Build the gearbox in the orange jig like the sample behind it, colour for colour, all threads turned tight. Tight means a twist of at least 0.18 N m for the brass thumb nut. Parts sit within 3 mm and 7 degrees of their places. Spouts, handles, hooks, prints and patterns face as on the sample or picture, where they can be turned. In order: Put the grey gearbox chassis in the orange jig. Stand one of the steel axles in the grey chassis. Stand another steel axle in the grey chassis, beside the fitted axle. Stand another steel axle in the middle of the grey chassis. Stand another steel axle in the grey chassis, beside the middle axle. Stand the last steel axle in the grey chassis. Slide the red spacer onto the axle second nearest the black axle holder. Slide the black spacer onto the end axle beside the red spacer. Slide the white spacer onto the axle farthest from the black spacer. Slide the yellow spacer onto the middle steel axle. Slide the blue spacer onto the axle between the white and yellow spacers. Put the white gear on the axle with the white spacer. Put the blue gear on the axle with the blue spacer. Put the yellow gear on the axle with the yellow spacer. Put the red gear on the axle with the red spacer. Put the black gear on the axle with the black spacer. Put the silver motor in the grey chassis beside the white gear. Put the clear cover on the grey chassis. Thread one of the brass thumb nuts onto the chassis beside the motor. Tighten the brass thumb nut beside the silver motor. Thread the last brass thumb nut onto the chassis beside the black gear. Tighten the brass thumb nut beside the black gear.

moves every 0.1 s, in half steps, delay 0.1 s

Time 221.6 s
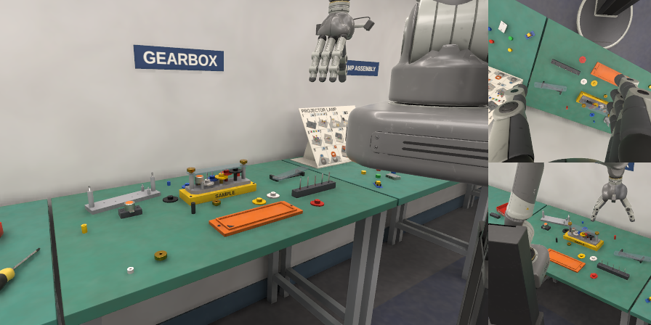C516 R572496495500600500443500418152t500408676i530590678m500590678r470590678e591391405

hold
B500500505
B500500518
B500500535
R497500499 B500500550
R496500498 B500500560
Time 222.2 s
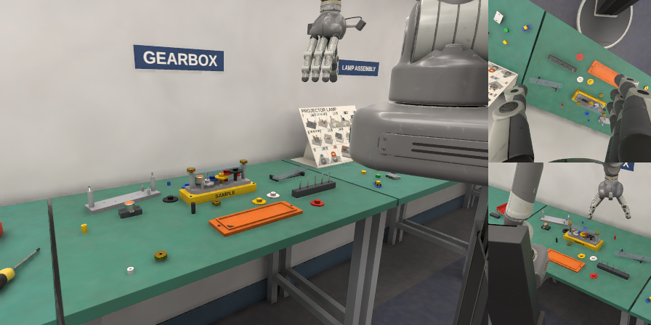C516 R563496493500600500449500414152t500408676i530590678m500590678r470590678e589391405

B500500564
B500500563
B500500557
B500500546
B500500532
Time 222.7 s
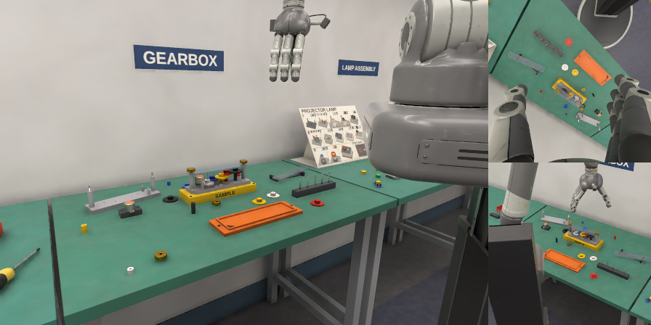C516 R534496482500600500470500405152t500408676i530590678m500590678r470590678e580391402

R501500502 B500500515
R502500503 B507500503
B521500498
B535500499
R491502501 B539500499
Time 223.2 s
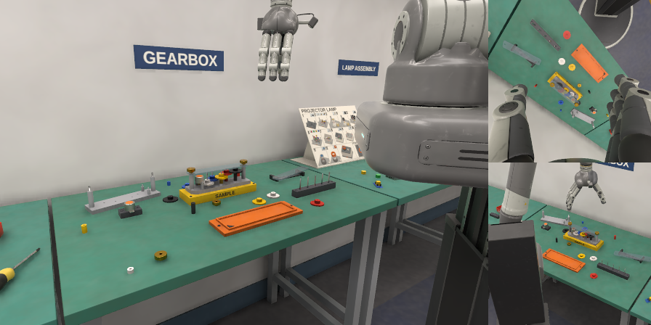C516 R525496481500600500474500403152t500408676i530590678m500590678r470590678e575391403

B532500500
B517500500
hold
hold
hold
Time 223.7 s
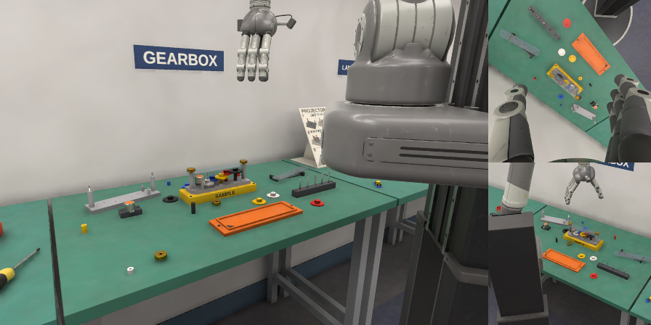C516 R514496484500600500474500403152t500408676i530590678m500590678r470590678e562391406

hold
hold
hold
hold
hold
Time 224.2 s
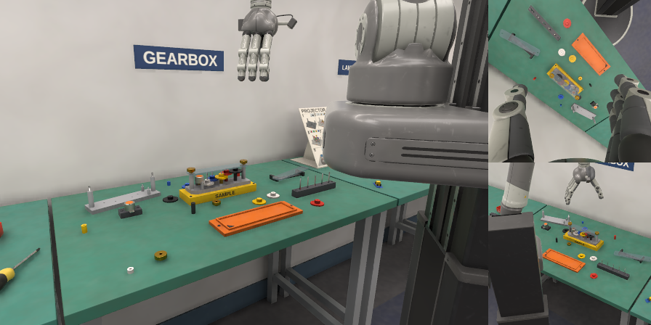C516 R514496484500600500474500403152t500408676i530590678m500590678r470590678e562391406

R490496499500504500500t500505500i500494500m500494500r500494500
R477494497500508500500t500512500i500488500m500488500r500488500
R458508497500514500500i500489500m500489500r500489500
R442528497500520500500t500510499i500490499m500490499r500490499
R428548497500530500500t500508499i500490499m500490499r500490499
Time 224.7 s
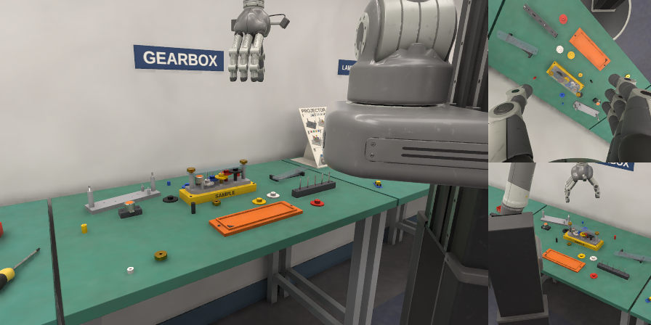C516 R507497484500600500466500406136t500419676i530578679m500578679r470578679e561391408

R415558495500538500500t500507500i500489500m500489500r500489500
R406564496500548500500t500506500i500488500m500488500r500488500
R401568494501556502500t500507500i500488500m500488500r500488500
R398568494501560502500t500508500i500488500m500488500r500488500
R400568493501564502500t500508499i500488500m500488500r500488500
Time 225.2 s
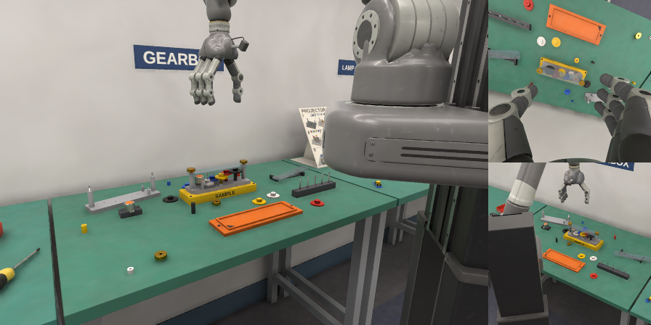C516 R482514483501600499429500430109t500428676i530561678m500561678r470561678e550399424

R400570493501568502500t500509499i500495500m500495500r500495500
R401570494502568503500t500509500i500495500m500495500r500495500
R401568494502568503500t500510500
R399566495502570503500t500502500i500499500m500499500r500499500
R398568494502568503500t500506500i500495500m500495500r500495500e419564516
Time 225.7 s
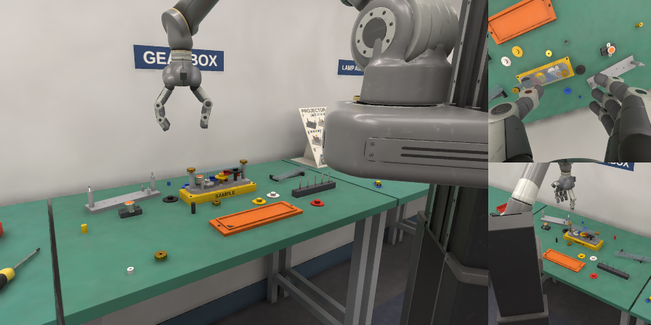C516 R454533481500600499401500488088t500440676i530552678m500552678r470552678e528413434

R398570494501566502500t500502500i500499500m500499500r500499500
R402568496501562502500t500505500
R404566495502558503500t500502500i500499500m500499500r500499500
R411560495502550503500t500512500i500494500m500494500r500494500
R421554496502542503500t500503500i500501500m500501500r500501500
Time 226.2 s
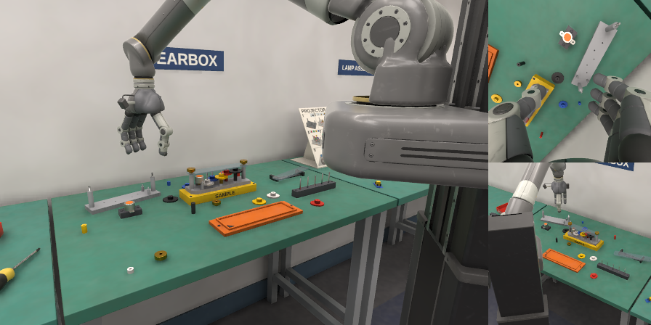C516 R427552479500600500412500547082t500444676i530550678m500550678r470550678e504434436

R431548497504532502500i500502500m500502500r500502500
R440540497502524503500
R452534498501518502500
R465530500501514502500
R477524500501510502500
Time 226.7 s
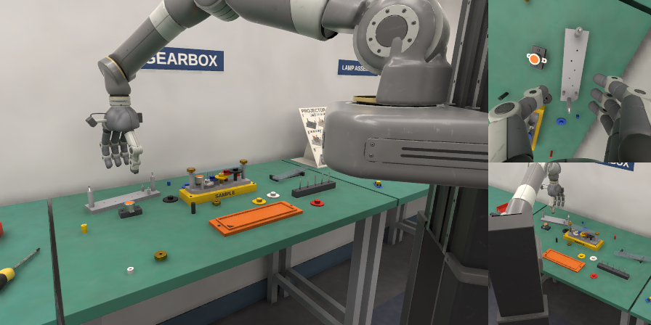C516 R410564478499600501427499568080t500448676i530551678m500551678r470551678e490454433

R488516500501506502500
R496508500
hold
hold
hold
R500510500
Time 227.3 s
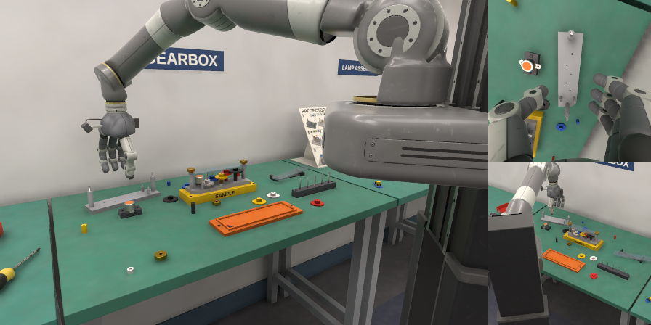C516 R407568478499600502429498571080t500447676i530551678m500551678r470551678e487459433

R500526500
R498544501
R498556501
R500562500
R500560500
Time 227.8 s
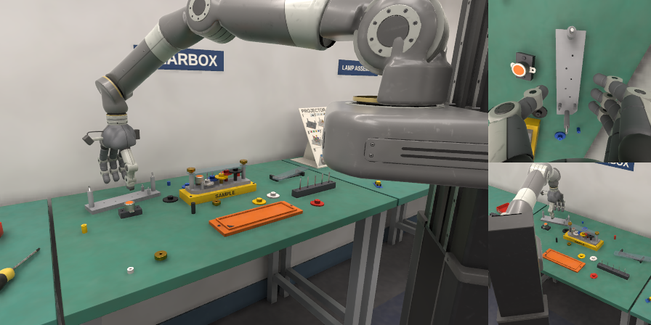C516 R407578479499600501429498571080t500447676i530551678m500551678r470551678e486466433

R500550500
R500540500
R501528502
R503518501
R500508500
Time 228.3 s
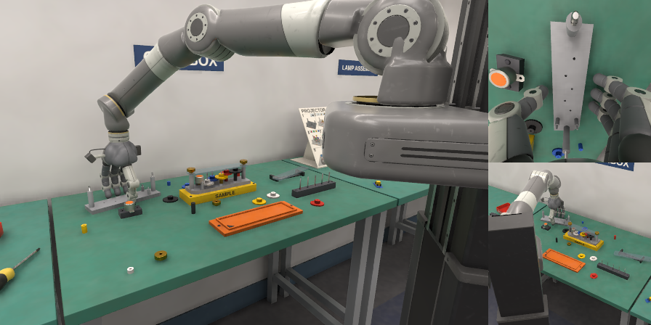C516 R407590479499600501429498571080t500447676i530551678m500551678r470551678e484476433

hold
hold
Rt500505500i500495500m500495500r500495500
hold
Ri500495500m500495500r500495500
Rt500505500i500495500m500495500r500495500
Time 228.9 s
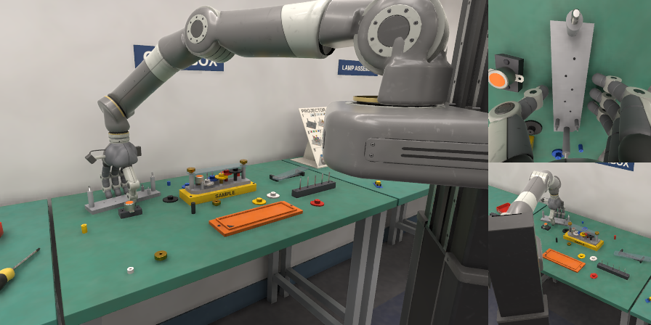C516 R407590478499600501429498571076t500449676i530548678m500548678r470548678e484477433

Rt500505500i500495500m500495500r500495500
Rt500505500i500495500m500495500r500495500
Rt500505500i500495500m500495500r500495500
Rt500505500i500495500m500495500r500495500
Rt500505500i500495500m500495500r500495500
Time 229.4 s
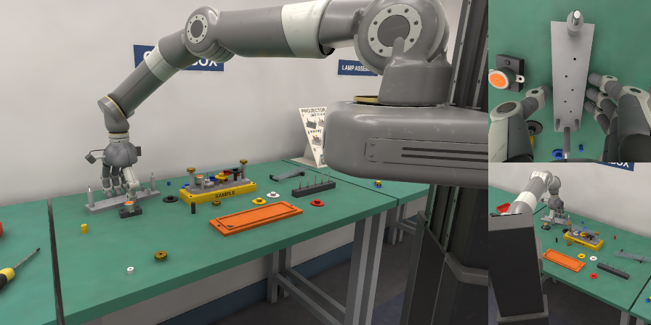C516 R407590478499600501429498571066t500452676i530541678m500541678r470541678e484477433

Rt500505500i500495500m500495500r500495500
Rt500505500i500495500m500495500r500495500
Rt500505500i500495500m500495500r500495500
Rt500501500i500499500m500499500r500499500
Rt500508499i500497499m500497499r500497499
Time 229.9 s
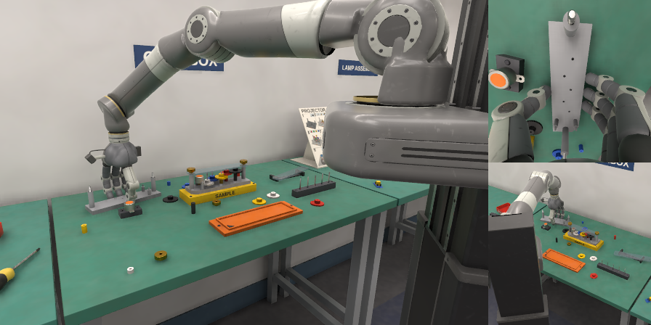C516 R407590478499600501429499571058t500454676i530535678m500535678r470535678e484477433

Rt500515497i500494498m500494498r500494498
Rt500520496i500492498m500492498r500492498
R499496503
R499484503t500519496i500491498m500491498r500491498
R503464501
R506444499
R516426495500504500500
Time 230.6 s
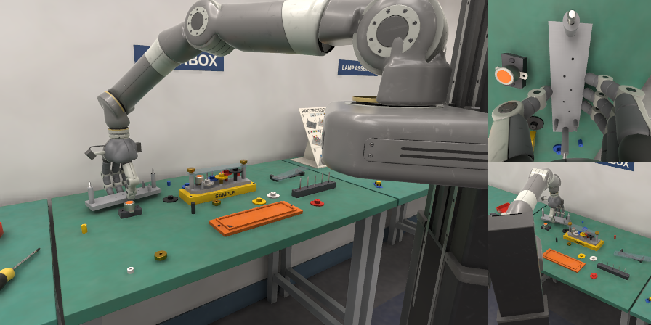C516 R408585478499600502429498571055t500456676i530534678m500534678r470534678e485473434

R530414491500512500500e527402502
R550410486500528500500
R572418480500550500500
R583436475499566498500
R585456474499574498500
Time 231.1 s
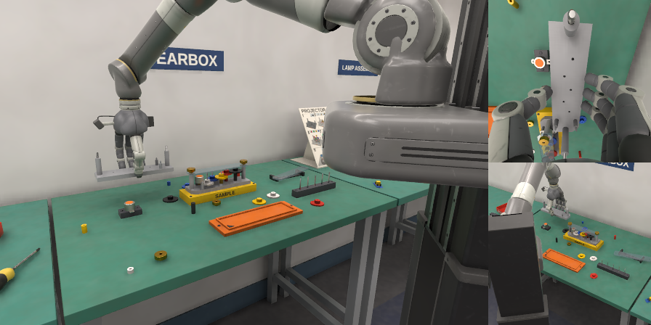C516 R421564475498600503453497588055t500456676i530534678m500534678r470534678e493444432

R583472478499574498500
R581482479499574498500
R578490479499574498500
R574494479499572498500
R572498480499572498500
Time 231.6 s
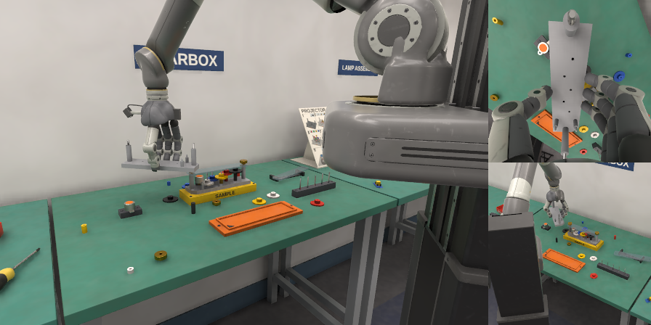C516 R444558469500600503523497597055t500456676i530534678m500534678r470534678e502424423

R570500481499572498500
R570502481499574498500
R568504480499574498500
R569506482500572500500
R569506482500572500500e514480485
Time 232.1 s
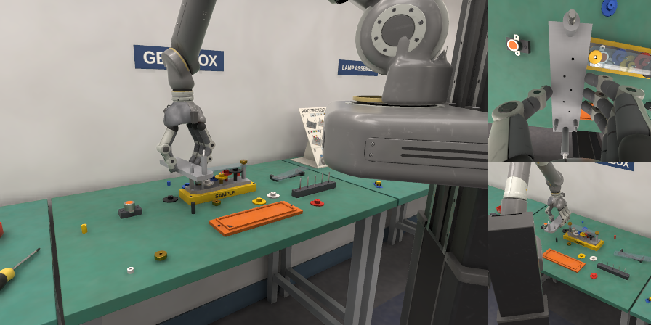C516 R463559463502600501581498558055t500456676i530534678m500534678r470534678e505416415

R569504482499572498500
R570506481499572498500
R572506480499572498500
R574508479499572498500
R576510480500572500500
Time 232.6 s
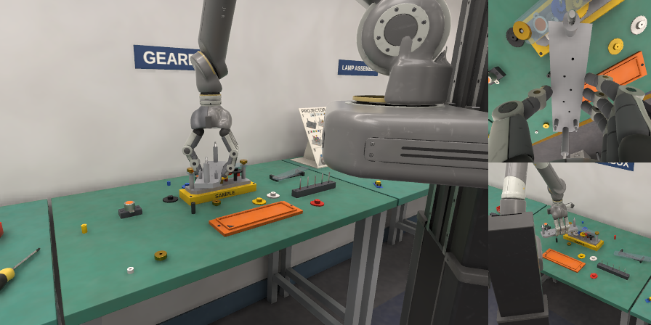C516 R483561458502600499600498491055t500456676i530534678m500534678r470534678e508410410

R581516479502572499500
R583522478501570497500
R580532477499566498500
R570540481500556500500e512510539
R557546486500544500500
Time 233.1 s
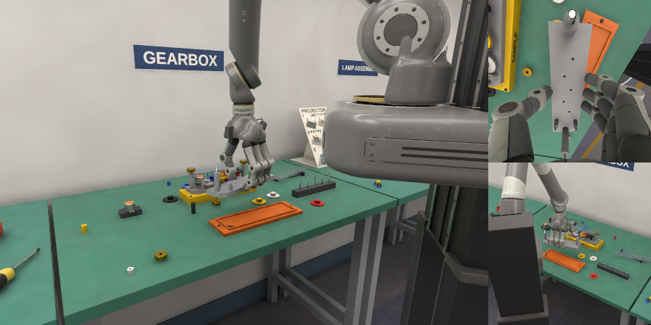C516 R505568452502600498572498430055t500456676i530534678m500534678r470534678e511409410

R540546490499532498500
R521542492499518498500
R510534497500508500500
R506524499
R502514499
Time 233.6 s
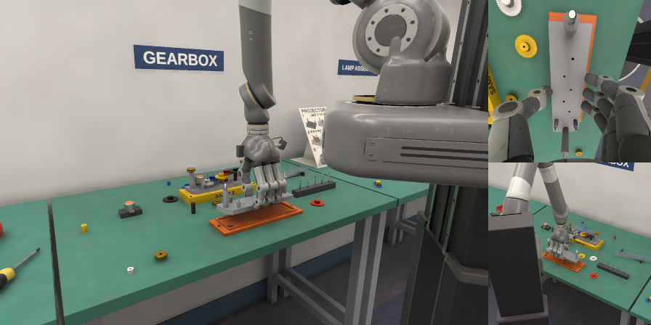C516 R513580450502600498555497416055t500456676i530534678m500534678r470534678e512415423

hold
hold
hold
hold
R503506498501502502500
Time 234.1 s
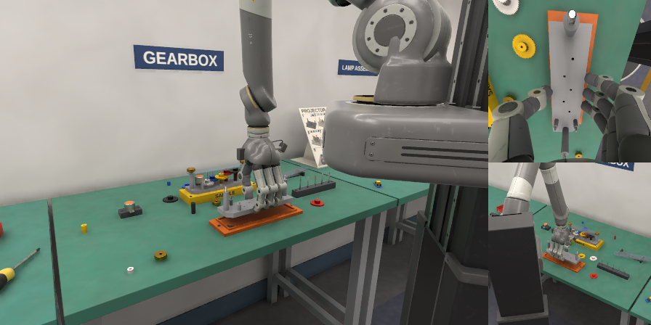C516 R513581450502600498555497417055t500456676i530534678m500534678r470534678e512416425

R506514494
R505518497
R502518499498500501500
R499516498
R500512500
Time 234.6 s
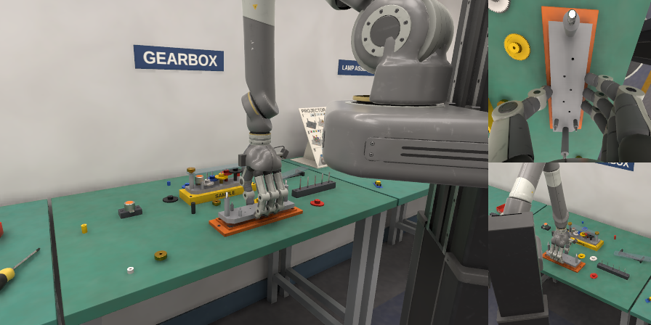C516 R514586449501600497554497416055t500456676i530534678m500534678r470534678e514419431

R501508502
R502508499
hold
R500504500
hold
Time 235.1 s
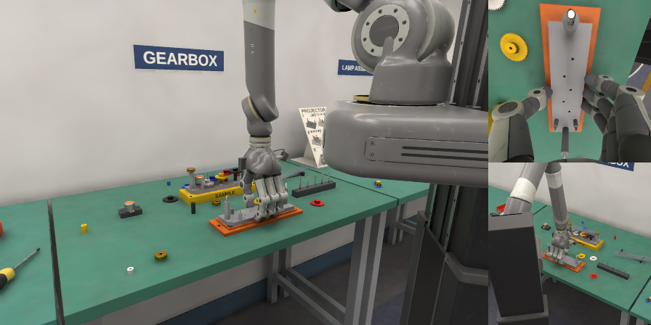C516 R514587449501600497555497416055t500456676i530534677m500534678r470534678e515421434

hold
Rt500514499i500497500m500494500r500496500
Rt500501504i500519505m500509504r500519504
Rt500476506i500549502m500533505r500549502
Rt500460502i500577486m500543502r500577486
R502506496500502500500t500455498i500564481m500544497r500564481
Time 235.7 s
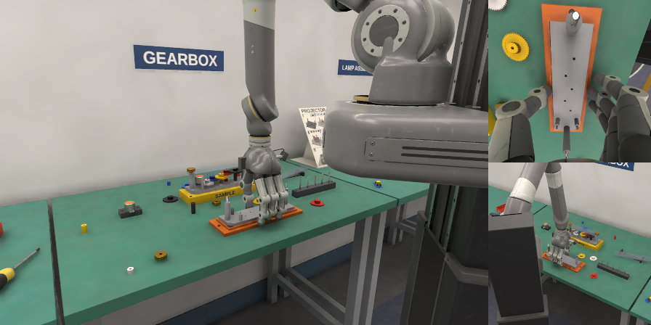C516 R514587449500600498555498416083t500447680i530565683m500553683r470565683e515421434

Rt500468495r500537483
Rt500485496i500516489m500515496r500516489
R500500500t500493497i500511491r500511491
Rt500495498i500509493r500509493
R500492500t500505499m500492500
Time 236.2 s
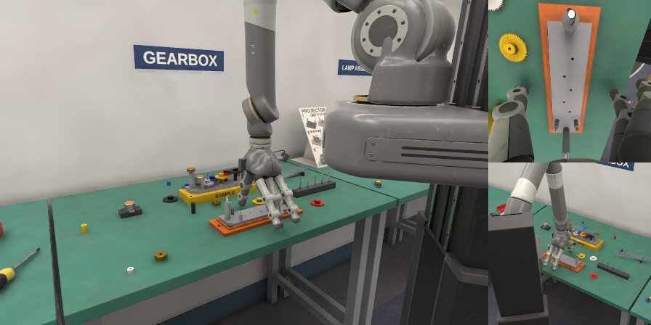C516 R514588449501600498554498416152t500410677i530620660m500589678r470620660e516421435

R500478500t500511500m500488500r500503498
R502460503500498500500m500489500
R508442509500494500500t500509499m500490499
R516434518500476500500t500507499m500490499
R523436530499448498500t500507499m500489499
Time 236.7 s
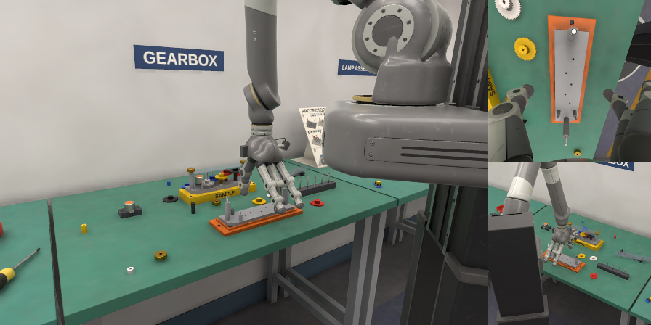C516 R515577450500600498558498419130t500421677i530625657m500574678r470625657e515415426

R527446537499430498500t500507500m500488500
R531460540499424498500t500507499m500487500
R534472540499424498500t500508500m500487501e543484509
R531480540501426497500t500508500m500488500e543488516
R528484539502426499500t500509500m500488499e536492518
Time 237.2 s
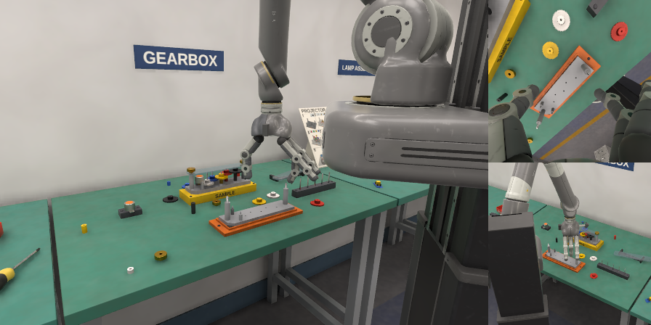C516 R523565461503600498596497473101t500431676i530625657m500556678r470625657e524406421

R529490536500424500500t500509500m500488494e536496520
R530494538499424498500t500510500m500488489e537498522
R530494538501426497500t500510500m500487484e540500523
R529496536502426499500t500510500m500489488e541500522
R526498536500426500500t500510499m500490492
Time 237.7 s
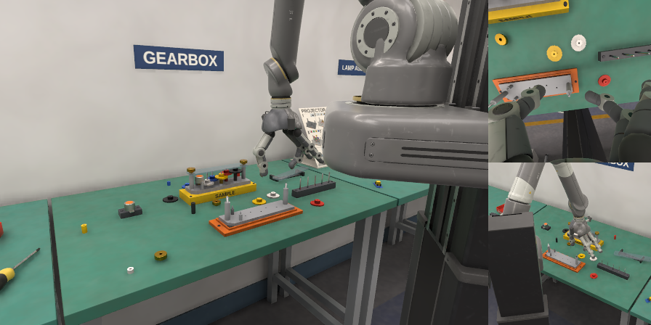C516 R532563471504600501589496546069t500444676i530625657m500536665r470625657e535405427

R528500535500426500500t500511493m500491498
R529502536502426499500t500512488m500489499
R530502538503426501500t500512484m500490500
R533504539501426502500t500512487m500495500
R534508540500426500500t500509492m500496500
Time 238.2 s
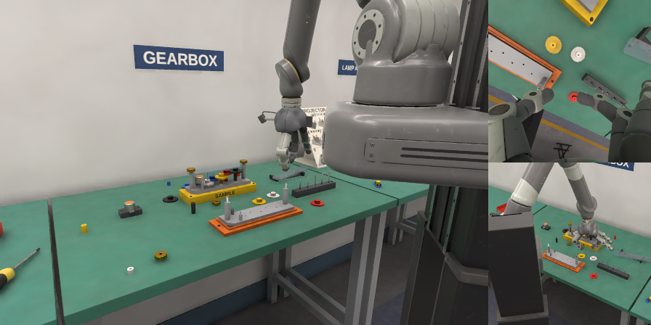C516 R540563482502600505535495593036t500462663i530625657m500521660r470625657e548406434

R533512543500426500500t500507497
R535518542501426502500t500506500
R536528541503428501500t500505501
R530536538503442501500t500507501
R518540526500460500500t500506500
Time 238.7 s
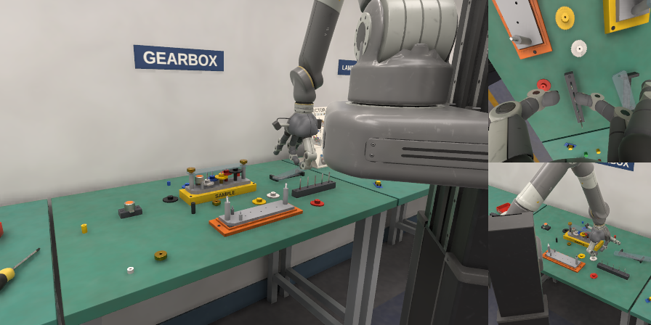C516 R549569493498600506466494594023t500472658i530625657m500519660r470625657e564412443

R510536513500478500500t500505500
R505528504t500500499m500499499
R503516501503498501500t500502498i500498502m500495497r500499501
Rt500503500i500501500m500501500r500500499
Rt500503499i500499501m500496499r500499501
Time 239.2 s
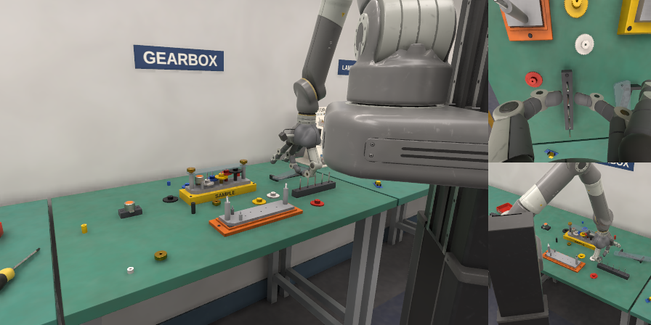C516 R551576496497600505452494588016t500477657i530624658m500516659r470624657e569419450

R500500500500502500500t500506498i500496504m500493497r500496504
Rt500501500i500500499m500502501r500504497
R498504501t500500501i500502498r500503497
R498514501
R500526500
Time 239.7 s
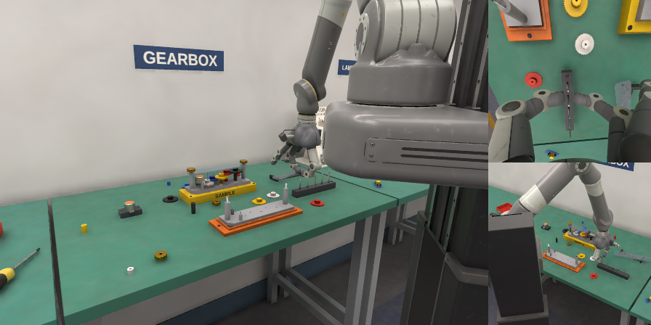C516 R551577496497600506453494588014t500480657i530624658m500517659r470623658e569419451

R500536500r500503497
R499538498
R497534499
R500526500
R500518500
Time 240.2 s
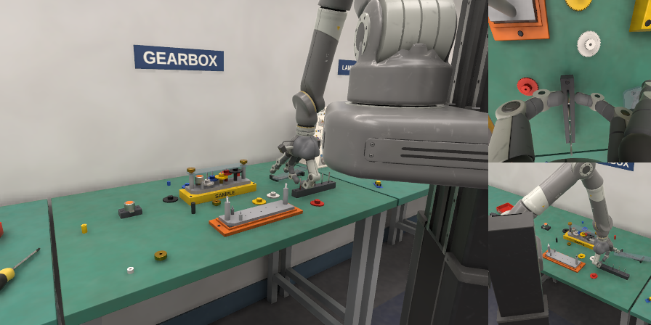C516 R551587496497600505453494588016t500479658i530625657m500519660r470622659e567426456

R500510500
hold
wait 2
Rt500505500m500495500r500503497
hold
Rt500505500m500495500
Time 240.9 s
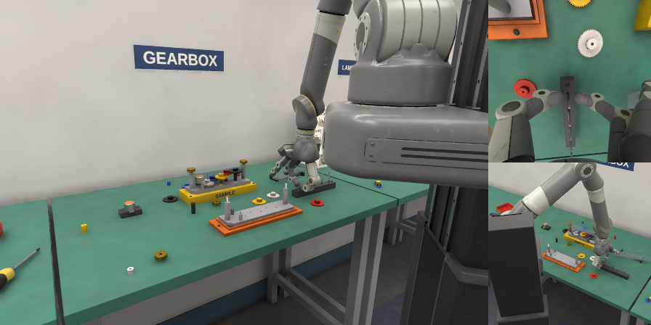C516 R551589496497600506453494588015t500480658i530625657m500518660r470622659e566428457

Rt500504500m500495500r500503497
Rt500503500m500495500
Rt500503500m500495500
Rt500499500m500495500
Rt500505497i500497503m500491495r500502498
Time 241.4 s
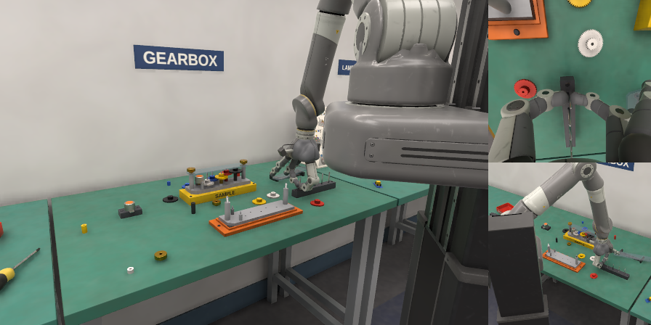C516 R551588496497600506453494588002t500485658i530625657m500511660r470621660e566428457

Rt500511492i500493506m500482487r500499501
Rt500517488i500493506m500476481r500495504
R500494500t500515490i500492506m500478483r500493506
R500482500t500516490i500492506m500477484r500492506
R499466498t500516491i500492506r500493505e513476483
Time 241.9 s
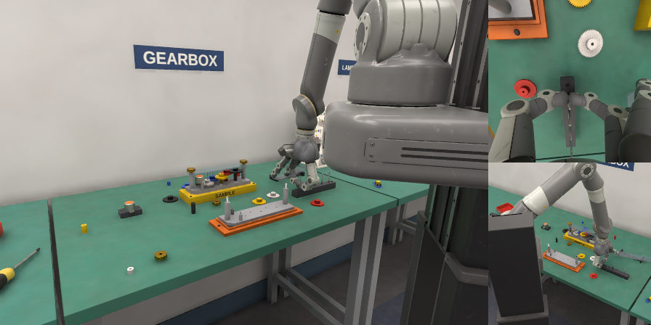C516 R551588496497600505453494588000t500487656i530618663m500508658r470617664e566428457

R498450497i500492505r500495503
R487438487i500492505m500476484
R470434466i500492505r500501499
R455444448500498500500i500492505
R444462434500496500500
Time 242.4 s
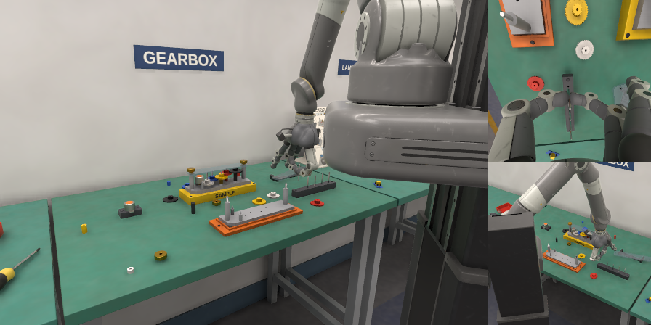C516 R548574493497600506453493588000t500487657i530606671m500508659r470603673e567416448

R438480428497496499500
R434494425497496499500
R433502424500496500500
R433504424500496500500
R433506424498496501500
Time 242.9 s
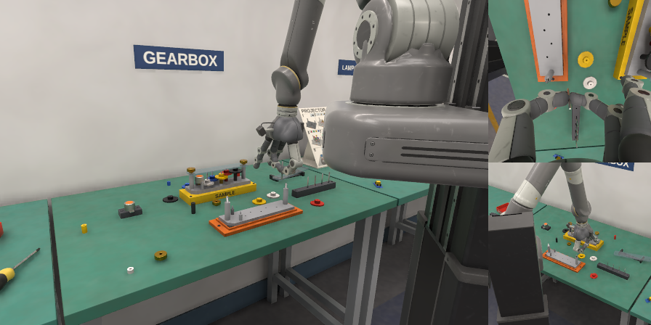C516 R531569473497600506450493586000t500487657i530600675m500508659r470603673e552408437

R433506424498496501500
R436508424500496500500
R439514430500496500500
R447522439
R456528450500498500500
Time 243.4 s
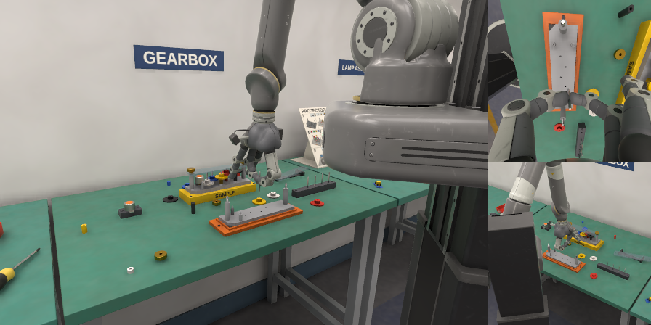C516 R512571452497600506446493584000t500488657i530600675m500508659r470603673e532407428

R467534461
R480536475500498500500
R490532487
R495524496
R496514498
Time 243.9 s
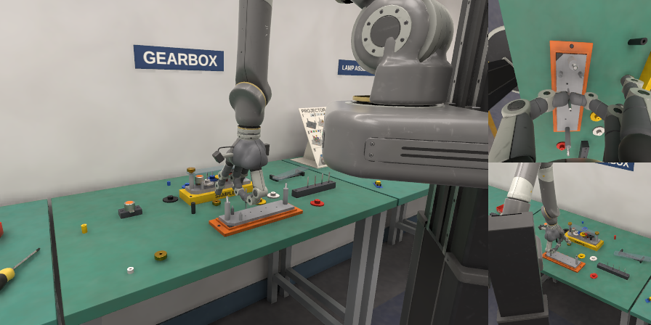C516 R504580442497600506445494583000t500488657i530600675m500508659r470603673e516413426

hold
hold
hold
R501502502
R503506501498500501500
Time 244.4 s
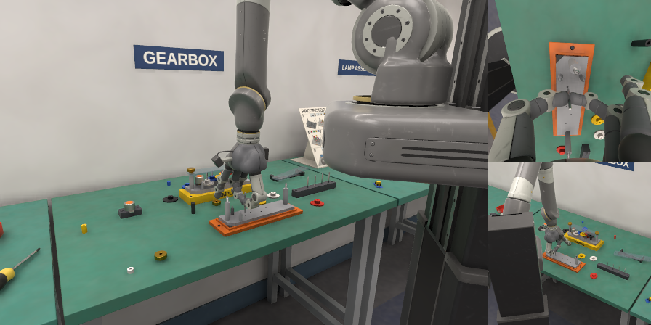C516 R504582442497600506445494583000t500488657i530600675m500508659r470603673e515415426

R503508501
R500510500
R499512498
R502512499
R502510499
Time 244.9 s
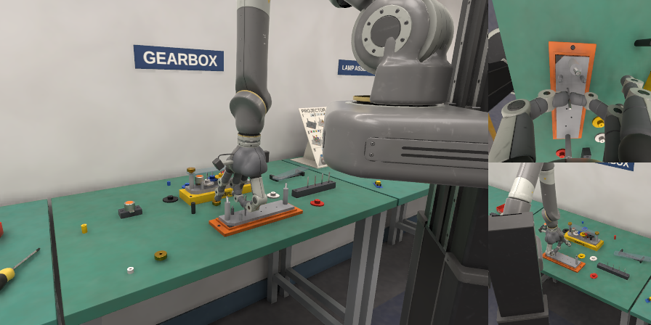C516 R504584442496600505445494584000t500488657i530600675m500508659r470603673e514417429

R500510500
R500512500
R500514500
R500512500
hold
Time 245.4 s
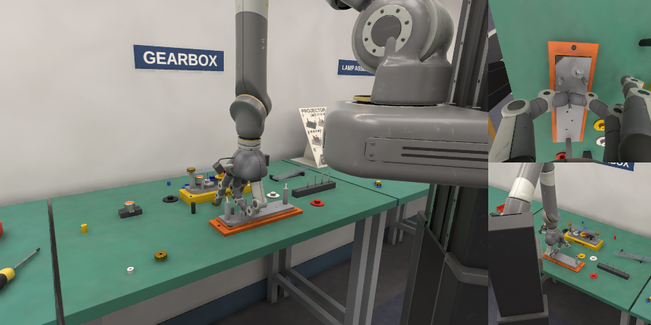C516 R504587442496600505445494584000t500488657i530600675m500508659r470603673e512419430

hold
R501504502
hold
hold
R500502500t500512492m500480487r500505497
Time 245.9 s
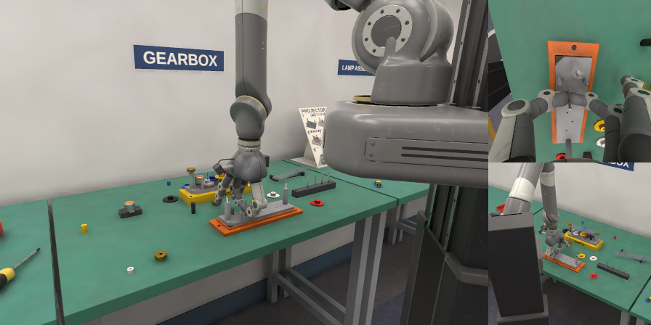C516 R504587442496600505445494584000t500488657i530600675m500508659r470603673e512420430

Rt500505498m500491496r500502499
R500500500t500499500m500500501r500501500
Rt500498500m500502500
R500500500t500497500m500503500r500499501
R501496502t500496499m500503499r500498501
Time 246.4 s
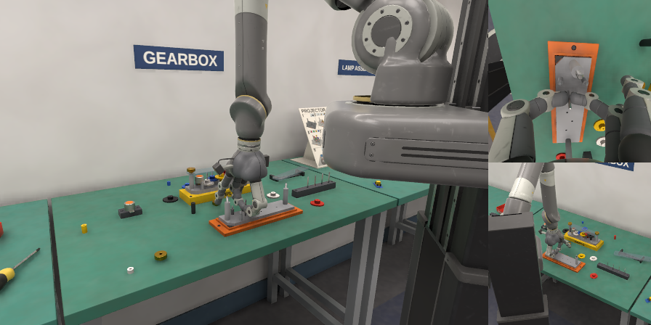C516 R504587442496600505445494584001t500486657i530600675m500510660r470604673e512420430

R501488502t500492501i500511493m500508500r500509494
R503478501i500518488r500509494
R503458501t500497501i500519487r500518487
R505438504i500514489r500511492
R514422515i500509493
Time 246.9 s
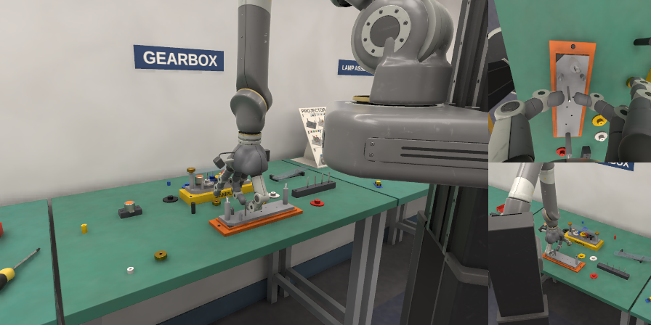C516 R505581442496600505445494584016t500479658i530615665m500518660r470611668e517415427

R524416525r500505496
R535422539i500503497r500505496
R548436553i500501499r500505495
R558460565i500501499r500505496e587484513
R566482575r500505496
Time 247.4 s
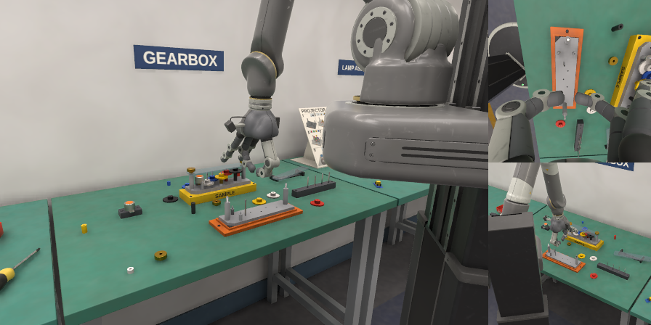C516 R513560451496600505445493583016t500479658i530622660m500519660r470620661e541400421

R567502576i500504496
R568514574i500503497
R567524572r500502498
R567528572
R566530570
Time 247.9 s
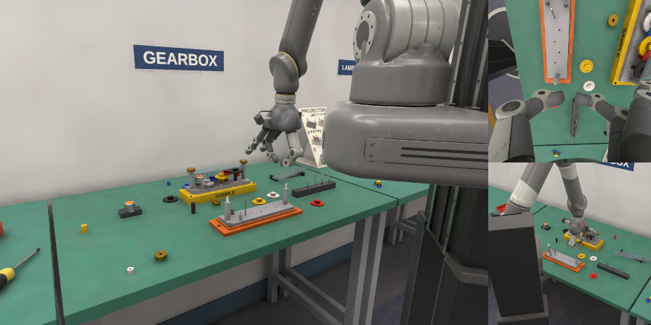C516 R531561472496600504445494583016t500479658i530622659m500519660r470624657e557403432

R564532571
R562530568
R559528563
R552524555
R545522548
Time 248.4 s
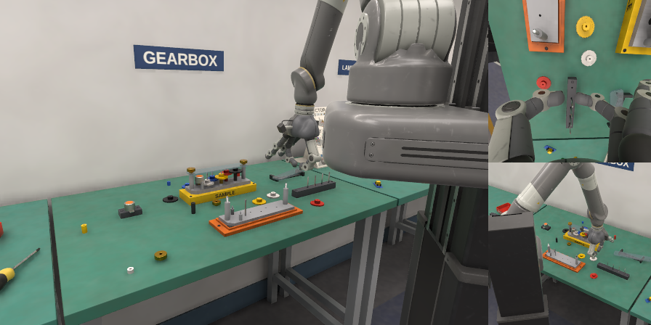C516 R549569491496600504445494584016t500479658i530622659m500519660r470625657e569413444

R535520539
R528518530502500499500
R518516517
R510514508
hold
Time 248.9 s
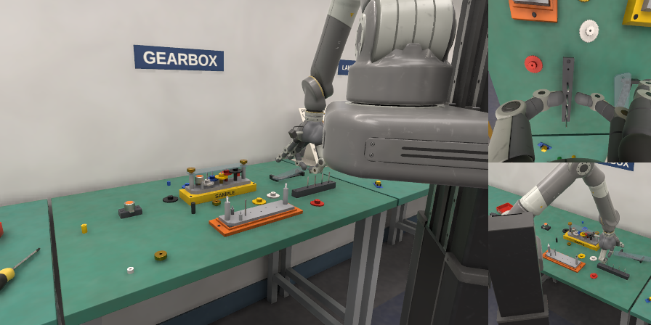C516 R558575500496600504445494583016t500479658i530622659m500519660r470625657e575420450

R501502502
hold
hold
R497510499
R497520499
R500532500
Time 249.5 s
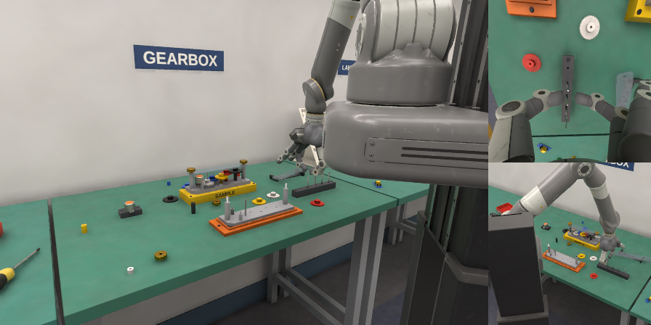C516 R559577501497600505445494583016t500479658i530622659m500519660r470625657e575421452

R500538500
R499538498
R500532500
R500522500
R500514500
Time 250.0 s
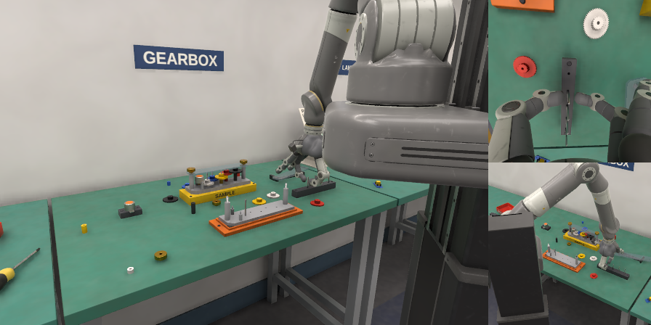C516 R558586501497600505445494583016t500479658i530622659m500519660r470625657e573428457

R500506500
hold
hold
Rt500504500i500502498m500496500
Rt500505500
Rm500496500
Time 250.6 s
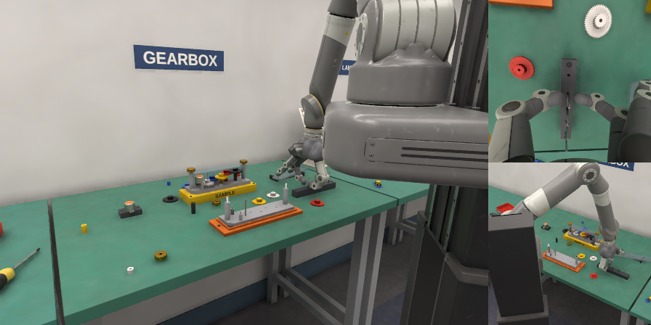C516 R558588501497600505445494583015t500480658i530622659m500518660r470625657e573430458

Rt500504500i500503497m500496500
Rt500503500m500496500
Rt500503500m500496500
Rt500504500m500496501
Rt500499500m500496501
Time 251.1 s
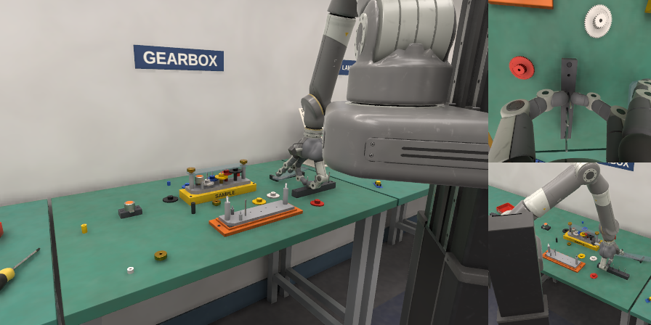C516 R558588501497600505445494583003t500485658i530621661m500512660r470625657e573430458

Rt500500499m500499500
Rt500506496i500502498m500490493r500496503
Rt500513492i500498501m500482487r500493506
Rt500517489i500495504m500476482r500493506
Ri500494505m500477484r500492506
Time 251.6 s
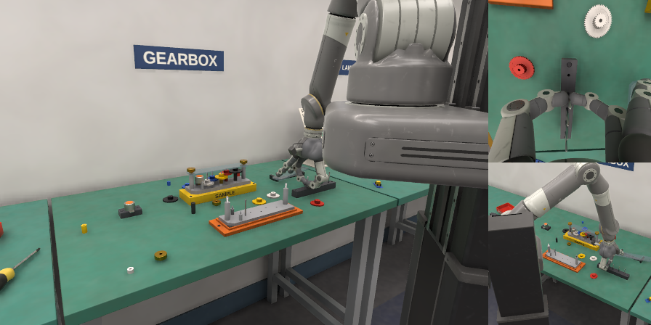C516 R558588501497600505445494583000t500487657i530619662m500509659r470622659e573430458

R500488500t500516490i500495504m500476484r500492506
R500474500i500496503r500492506
R497456499r500492505
R493442492i500497502r500492505
R478434476r500492505
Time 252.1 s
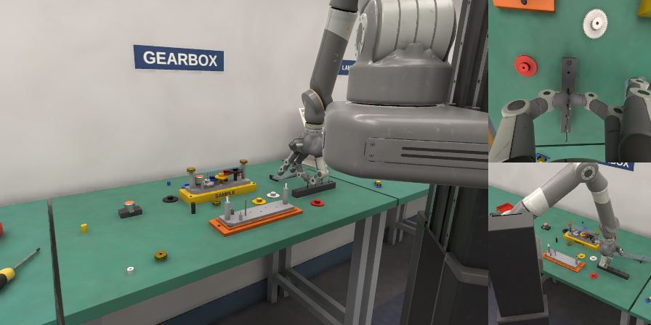C516 R558583501497600505445494583000t500487657i530610669m500508659r470610668e573425455

R460438457r500492505e483444452
R443454441r500492504e467452457
R434472433e453462465
R429488429e445472470
R428498427i500499500r500497501e441480475
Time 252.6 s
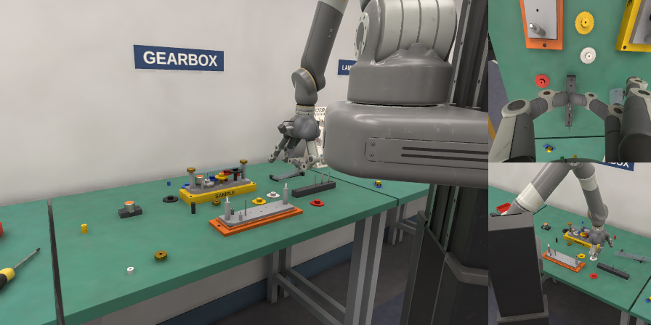C516 R546569488497600506445493583000t500488657i530608670m500509659r470598675e566412443

R429502426e437484477
R429504426i500498501e434488477
R428506427i500495503e431492474
R429508426e430494472
R433512428e430500472
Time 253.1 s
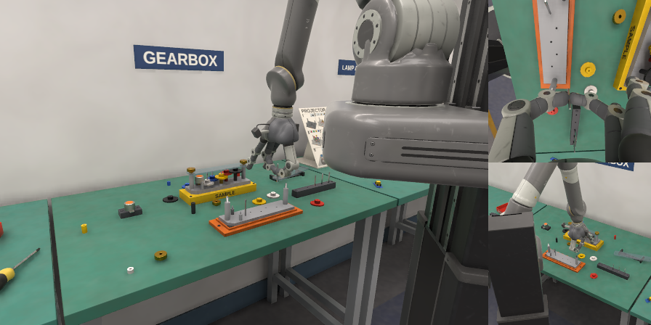C516 R526569468497600505445494584000t500488657i530605672m500509659r470595676e547407436

R437516435
R446524446
R457530456
R471536468
R481536481
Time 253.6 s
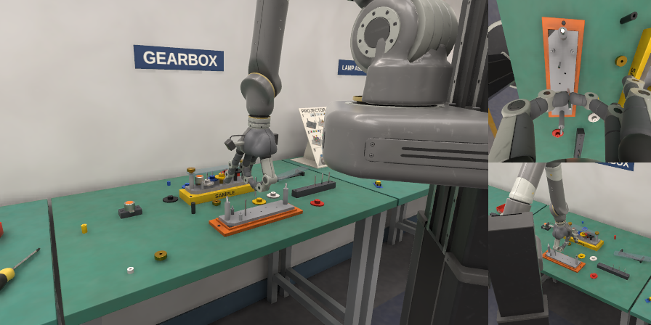C516 R510575451497600505445494584000t500488657i530602674m500509659r470595676e528410430

R492528491
R498520497
hold
R500502500
hold
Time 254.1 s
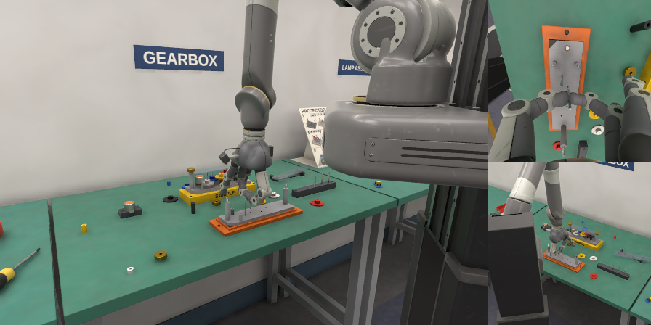C516 R508582448497600505445494584000t500488657i530602674m500509659r470595676e521415432

hold
R500502500
R500506500502500499500
R499508498
R499510498
R502512499
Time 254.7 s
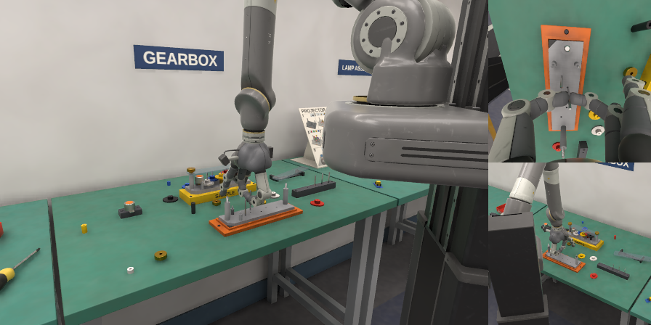C516 R507583448497600506445494583000t500488657i530602674m500509659r470595676e519416431

R502512499
R500510500
R500510500
R500512500
R500514500
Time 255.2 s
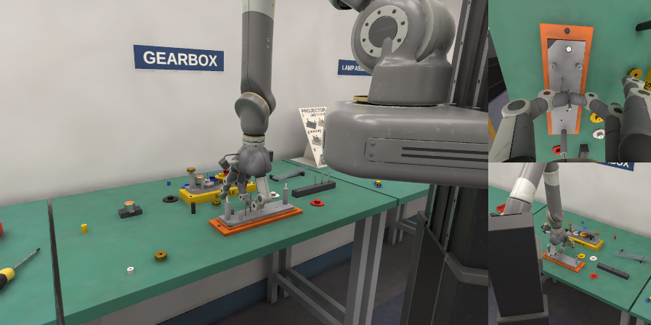C516 R508585448497600506445494583000t500488657i530602674m500509659r470595676e517418433

R500514500
hold
R500504500
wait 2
R500502500t500510494m500483490
Rt500502499m500495498
R500500500t500499500m500501500
Rt500498500m500502500
R500500500t500497500m500503500
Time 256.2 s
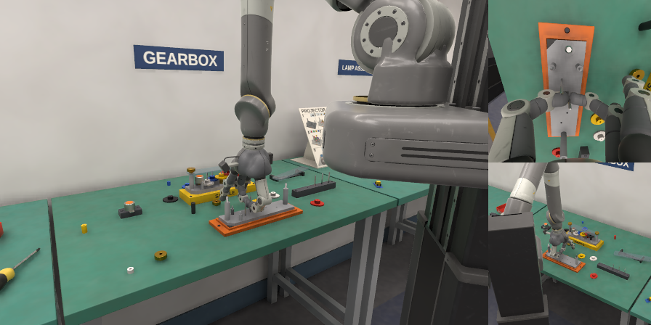C516 R508587448497600506445494583000t500487657i530602674m500509659r470595676e516420433

R500496500t500494500i500503498m500506500r500504498
R500488500t500492501i500513492m500508500r500515492
R503476501t500494501i500517488m500506501r500520488
R504456502t500498501i500516488r500519488
R506438506i500509492r500516489
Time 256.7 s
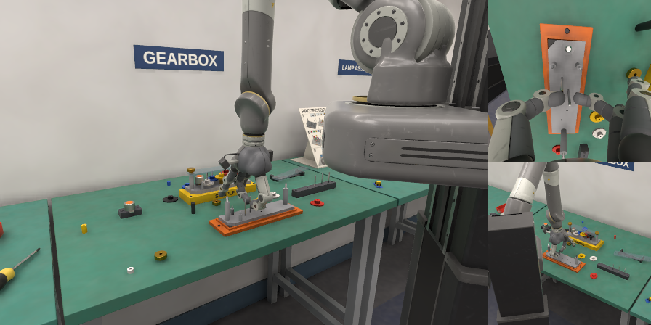C516 R508584448497600506445494583015t500479658i530613667m500517659r470607670e518417432

R515422514i500508493
R525414527i500508493r500506495
R541422541
R553438552i500507494r500502498
R564462564
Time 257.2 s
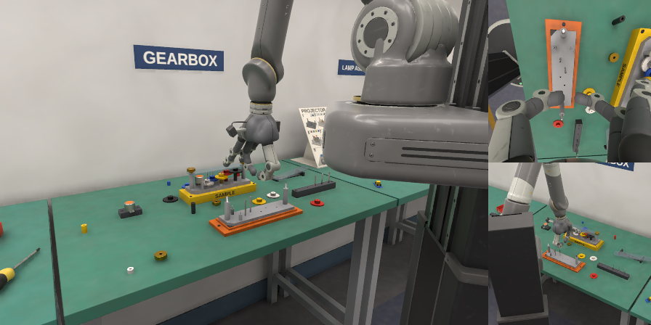C516 R514563454497600506445493583015t500479658i530618662m500518660r470623658e538402423

R571484571
R572502573i500504496
R571514571
R571524571i500503497
R570528570i500505496
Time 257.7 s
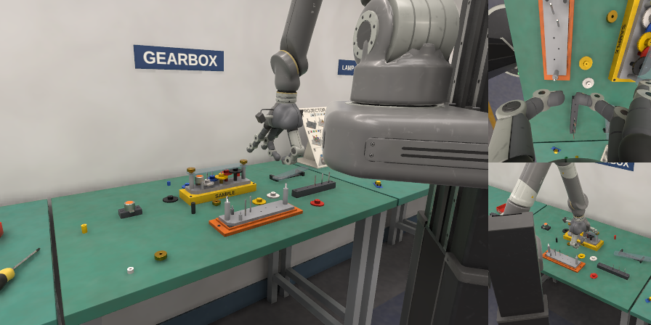C516 R533559473497600505445494583015t500479658i530622660m500518660r470624657e555402430

R570530570
R569530568i500503497e552538548
R567530565500500500500e552538543
R563528562e544538539
R555526556
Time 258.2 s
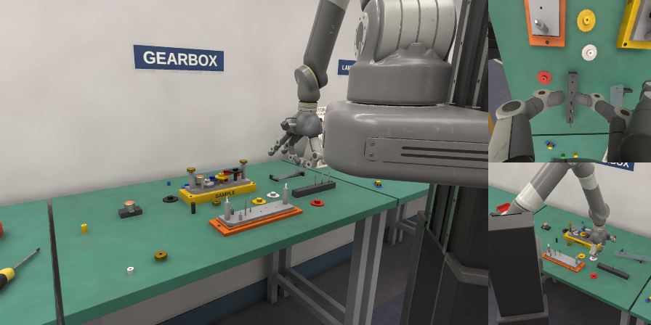C516 R552568492497600505445494583015t500479658i530625657m500518660r470625657e569412443

R548522548
R539520537
R529518529
R518516517
R510514508
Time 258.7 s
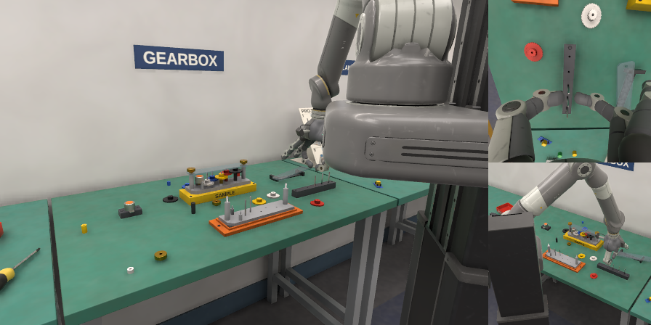C516 R565574505497600505445494583015t500479658i530625657m500518660r470625657e578421451

R505508504
hold
hold
hold
R497508499
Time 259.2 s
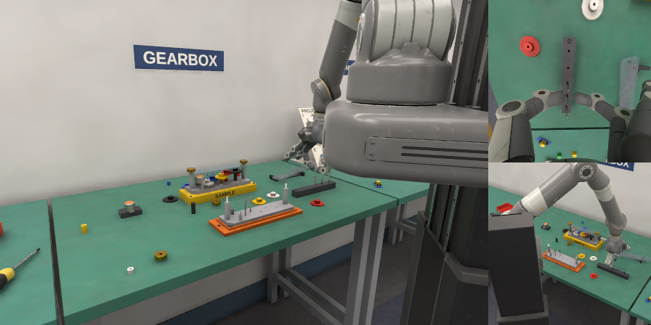C516 R566576506497600505445494583015t500479658i530625657m500518660r470625657e579423452

R498520501
R500534500
R502540499
R502538499
R500530500
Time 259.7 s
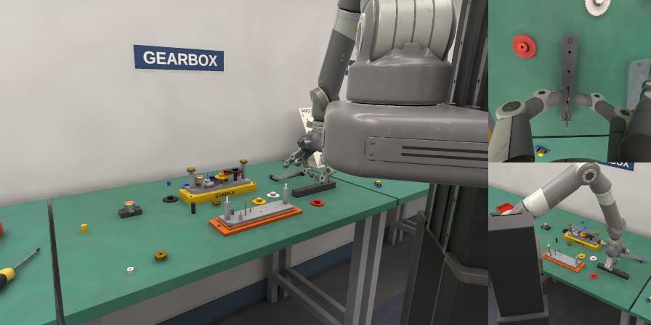C516 R566584506497600505445494583015t500479658i530625657m500518660r470625657e578427456

R497522499
R498514501
hold
R502502499
hold
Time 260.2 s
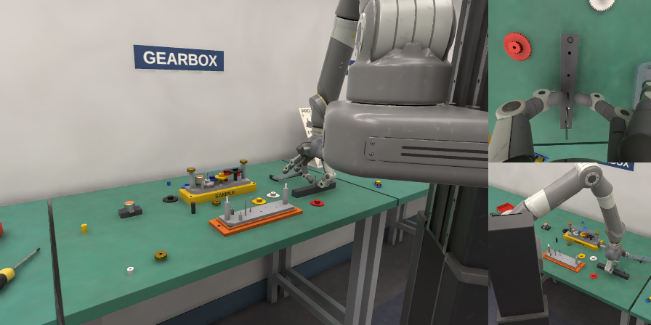C516 R566588506497600505445494583015t500479658i530625657m500518660r470625657e578431459

hold
Rt500504500m500496500
Rt500505500m500495500
Rt500505500m500495500
Rt500504500m500495500
Rt500504500m500495500
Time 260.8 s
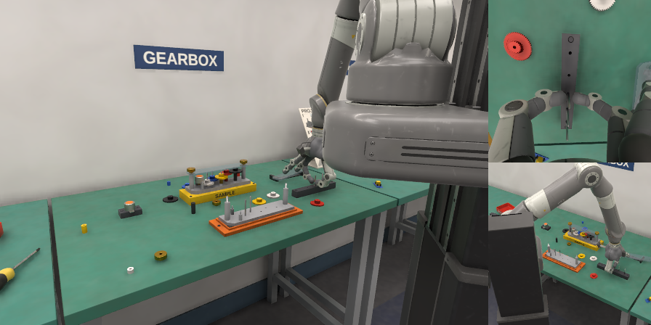C516 R566589506497600505445494583007t500483658i530625657m500514660r470625657e578431459

Rt500504500m500495500
Rt500501500m500495500
Rt500505496i500497503m500491494r500497503
Rt500511492i500493506m500482487r500493506
Rt500516488m500475481
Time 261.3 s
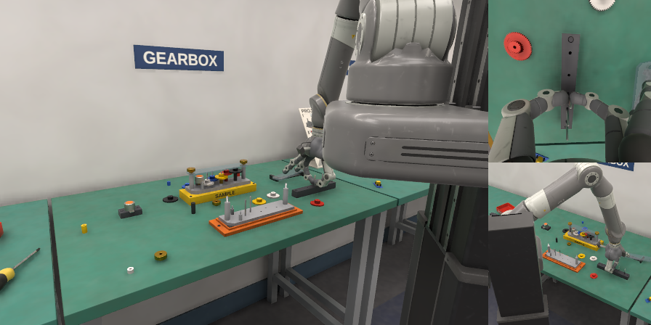C516 R566588506497600505445494583000t500486659i530625657m500509661r470624657e578431459

R500498500t500515490i500492506m500477483r500492506
R500488500t500516490i500492506m500476483r500492506
R500476500i500492506r500492506
R497460499i500492505r500492505
R494446494i500492505r500492505
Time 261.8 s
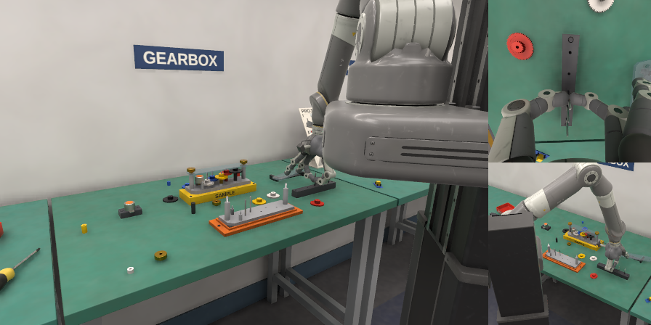C516 R566586506497600505445494583000t500487657i530613666m500508659r470613667e578429457

R479438477i500492505r500492505
R465438461i500492505r500492505
R450450444i500492505r500493504
R441464433
R437476431
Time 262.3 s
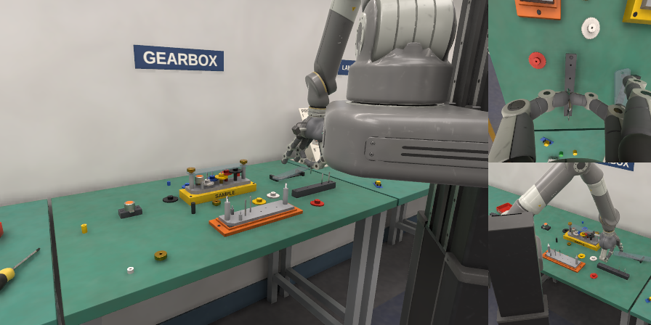C516 R559570498497600506445494583000t500488657i530601674m500509659r470601674e573415447

R434484430
R432488426
R434490425i500500499r500498501
R435492427
R435496427
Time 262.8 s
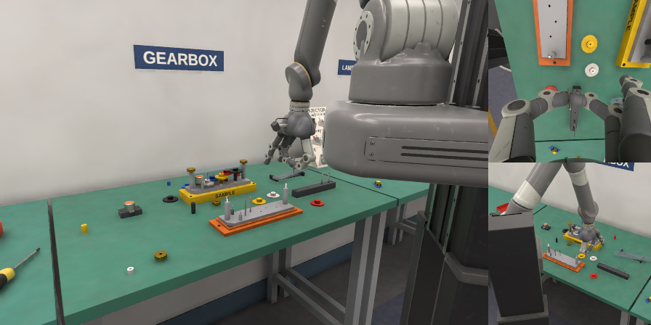C516 R540566478497600506445494583000t500488657i530598676m500509659r470599675e559406437

R435502427i500497501
R436510429
R439520434
R446530441
R459540455
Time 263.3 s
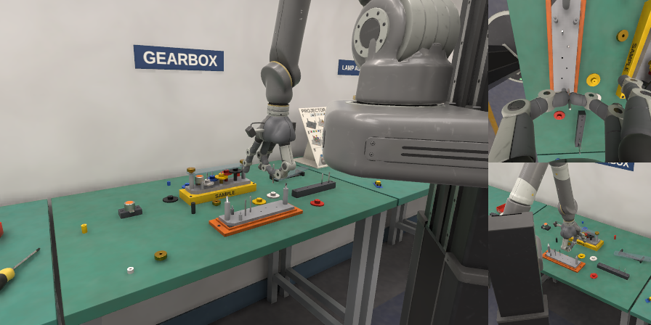C516 R522567458497600505445494583000t500488657i530595676m500509659r470597676e541404429

R471546468
R483544480
R492538491
R497530495
R499520498
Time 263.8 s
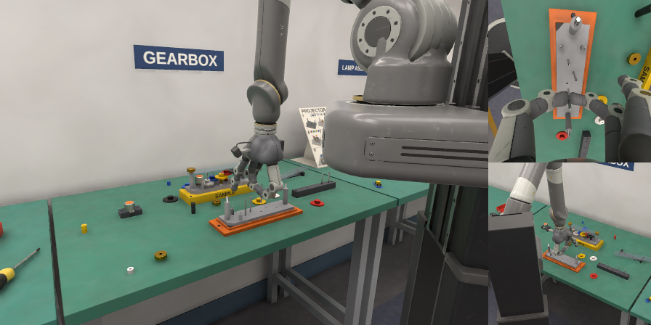C516 R515579450497600505445494583000t500488657i530595676m500509659r470597676e526412433

R500508500
R500502500
hold
hold
R500502500
R502506499
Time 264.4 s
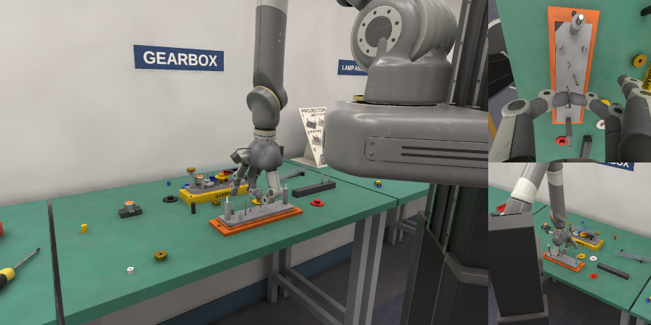C516 R515582450497600505445494583000t500488657i530595676m500509659r470597676e525415434

R502508499
R502510499
R502510499
R500510500
R500510500
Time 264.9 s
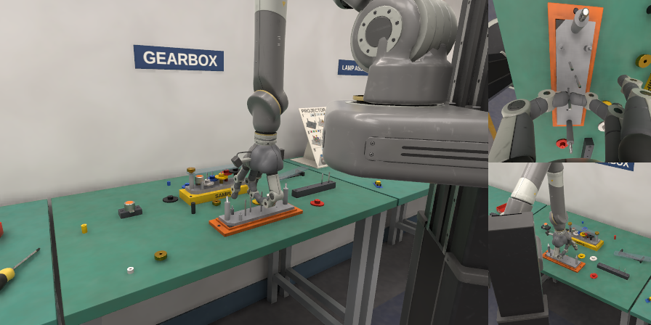C516 R515584449497600505445494583000t500488657i530595676m500509659r470597676e523417436

R500512500
R500512500
R500514500
R500514500
hold
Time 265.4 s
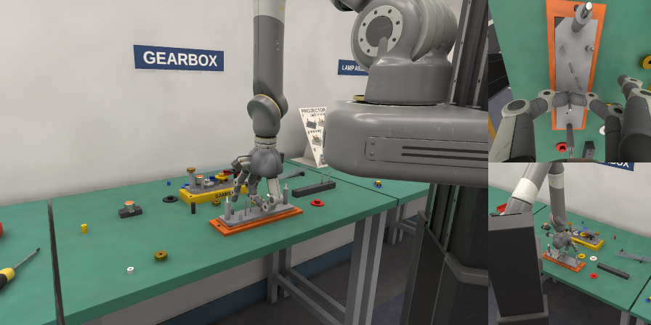C516 R515587449497600505445494583000t500488657i530595676m500509659r470597676e522419437

hold
R500500500
hold
hold
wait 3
R499500498t500508496m500487493
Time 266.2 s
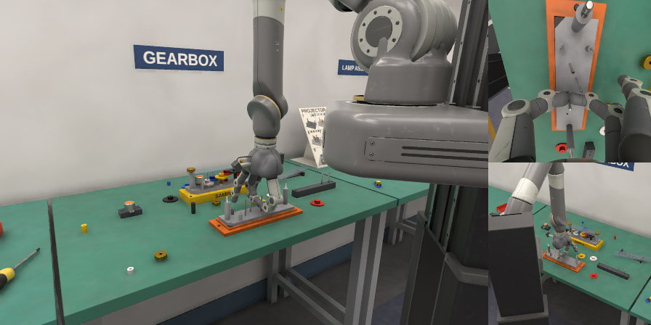C516 R515587449497600505445494583000t500488657i530595676m500509659r470597676e521420438

Rt500499500m500499500
R500498500t500498500m500501500
R500498500t500497500m500502500
R500498500t500497500m500503500
R500496500t500493501i500508496m500508500r500508496
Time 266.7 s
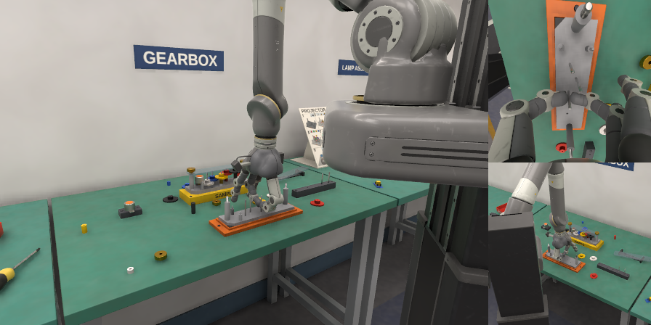C516 R515587449497600505445494583003t500485657i530595676m500511659r470597676e522419437

R500486500t500494500i500517491m500508500r500516491
R501474502t500496500i500517491m500506500r500520487
R504454502i500516490r500516488
R506434506i500514489r500510492
R515418514i500511491r500508493
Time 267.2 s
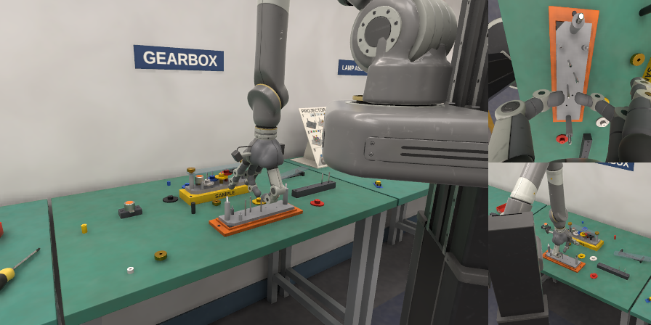C516 R516578450497600505445494583016t500479657i530614665m500519659r470615665e526414434

R524410525500500500500i500508493m500500501r500508493
R539418542r500508493
R554434554r500503497
R565458568r500505496
R569480575
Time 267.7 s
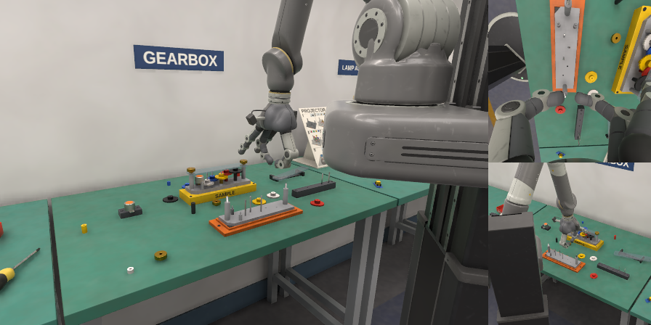C516 R526557460496600506445493583017t500479657i530624657m500519660r470622660e548398422

R572502576
R573516578
R572526576
R569532573
R568534574
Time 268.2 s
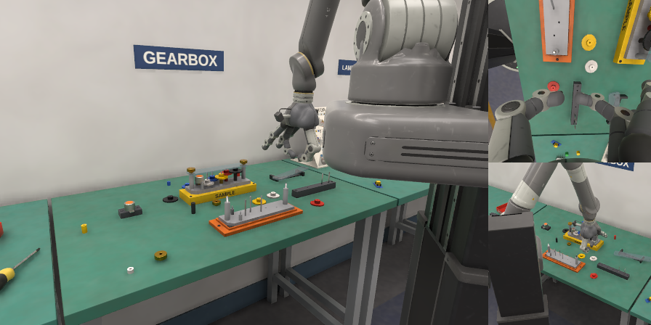C516 R546560482496600505445494583016t500479657i530624657m500519660r470624658e562403432

R568534574
R567534569
R564532567
R557528559
R550526552
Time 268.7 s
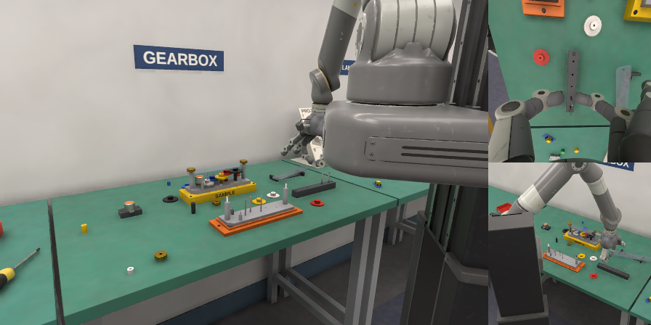C516 R565570501496600505445494583016t500479657i530624657m500519660r470624657e574415446

R539522542
R529520532
R519518519
R511514510
R505508504
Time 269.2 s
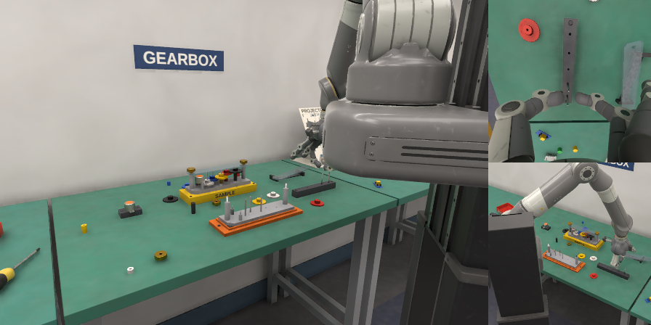C516 R573576510496600505445494583016t500479657i530624657m500519660r470624657e580424452

hold
hold
hold
R500508500
R500520500
R498532501
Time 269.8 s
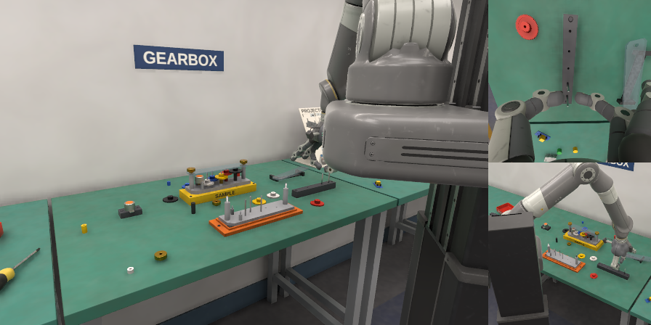C516 R574577511497600505445494583016t500479657i530624657m500519660r470624657e581425453

R498540501
R499538498
R499532498
R500522500
R500514500
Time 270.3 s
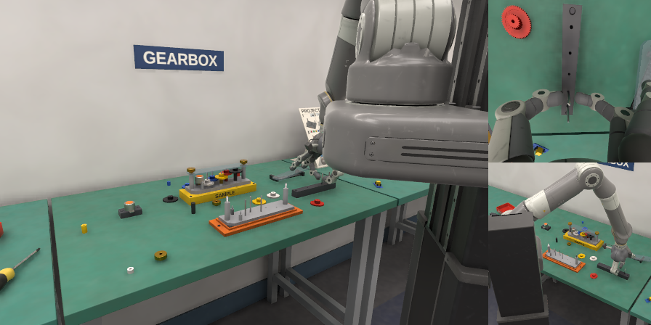C516 R573587511497600505445494583016t500479657i530624657m500519660r470624657e580432458

R500506500
hold
hold
Rt500505501m500495500
hold
Rt500505500m500495499
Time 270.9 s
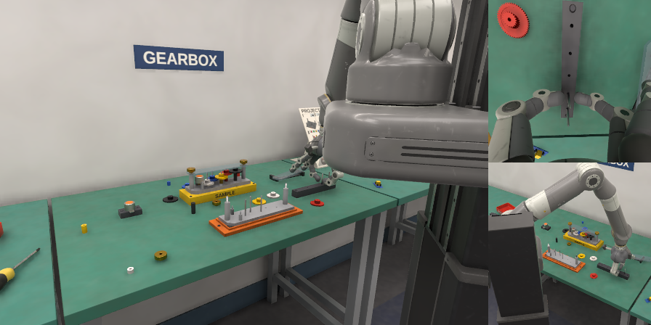C516 R573588511497600505445494583013t500481658i530624657m500517661r470624657e580433459

Rt500504500m500494500
Rt500504500m500495500
Rm500495500
Rt500504500m500495500
Rt500502498i500499501m500494497r500499500
Rt500508494i500495504m500485490r500496503
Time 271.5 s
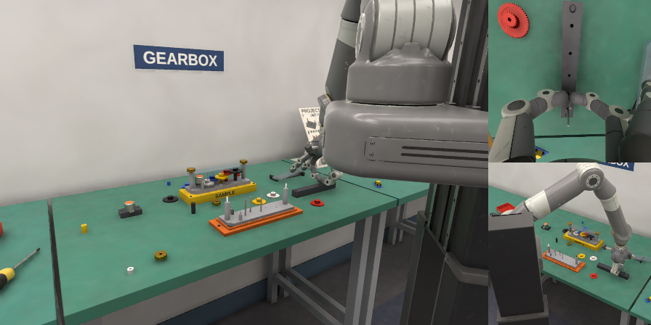C516 R573588511497600505445494583001t500486659i530624657m500510661r470624657e580433459

Rt500514489i500493506m500476482r500493506
R500494500t500515489i500492506m500476482r500492506
R500484500t500516490i500492506m500475483r500492506
R499468498t500513493i500492506m500479487r500492506
R498452497t500511494i500492505m500482489r500492505e509466476
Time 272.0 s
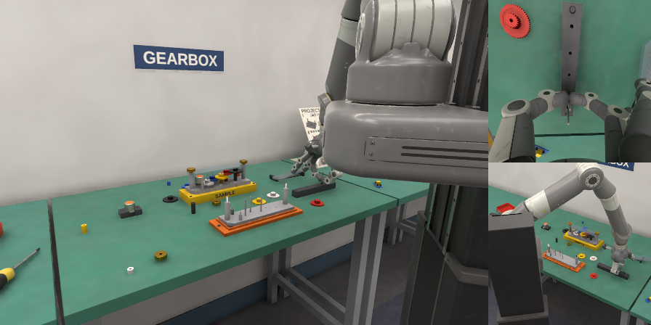C516 R573587511497600505445494583000t500487657i530616664m500508659r470615664e580432458

R485444486i500492505r500492505e502456468
R466442467t500508495i500492505m500486492r500492505e482446462
R448450449t500507496i500492505m500488493r500492505e466446460
R438464437500500500500i500492504m500487493r500492505e458452465
R434476433t500509495i500491504m500484491r500492504e453460468
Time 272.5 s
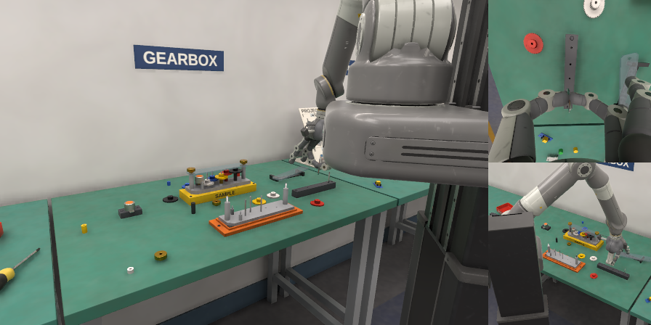C516 R566573504497600506445493583000t500487657i530604671m500508659r470604672e577419449

R431482432i500492504m500485491e452466471
R433486431t500507496m500488493r500496502e452470471
R433486431r500497501e449472470
R432488429
R430490430
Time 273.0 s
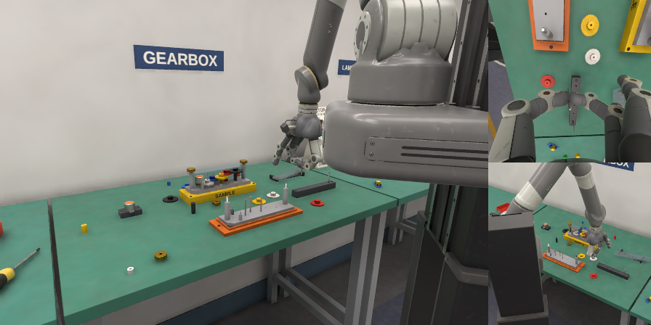C516 R548567485497600506445493583000t500487657i530594676m500508660r470596676e563409440

R431494432
R431500432i500501500m500487492
R434512433t500509494m500484490r500501500
R439522438t500511493m500482488
R451534450t500513492m500479486
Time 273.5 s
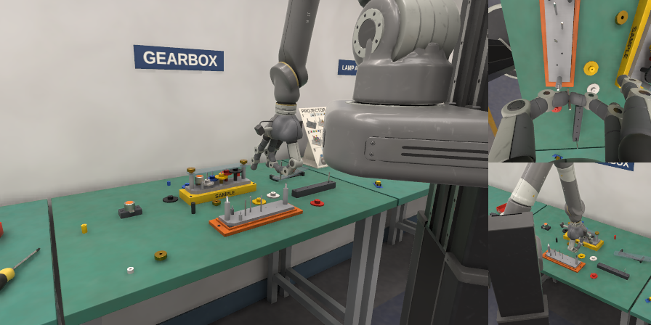C516 R528567465497600506445493583000t500487657i530595676m500508660r470594676e546405432

R463542462t500514491m500477484
R476544475501500502500t500511493i500498500m500481488r500498501
R486542488t500508495i500496501m500487492r500496501
R494534494t500507496i500497501m500488493r500497501
R498524497i500501500r500499500
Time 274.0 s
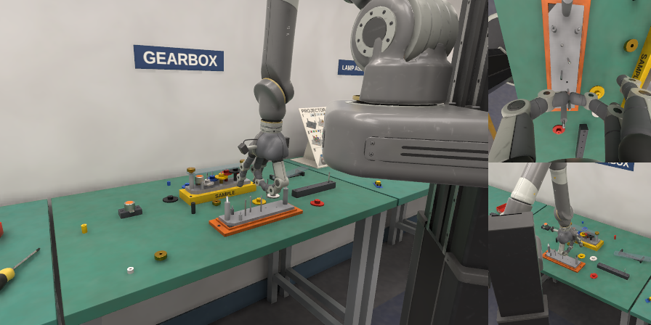C516 R519578456496600506445493584000t500487657i530593677m500508659r470593677e531412435

R499514498r500502499
hold
hold
hold
R500502500
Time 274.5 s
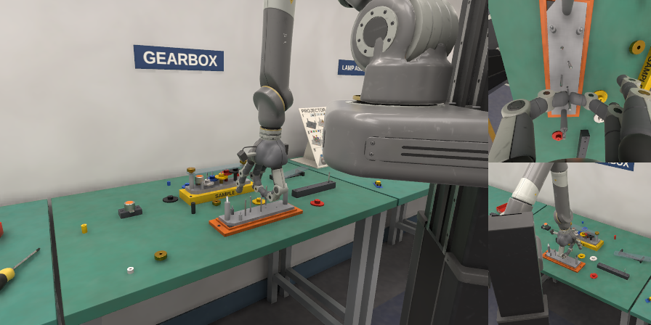C516 R519582456496600506445493583000t500487657i530594677m500508659r470593677e529415438

R500506500501500497500
R500508500
R500510500
R500512500
R500512500
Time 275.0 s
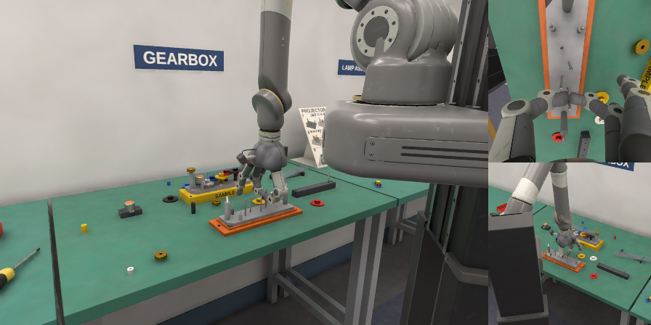C516 R519584456497600507445493583000t500487657i530594677m500508659r470593677e527417438

R500510500
R500510500
R500512500t500509495i500501499m500485491r500501500
R500514500t500510494m500483489
R500514500t500512493m500480487
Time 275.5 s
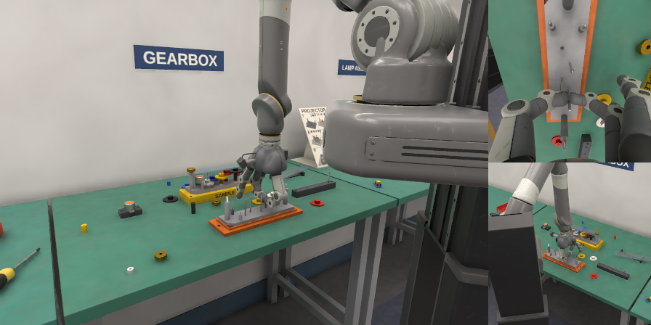C516 R519586456497600507445493583000t500487657i530594677m500508659r470594676e525419440

R498508501t500514492m500478485
R500502500t500515491m500475483
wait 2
R500502500t500510494m500483489
R500500500t500502499m500495498
Rt500499500m500501500
R500498500t500497500m500502500
Rt500496500m500503500
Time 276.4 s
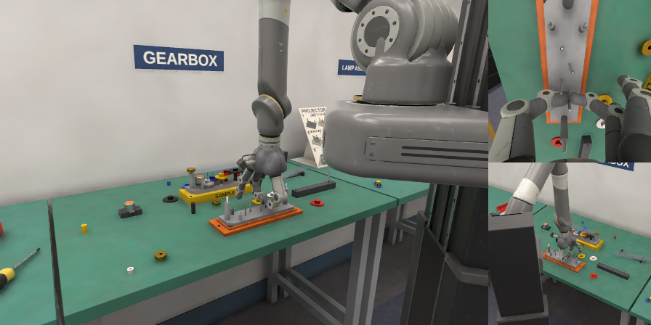C516 R519587455497600507445493583000t500486657i530595676m500510659r470595677e525420440

R500496500t500494500i500504498m500506500r500504498
R501488502t500493500i500515492m500509500r500516491
R501478502t500496500i500517491m500507500r500517491
R503460501t500498501i500521487r500516490
R505442504i500516488m500501501r500516489
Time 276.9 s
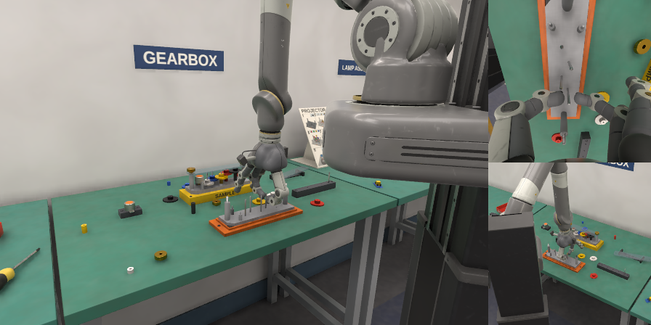C516 R519583456497600507445493583016t500479657i530609669m500518659r470609669e526417438

R511426510i500512491r500513490
R520416518i500507494r500509492
R533418531
R545428543i500501499r500503497
R557448556
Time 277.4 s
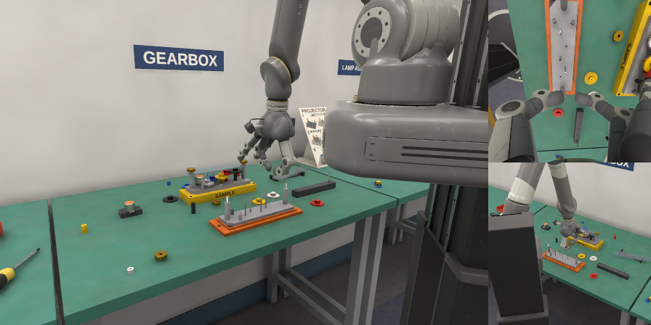C516 R525562461497600507445492583017t500479658i530624658m500519660r470620661e542402426

R567470565r500505496
R569490568r500505496
R570504570
R569518568r500501499
R569524568500500500500r500501499
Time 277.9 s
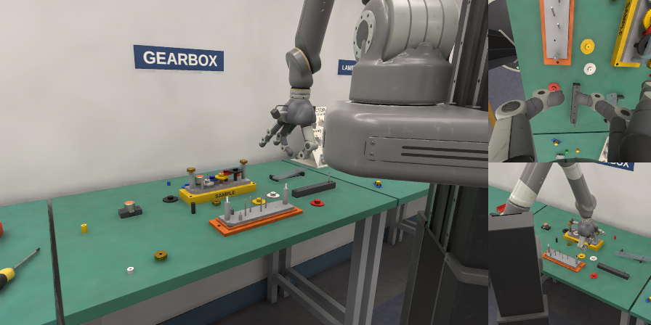C516 R543557479497600506445493583017t500479658i530624657m500519660r470624658e559401428

R568528566
R568530566r500502498
R567532565500500500500
R567532565
R565530561
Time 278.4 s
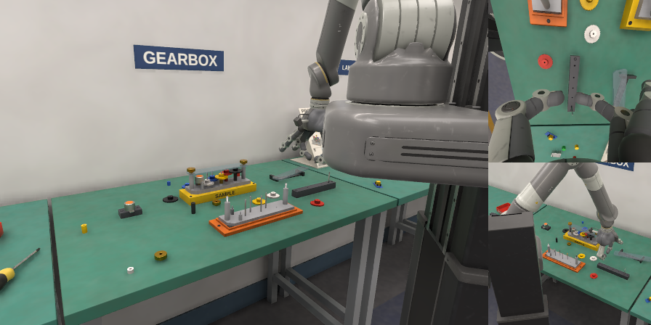C516 R563565498497600505445494583017t500479658i530624657m500519660r470623659e571411442

R560528557r500503497
R552524551
R543520544
R535518535
R527518526
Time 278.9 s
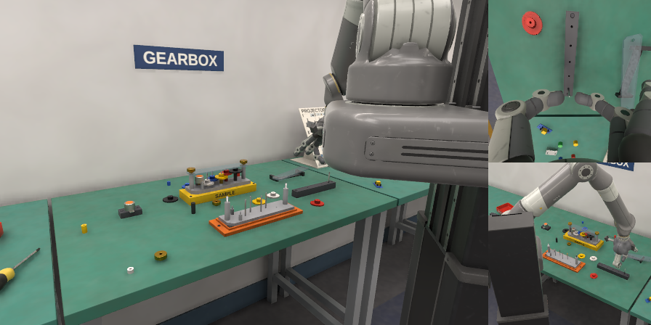C516 R578572512497600505445494583017t500479658i530624657m500519660r470623659e581422451

R517516516
R508514509
R504508502
hold
hold
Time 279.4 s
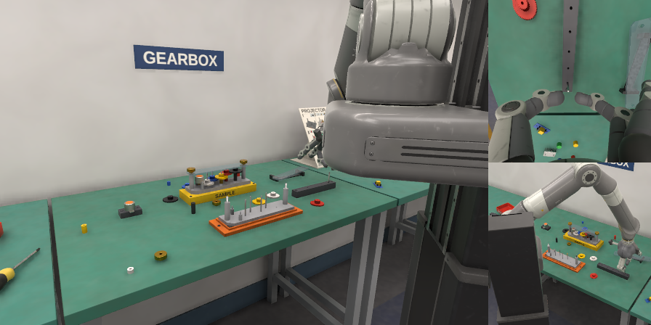C516 R581576516497600505445494583017t500479658i530624657m500519660r470622659e584427454

hold
R498510501
R500522500
R500532500
R500540500
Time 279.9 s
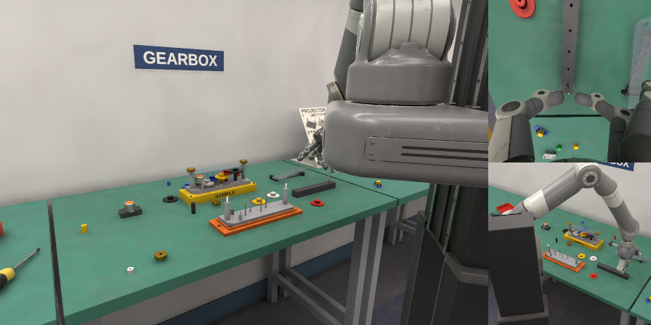C516 R581579516497600506445494583017t500479658i530624657m500519660r470622659e584428455

R500538500
R500532500
R500522500
R499514498
R500506500
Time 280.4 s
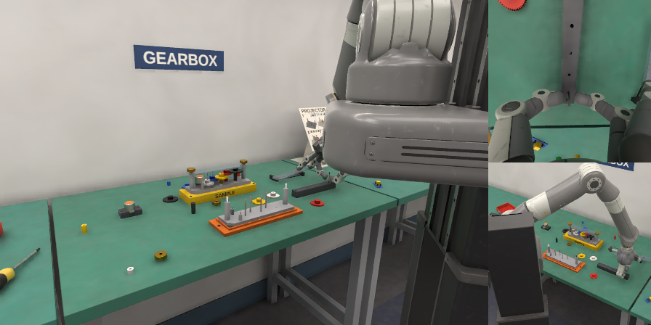C516 R581588516497600506445494583017t500479658i530624657m500519660r470622659e584435459

hold
hold
Rt500504500m500495500r500502498
Rt500505500
Rt500505500m500495500
Rt500504500m500495500
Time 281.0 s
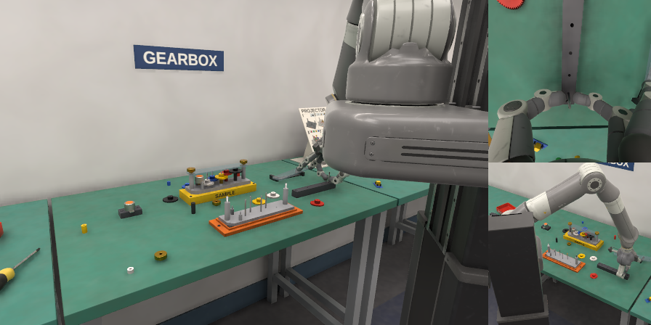C516 R581588516497600506445493583010t500482658i530624657m500515660r470622660e584435460

Rt500504500m500495500
Rt500504500m500495500
Rt500504500m500495500
Rt500502498m500495497
Rt500508494i500494505m500485490r500499500
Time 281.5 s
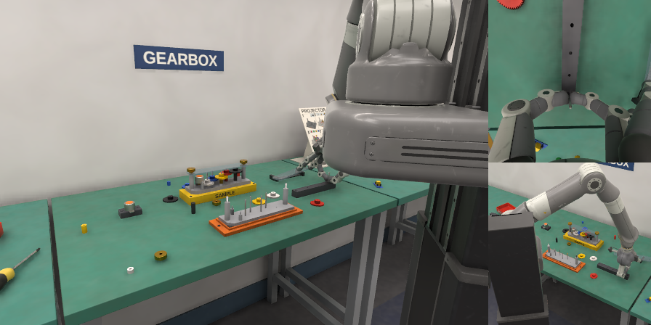C516 R581588516497600506445493583001t500486659i530624657m500510661r470621660e584435460

Rt500514490i500493506m500477483r500496503
R500498500t500515489i500493506m500475481r500493505
R500488500t500516490i500492506m500475482r500494504
R499476498i500492506m500475483r500496503
R498460497i500492506
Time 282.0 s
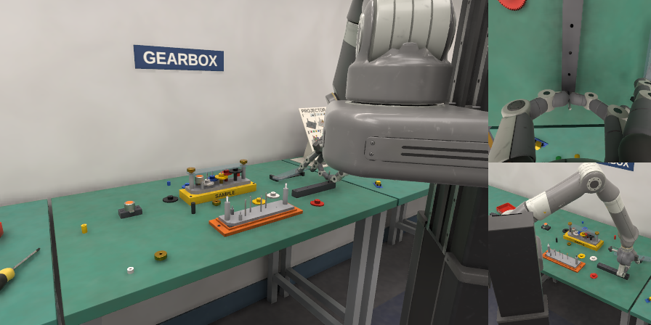C516 R581587516497600506445493583000t500487657i530615665m500508659r470608670e584435459

R492448491i500492505r500501499
R475442473i500492505
R458444453i500492505
R446452441i500492504
R440460436
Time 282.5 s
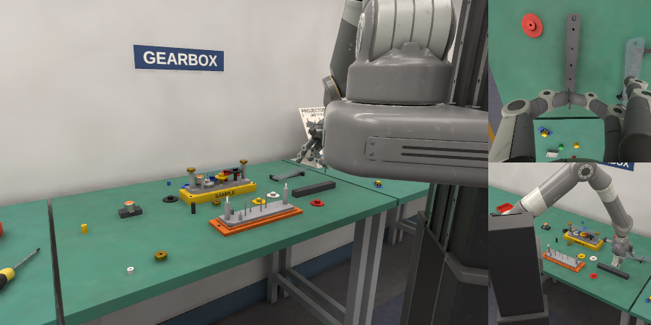C516 R574572508497600506445493583000t500487657i530604672m500508659r470604673e580422451

R438466432
R437466431i500496502r500505497
R437466431
R435468432
R435470432
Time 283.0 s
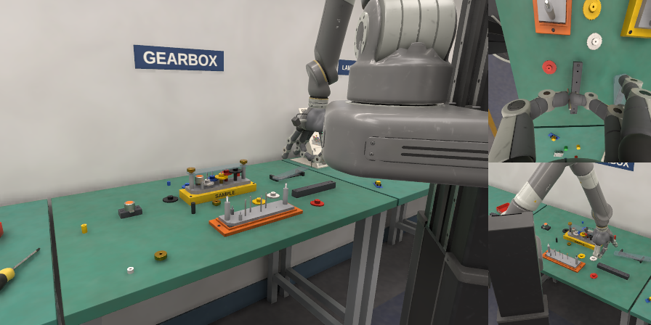C516 R557562489497600506445493583000t500487657i530596676m500508659r470607671e568408439

R435474432
R436482429
R436492429
R435508432501500502500
R439526434
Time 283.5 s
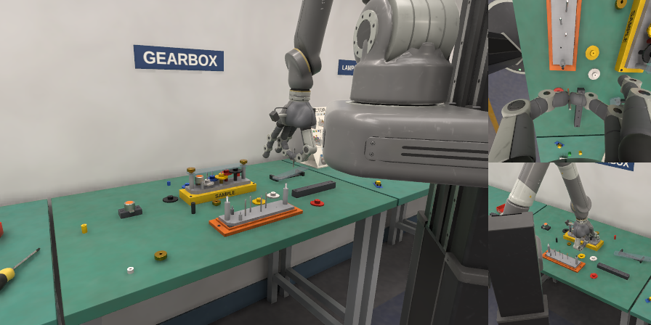C516 R538558470497600507445493583000t500487657i530596676m500508659r470608670e556400426

R450548444498500501500
R462562460
R475566478
R486562485
R495550491
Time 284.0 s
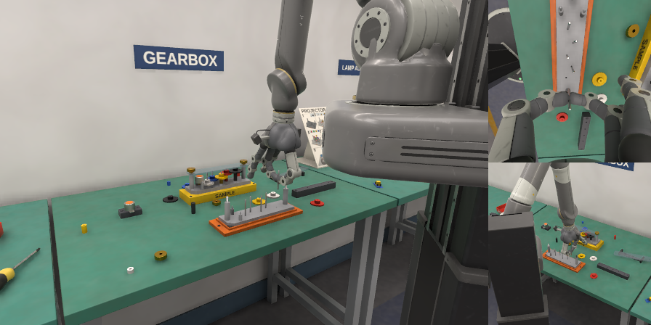C516 R527573458497600506445493583000t500487657i530595676m500508659r470608670e541406432

R498540497
R499530498
R499520498
R500508500
R500502500
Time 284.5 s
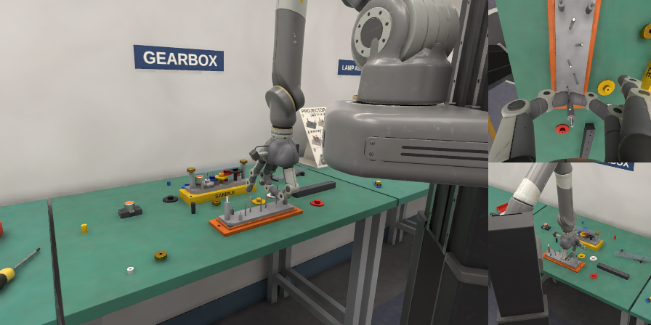C516 R527582457496600506445493583000t500487657i530595676m500508659r470608670e535415440

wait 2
R500502500
R502506499499500498500
R502508499
R500510500
R501510502
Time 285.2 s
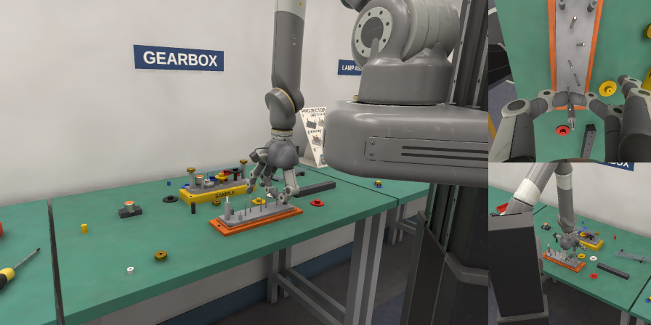C516 R527583457497600506445494583000t500487657i530595676m500508659r470608670e534416441

R500510500
R500512500
R500512500
R500512500
R500514500
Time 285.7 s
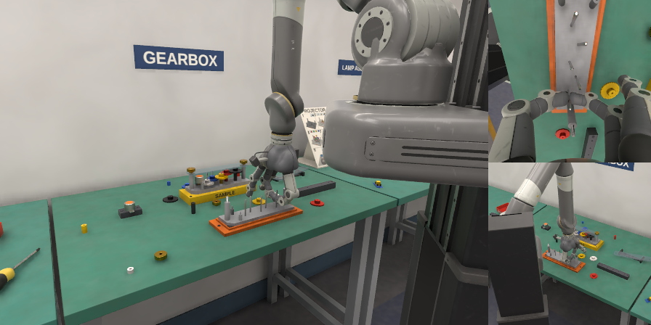C516 R527586457497600506445493583000t500487657i530595676m500508659r470608670e533418443

R500514500
hold
R500504500
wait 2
R500502500t500509495m500485491
Rt500501500m500498500
R500500500t500499500m500501500
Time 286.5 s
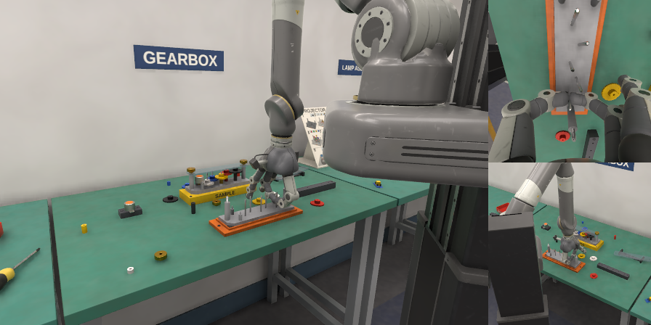C516 R527587457497600506445494583000t500487657i530595676m500508659r470608670e533420444

Rt500497500m500502500
R500500500t500496500m500503500
R500498500t500492500i500507497m500508500r500504497
R500488500t500487501i500517491m500513500r500508494
R500476500t500492500i500517490m500510500r500510492
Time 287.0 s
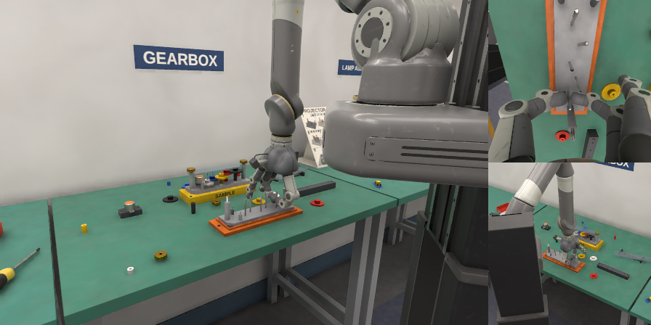C516 R527587457497600506445494583006t500483657i530597676m500513660r470608670e533419444

R499458503t500495500i500513491r500509494
R498442508t500499500i500506495
R494424518i500513489r500511491
R489416528i500516487
R484420547r500507494
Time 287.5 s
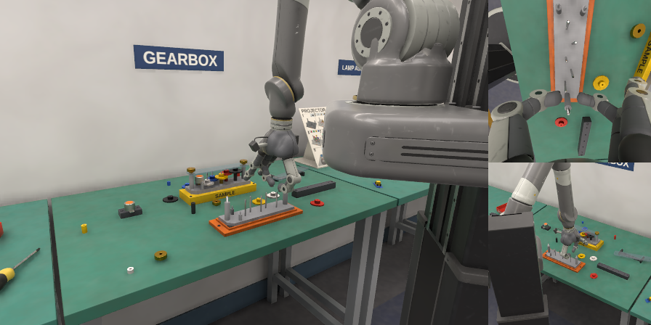C516 R526573459497600506445493583024t500475657i530611668m500523660r470618663e539408434

R479432566i500509492e534476475
R474452581i500503497e523496503
R470472590500498500500
R468492594
R468506594r500502498
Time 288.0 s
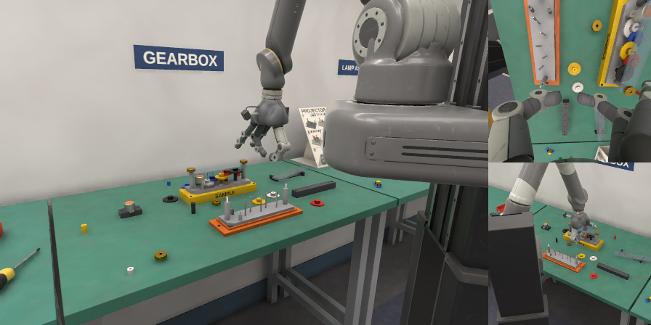C516 R520557478497600506445493583025t500475658i530625657m500523660r470623658e546403429

R468516594500498500500
R470522593
R470526590
R470530590501498502500
R470530590
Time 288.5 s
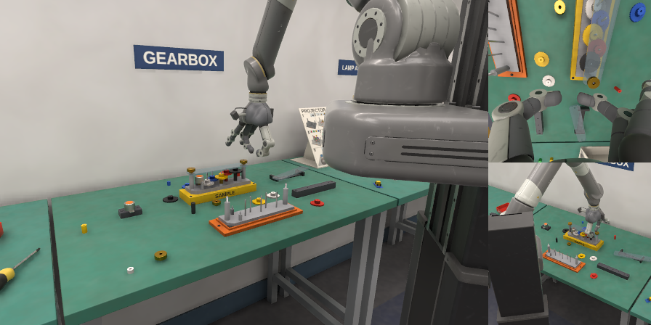C516 R512561504497600505444495582025t500475658i530625657m500523660r470623659e542416444

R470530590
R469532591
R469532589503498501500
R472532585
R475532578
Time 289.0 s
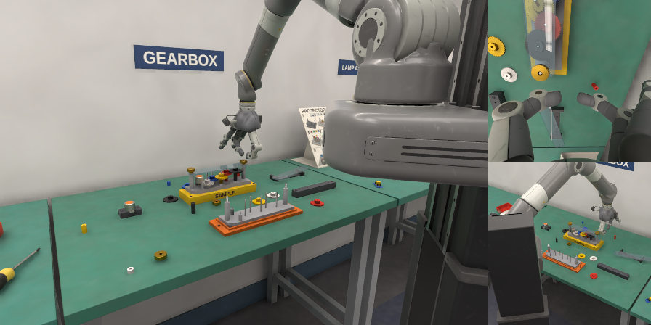C516 R503570530497600504442495582025t500475658i530625657m500523660r470623659e537437459

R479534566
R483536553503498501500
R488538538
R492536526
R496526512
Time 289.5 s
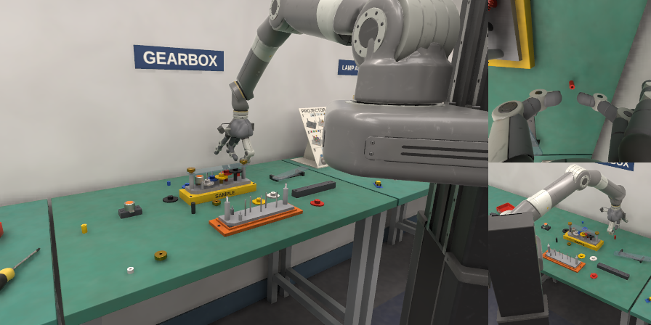C516 R498580546497600504442495581025t500475658i530625657m500523660r470623659e533458466

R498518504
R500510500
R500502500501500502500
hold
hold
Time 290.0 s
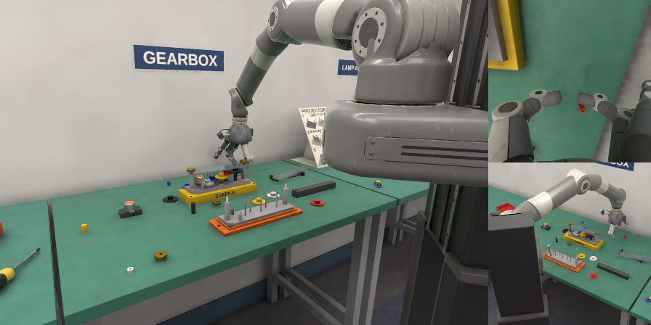C516 R497585548496600505442494581025t500475658i530625657m500523660r470623659e533463468

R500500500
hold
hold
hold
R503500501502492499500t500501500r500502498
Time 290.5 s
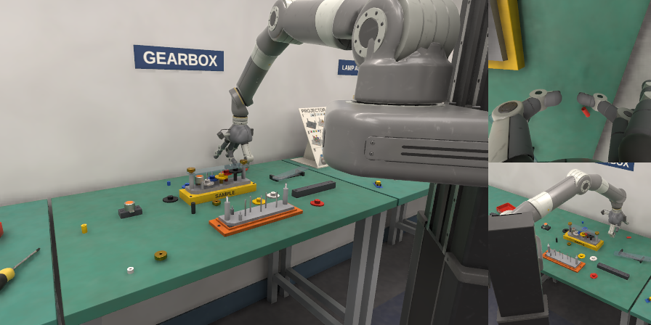C516 R497585548496600505442493581025t500475658i530625657m500523660r470623659e533463468

R504500502502484496500r500503497
R507498503504478495500
R509500504505474497500
R513500506505470497500
R517500509506468494500
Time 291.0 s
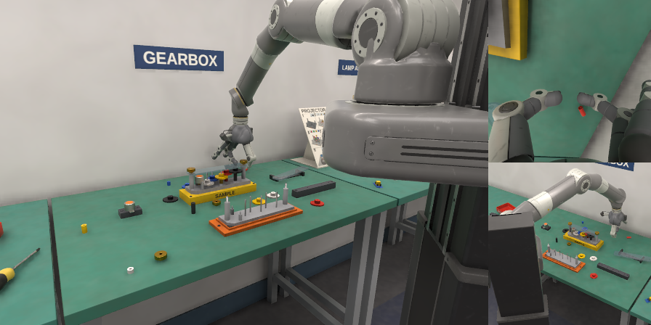C516 R498585549498600508429493570024t500476657i530625657m500523660r470622659e533462468

R515500510507468496500
R514500512507466496500
R516498518507464496500
R513500522508464498500
R511502526508466498500
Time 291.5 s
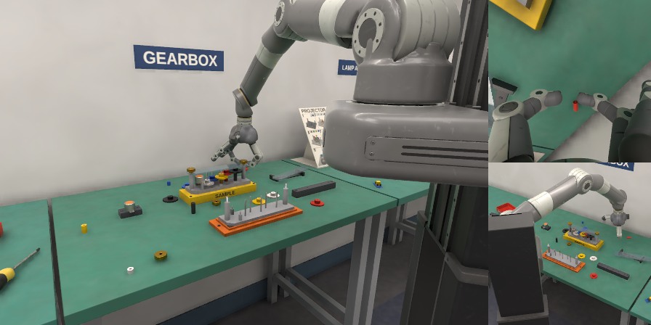C516 R503584553498599513410493543024t500476657i530625657m500523660r470622659e537461468

R509502530508466498500
R505504535507466500500
R503506536507468500500
R503508536507472500500
R499506533507474500500
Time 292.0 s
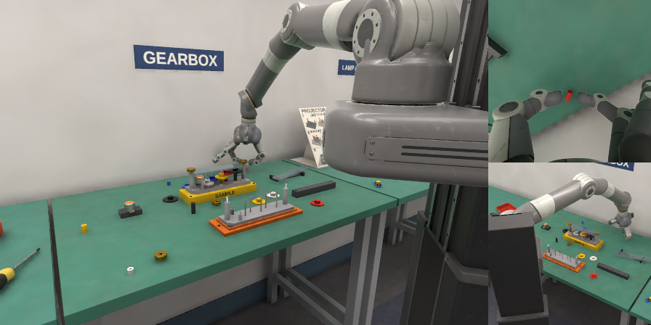C516 R505586562494598519401492510024t500476657i530625657m500523660r470622659e542466471

R499508529507476500500
R499506526505482501500
R500504519503490501500
R499502510
R499500505r500502498
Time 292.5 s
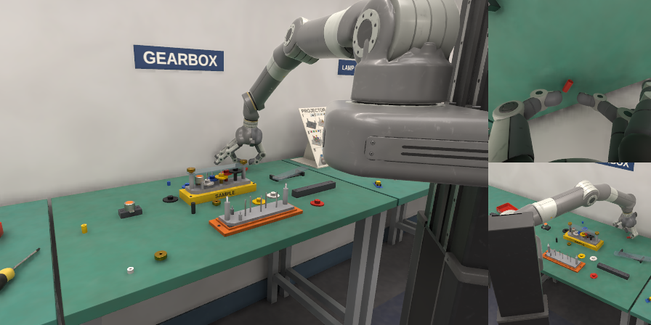C516 R505587569490597522401492490024t500476657i530625657m500523660r470623659e544475473

Rr500503497
hold
R498500501
R498500501500502500500r500504496
R498502501500494500500
R498506501499486498500r500505495
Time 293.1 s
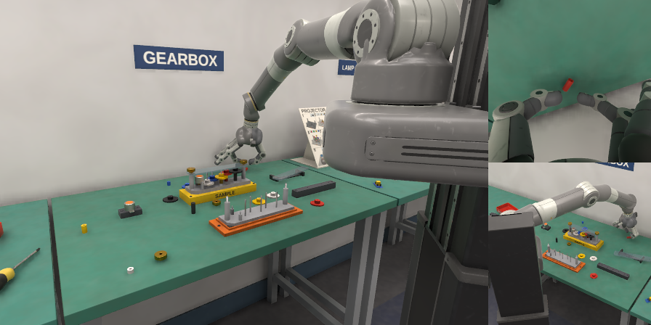C516 R505587570489597522401492488024t500476658i530625657m500523660r470622659e545475473

R500512500499490498500
R502516499500496500500r500504496
R502516499r500502498
R500514500
R498514501r500504497
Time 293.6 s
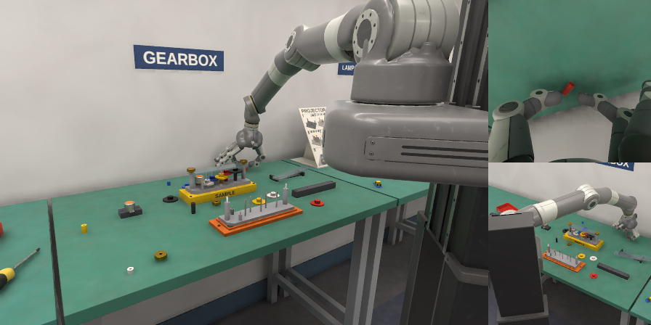C516 R505591570488597521402492481024t500476658i530625657m500523660r470623659e545479473

R500512500
R500508500r500502498
R500506500
R499504498
hold
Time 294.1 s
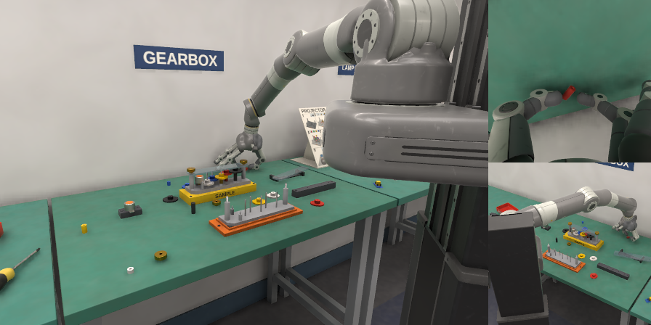C516 R505594570488597521402492481024t500476658i530625657m500523660r470625657e545482473

hold
hold
hold
hold
R500500500
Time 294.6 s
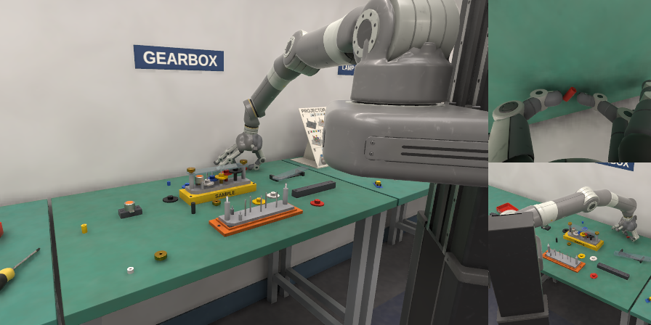C516 R504594570488597521402492481024t500476658i530625657m500523660r470624657e545482473

R500502500
hold
R500502500
hold
hold
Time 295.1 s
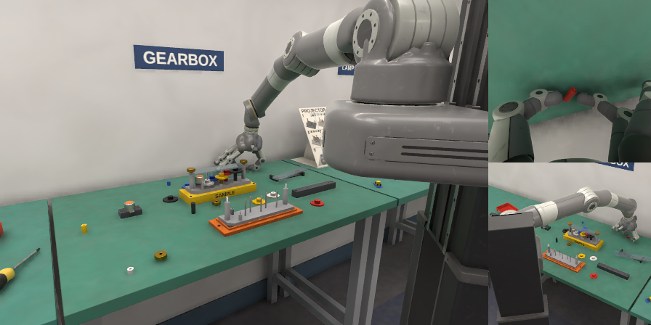C516 R505595570488597521402492481024t500476658i530625657m500523660r470624657e545483473

hold
R500500500t500505500m500495500
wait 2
Rt500503500m500495500
Rt500503500m500495500
Rt500503500
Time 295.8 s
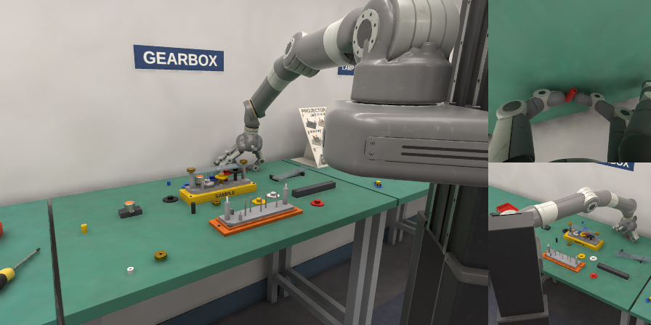C516 R505595570488597521402492481014t500480658i530625657m500518660r470624657e545483473

R500502500t500504500m500495500
Rt500504500m500495500
Rt500499500m500499500
R497504499t500501499i500497503m500498498r500497502
Rt500502498i500493506m500495497r500493506
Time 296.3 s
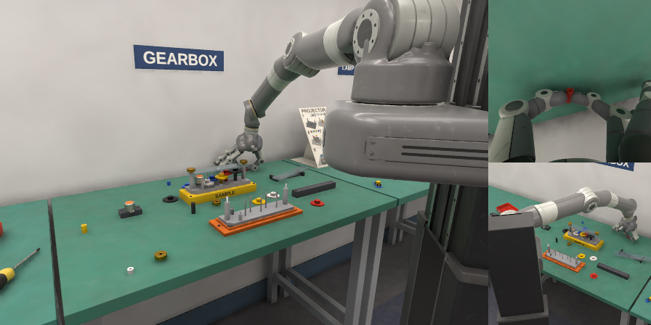C516 R505595570488597521402492481006t500483658i530625657m500513660r470624657e544483473

R500502500m500496497r500493506
Rt500503498i500492506m500495498r500492506
Ri500492506r500492506
Rt500503499i500492506r500492506
Ri500492505r500492505
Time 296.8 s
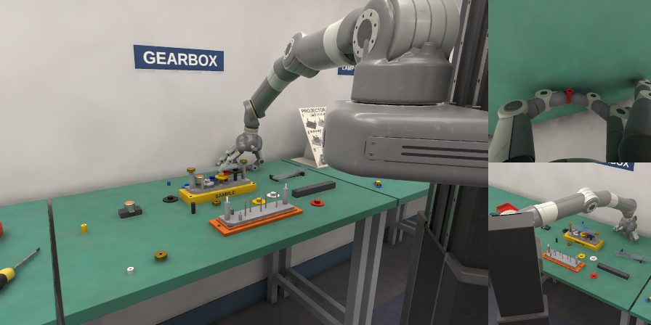C516 R505595570488597521402492481005t500483657i530616664m500512659r470614665e544483473

Rt500504499i500492505r500492505
Ri500492505r500492505
Ri500492505r500492505
Ri500492505m500495498r500492504
hold
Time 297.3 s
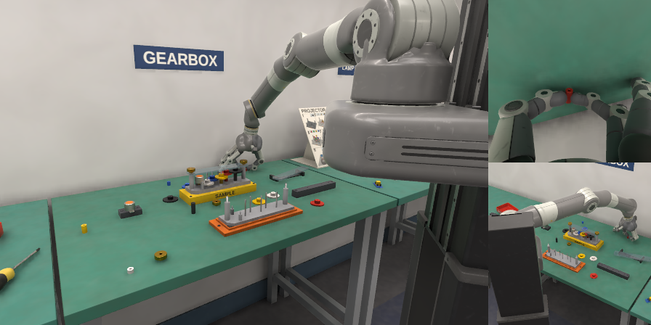C516 R504595570487597521402491481005t500483658i530612667m500512659r470603673e545483473

R503498501
R503494501i500492505r500497501
R502490499
R502486499i500492505
R502484499i500492505
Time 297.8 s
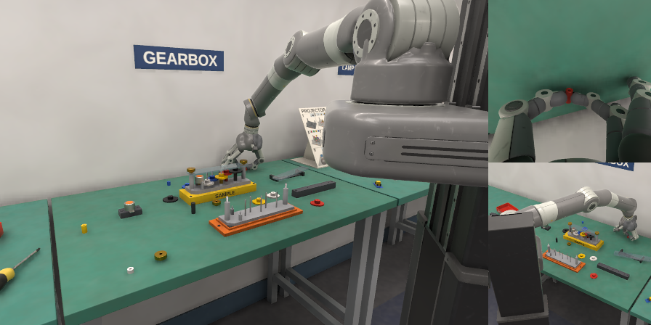C516 R504593570487597521402491481005t500483658i530607670m500512660r470596676e545482473

R502482496t500502499i500493503m500497499r500502499
R505480492i500500499m500498499r500507497
R507478489i500506497r500510495
R505482492i500509495r500510495
Ri500507496r500508495
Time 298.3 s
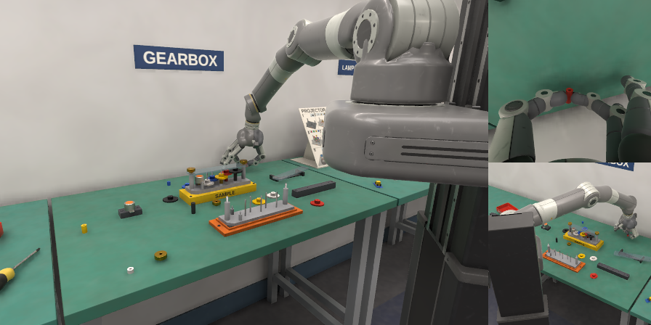C516 R506588568488597521402492481005t500483658i530601673m500512660r470601673e546474473

R499500498
Ri500503498r500504498
hold
R503490498500502500500
R506480494
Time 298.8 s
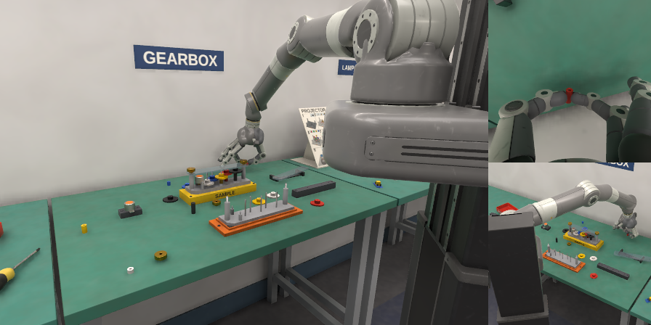C516 R506587568488597521402492481005t500483658i530609669m500512660r470610668e547473473

R520472483500508500500i500501499r500501499
R540472469500514500500
R558478456500522500500
R572488445498528501500i500501500r500499500
R576496440498532501500
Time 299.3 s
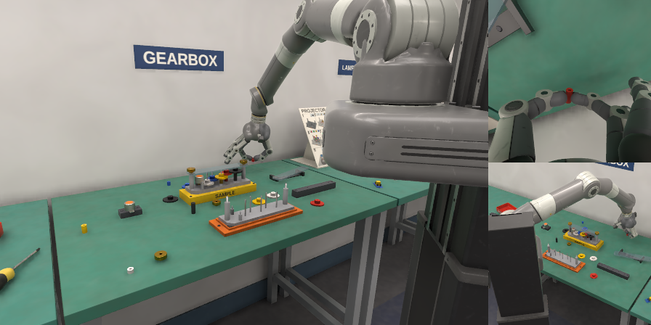C516 R514581562490597523401492492005t500483658i530610668m500512660r470611668e551458471

R574500444499536498500i500498501m500496499r500498501
R568500447499536498500i500496503m500496498r500497502
R562500448499536498500t500503498i500494504m500495498r500494504
R563502450499536498500i500493504r500492504
R563502453500536500500i500493504r500492505
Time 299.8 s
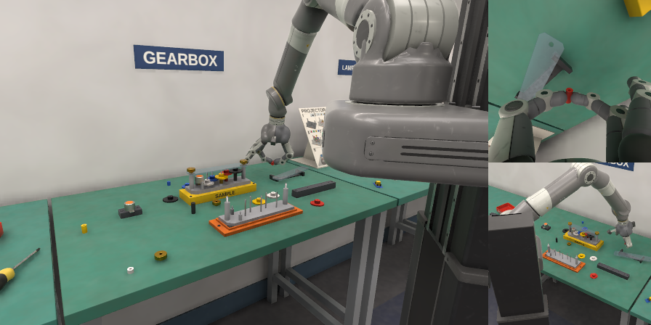C516 R534581546498597525404492526005t500483658i530607670m500512660r470607670e554441465

R561500454500536500500t500504498i500494503m500494498r500492504
R562500451499536498500i500494503r500494503
R563500450499536498500
R565500449497534499500i500495502r500497501
R570502446498534501500
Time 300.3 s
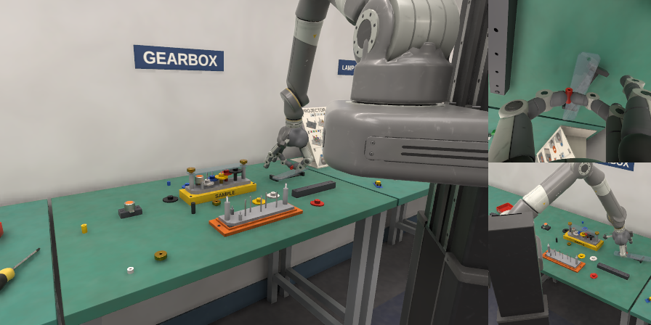C516 R552581532507597525419491558005t500483658i530598675m500511660r470597675e551433460

R573502447500534500500
R568502447499530498500
R560500452499524498500
R552502462499520498500
R541508468500514500500i500501500m500495497r500501500
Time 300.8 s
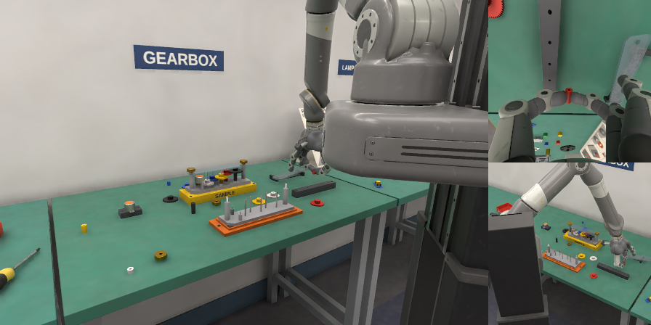C516 R571581518513597521439491579005t500483658i530595676m500511660r470595676e553428457

R525514480500508500500t500503499i500505498m500497498r500505498
R511516491t500502499i500509496r500509496
R503512498i500510495r500510495
R502506499i500509495r500509495
hold
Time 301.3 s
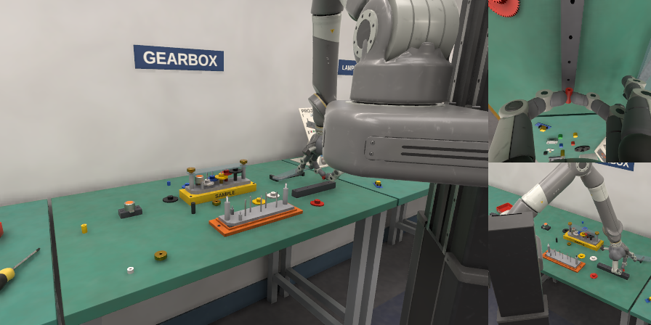C516 R577585513515597520445491583005t500483658i530603673m500512660r470603673e555429458

Ri500504497r500504497
hold
R498502501
R500506500
R500510500
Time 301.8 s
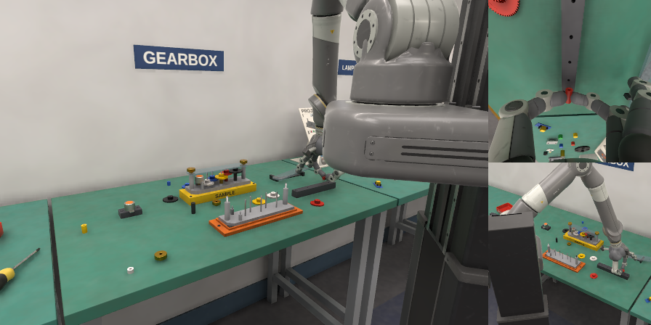C516 R577585513515597520445491583005t500483658i530609669m500512660r470609668e555429458

R500512500
R500512500
R500510500
R500508500
R500506500
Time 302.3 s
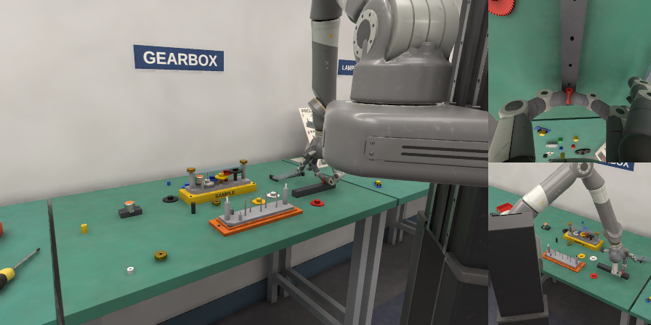C516 R577588513515597520445491583005t500483658i530609668m500512660r470609668e555431460

hold
R499502498
hold
hold
Rt500501499m500498499
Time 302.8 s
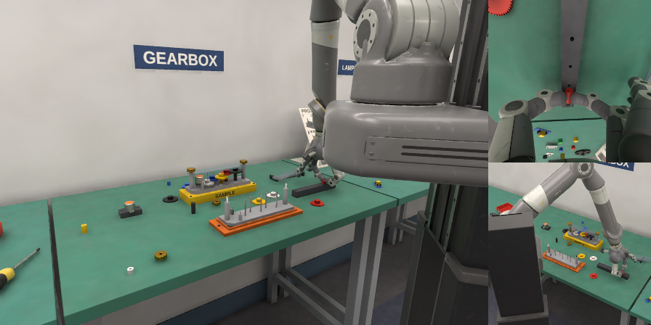C516 R577589513515597520445491583005t500483658i530609668m500512660r470609668e555432460

Rt500500501m500499500
Rt500498500m500501500
Rt500497500m500503500
Rt500495500m500504500
Rt500491501i500504497m500510500r500504497
Rt500490501i500510493m500509500r500510493
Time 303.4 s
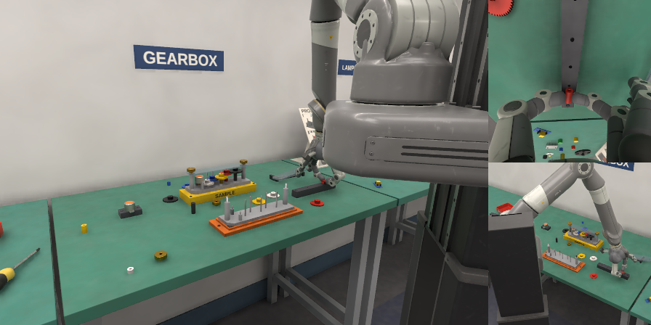C516 R577589513515597520445491583010t500481658i530609668m500514660r470609668e555432460

Rt500490501i500511492r500510493
Rt500492501i500509494r500508494
Rt500499500i500507495r500507495
Rt500503500
Ri500502498r500504497
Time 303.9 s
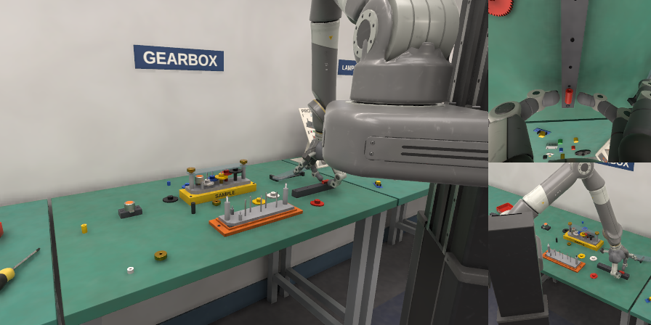C516 R577589513515597520445491583029t500471658i530622659m500523660r470621660e555432460

R500498500
R500496500
R500490500i500503497
R500484500
R500476500
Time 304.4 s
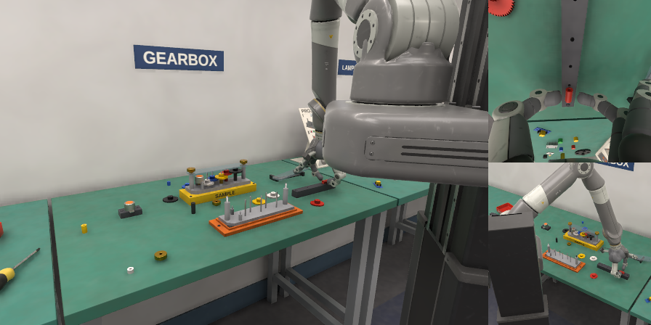C516 R577588513515597520445491583025t500474658i530622660m500523660r470625657e555431459

R500468500i500504496
R500472500
hold
Ri500504496
hold
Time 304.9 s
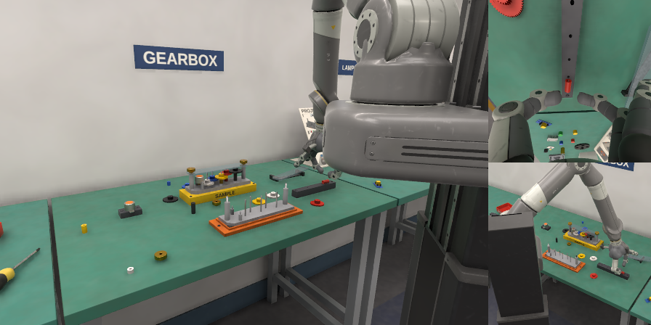C516 R577582513515597520445491583025t500475658i530622660m500523660r470625657e555427456

hold
R499498498504502491500
R497498499509502480500
R493498500511502475500
R496498498511502475500
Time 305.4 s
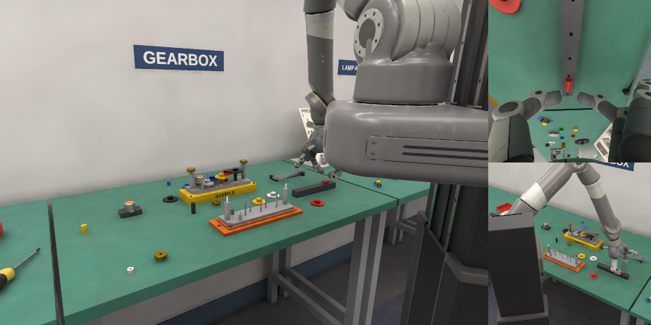C516 R577582513521595523445492583025t500475658i530622660m500523660r470625657e545428456

R499496498512502474500
R497498499511502472500
R496502500513502471500
R497504499514500468500
R497504499514500466500
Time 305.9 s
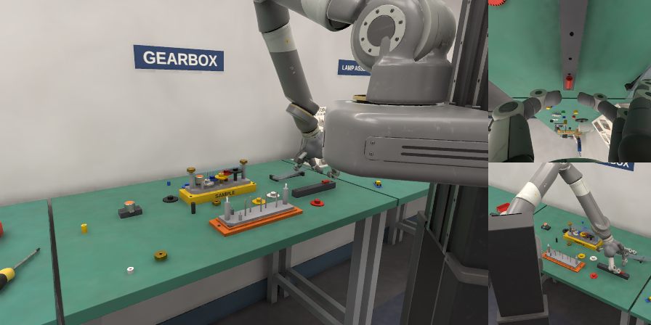C516 R577582513543584531446497584025t500475658i530622660m500523660r470625657e510442448

R496506500515500467500
R497516502511500479500
R499522503
R503516501
hold
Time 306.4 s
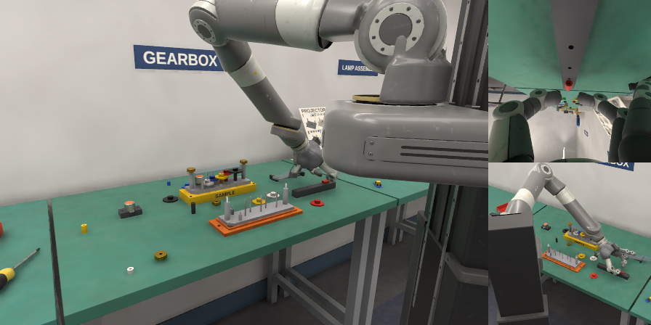C516 R577585513560570538446500584025t500475658i530622660m500523660r470625657e487467435

hold
hold
hold
R500504500
R500510500
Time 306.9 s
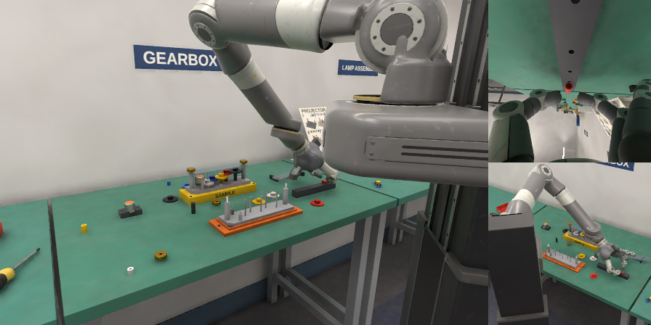C516 R577585513560570539445500584025t500475658i530622660m500523660r470625657e487468435

R500512500
R500510500
R500510500
hold
hold
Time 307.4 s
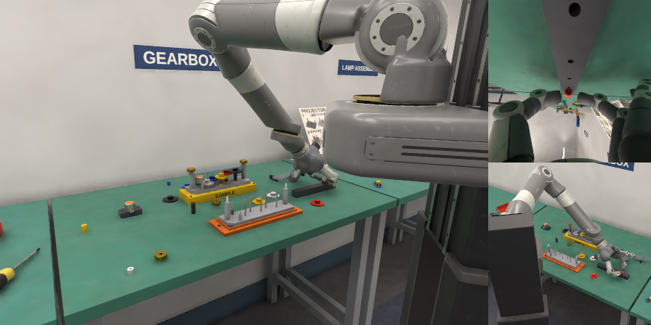C516 R577588513560570539445500584025t500475658i530622660m500523660r470625657e487470436

hold
Rt500503500i500503497m500497500
Rt500505500m500495500
hold
Rt500499500m500495500
Rm500495500
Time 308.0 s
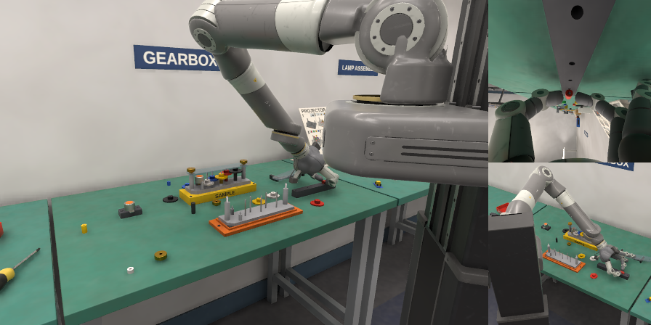C516 R577588513560570539446500584018t500477659i530621660m500519660r470625657e487470436

Rm500495500
Rm500495500
Rm500495500
Rm500495500
Rm500495500
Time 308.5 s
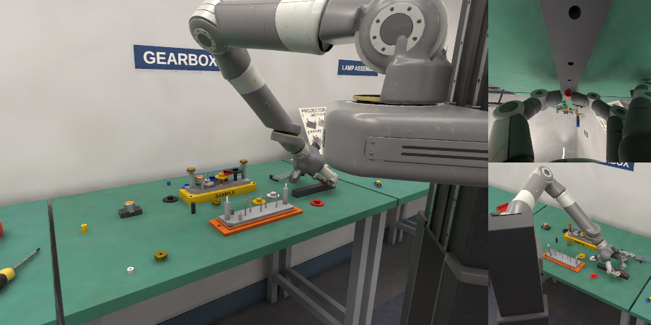C516 R577588513560570539445500584013t500475658i530621660m500512660r470625657e487470436

Rt500503499m500499499
Rt500505498i500502498m500497498r500499501
Rt500507499i500504497m500498500r500500499
Rt500502499m500499500
Rt500502500i500502498m500497499r500499501
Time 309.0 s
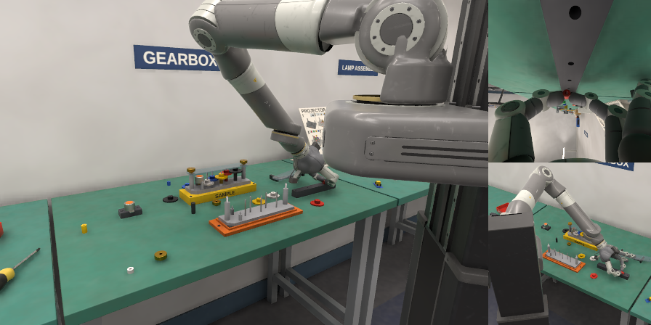C516 R577588513560570539445500584006t500479658i530622660m500509660r470623658e487470436

Rt500502499i500495504m500495497r500496503
Ri500493506r500494505
Rt500504498i500492506m500494497r500491507
Ri500492506r500492506
R500498500i500492506m500493497r500493505
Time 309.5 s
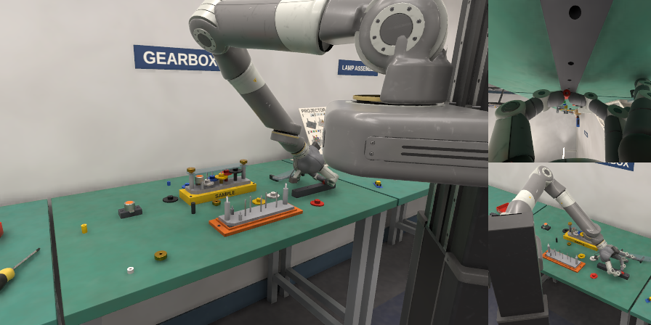C516 R577588513560570539445500584005t500479658i530616664m500508660r470614666e487470436

R500494500t500503499i500492505m500496498
R502488499i500493505
R502482499i500497502r500500499
R500476500i500498501r500502499
R498474501i500501499r500501499
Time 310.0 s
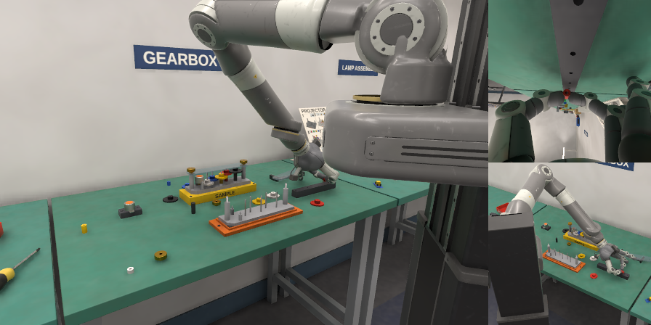C516 R577585513560570539445500584005t500480658i530607670m500508660r470609669e487468435

R500482500i500501499r500499500
Ri500500499r500502498
hold
hold
R500498500491500512500
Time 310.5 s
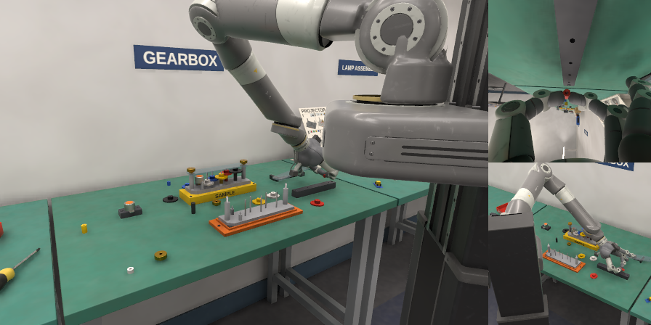C516 R577582513560570539445500584005t500480658i530606670m500508660r470608671e487465435

R502496499483500526500
R507494503480500533500
R505494504479500531500i500499501m500494497r500505496
R500494504481500530500t500504499i500496503m500493496r500503498
R501494502481500530500i500495503m500492495r500502499e645430539
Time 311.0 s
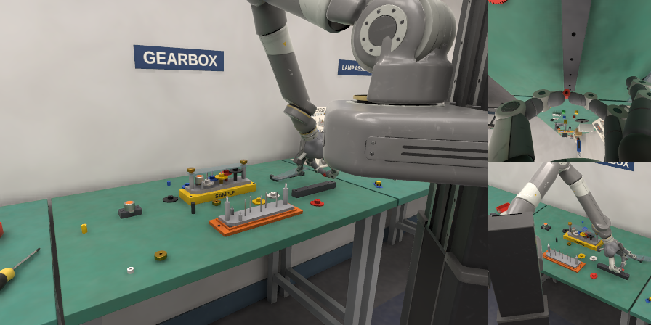C516 R577582513542587526445501584005t500480658i530606670m500508660r470608670e512442449

R504494502481500530500t500505498i500493504r500501499e640448530
R502494503480500533500i500492504m500491495e634462524
R503496505480500533500r500499500
R503498505480500533500r500496502
R504498502478502534500i500498501r500494504
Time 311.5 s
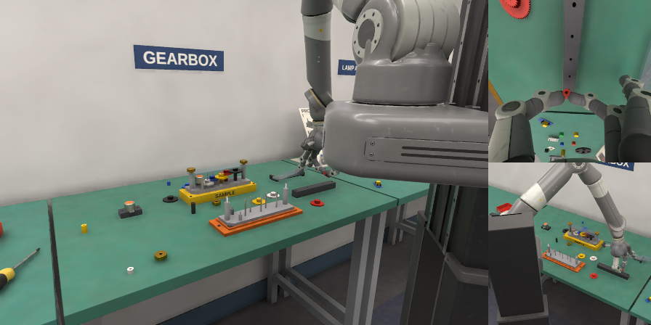C516 R577581513515598509445501583005t500480658i530597675m500508660r470608670e547429457

R504496502478502534500r500493504
R504496502478500534500
R504498502478500534500r500498501
R504500502480500533500i500499500r500498501
R502502503480500533500
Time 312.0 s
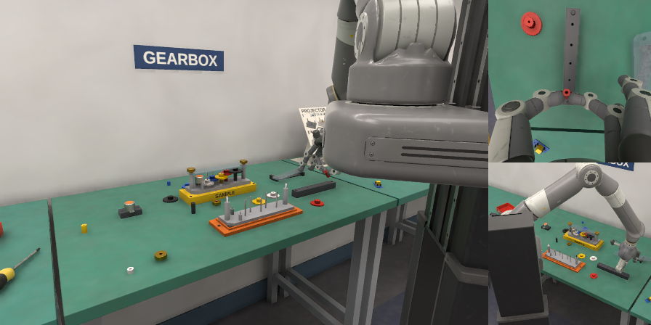C516 R578580513485598489445501583005t500480658i530595676m500508660r470601674e575434460

R502502503480502533500
R503504501480502533500
R503504501480500533500
R503504501477500532500
R501504502479500531500
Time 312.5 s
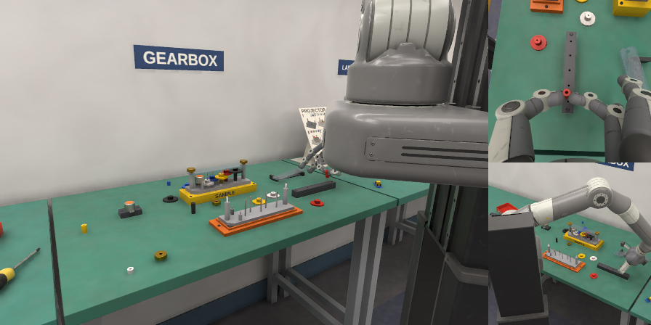C516 R578581514457586472445500583005t500480658i530594676m500508660r470599675e591449464

R500506500479502531500
R502506499484502524500
hold
Rt500504498m500492495r500499500
Rt500503499i500502500m500495496r500500499
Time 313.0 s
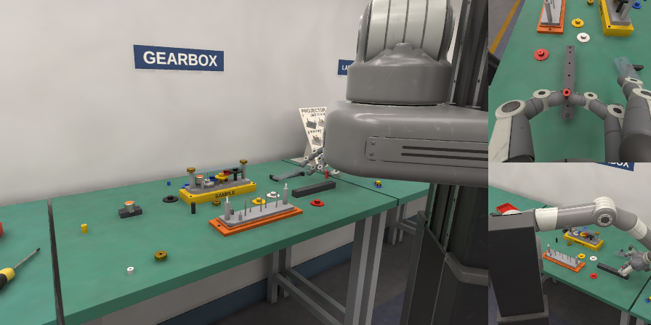C516 R578581514441571462445500584005t500480658i530594676m500508660r470599675e599468467

Rt500502499i500506497m500495497r500502498
R500502500i500508496r500505497
R499506498i500508496r500506497
R499510498i500507497r500506497
R500512500
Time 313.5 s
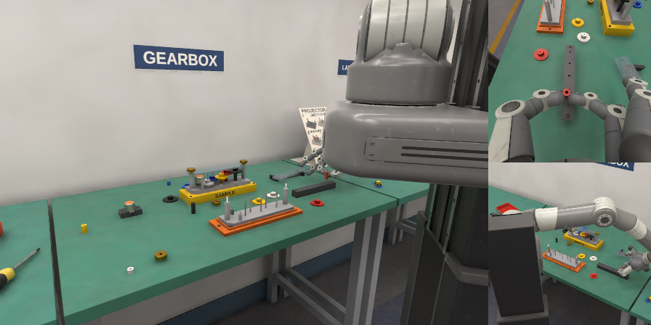C516 R578582513441571462445500584005t500479658i530603672m500508660r470603672e599469467

R501512502
R500512500
R499512498i500501499r500501499
R500510500
R500510500
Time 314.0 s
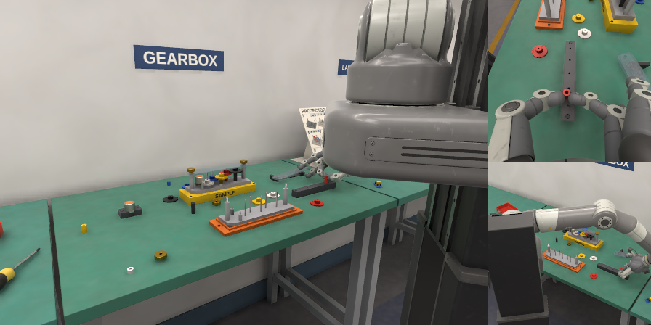C516 R578586513441571462445500584005t500479658i530606671m500508660r470606670e599472468

R500508500
R500504500
Rt500503499i500499500
hold
hold
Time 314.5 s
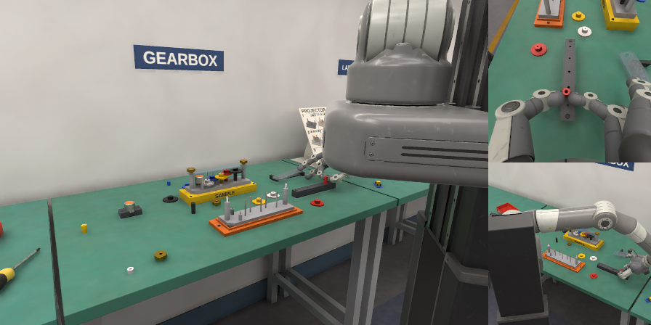C516 R578587514441571462445500584005t500479658i530606670m500508660r470607670e599473468

Rt500501500m500497499
Rt500501500i500501500m500499500
Rt500498500m500501500
Rt500497500m500503500
Rt500495500m500505500
Rt500492500i500505497m500513500r500505497
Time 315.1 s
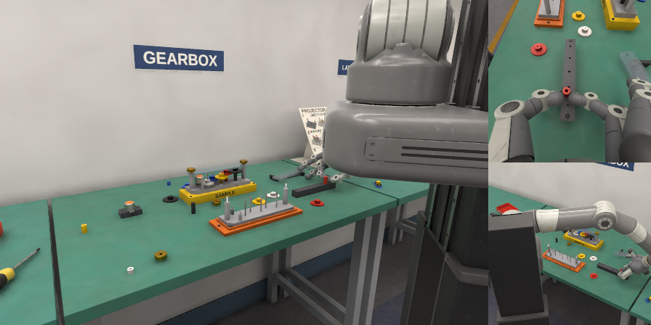C516 R578587513442571462445500584008t500478658i530607670m500509660r470607670e599473468

Ri500511493m500514500r500511493
Rt500498500i500513490r500512492
Ri500511491r500512491
Rt500502500
Ri500503497r500506495
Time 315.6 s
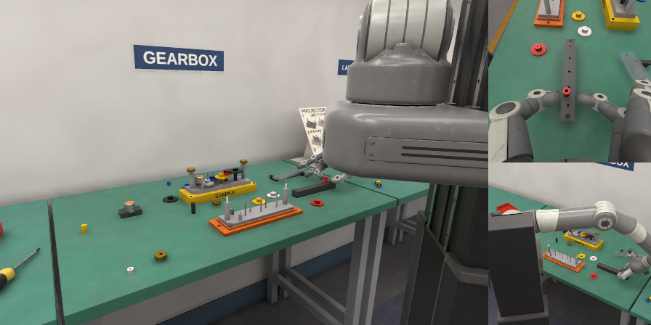C516 R578587513441571462445500584028t500472658i530617663m500523660r470620661e599473468

hold
hold
Ri500505496
R500498500
R500494500
R500490500i500505496
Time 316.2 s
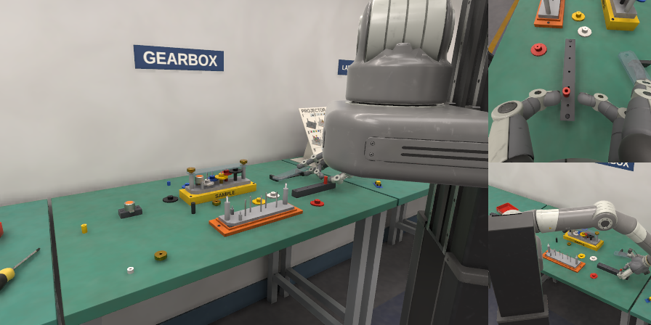C516 R578587514441571462445500584027t500474658i530619662m500524660r470624657e599473468

R500482500i500505496
R499478498i500504496
R499476498502500499500
R499478498505500492500i500503497
R499482498513500483500i500503497
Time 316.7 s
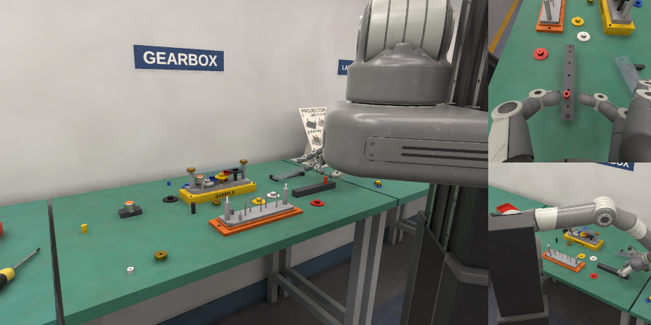C516 R578582513442573463446500584027t500474658i530621660m500524660r470624657e599468467

R496488498521500476500
R496490498521500473500
R496490498520500471500
R497492499520500471500i500503497
R498492497521500473500
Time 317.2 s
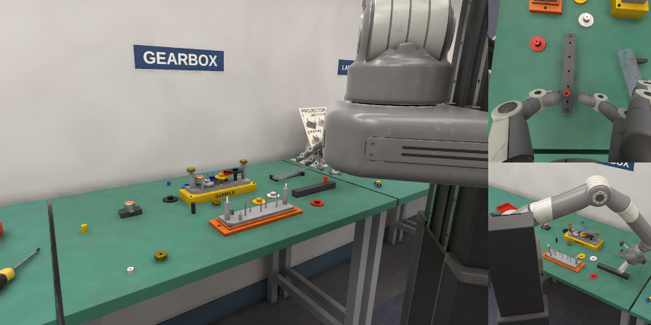C516 R577579513462590477446498584027t500474658i530620661m500524660r470624657e591447463

R498492497519500474500
R498492497521500473500i500503497
R496492498521500473500
R496494498519502474500i500503497
R499496498519502474500i500507494
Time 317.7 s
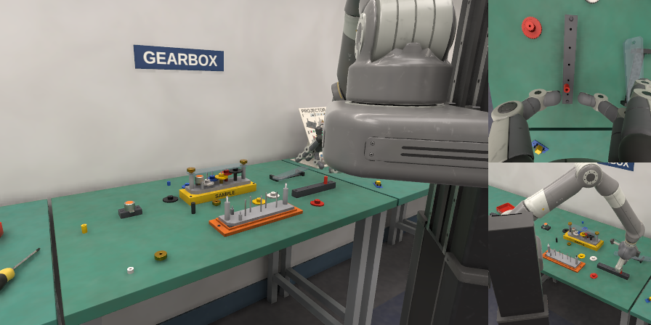C516 R577577513485599496445495584027t500474658i530618663m500524660r470624657e579431458

R502498496515500479500
R501498497507500489500
Ri500503497
hold
hold
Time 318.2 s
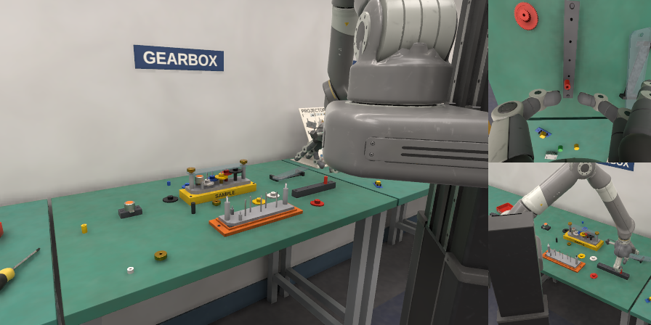C516 R578577513497600505446494584027t500474658i530624657m500524660r470624657e569425456

R499504498t500501499m500498499
R498508497t500503498i500495504m500495498r500495504
R497508495t500501499i500500501m500498499r500499500
R497506495t500501501i500501499m500501501r500501499
Rt500500501
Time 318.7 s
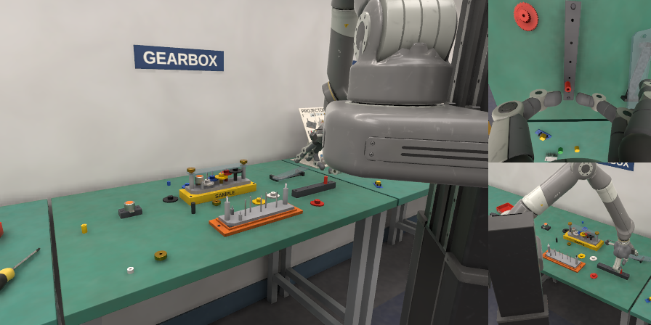C516 R577579512497600505445494584022t500475657i530622659m500521659r470622659e569426456

hold
hold
R498512501
R498524501
R501534502
R502536499
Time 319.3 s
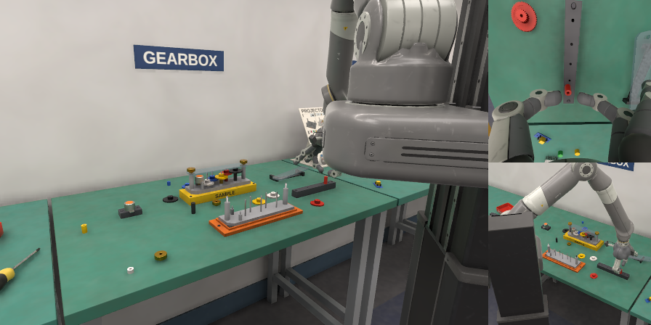C516 R577581512497600505446494584025t500475658i530624657m500523660r470625657e569428458

R502528499
R500516500
R500506500
hold
hold
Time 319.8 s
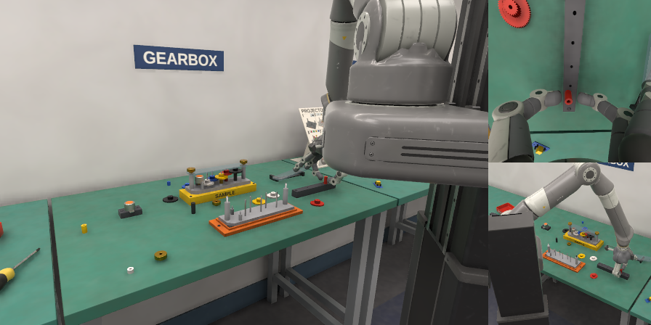C516 R577588512497600505445494584025t500475658i530624657m500523660r470625657e570433460

R500500500
Rt500505500m500496500
Rm500495500
Rt500505500m500495500
Rt500504500m500495500
Rt500503500m500495500
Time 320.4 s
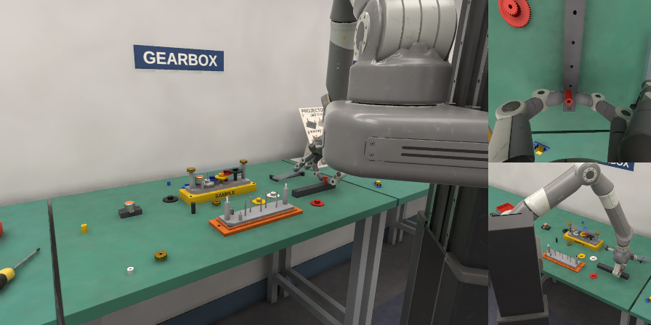C516 R577588512497600505445494584016t500479658i530624657m500519660r470625657e570433461

Rt500503500m500495500
Rt500504500m500495500
Rt500500499m500499499
Rt500502498i500497503m500496497r500496503
Rt500503497i500493506m500492495r500493506
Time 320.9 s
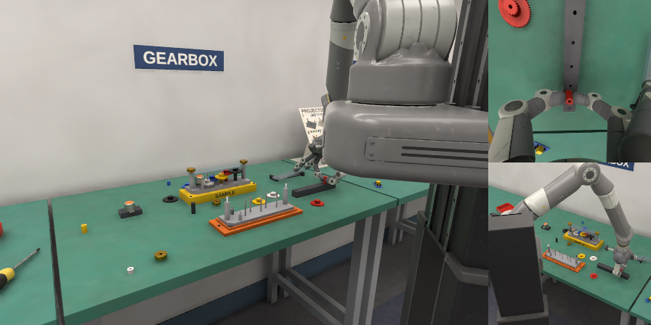C516 R577588512497600505445494584009t500482659i530624657m500514661r470625657e570433460

Rt500505497m500491495r500493506
R498490497t500505497i500492506m500491496r500492506
R493480492i500492506r500492506
R480472482500498500500i500492506r500492506
R466472467500496500500t500505498i500492505r500492505
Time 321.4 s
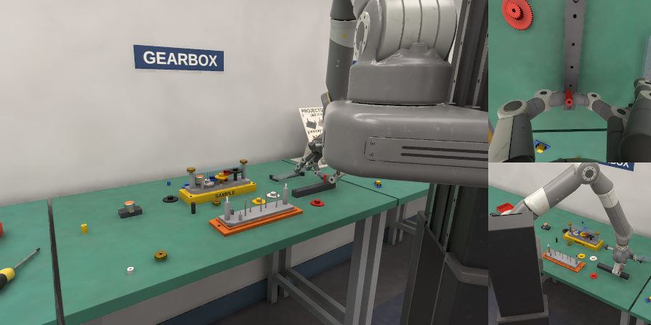C516 R576586511497600505445494584007t500482657i530615665m500513659r470615665e569431459

R450474453500496500500i500492505r500492505
R439476441500496500500i500492505m500491496r500492505
R433476435500494500500i500492505r500492505
R431478432499494498500i500492504r500492504
R431478432499494498500
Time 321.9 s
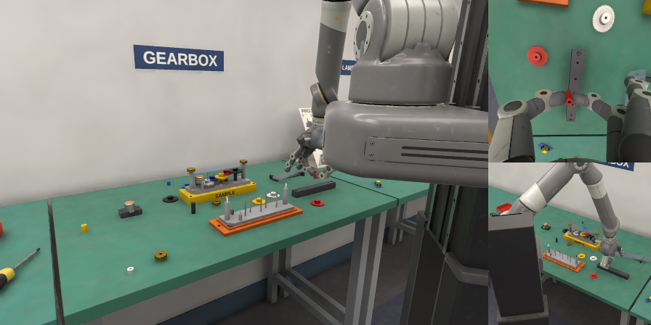C516 R562579498497600506442493581007t500482657i530603672m500513659r470603672e561420451

R429478433500492500500
R429478433498492501500i500496502r500496501
R431478432498494501500
R431476432500494500500
R432476434500492500500
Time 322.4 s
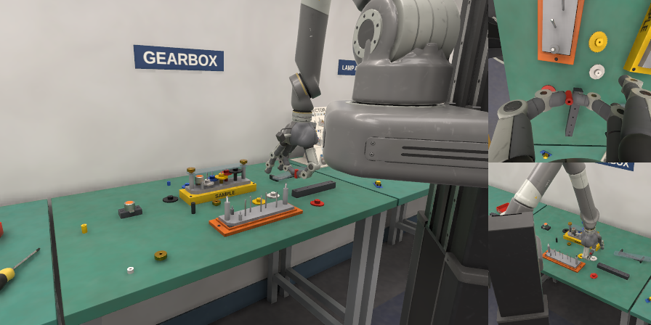C516 R543572479497600506437494577007t500482657i530596676m500513660r470595676e549411440

R434480437497494499500
R439486441497496499500
R445492447500496500500
R453500453500496500500
R465512465498496501500
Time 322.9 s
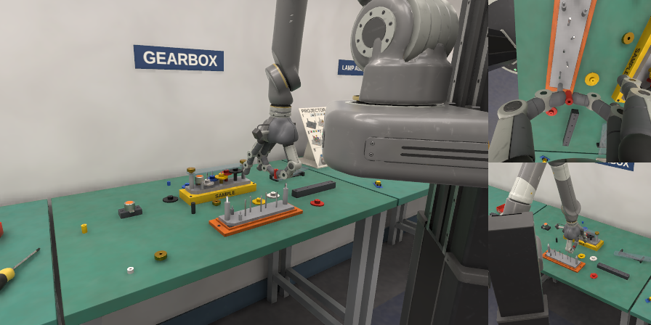C516 R525568462497600506433494574007t500482657i530594677m500513660r470594676e536405428

R475522478
R487522489
R495518496
hold
R500502500
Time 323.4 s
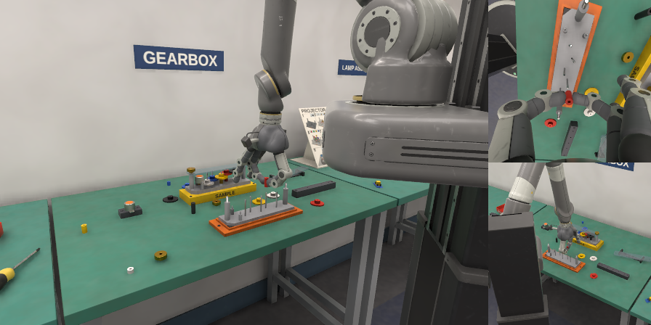C516 R519572456497600505432494573007t500482657i530594677m500513660r470594676e531408429

hold
hold
R502510499499500503500
R502520499
R502522499499500503500
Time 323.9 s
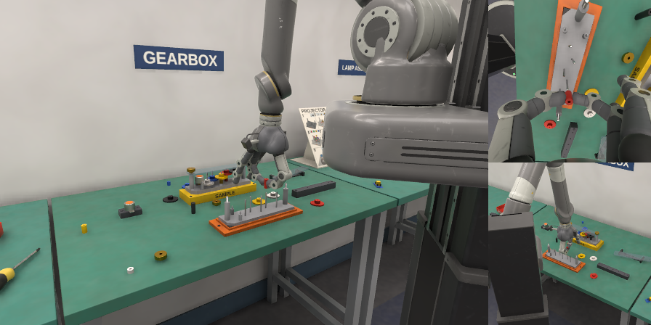C516 R519573456496600505432494573007t500482657i530594677m500513660r470594676e532409431

R499518498
R500514500
R500514500
R500522500
R500530500
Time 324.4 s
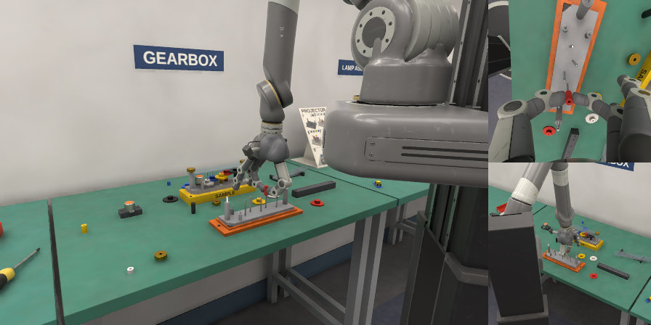C516 R519579456495600504432493573007t500482657i530594677m500513660r470594676e533413436

R500536500
R500538500
R500530500
R502520499
hold
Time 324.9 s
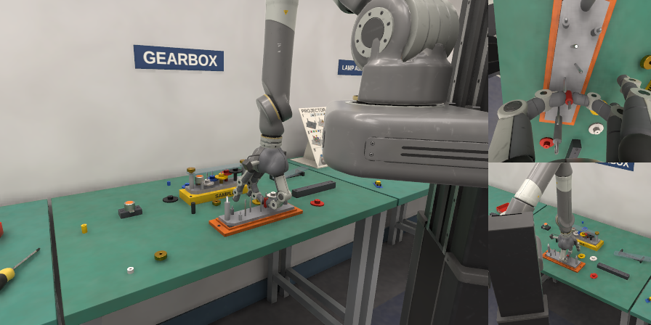C516 R519588456495600504432494573007t500482657i530594677m500513660r470594676e531421444

hold
Rt500504499m500493497
Rt500501500m500497499
R502500499t500499500m500501500
R502498499t500498500m500502500
R500488500t500496500m500503500
R497476499t500495500m500504500
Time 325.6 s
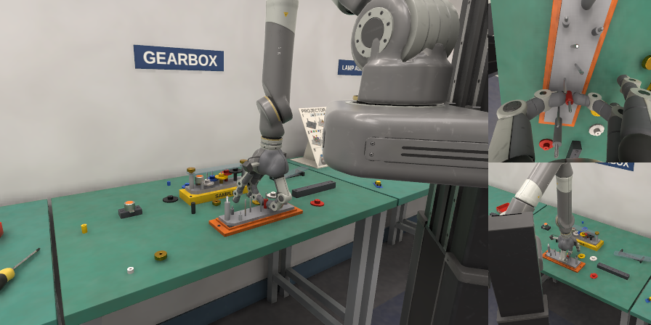C516 R519588456495600505432493573010t500481657i530594677m500515660r470594676e531421445

R495458499t500493500i500515492m500507500r500513493
R487444501t500496500i500522487r500517491
R469432502500492500500i500523486r500522488
R452430501500486500500t500499501i500516489r500515491
R428442501499480498500i500510492r500512491
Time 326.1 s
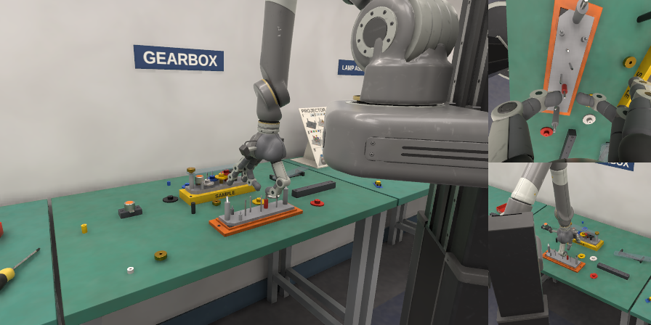C516 R515576456494600505430493571023t500475657i530614666m500522660r470610668e531410433

R413460503499476498500i500505495r500508493e454486444
R405480506499474498500i500503497
R403494505499472498500i500505496
R403506505502470499500i500503497
R403516502502472499500i500504496r500501499
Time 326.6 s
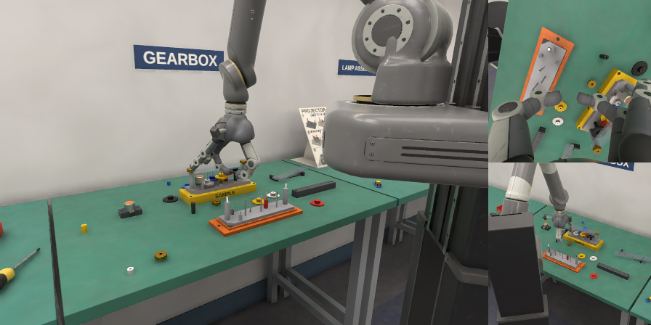C516 R492566457495600503415494553024t500474658i530621661m500522660r470624658e520408420

R412526502500476500500
R423536504501478502500
R442544505501482502500
R459548501501488502500
R474544499501492502500
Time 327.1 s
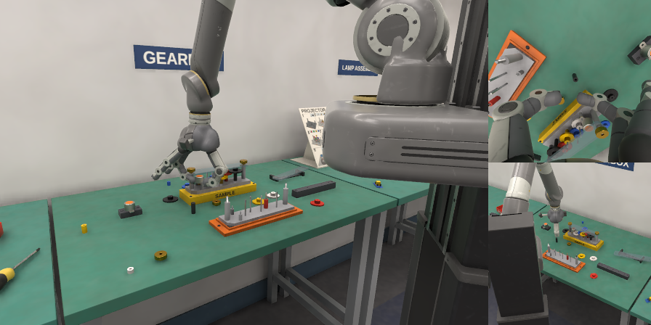C516 R469574458496600502405495532024t500474658i530625657m500522660r470624657e506419422

R487538501
R497528502
R500520500
R500510500
hold
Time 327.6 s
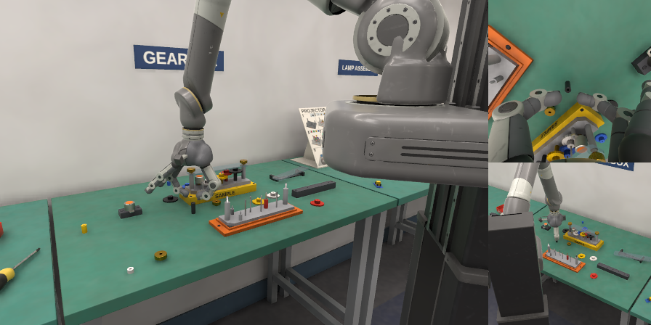C516 R465584458495600502404495529024t500474658i530625657m500522660r470624657e501426425

hold
hold
R500508500
R500518500
R500528500
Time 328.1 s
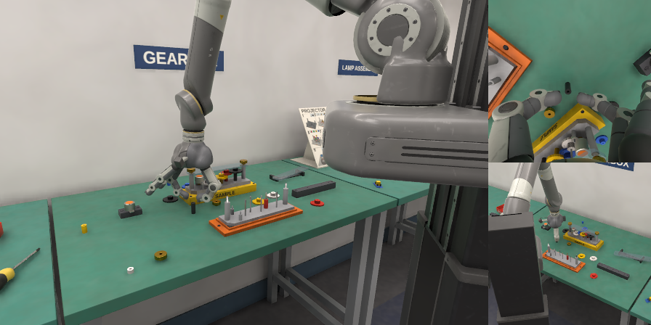C516 R465585458495600502404494529024t500474658i530625657m500522660r470624657e501427426

R502534499
R502532499
R500528500
R500520500
R500512500
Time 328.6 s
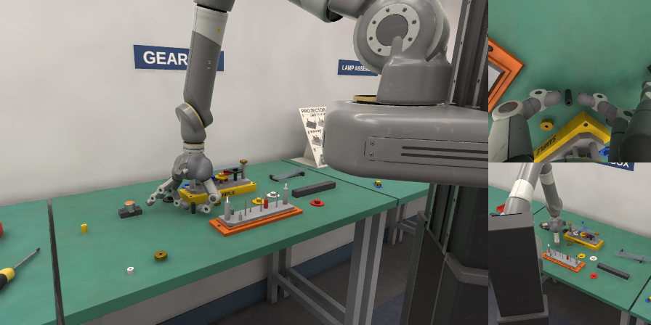C516 R465594458495600502404494529024t500474658i530625657m500522660r470624657e498434429

R500504500
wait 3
Rt500505500m500496501
hold
Rt500505500m500495500
Rt500504500m500495500
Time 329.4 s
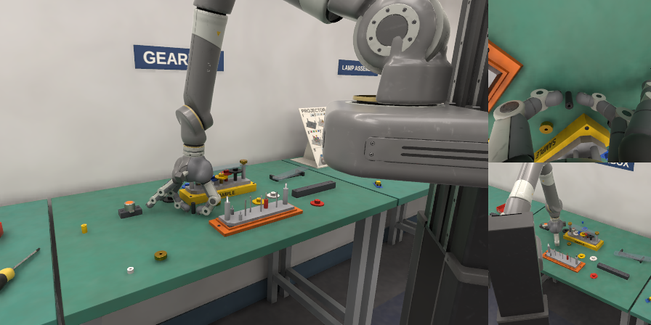C516 R465595458495600502404494529019t500477658i530625657m500520660r470624657e497435430

Rt500503500m500494500
Rt500503500m500495500
Rt500504500m500495500
Rt500500499m500498499
Rt500502498i500496504m500495497r500496503
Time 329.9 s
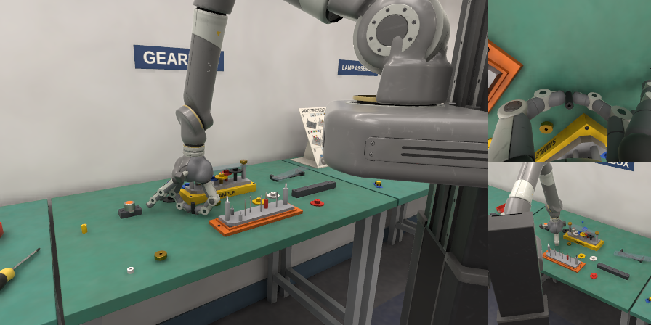C516 R465595458495600502404494529009t500481659i530625657m500514661r470624657e497435430

Rt500504496i500493506m500491494r500493506
R500494500i500493506r500492506
R500482500t500506497i500492506m500491495r500492506
R503464501i500492506m500491496r500492506
R504446500i500492506r500492505
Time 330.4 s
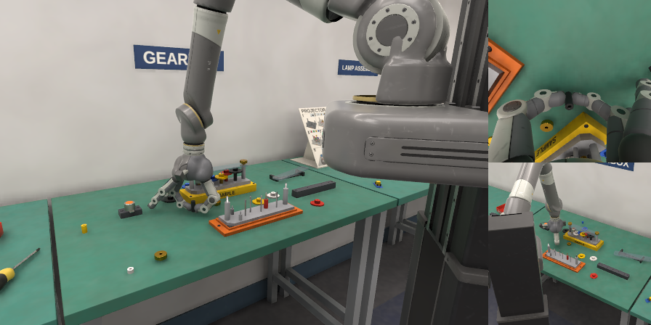C516 R465593458495600502404494529007t500482657i530618663m500513659r470616663e498433429

R509428499500502500500i500492505r500492505
R521414499499506498500i500492505r500492505
R537410499499514498500i500492505r500493504
R556416499500524500500i500492505r500493504
R570436500500532500500i500492504r500493504
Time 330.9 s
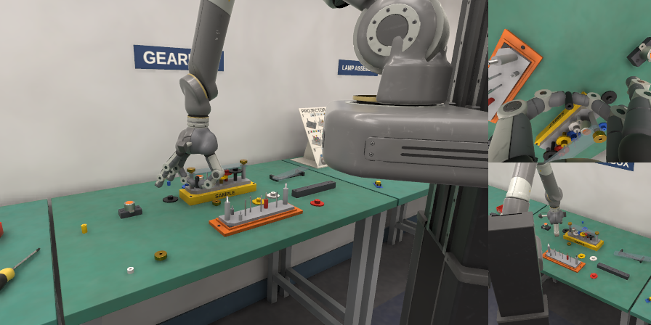C516 R470572458495600503406494534007t500482657i530606671m500512660r470605671e508417421

R579460499499536498500
R582482500499536498500r500494503
R583498501499536498500i500496501
R582506500499536498500
R580512501499536498500
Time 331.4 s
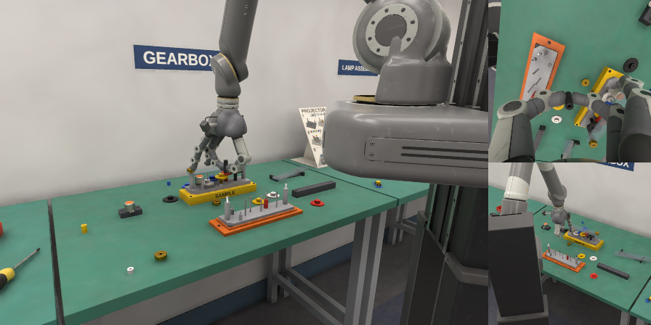C516 R492562458496600504423494563007t500482657i530597675m500512660r470596675e520406416

R580514501502536499500
R584514500502536499500
R583516499499532498500
R574518499499526498500
R561522501502520499500
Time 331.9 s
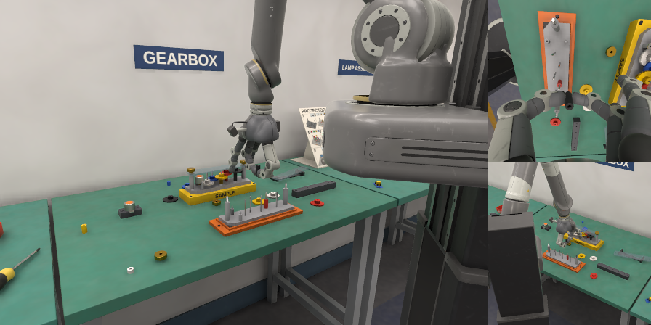C516 R515566457498600505449494586007t500482657i530594676m500512660r470595676e528404421

R548524499500516500500
R532524499500510500500
R516522500
R504514500500502500500
R500506500
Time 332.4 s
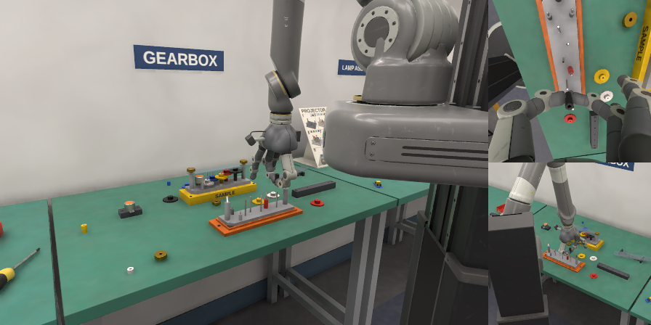C516 R527573457499600506460494591007t500482657i530594676m500512660r470595676e533408430

hold
R500500500
hold
R500504500
R502514499
R502520499501500502500
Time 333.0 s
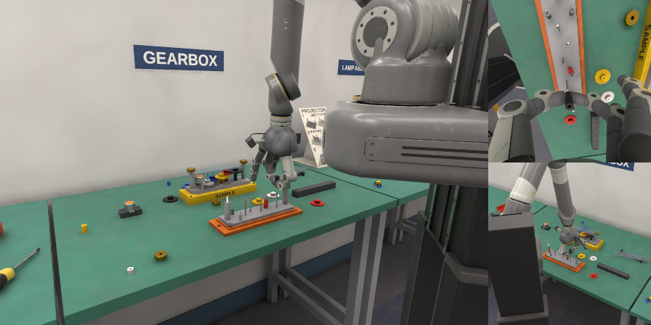C516 R527574457499600506461494592007t500482657i530594676m500512660r470595676e533408432

R500520500
R500516500
R500514500
R502518499
R502526499
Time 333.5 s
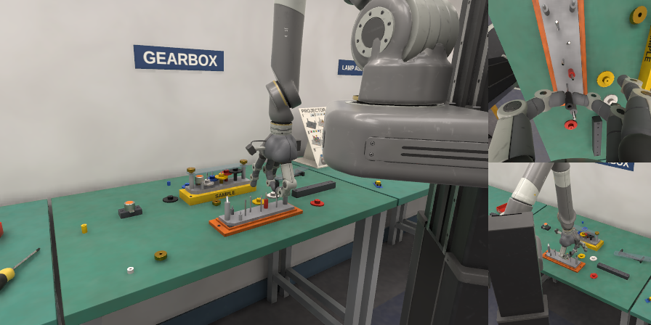C516 R527579457498600506461493592007t500482657i530594676m500512660r470595676e534412437

R500534500
R500538500
R500534500
R502524499
R500514500
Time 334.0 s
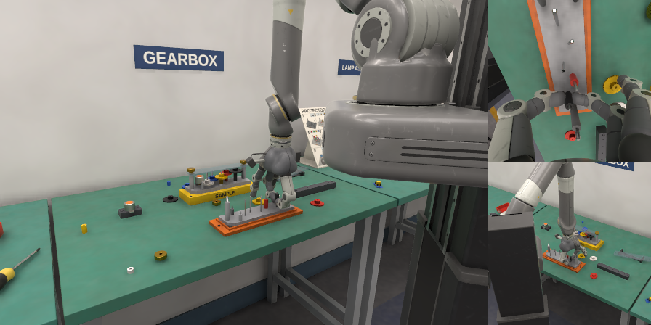C516 R527588457498600506461494592007t500482657i530594676m500512660r470595676e534420446

hold
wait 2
R500500500t500502499m500495498
Rt500500501m500499500
R500498500t500498500m500501500
R500496500t500497500m500503500
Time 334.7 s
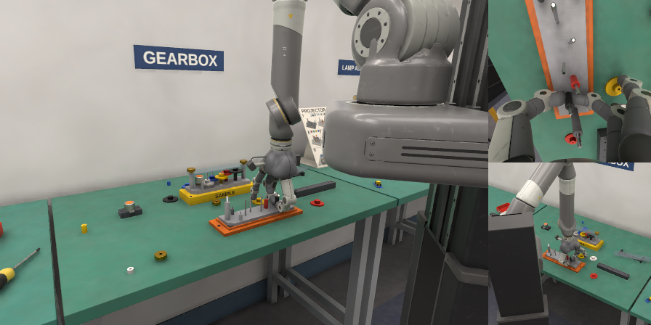C516 R527589457498600506461493592008t500482657i530594676m500513660r470595676e535422447

R498488501t500496500m500504500
R496474498t500493500i500509496m500509500r500508496
R492456491i500516492r500518490
R485442486t500497500i500521488m500505500r500520488
R467436473i500519487r500519487
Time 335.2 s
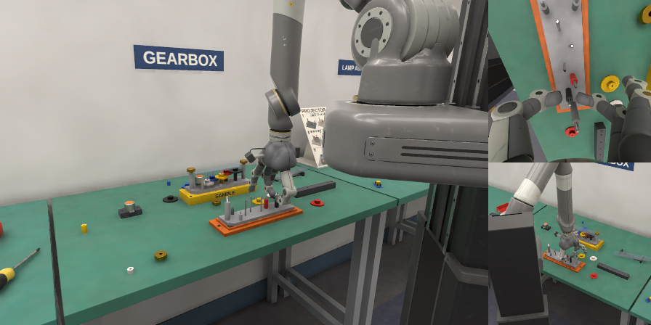C516 R526582456498600507461493592024t500475657i530605671m500522660r470606670e534416441

R451438457i500514490
R437454447t500500501i500510492r500508494
R431470439r500505496
R427484437499498498500
R425494433r500502498
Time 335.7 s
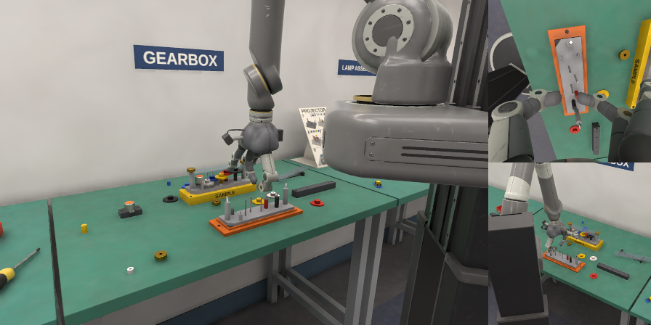C516 R510569443498600507461493592025t500474658i530623658m500522660r470623658e524404418

R424502432500498500500i500501499
R425508433
R423512434500498500500e453514445
R422514433498498501500e455518445
R424516432498496501500e454522439
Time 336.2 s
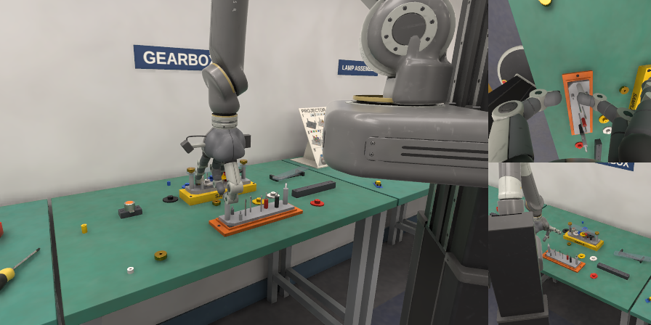C516 R489570424498600507459493591025t500474658i530625657m500522660r470624657e509406398

R425516433e458524434
R425516433e462526434
R423516434e464528433
R423516434500498500500e467530434
R425518433e471532436
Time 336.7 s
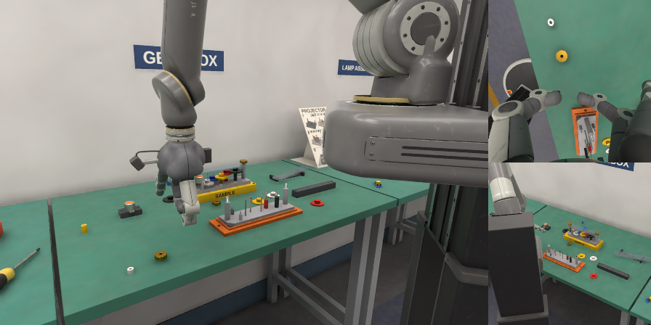C516 R467575405498600506458494591025t500474658i530625657m500522660r470624657e497413379

R430522437e474536441
R434526442e473538448
R443532452499498503500e473540460
R456536461e474540472
R470538474e476536487
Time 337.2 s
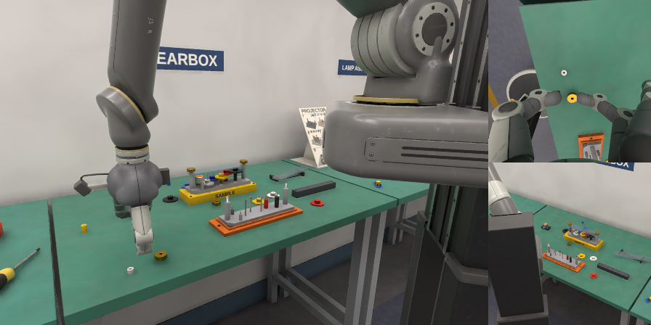C516 R449583390498600506457494590025t500474658i530625657m500522660r470624657e488424363

R481536484
R491530494
R496520498
R500510500
R500502500500500500500
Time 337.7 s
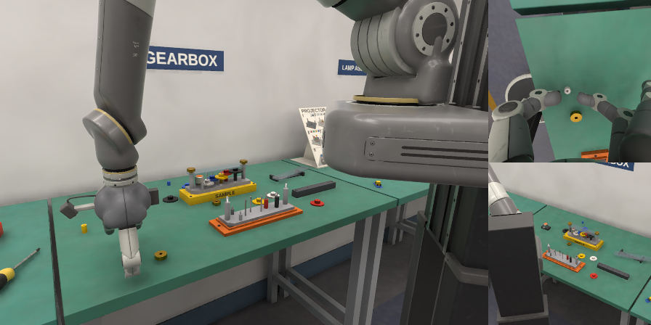C516 R445591386498600506457494590025t500474658i530625657m500522660r470624657e483432361

hold
hold
R501508502
R500516500
R500520500
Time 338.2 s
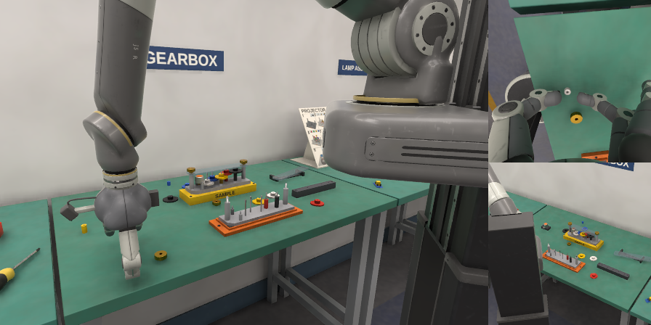C516 R445592386498600506457494590025t500474658i530625657m500522660r470624657e483433361

R500520500
R499516498
R500512500
Rt500500501
hold
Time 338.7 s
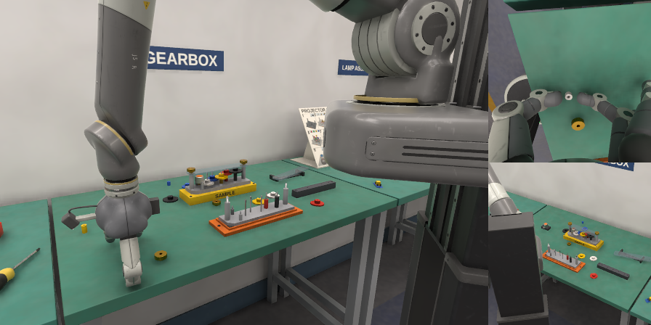C516 R445595386498600505457494590023t500476656i530625657m500522660r470624657e480436362

hold
Rt500503502m500495500
hold
Rm500495500
Rt500503502m500495500
Rm500495500
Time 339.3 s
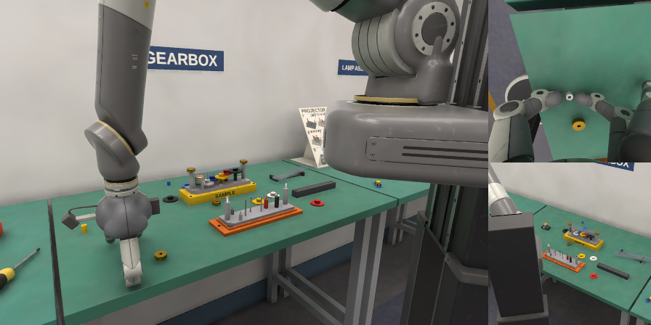C516 R446595385498600505457495590017t500478656i530625657m500518660r470624657e480436362

Rt500503501m500495500
Rt500503501m500495500
Rt500503501m500495500
Rt500500501m500499500
Ri500499501m500497498r500499502
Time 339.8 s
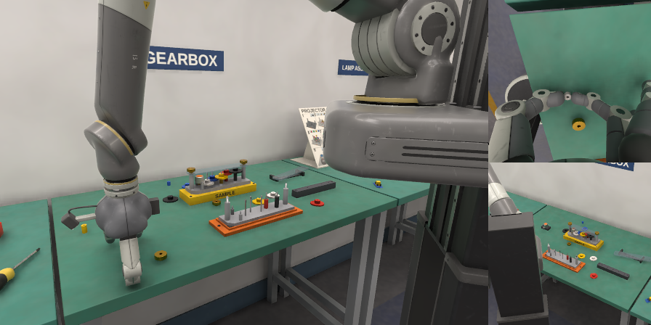C516 R445595385498600505457495590009t500480657i530625657m500512660r470624657e480436362

Rt500503499i500495505m500494496r500496504
Rt500505499i500493506m500492495r500493506
R500500504i500493506r500493506
R501490506t500505499i500492506m500492497r500492506
R509474511t500506499i500492506r500492506
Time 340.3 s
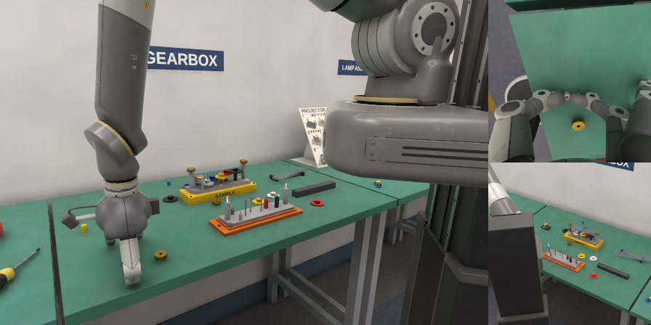C516 R445595386498600505457494590006t500480656i530619662m500510659r470619662e481436362

R521460520500498500500t500506498i500492506r500492506
R538458536t500506498i500492505m500491496r500492505
R554462554500498500500t500507497i500492505m500490495r500492505
R564466564500496500500i500492505r500492505
R570468565499494498500i500492504r500492505
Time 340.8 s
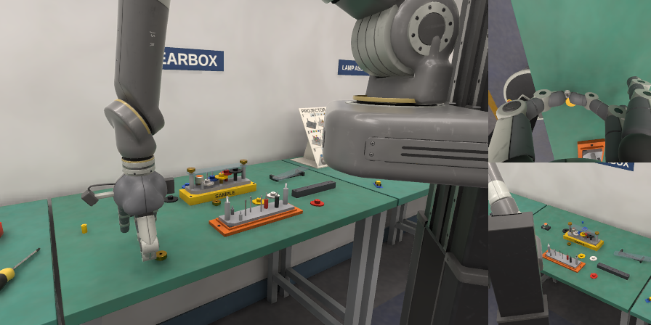C516 R453586394498600506456494589005t500481658i530607670m500509660r470607670e486425369

R571470567501494497500
R572472569502496499500
R571472567500496500500i500495502
R570472570499494498500
R570472570
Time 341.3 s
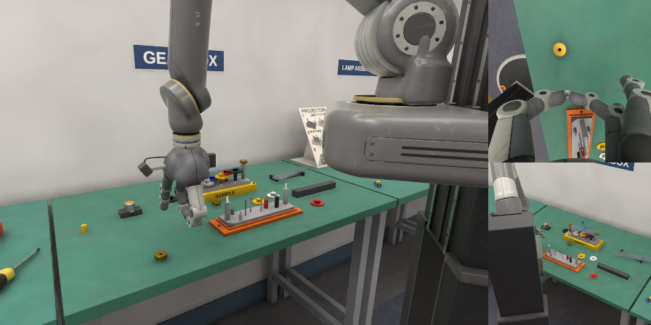C516 R473577413497600506451493587005t500481658i530598675m500509660r470599675e497414389

R572472569501496497500
R571474567502494499500
R567476565500496500500
R561482559499498498500
R553490550501498497500
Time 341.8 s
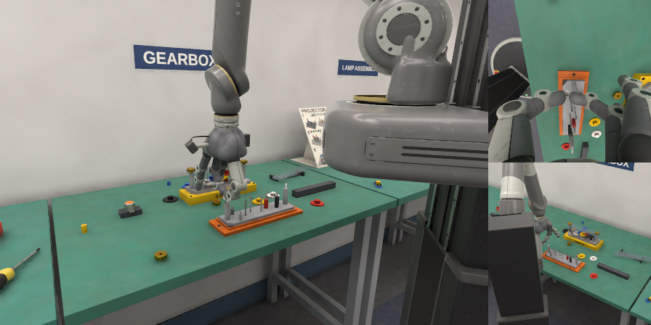C516 R493570432497600506447494584005t500481658i530595676m500509660r470599675e512406406

R544502541502498499500
R531516532
R520522521
R508520509
R503514501
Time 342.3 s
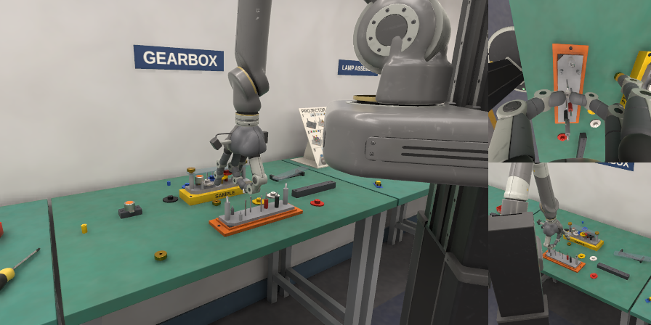C516 R504571442498600506445494584005t500481658i530595676m500509660r470599675e518407416

R500506500500500500500
hold
hold
R502500499
R500504500497500495500
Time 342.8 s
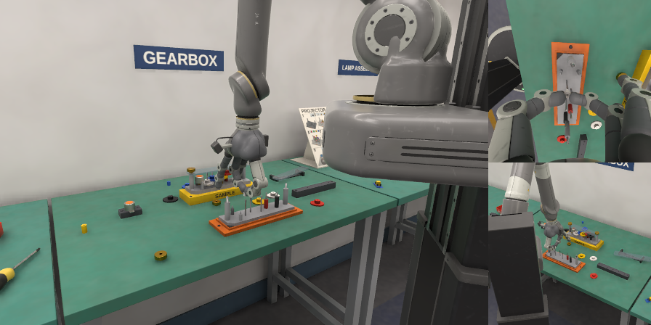C516 R504573442498600506445494584005t500481658i530595676m500509660r470599675e518408418

R499512503494500487500
R497518502494500487500
R496516500498498492500
R501514502
R503514501
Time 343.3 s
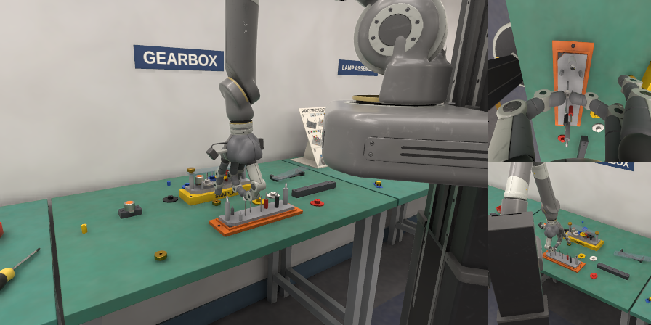C516 R504577443506600502445501583005t500481658i530595676m500509660r470599675e510412416

R500520500
R500528500
R500532500
R500536500
R502534499
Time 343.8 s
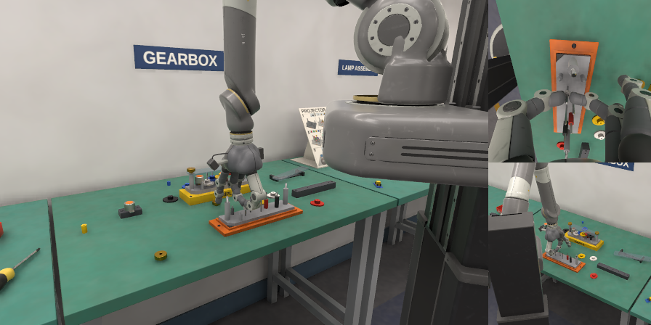C516 R504584443506600502444501583005t500481658i530595676m500509660r470599675e507418421

R500524500
R500514500
hold
hold
Rt500503498m500495497
R500502500t500501500m500499500
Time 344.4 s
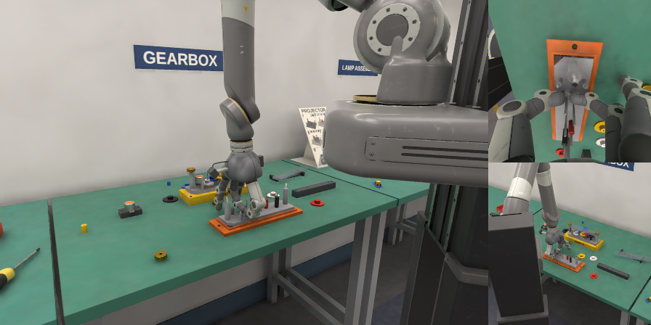C516 R504588443506600502445501583005t500481658i530595676m500510660r470599675e505422425

R500500500t500498500m500501500
R500498500t500497500m500503500
R500488500t500495500m500505500
R497476499t500492500i500508496m500511500r500507496
R495458499t500495500i500517491m500511500r500514491
R487440498t500498500i500517491r500515491
R472428496i500516490r500514490
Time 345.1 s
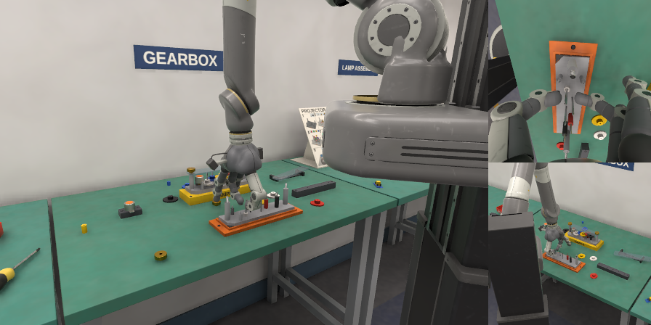C516 R503581443506600502445501583022t500474658i530606671m500520660r470608670e507417421

R455426492i500514489r500513490
R433438489500502500500i500511491r500510492
R417454487
R406474487501500502500i500504497r500503497
R403492486
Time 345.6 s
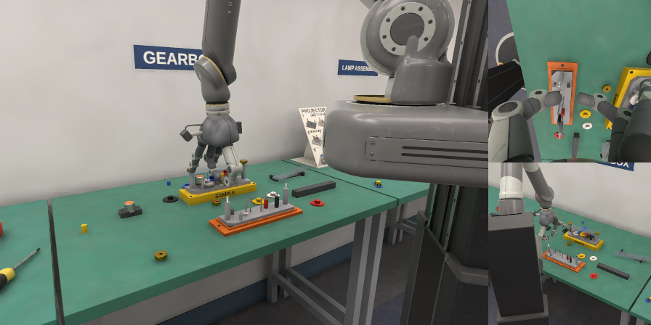C516 R486564440505600503445500584025t500475658i530623658m500523660r470624658e508407402

R402504484i500501499
R400512486499500503500r500504497
R403520486500500504500
R405526485r500503497
R405528485503500505500
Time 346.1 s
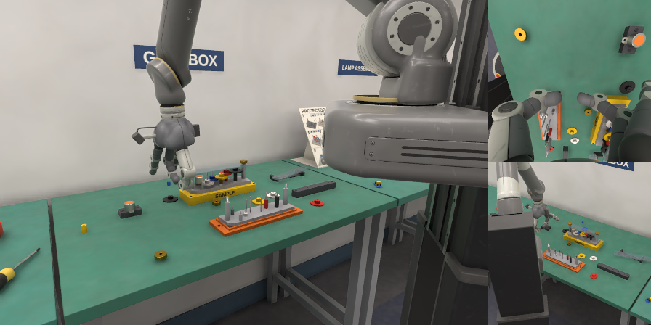C516 R459567436503600503445499584025t500475658i530624657m500523660r470624657e497415395

R405530485
R407530486500498504500
R407530486500500504500
R407530489501500506500
R406530487
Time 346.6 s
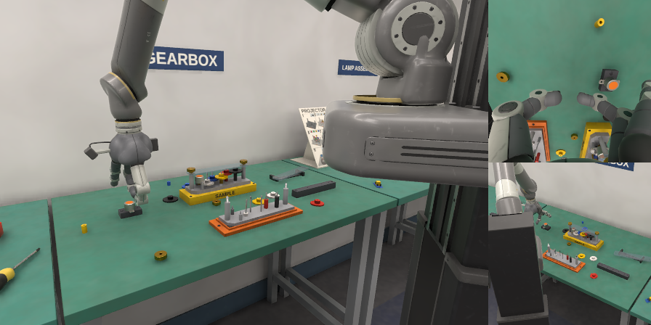C516 R432576432501600504445497584025t500475658i530625657m500523660r470625657e484430391

R411530488502500503500
R418528489502500503500
R427524488500500504500
R437520492500500504500
R450518495
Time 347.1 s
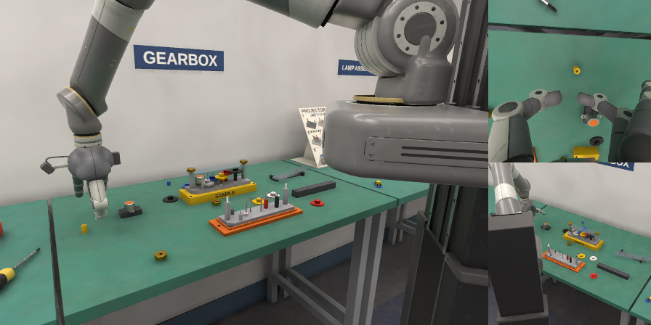C516 R409583428499600505445495584025t500475658i530625657m500523660r470625657e474447389

R462518495
R475516497
R487514498
R496508500
hold
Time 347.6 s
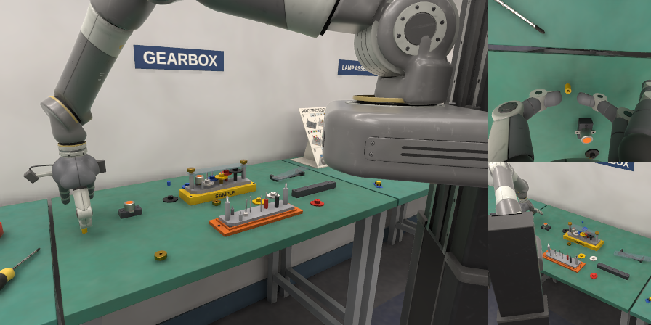C516 R401588427498600505445495584025t500475658i530625657m500523660r470625657e471457389

hold
hold
R500510500
R499520498
R500526500
R500528500
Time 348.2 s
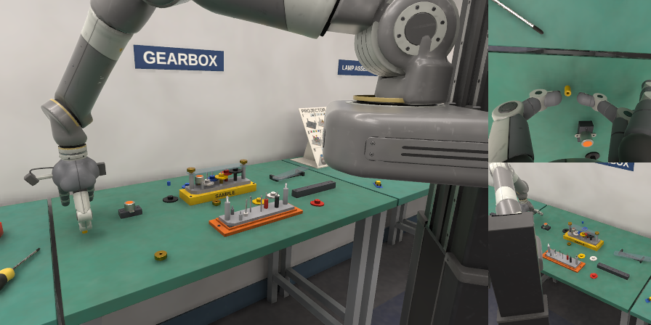C516 R401590427498600505445494584025t500475658i530625657m500523660r470625657e470458389

R500522500
R501514502
R501506502
R500502500
hold
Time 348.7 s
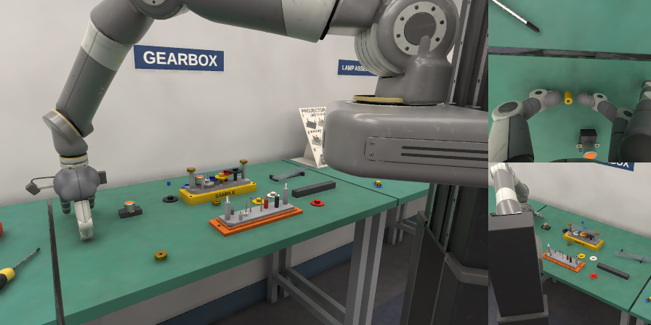C516 R401595427498600505445495584024t500475658i530625657m500523660r470625657e470462390

hold
Rt500505500m500495500
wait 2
Rt500503500m500495500
Rt500503500m500495500
Rm500495500
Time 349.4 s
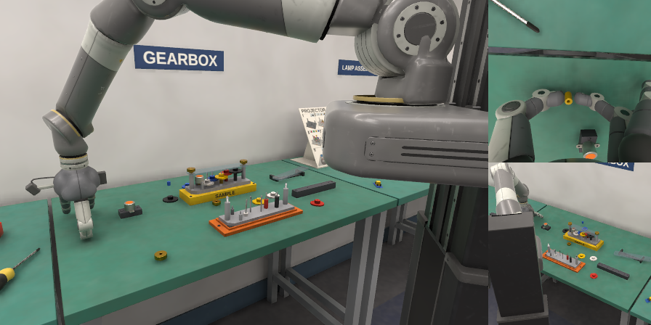C516 R401595427498600505445495584015t500479657i530625657m500517660r470625657e470462390

Rt500503500m500495500
Rt500499500m500499499
Rt500501499i500497503m500496497r500496503
Rt500504498i500493506m500493496r500493506
R503494501t500505498m500492496r500493506
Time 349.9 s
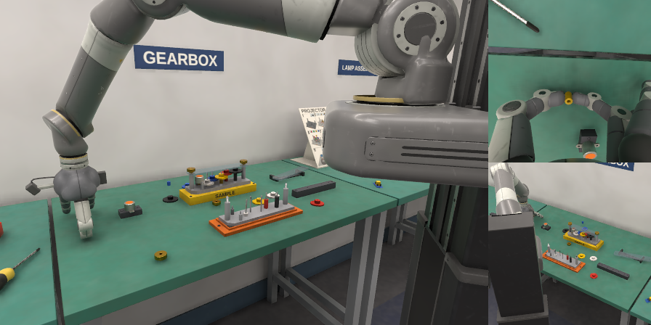C516 R401595427498600505445495584010t500480657i530624657m500514660r470624657e470462390

R503482501t500506498i500492506m500492496r500492506e503486489
R508466502i500492506r500492506
R520454502i500492506m500492497r500492506
R542448507i500492505r500492505
R567450514i500492505m500491496r500492505
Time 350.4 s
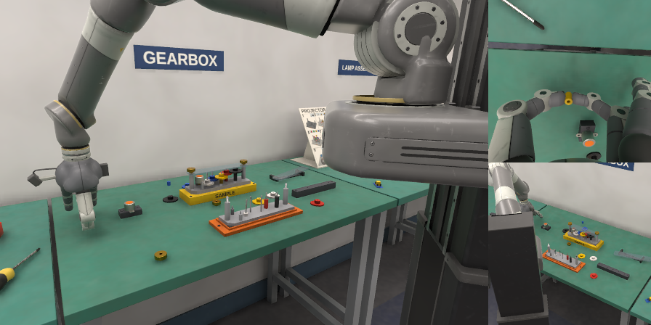C516 R403588428497600505445494584007t500482657i530613666m500513659r470613666e471456388

R585458517i500492505r500492505
R595470518i500492505r500492505
R600480519i500492504r500492504
R601484521
R601486521
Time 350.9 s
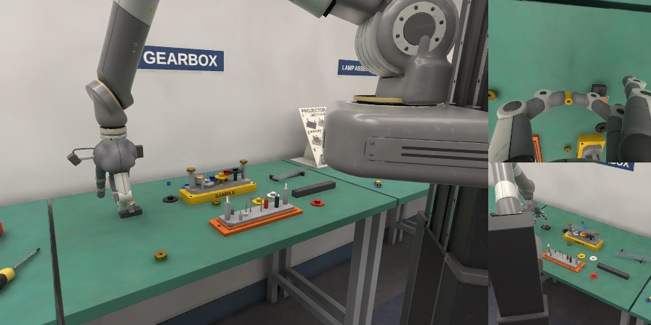C516 R426578432497600505445494584007t500482657i530601674m500512660r470601674e481434391

R601486521i500496501r500496502
R600486519
R600486519
R601486521
R600486522
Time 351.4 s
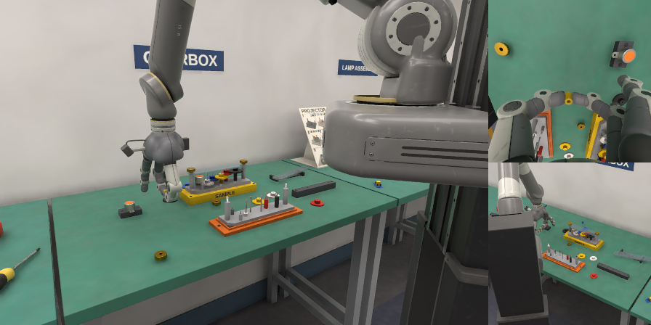C516 R455574438497600505445494584007t500482657i530594676m500512660r470595676e493420399

R598486520501500497500
R601486521
R601486521
R601486521
R598488520
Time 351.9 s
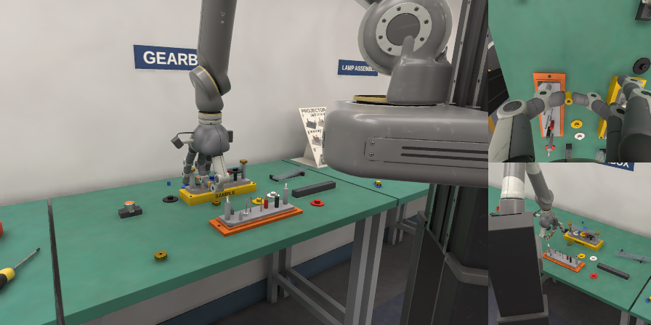C516 R483570443498600506445494583007t500482657i530594676m500512660r470594677e507410408

R595490518
R586494516
R575502516
R561512512
R543520509
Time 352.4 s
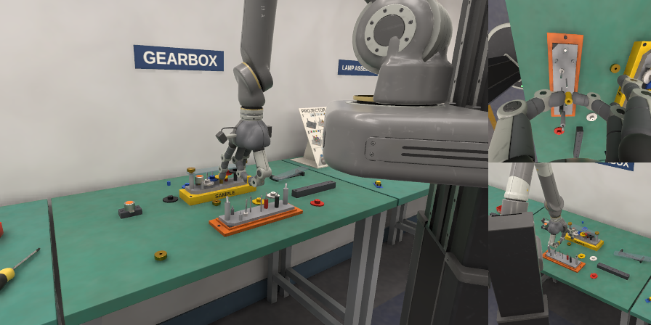C516 R508568448498600506445494583007t500482657i530594676m500512660r470594677e523405418

R526524505
R513522502
R504516500
hold
hold
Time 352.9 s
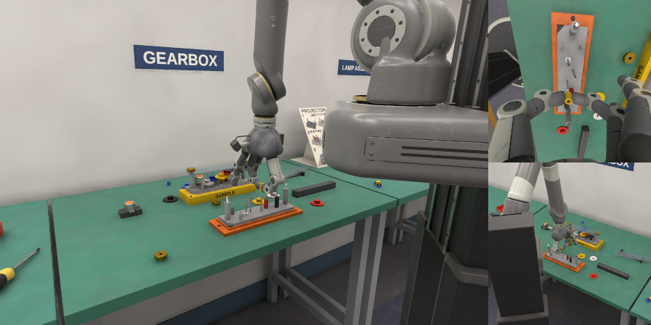C516 R515574450498600506445494583007t500482657i530594676m500512660r470594677e526408426

hold
R501510502498500501500
R501520502496500505500
R499520503
R500516500
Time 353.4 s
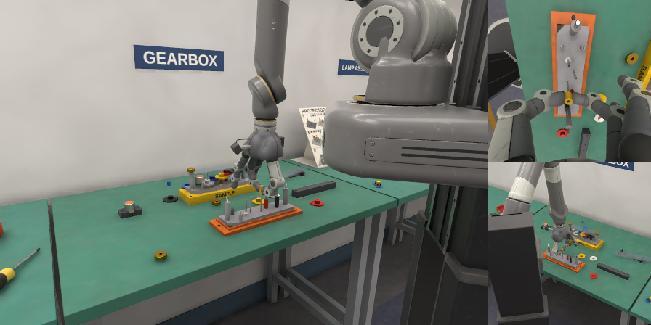C516 R515576450497600504445495583007t500482657i530594676m500512660r470594677e527410430

R499514498
R500516500
R502524499
R500530500
R500536500
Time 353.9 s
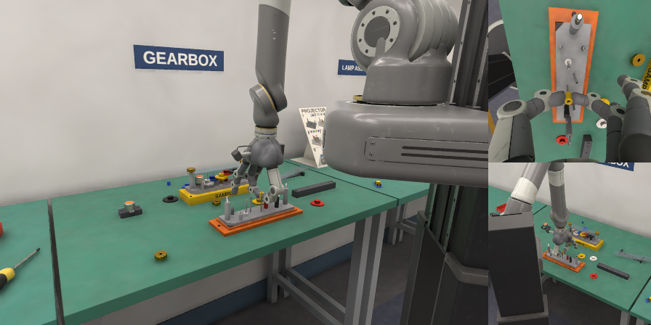C516 R515581450496600504445495584007t500482657i530594676m500512660r470594677e527415435

R500536500
R500528500
R500520500
hold
hold
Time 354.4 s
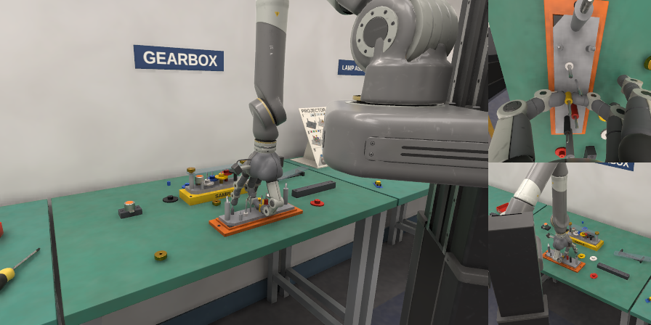C516 R515590450496600504445495584007t500482656i530594676m500512660r470594677e525422442

hold
Rt500502499m500496498
Rt500500501m500499500
R501500502t500498500m500501500
R501498502t500497500m500502500
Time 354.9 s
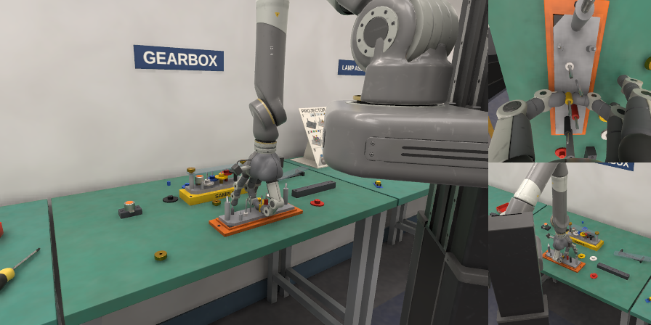C516 R515590450496600504445495584008t500482656i530594676m500513660r470594677e525422442

R498488501t500496500m500504500
R498476501t500493500i500509496m500509500r500509496
R495456503t500493501i500519490r500517491
R491438508t500496501i500518490r500519489
R480426517498504501500t500499501i500516490m500502500r500515490
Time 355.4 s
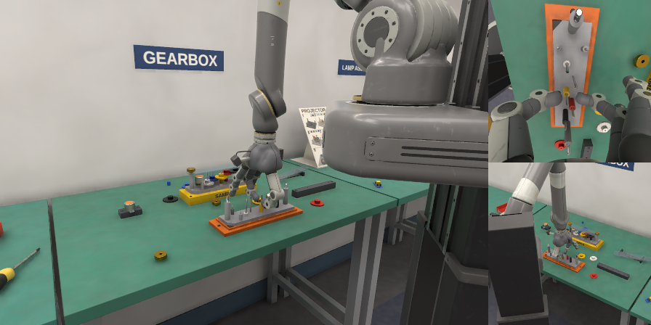C516 R514582451496600504445494584024t500475657i530606670m500522660r470605671e526417438

R465422528498508501500i500513490r500513490
R450430542498514501500i500511492r500511491
R438442552498520501500i500507494r500508493
R428460560498526501500i500504497r500505496
R424476564499528503500
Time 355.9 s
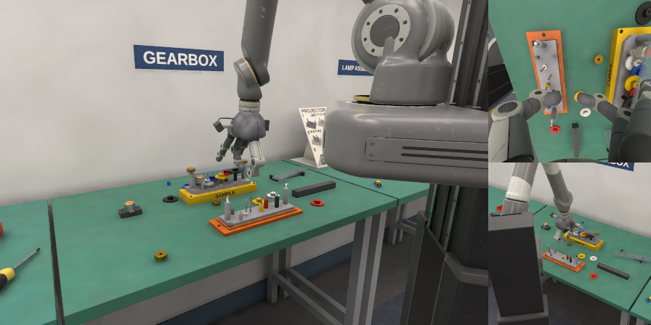C516 R502563461495600503457495590025t500474658i530623658m500523660r470623658e525405421

R424488564499530503500
R425496566499532503500
R424504564500534504500
R426508563501534506500
R428512562503534505500
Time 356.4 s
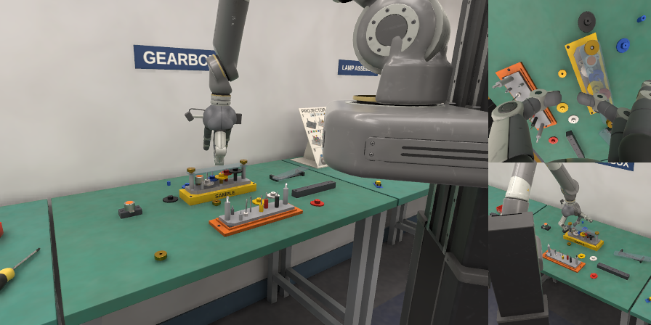C516 R480562479493600504487495599025t500474658i530625657m500523660r470625657e513413422

R430514561503534505500
R428516560501534506500
R430516561503534505500
R428518562503534505500
R423520563503534505500
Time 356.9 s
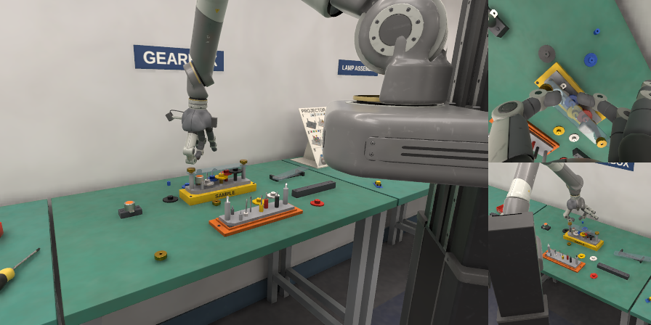C516 R460566497492599508521494598025t500474658i530625657m500523660r470625657e499428425

R423524563503532505500
R428530562503528505500
R435538558505526504500
R442546551505524504500
R455550541505518504500
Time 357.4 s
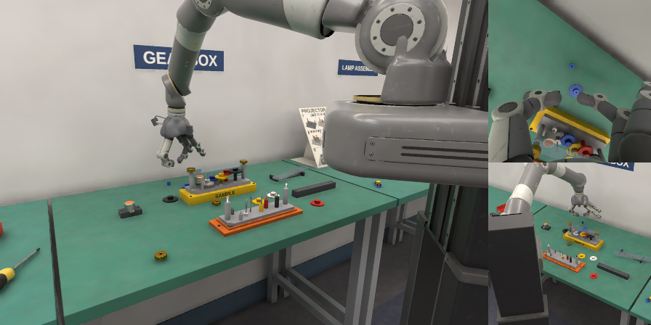C516 R440574513492599512548494587025t500474658i530625657m500523660r470625657e488452431

R469552533504512502500
R480548521502508503500
R488542512
R497530507501502502500
R499520503
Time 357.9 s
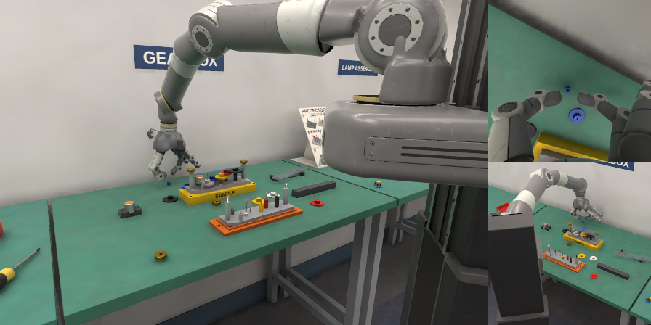C516 R433587520491599513556494583025t500474658i530625657m500523660r470625657e487473436

R501510502
hold
hold
hold
R498510501
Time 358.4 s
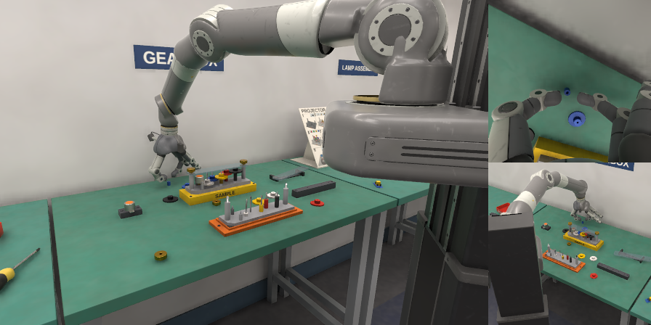C516 R433589520491599514556494582025t500474658i530625657m500523660r470625657e487475437

R498520501
R501526502
R500526500
R502522499
R500514500
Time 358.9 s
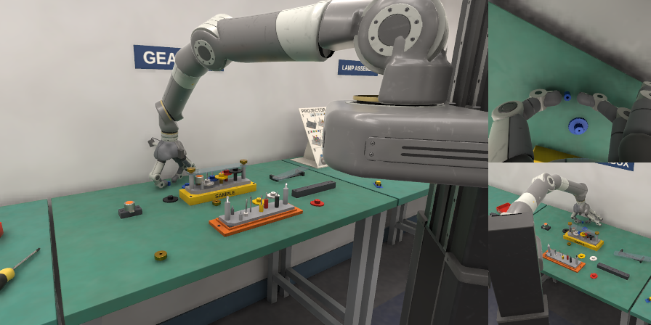C516 R433595520491599513556494582025t500475657i530625657m500523660r470625657e487480438

Rt500500501
R501508502
hold
R501508502
Rt500503502m500496500
Rm500495500
Rt500503501m500495500
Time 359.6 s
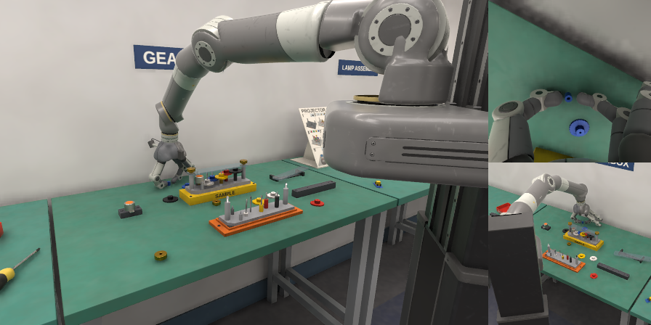C516 R433595520491599513556494583021t500476657i530625657m500521660r470625657e488481438

R502508503t500503501m500495500
Rt500503501m500495500
Rm500495500
Rt500503501m500495500
Rt500503501m500495500
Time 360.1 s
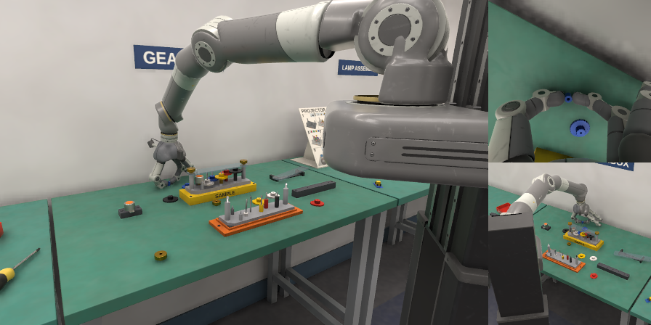C516 R433595520491599513556494583011t500480657i530625657m500514660r470625657e487481438

Rt500499500m500499499
Rt500501499i500498502m500496497r500498502
Rt500504498i500494505m500493495r500494505
Ri500491508m500492495r500492507
R504504502t500506499i500491507m500492496r500492507
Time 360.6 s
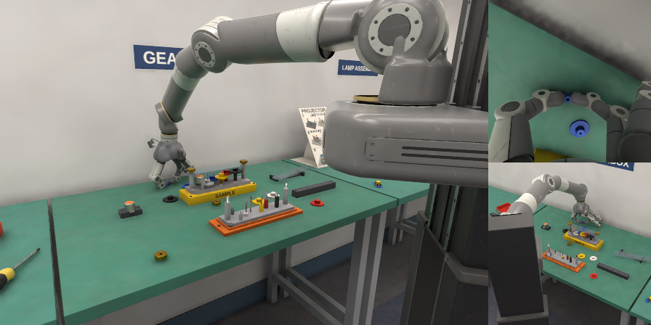C516 R433595520491599513556494582008t500480656i530621660m500511659r470621660e487481438

R504494502t500505499i500492506r500492506
R504480500i500492506r500492506
R504458495i500492505m500492496r500492506
R508438490t500503499i500492505m500494498r500492505
R520426479500494500500t500502500i500496502m500497499r500496502
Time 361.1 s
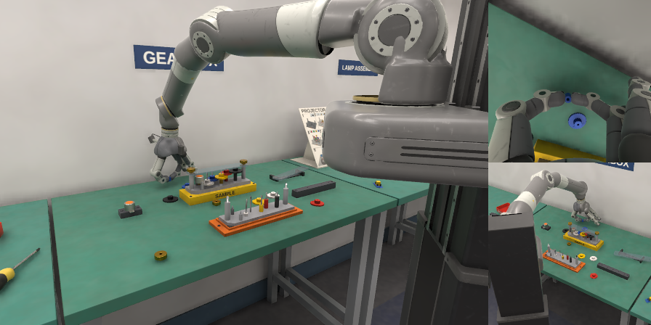C516 R434589520491599514556494582007t500481657i530608670m500512659r470610669e487476437

R534422468500488500500i500497502r500500499e500396465
R549426454499482498500i500497501m500496498r500499500e509388462
R561440442499476498500t500503499i500496502m500495497r500495503
R568456435499470498500m500494497r500492505
R571468432499468498500t500504498i500495503m500493496r500492504
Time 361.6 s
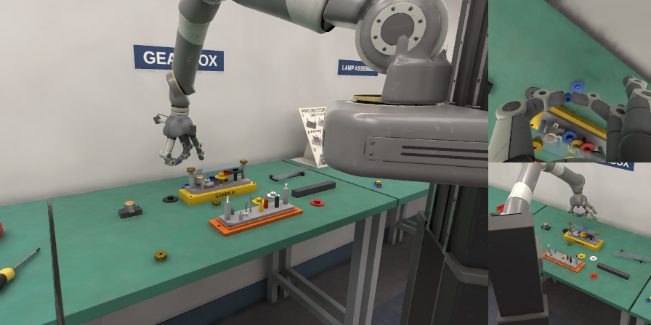C516 R446570507488598513542493591008t500481657i530602673m500512660r470604672e489446428

R571478432498466497500t500505498i500495503m500492496r500495502
R571486432498464497500m500491495r500497501
R570492434499464498500r500497501
R568496438497464499500t500506498i500499500m500490496r500497501
R568498438496464498500
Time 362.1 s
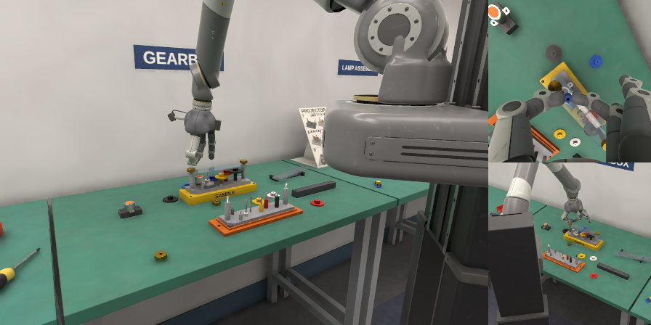C516 R465565488485598509509492599007t500481657i530597676m500512660r470597675e503424425

R566500439499464498500
R567502436499464498500i500498500m500490495
R568502435497466499500
R570502434497466499500
R571502432497466499500
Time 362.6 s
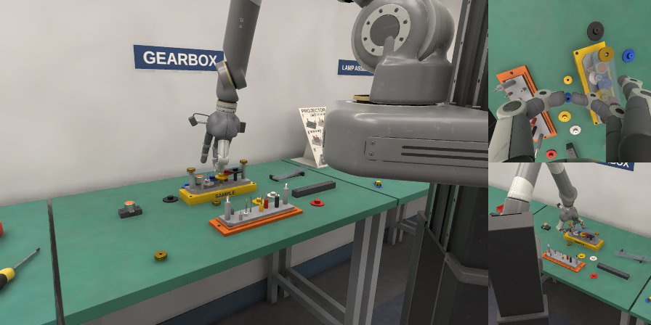C516 R484565470484599503475493596007t500481657i530594676m500512661r470595676e519412427

R571502432499470498500
R568504435499472498500
R559510443497478499500
R549518454497484499500
R535526465499488498500
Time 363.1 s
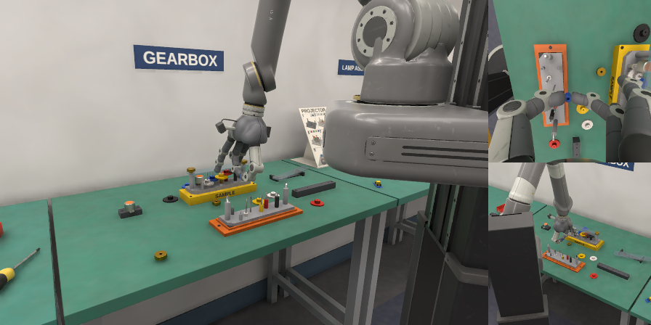C516 R503567453484599499450493586007t500481657i530594676m500512661r470595676e535406429

R523530477499492498500
R513526487498496501500t500505498m500492495
R507520496498498501500t500503499m500494497
Rt500502499i500503499m500495497r500502499
Ri500505498r500505498
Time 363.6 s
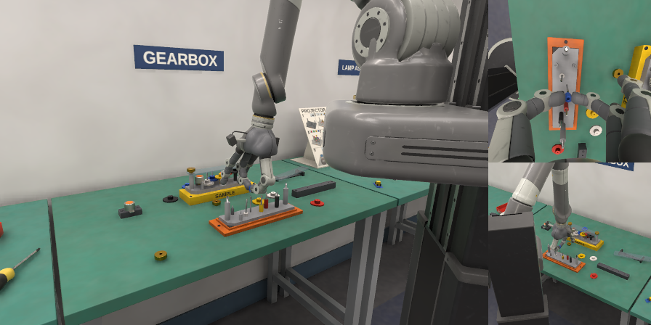C516 R507574448484599497445494583007t500481658i530594676m500512661r470595676e539410436

Ri500506498r500506498
R500500500i500505498r500505498
R500502500
R500512500501500502500
R499520503502500503500
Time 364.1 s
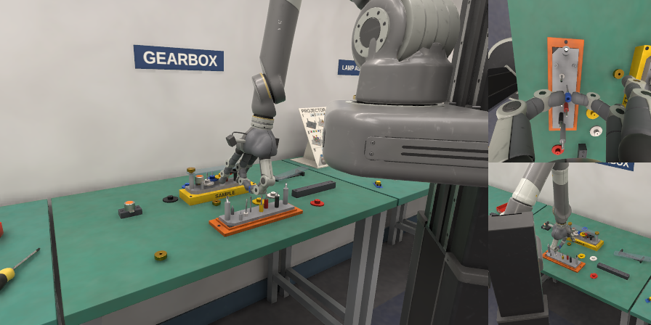C516 R507574448484599497445494583008t500481658i530601673m500512661r470601673e539410437

R501520502
R500516500
R500514500
R502516499
R503522501
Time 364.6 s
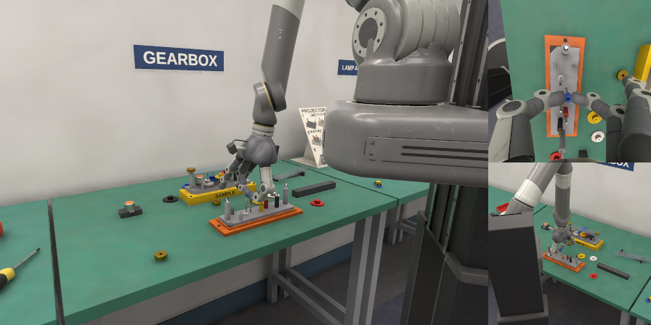C516 R507579448483598498445493583008t500481658i530601673m500512661r470601673e541415443

R500530500i500501499r500501499
R499536498
R500538500
R501530502
R500518500
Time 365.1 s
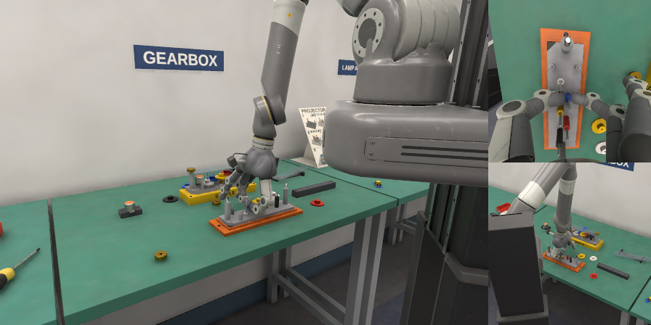C516 R507588449483599497445493583008t500481658i530602673m500512661r470602672e540423450

R500508500
Rt500503499i500499501m500494497r500499501
Ri500497502m500493497r500496502
Rt500504499i500495503m500492496r500495503
Rt500503499i500496502m500494497r500497502
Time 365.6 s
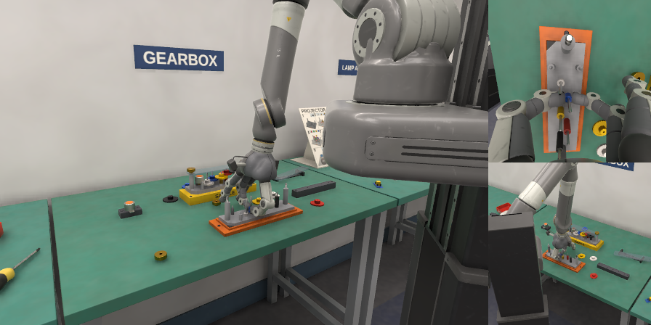C516 R507589448483599498445493584007t500481656i530601674m500512660r470600673e540425452

Rt500501500i500501499m500498499r500501499
R500502500t500499500i500503498m500501500r500503498
Rt500497500i500504498m500502500r500503498
R500498500t500496500m500503500
R501488502t500495501m500504501
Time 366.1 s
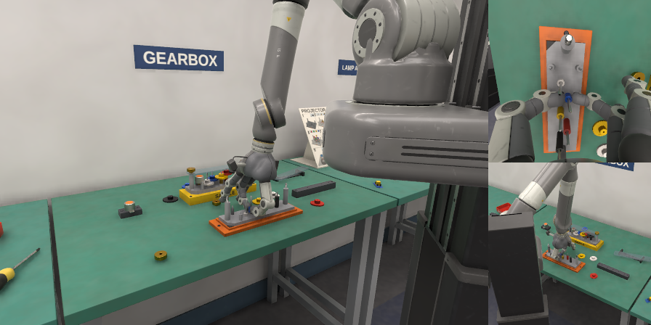C516 R507590448483599498445493583010t500480656i530602673m500514660r470601673e540425452

R501476502t500493501i500511493m500509500r500511493
R503458505t500496501i500516490r500515491
R507442512t500499501i500516489m500505500r500515490
R512428528499504498500i500512491r500511492
R518424541500508496500i500508493r500510493
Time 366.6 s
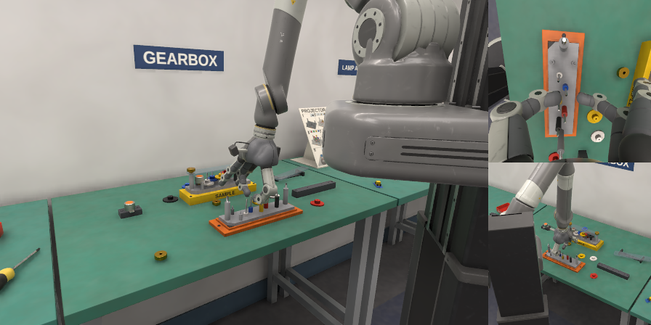C516 R509578451483599498446492584024t500475657i530617663m500522660r470615664e542416444

R521428555503510493500
R529436567503512493500r500505496
R533448578503512493500
R537460585504512491500i500501499
R538476587504514491500
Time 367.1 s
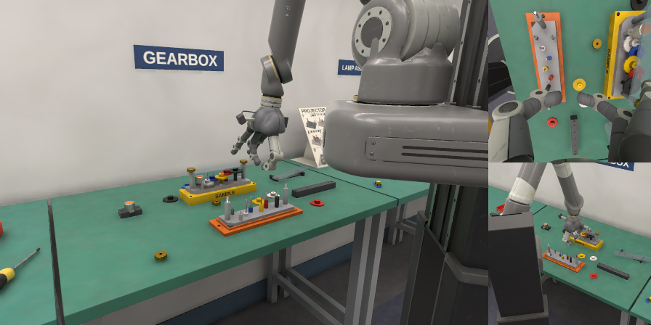C516 R517561469488599502455493589024t500475657i530624657m500522660r470624657e541403428

R537494585502514492500
R536524579502512492500
R531552570504512491500
R521572550503510493500
R514580531504508495500
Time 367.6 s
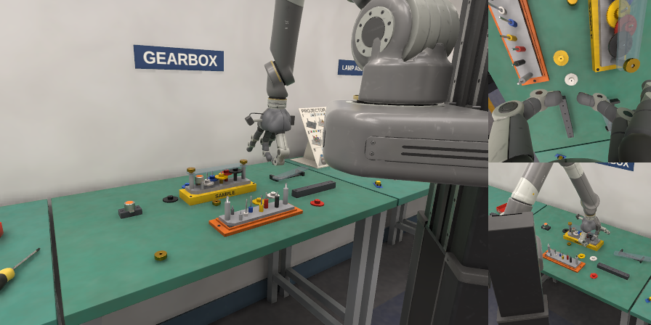C516 R526566490496600505465494594024t500475657i530625657m500522660r470625657e537410436

R508576516502506496500
R504568507
R502556503
R503544501
R500530500503500501500
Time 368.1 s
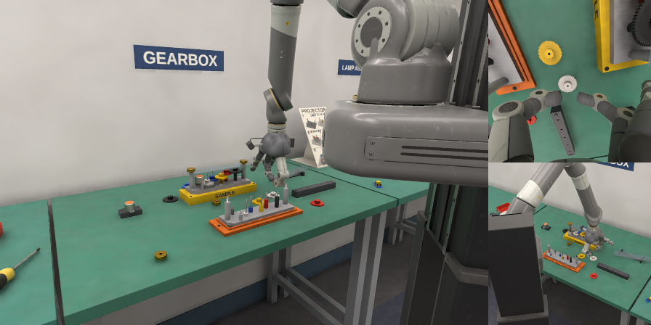C516 R528585494499600505469495595024t500475657i530625657m500522660r470625657e533425449

R500520500
R500510500
hold
hold
R499508498
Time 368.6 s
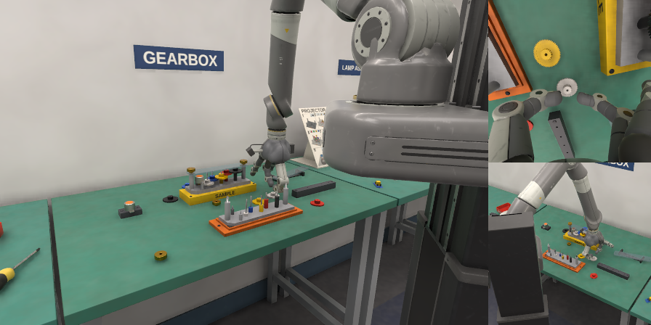C516 R528589494499600506469494595024t500475657i530625657m500522660r470625657e533428452

R499516498
R500522500
R500522500
R500518500
R500512500
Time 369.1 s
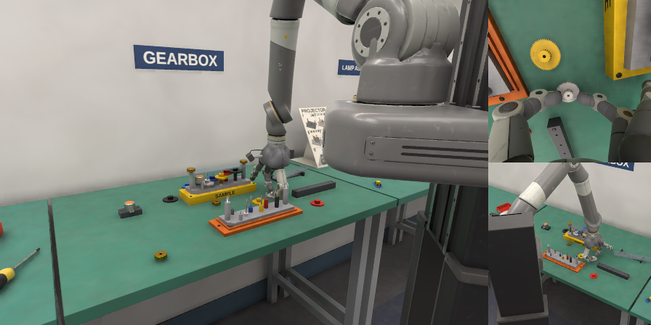C516 R528594494499600506469494595024t500475657i530625657m500522660r470625657e533432454

R500506500
hold
Rt500499502
hold
hold
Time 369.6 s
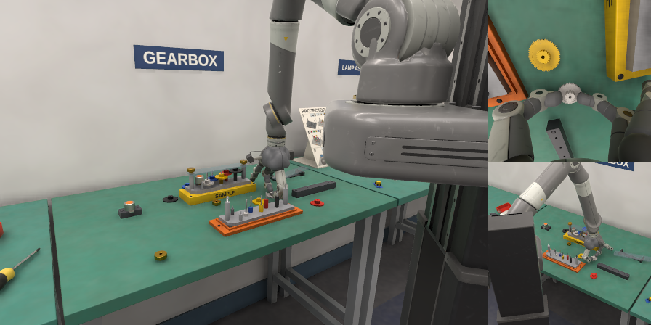C516 R528594494498600506469494595023t500476657i530625657m500522660r470625657e533433455

Rt500498502
hold
Rt500498503
hold
Rt500497503
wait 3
Rt500499502m500498500
Rt500504501m500495500
Rm500495500
Rm500495500
Rt500503501m500500499
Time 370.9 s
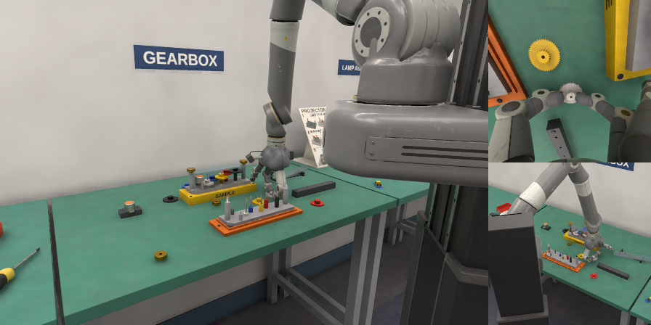C516 R528594494498600506469494595017t500479657i530625657m500519661r470625657e533433455

Rm500500499
Rt500503500
Rt500503501
hold
Rt500502501
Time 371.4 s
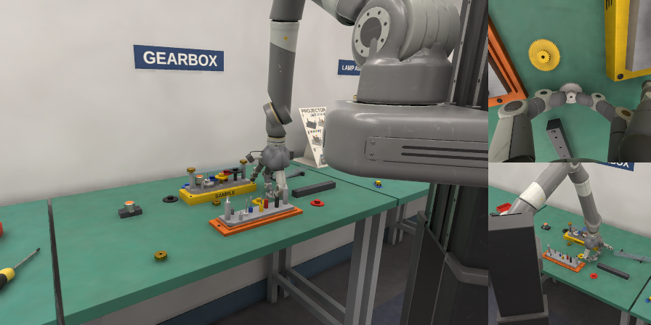C516 R528594494499600506469494595013t500483657i530625657m500520660r470625657e533433455

Rt500498501
Rt500499500i500497503m500495498r500497503
Rt500500499i500493506m500493497r500493506
R500494500t500501499i500493506m500493497
R501482497t500502500i500492506r500492506
R501464497t500503499i500492506r500492506
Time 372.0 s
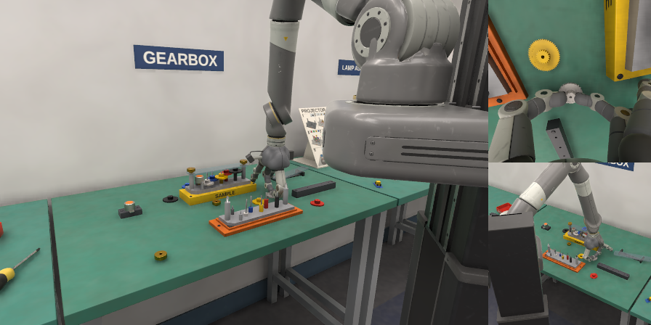C516 R528594494498600506469494595011t500483656i530619661m500518659r470619662e533433455

R499446498i500492506r500492506
R497430495i500492505r500492505
R494414490i500492505r500492505
R490408480499498498500i500492505r500492505
R487406471499496498500i500492505r500492505
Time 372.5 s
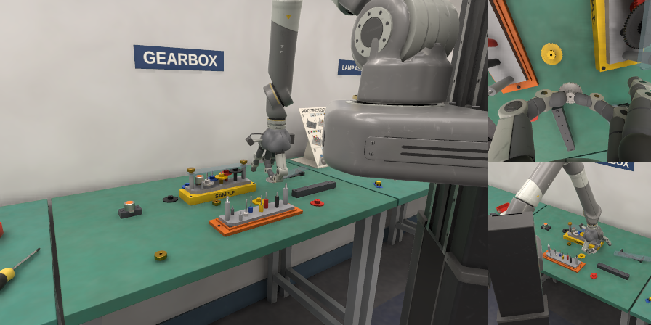C516 R528577493498600507469493595011t500483657i530608669m500517659r470608670e534420445

R479418454499492498500i500492505r500492504
R472434438499490498500
R465462423499488498500
R460492414500486500500i500499500m500495499r500496501
R459516413498486501500
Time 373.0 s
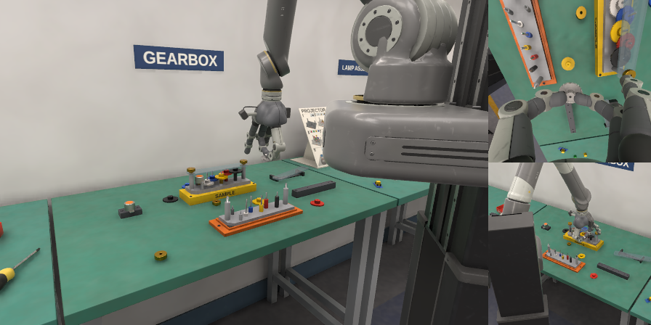C516 R521557478498600507461493592011t500483657i530598675m500517659r470598675e533404424

R462528413497486499500
R463534415499486498500t500504498i500498501m500495498
R463534419500488500500
R468532431500492500500
R474530441500492500500
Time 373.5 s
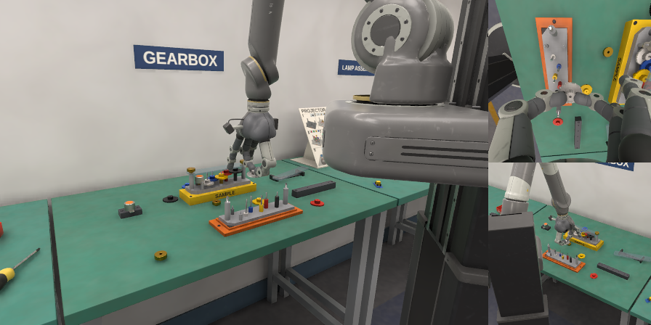C516 R510565455498600507450493586010t500483657i530597676m500517660r470594676e526403418

R479530454498494501500
R485528467498496501500
R493526481
R497520490
R498512497
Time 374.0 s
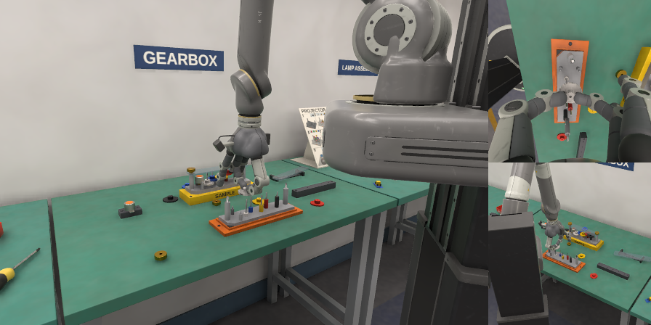C516 R505573443498600506445494584010t500483657i530596676m500517660r470594676e519408419

hold
R500500500
hold
hold
R502500499495498499500
R505502497488498496500
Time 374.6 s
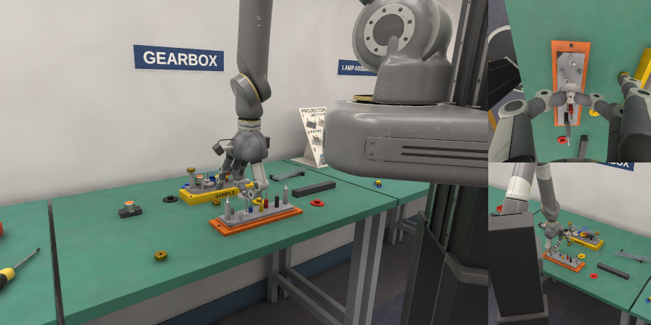C516 R505574443498600506446494584010t500483657i530596676m500517660r470594676e518409421

R506504499490500495500
R503506501
R501508497
R499508498
R500510500
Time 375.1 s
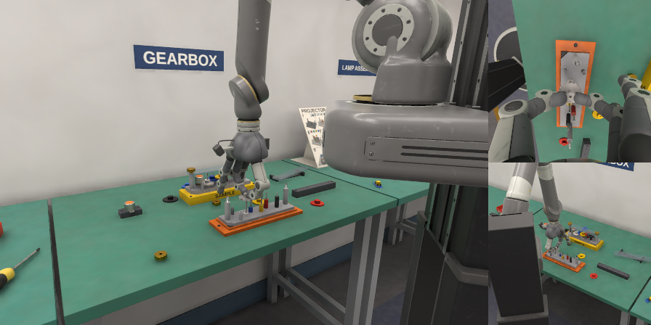C516 R506576442500600500445500583010t500484657i530596676m500517660r470594676e517411423

R500510500
R497506499
R495506499
R497508499
R500510500
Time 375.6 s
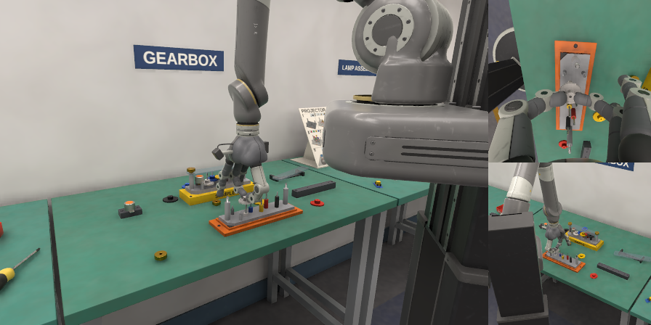C516 R505578442500600500445500584010t500484657i530596676m500517660r470594676e516412424

R500510500
R500510500
R500512500
R500512500
R500510500
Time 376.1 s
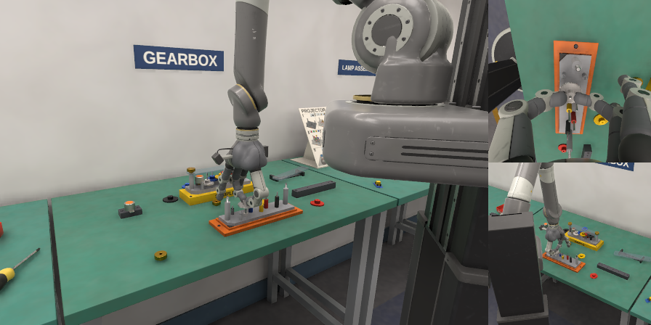C516 R505581442500600500445500583010t500484657i530596676m500517660r470594676e515415427

R500510500
R500510500
R500510500
R500510500
R500512500
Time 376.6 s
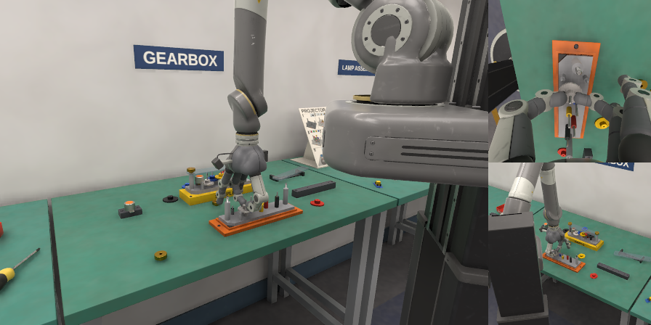C516 R505584442500600500445500583010t500484657i530596676m500517660r470594676e514417429

R500510500
R500508500
hold
hold
hold
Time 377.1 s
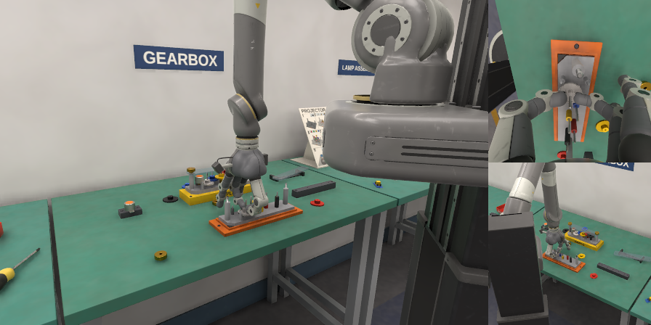C516 R505586442500600500445500584010t500484657i530596676m500517660r470594676e513419431

Rt500503499m500497499
R500500500t500501500m500499500
R500498500t500499500m500501500
R500496500t500497500m500502500
R500488500t500496500m500503500
R497474502t500494501i500504498m500504500r500504498
R492456510t500495500i500516491r500515493
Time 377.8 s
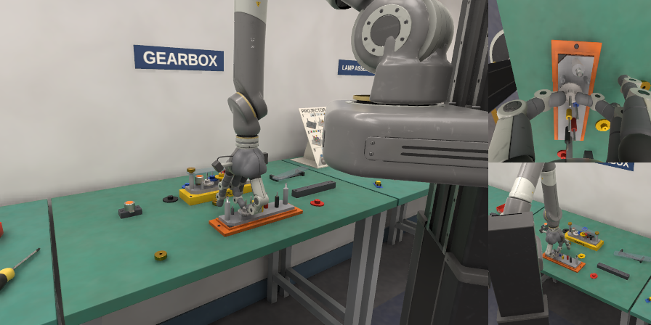C516 R505585442500600500445500583015t500481657i530596676m500519660r470594676e514418430

R486442520500498500500i500517490r500522488
R472438538500496500500t500497500i500516490r500519488
R459440555500494500500i500514490r500515489
R448450569500490500500i500512491r500510492e495490477
R443462576502488499500i500508493r500507494
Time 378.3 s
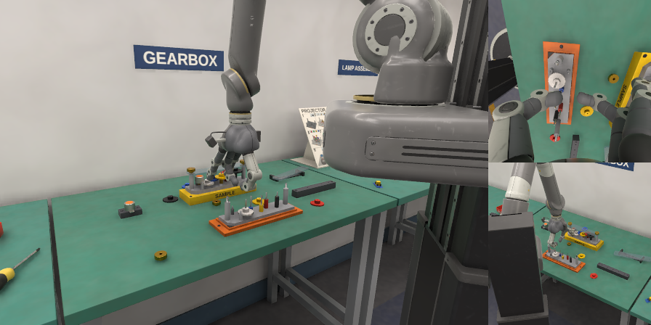C516 R499570450500600500442500582023t500476657i530616665m500523660r470617663e517409419

R441474580503488501500i500504496r500504497
R439484581501488502500i500503497
R440490583501488502500i500505496r500501499
R438492584504486502500
R437496582504486502500
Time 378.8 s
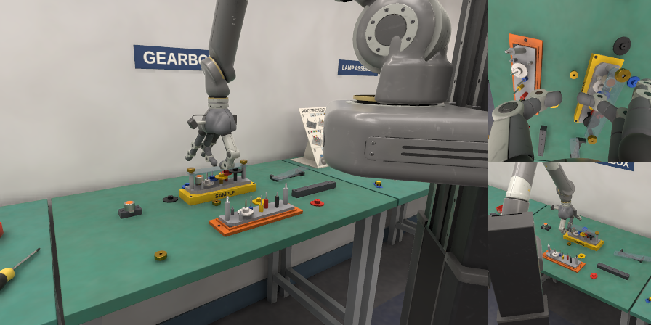C516 R482563472499600501433499574024t500475657i530621660m500523660r470625657e513414423

R437500582504486502500i500501499r500504497
R438506584502486503500
R440512583502486503500r500504496
R443524579504488502500r500501499
R445534575504488502500
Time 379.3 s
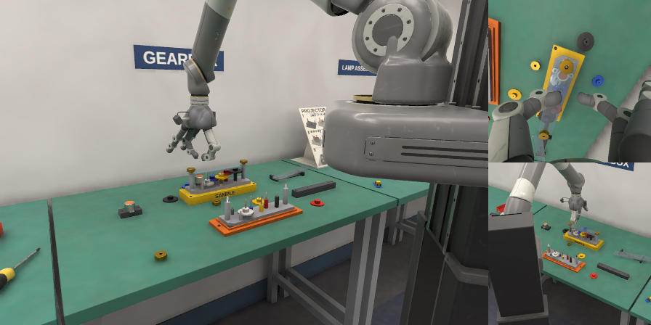C516 R465564496498600502423497564024t500475657i530625657m500523660r470625657e507428434

R450548568502490503500
R458560558502492503500
R471564541502494503500
R479562524502496503500
R489554513
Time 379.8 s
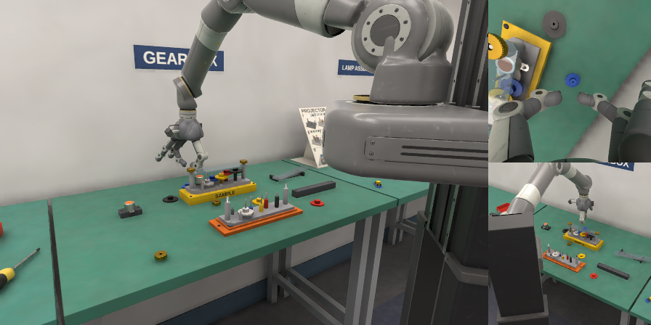C516 R453577513497600503418496557024t500475657i530625657m500523660r470625657e501451445

R497546507
R499534503
R500522500
R500510500
hold
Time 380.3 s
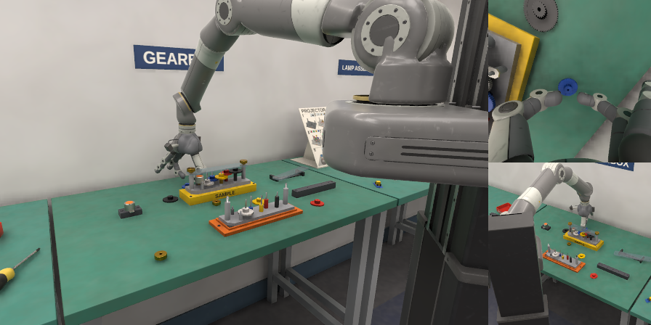C516 R451589515496600503418495557024t500475657i530625657m500523660r470625657e500461448

hold
R499500498
hold
hold
R500508500
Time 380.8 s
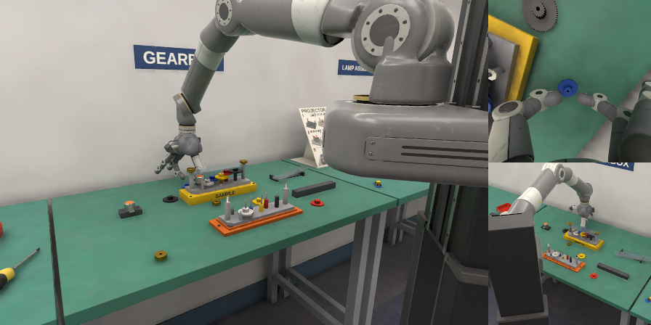C516 R451589515495600504418494557024t500475657i530625657m500523660r470625657e500461448

R500516500
R500522500
R500522500
R500518500
R500512500
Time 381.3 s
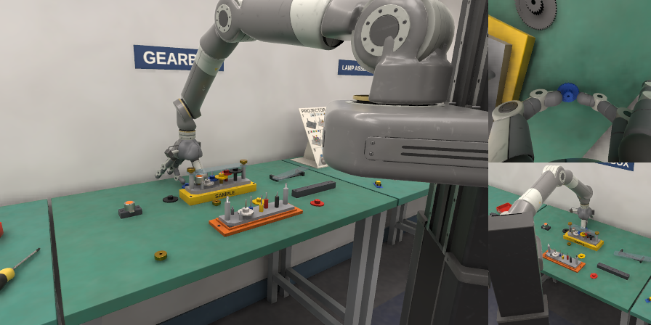C516 R451594515495600503418494557024t500475657i530625657m500523660r470625657e500465449

Rt500500501
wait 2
R500506500t500504501m500495500
hold
Rm500495500
Rt500503501m500495500
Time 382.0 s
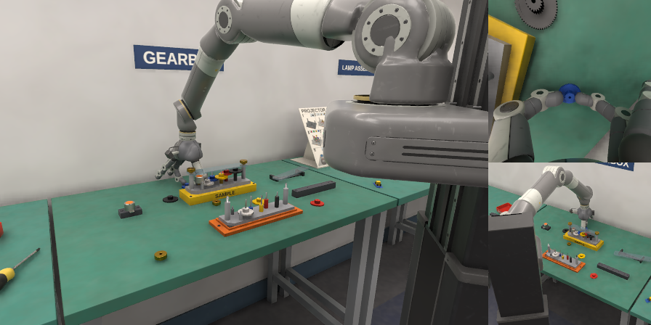C516 R451594515496600503418494557018t500478657i530625657m500519660r470625657e500466449

Rm500500501
Rt500497501m500499500
Rt500499500i500498502m500497498r500498502
Rt500501500i500494505m500494497r500493506
R500500500t500502500i500493506m500493497
R500488500i500493506r500493506
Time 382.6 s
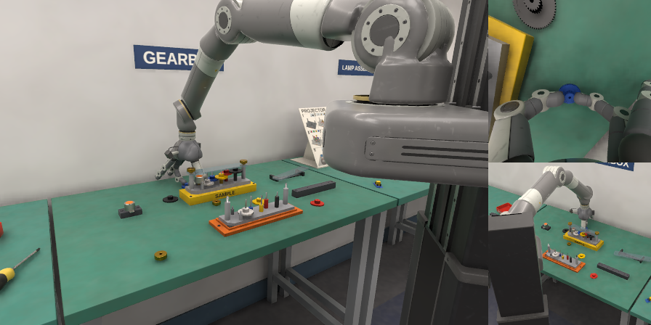C516 R451594515495600503418494557015t500479656i530623658m500517659r470623658e500466449

R501470497t500503500i500492506m500494498r500492506
R501448497i500492506r500492506
R502430496t500504499i500492506r500492506
R506414494i500492505m500495498r500492505
R511406487t500504498i500493504m500494498r500493504
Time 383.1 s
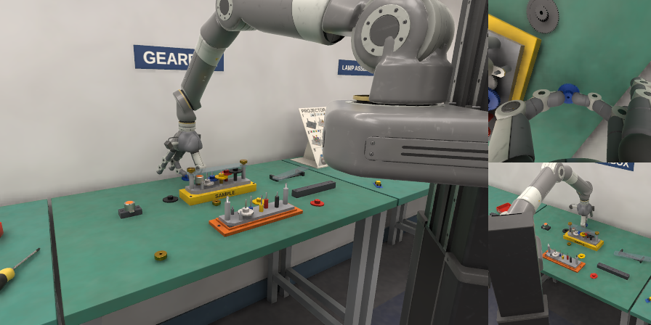C516 R451584515495600504418494556011t500480657i530612668m500514659r470612668e501457447

R516404481i500497502r500496502
R525406471499502498500t500504498i500495503r500495503
R533412461499504498500i500495503r500494503
R544428450499506498500i500497501
R553448437499506498500i500499501
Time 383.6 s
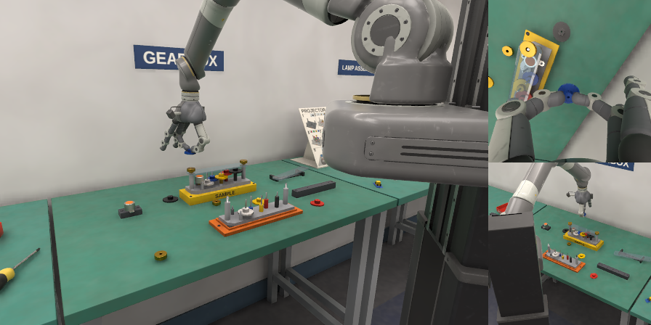C516 R457558508495600504419493558010t500480657i530603673m500514660r470602673e507433438

R560472429499506498500t500505498i500498501r500496501
R564494424499508498500
R567512425499508498500i500501499r500496501
R565524426499508498500t500504498i500500499r500498501
R563532427499508498500i500499500
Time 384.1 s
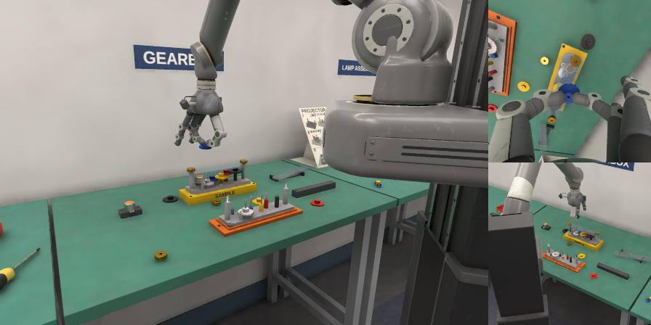C516 R473552489495600505423493563010t500481657i530600674m500514660r470595675e516414426

R562536428497508499500
R563538430497508499500i500495502
R564538431499508498500
R561536431499506498500
R556534434499506498500
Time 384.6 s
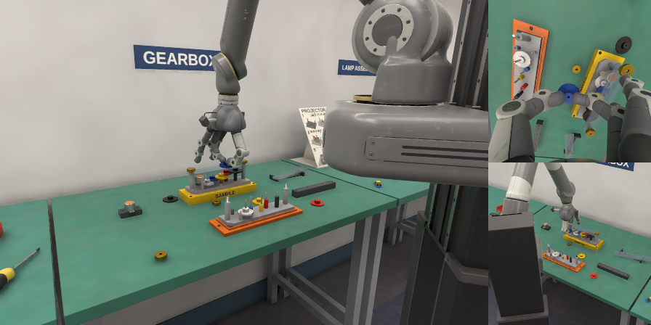C516 R491562469496600505428494569010t500481657i530597675m500514660r470594676e520408421

R552534438500506500500
R546530449500504500500
R538524458499502498500
R529522466499502498500
R521520476
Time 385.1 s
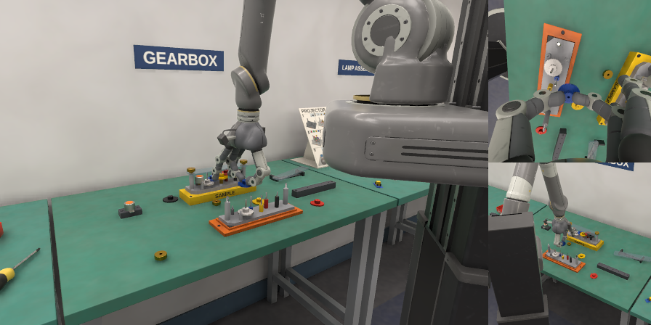C516 R505571453497600505431494572010t500481657i530595676m500514660r470594676e522408423

R514518485
R508512493
hold
hold
hold
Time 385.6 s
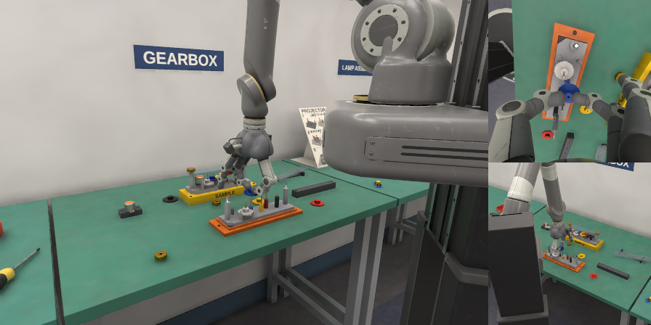C516 R508574449497600505431494572010t500481657i530595676m500514660r470594676e522409425

R499502498495502499500
R499506498487502494500
R500508500486500492500
R498510501
R500510500
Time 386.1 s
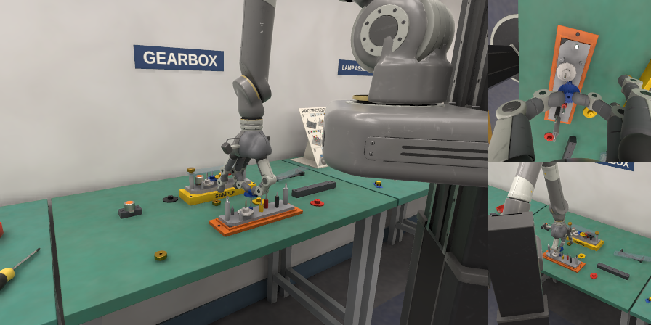C516 R508576449501600497432503573010t500481657i530595676m500514660r470594676e521411427

R502510499
R500508500
R497506499
R499506498
R500508500
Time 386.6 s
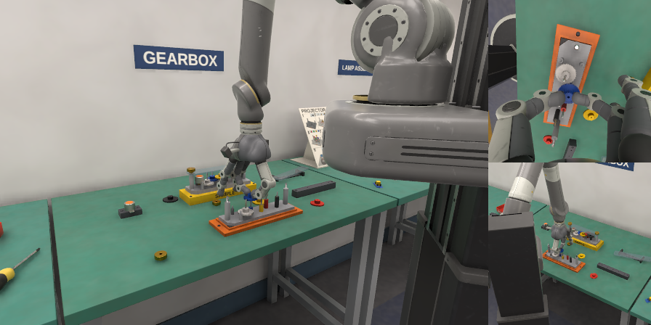C516 R508578448501600497432503573010t500481657i530595676m500514660r470594676e520413429

R500510500
R500512500
R500512500
R500510500
R500510500
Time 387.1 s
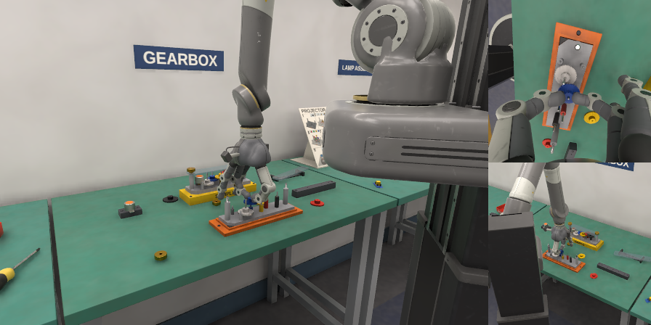C516 R508581449501600497432503573010t500481657i530595676m500514660r470594676e518416431

R500510500
R500510500
R500510500
R500510500
R499508498
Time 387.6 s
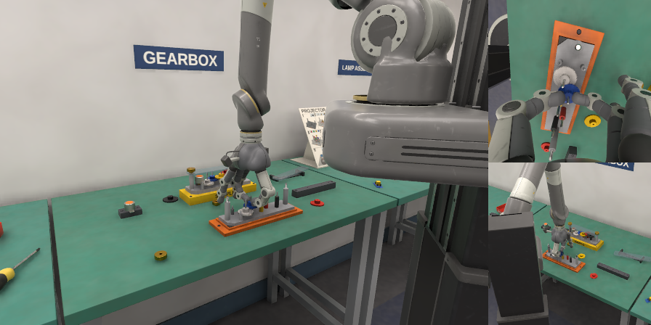C516 R508584449501600497432503573010t500481657i530595676m500514660r470594676e518418433

hold
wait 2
Rt500503499m500496499
Rt500501500m500499500
R500500500t500499500m500501500
R500496500t500497500m500502500
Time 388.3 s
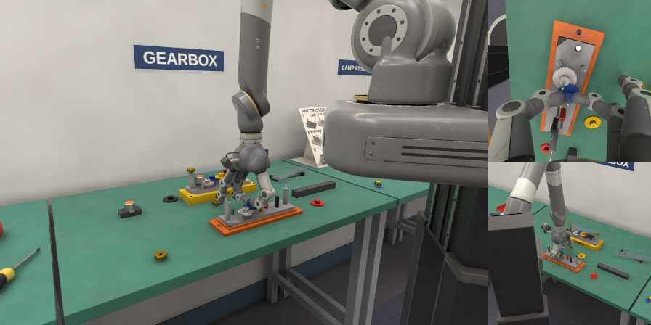C516 R508585448501600497432502573010t500481657i530595676m500514660r470594676e517419434

R500488500t500496500m500503500
R501478502500502500500t500494500i500504498m500507499r500504498
R502462508500508500500t500496500i500515492m500506500r500515492
R504450519501516502500t500498500i500517491m500505500r500520489
R510444536503534501500i500516490r500520488
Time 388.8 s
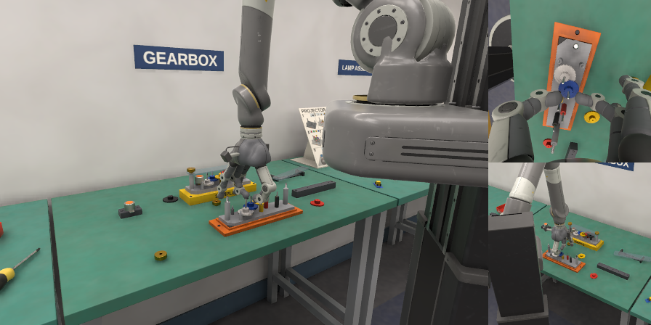C516 R508580449501600497434502575022t500475657i530600674m500520660r470599674e519415430

R516446553503552501500i500515489r500516488
R516462565505562501500i500512490r500511491
R517480571505566501500i500509493
R517498571504568500500i500505496r500504497
R518514569505566497500
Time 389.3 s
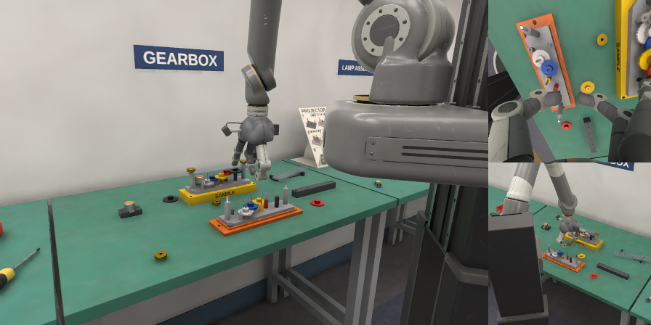C516 R512568464499600501477498597025t500475657i530622659m500523660r470623658e524408425

R515536559505564497500
R512554547506558499500
R510560532506546499500
R506556517504532500500
R501548506502516499500
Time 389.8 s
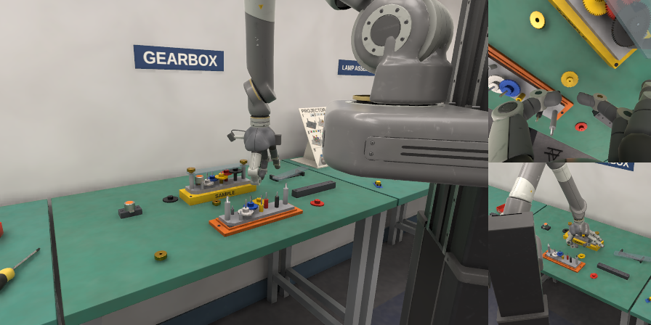C516 R516578479503600505535495594025t500475657i530625657m500523660r470625657e514420433

R501540502
R501528502
R501518502
R499508498
R499502498
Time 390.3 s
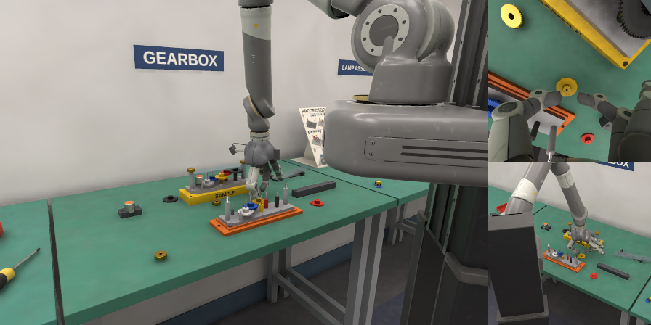C516 R516588480504600505541494591025t500475657i530625657m500523660r470625657e512428439

hold
hold
R500508500
R500518500
R500522500
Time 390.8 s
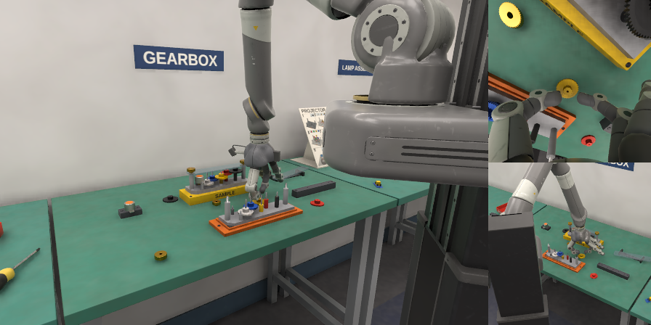C516 R516590480503600505541494591025t500475657i530625657m500523660r470625657e512429440

R500522500
R500518500
R500512500
R500506500
hold
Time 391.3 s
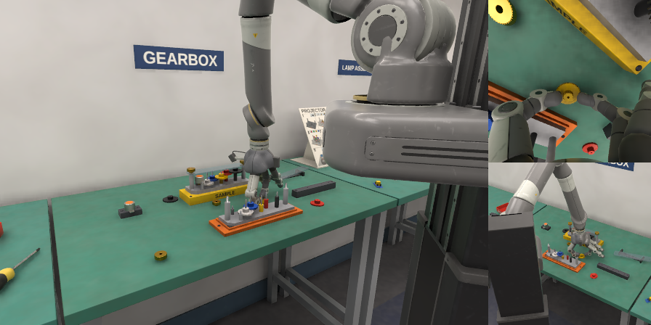C516 R516594480503600505541494591024t500475656i530625657m500523660r470625657e513432443

Rt500500502
hold
Rt500500503
Rt500499503
hold
Rt500498503
Rt500503501m500495500
hold
Rt500503501m500495500
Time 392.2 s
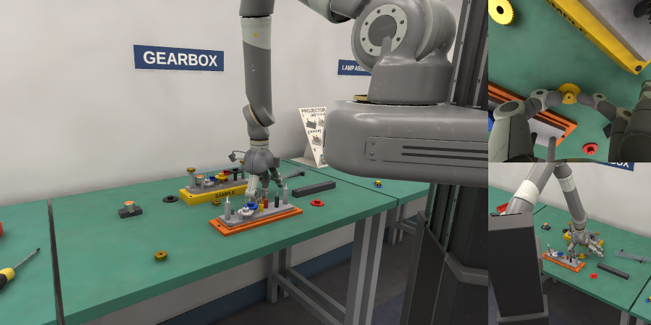C516 R516594480503600505541494591020t500477657i530625657m500521660r470625657e513432443

Rt500502501m500495500
Rt500502501m500495500
Rt500496501m500495500
Rt500498501i500499501m500498499
Rt500500499i500494505m500496497r500497503
Rt500502500i500493506m500495497r500492507
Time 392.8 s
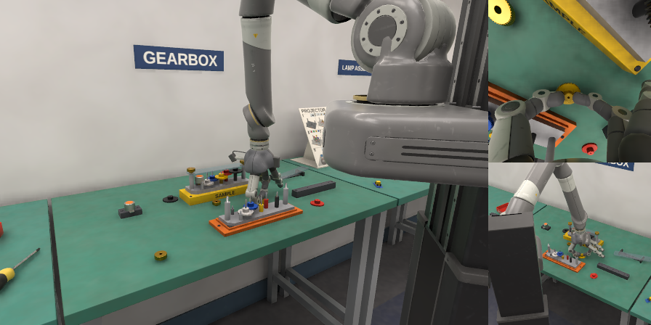C516 R516594481503600505541494591012t500480656i530624657m500515660r470624657e513432443

Rt500502500i500493506
R501498497t500503500i500492506m500494497r500492507
R501488497i500492506r500491507
R501470497t500503500i500492506m500494498r500492506
R501452497t500504499i500492505r500494504
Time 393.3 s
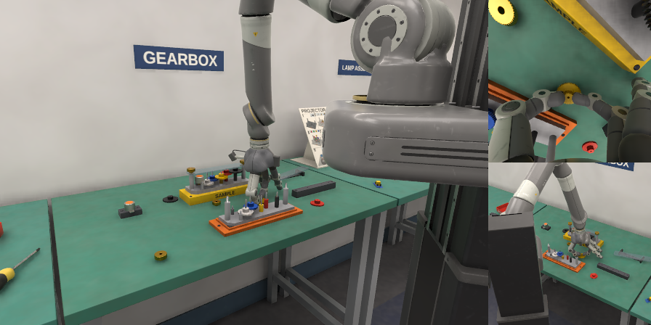C516 R516593480503600505541494591011t500480657i530613667m500514659r470613667e513432442

R499436491500490500500i500492505
R499422479500472500500
R498424466500454500500t500505498i500494503m500494497r500497502
R499438452499440498500r500495503
R498458438499432498500i500496502
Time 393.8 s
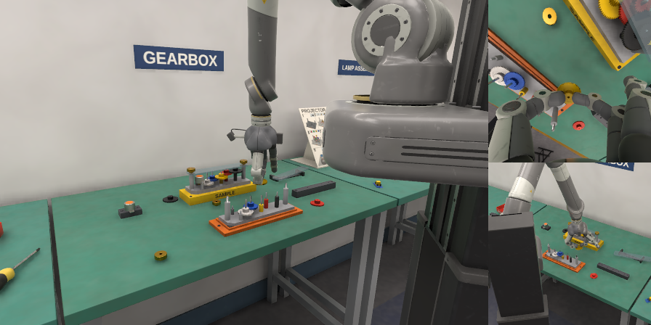C516 R516574474501600507516493598010t500481657i530602673m500514660r470607671e517416431

R498480431499430498500i500495502r500498501
R500494430499434498500r500498501
R499502433499444498500
R499510444497458499500i500497501r500498501
R499516456498470501500
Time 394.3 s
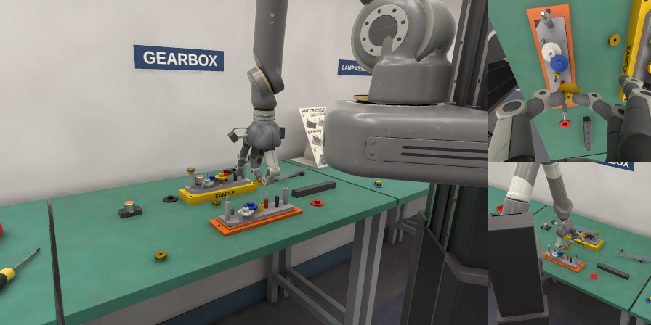C516 R515570456499600507456493590010t500481657i530596675m500514660r470603673e526407424

R500520472500482500500
R501518486500490500500r500498501
R499512494
hold
hold
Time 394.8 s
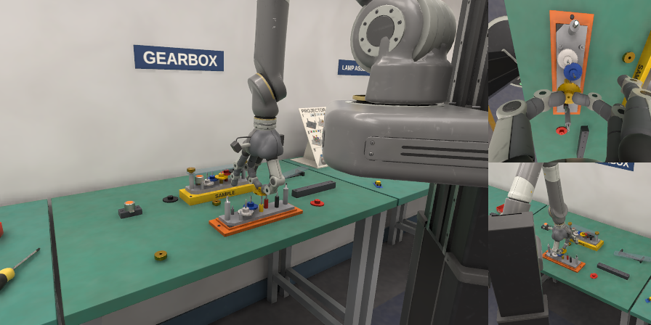C516 R515574450498600506445493583010t500481657i530595676m500514660r470601674e526408427

R500500500m500494498r500498501
hold
R500502500493500497500
R500506500484500489500
R500510500485500486500
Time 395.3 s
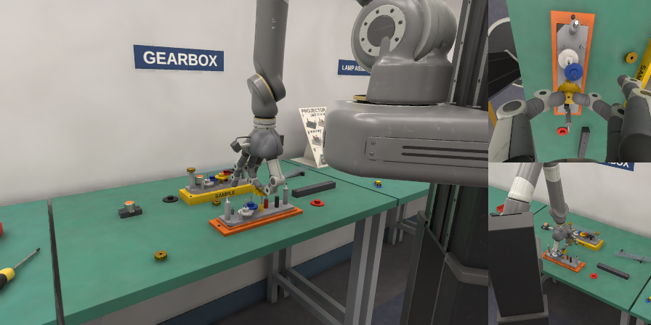C516 R515575450500600503445498584010t500481657i530595676m500515660r470599675e526409427

R497510499
R500510500
R503510498
R501508497
R499506498
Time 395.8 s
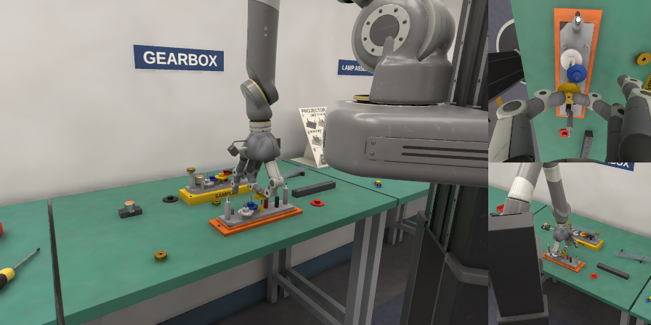C516 R516577450505600497445505583010t500481657i530594676m500515660r470599675e520413428

R499506498
R500508500
R500510500
R500512500
R500512500
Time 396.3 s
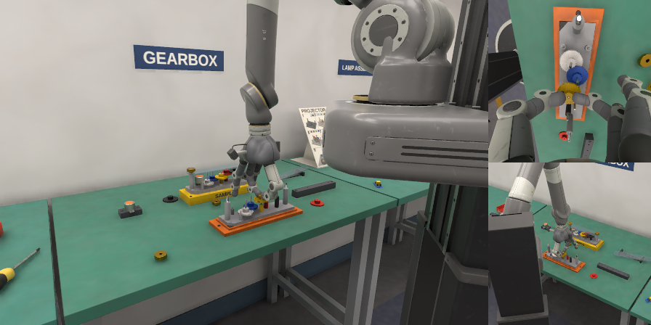C516 R515580449505600497445505583010t500481657i530595676m500515660r470599675e519414430

R500510500
R500510500
R500510500
R500510500
hold
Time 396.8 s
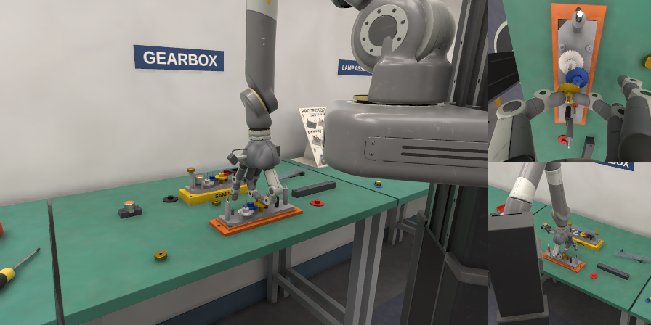C516 R515583450505600497445505583010t500481657i530595676m500515660r470599675e518417432

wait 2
Rt500502499m500496499
R500500500t500501500m500499500
R499498498t500499500m500501500
R500496500t500497500m500503500
R500490500t500496500m500504500
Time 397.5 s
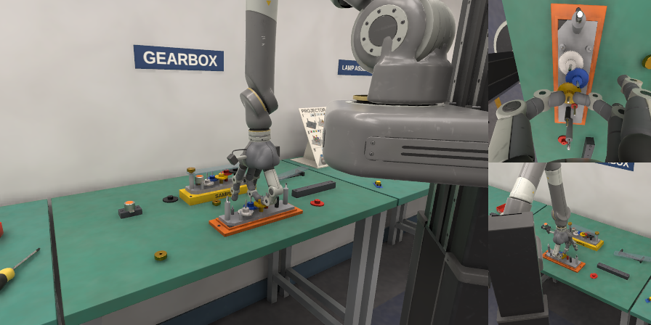C516 R515583449505600498445505583012t500480658i530594676m500516661r470599675e518417432

R503478501t500493500i500507497m500507499r500506497
R509460504t500496500i500516491r500515491
R515448510498498501500i500517491r500519487e522460463
R534446522500490500500i500516490m500501500r500516488e539460472
R555452532501482502500i500514491r500511491e558464488
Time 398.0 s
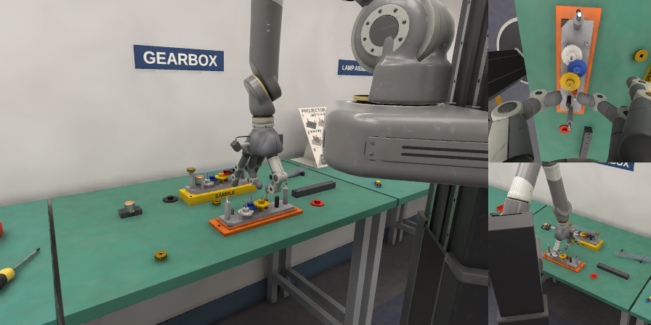C516 R518573451504600497443504582024t500475657i530610668m500523660r470614666e522410426

R570472542502474503500i500512491r500508494e567478514
R577494547502470503500i500509493r500505496
R577510547502470503500
R574518544502468503500r500501499
R572524543505468504500i500501499
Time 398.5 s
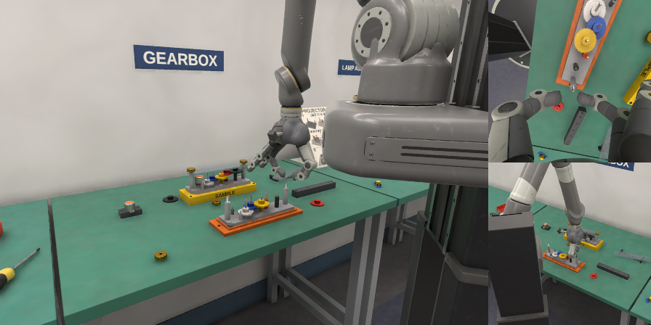C516 R538569463501600500424500564024t500475657i530624658m500522660r470624658e541406431

R571528544503468505500
R569532540502470503500
R563536539502474503500
R551538530502480503500i500502498
R540540523502484503500
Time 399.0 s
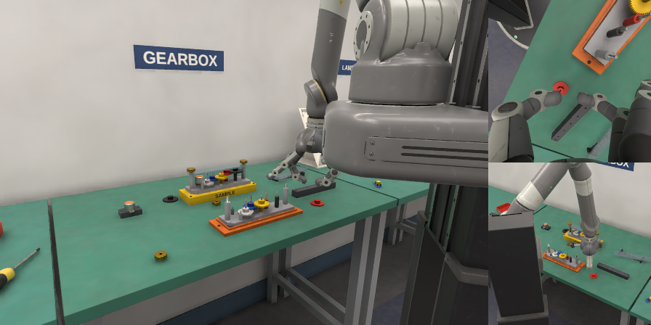C516 R556578474496600502408496540024t500475657i530623659m500522660r470624657e562413445

R525540515501490502500
R515536510501494502500
R508526505
R503518501
R500508500
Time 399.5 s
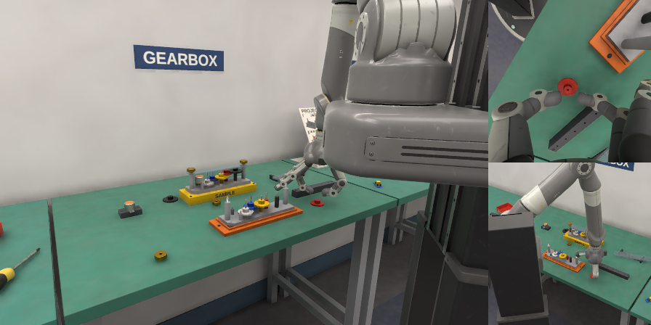C516 R562588478494600502406494533024t500475657i530623659m500522660r470624657e571422453

R500502500
hold
hold
R500508500
R500516500
R500522500
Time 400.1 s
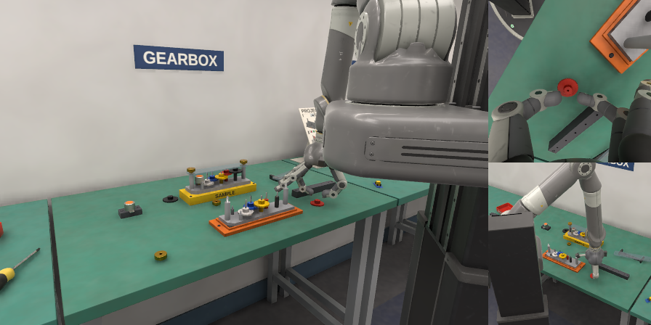C516 R562589478495600502406494533024t500475657i530623659m500522660r470624657e571424454

R500522500
R501518497
R502512499
R500506500
Rt500500501
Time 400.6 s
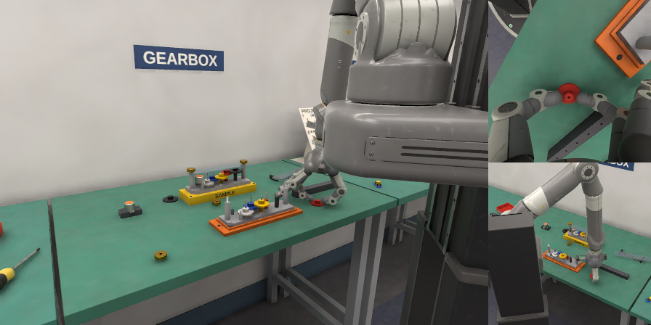C516 R562594477495600502406494533024t500475657i530623659m500522660r470624657e571428457

hold
hold
Rt500504501i500502498m500495500
hold
Rt500504501m500495500
Rt500503501m500495500
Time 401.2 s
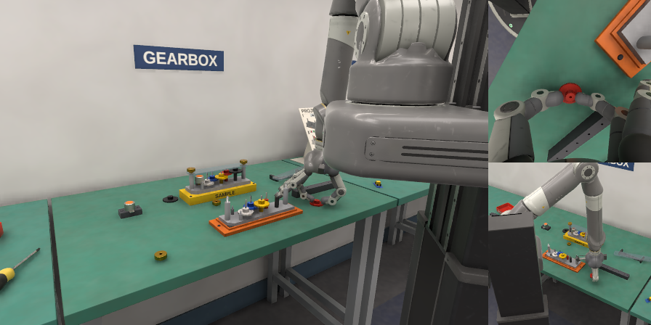C516 R562594478495600502406494533018t500478657i530622659m500519660r470624657e571428457

Rt500503501m500501500
Rm500501500
Rt500503501
Rt500503501
Rt500503501
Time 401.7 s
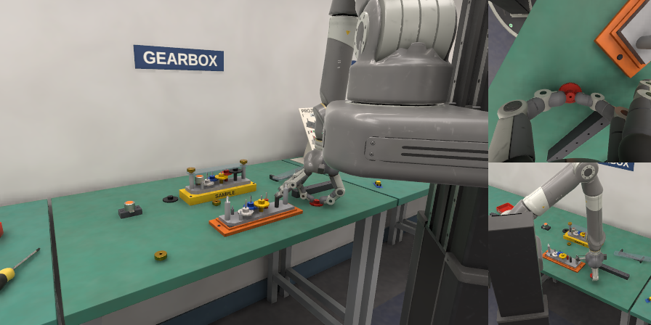C516 R562594478495600502406494533013t500482657i530622659m500519660r470624657e570428457

Rt500499500i500502498m500497499
Rt500500499i500499500m500494497r500496504
Ri500495504m500492496r500493506
R500496500t500501499i500493506m500493497r500493506
R499484498t500502499i500494505r500492506
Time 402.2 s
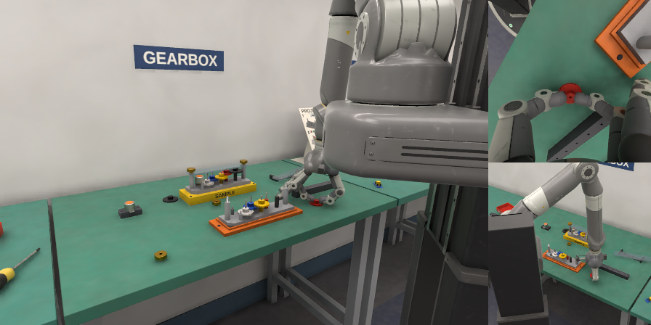C516 R562594478495600502406494533011t500483657i530616664m500517659r470620661e571428458

R496468498t500503499i500495503r500492506
R493450497t500504499i500495503r500492506
R486434492500502500500r500492505
R473422486500510500500i500501499r500492505
R453424477500518500500r500493504
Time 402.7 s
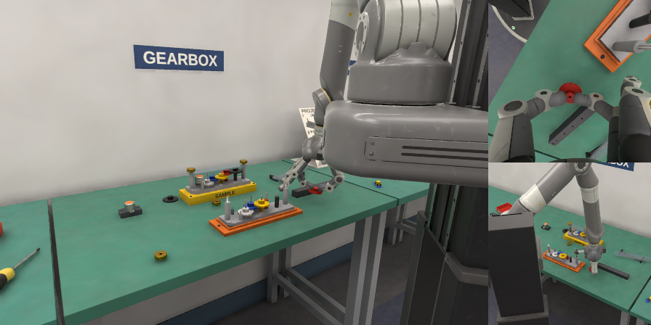C516 R560581476495600503406494535010t500483657i530603673m500516659r470608670e570419450

R435436467499524498500t500504498r500492504
R422454460499528498500
R413474457500530500500r500494503
R412488455498528501500r500494503
R416494457498526501500
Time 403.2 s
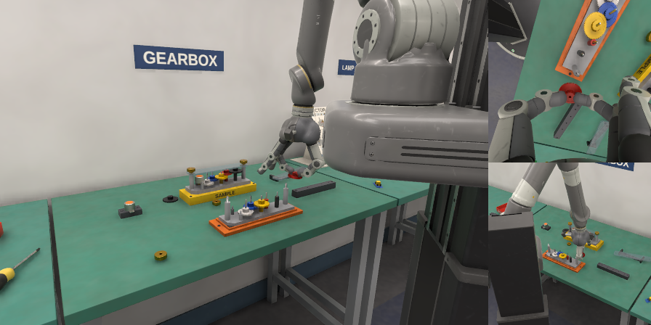C516 R539568466496600504418494557010t500483657i530602674m500516659r470599675e553405434

R423500462500524500500
R433508466500518500500
R448518473500512500500
R464526482500508500500
R478526490498506501500
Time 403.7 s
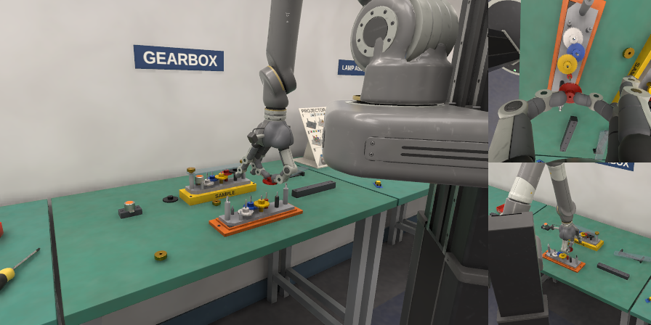C516 R521570457497600505430495571010t500483657i530602674m500516659r470595676e535405428

R490522495
R496514498501500502500
hold
hold
hold
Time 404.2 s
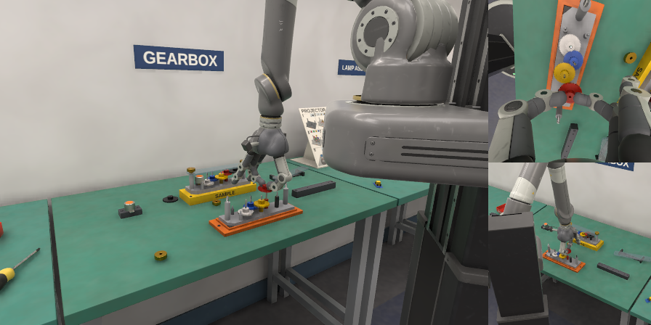C516 R519574456497600505431494573010t500483657i530602674m500516659r470595676e531409431

R503502501495500496500
R504506500488500488500
R502508499486500488500
R500510500
R503510501499502498500
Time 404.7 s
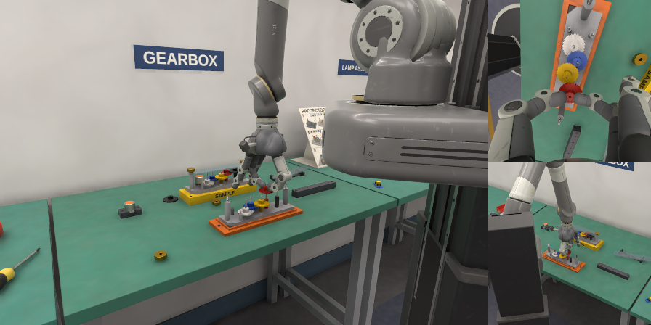C516 R519576456503600497431504573010t500483657i530602674m500516659r470595676e526411431

R502510499
R499508498
R498504501
R501502502m500495499
R500504500
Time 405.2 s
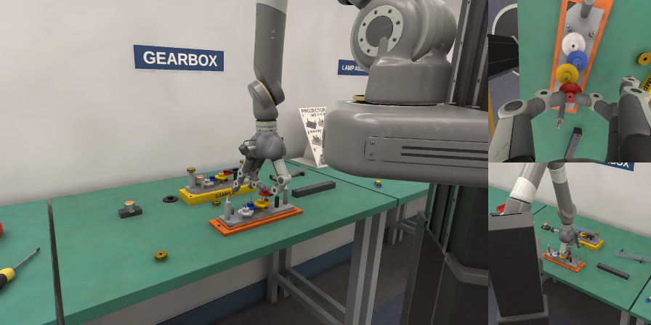C516 R520578456504600497432504573010t500483657i530602674m500516659r470595676e525413433

R500506500
R500508500
R500510500
R500512500
R500510500
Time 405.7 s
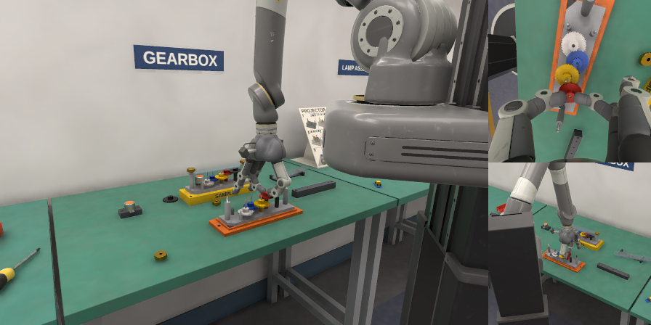C516 R520580456504600497432504573010t500483657i530602674m500517660r470595676e524415434

R500508500
R499506498
hold
hold
hold
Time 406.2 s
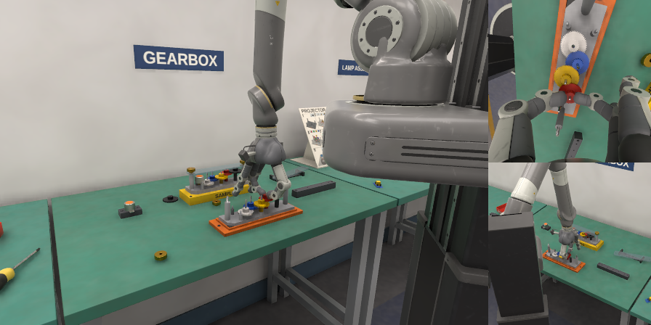C516 R520581456503600497432504573010t500483657i530602674m500517660r470595676e524416436

R500500500t500502499i500502499m500498499
R500498500t500499500i500501500m500501500
R500496500t500498500m500502500
R498488501t500496500m500503500
R494476501t500495500i500499500m500504500
R483462506t500494500i500509494m500504500r500512493
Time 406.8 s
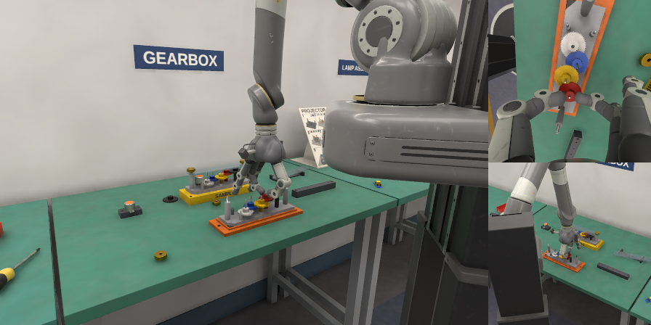C516 R519580456503600497432504573015t500481657i530603674m500519660r470595676e524415435

R466452513i500514491r500517491
R441454522500502500500i500514490r500517490
R422462526501504502500i500510492r500516489
R411472530503506501500r500513490
R409480534503506501500r500511491
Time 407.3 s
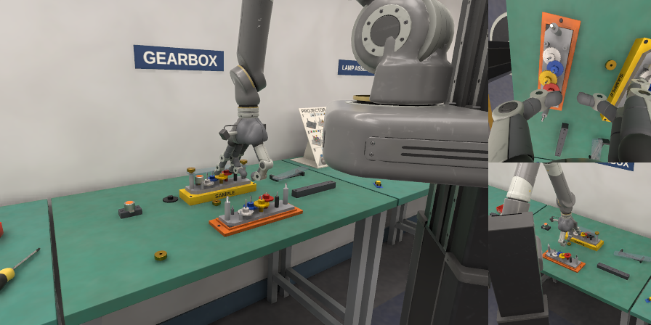C516 R504568461502600498434503575023t500476657i530613666m500523661r470615664e521410424

R406486534504506502500
R404488535503506505500t500500501
R404490535503506505500r500502499e456526489
R406494534504506502500e453530488
R405500532504506502500
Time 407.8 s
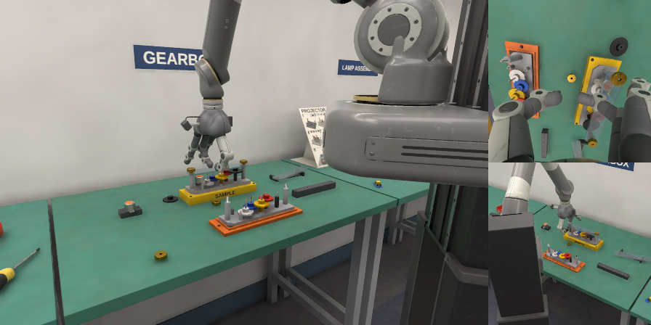C516 R478564471500600501438500579024t500475658i530614666m500523661r470625657e509415420

R406506534505506504500
R407516535505506504500
R412530532505506504500
R423546528504506502500
R437558524502504503500
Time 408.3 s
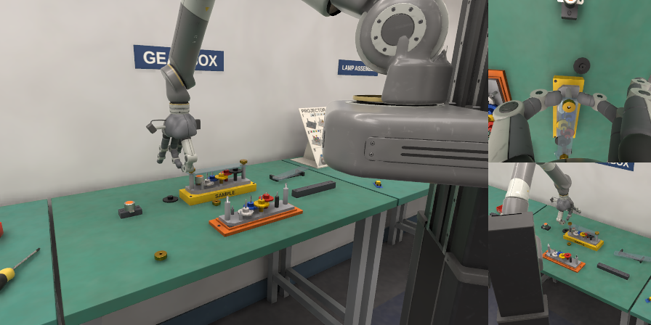C516 R452569480499600504443496582024t500475658i530614666m500523661r470625657e496428421

R456562517502502503500
R474562511502502503500
R487554506
R495544503
R498532501
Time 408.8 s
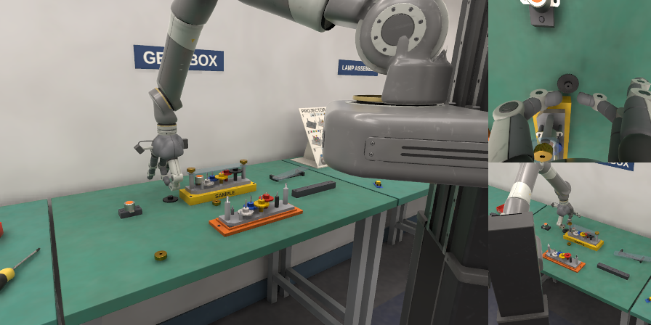C516 R443585483498600505445495583024t500475658i530614666m500523661r470625657e488445426

R500522500
R500510500
hold
hold
hold
R500508500
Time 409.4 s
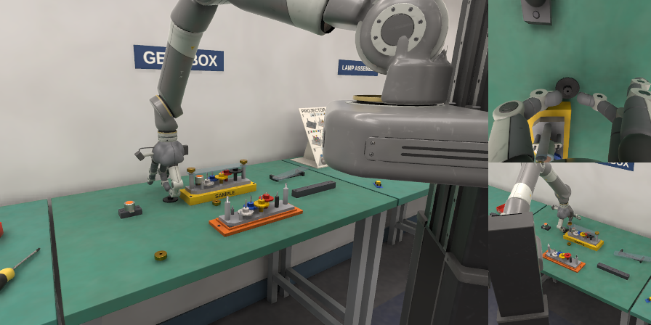C516 R443589484497600505445494583024t500475658i530614666m500523661r470625657e487449427

R500516500
R500522500
R500522500
R502518499
R502512499
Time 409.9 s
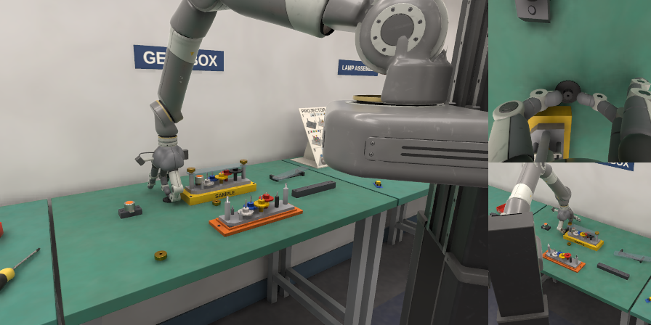C516 R443594484497600505445495583024t500475658i530614666m500523661r470625657e487452428

R500510500
Rt500499501
hold
Rt500498502
Rt500502502i500511491m500495500
Rt500503502
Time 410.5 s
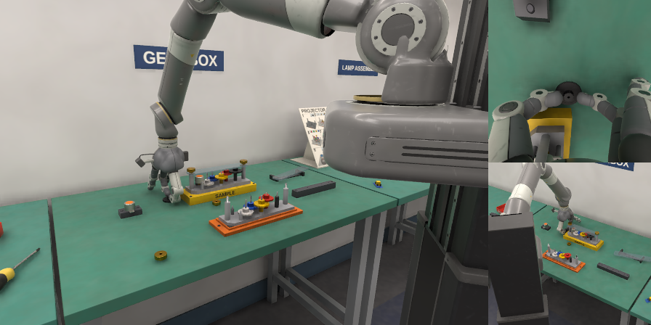C516 R443594484497600505445495583023t500476657i530614666m500523660r470625657e487453428

Rm500495500
Rt500503501m500495500
Rm500495500
Rt500497501m500495500
Rt500498501m500499499
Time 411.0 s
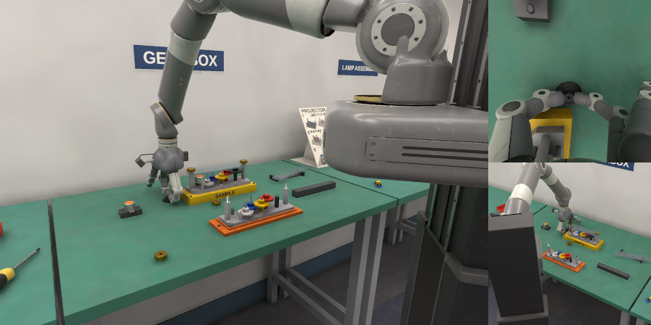C516 R443594483497600505445495583012t500480656i530624657m500516660r470625657e487453428

R503508501t500500501i500499501m500497498r500498502
Rt500502500i500494505m500495497r500493506
Ri500490508
R503504501t500503500m500494497r500492506
R502494499i500492506r500492506
R502482499i500492505r500492506
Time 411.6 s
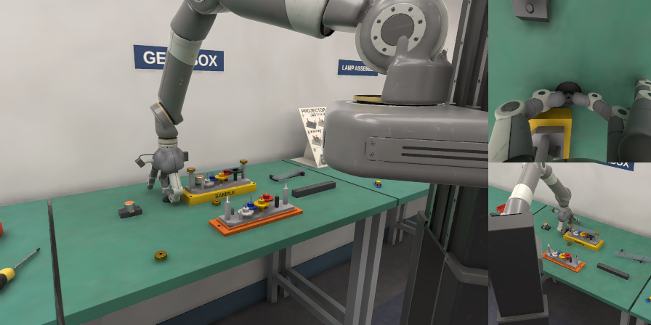C516 R443594484497600505445495583011t500480656i530616664m500514659r470618663e487453428

R502460499i500492505m500494498r500492505
R504440500t500504499i500492505r500492505
R508424498i500492505r500492505
R513414494i500492505m500494497r500492505
R524408493t500504498i500492504m500493497r500493504
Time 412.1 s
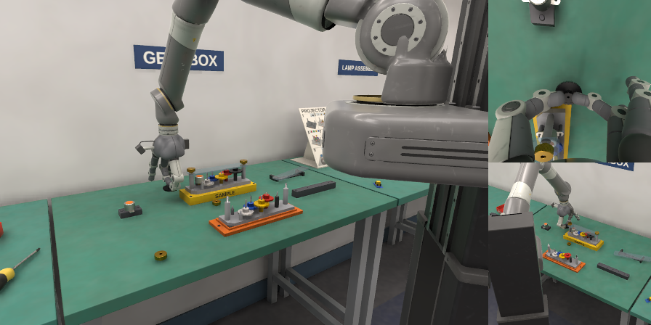C516 R444582483497600505445494583010t500480657i530605671m500514660r470606671e489443425

R534408491
R549416484
R563428481i500497501r500498501
R577448477
R588466475
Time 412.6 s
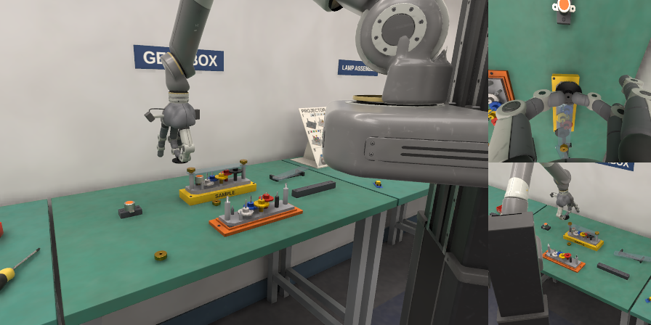C516 R455558479497600505445494583010t500480657i530597675m500514660r470599675e501421418

R596486473
R596500470
R595514471
R591522473
R591526473
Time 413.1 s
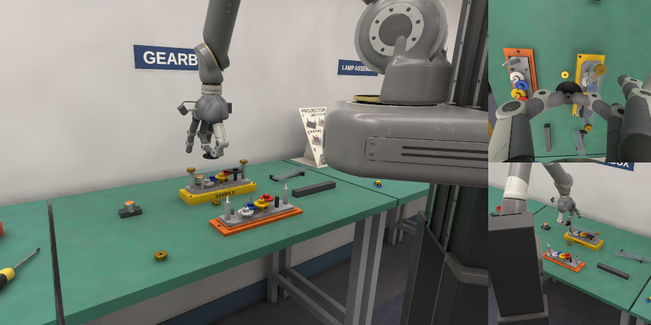C516 R481555472497600505445494583010t500480657i530595676m500514660r470598675e514409415

R593528472
R593528472
R590528471
R587528473
R582526476
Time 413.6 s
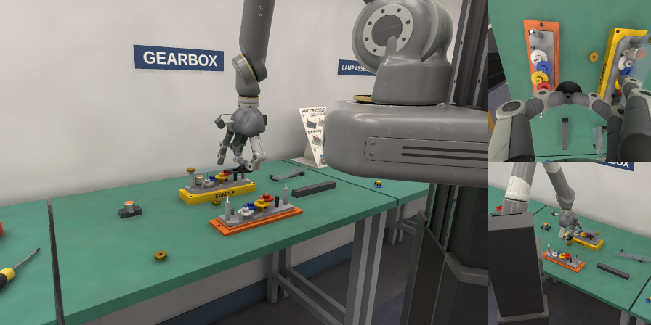C516 R506563464497600505445494583010t500480657i530595676m500514660r470598675e525405420

R571526478501500497500
R559526481
R543526486
R532526490
R519524496
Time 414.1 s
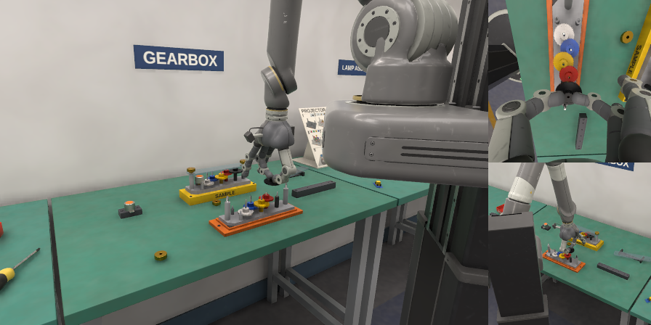C516 R524570458498600506445494583010t500480657i530595676m500514660r470598675e534406428

R508518498
R502510499
hold
Rt500505498m500494498r500499500
hold
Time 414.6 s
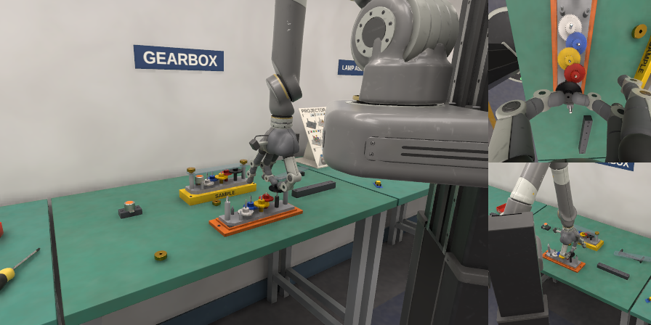C516 R527574457498600505445494583010t500480657i530595676m500514660r470598675e535409433

R500500500497500499500
R500504500491500496500r500498501
R501508502486502492500
R499510503490502492500
R500510500
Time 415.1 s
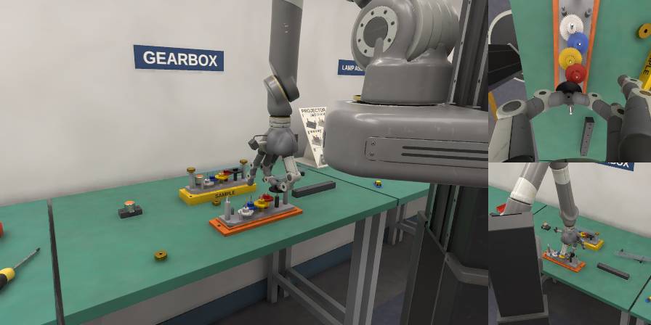C516 R527575458501600499445501584010t500481657i530595676m500514661r470596676e532410433

R502510499
R502508499
R500506500
hold
R500502500
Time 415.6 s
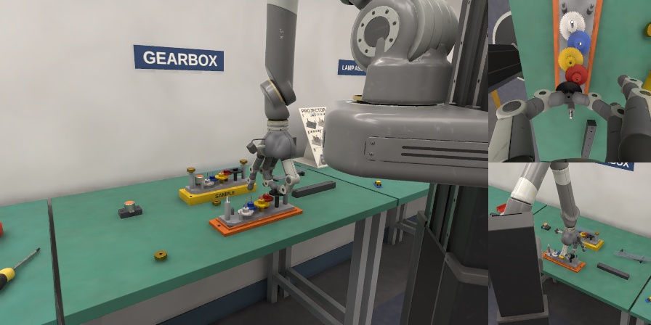C516 R527578457503600498446503584010t500481657i530595676m500514661r470595676e529413435

R500504500
R500508500
R500508500
R500508500
R498506501
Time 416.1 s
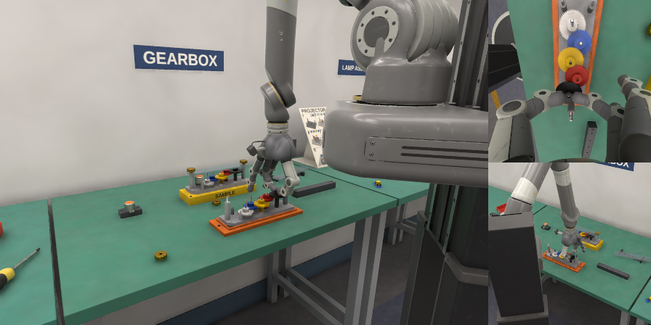C516 R527579457503600498446503584010t500481657i530595676m500514661r470595677e529414436

hold
hold
Rt500504498m500494497
Rt500502499m500497499
R500498500t500499500m500501500
R499496498t500498500m500502500
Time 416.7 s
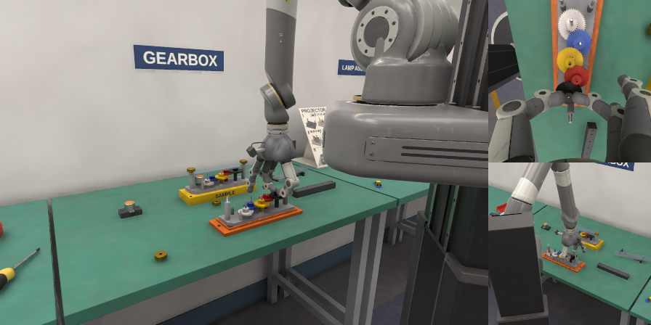C516 R527580458503600498446503584010t500481657i530595676m500514661r470595677e529414437

R499488498t500497500m500503500
R496478500t500496500m500504500
R484462500t500491500i500511494m500510499r500511494
R468452498500504500500t500488500i500517491m500514499r500517491
R444452496500508500500t500491500i500517490r500522486
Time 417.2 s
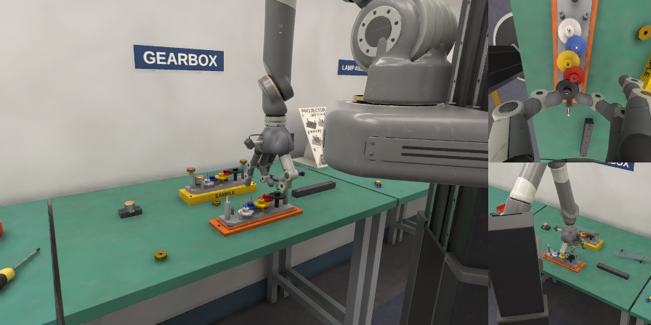C516 R524573458503600498446503584024t500475657i530600674m500522661r470600674e529411432

R424460497500512500500t500494501i500516490m500507500r500516489
R408474499501514502500i500514490r500511492
R403486498501516502500i500511492r500508493
R402494496503518501500r500506495
R400498497503518501500i500503497
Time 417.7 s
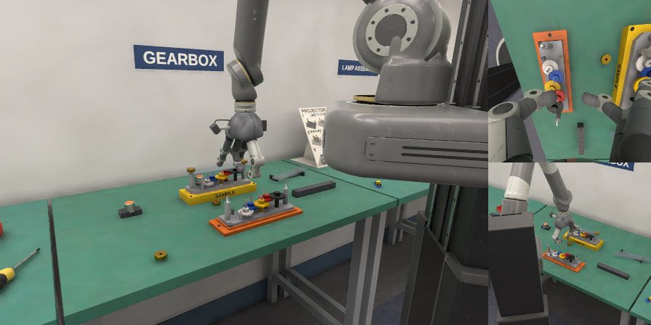C516 R501565457502600499458502591041t500467658i530622659m500531660r470621660e519407418

R400502497503520501500e442524465
R401502499504520502500e443526464
R400502497504520502500
R402502496503522501500
R400502497503522501500
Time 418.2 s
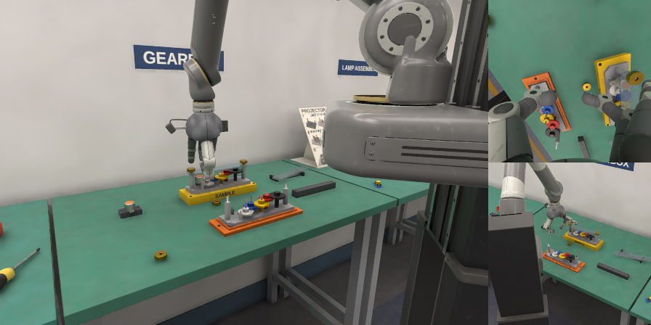C516 R473565456501600501477499597041t500467658i530624657m500531660r470625657e503414408

R401502499504520502500
R403502498504520502500
R403504498504520502500
R400510497504518502500
R402514496503518501500
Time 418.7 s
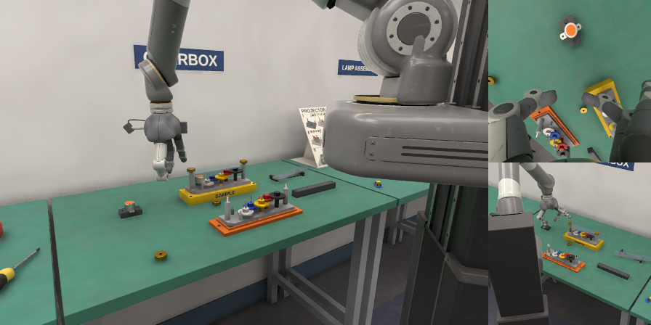C516 R446566456501600504497496600041t500467658i530625657m500531660r470625657e489425399

R410524498501516502500
R420532499502512503500
R439540499503508501500
R455544499503506501500
R472544500501504502500
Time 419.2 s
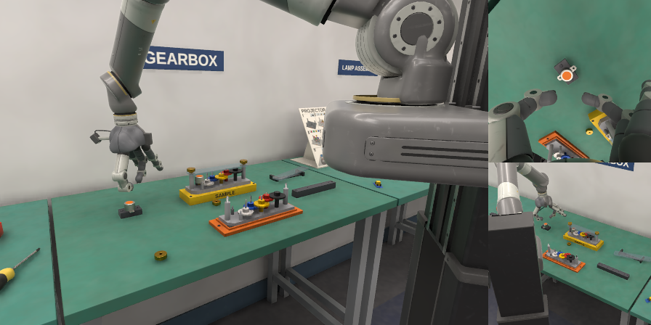C516 R424575455502600505510495599041t500467658i530625657m500531660r470625657e477443396

R487538501
R496530500499502503500
R497520499
R498508501501500502500
R500502500
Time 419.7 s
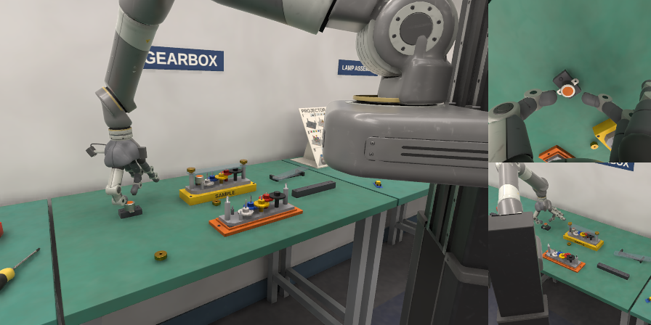C516 R420583455502600505512495599041t500467658i530625657m500531660r470625657e474452398

R502500499
hold
R500502500
R500510500
R500520500
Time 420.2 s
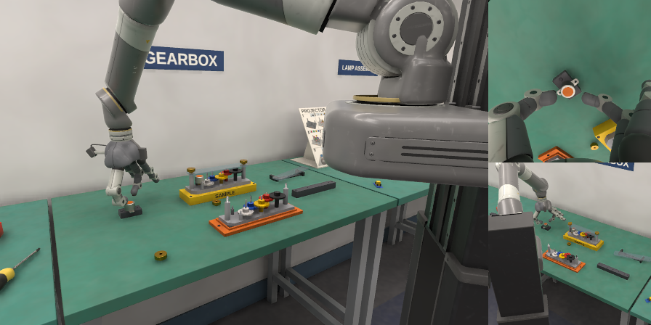C516 R420584455501600505512495599041t500467658i530625657m500531660r470625657e474452398

R501528502
R501530502
R500524500
R500516500
hold
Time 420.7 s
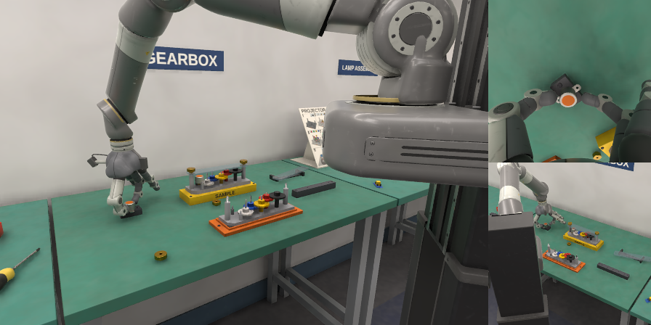C516 R420591455501600505512495599041t500467658i530625657m500531660r470625657e473457399

hold
Rt500504500m500496500
Rt500505500m500495500
Rm500495500
Rt500504500m500495500
R501504502m500495500
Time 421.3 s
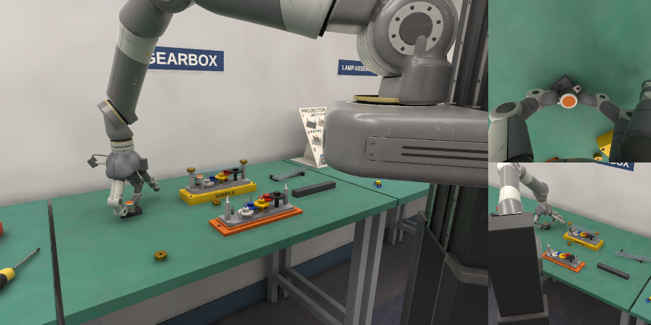C516 R420591455501600505512495599032t500470658i530625657m500526660r470625657e473457399

Rm500495500
Rt500503501m500495500
Rt500499500m500499499
Rt500501499i500498502m500496497r500499501
R501504502t500504498i500493506m500492496r500495504
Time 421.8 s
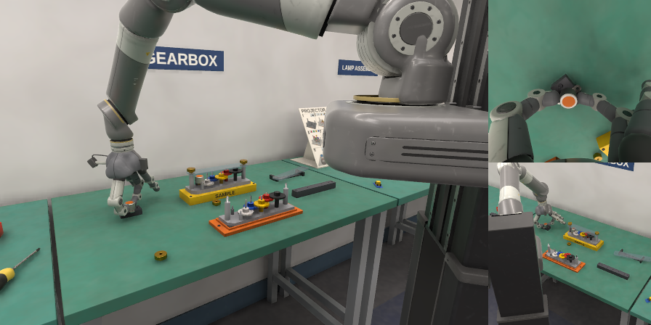C516 R420591455501600505512495599027t500472657i530625657m500522660r470625657e473457399

R501500502t500507498m500489495r500491508
R501490502i500492506m500491496
R503476501t500508498i500492506m500490496r500492506
R508456498t500505499i500492506m500493498r500492506
R519442496t500503499i500492505m500496499r500492506
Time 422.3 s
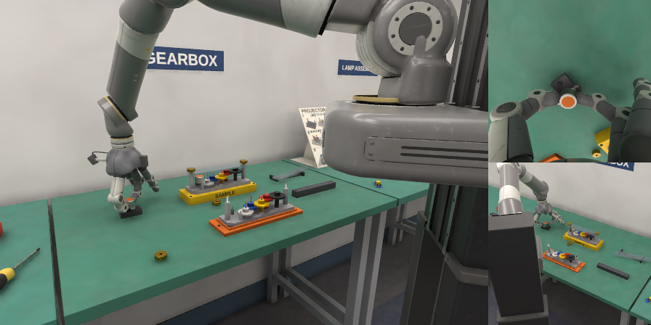C516 R421588455501600505512495599024t500473657i530614665m500520659r470614666e473455399

R541436491i500492505r500492505
R563436488t500503499i500492505m500494498r500497502
R580442485t500504498i500492505m500493497
R590454483t500505498i500492504m500492496r500497501
R596464482t500506498m500491496r500497502
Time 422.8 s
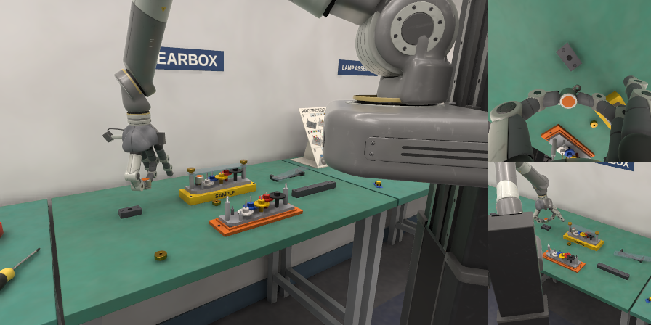C516 R437571452500600506512494599025t500473657i530602673m500521660r470608670e481435395

R598468481t500506497i500496502m500489495r500497502
R599470482501500497500t500507497i500496502m500488495r500496502
R599472482r500499501
R598474481m500489495r500499500
R601480481r500499500
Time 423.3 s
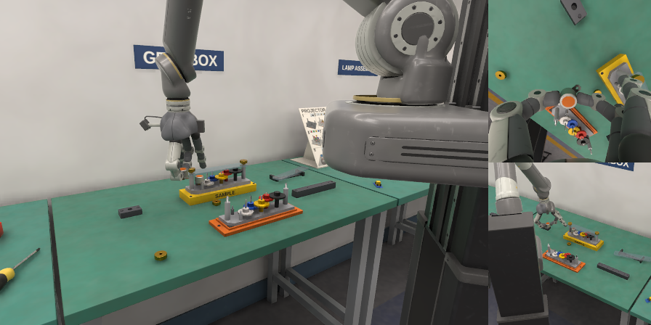C516 R464562447501600506512494599024t500473657i530595676m500520660r470603673e495416393

R602492483r500501499
R599504482r500498501
R590524483t500506498m500491496r500496502
R578544486t500505498i500499500m500492497r500496502
R555556490t500504498m500493497
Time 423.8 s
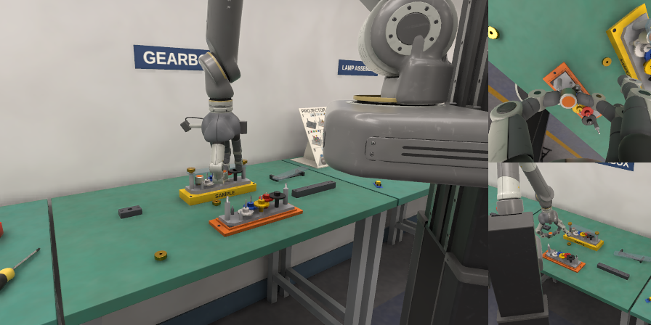C516 R491564442501600506512494599024t500473657i530595676m500521660r470600674e508406396

R534558494499500498500t500505498m500492497r500498501
R520554498t500506498m500490496
R511546498t500507497m500489495
R504532500
R502520499r500499500
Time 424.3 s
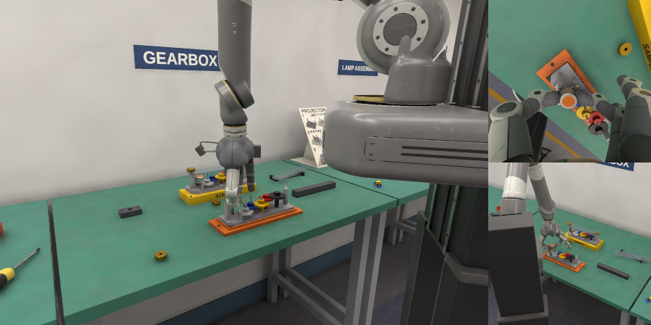C516 R498579440502600506512494599024t500473658i530594676m500521660r470598675e505413412

Rt500506498m500491496
R500502500t500504498m500494497r500499500
R500500500t500503499i500501500m500495498r500498500
Ri500502499r500499500
Ri500503499r500501499
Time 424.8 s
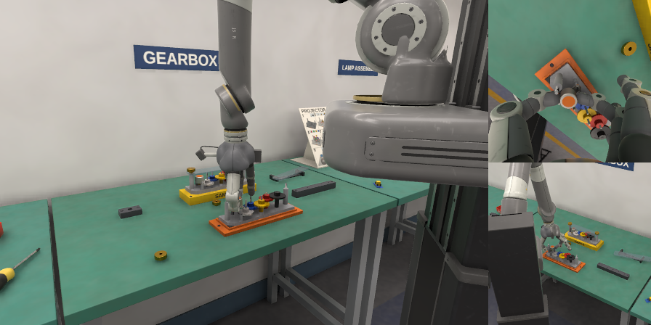C516 R498581440502600506512494599025t500473658i530595676m500521660r470595676e505415415

R500504500499506503500
R498508501499510505500
R498510501
R500510500
R499510498
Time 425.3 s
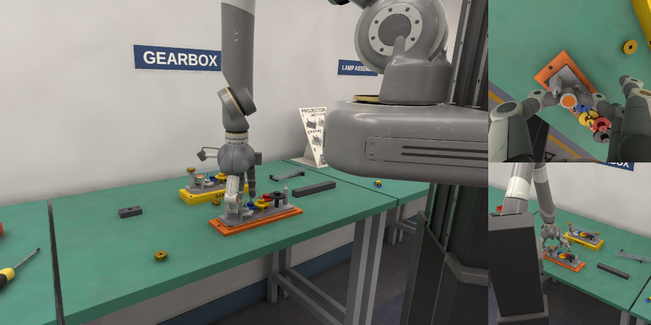C516 R498583440500600505516495599025t500473658i530597675m500521660r470597675e507416419

R500510500
R501510502
R500510500
R500510500
hold
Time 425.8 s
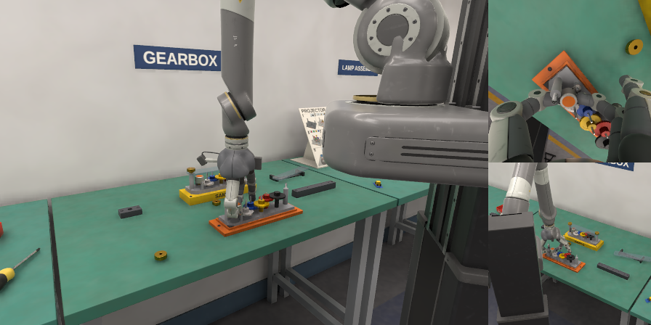C516 R498585440500600505516495599025t500473657i530597675m500521660r470597675e506419422

R500500500t500504499m500493498
Ri500499500m500493497r500499501
Rt500504498i500498501
Rr500498501
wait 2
R500498500i500499500
Rt500502499m500497499
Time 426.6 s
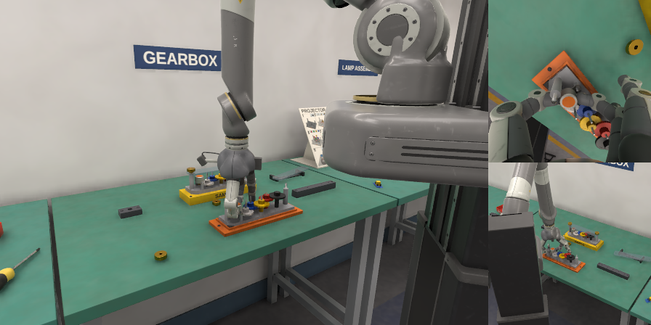C516 R498585440500600505516495599024t500473657i530595676m500521660r470595676e506419422

R500498500t500499500i500501500m500501500
R500496500t500498500i500501500m500502500
R500492500t500497500m500503500
R500486500t500496500m500503499
R500478500t500494500i500511494m500508500r500512494
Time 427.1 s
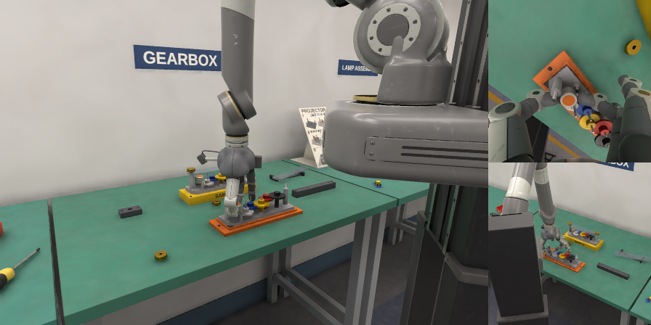C516 R498584440500600505516495599029t500471657i530596676m500524660r470595676e507418421

R500472500t500497501i500517490m500507500r500517491
R502476499i500518489r500517490
R502482499i500516489r500516489
Ri500513490r500513490
Ri500510492r500510493
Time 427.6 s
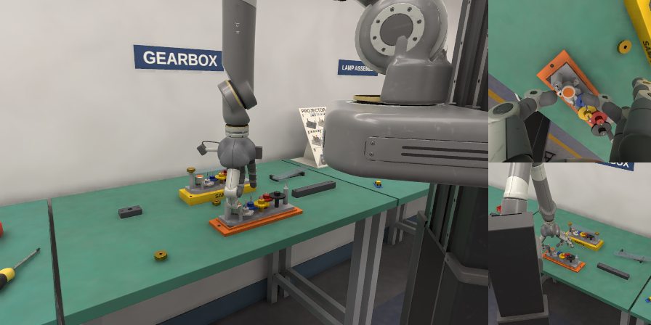C516 R498578440500600505516495599040t500467658i530616664m500531660r470615664e508413415

Rr500507495
hold
hold
Rt500493507i500496503m500507506r500496503
Rt500477517i500485511m500525517r500487510
Rt500456520i500474517m500546519r500474517
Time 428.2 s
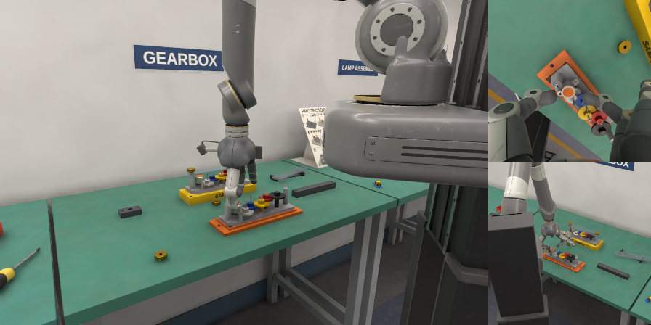C516 R498578440500600505516495599047t500464661i530622659m500534664r470622660e508413415

Rt500450512i500472517m500550511r500472517
Rt500465504i500479511r500478512
Rt500480498i500489505r500488505
Rt500490498m500505499
Rt500494498
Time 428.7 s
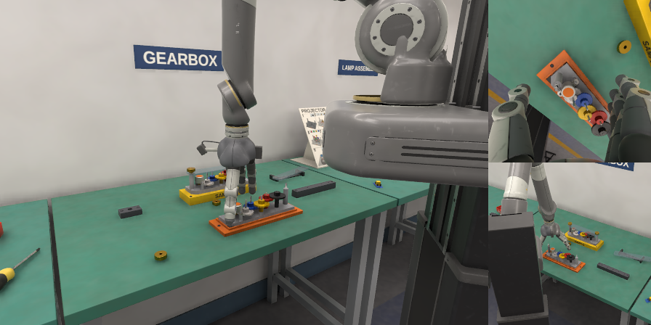C516 R498578440500600505516495599152t500412678i530591678m500589679r470591678e508413415

R500496500t500501498i500495500m500497499r500496500
R501486502t500511499i500487500m500488500r500488500
R503474505i500488500r500488500
R507460515500498500500t500510500i500489500m500489500r500489500
R512450528500496500500t500508500i500488500m500490500r500489500
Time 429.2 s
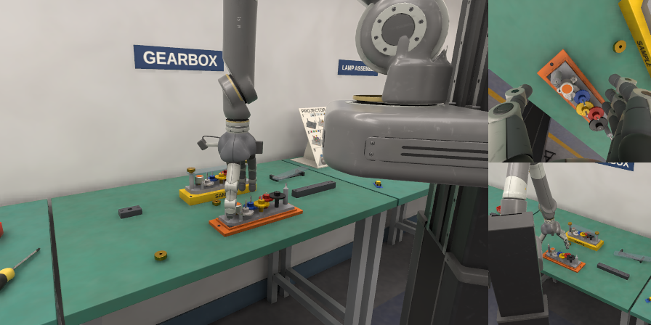C516 R499574441500600505516495599137t500418676i530578678m500579679r470578678e509411412

R526452550499490498500t500507500i500488500m500489500r500489500
R536462572499484498500t500506500i500488500m500489500r500489500
R542474585500482500500t500507500i500488500m500489500r500489500
R546486587500480500500t500508500i500488500m500489500r500489500
R547494589499478498500t500508499i500488500m500489500r500489500
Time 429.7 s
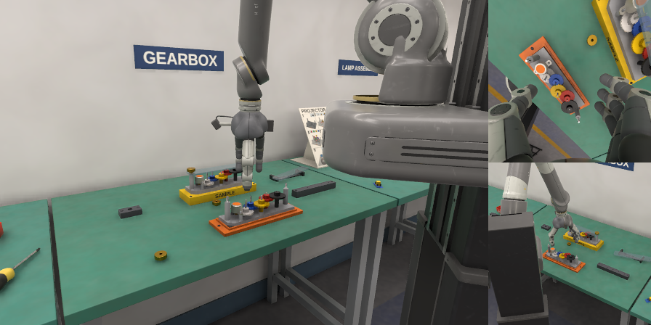C516 R507563459499600505503495600112t500428677i530561678m500563679r470562678e519405413

R545498590499476498500t500509499i500488500m500489500r500489500
R545500590500474500500t500510499i500488500m500489500r500488500
R547502589500472500500t500510500i500488500m500489500r500488500
R547502589500472500500t500511500i500495500m500488500r500489500
R545502590500472500500t500511500i500495500m500495500r500495500
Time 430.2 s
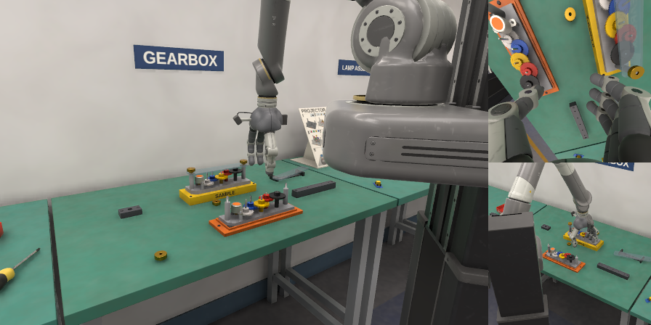C516 R520563484499600503477497597083t500440676i530543678m500547679r470545678e528409429

R544502588500472500500t500510500i500497500m500495500r500496500
R544500588502472499500t500512500
R544500588502472499500t500501500i500499500
R545502590500472500500t500504499i500496499m500496499r500496499
R545504590500474500500t500505500i500499500m500499500r500499500
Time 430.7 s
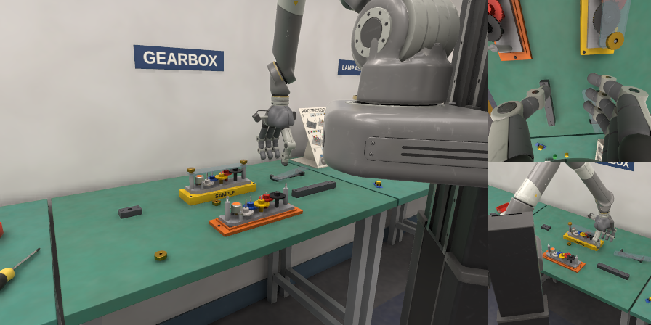C516 R533563509499600502451497587065t500452676i530540678m500540679r470540678e537417443

R547504589501476502500t500505500
R544508588501476502500t500505500m500501500r500501500
R546512587502478499500i500498500m500498500r500498500
R541522580502480499500i500501500m500500499r500501500
R534532573502482499500i500501500r500501500
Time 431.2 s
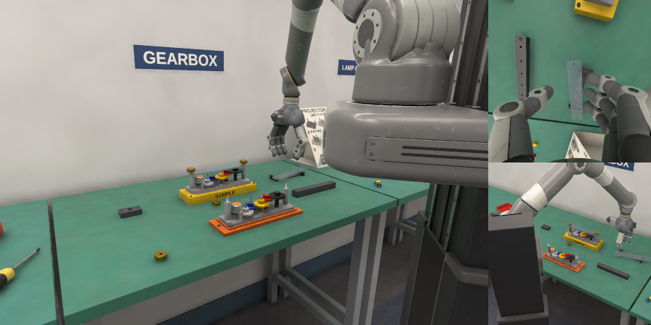C516 R546566534498600501432498573058t500457676i530539678m500539678r470539678e548430457

R528540558503486501500i500501500m500501500r500501500
R520544541503490501500
R514544524
R506540513502498499500
R501530506
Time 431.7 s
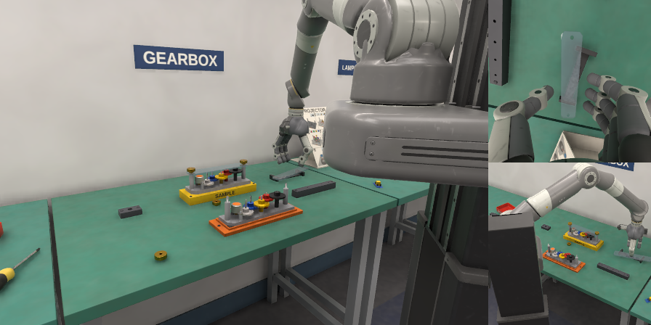C516 R552577546498600501425498566058t500458676i530539678m500540678r470539678e553446467

R501520502
hold
hold
hold
hold
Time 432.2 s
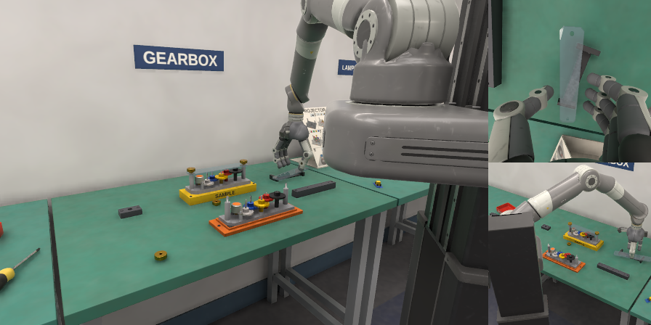C516 R552581546498600502425498566058t500458676i530539678m500540678r470539678e553450468

R500510500
R500522500
R500528500
R500528500
R502522499
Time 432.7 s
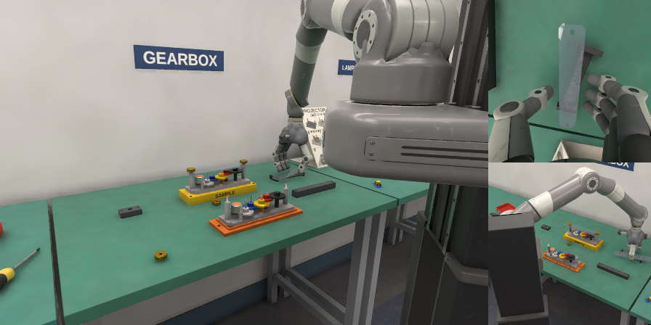C516 R552586546499600501425498566058t500458676i530539678m500540678r470539678e553453469

R500514500
hold
R499502498
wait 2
Rt500504500i500496500m500496500r500496500
Rt500505500i500495500m500495500r500495500
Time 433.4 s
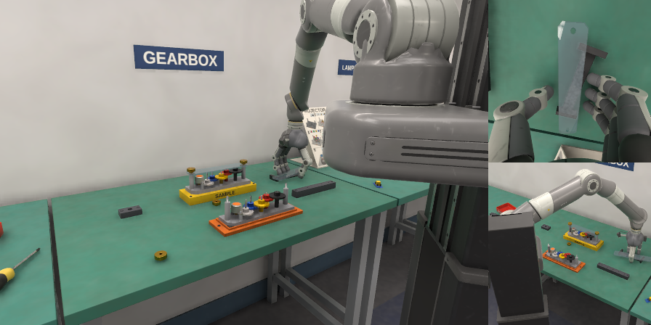C516 R552589546498600502425498566058t500458676i530539678m500540678r470539678e553455470

Ri500495500m500495500r500495500
Rt500505500i500495500m500495500r500495500
Rt500505500i500495500m500495500r500495500
Rt500505500i500495500m500495500r500495500
Rt500505500i500495500m500495500r500495500
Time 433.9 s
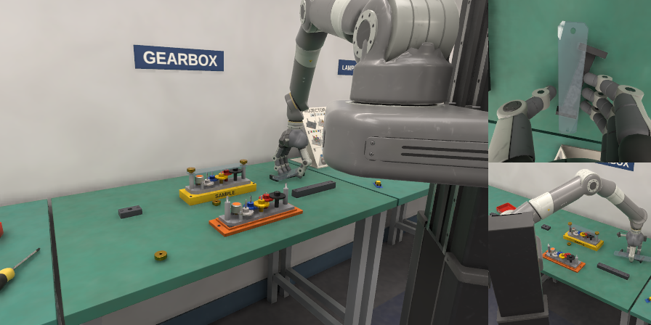C516 R552589546498600502425498566046t500464676i530533678m500533678r470533678e553455470

Rt500505500i500495500m500495500r500495500
Rt500499500i500495500m500495500r500495500
Rt500503499i500499499m500499499r500499499
Rt500509498i500497499m500497499r500497499
Rt500516495i500495498m500495498r500495498
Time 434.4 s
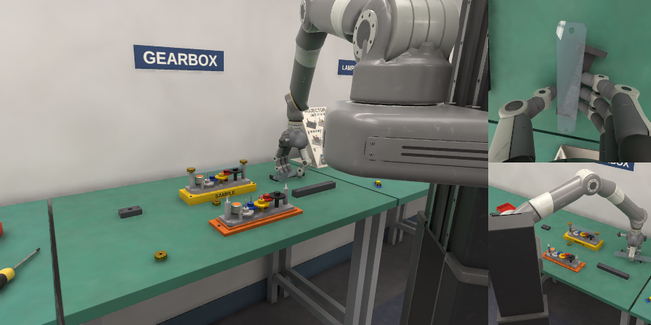C516 R552589546498600502425498566039t500466676i530528678m500528678r470528678e553455470

R500498500t500516495i500494498m500494498r500494498
R499488498i500492498m500493498r500492498
R498478492t500514496m500492498
R490472476
R482472455500502500500
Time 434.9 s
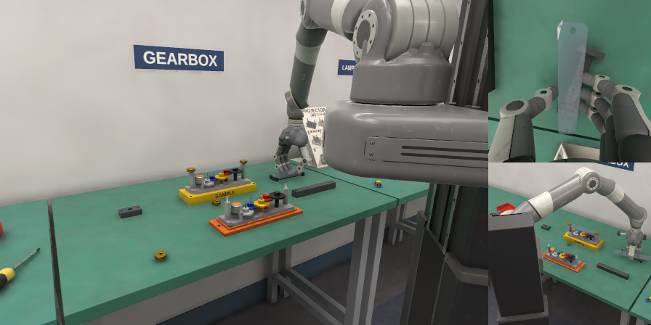C516 R552586545498600502425498566037t500468675i530529678m500529678r470529678e553453469

R473474437500504500500
R469478421500506500500
R465480411498506501500
R464480410497506499500
R464480410497508499500
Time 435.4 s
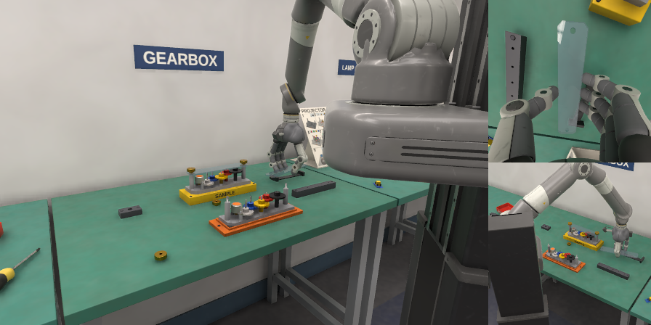C516 R543579525498600502428497569037t500468675i530529678m500529678r470529678e548436461

R464480410500508500500
R464480410500508500500
R464480410497510499500
R462480411497510499500
R461480409498508501500
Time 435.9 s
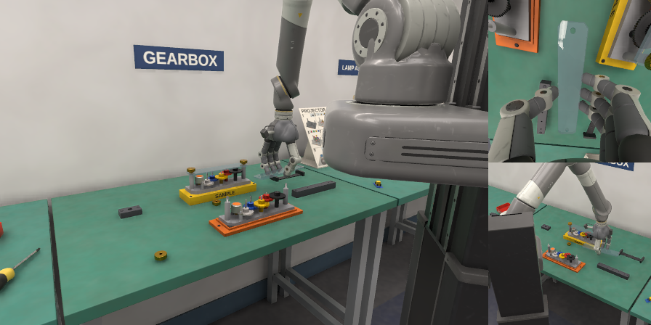C516 R533574499499600502435497576037t500468675i530529678m500529678r470529678e541421449

R463480408498508501500
R464480410499508498500
R464480410499508498500
R465482411498508501500
R467482415498506501500
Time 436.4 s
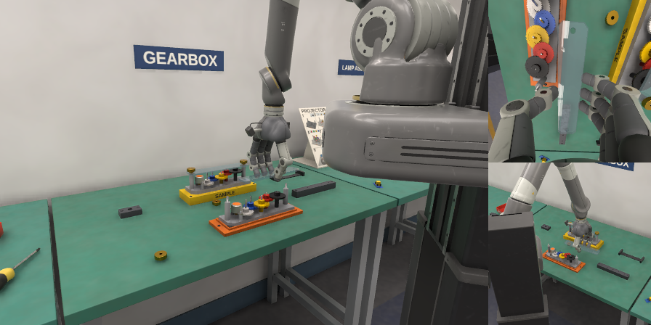C516 R523568474499600503441497580037t500468675i530529678m500529678r470529678e534410434

R469484421497506499500
R469488430
R474494438500504500500
R481502453
R487508463
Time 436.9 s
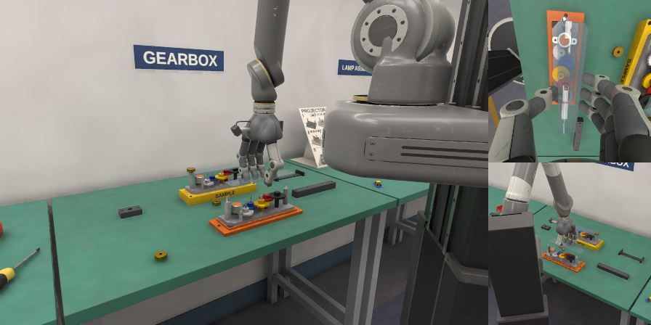C516 R515565454499600503445497583037t500468675i530529678m500529678r470529678e529404421

R491514477497500499500
R495514491
R499510498
R500502500
hold
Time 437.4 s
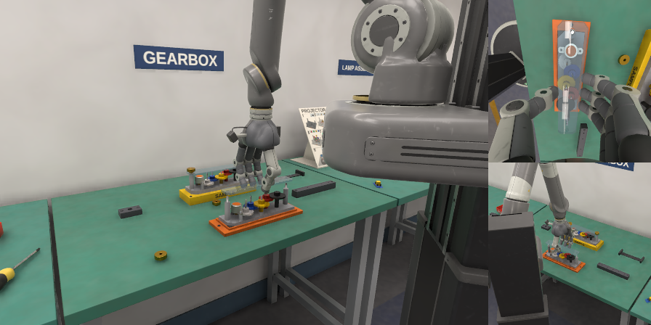C516 R513569450499600502445498583037t500468675i530529678m500529678r470529678e526405421

hold
R500500500
R500504500501502502500
R500508500
R500510500
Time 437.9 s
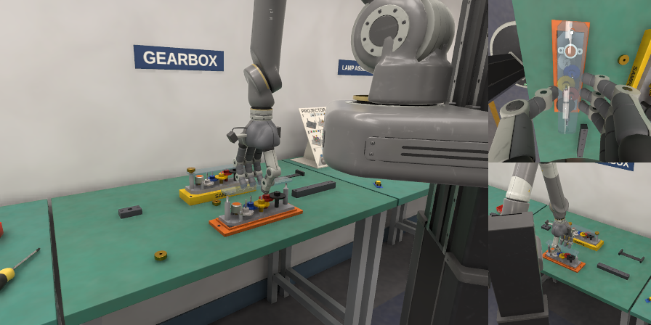C516 R513569450499600502446497584037t500468675i530529678m500529678r470529678e526405422

R500510500
R500510500
R500510500
R500510500
R500510500
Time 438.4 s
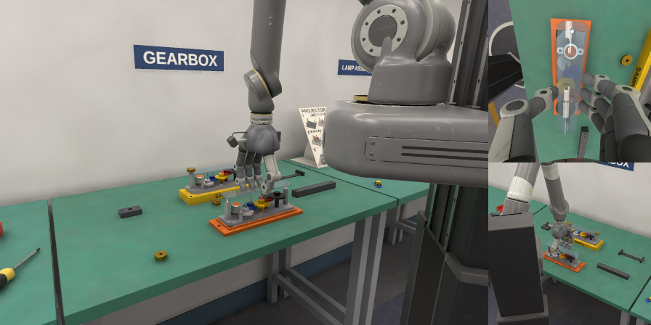C516 R513572450498600502446497584037t500468675i530529678m500529678r470529678e525407424

R500510500
R500510500
R500510500
R500510500
R502508499
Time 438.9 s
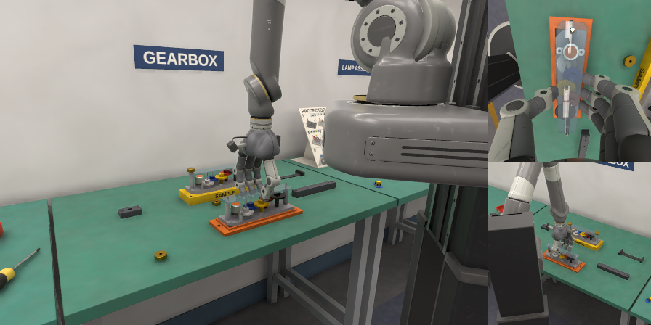C516 R513575450498600502446497584037t500468675i530528678m500529678r470529678e524410427

hold
R500500500
hold
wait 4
Rt500512498i500495499m500494499r500495499
Rt500500503i500508502m500507504r500508502
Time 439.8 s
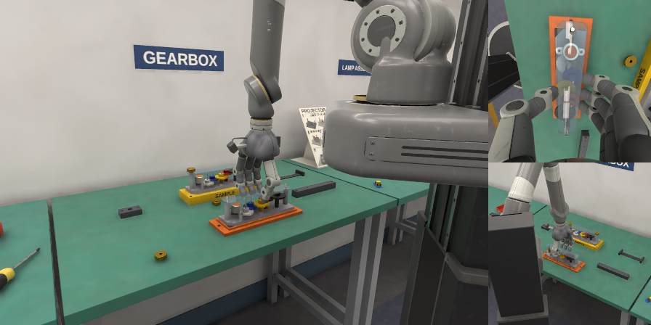C516 R513575450498600502446497584037t500468675i530528678m500529678r470529678e524410428

Rt500472508i500544505m500528506r500544505
Rt500447503i500575493m500552502r500575493
Rt500443498i500582478m500552497r500582478
Rt500462494i500548481m500536494r500548481
Rt500480494i500519489m500517495
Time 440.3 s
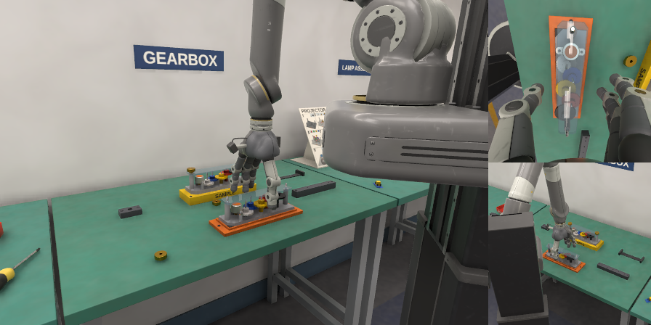C516 R513575450498600502446497584122t500428682i530596676m500574683r470596676e524410428

Rt500491496i500513490r500512490
Rr500510492
R500496500t500504499m500494500
R499484498t500510499m500488500
R496472493500498500500t500511499m500488500
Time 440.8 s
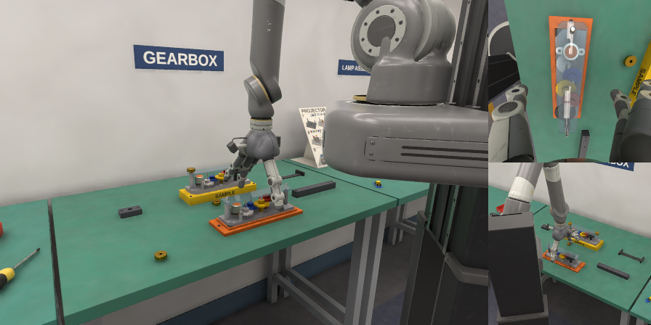C516 R513575450498600502446497584152t500409677i530624658m500589678r470624658e524410428

R488460488500494500500t500510499m500489499
R477458477500488500500t500508500m500489500
R461464463500476500500t500507500m500489500
R447476450499462498500t500506500m500488500
R437488442499450498500t500507500m500488500
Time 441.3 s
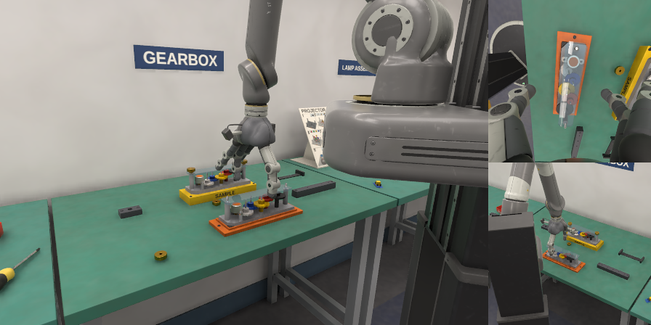C516 R508565444498600502437497578121t500424676i530625657m500569678r470625657e525403416

R434502437499442498500t500507500m500488500
R434512437499438498500t500508500m500488500
R435516439500436500500t500509500m500488500
R439520441500436500500t500509500m500488500
R441522445498436501500t500509500m500488500
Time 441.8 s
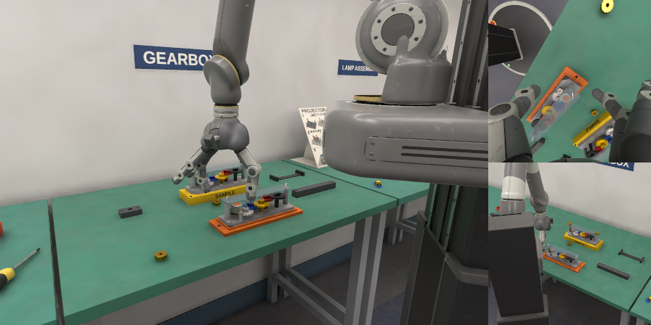C516 R490566428499600501405499532094t500434676i530625657m500551678r470625657e516404406

R443524444497436499500t500510500m500488500
R441522445499436498500t500510500m500488500
R440522443500438500500t500510500m500488500
R443524444500444500500t500510500m500495500
R447524448500450500500t500511500m500495500
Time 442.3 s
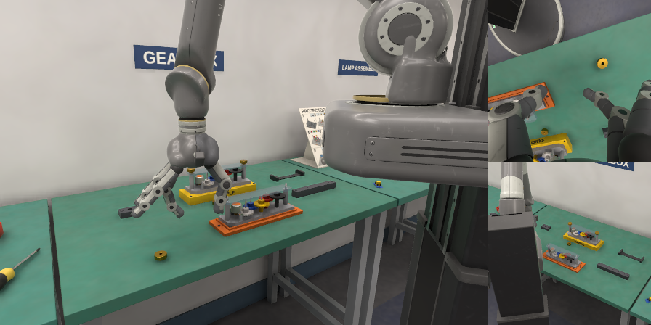C516 R473572412500600500405500470064t500447676i530625657m500534678r470625657e505410402

R450522453500456500500t500512500
R457522460500466500500t500512499
R467522469498474501500t500513499
R474524476499482503500t500503499m500495499r500499501
R483522484501488502500t500502500m500499500r500500499
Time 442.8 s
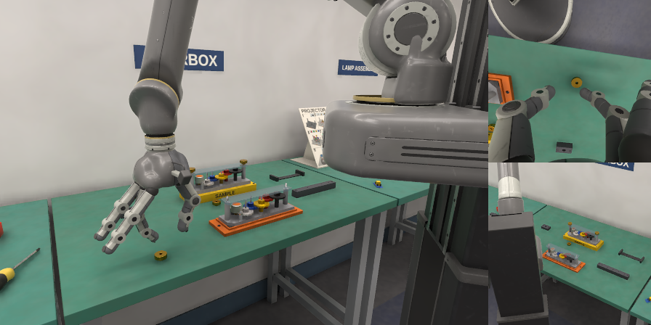C516 R460579399501600500423501436043t500463676i530625657m500529678r470625657e495418397

R492518491t500502500m500498500r500499500
R496514498498498501500t500508498i500498502m500491497r500497503
R500506500498498501500t500504500i500500499m500501500r500501499
Rt500503500
hold
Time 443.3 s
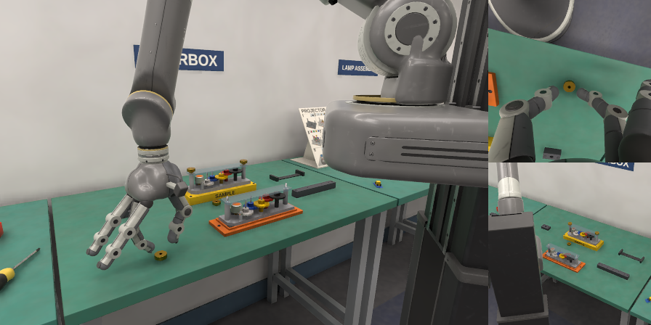C516 R458584397500600500427500431031t500469675i530624658m500523676r470624658e491421396

R500500500i500505496m500503501
R499504503i500505496r500503497
R501512502r500503497
R502520499r500503497
R502524499r500503497
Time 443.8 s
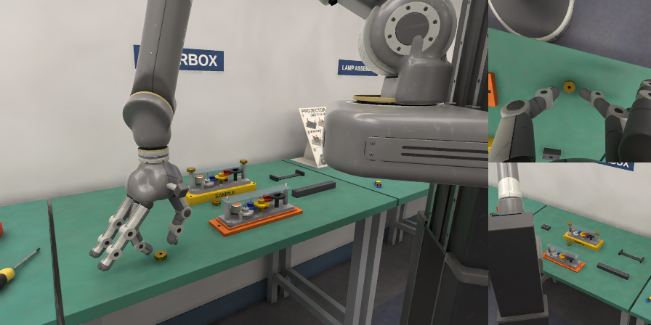C516 R458585397500600500428500431036t500469675i530624658m500528678r470619662e490422396

R500524500r500503497
R500518500r500503497
R500512500r500504496
hold
Rr500506495
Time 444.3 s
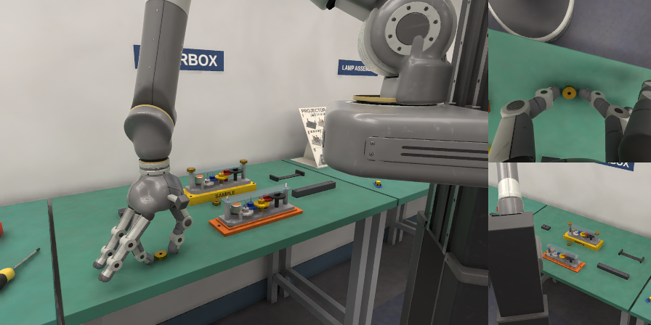C516 R458590397500600500427500431036t500469675i530625657m500528678r470615665e487427396

Rm500501500
hold
Rt500504500m500495500r500508493
hold
hold
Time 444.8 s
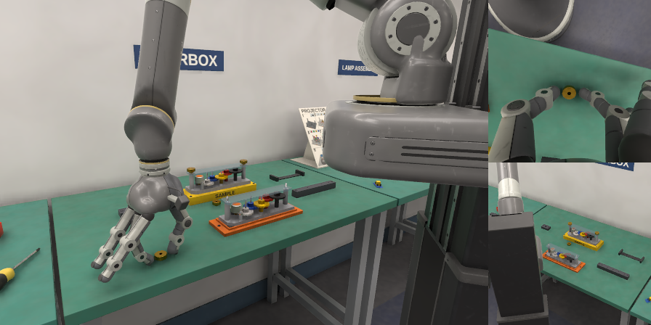C516 R458590397500600500428500431033t500471675i530625657m500527678r470620661e487427396

Rt500504500m500495500
Rt500504500m500495500
Rm500495500
Rt500501501m500495500
Rt500503499i500499501m500493498r500501499
Rt500509497i500495504m500485494r500498502
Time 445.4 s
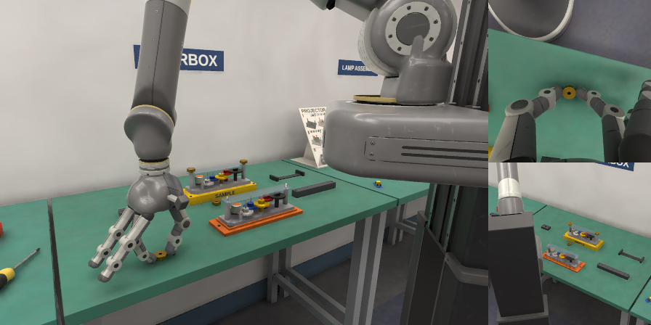C516 R458590397500600500428500431023t500475676i530625657m500521679r470623659e487427396

Rt500514494i500493506m500479490r500494505
R500496500i500493506m500480491r500491507
R500486500t500515495i500492506m500479492r500491507
R505472504500496500500i500492506r500494505
R511458510500488500500i500492506r500497502
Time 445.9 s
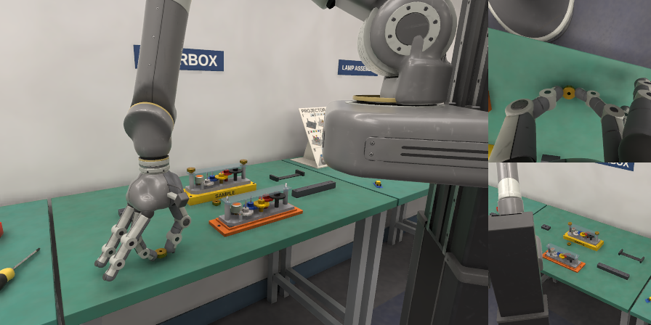C516 R458588397500600500428500431020t500476675i530616665m500519677r470611668e488426396

R520450521500474500500t500514495i500492505
R530448534500454500500i500492505r500498501
R538452543500440500500i500493504m500478491r500497502
R541462545500432500500i500493504r500497502
R541470545499430498500i500494503r500496502
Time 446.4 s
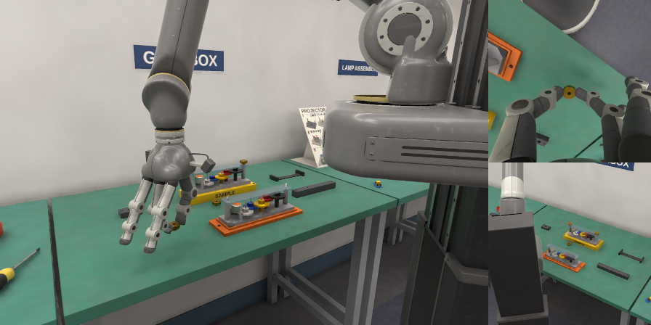C516 R466575405499600500461500408020t500477675i530604672m500520678r470607671e500414404

R539476544501430497500i500495502r500498501
R538480543500432500500i500496502
R539482542500432500500i500496502r500497501
R539482544500430500500
R541482545500430500500
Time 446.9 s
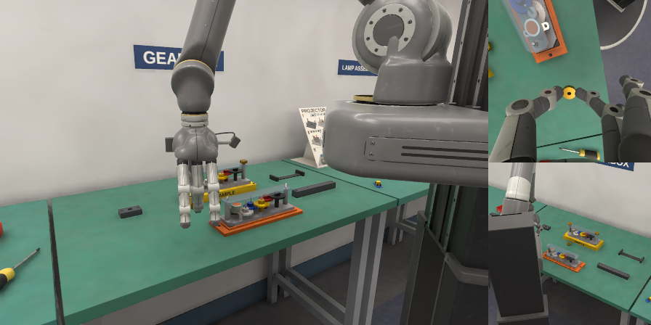C516 R477569418500600500528500404020t500477675i530597676m500520678r470602673e515409417

R542482547500434500500i500498500r500495502
R541482545500440500500e553490529
R538486543500448500500i500499500r500495502e547492523
R531490535500460500500e540496520
R525494527501474497500e531500516
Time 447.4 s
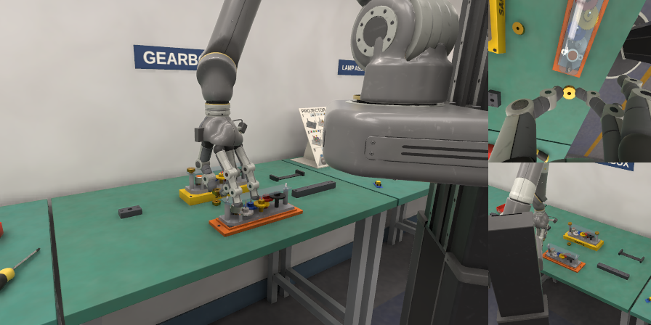C516 R488564430499600500576500435020t500477675i530594676m500520678r470596675e530406427

R518502517502484499500e516502511
R509506511500492500500e504504507
hold
hold
R500500500500500500500
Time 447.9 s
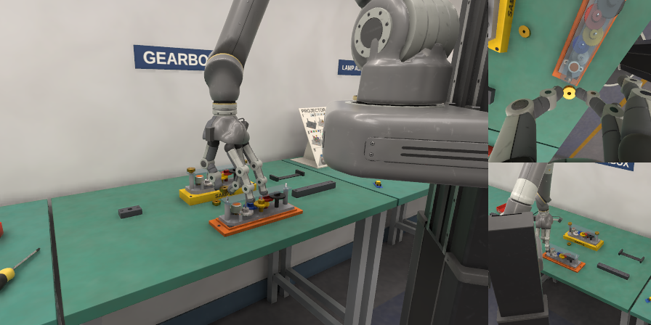C516 R491564433500600500583500444020t500477675i530594676m500520678r470595676e535407430

R500500500
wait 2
R503500505
R505502509
R506502510
R506502510
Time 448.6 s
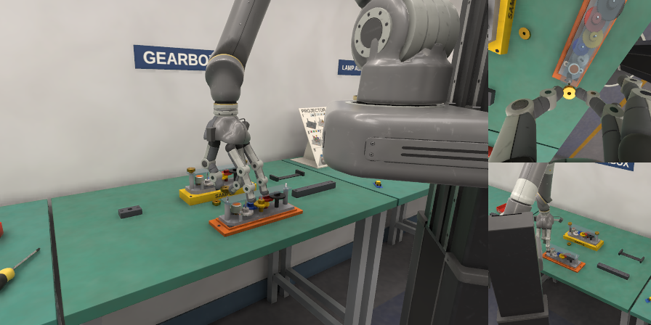C516 R492565435500600500583500444020t500477675i530594676m500520678r470595676e535407430

R506502506501500502500
R502502503
R500504500
R500508500
R500510500
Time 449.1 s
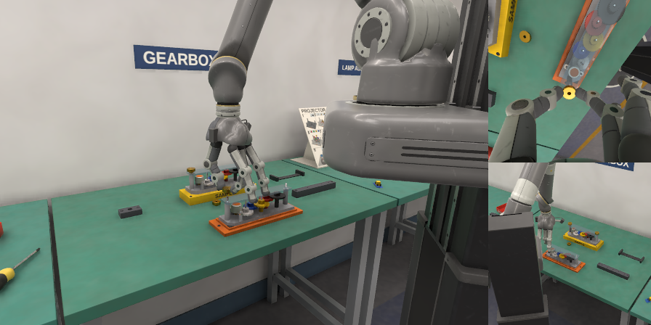C516 R493566436499600500583501444020t500477675i530594676m500520678r470595676e535407431

R500510500
R500510500
R500510500
R500510500
R500512500
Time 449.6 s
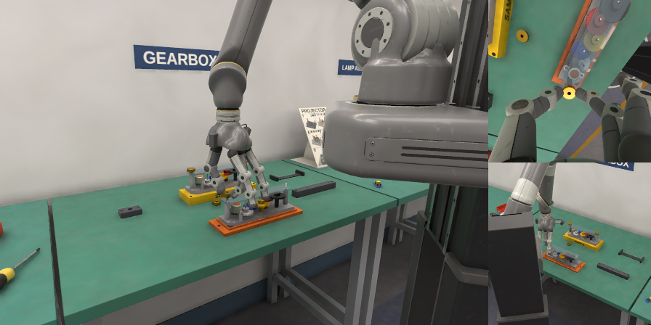C516 R493569436499600500583501444020t500477675i530594676m500520678r470595676e533409432

R500512500
hold
R500498500
hold
hold
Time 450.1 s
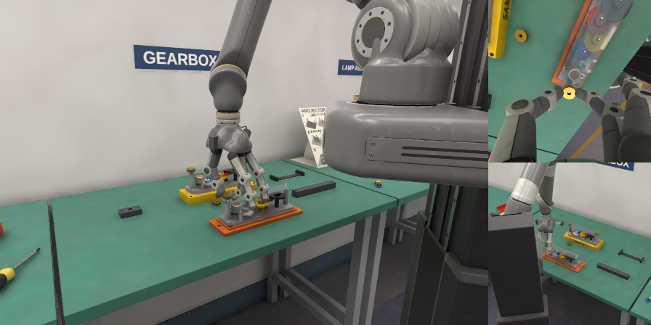C516 R493570436499600500583501444020t500477675i530594676m500520678r470595676e532410433

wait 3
R500500500500520500500
R500500500500544500500
R501500497500572500500
R501500497500596500500
R499500498500604500500
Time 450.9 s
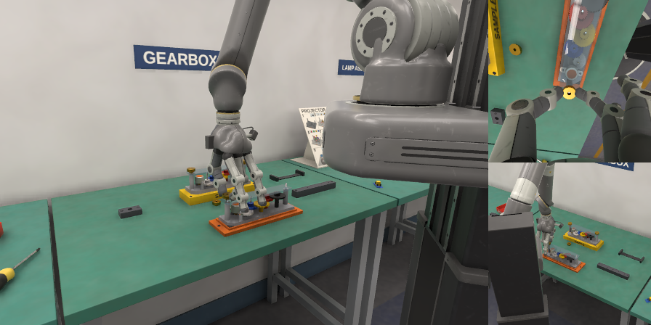C516 R493570436499600500560501420020t500477675i530594676m500520678r470595676e529409430

R499500498500606500500
R499500498500608500500
R499500498500608500500
R497500499500606500500
R497500499499606498500
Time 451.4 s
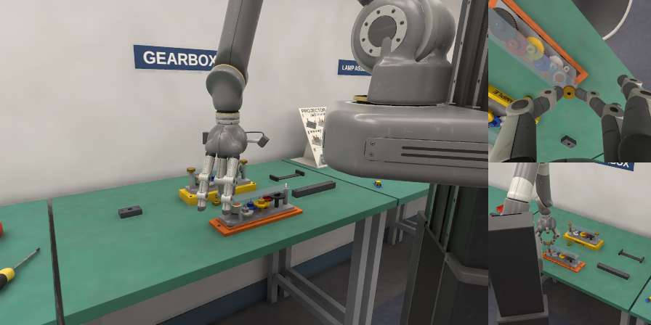C516 R493570435500600501461500408020t500477675i530594676m500520678r470595676e523408422

R497500499500606500500
R497500499500606500500
R498500501500608500500
R498500501500606500500
R498500501500606500500
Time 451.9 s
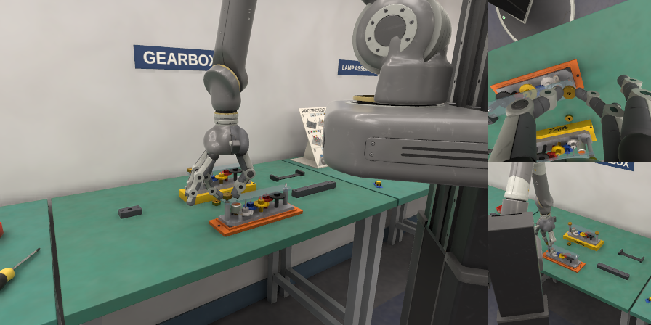C516 R492570435500600500401500487020t500477675i530594676m500520678r470595676e517407416

R499500503500606500500
R499500503500608500500
R499500503500608500500e473504467
R499500503500606500500
R501500502500606500500
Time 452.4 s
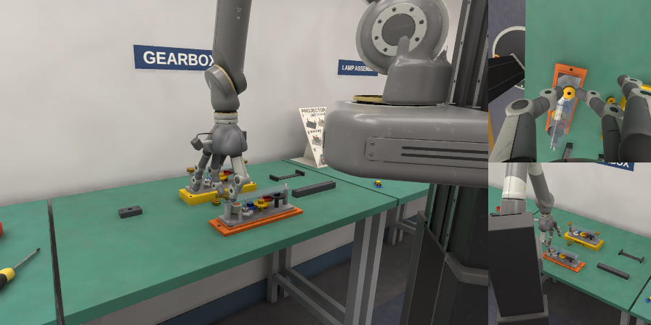C516 R492570436500600500440500580020t500477675i530594676m500520678r470595676e511408409

R501500502500606500500
R501500502502606499500
R501500502502606499500
R503500501500606500500
R503500501500606500500
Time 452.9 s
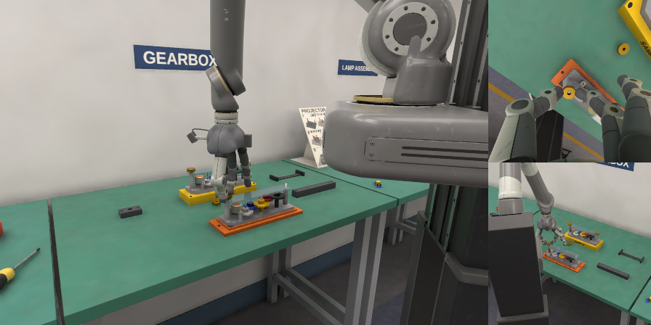C516 R492570436500600500539500592020t500477675i530594676m500520678r470595676e504410399

R503500501500608500500
R502500499500608500500
R502500499500606500500
R502500499502606499500
R502500499502608499500
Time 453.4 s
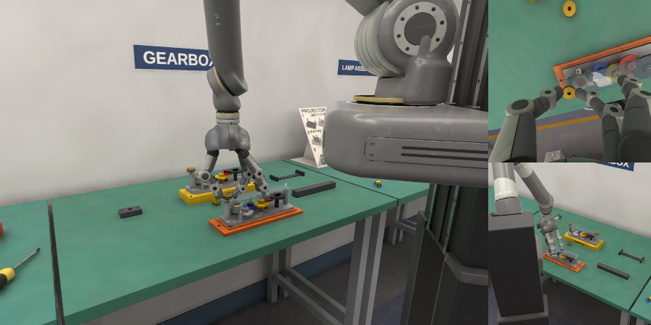C516 R492570436499600499599501512020t500477675i530594676m500520678r470595676e496415388

R501500497500608500500
R501500497500606500500
R501500497500604500500
R501500497500598500500
R502500499500562500500
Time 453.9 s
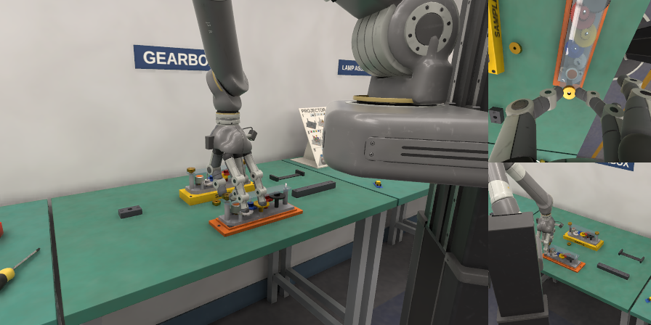C516 R493570436500600500561500421020t500477675i530594676m500520678r470595676e488423375

R500500500500522500500
hold
hold
R500498500500496500500t500511496m500483493
R500498500500490500500t500504499m500493498
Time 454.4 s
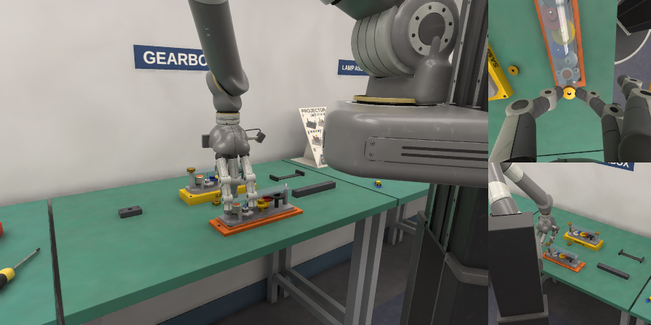C516 R493570436500600500536500407020t500477675i530594676m500520678r470595676e486426372

R500500500500470500500t500499500m500501500
R500500500500446500500t500498500m500502500
R500498500500420500500t500497500m500503500
R500498500499400498500
R500500500499394498500
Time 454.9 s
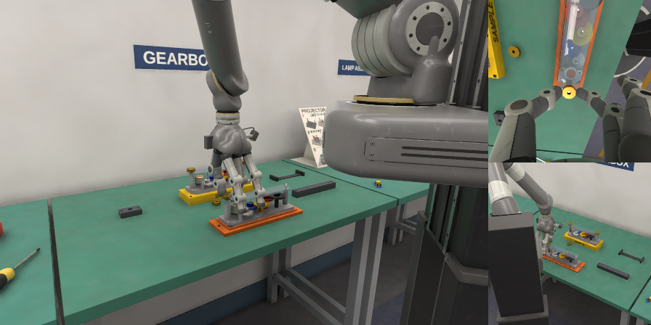C516 R493570436500600500570501429025t500474676i530594676m500522678r470595676e489422377

R500500500500394500500
R499498503500394500500
R499498503500394500500i500514493m500502500r500513493
R500500500500394500500i500520489r500517491
R500500500498396501500i500520488r500517490
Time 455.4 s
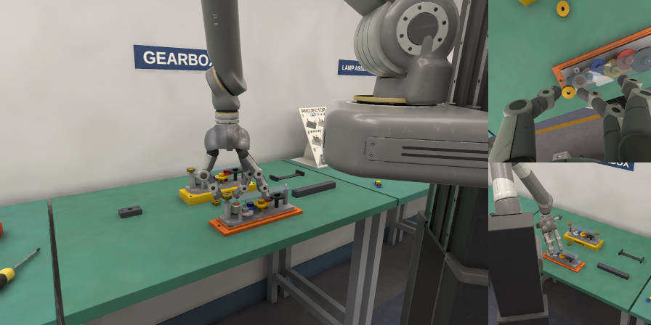C516 R492570436500600500597500525028t500473676i530597675m500524678r470597675e496414388

R500498500498396501500i500515489m500501500r500514490
R498498501500394500500i500511492r500512491
R500500500500394500500i500508494r500510493
R500500500500394500500t500499500i500505496r500507495
R500500500500396500500
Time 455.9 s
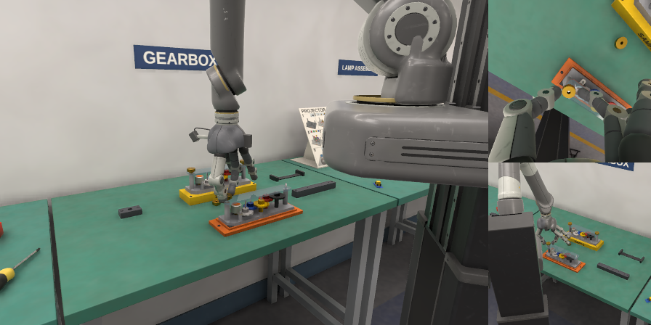C516 R492570436500600500528500596029t500473676i530622659m500525678r470621660e504410400

R500500500499396498500i500501499r500501499
R499500498499396498500i500503497
R499500498498394501500
R500500500498394501500r500502498
R501500502500396500500r500503497
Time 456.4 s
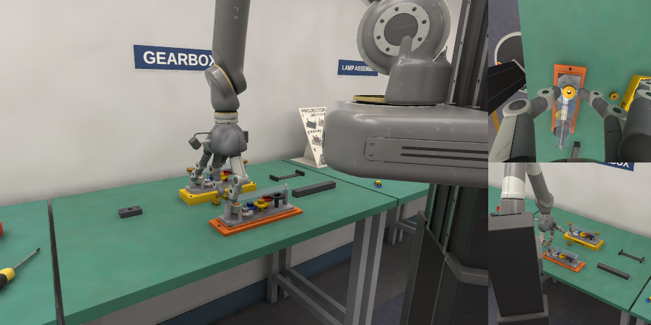C516 R492570436500600500432500573030t500472676i530622659m500525678r470622659e511408409

R500500500500396500500
R499500498500396500500
R500498500500396500500r500504496
R502498499500396500500
R502500499500394500500
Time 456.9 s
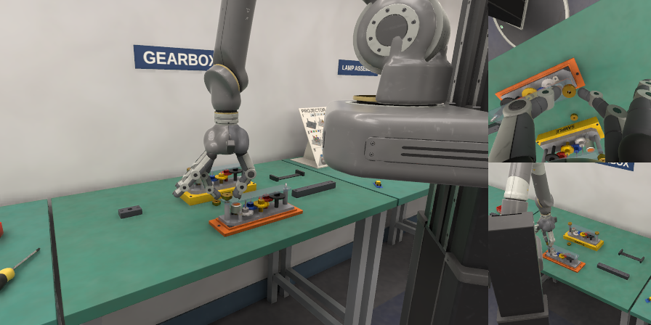C516 R492570436500600500402500479030t500472676i530622659m500525678r470622659e517407416

R500500500500394500500
R500500500500396500500
R500500500499396498500
R502500499499396498500
R500500500500396500500i500504496
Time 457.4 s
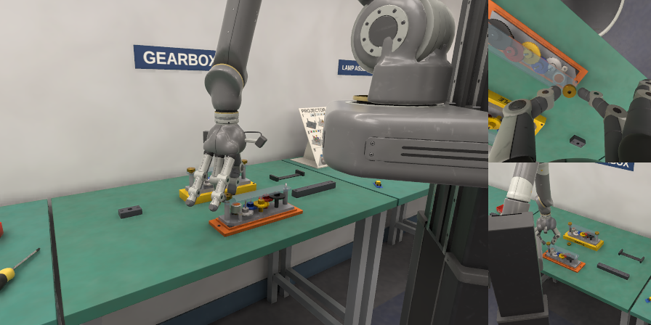C516 R492570436500600500468500405030t500472676i530622659m500525678r470622659e523408423

R503502501500396500500
R503500501500394500500
R500500500498394501500
R500500500498404501500
R501500502500442500500
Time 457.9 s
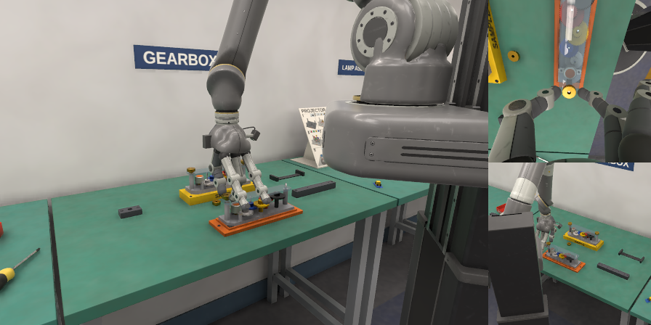C516 R492570436500600500566500425030t500472676i530622659m500525678r470622659e530410431

hold
R499500498500498500500
hold
hold
R500500500500510500500t500504500i500502498m500496500r500503498
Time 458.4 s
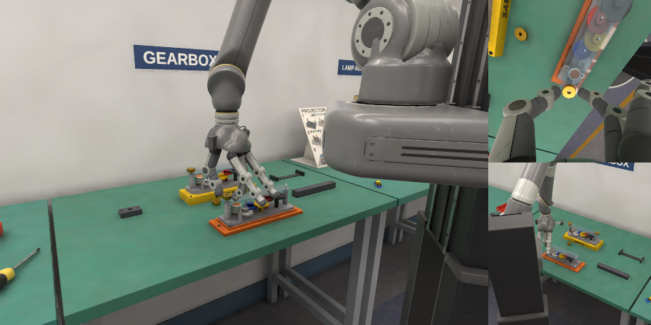C516 R492570436500600500583500445030t500472676i530622659m500525678r470622659e532410433

R500500500500520500500m500495500
R500500500500542500500t500504500m500495500
R500500500500564500500t500504500i500503497m500496500
R500500500500588500500t500502500m500496499
R499500498500604500500t500505498i500500499m500490496r500495504
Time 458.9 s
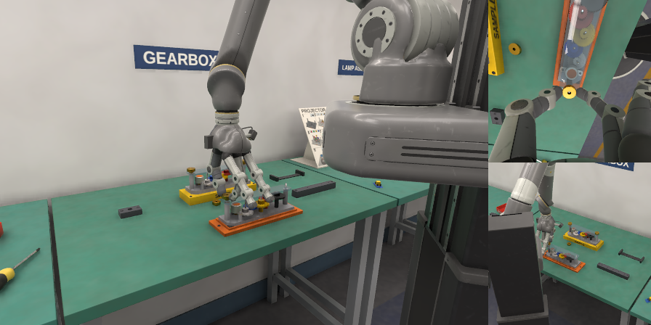C516 R492570436500600500561500421023t500475676i530621660m500522679r470624657e530410431

R497500499500610500500t500508497i500496503m500485494r500493506
R498500501500612500500i500493505r500493506
R498498501502612499500t500509497i500494504m500485495r500492506
R498498501500612500500i500497502r500492506
R498500501500610500500i500499500r500492506
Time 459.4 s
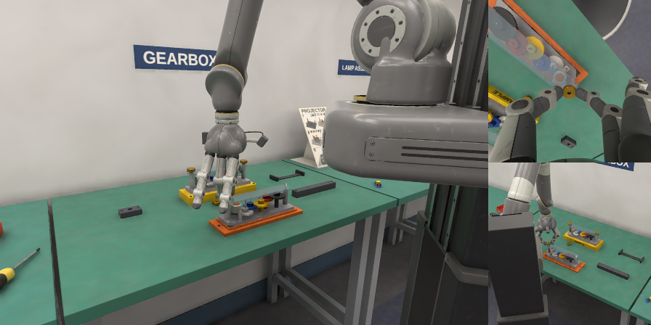C516 R492570436500600500461500408021t500476675i530609669m500520678r470617663e523408423

R500500500500610500500r500492505e474498469
R500500500500612500500r500492505
R499498503500612500500i500504497r500492505
R499498503500610500500r500492505
R501500502500610500500r500493504
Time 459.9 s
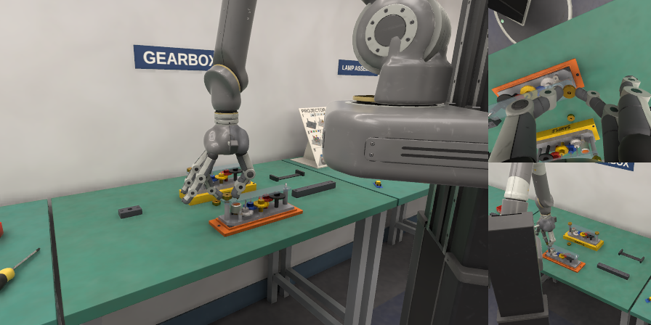C516 R492570436500600500400500493020t500476675i530602674m500520678r470605671e517407416

R500500500500612500500
R501500502500612500500
R501500502500610500500
R502500499500610500500
R503500501500610500500r500498500
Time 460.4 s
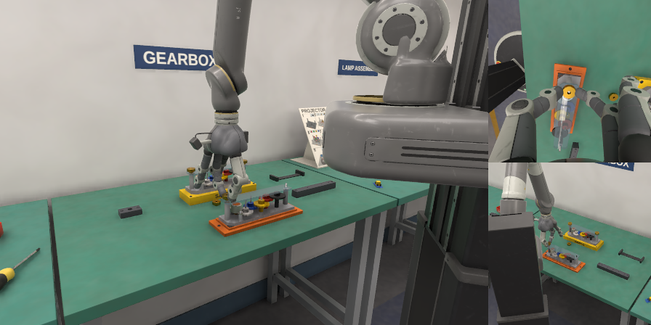C516 R492570436500600500447500585020t500476675i530602674m500520678r470598675e511408409

R503498501500610500500
R502498499500610500500r500498501
R502500499500612500500
R502500499502612499500
R502500499502610499500
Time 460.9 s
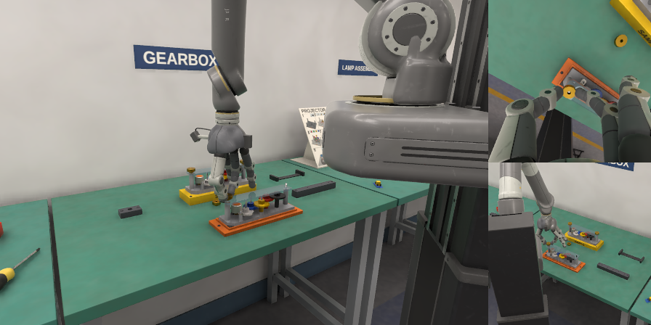C516 R492570436500600500551501586020t500476675i530602674m500520678r470596676e504410399

R499500498500610500500
R499500498500612500500
R499500498500612500500
R502500499500610500500
R502500499500608500500
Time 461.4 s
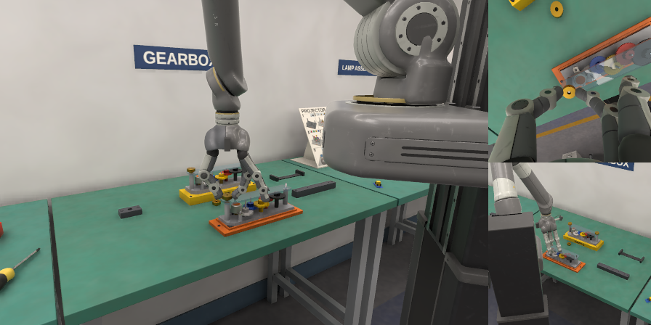C516 R492570436500600500600500494020t500476675i530602674m500520678r470596676e495416386

R499500498499606498500
R499500498501606497500
R500500500502604499500
R500498500500568500500
R500500500500526500500
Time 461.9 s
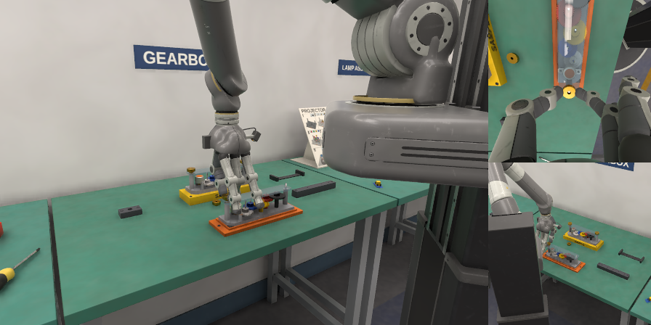C516 R492570436500600500546500411020t500476675i530602674m500520678r470596676e487424374

R500500500
hold
Rt500508498i500506497m500488496r500499500
R500500500500496500500t500503499i500502499m500495498
R500500500500492500500t500499500i500499500m500501500r500501500
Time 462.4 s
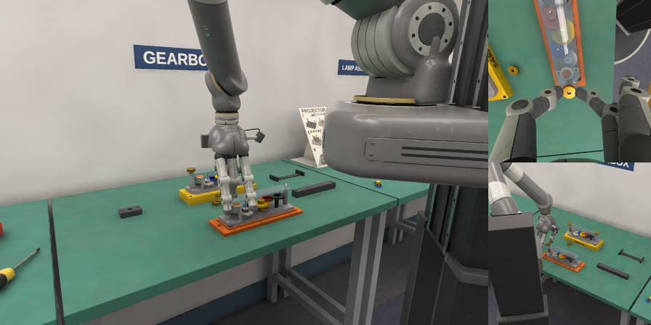C516 R492570436500600500535500406020t500476675i530603674m500520678r470595676e486426372

R500498500500474500500t500498500i500497502m500502500r500501500
R500498500500450500500t500497500m500503500
R501500502500424500500t500497500i500497502
R500500500500404500500i500504498m500503500r500505497
R500498500500396500500t500499500i500509494r500512493
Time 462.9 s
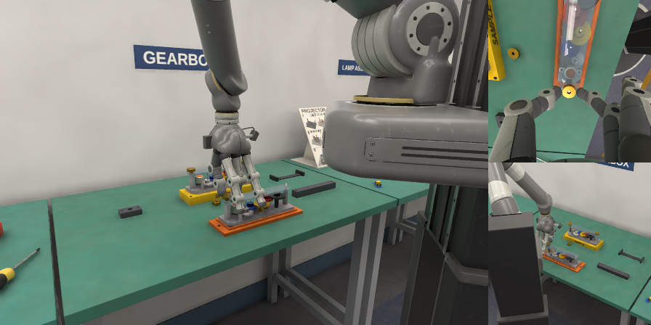C516 R492570436500600500568500427027t500473676i530602674m500523678r470596676e488422376

R501498502500394500500i500513491m500502500r500516490
R501500502500394500500i500517488r500516490
R498500501497394499500r500515489
R498498501497394499500i500509493r500512491
R500498500500394500500i500505496r500509493
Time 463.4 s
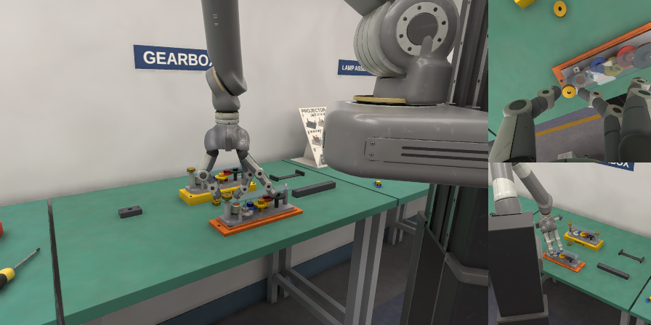C516 R492570436500600500598500520030t500472676i530615665m500526678r470615665e496414388

R501500502501394502500i500505496
R500500500500394500500r500503498
R500500500499396498500i500505495
R500500500498396501500i500504496
R500500500498394501500i500504496
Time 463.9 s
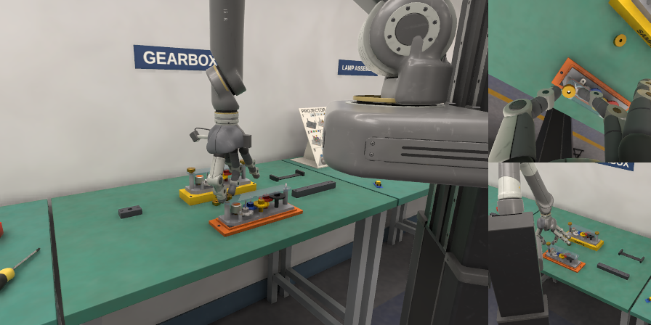C516 R492570436501600500532499595030t500472676i530621660m500526678r470625657e504410399

R501498502500394500500
R497498499500396500500
R499500498500396500500r500502498
R500500500500396500500
R500500500499396498500i500505496
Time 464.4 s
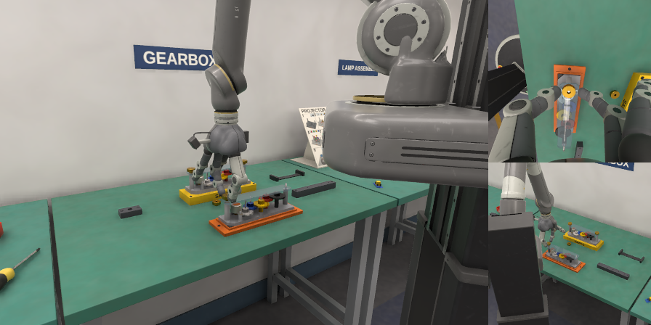C516 R492570436500600500435500576030t500472676i530621660m500526678r470623658e511408409

R500500500499396498500
R500500500500396500500
R502500499498394501500i500501499
R502500499498394501500
R500500500500396500500
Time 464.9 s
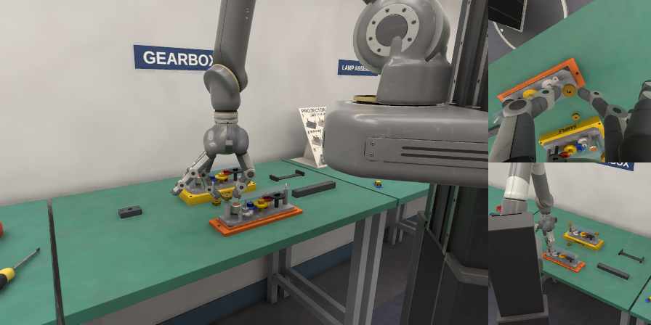C516 R492570436500600500402500483030t500472676i530625656m500526678r470623659e517407416

R500500500500396500500
R502500499500396500500
R502500499500396500500
R502500499500394500500
R500500500500396500500
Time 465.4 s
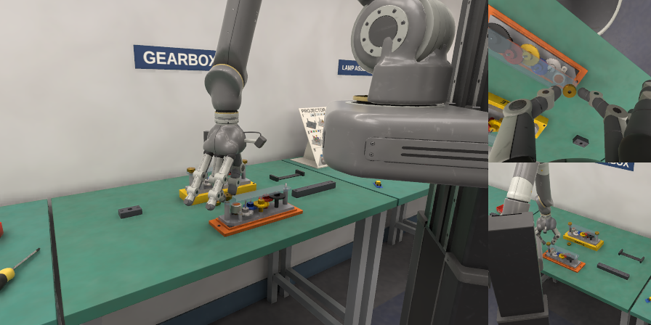C516 R492570436500600500464500407030t500472676i530625656m500526678r470623659e523408423

R500500500500396500500
R501500502500396500500e519506524
R501500502500396500500
R500500500500398500500
R500500500500432500500
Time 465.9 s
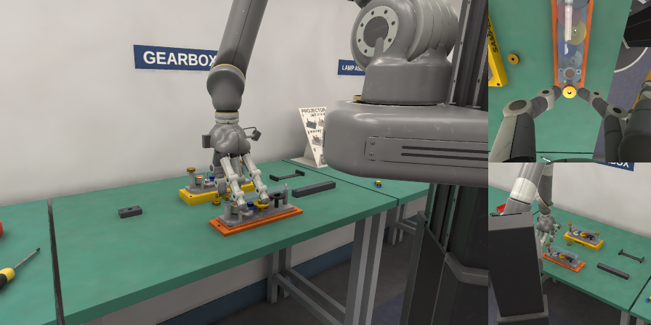C516 R492570436500600500562500421030t500472676i530625656m500526678r470623659e529409430

R500500500500476500500
hold
R500500500500500500500
hold
hold
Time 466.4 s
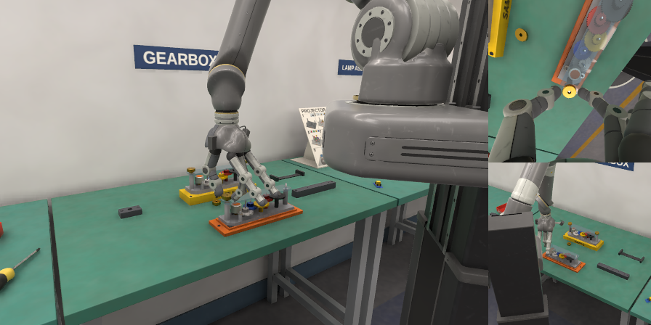C516 R492570436500600500583500444030t500472676i530625656m500526678r470623659e531410433

R499500498500510500500t500502500m500497500r500502498
R499500498500520500500t500505500m500494500
R500498500500540500500
R500500500500564500500t500505500m500495500
R499500498500588500500t500501500m500497499
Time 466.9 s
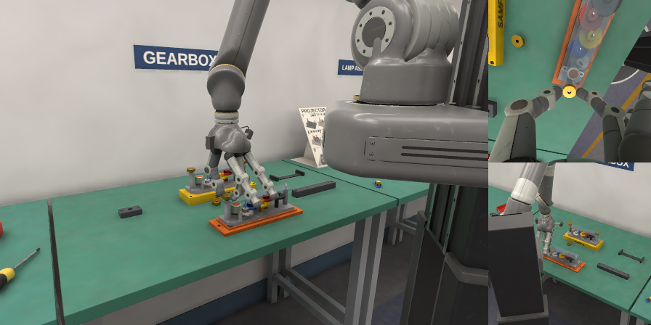C516 R492570436500600500572500431024t500475676i530625656m500522679r470622659e530410431

R499500498500606500500t500504498i500496503m500491496r500500499
R500500500500612500500t500507497i500493506m500486494r500496503
R500500500500612500500t500509496i500493506m500485494r500493506
R498500501500612500500t500509497i500492506r500493505
R498500501500610500500i500492506m500486495r500495504
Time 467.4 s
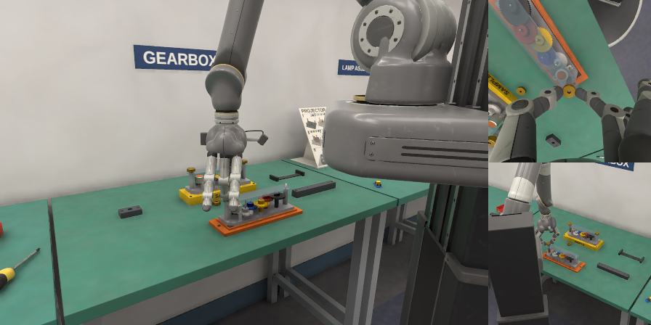C516 R492570436500600500482500402020t500476675i530620661m500520678r470615665e524408424

R500500500500610500500i500492506r500496503
R500500500500610500500i500492505r500494504
R498500501500612500500i500492505r500497502
R500500500500612500500i500492505
R500500500500610500500i500492505r500499501
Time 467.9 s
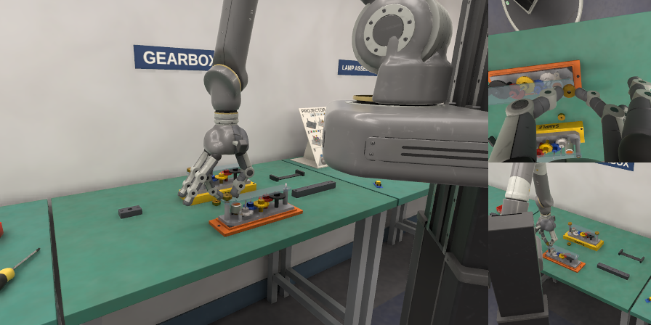C516 R492570436500600500404500471020t500476675i530608670m500520678r470607671e518407417

R500500500500610500500i500492504r500498501e477502470
R500500500500610500500
R500500500500610500500
R501500502500612500500i500496502r500498501
R501500502500612500500r500497502
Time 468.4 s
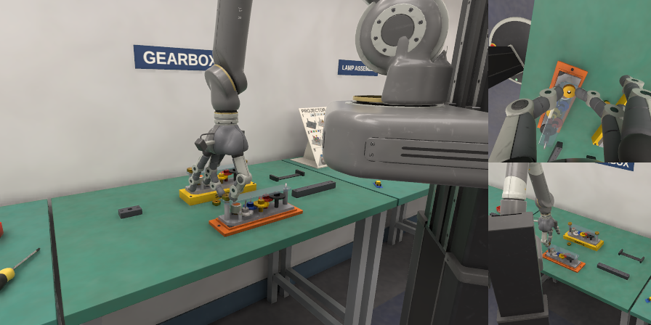C516 R492570436500600500430500571020t500476675i530598675m500520678r470605672e512408410

R500500500500610500500
R502500499500610500500
R502500499502612499500t500509497r500500499
R502500499502612499500
R502500499500610500500r500500499
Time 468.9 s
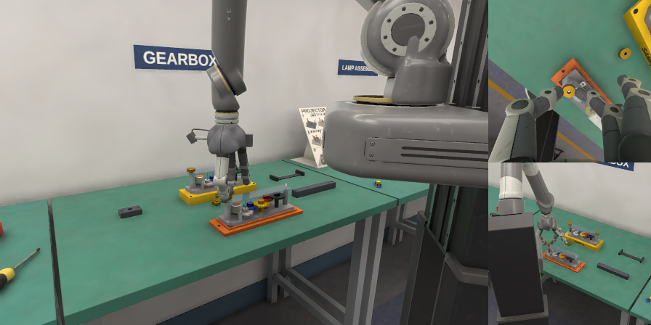C516 R492570436500600500531500595020t500476675i530595677m500520678r470602674e505410400

R500500500500610500500r500495502
R500500500502610499500r500493503
R499500498502610499500
R499500498500612500500
R500500500500612500500
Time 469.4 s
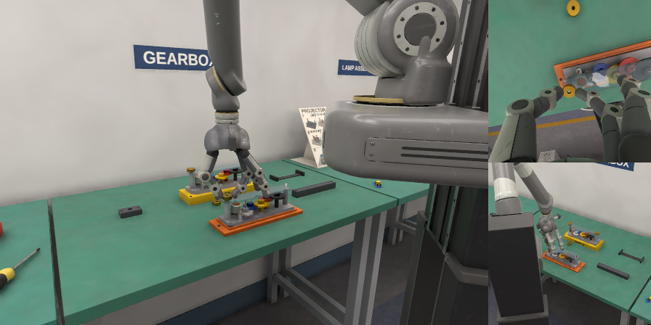C516 R492570436500600500599500517020t500477675i530594677m500520678r470597675e496415388

R500500500502608499500
R499500498502606499500
R499500498500606500500
R500500500500604500500
R500500500500568500500
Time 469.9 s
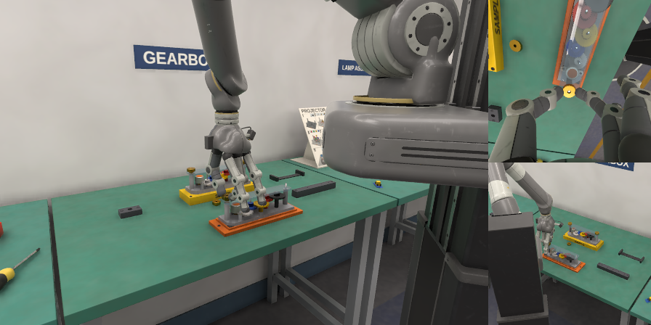C516 R492570436500600500563500422020t500477675i530594677m500520678r470596675e488423375

R500500500500524500500
R500500500500504500500
hold
Rt500507498m500488496r500499501
R500500500500498500500t500503499m500495499r500499500
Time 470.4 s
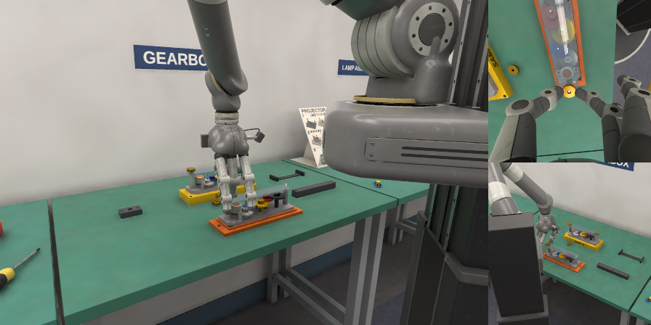C516 R492570436500600500535500407020t500477675i530594677m500520678r470596675e486426372

R500500500500492500500t500499500m500501500r500500499
R500500500500474500500t500498500m500502500r500501500
R500500500500450500500t500497500m500503500r500501500
R501500502500424500500
R501500502500404500500t500498500
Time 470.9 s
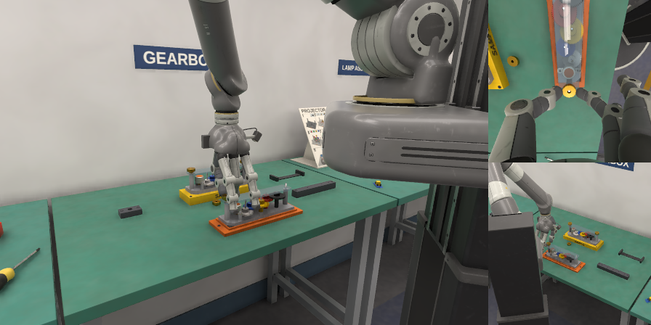C516 R492570436500600500555500416025t500475675i530594677m500522678r470596675e487424374

R501500502500394500500t500499500i500507497m500502500r500506497
R500500500499392498500i500517491r500516491
R500498500499390498500i500521487r500517490
R501498502500390500500i500519487m500501500r500516490
R501500502498390501500i500513490r500513490
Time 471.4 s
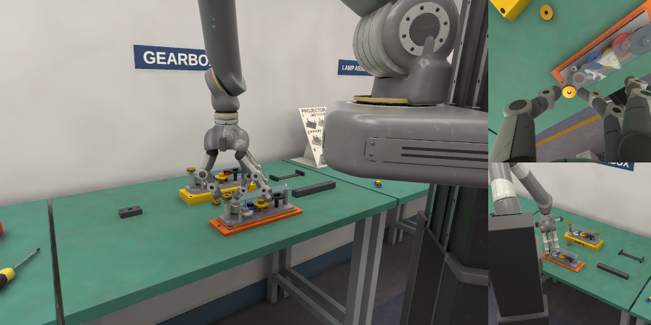C516 R492570436501600500600499502029t500473675i530608670m500525678r470608669e494416385

R500500500498390501500t500499501i500510492r500511492
R498500501500388500500r500508494
R500500500500390500500
R500498500498390501500r500501499
R500498500498390501500i500501499
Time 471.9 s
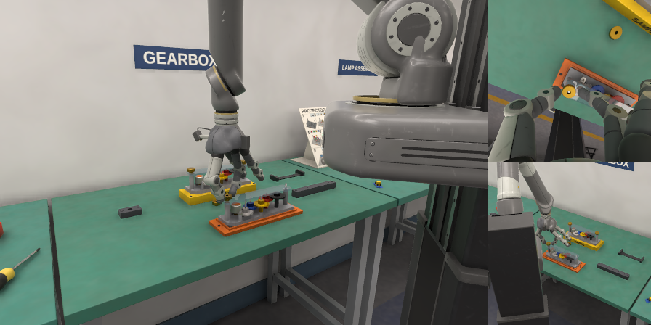C516 R492570436500600500545500589030t500472676i530624658m500526678r470624657e503411398

R500500500500390500500
R500500500500390500500r500502498
R500500500500390500500
R500500500500390500500r500503497
R499500498500392500500
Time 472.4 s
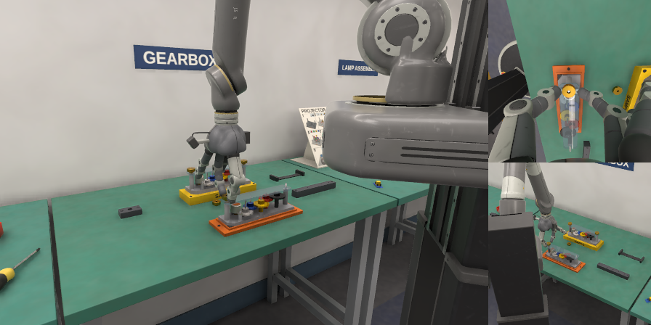C516 R492570436500600500442500581030t500472676i530624657m500526678r470622659e510408408

R499500498499392498500
R500500500499424498500
R500500500500472500500
hold
hold
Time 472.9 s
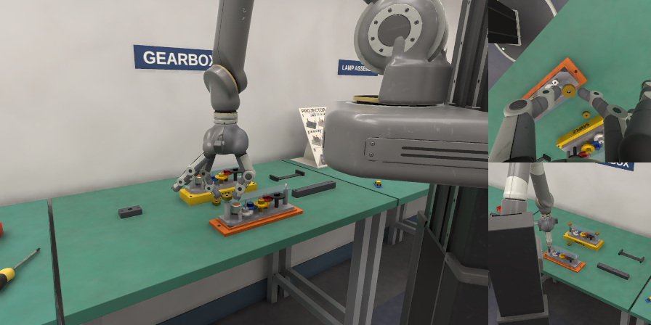C516 R492570436500600500402500518030t500472676i530624657m500526678r470622659e515408413

R501500502500508500500t500503500m500498500r500502498
R501500502500520500500t500506500m500494500
R500500500500542500500
R500500500500564500500t500502499m500498499r500503497
R500500500500584500500t500504498i500498502m500496498r500502498
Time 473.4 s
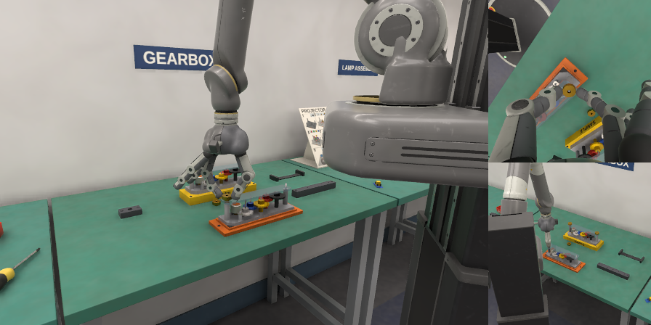C516 R492570436500600500406500535023t500475677i530624657m500522678r470621660e514408412

R500500500500598500500t500507497i500493506m500490496r500499501
R500500500500604500500t500510496m500486495r500495504
R500500500500604500500i500492506r500493506
R502500499500602500500t500510497i500492506r500492506
R502500499500604500500i500492506r500493505
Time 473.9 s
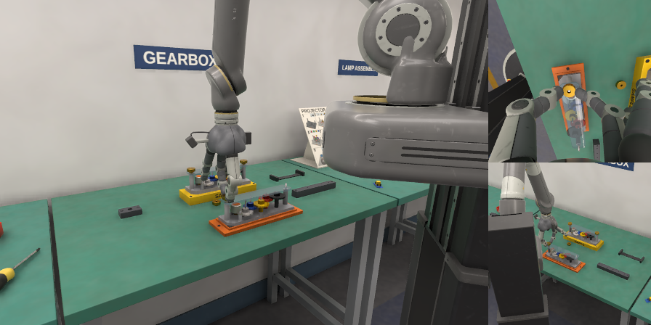C516 R492570436500600500472500596020t500477675i530618663m500520677r470617664e508409405

R500500500500604500500i500492505r500495504
R500500500502602499500i500492505
R500500500502604499500i500492505
R500500500502604499500i500492505
R501500502500602500500i500492504r500499500
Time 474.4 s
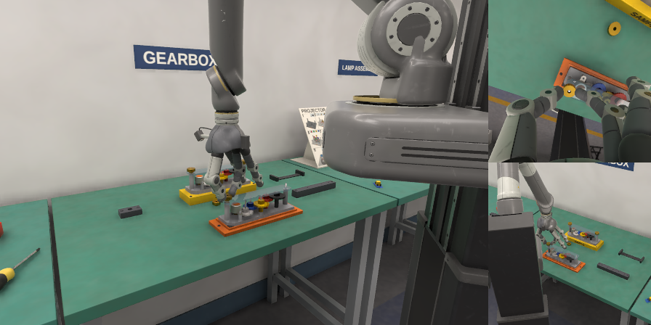C516 R492570436500600500567500574020t500477675i530606671m500520677r470608670e501411396

R500500500500602500500
R500500500502604499500i500496502r500497501
R500500500502604499500i500496502r500494503
R500500500500604500500r500493504
R500502500500596500500r500493504
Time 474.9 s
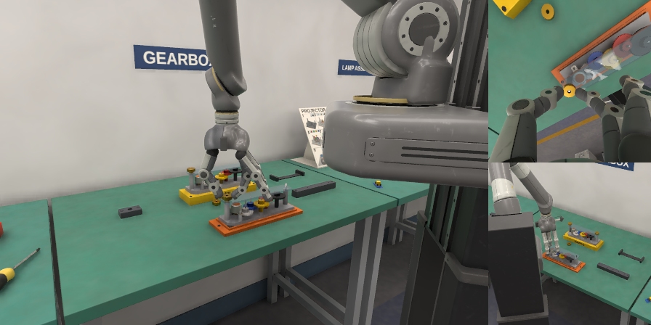C516 R492570436500600500598500483019t500477675i530597675m500520677r470605671e493417383

R500502500502560499500t500507498i500499500m500489497r500494503
Rt500502500i500503498m500495499r500499500
Ri500509495r500505497
Rt500502499i500511494r500509495
Rt500502499i500507497m500496499r500506497
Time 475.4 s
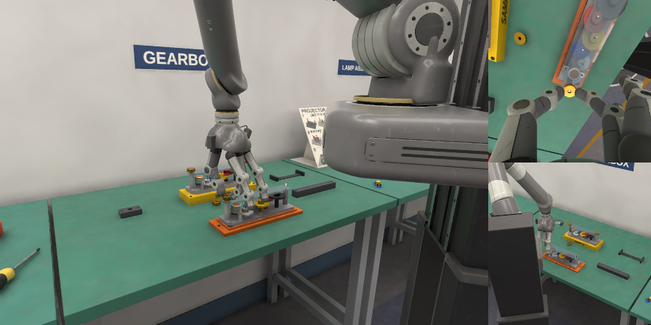C516 R492570436500600500580500440018t500478675i530598675m500520677r470599674e489421377

R499504498500496500500t500501500i500497501m500499500r500498501
R500502500498490501500t500499500i500492504m500501500r500493503
R500504500496468498500t500498500m500502500
R500508500497444495500t500496500m500503500r500497502
R499508498499424494500t500496500m500503500
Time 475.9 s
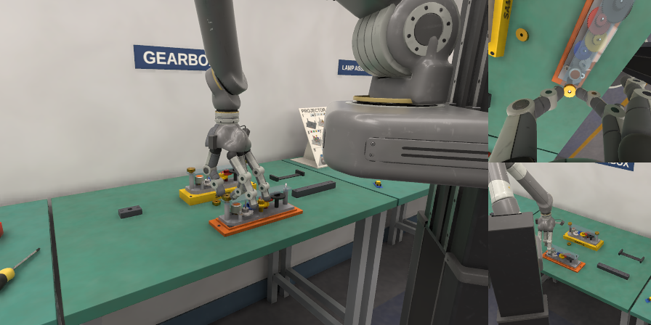C516 R492570436501600499586499449021t500477675i530598674m500521678r470599674e490420379

R501506497499418494500t500497500m500502500
R502502499499448498500t500498500
R500500500500482500500t500499500
R500500500i500505498r500504497
Ri500508496r500507496
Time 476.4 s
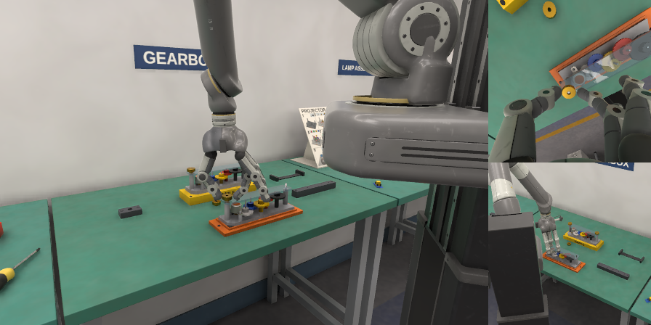C516 R492571436504600500600496499028t500473675i530597675m500524678r470599675e492418383

Rt500503500i500527482m500497500r500526482
Rt500504500m500496500
R498500501
Rt500499500m500496500
Rt500504499i500501499m500493498r500501499
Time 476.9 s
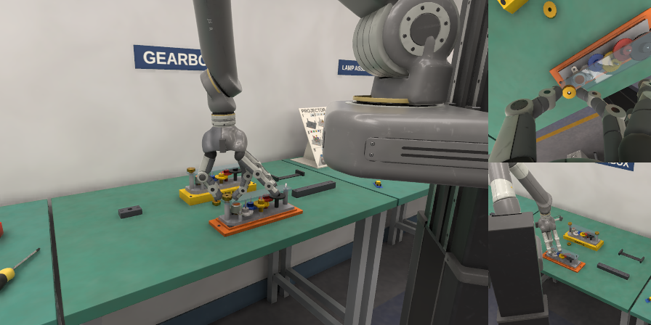C516 R492571436504600500600496499024t500475676i530623659m500522678r470623658e492419383

Rt500514495i500495504m500477491r500495504
Rt500525489i500493506m500464481r500493506
Rt500527488i500492506m500461479r500492506
Rt500527488i500492506m500460478r500492506
R500498500500502500500i500492506r500492506
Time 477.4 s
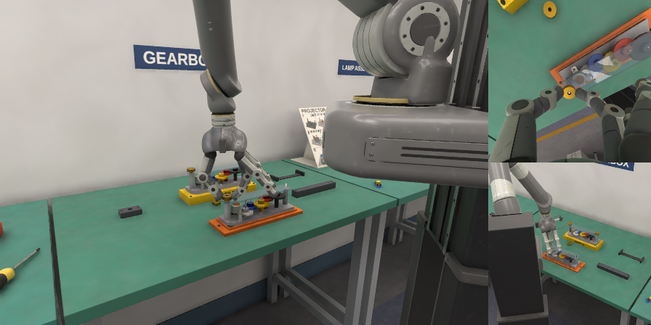C516 R492571436504600500600496499019t500477675i530617663m500520677r470617663e492419383

R500498500500504500500i500492505r500492505
R500498500500510500500i500492505r500492505
R500498500500516500500i500492505r500492505
R500500500500524500500i500492505r500492505
R500500500500532500500i500492505r500492505
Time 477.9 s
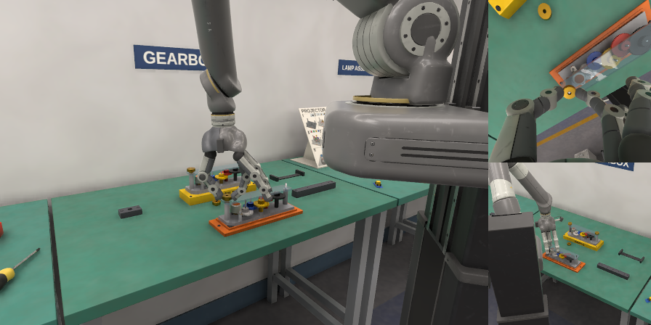C516 R492571436505600500599495489019t500478675i530605671m500520677r470605671e491419382

R500498500500536500500i500492504r500492504
R500498500500536500500
R501498502500536500500
R500498500500536500500i500497501r500497501
R500498500500536500500
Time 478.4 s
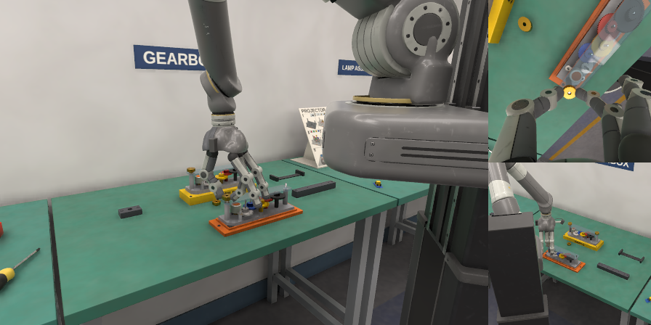C516 R492571436504600498590495457019t500478675i530596676m500520677r470596676e488422379

R500498500500534500500
R500500500500522500500
hold
hold
R500498500t500520492m500469485
R500496500t500507498m500489496
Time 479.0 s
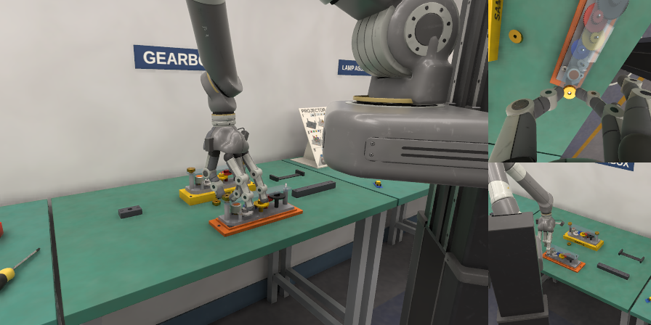C516 R492571436504600497581495441019t500478675i530594676m500520677r470594676e487424377

Rt500499500m500501500
R500496500t500498500m500502500
R502494499t500497500m500502500
Rm500501500
hold
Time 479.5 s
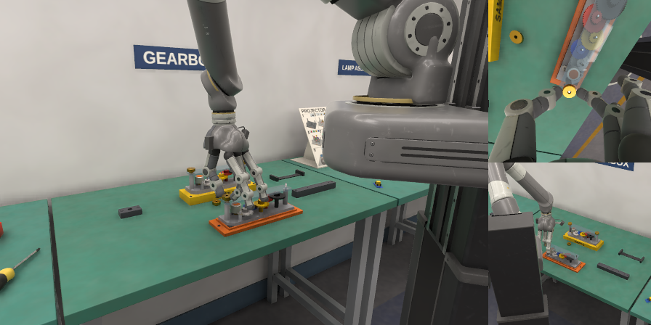C516 R492570436504600497580495440025t500474675i530594676m500523678r470594676e487424377

hold
R499486503t500497500i500510495m500504500r500510495
R499472505500496500500t500496500i500517491m500505500r500519489
R497464511500474500500i500517491r500520489
R494462520501450502500i500516490m500503500r500519487
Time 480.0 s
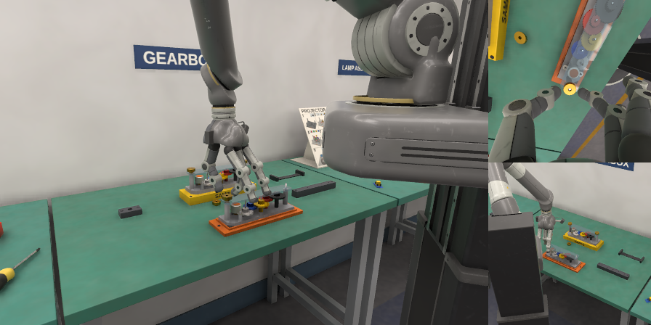C516 R492566437504600497582495444032t500471675i530606671m500527678r470607670e489422376

R493468527501436502500t500498500i500514490r500512491
R493476530500430500500i500511491r500508493
R492484528500428500500i500507494r500505496
R490488527500428500500
R492492526500428500500i500502498r500502499
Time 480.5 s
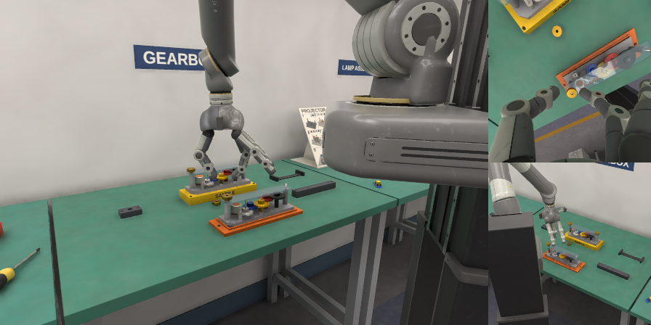C516 R490559444504600500600496505036t500469676i530623658m500529678r470624658e497413382

R492494528498428501500
R493496527498428501500i500501499
R492496526501428502500
R493498523501430502500
R495498522498428501500r500502498
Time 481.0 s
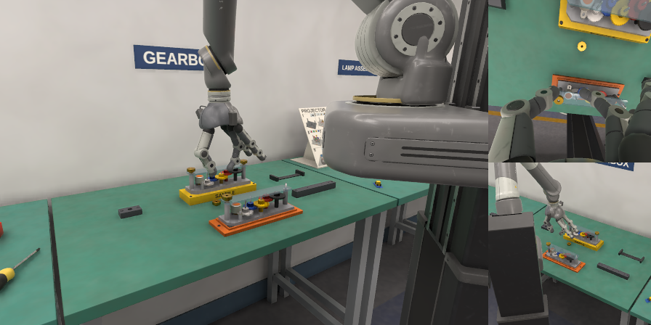C516 R487558452502600502573497569036t500469676i530624657m500529678r470623658e502410392

R494500525498428501500
R494500525500428500500
R493502523500428500500
R493502523498428501500
R494504525498430501500
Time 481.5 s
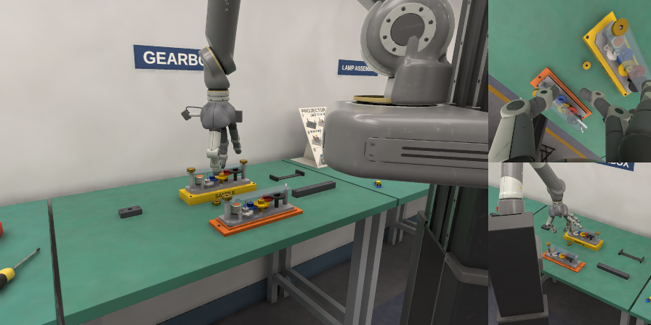C516 R485558458501600502510498599036t500469676i530624657m500529678r470623659e508408403

R494506525500430500500
R494510520500428500500
R494512520498428501500
R495514522498428501500
R496516521500428500500
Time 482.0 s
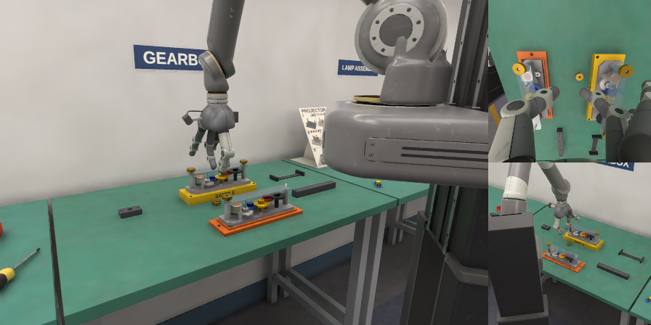C516 R484561465499600501443499582036t500469676i530624657m500529678r470623659e512410414

R495518519500428500500
R494520518500428500500
R496524516500430500500
R497526514500430500500
R497528514500428500500
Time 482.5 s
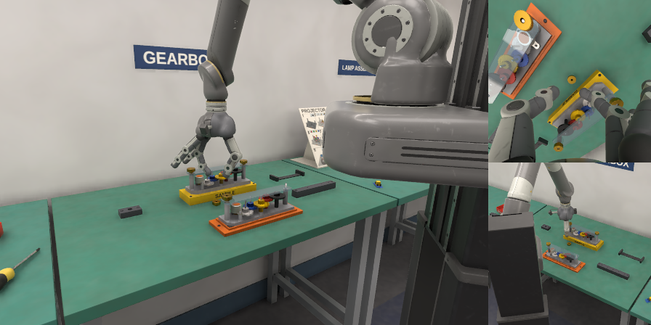C516 R482566470499600500403499526036t500469676i530624657m500529678r470623659e516414426

R497534511500428500500
R497540511500430500500
R498544508502436499500
R499544505502462499500
R498542504
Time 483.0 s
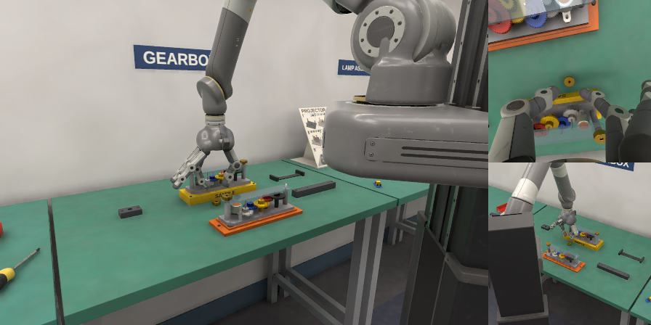C516 R482577472500600500408500462036t500469676i530624657m500529678r470623659e517422437

R498532501
R501520502
R502508499
R500502500
hold
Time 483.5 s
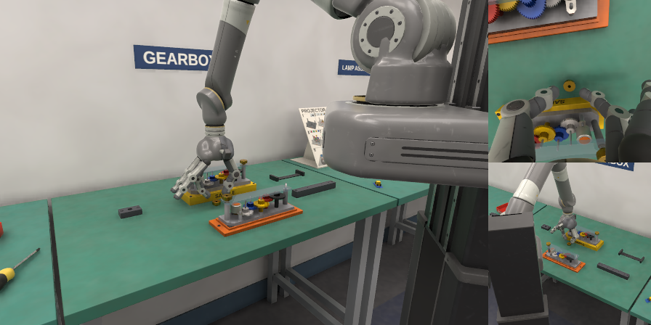C516 R481584473500600500408500461036t500469676i530624657m500529678r470623659e515427440

hold
R502508499
R502518499
R500524500
R500526500
R500520500
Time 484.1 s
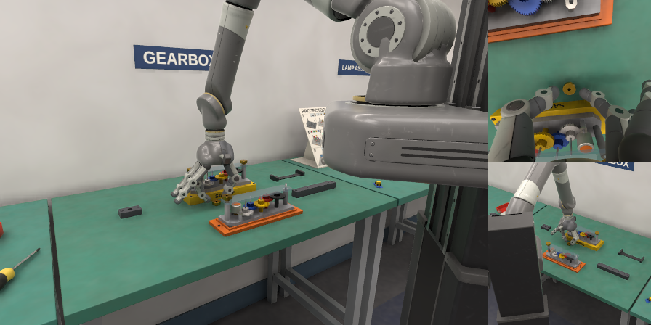C516 R481588473500600500408500461036t500469676i530624657m500529678r470623659e513430441

R500514500
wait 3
Rt500503500m500497500r500502498
Rt500504500m500496500
hold
Rt500504500m500496500
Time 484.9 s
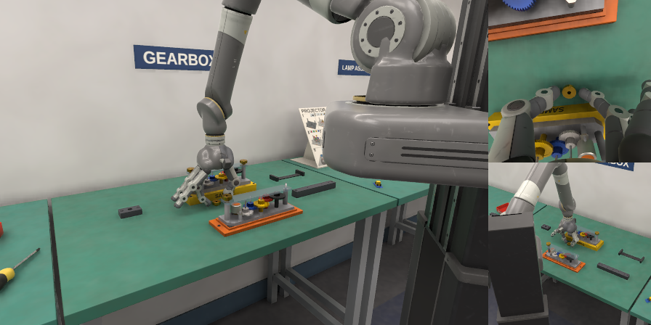C516 R481590473500600500408500461033t500471675i530624657m500527678r470622659e512432442

Rt500504500m500496500
Rt500504500m500496500
Rt500504500m500496500
Rt500499500m500501500
Rt500504499i500498502m500492498r500501499
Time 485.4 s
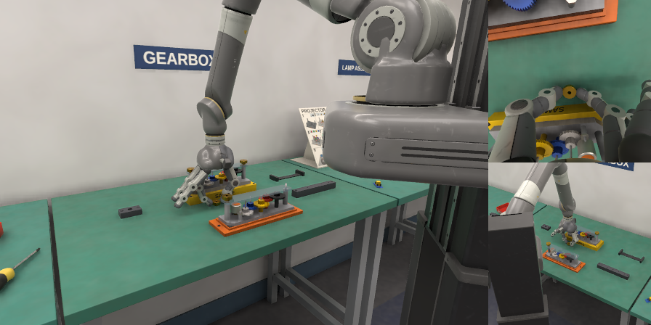C516 R481590473500600500408500461024t500475676i530624657m500522678r470622659e512432442

Rt500509497i500493506m500484494r500498502
R500498500t500514495m500478491r500494505
R502490499i500492506m500481492r500492507
R502478499t500515495i500492506m500481493r500491506
R504460500i500492506r500493505
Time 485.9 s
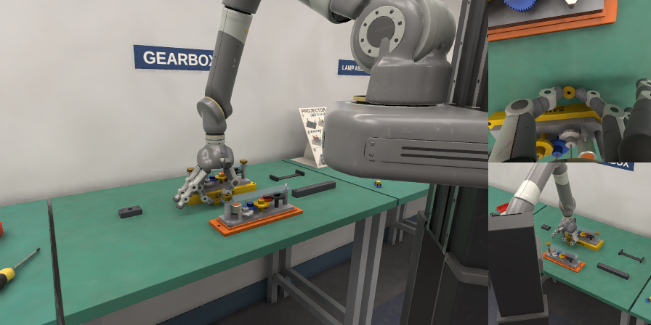C516 R482589473500600500408500461020t500476675i530618663m500519677r470616664e513432442

R512446497498496501500i500492505r500493505
R526432493498478501500i500492505m500480492r500492505
R541428491500456500500i500492505r500495503
R557438489499442498500t500513495i500492505r500499500
R566454486499434498500i500492505r500498501
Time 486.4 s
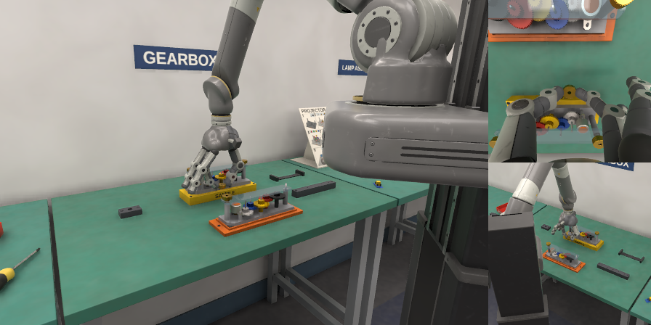C516 R487574472500600500416500445020t500477675i530606671m500520678r470604672e523419438

R569470486500430500500
R568478485500430500500i500496502r500495502
R566486486499432498500
R569490486499432498500r500497501
R571492485499432498500i500499500r500495502
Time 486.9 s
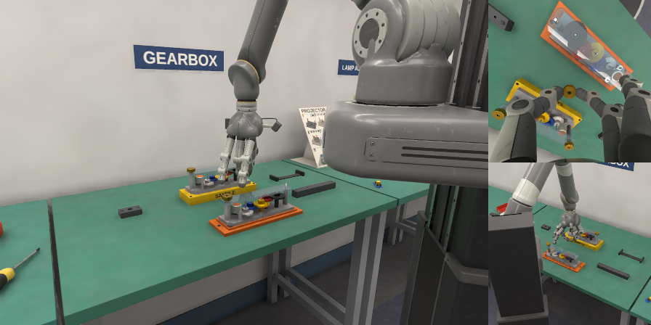C516 R506565468500600501468501405020t500477675i530597676m500520678r470600674e542409436

R572492484500434500500
R568494485498442501500i500498500r500496502
R562494486499452498500
R551498488499464498500
R539502491500474500500
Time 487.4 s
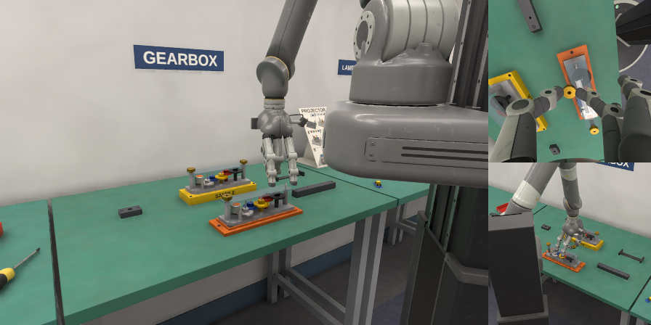C516 R525563464500600500526500404020t500477675i530595676m500520678r470595676e558405435

R527506495500484500500
R517508497499492498500
hold
hold
R500500500500500500500
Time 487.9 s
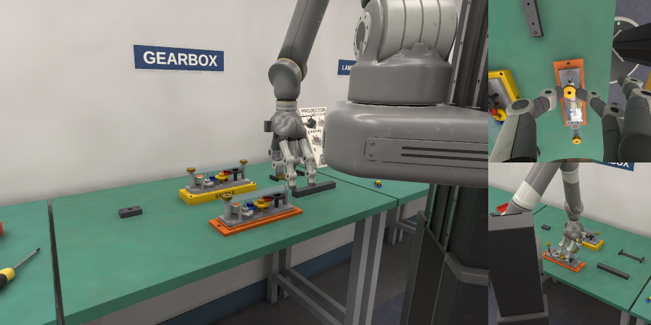C516 R532565462500600500540500409020t500477675i530595676m500520678r470595676e562405435

hold
hold
R504500502
R509500504
R511502503
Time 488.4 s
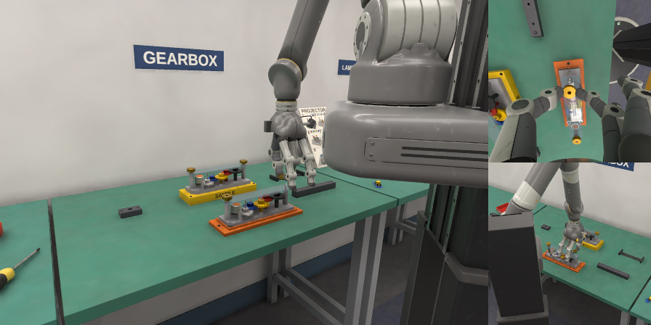C516 R532565462500600500540500409020t500477675i530595676m500520678r470595676e562405435

R509502504501500502500
R508502505
R505502501
R502504499
R500508500
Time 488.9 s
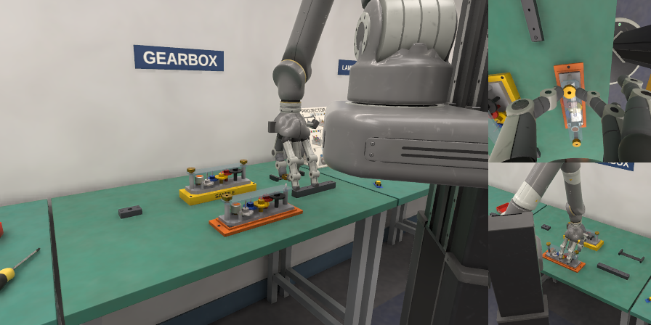C516 R535565463499600500540501409020t500477675i530595676m500520678r470595676e563406436

R500510500
R500510500
R500510500
R500510500
R500510500
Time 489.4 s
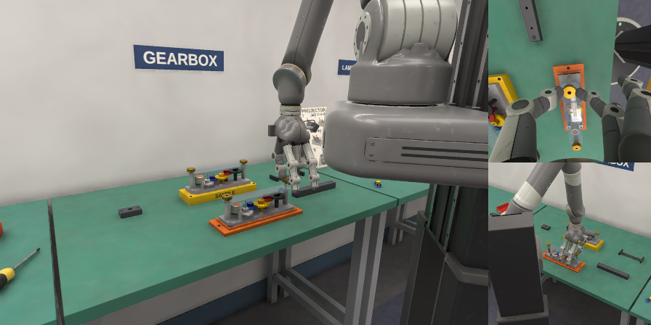C516 R535568463500600500541500409020t500477675i530595676m500520678r470595676e562407438

R500512500
R500512500
hold
R500498500
hold
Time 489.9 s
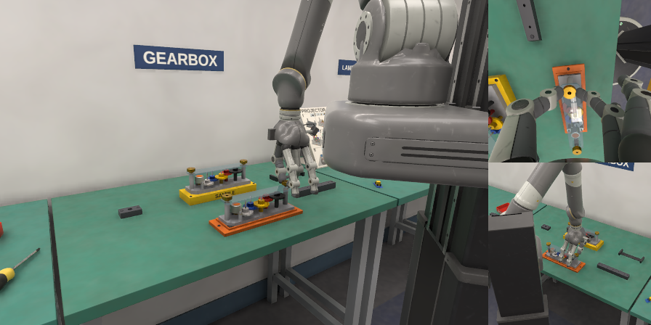C516 R534570463500600500541501409020t500477675i530595676m500520677r470595676e560409440

hold
hold
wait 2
R500500500500520500500
R500500500500542500500
R500500500500572500500
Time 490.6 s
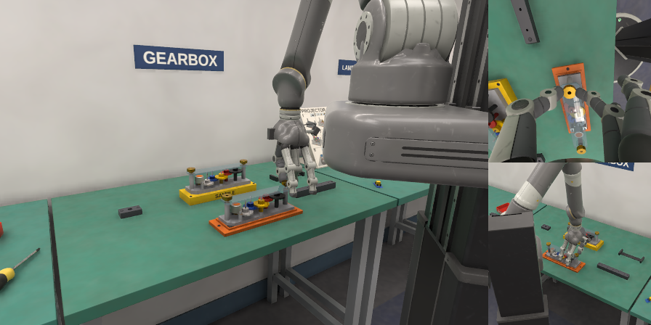C516 R534570463500600500530500405020t500477675i530595676m500520677r470595676e560408439

R500500500500596500500
R499500498500606500500
R497500499500608500500
R498500501500608500500
R500500500500606500500
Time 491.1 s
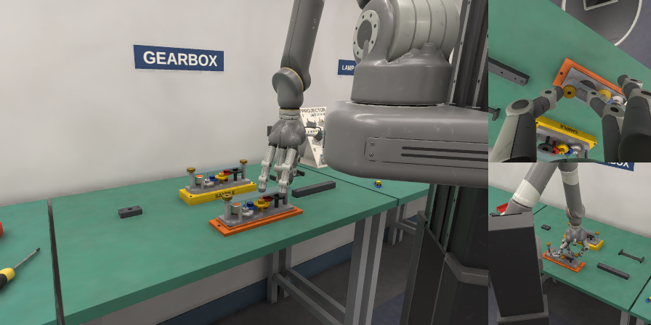C516 R534570463500600501440500420020t500477675i530595676m500520677r470595676e552407437

R500500500500606500500
R498500501500606500500
R498500501499606498500
R500500500500606500500
R501500502500608500500
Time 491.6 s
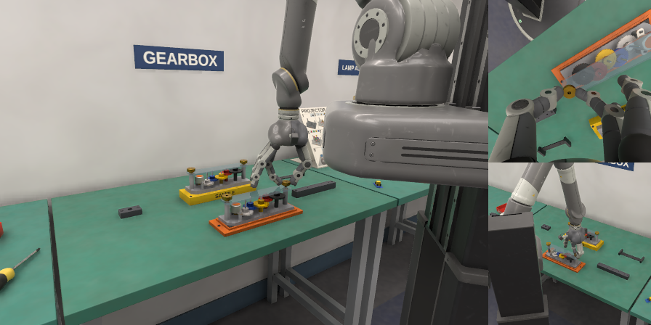C516 R534570464501600500401501511020t500477675i530595676m500520677r470595676e543407434

R501500502500606500500
R500500500500606500500e465504488
R500500500500606500500
R500500500500606500500
R502500499500608500500
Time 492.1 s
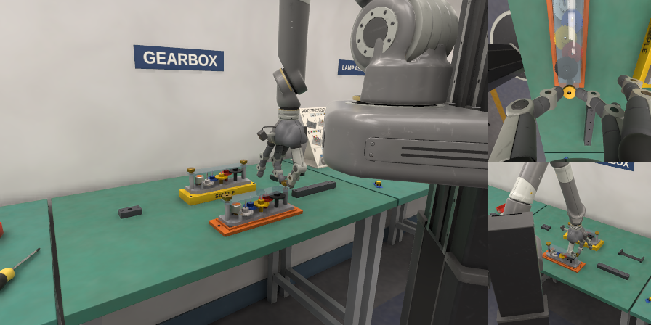C516 R534570464500600500460500592020t500477675i530595676m500520677r470595676e535408431

R502500499500606500500
R500500500500606500500
R500500500500606500500
R500500500500606500500
R502500499500606500500
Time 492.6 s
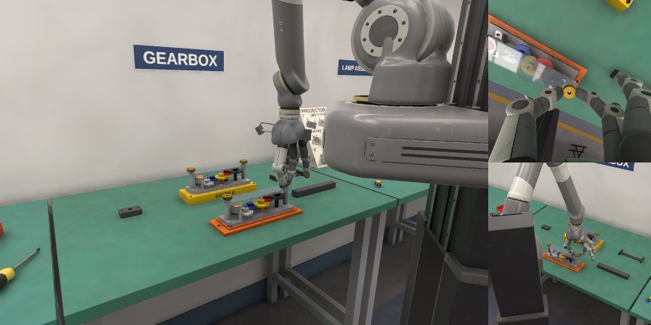C516 R534570464500600499560501580020t500477675i530595676m500520677r470595676e525410428

R502500499500608500500
R502500499499608498500
R499500498499606498500
R499500498502606499500
R501498497502608499500
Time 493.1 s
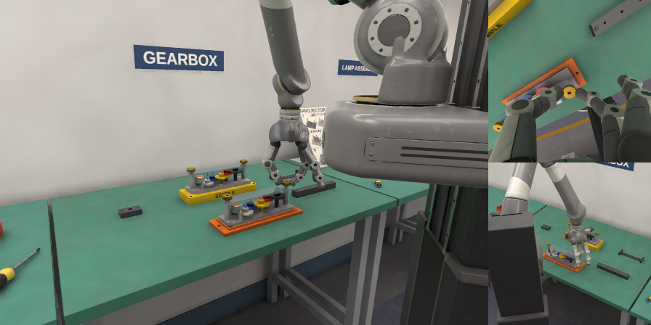C516 R534570464499600499599500488020t500477675i530595676m500520677r470595676e512415422

R501500497500608500500
R500500500500606500500
R500498500500604500500
R500500500500604500500
R499500498500602500500
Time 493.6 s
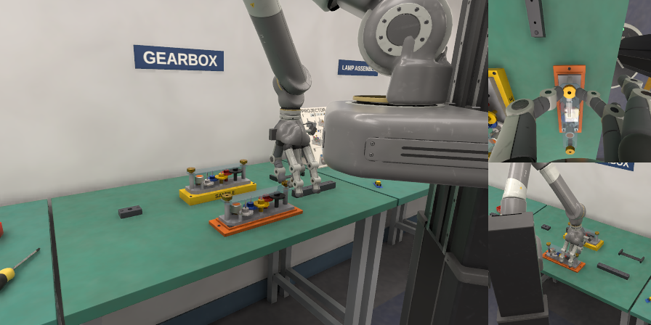C516 R534570463499600500540501408020t500477675i530595676m500520677r470595676e499422416

R498498501499600498500
R500500500499566498500
R500500500500524500500
hold
hold
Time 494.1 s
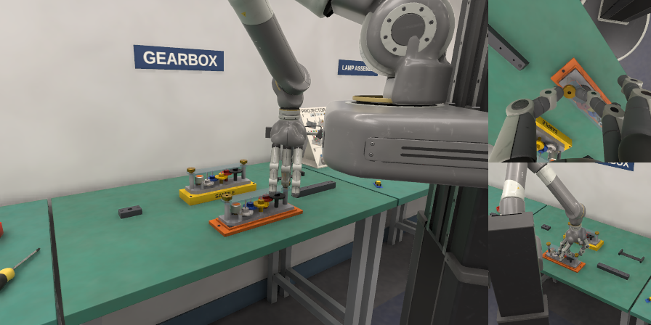C516 R534570463500600500481500402020t500477675i530595676m500520677r470595676e491429411

R500498500500498500500t500508498m500487496
R500498500500492500500t500501500m500498500
R502500499500468500500t500499500m500501500
R502500499500444500500t500498500m500502500
R502500499500420500500t500497499m500502499
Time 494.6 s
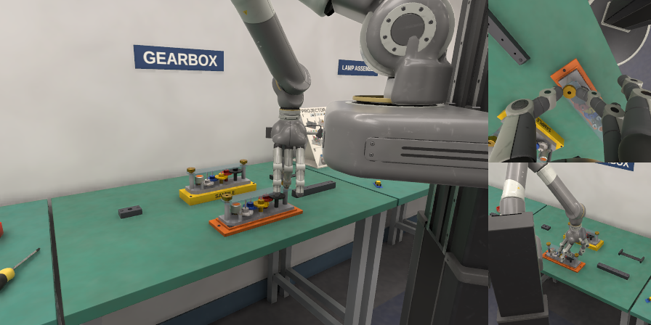C516 R534570463500600500498500400023t500475676i530595676m500522678r470595676e492428412

R500498500500402500500
R500498500500394500500i500502499m500502500r500502499
R500498500500394500500i500505498r500505497
R500500500500394500500t500500501i500515492m500502501r500516491
R500500500500394500500t500500501i500517491r500520488
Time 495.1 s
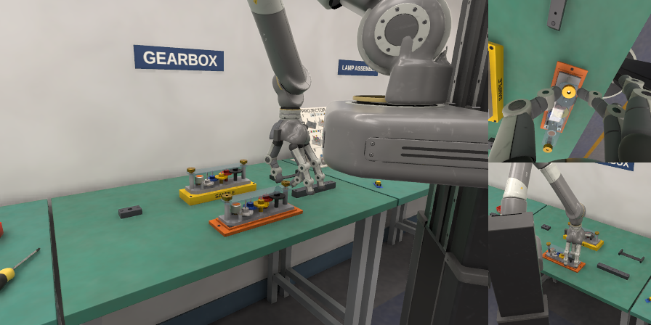C516 R535570463500600500581500441028t500473675i530598675m500524678r470598675e502420417

R501498502500394500500t500499501i500516490r500519488
R501498502500394500500i500514490m500501500r500515489
R500500500500394500500i500512491r500510492
R500500500500394500500i500509493
R500500500498396501500
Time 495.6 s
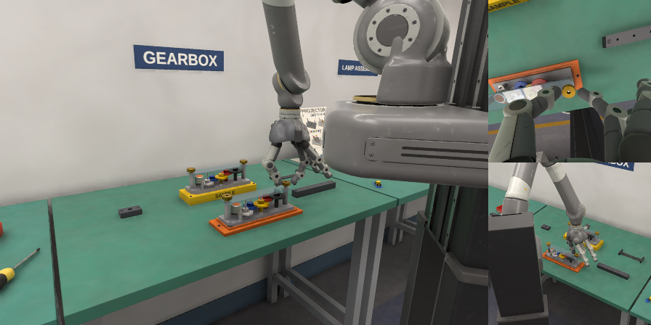C516 R535570464500600500591500540030t500472676i530622659m500525678r470622659e514413423

R500500500498396501500r500502499
R500500500500394500500i500502498
R498498501500394500500
R499500498500396500500
R499500498500396500500
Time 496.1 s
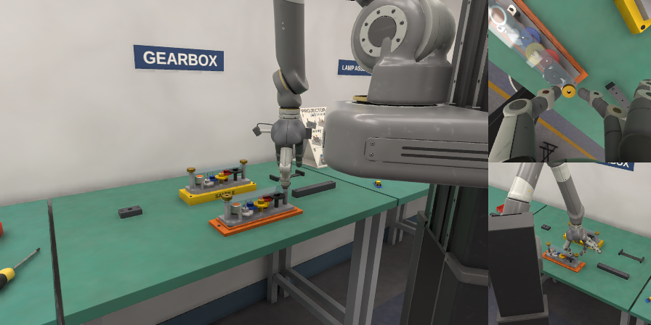C516 R534570464500600500512500599030t500472676i530622659m500526678r470625657e527409428

R500500500498394501500
R500500500498396501500
R500500500500396500500
R499500498500396500500
R499500498500396500500
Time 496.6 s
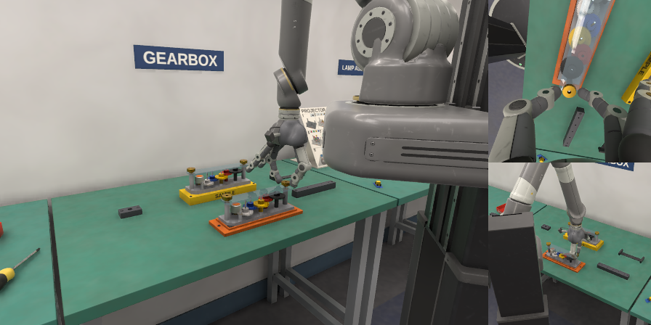C516 R534570464500600500421500561030t500472676i530622659m500526678r470625657e537407432

R500498500500396500500
R500498500500396500500
R502500499500394500500
R502500499498394501500
R502500499498396501500
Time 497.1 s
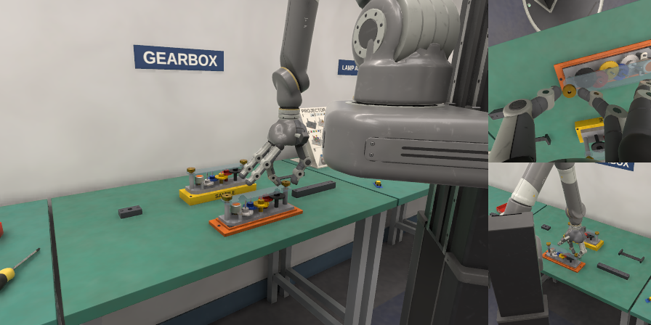C516 R534570463500600500407500463030t500472676i530622659m500526678r470625657e545407435

R500500500500396500500
R499500498500396500500
R499500498500396500500
R502500499501394502500
R503500501501394502500
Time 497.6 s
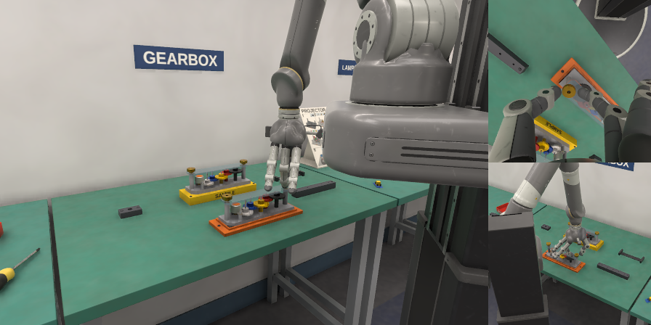C516 R534570463500600500484500401030t500472676i530622659m500526678r470625657e554407437

R501500502500404500500
R500500500500442500500
R500500500500482500500
hold
hold
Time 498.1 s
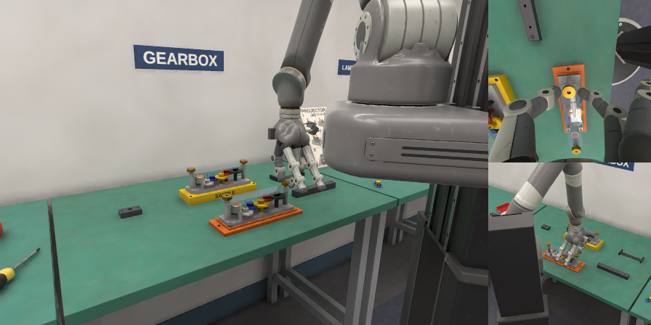C516 R535570463500600500541500409030t500472676i530622659m500526678r470625657e561409439

R500500500500508500500t500505500i500502498m500495500
R500500500500520500500
R499500498500542500500m500495500
R497500499500564500500t500501500m500499500
R500500500500588500500t500504499i500502498m500494498r500498502
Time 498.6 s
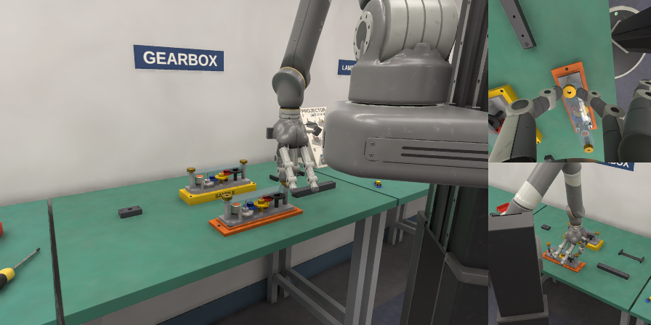C516 R534570463500600500518500402023t500475676i530621660m500522678r470625657e560408439

R500500500500606500500t500507497i500498502m500488495r500494505e462496488
R500500500500610500500t500509496i500494505m500485494r500493506
R498500501500610500500i500492506r500492506
R498500501500612500500t500509497i500491507m500486495r500492506
R498498501500612500500i500493505r500492506
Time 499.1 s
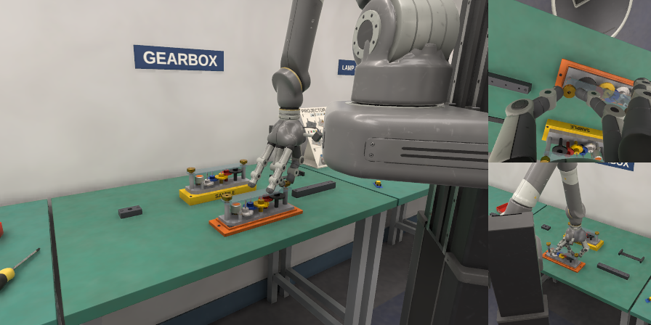C516 R534570463500600500425500434020t500477675i530615666m500520677r470617664e551407436

R498498501500610500500i500493504r500492505
R500500500500610500500i500497502r500492505
R500500500500610500500i500496503r500492505
R500500500498612501500i500494503r500492505
R501500502498612501500i500497502r500492505
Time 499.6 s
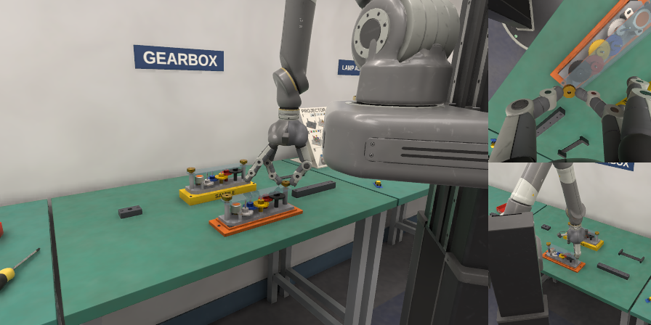C516 R534570464500600500407500536020t500476675i530608670m500520677r470605671e542407433

R501500502500610500500e461502486
R500498500500610500500i500498501r500497501
R500500500500610500500i500499500
R502500499499612498500
R502500499499612498500i500498501r500497501
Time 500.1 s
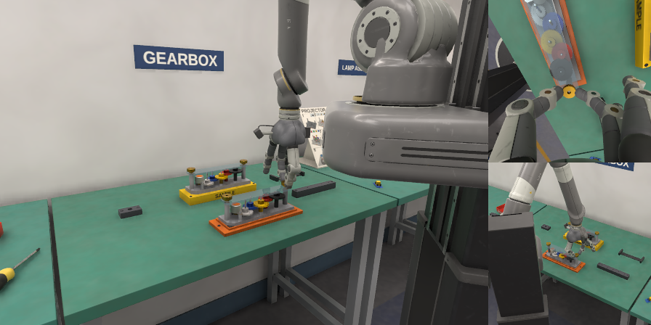C516 R534570464500600500489500599020t500476675i530603673m500520677r470598675e533408430

R500500500500610500500i500496502
R500498500502610499500
R502500499502612499500
R501500497500610500500i500497501
R501500497500610500500
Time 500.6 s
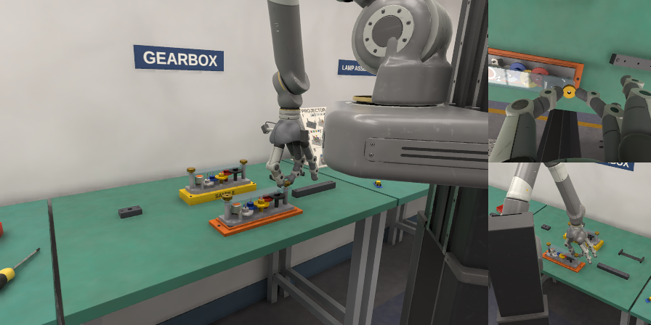C516 R535570464500600500583500555020t500476675i530599675m500520677r470595676e520411425

R500500500500612500500
R499500498500612500500i500497501
R499500498499610498500
R499500498499608498500
R500500500502606499500
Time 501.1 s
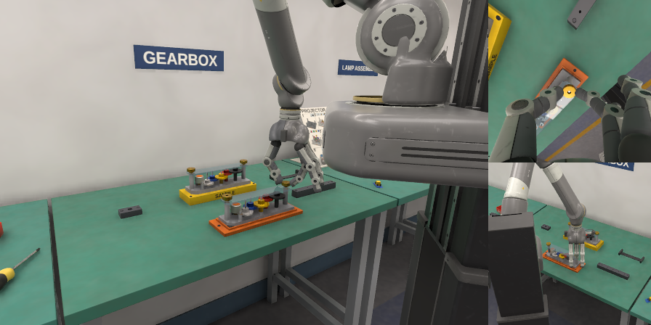C516 R535570463500600499588500452020t500477675i530595676m500520677r470595676e506418419

R500500500502606499500
R500500500500606500500
R500500500500604500500
R500500500499602498500
R500500500499574498500
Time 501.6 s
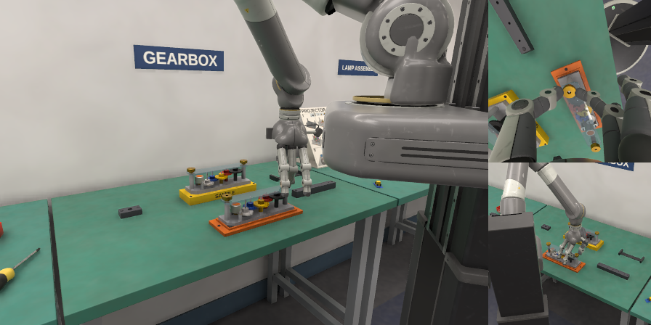C516 R534570463500600500505500400020t500476675i530595676m500520677r470595676e493427413

R500500500500532500500
hold
hold
R500500500500496500500t500506498m500490497
R502500499500490500500t500502499m500497499
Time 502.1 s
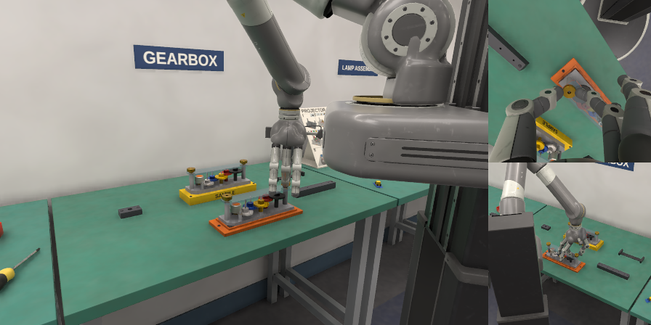C516 R534570463500600500481500402020t500476675i530595676m500520677r470595676e490430411

R502498499500470500500t500499500m500501500
R502498499500444500500t500498500m500502500
R500500500500418500500t500497500m500503500
R500500500500402500500
R500498500500396500500m500501500e547462523
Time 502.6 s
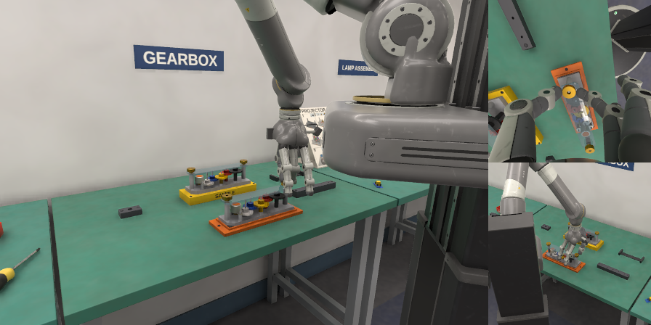C516 R534570463500600500532500405026t500474675i530595676m500523678r470595676e494426413

R501498502500394500500i500510495m500502500r500510495
R501498502500394500500i500519489r500517491
R500500500500394500500i500520488r500517490
R500500500500394500500i500519487r500516489
R501498502500394500500i500513490r500514489
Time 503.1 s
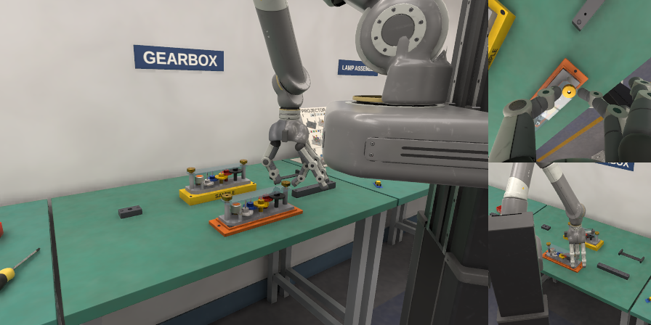C516 R534570463500600500598500479029t500473675i530612666m500525678r470611667e507417419

R500498500498394501500
R500500500498394501500i500505496r500507495
R500500500500394500500
R500500500500396500500
R500500500500396500500
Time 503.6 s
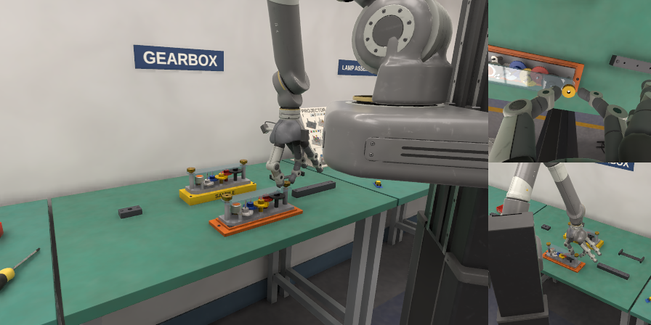C516 R535570464500600500567500574029t500473675i530624657m500525678r470624657e520411425

R498500501500394500500
R500500500498394501500
R499498498498396501500
R500498500500396500500
R499500498500396500500
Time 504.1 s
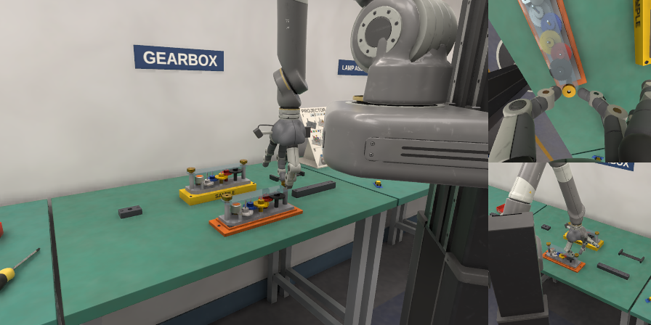C516 R534570464500600500471500596029t500473675i530624657m500525678r470624657e531408430

R499500498500396500500
R500500500500396500500
R500500500498396501500
R500500500498394501500
R500500500500394500500
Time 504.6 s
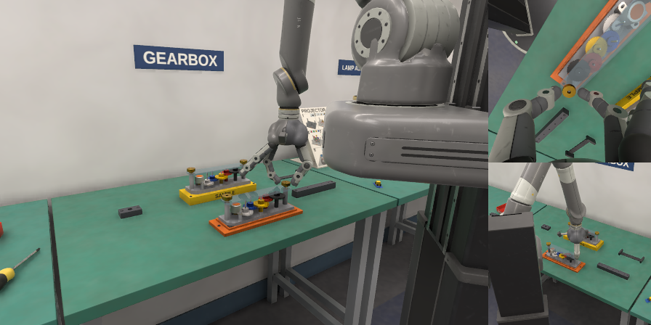C516 R534570464500600500403500524029t500473675i530624657m500525678r470624657e541407433

R499500498500396500500
R499500498500396500500
R502500499501396502500
R502500499500396500500
R502500499500396500500
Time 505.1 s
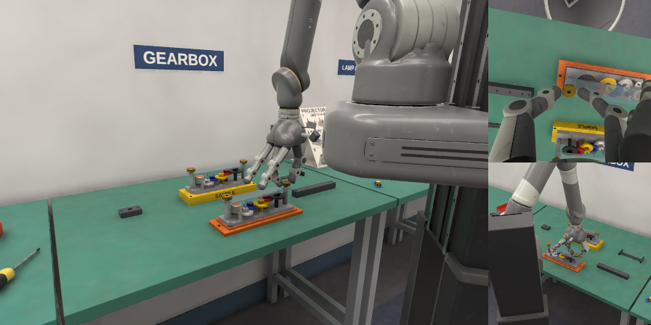C516 R534570463500600500430500429029t500473675i530624657m500525678r470624657e549407436

R500500500500394500500
R500500500500394500500
R500500500500396500500e530504510
R500500500500404500500
R500500500500440500500
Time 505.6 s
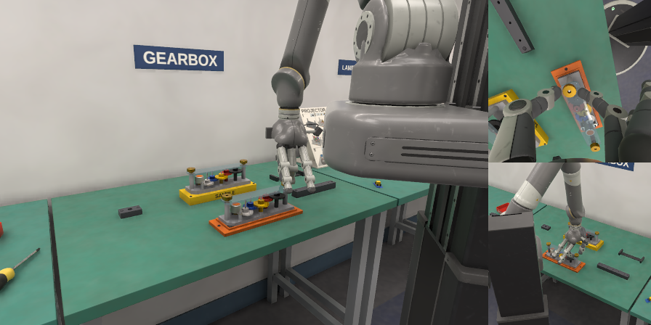C516 R534570463500600500525500403029t500473675i530624657m500525678r470624657e558408439

hold
hold
hold
R502500499500508500500t500504500m500495500
R502500499500520500500
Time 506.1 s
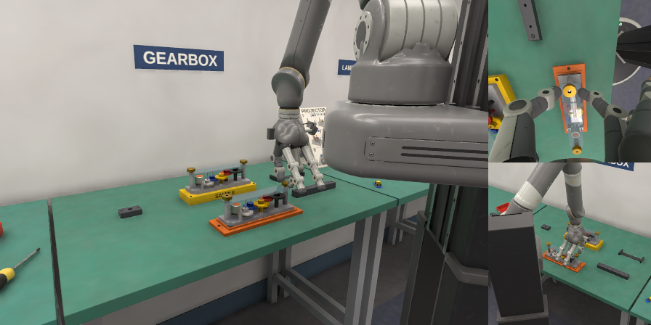C516 R534570463500600500540500408029t500473675i530624657m500525678r470624657e560408439

R500500500500542500500
R500500500500564500500t500499500m500499500
R500500500500588500500t500502499i500498501m500495498r500499501
R500500500500606500500t500506498i500493506m500489496r500495505
R498500501500610500500t500509497i500493506m500486495r500493506
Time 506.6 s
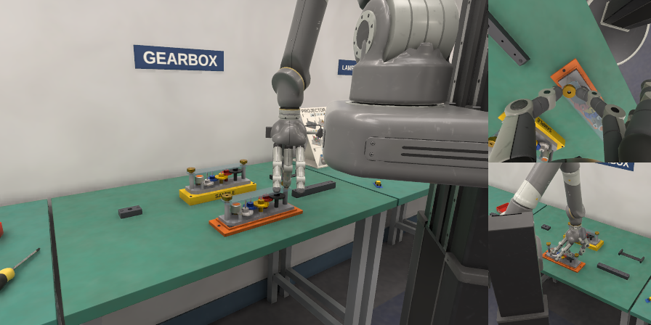C516 R534570463500600500480500402023t500475675i530623658m500521678r470624658e556408438

R498500501500610500500i500492506r500492507
R498500501500612500500t500508498i500492506r500491507e464498487
R500500500500612500500i500492506m500487496r500493505
R501500502500610500500i500492505r500494504
R501500502500610500500i500492505r500496503
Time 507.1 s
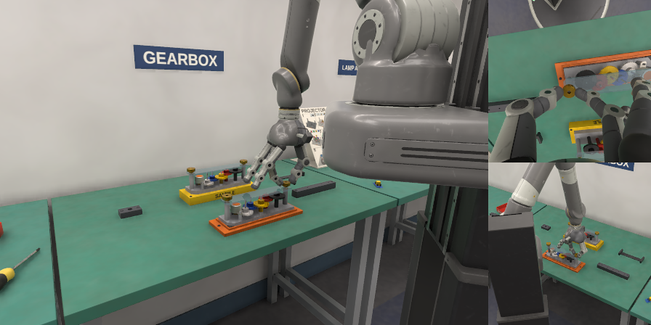C516 R534570463500600500404500472020t500476675i530612667m500520677r470611668e547407435

R501500502500612500500i500492505r500495503
R500500500500612500500i500492505m500487495
R500500500500610500500i500492504r500498501
R501500502500610500500i500493503r500497502
R501500502500610500500
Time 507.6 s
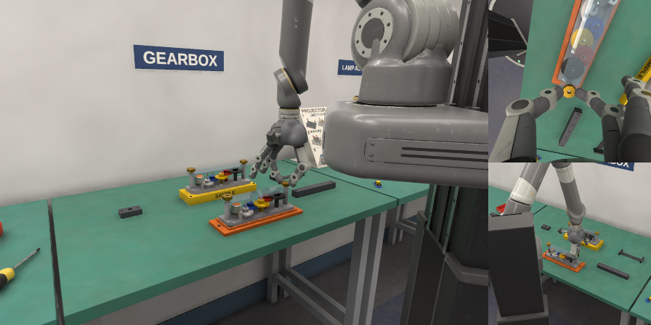C516 R534570464500600500431500572020t500476675i530599674m500520678r470606671e539407432

R502500499500612500500t500508497i500496502r500497502e459506487
R502500499500612500500r500499500
R502502499500610500500
R502500499500610500500
R502500499500610500500t500509497m500486495r500497501
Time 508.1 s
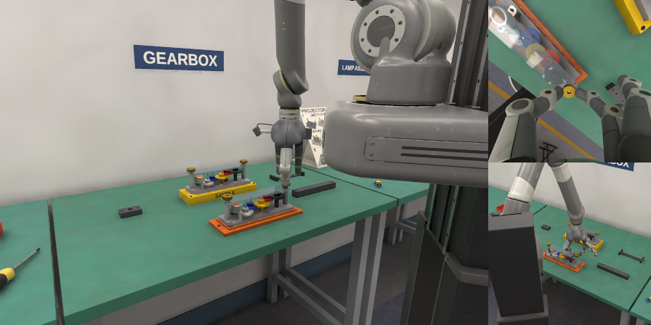C516 R534570464500600500532500595020t500477675i530594676m500520677r470603673e528409429

R501502497500612500500r500496502
R501500497500612500500r500495502
R502500499499610498500r500495502
R499500498499610498500
R499500498502610499500r500497501
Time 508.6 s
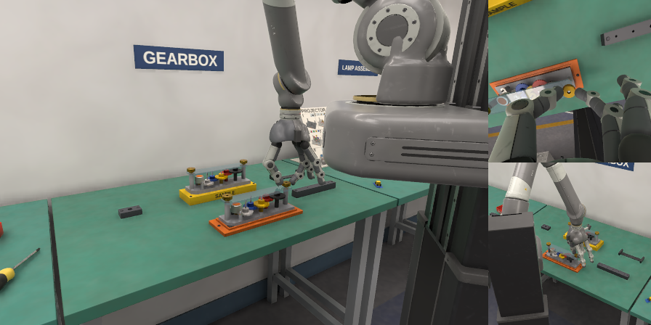C516 R535570464500600499599500515020t500477675i530594677m500520677r470597675e515413423

R499500498502610499500
R500502500500610500500
R500502500500608500500
R500500500500606500500
R500500500500606500500
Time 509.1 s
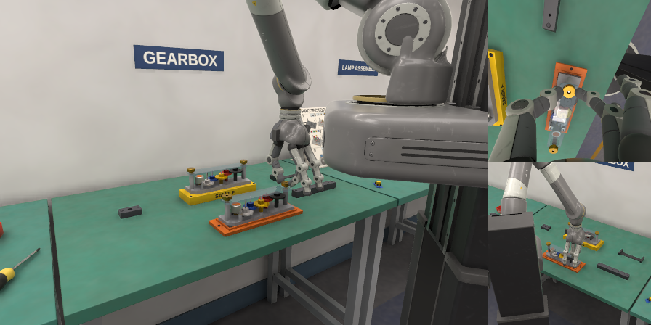C516 R535570463500600500561500421020t500477675i530594677m500520677r470595676e501421417

R498500501499604498500
R498502501499602498500
R500502500500574500500
R500500500500532500500
R500500500500506500500
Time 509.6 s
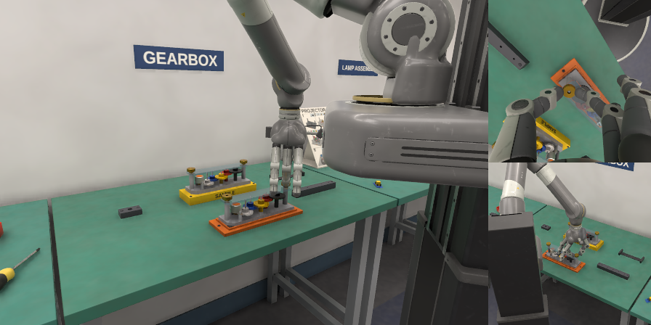C516 R534570463500600500481500402020t500477675i530594677m500520677r470595676e490430411

hold
Rm500487496
R500500500500498500500t500504499m500494498
R500500500500494500500t500499500m500501500
R500500500500478500500t500498500m500501500
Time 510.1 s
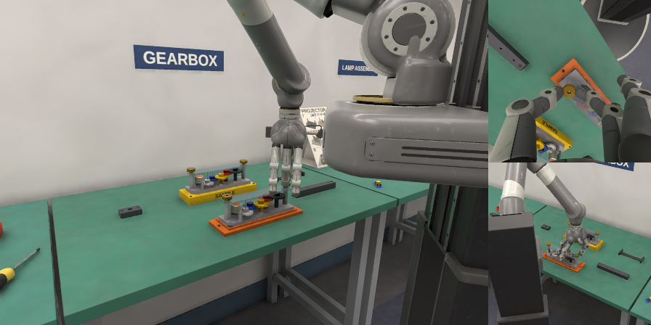C516 R534570463500600500482500402020t500477675i530594677m500520678r470595676e490430411

R500502500500454500500t500497500m500502500
R502500499500430500500t500497500m500502500
R502500499500410500500
R501500502500398500500i500502499m500502500r500502499
R501498502500392500500i500513494m500502500r500512494
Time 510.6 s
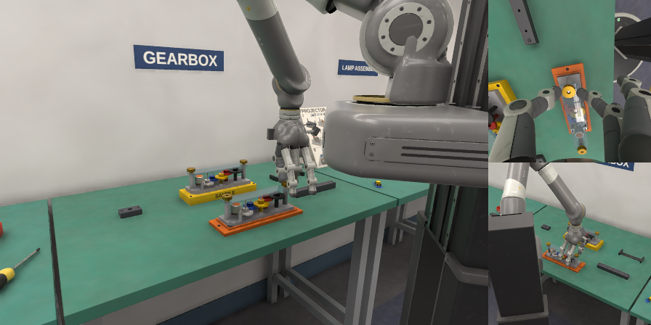C516 R535570463500600500543500410027t500473675i530594677m500523678r470595676e495425414

R500498500500390500500i500516491m500502500r500517491
R500500500500392500500i500517490r500520488e552466525
R500500500500392500500i500514490m500501500r500517489
R501500502498392501500i500514490r500513491
R500500500498390501500i500511492r500508494
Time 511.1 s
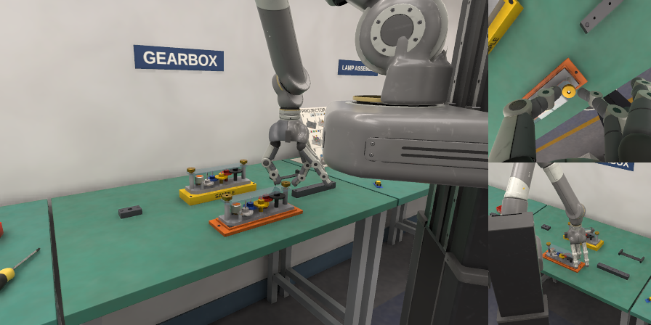C516 R535570464500600500600500493029t500473675i530615665m500525678r470618662e508416420

R500500500500390500500i500507494r500504497
R500498500500392500500r500502498
R500498500500392500500i500503497
R498500501500392500500i500503497r500502498
R500500500498392501500r500503497
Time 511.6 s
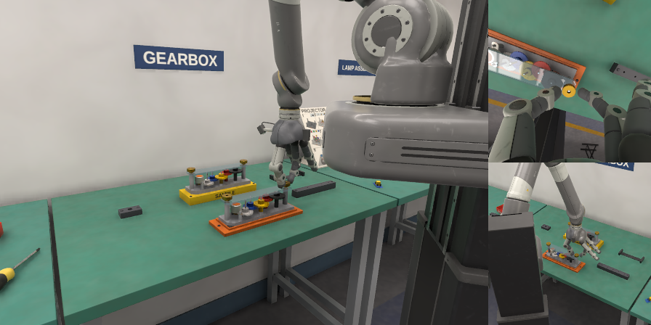C516 R534570464500600500554500584029t500473675i530621660m500525678r470622659e522410426

R500500500498392501500
R500500500500392500500
R500500500500418500500i500503497
R499500498500464500500
hold
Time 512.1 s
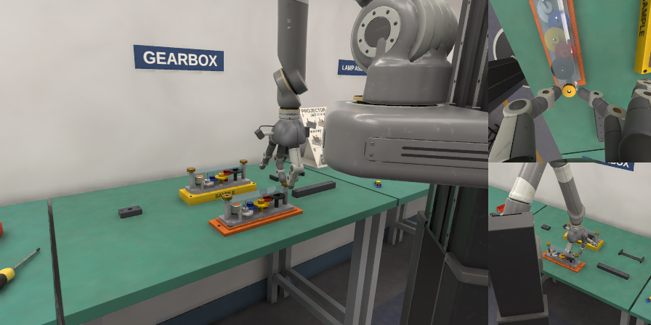C516 R534570464500600500467500594029t500473675i530620661m500525678r470622659e532408430

R500500500i500503497
hold
R500500500498504501500t500504500i500506495m500495500r500503498
R500500500500512500500
R500500500500530500500m500495500
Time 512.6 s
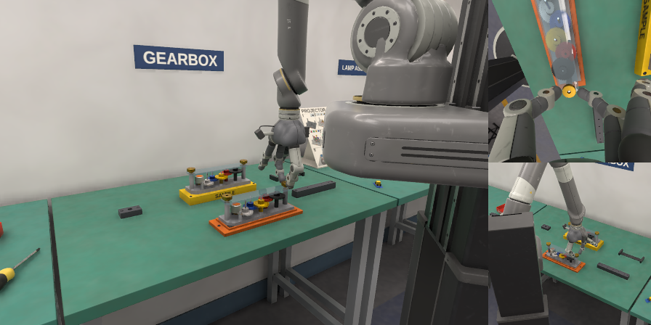C516 R534570464500600500468500595026t500474675i530620661m500524678r470623658e533408430

R500500500500552500500t500499500m500499499
R500500500500574500500t500503499i500499500m500494498r500498502
R500500500500590500500t500506498i500495504m500489496r500493506
R502500499500598500500t500509497i500492506m500487495
R501500497500600500500i500492506r500492506
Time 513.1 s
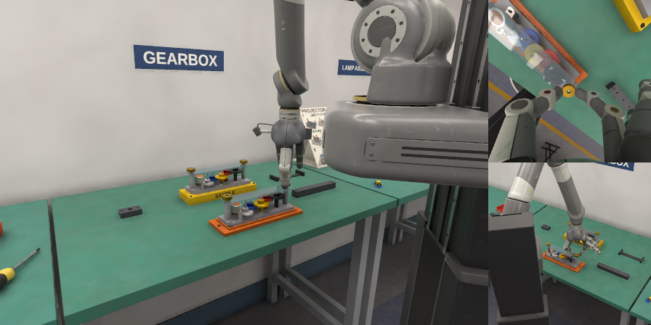C516 R534570464500600500533500594021t500476675i530621660m500520677r470621660e527409428

R499500498500600500500t500509497i500492506m500488496r500492506
R500500500500600500500i500492505r500492506
R500500500500598500500i500492505r500492505
R500500500501598497500i500492505r500492505
R500500500501600497500i500492505r500492505
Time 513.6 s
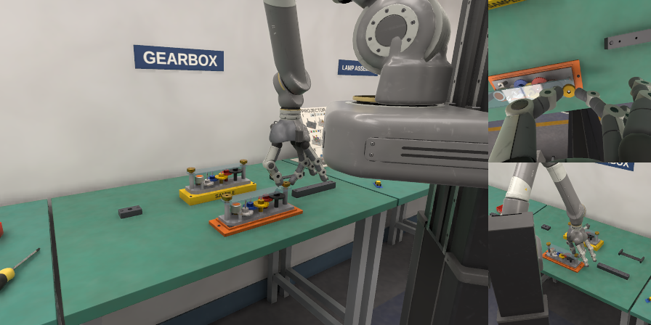C516 R535570464499600500597501525019t500476675i530609668m500519677r470609669e516413424

R499500498500600500500i500492505m500488496r500492505
R500500500500600500500i500492504r500492504
R500500500500600500500i500491504
R500500500500600500500
R500500500500600500500r500496502
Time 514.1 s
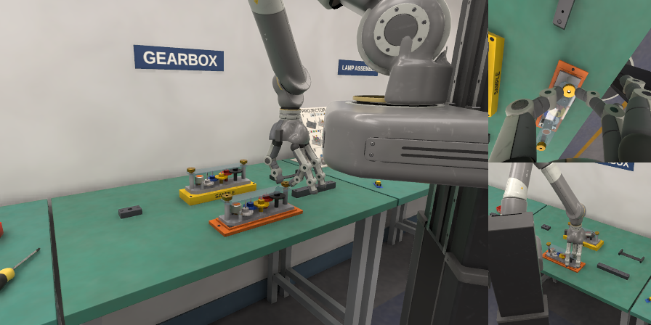C516 R534570463500600500575500433019t500477675i530597675m500519677r470598675e502420418

R500500500499598498500
R500500500499600498500
R500500500502576499500
R500500500502536499500
hold
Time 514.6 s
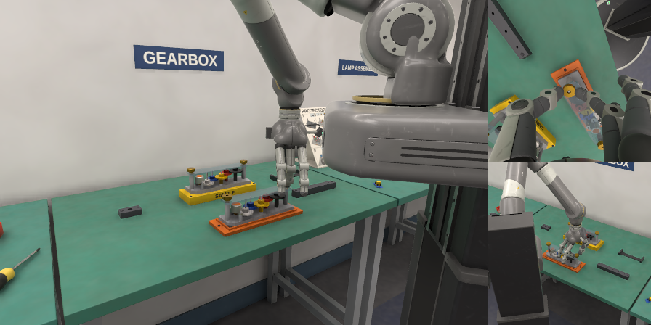C516 R534570463500600500502500400019t500477675i530595676m500519678r470595677e492428412

Rt500504499i500502500m500492497r500502499
Rt500503499i500507497m500494498r500507496
R500502500500498500500t500501500i500503499m500497499r500504498
R500502500498494501500t500501500i500497501m500499500r500498501
R500500500498480501500t500499500m500501500
R500502500500458500500t500497500m500502500
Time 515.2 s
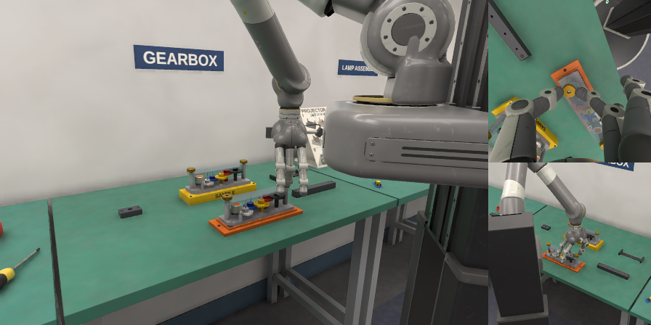C516 R534570463500600500502500400020t500477675i530598675m500520678r470598675e491428412

R500502500500432500500i500499500m500502500
R500502500500410500500i500502499m500503500r500501499
R501500502500400500500m500502500
R503498501500398500500t500501500i500504498m500502500r500504498
R500500500500398500500t500499500i500514493r500516492
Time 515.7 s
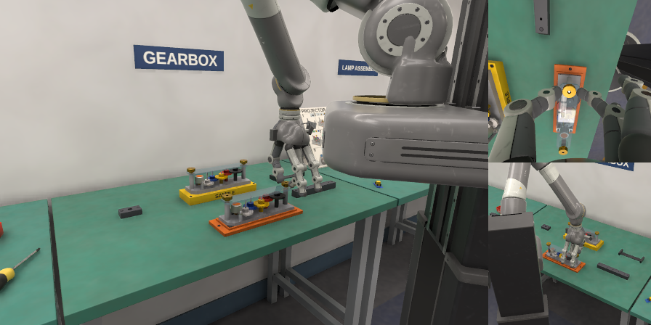C516 R535570464500600500566500425027t500474675i530596675m500524678r470595676e499422416

R500500500500396500500i500520488r500520488
R500500500500396500500i500519488m500501500r500518489
R500500500498398501500t500499501i500514490r500513490
R500500500498398501500i500509493r500509492
R500498500500398500500i500506495r500505495
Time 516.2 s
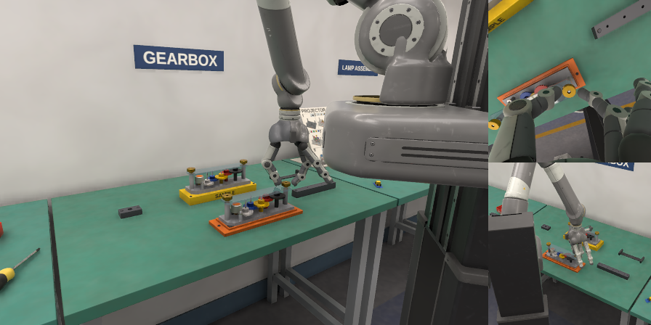C516 R535570464500600500599500515029t500473675i530618663m500525678r470619662e511415422

R500498500501398502500i500504497r500508493
R500500500500398500500i500503498r500509492
R500500500500398500500r500505496
R497500499498396501500r500502498
R500500500498398501500
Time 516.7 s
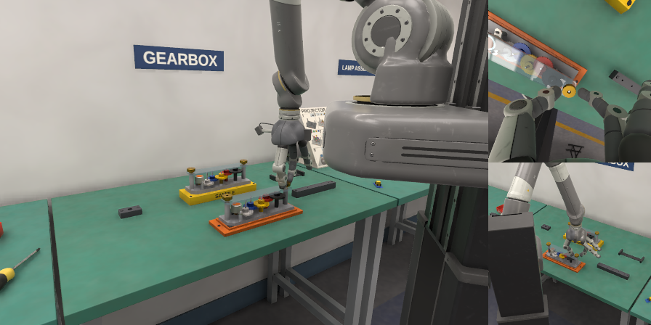C516 R534570464500600500540500592030t500472676i530625657m500525678r470624657e524410427

R500500500500398500500
R499500498500398500500
R499500498500398500500
R500500500501398502500
R502502499502398503500
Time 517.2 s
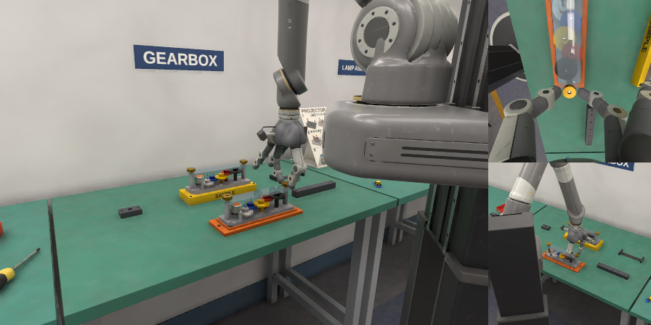C516 R534570464500600500444500583030t500472676i530625657m500525678r470625657e534408431

R502504499503398505500
R500504500501400506500
R500502500500424504500
R500500500499464503500
R500500500
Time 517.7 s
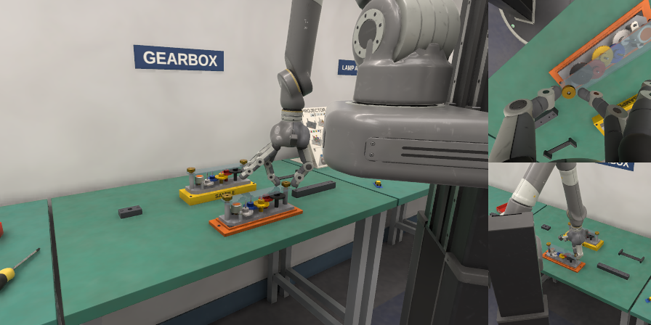C516 R534571464496600500400496505030t500472676i530625657m500525678r470625657e547408436

R500500500500502500500
hold
hold
hold
R503500501t500505500m500495500
hold
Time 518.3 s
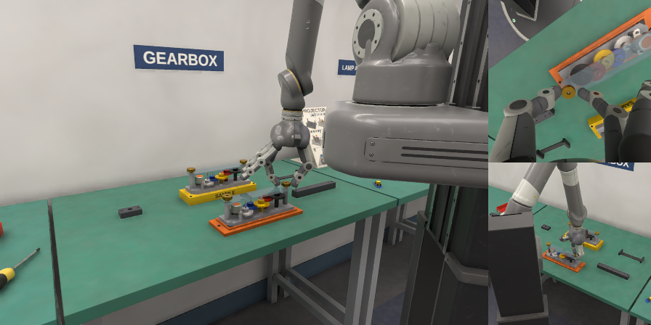C516 R534571464495600500400495501030t500472676i530625657m500525678r470625657e548408436

R502500499t500505500m500495500
Rt500501500m500499500
R500500500500502500500t500510496i500498502m500484494r500497503
R500500500500504500500t500521491i500495505m500469486r500493506
R500500500500510500500t500528487i500491508m500459478r500493506
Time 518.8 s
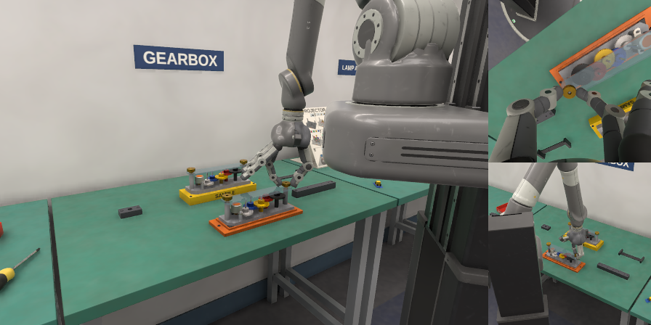C516 R534571464495600500400495502021t500477676i530624658m500521678r470624658e549408436

R500500500500518500500i500491507r500492506
R500498500500524500500t500527487i500492506m500460478r500492506
R500498500500530500500i500492506r500492506
R500498500500532500500t500527488i500492505r500492505
R500498500500532500500i500492505r500492505
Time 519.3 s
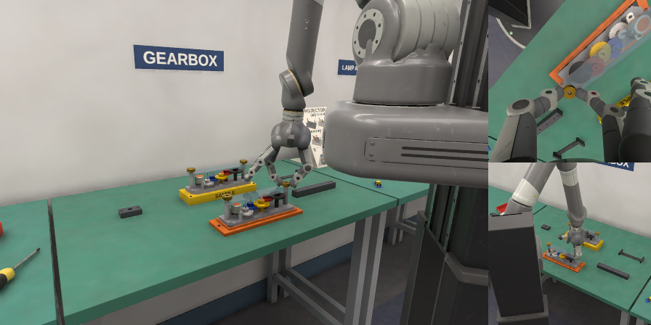C516 R535571463495600501403495523019t500478675i530612668m500520677r470612667e547408436

R500498500500534500500r500492505
R500498500500534500500i500494503r500492505
R500498500500534500500i500494503r500493504
R500500500499532498500
R500500500499520498500i500494503
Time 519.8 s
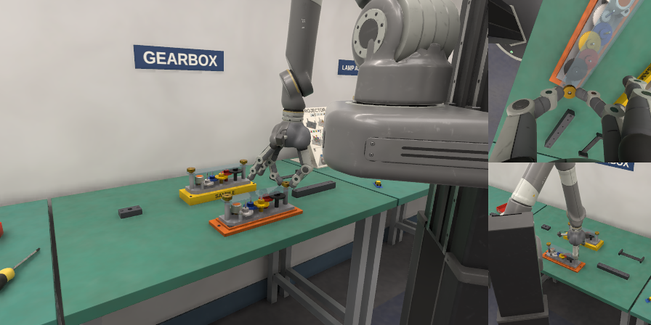C516 R535571463496600502415495552019t500478675i530601673m500520677r470600674e545407435

hold
hold
R500498500t500521491i500498501m500469485r500499500
R500496500t500507497i500501500m500489496
Rt500499500i500502499m500501500r500501500
R500496500t500498500m500502500r500501500
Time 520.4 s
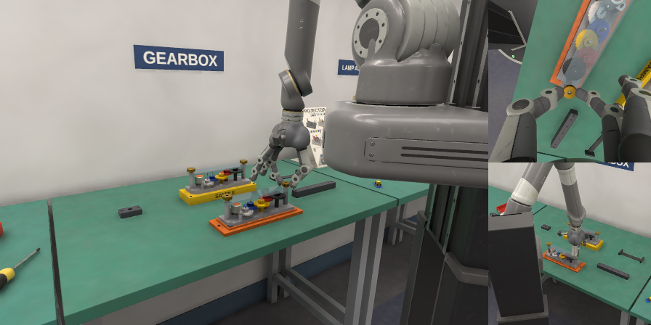C516 R535571463496600502417496556020t500477675i530597676m500520678r470598675e543407434

R498494501t500497500m500503500
Rt500497500
R500498500
Rm500501500
Ri500511494m500502500r500510494
Rt500499500i500516490r500518489
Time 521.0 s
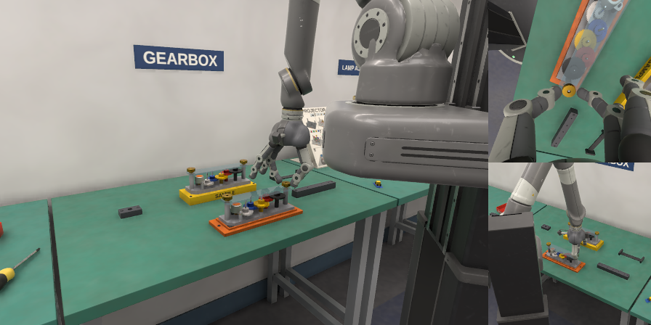C516 R534570464496600502418496557028t500473676i530599675m500524678r470599675e543407434

R500498500t500496500i500516490m500505500r500519487
R500488500t500490500i500515489m500510500
R500472500i500512491r500510492
R501454497
R501440497i500504496r500505496
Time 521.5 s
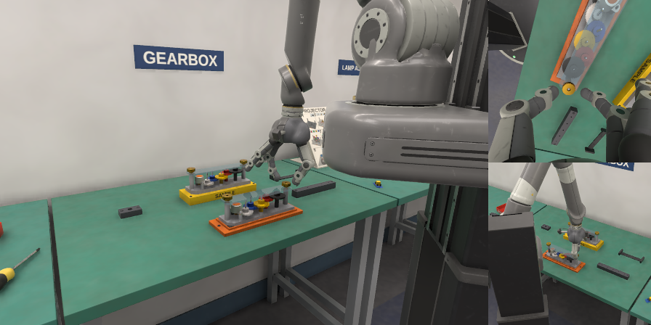C516 R534567464496600502418496557043t500466676i530620661m500533678r470620661e543405431

R501426497t500498500
R504420495500500500500i500501499
R508428490i500505496
R511442484i500505496
R516466476
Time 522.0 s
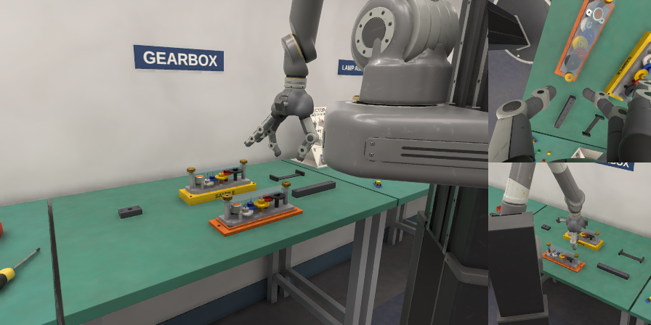C516 R535547462496600503418495557049t500463676i530622660m500535678r470624657e548394411

R520486471
R517496478
R511500487
R505500492
hold
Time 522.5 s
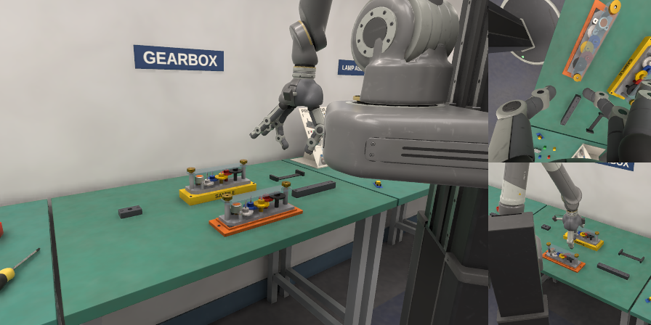C516 R540543456496600502418495557049t500462676i530623658m500535678r470624657e553390403

hold
hold
hold
hold
hold
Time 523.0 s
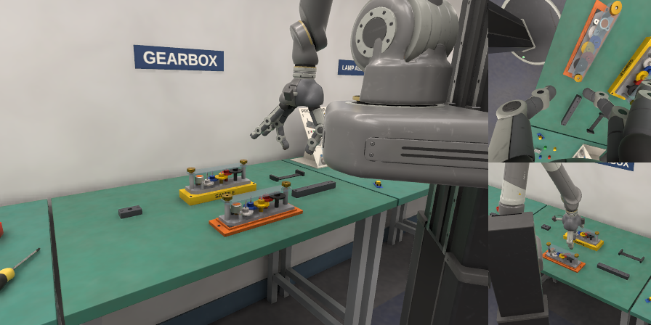C516 R540543456496600502418496557049t500462676i530623658m500535678r470624657e553390402

hold
hold
hold
hold
hold
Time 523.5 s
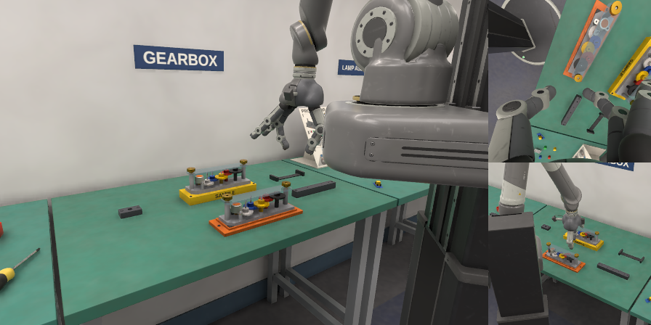C516 R540543456496600502418496557049t500462676i530623658m500535678r470624657e553390402

done
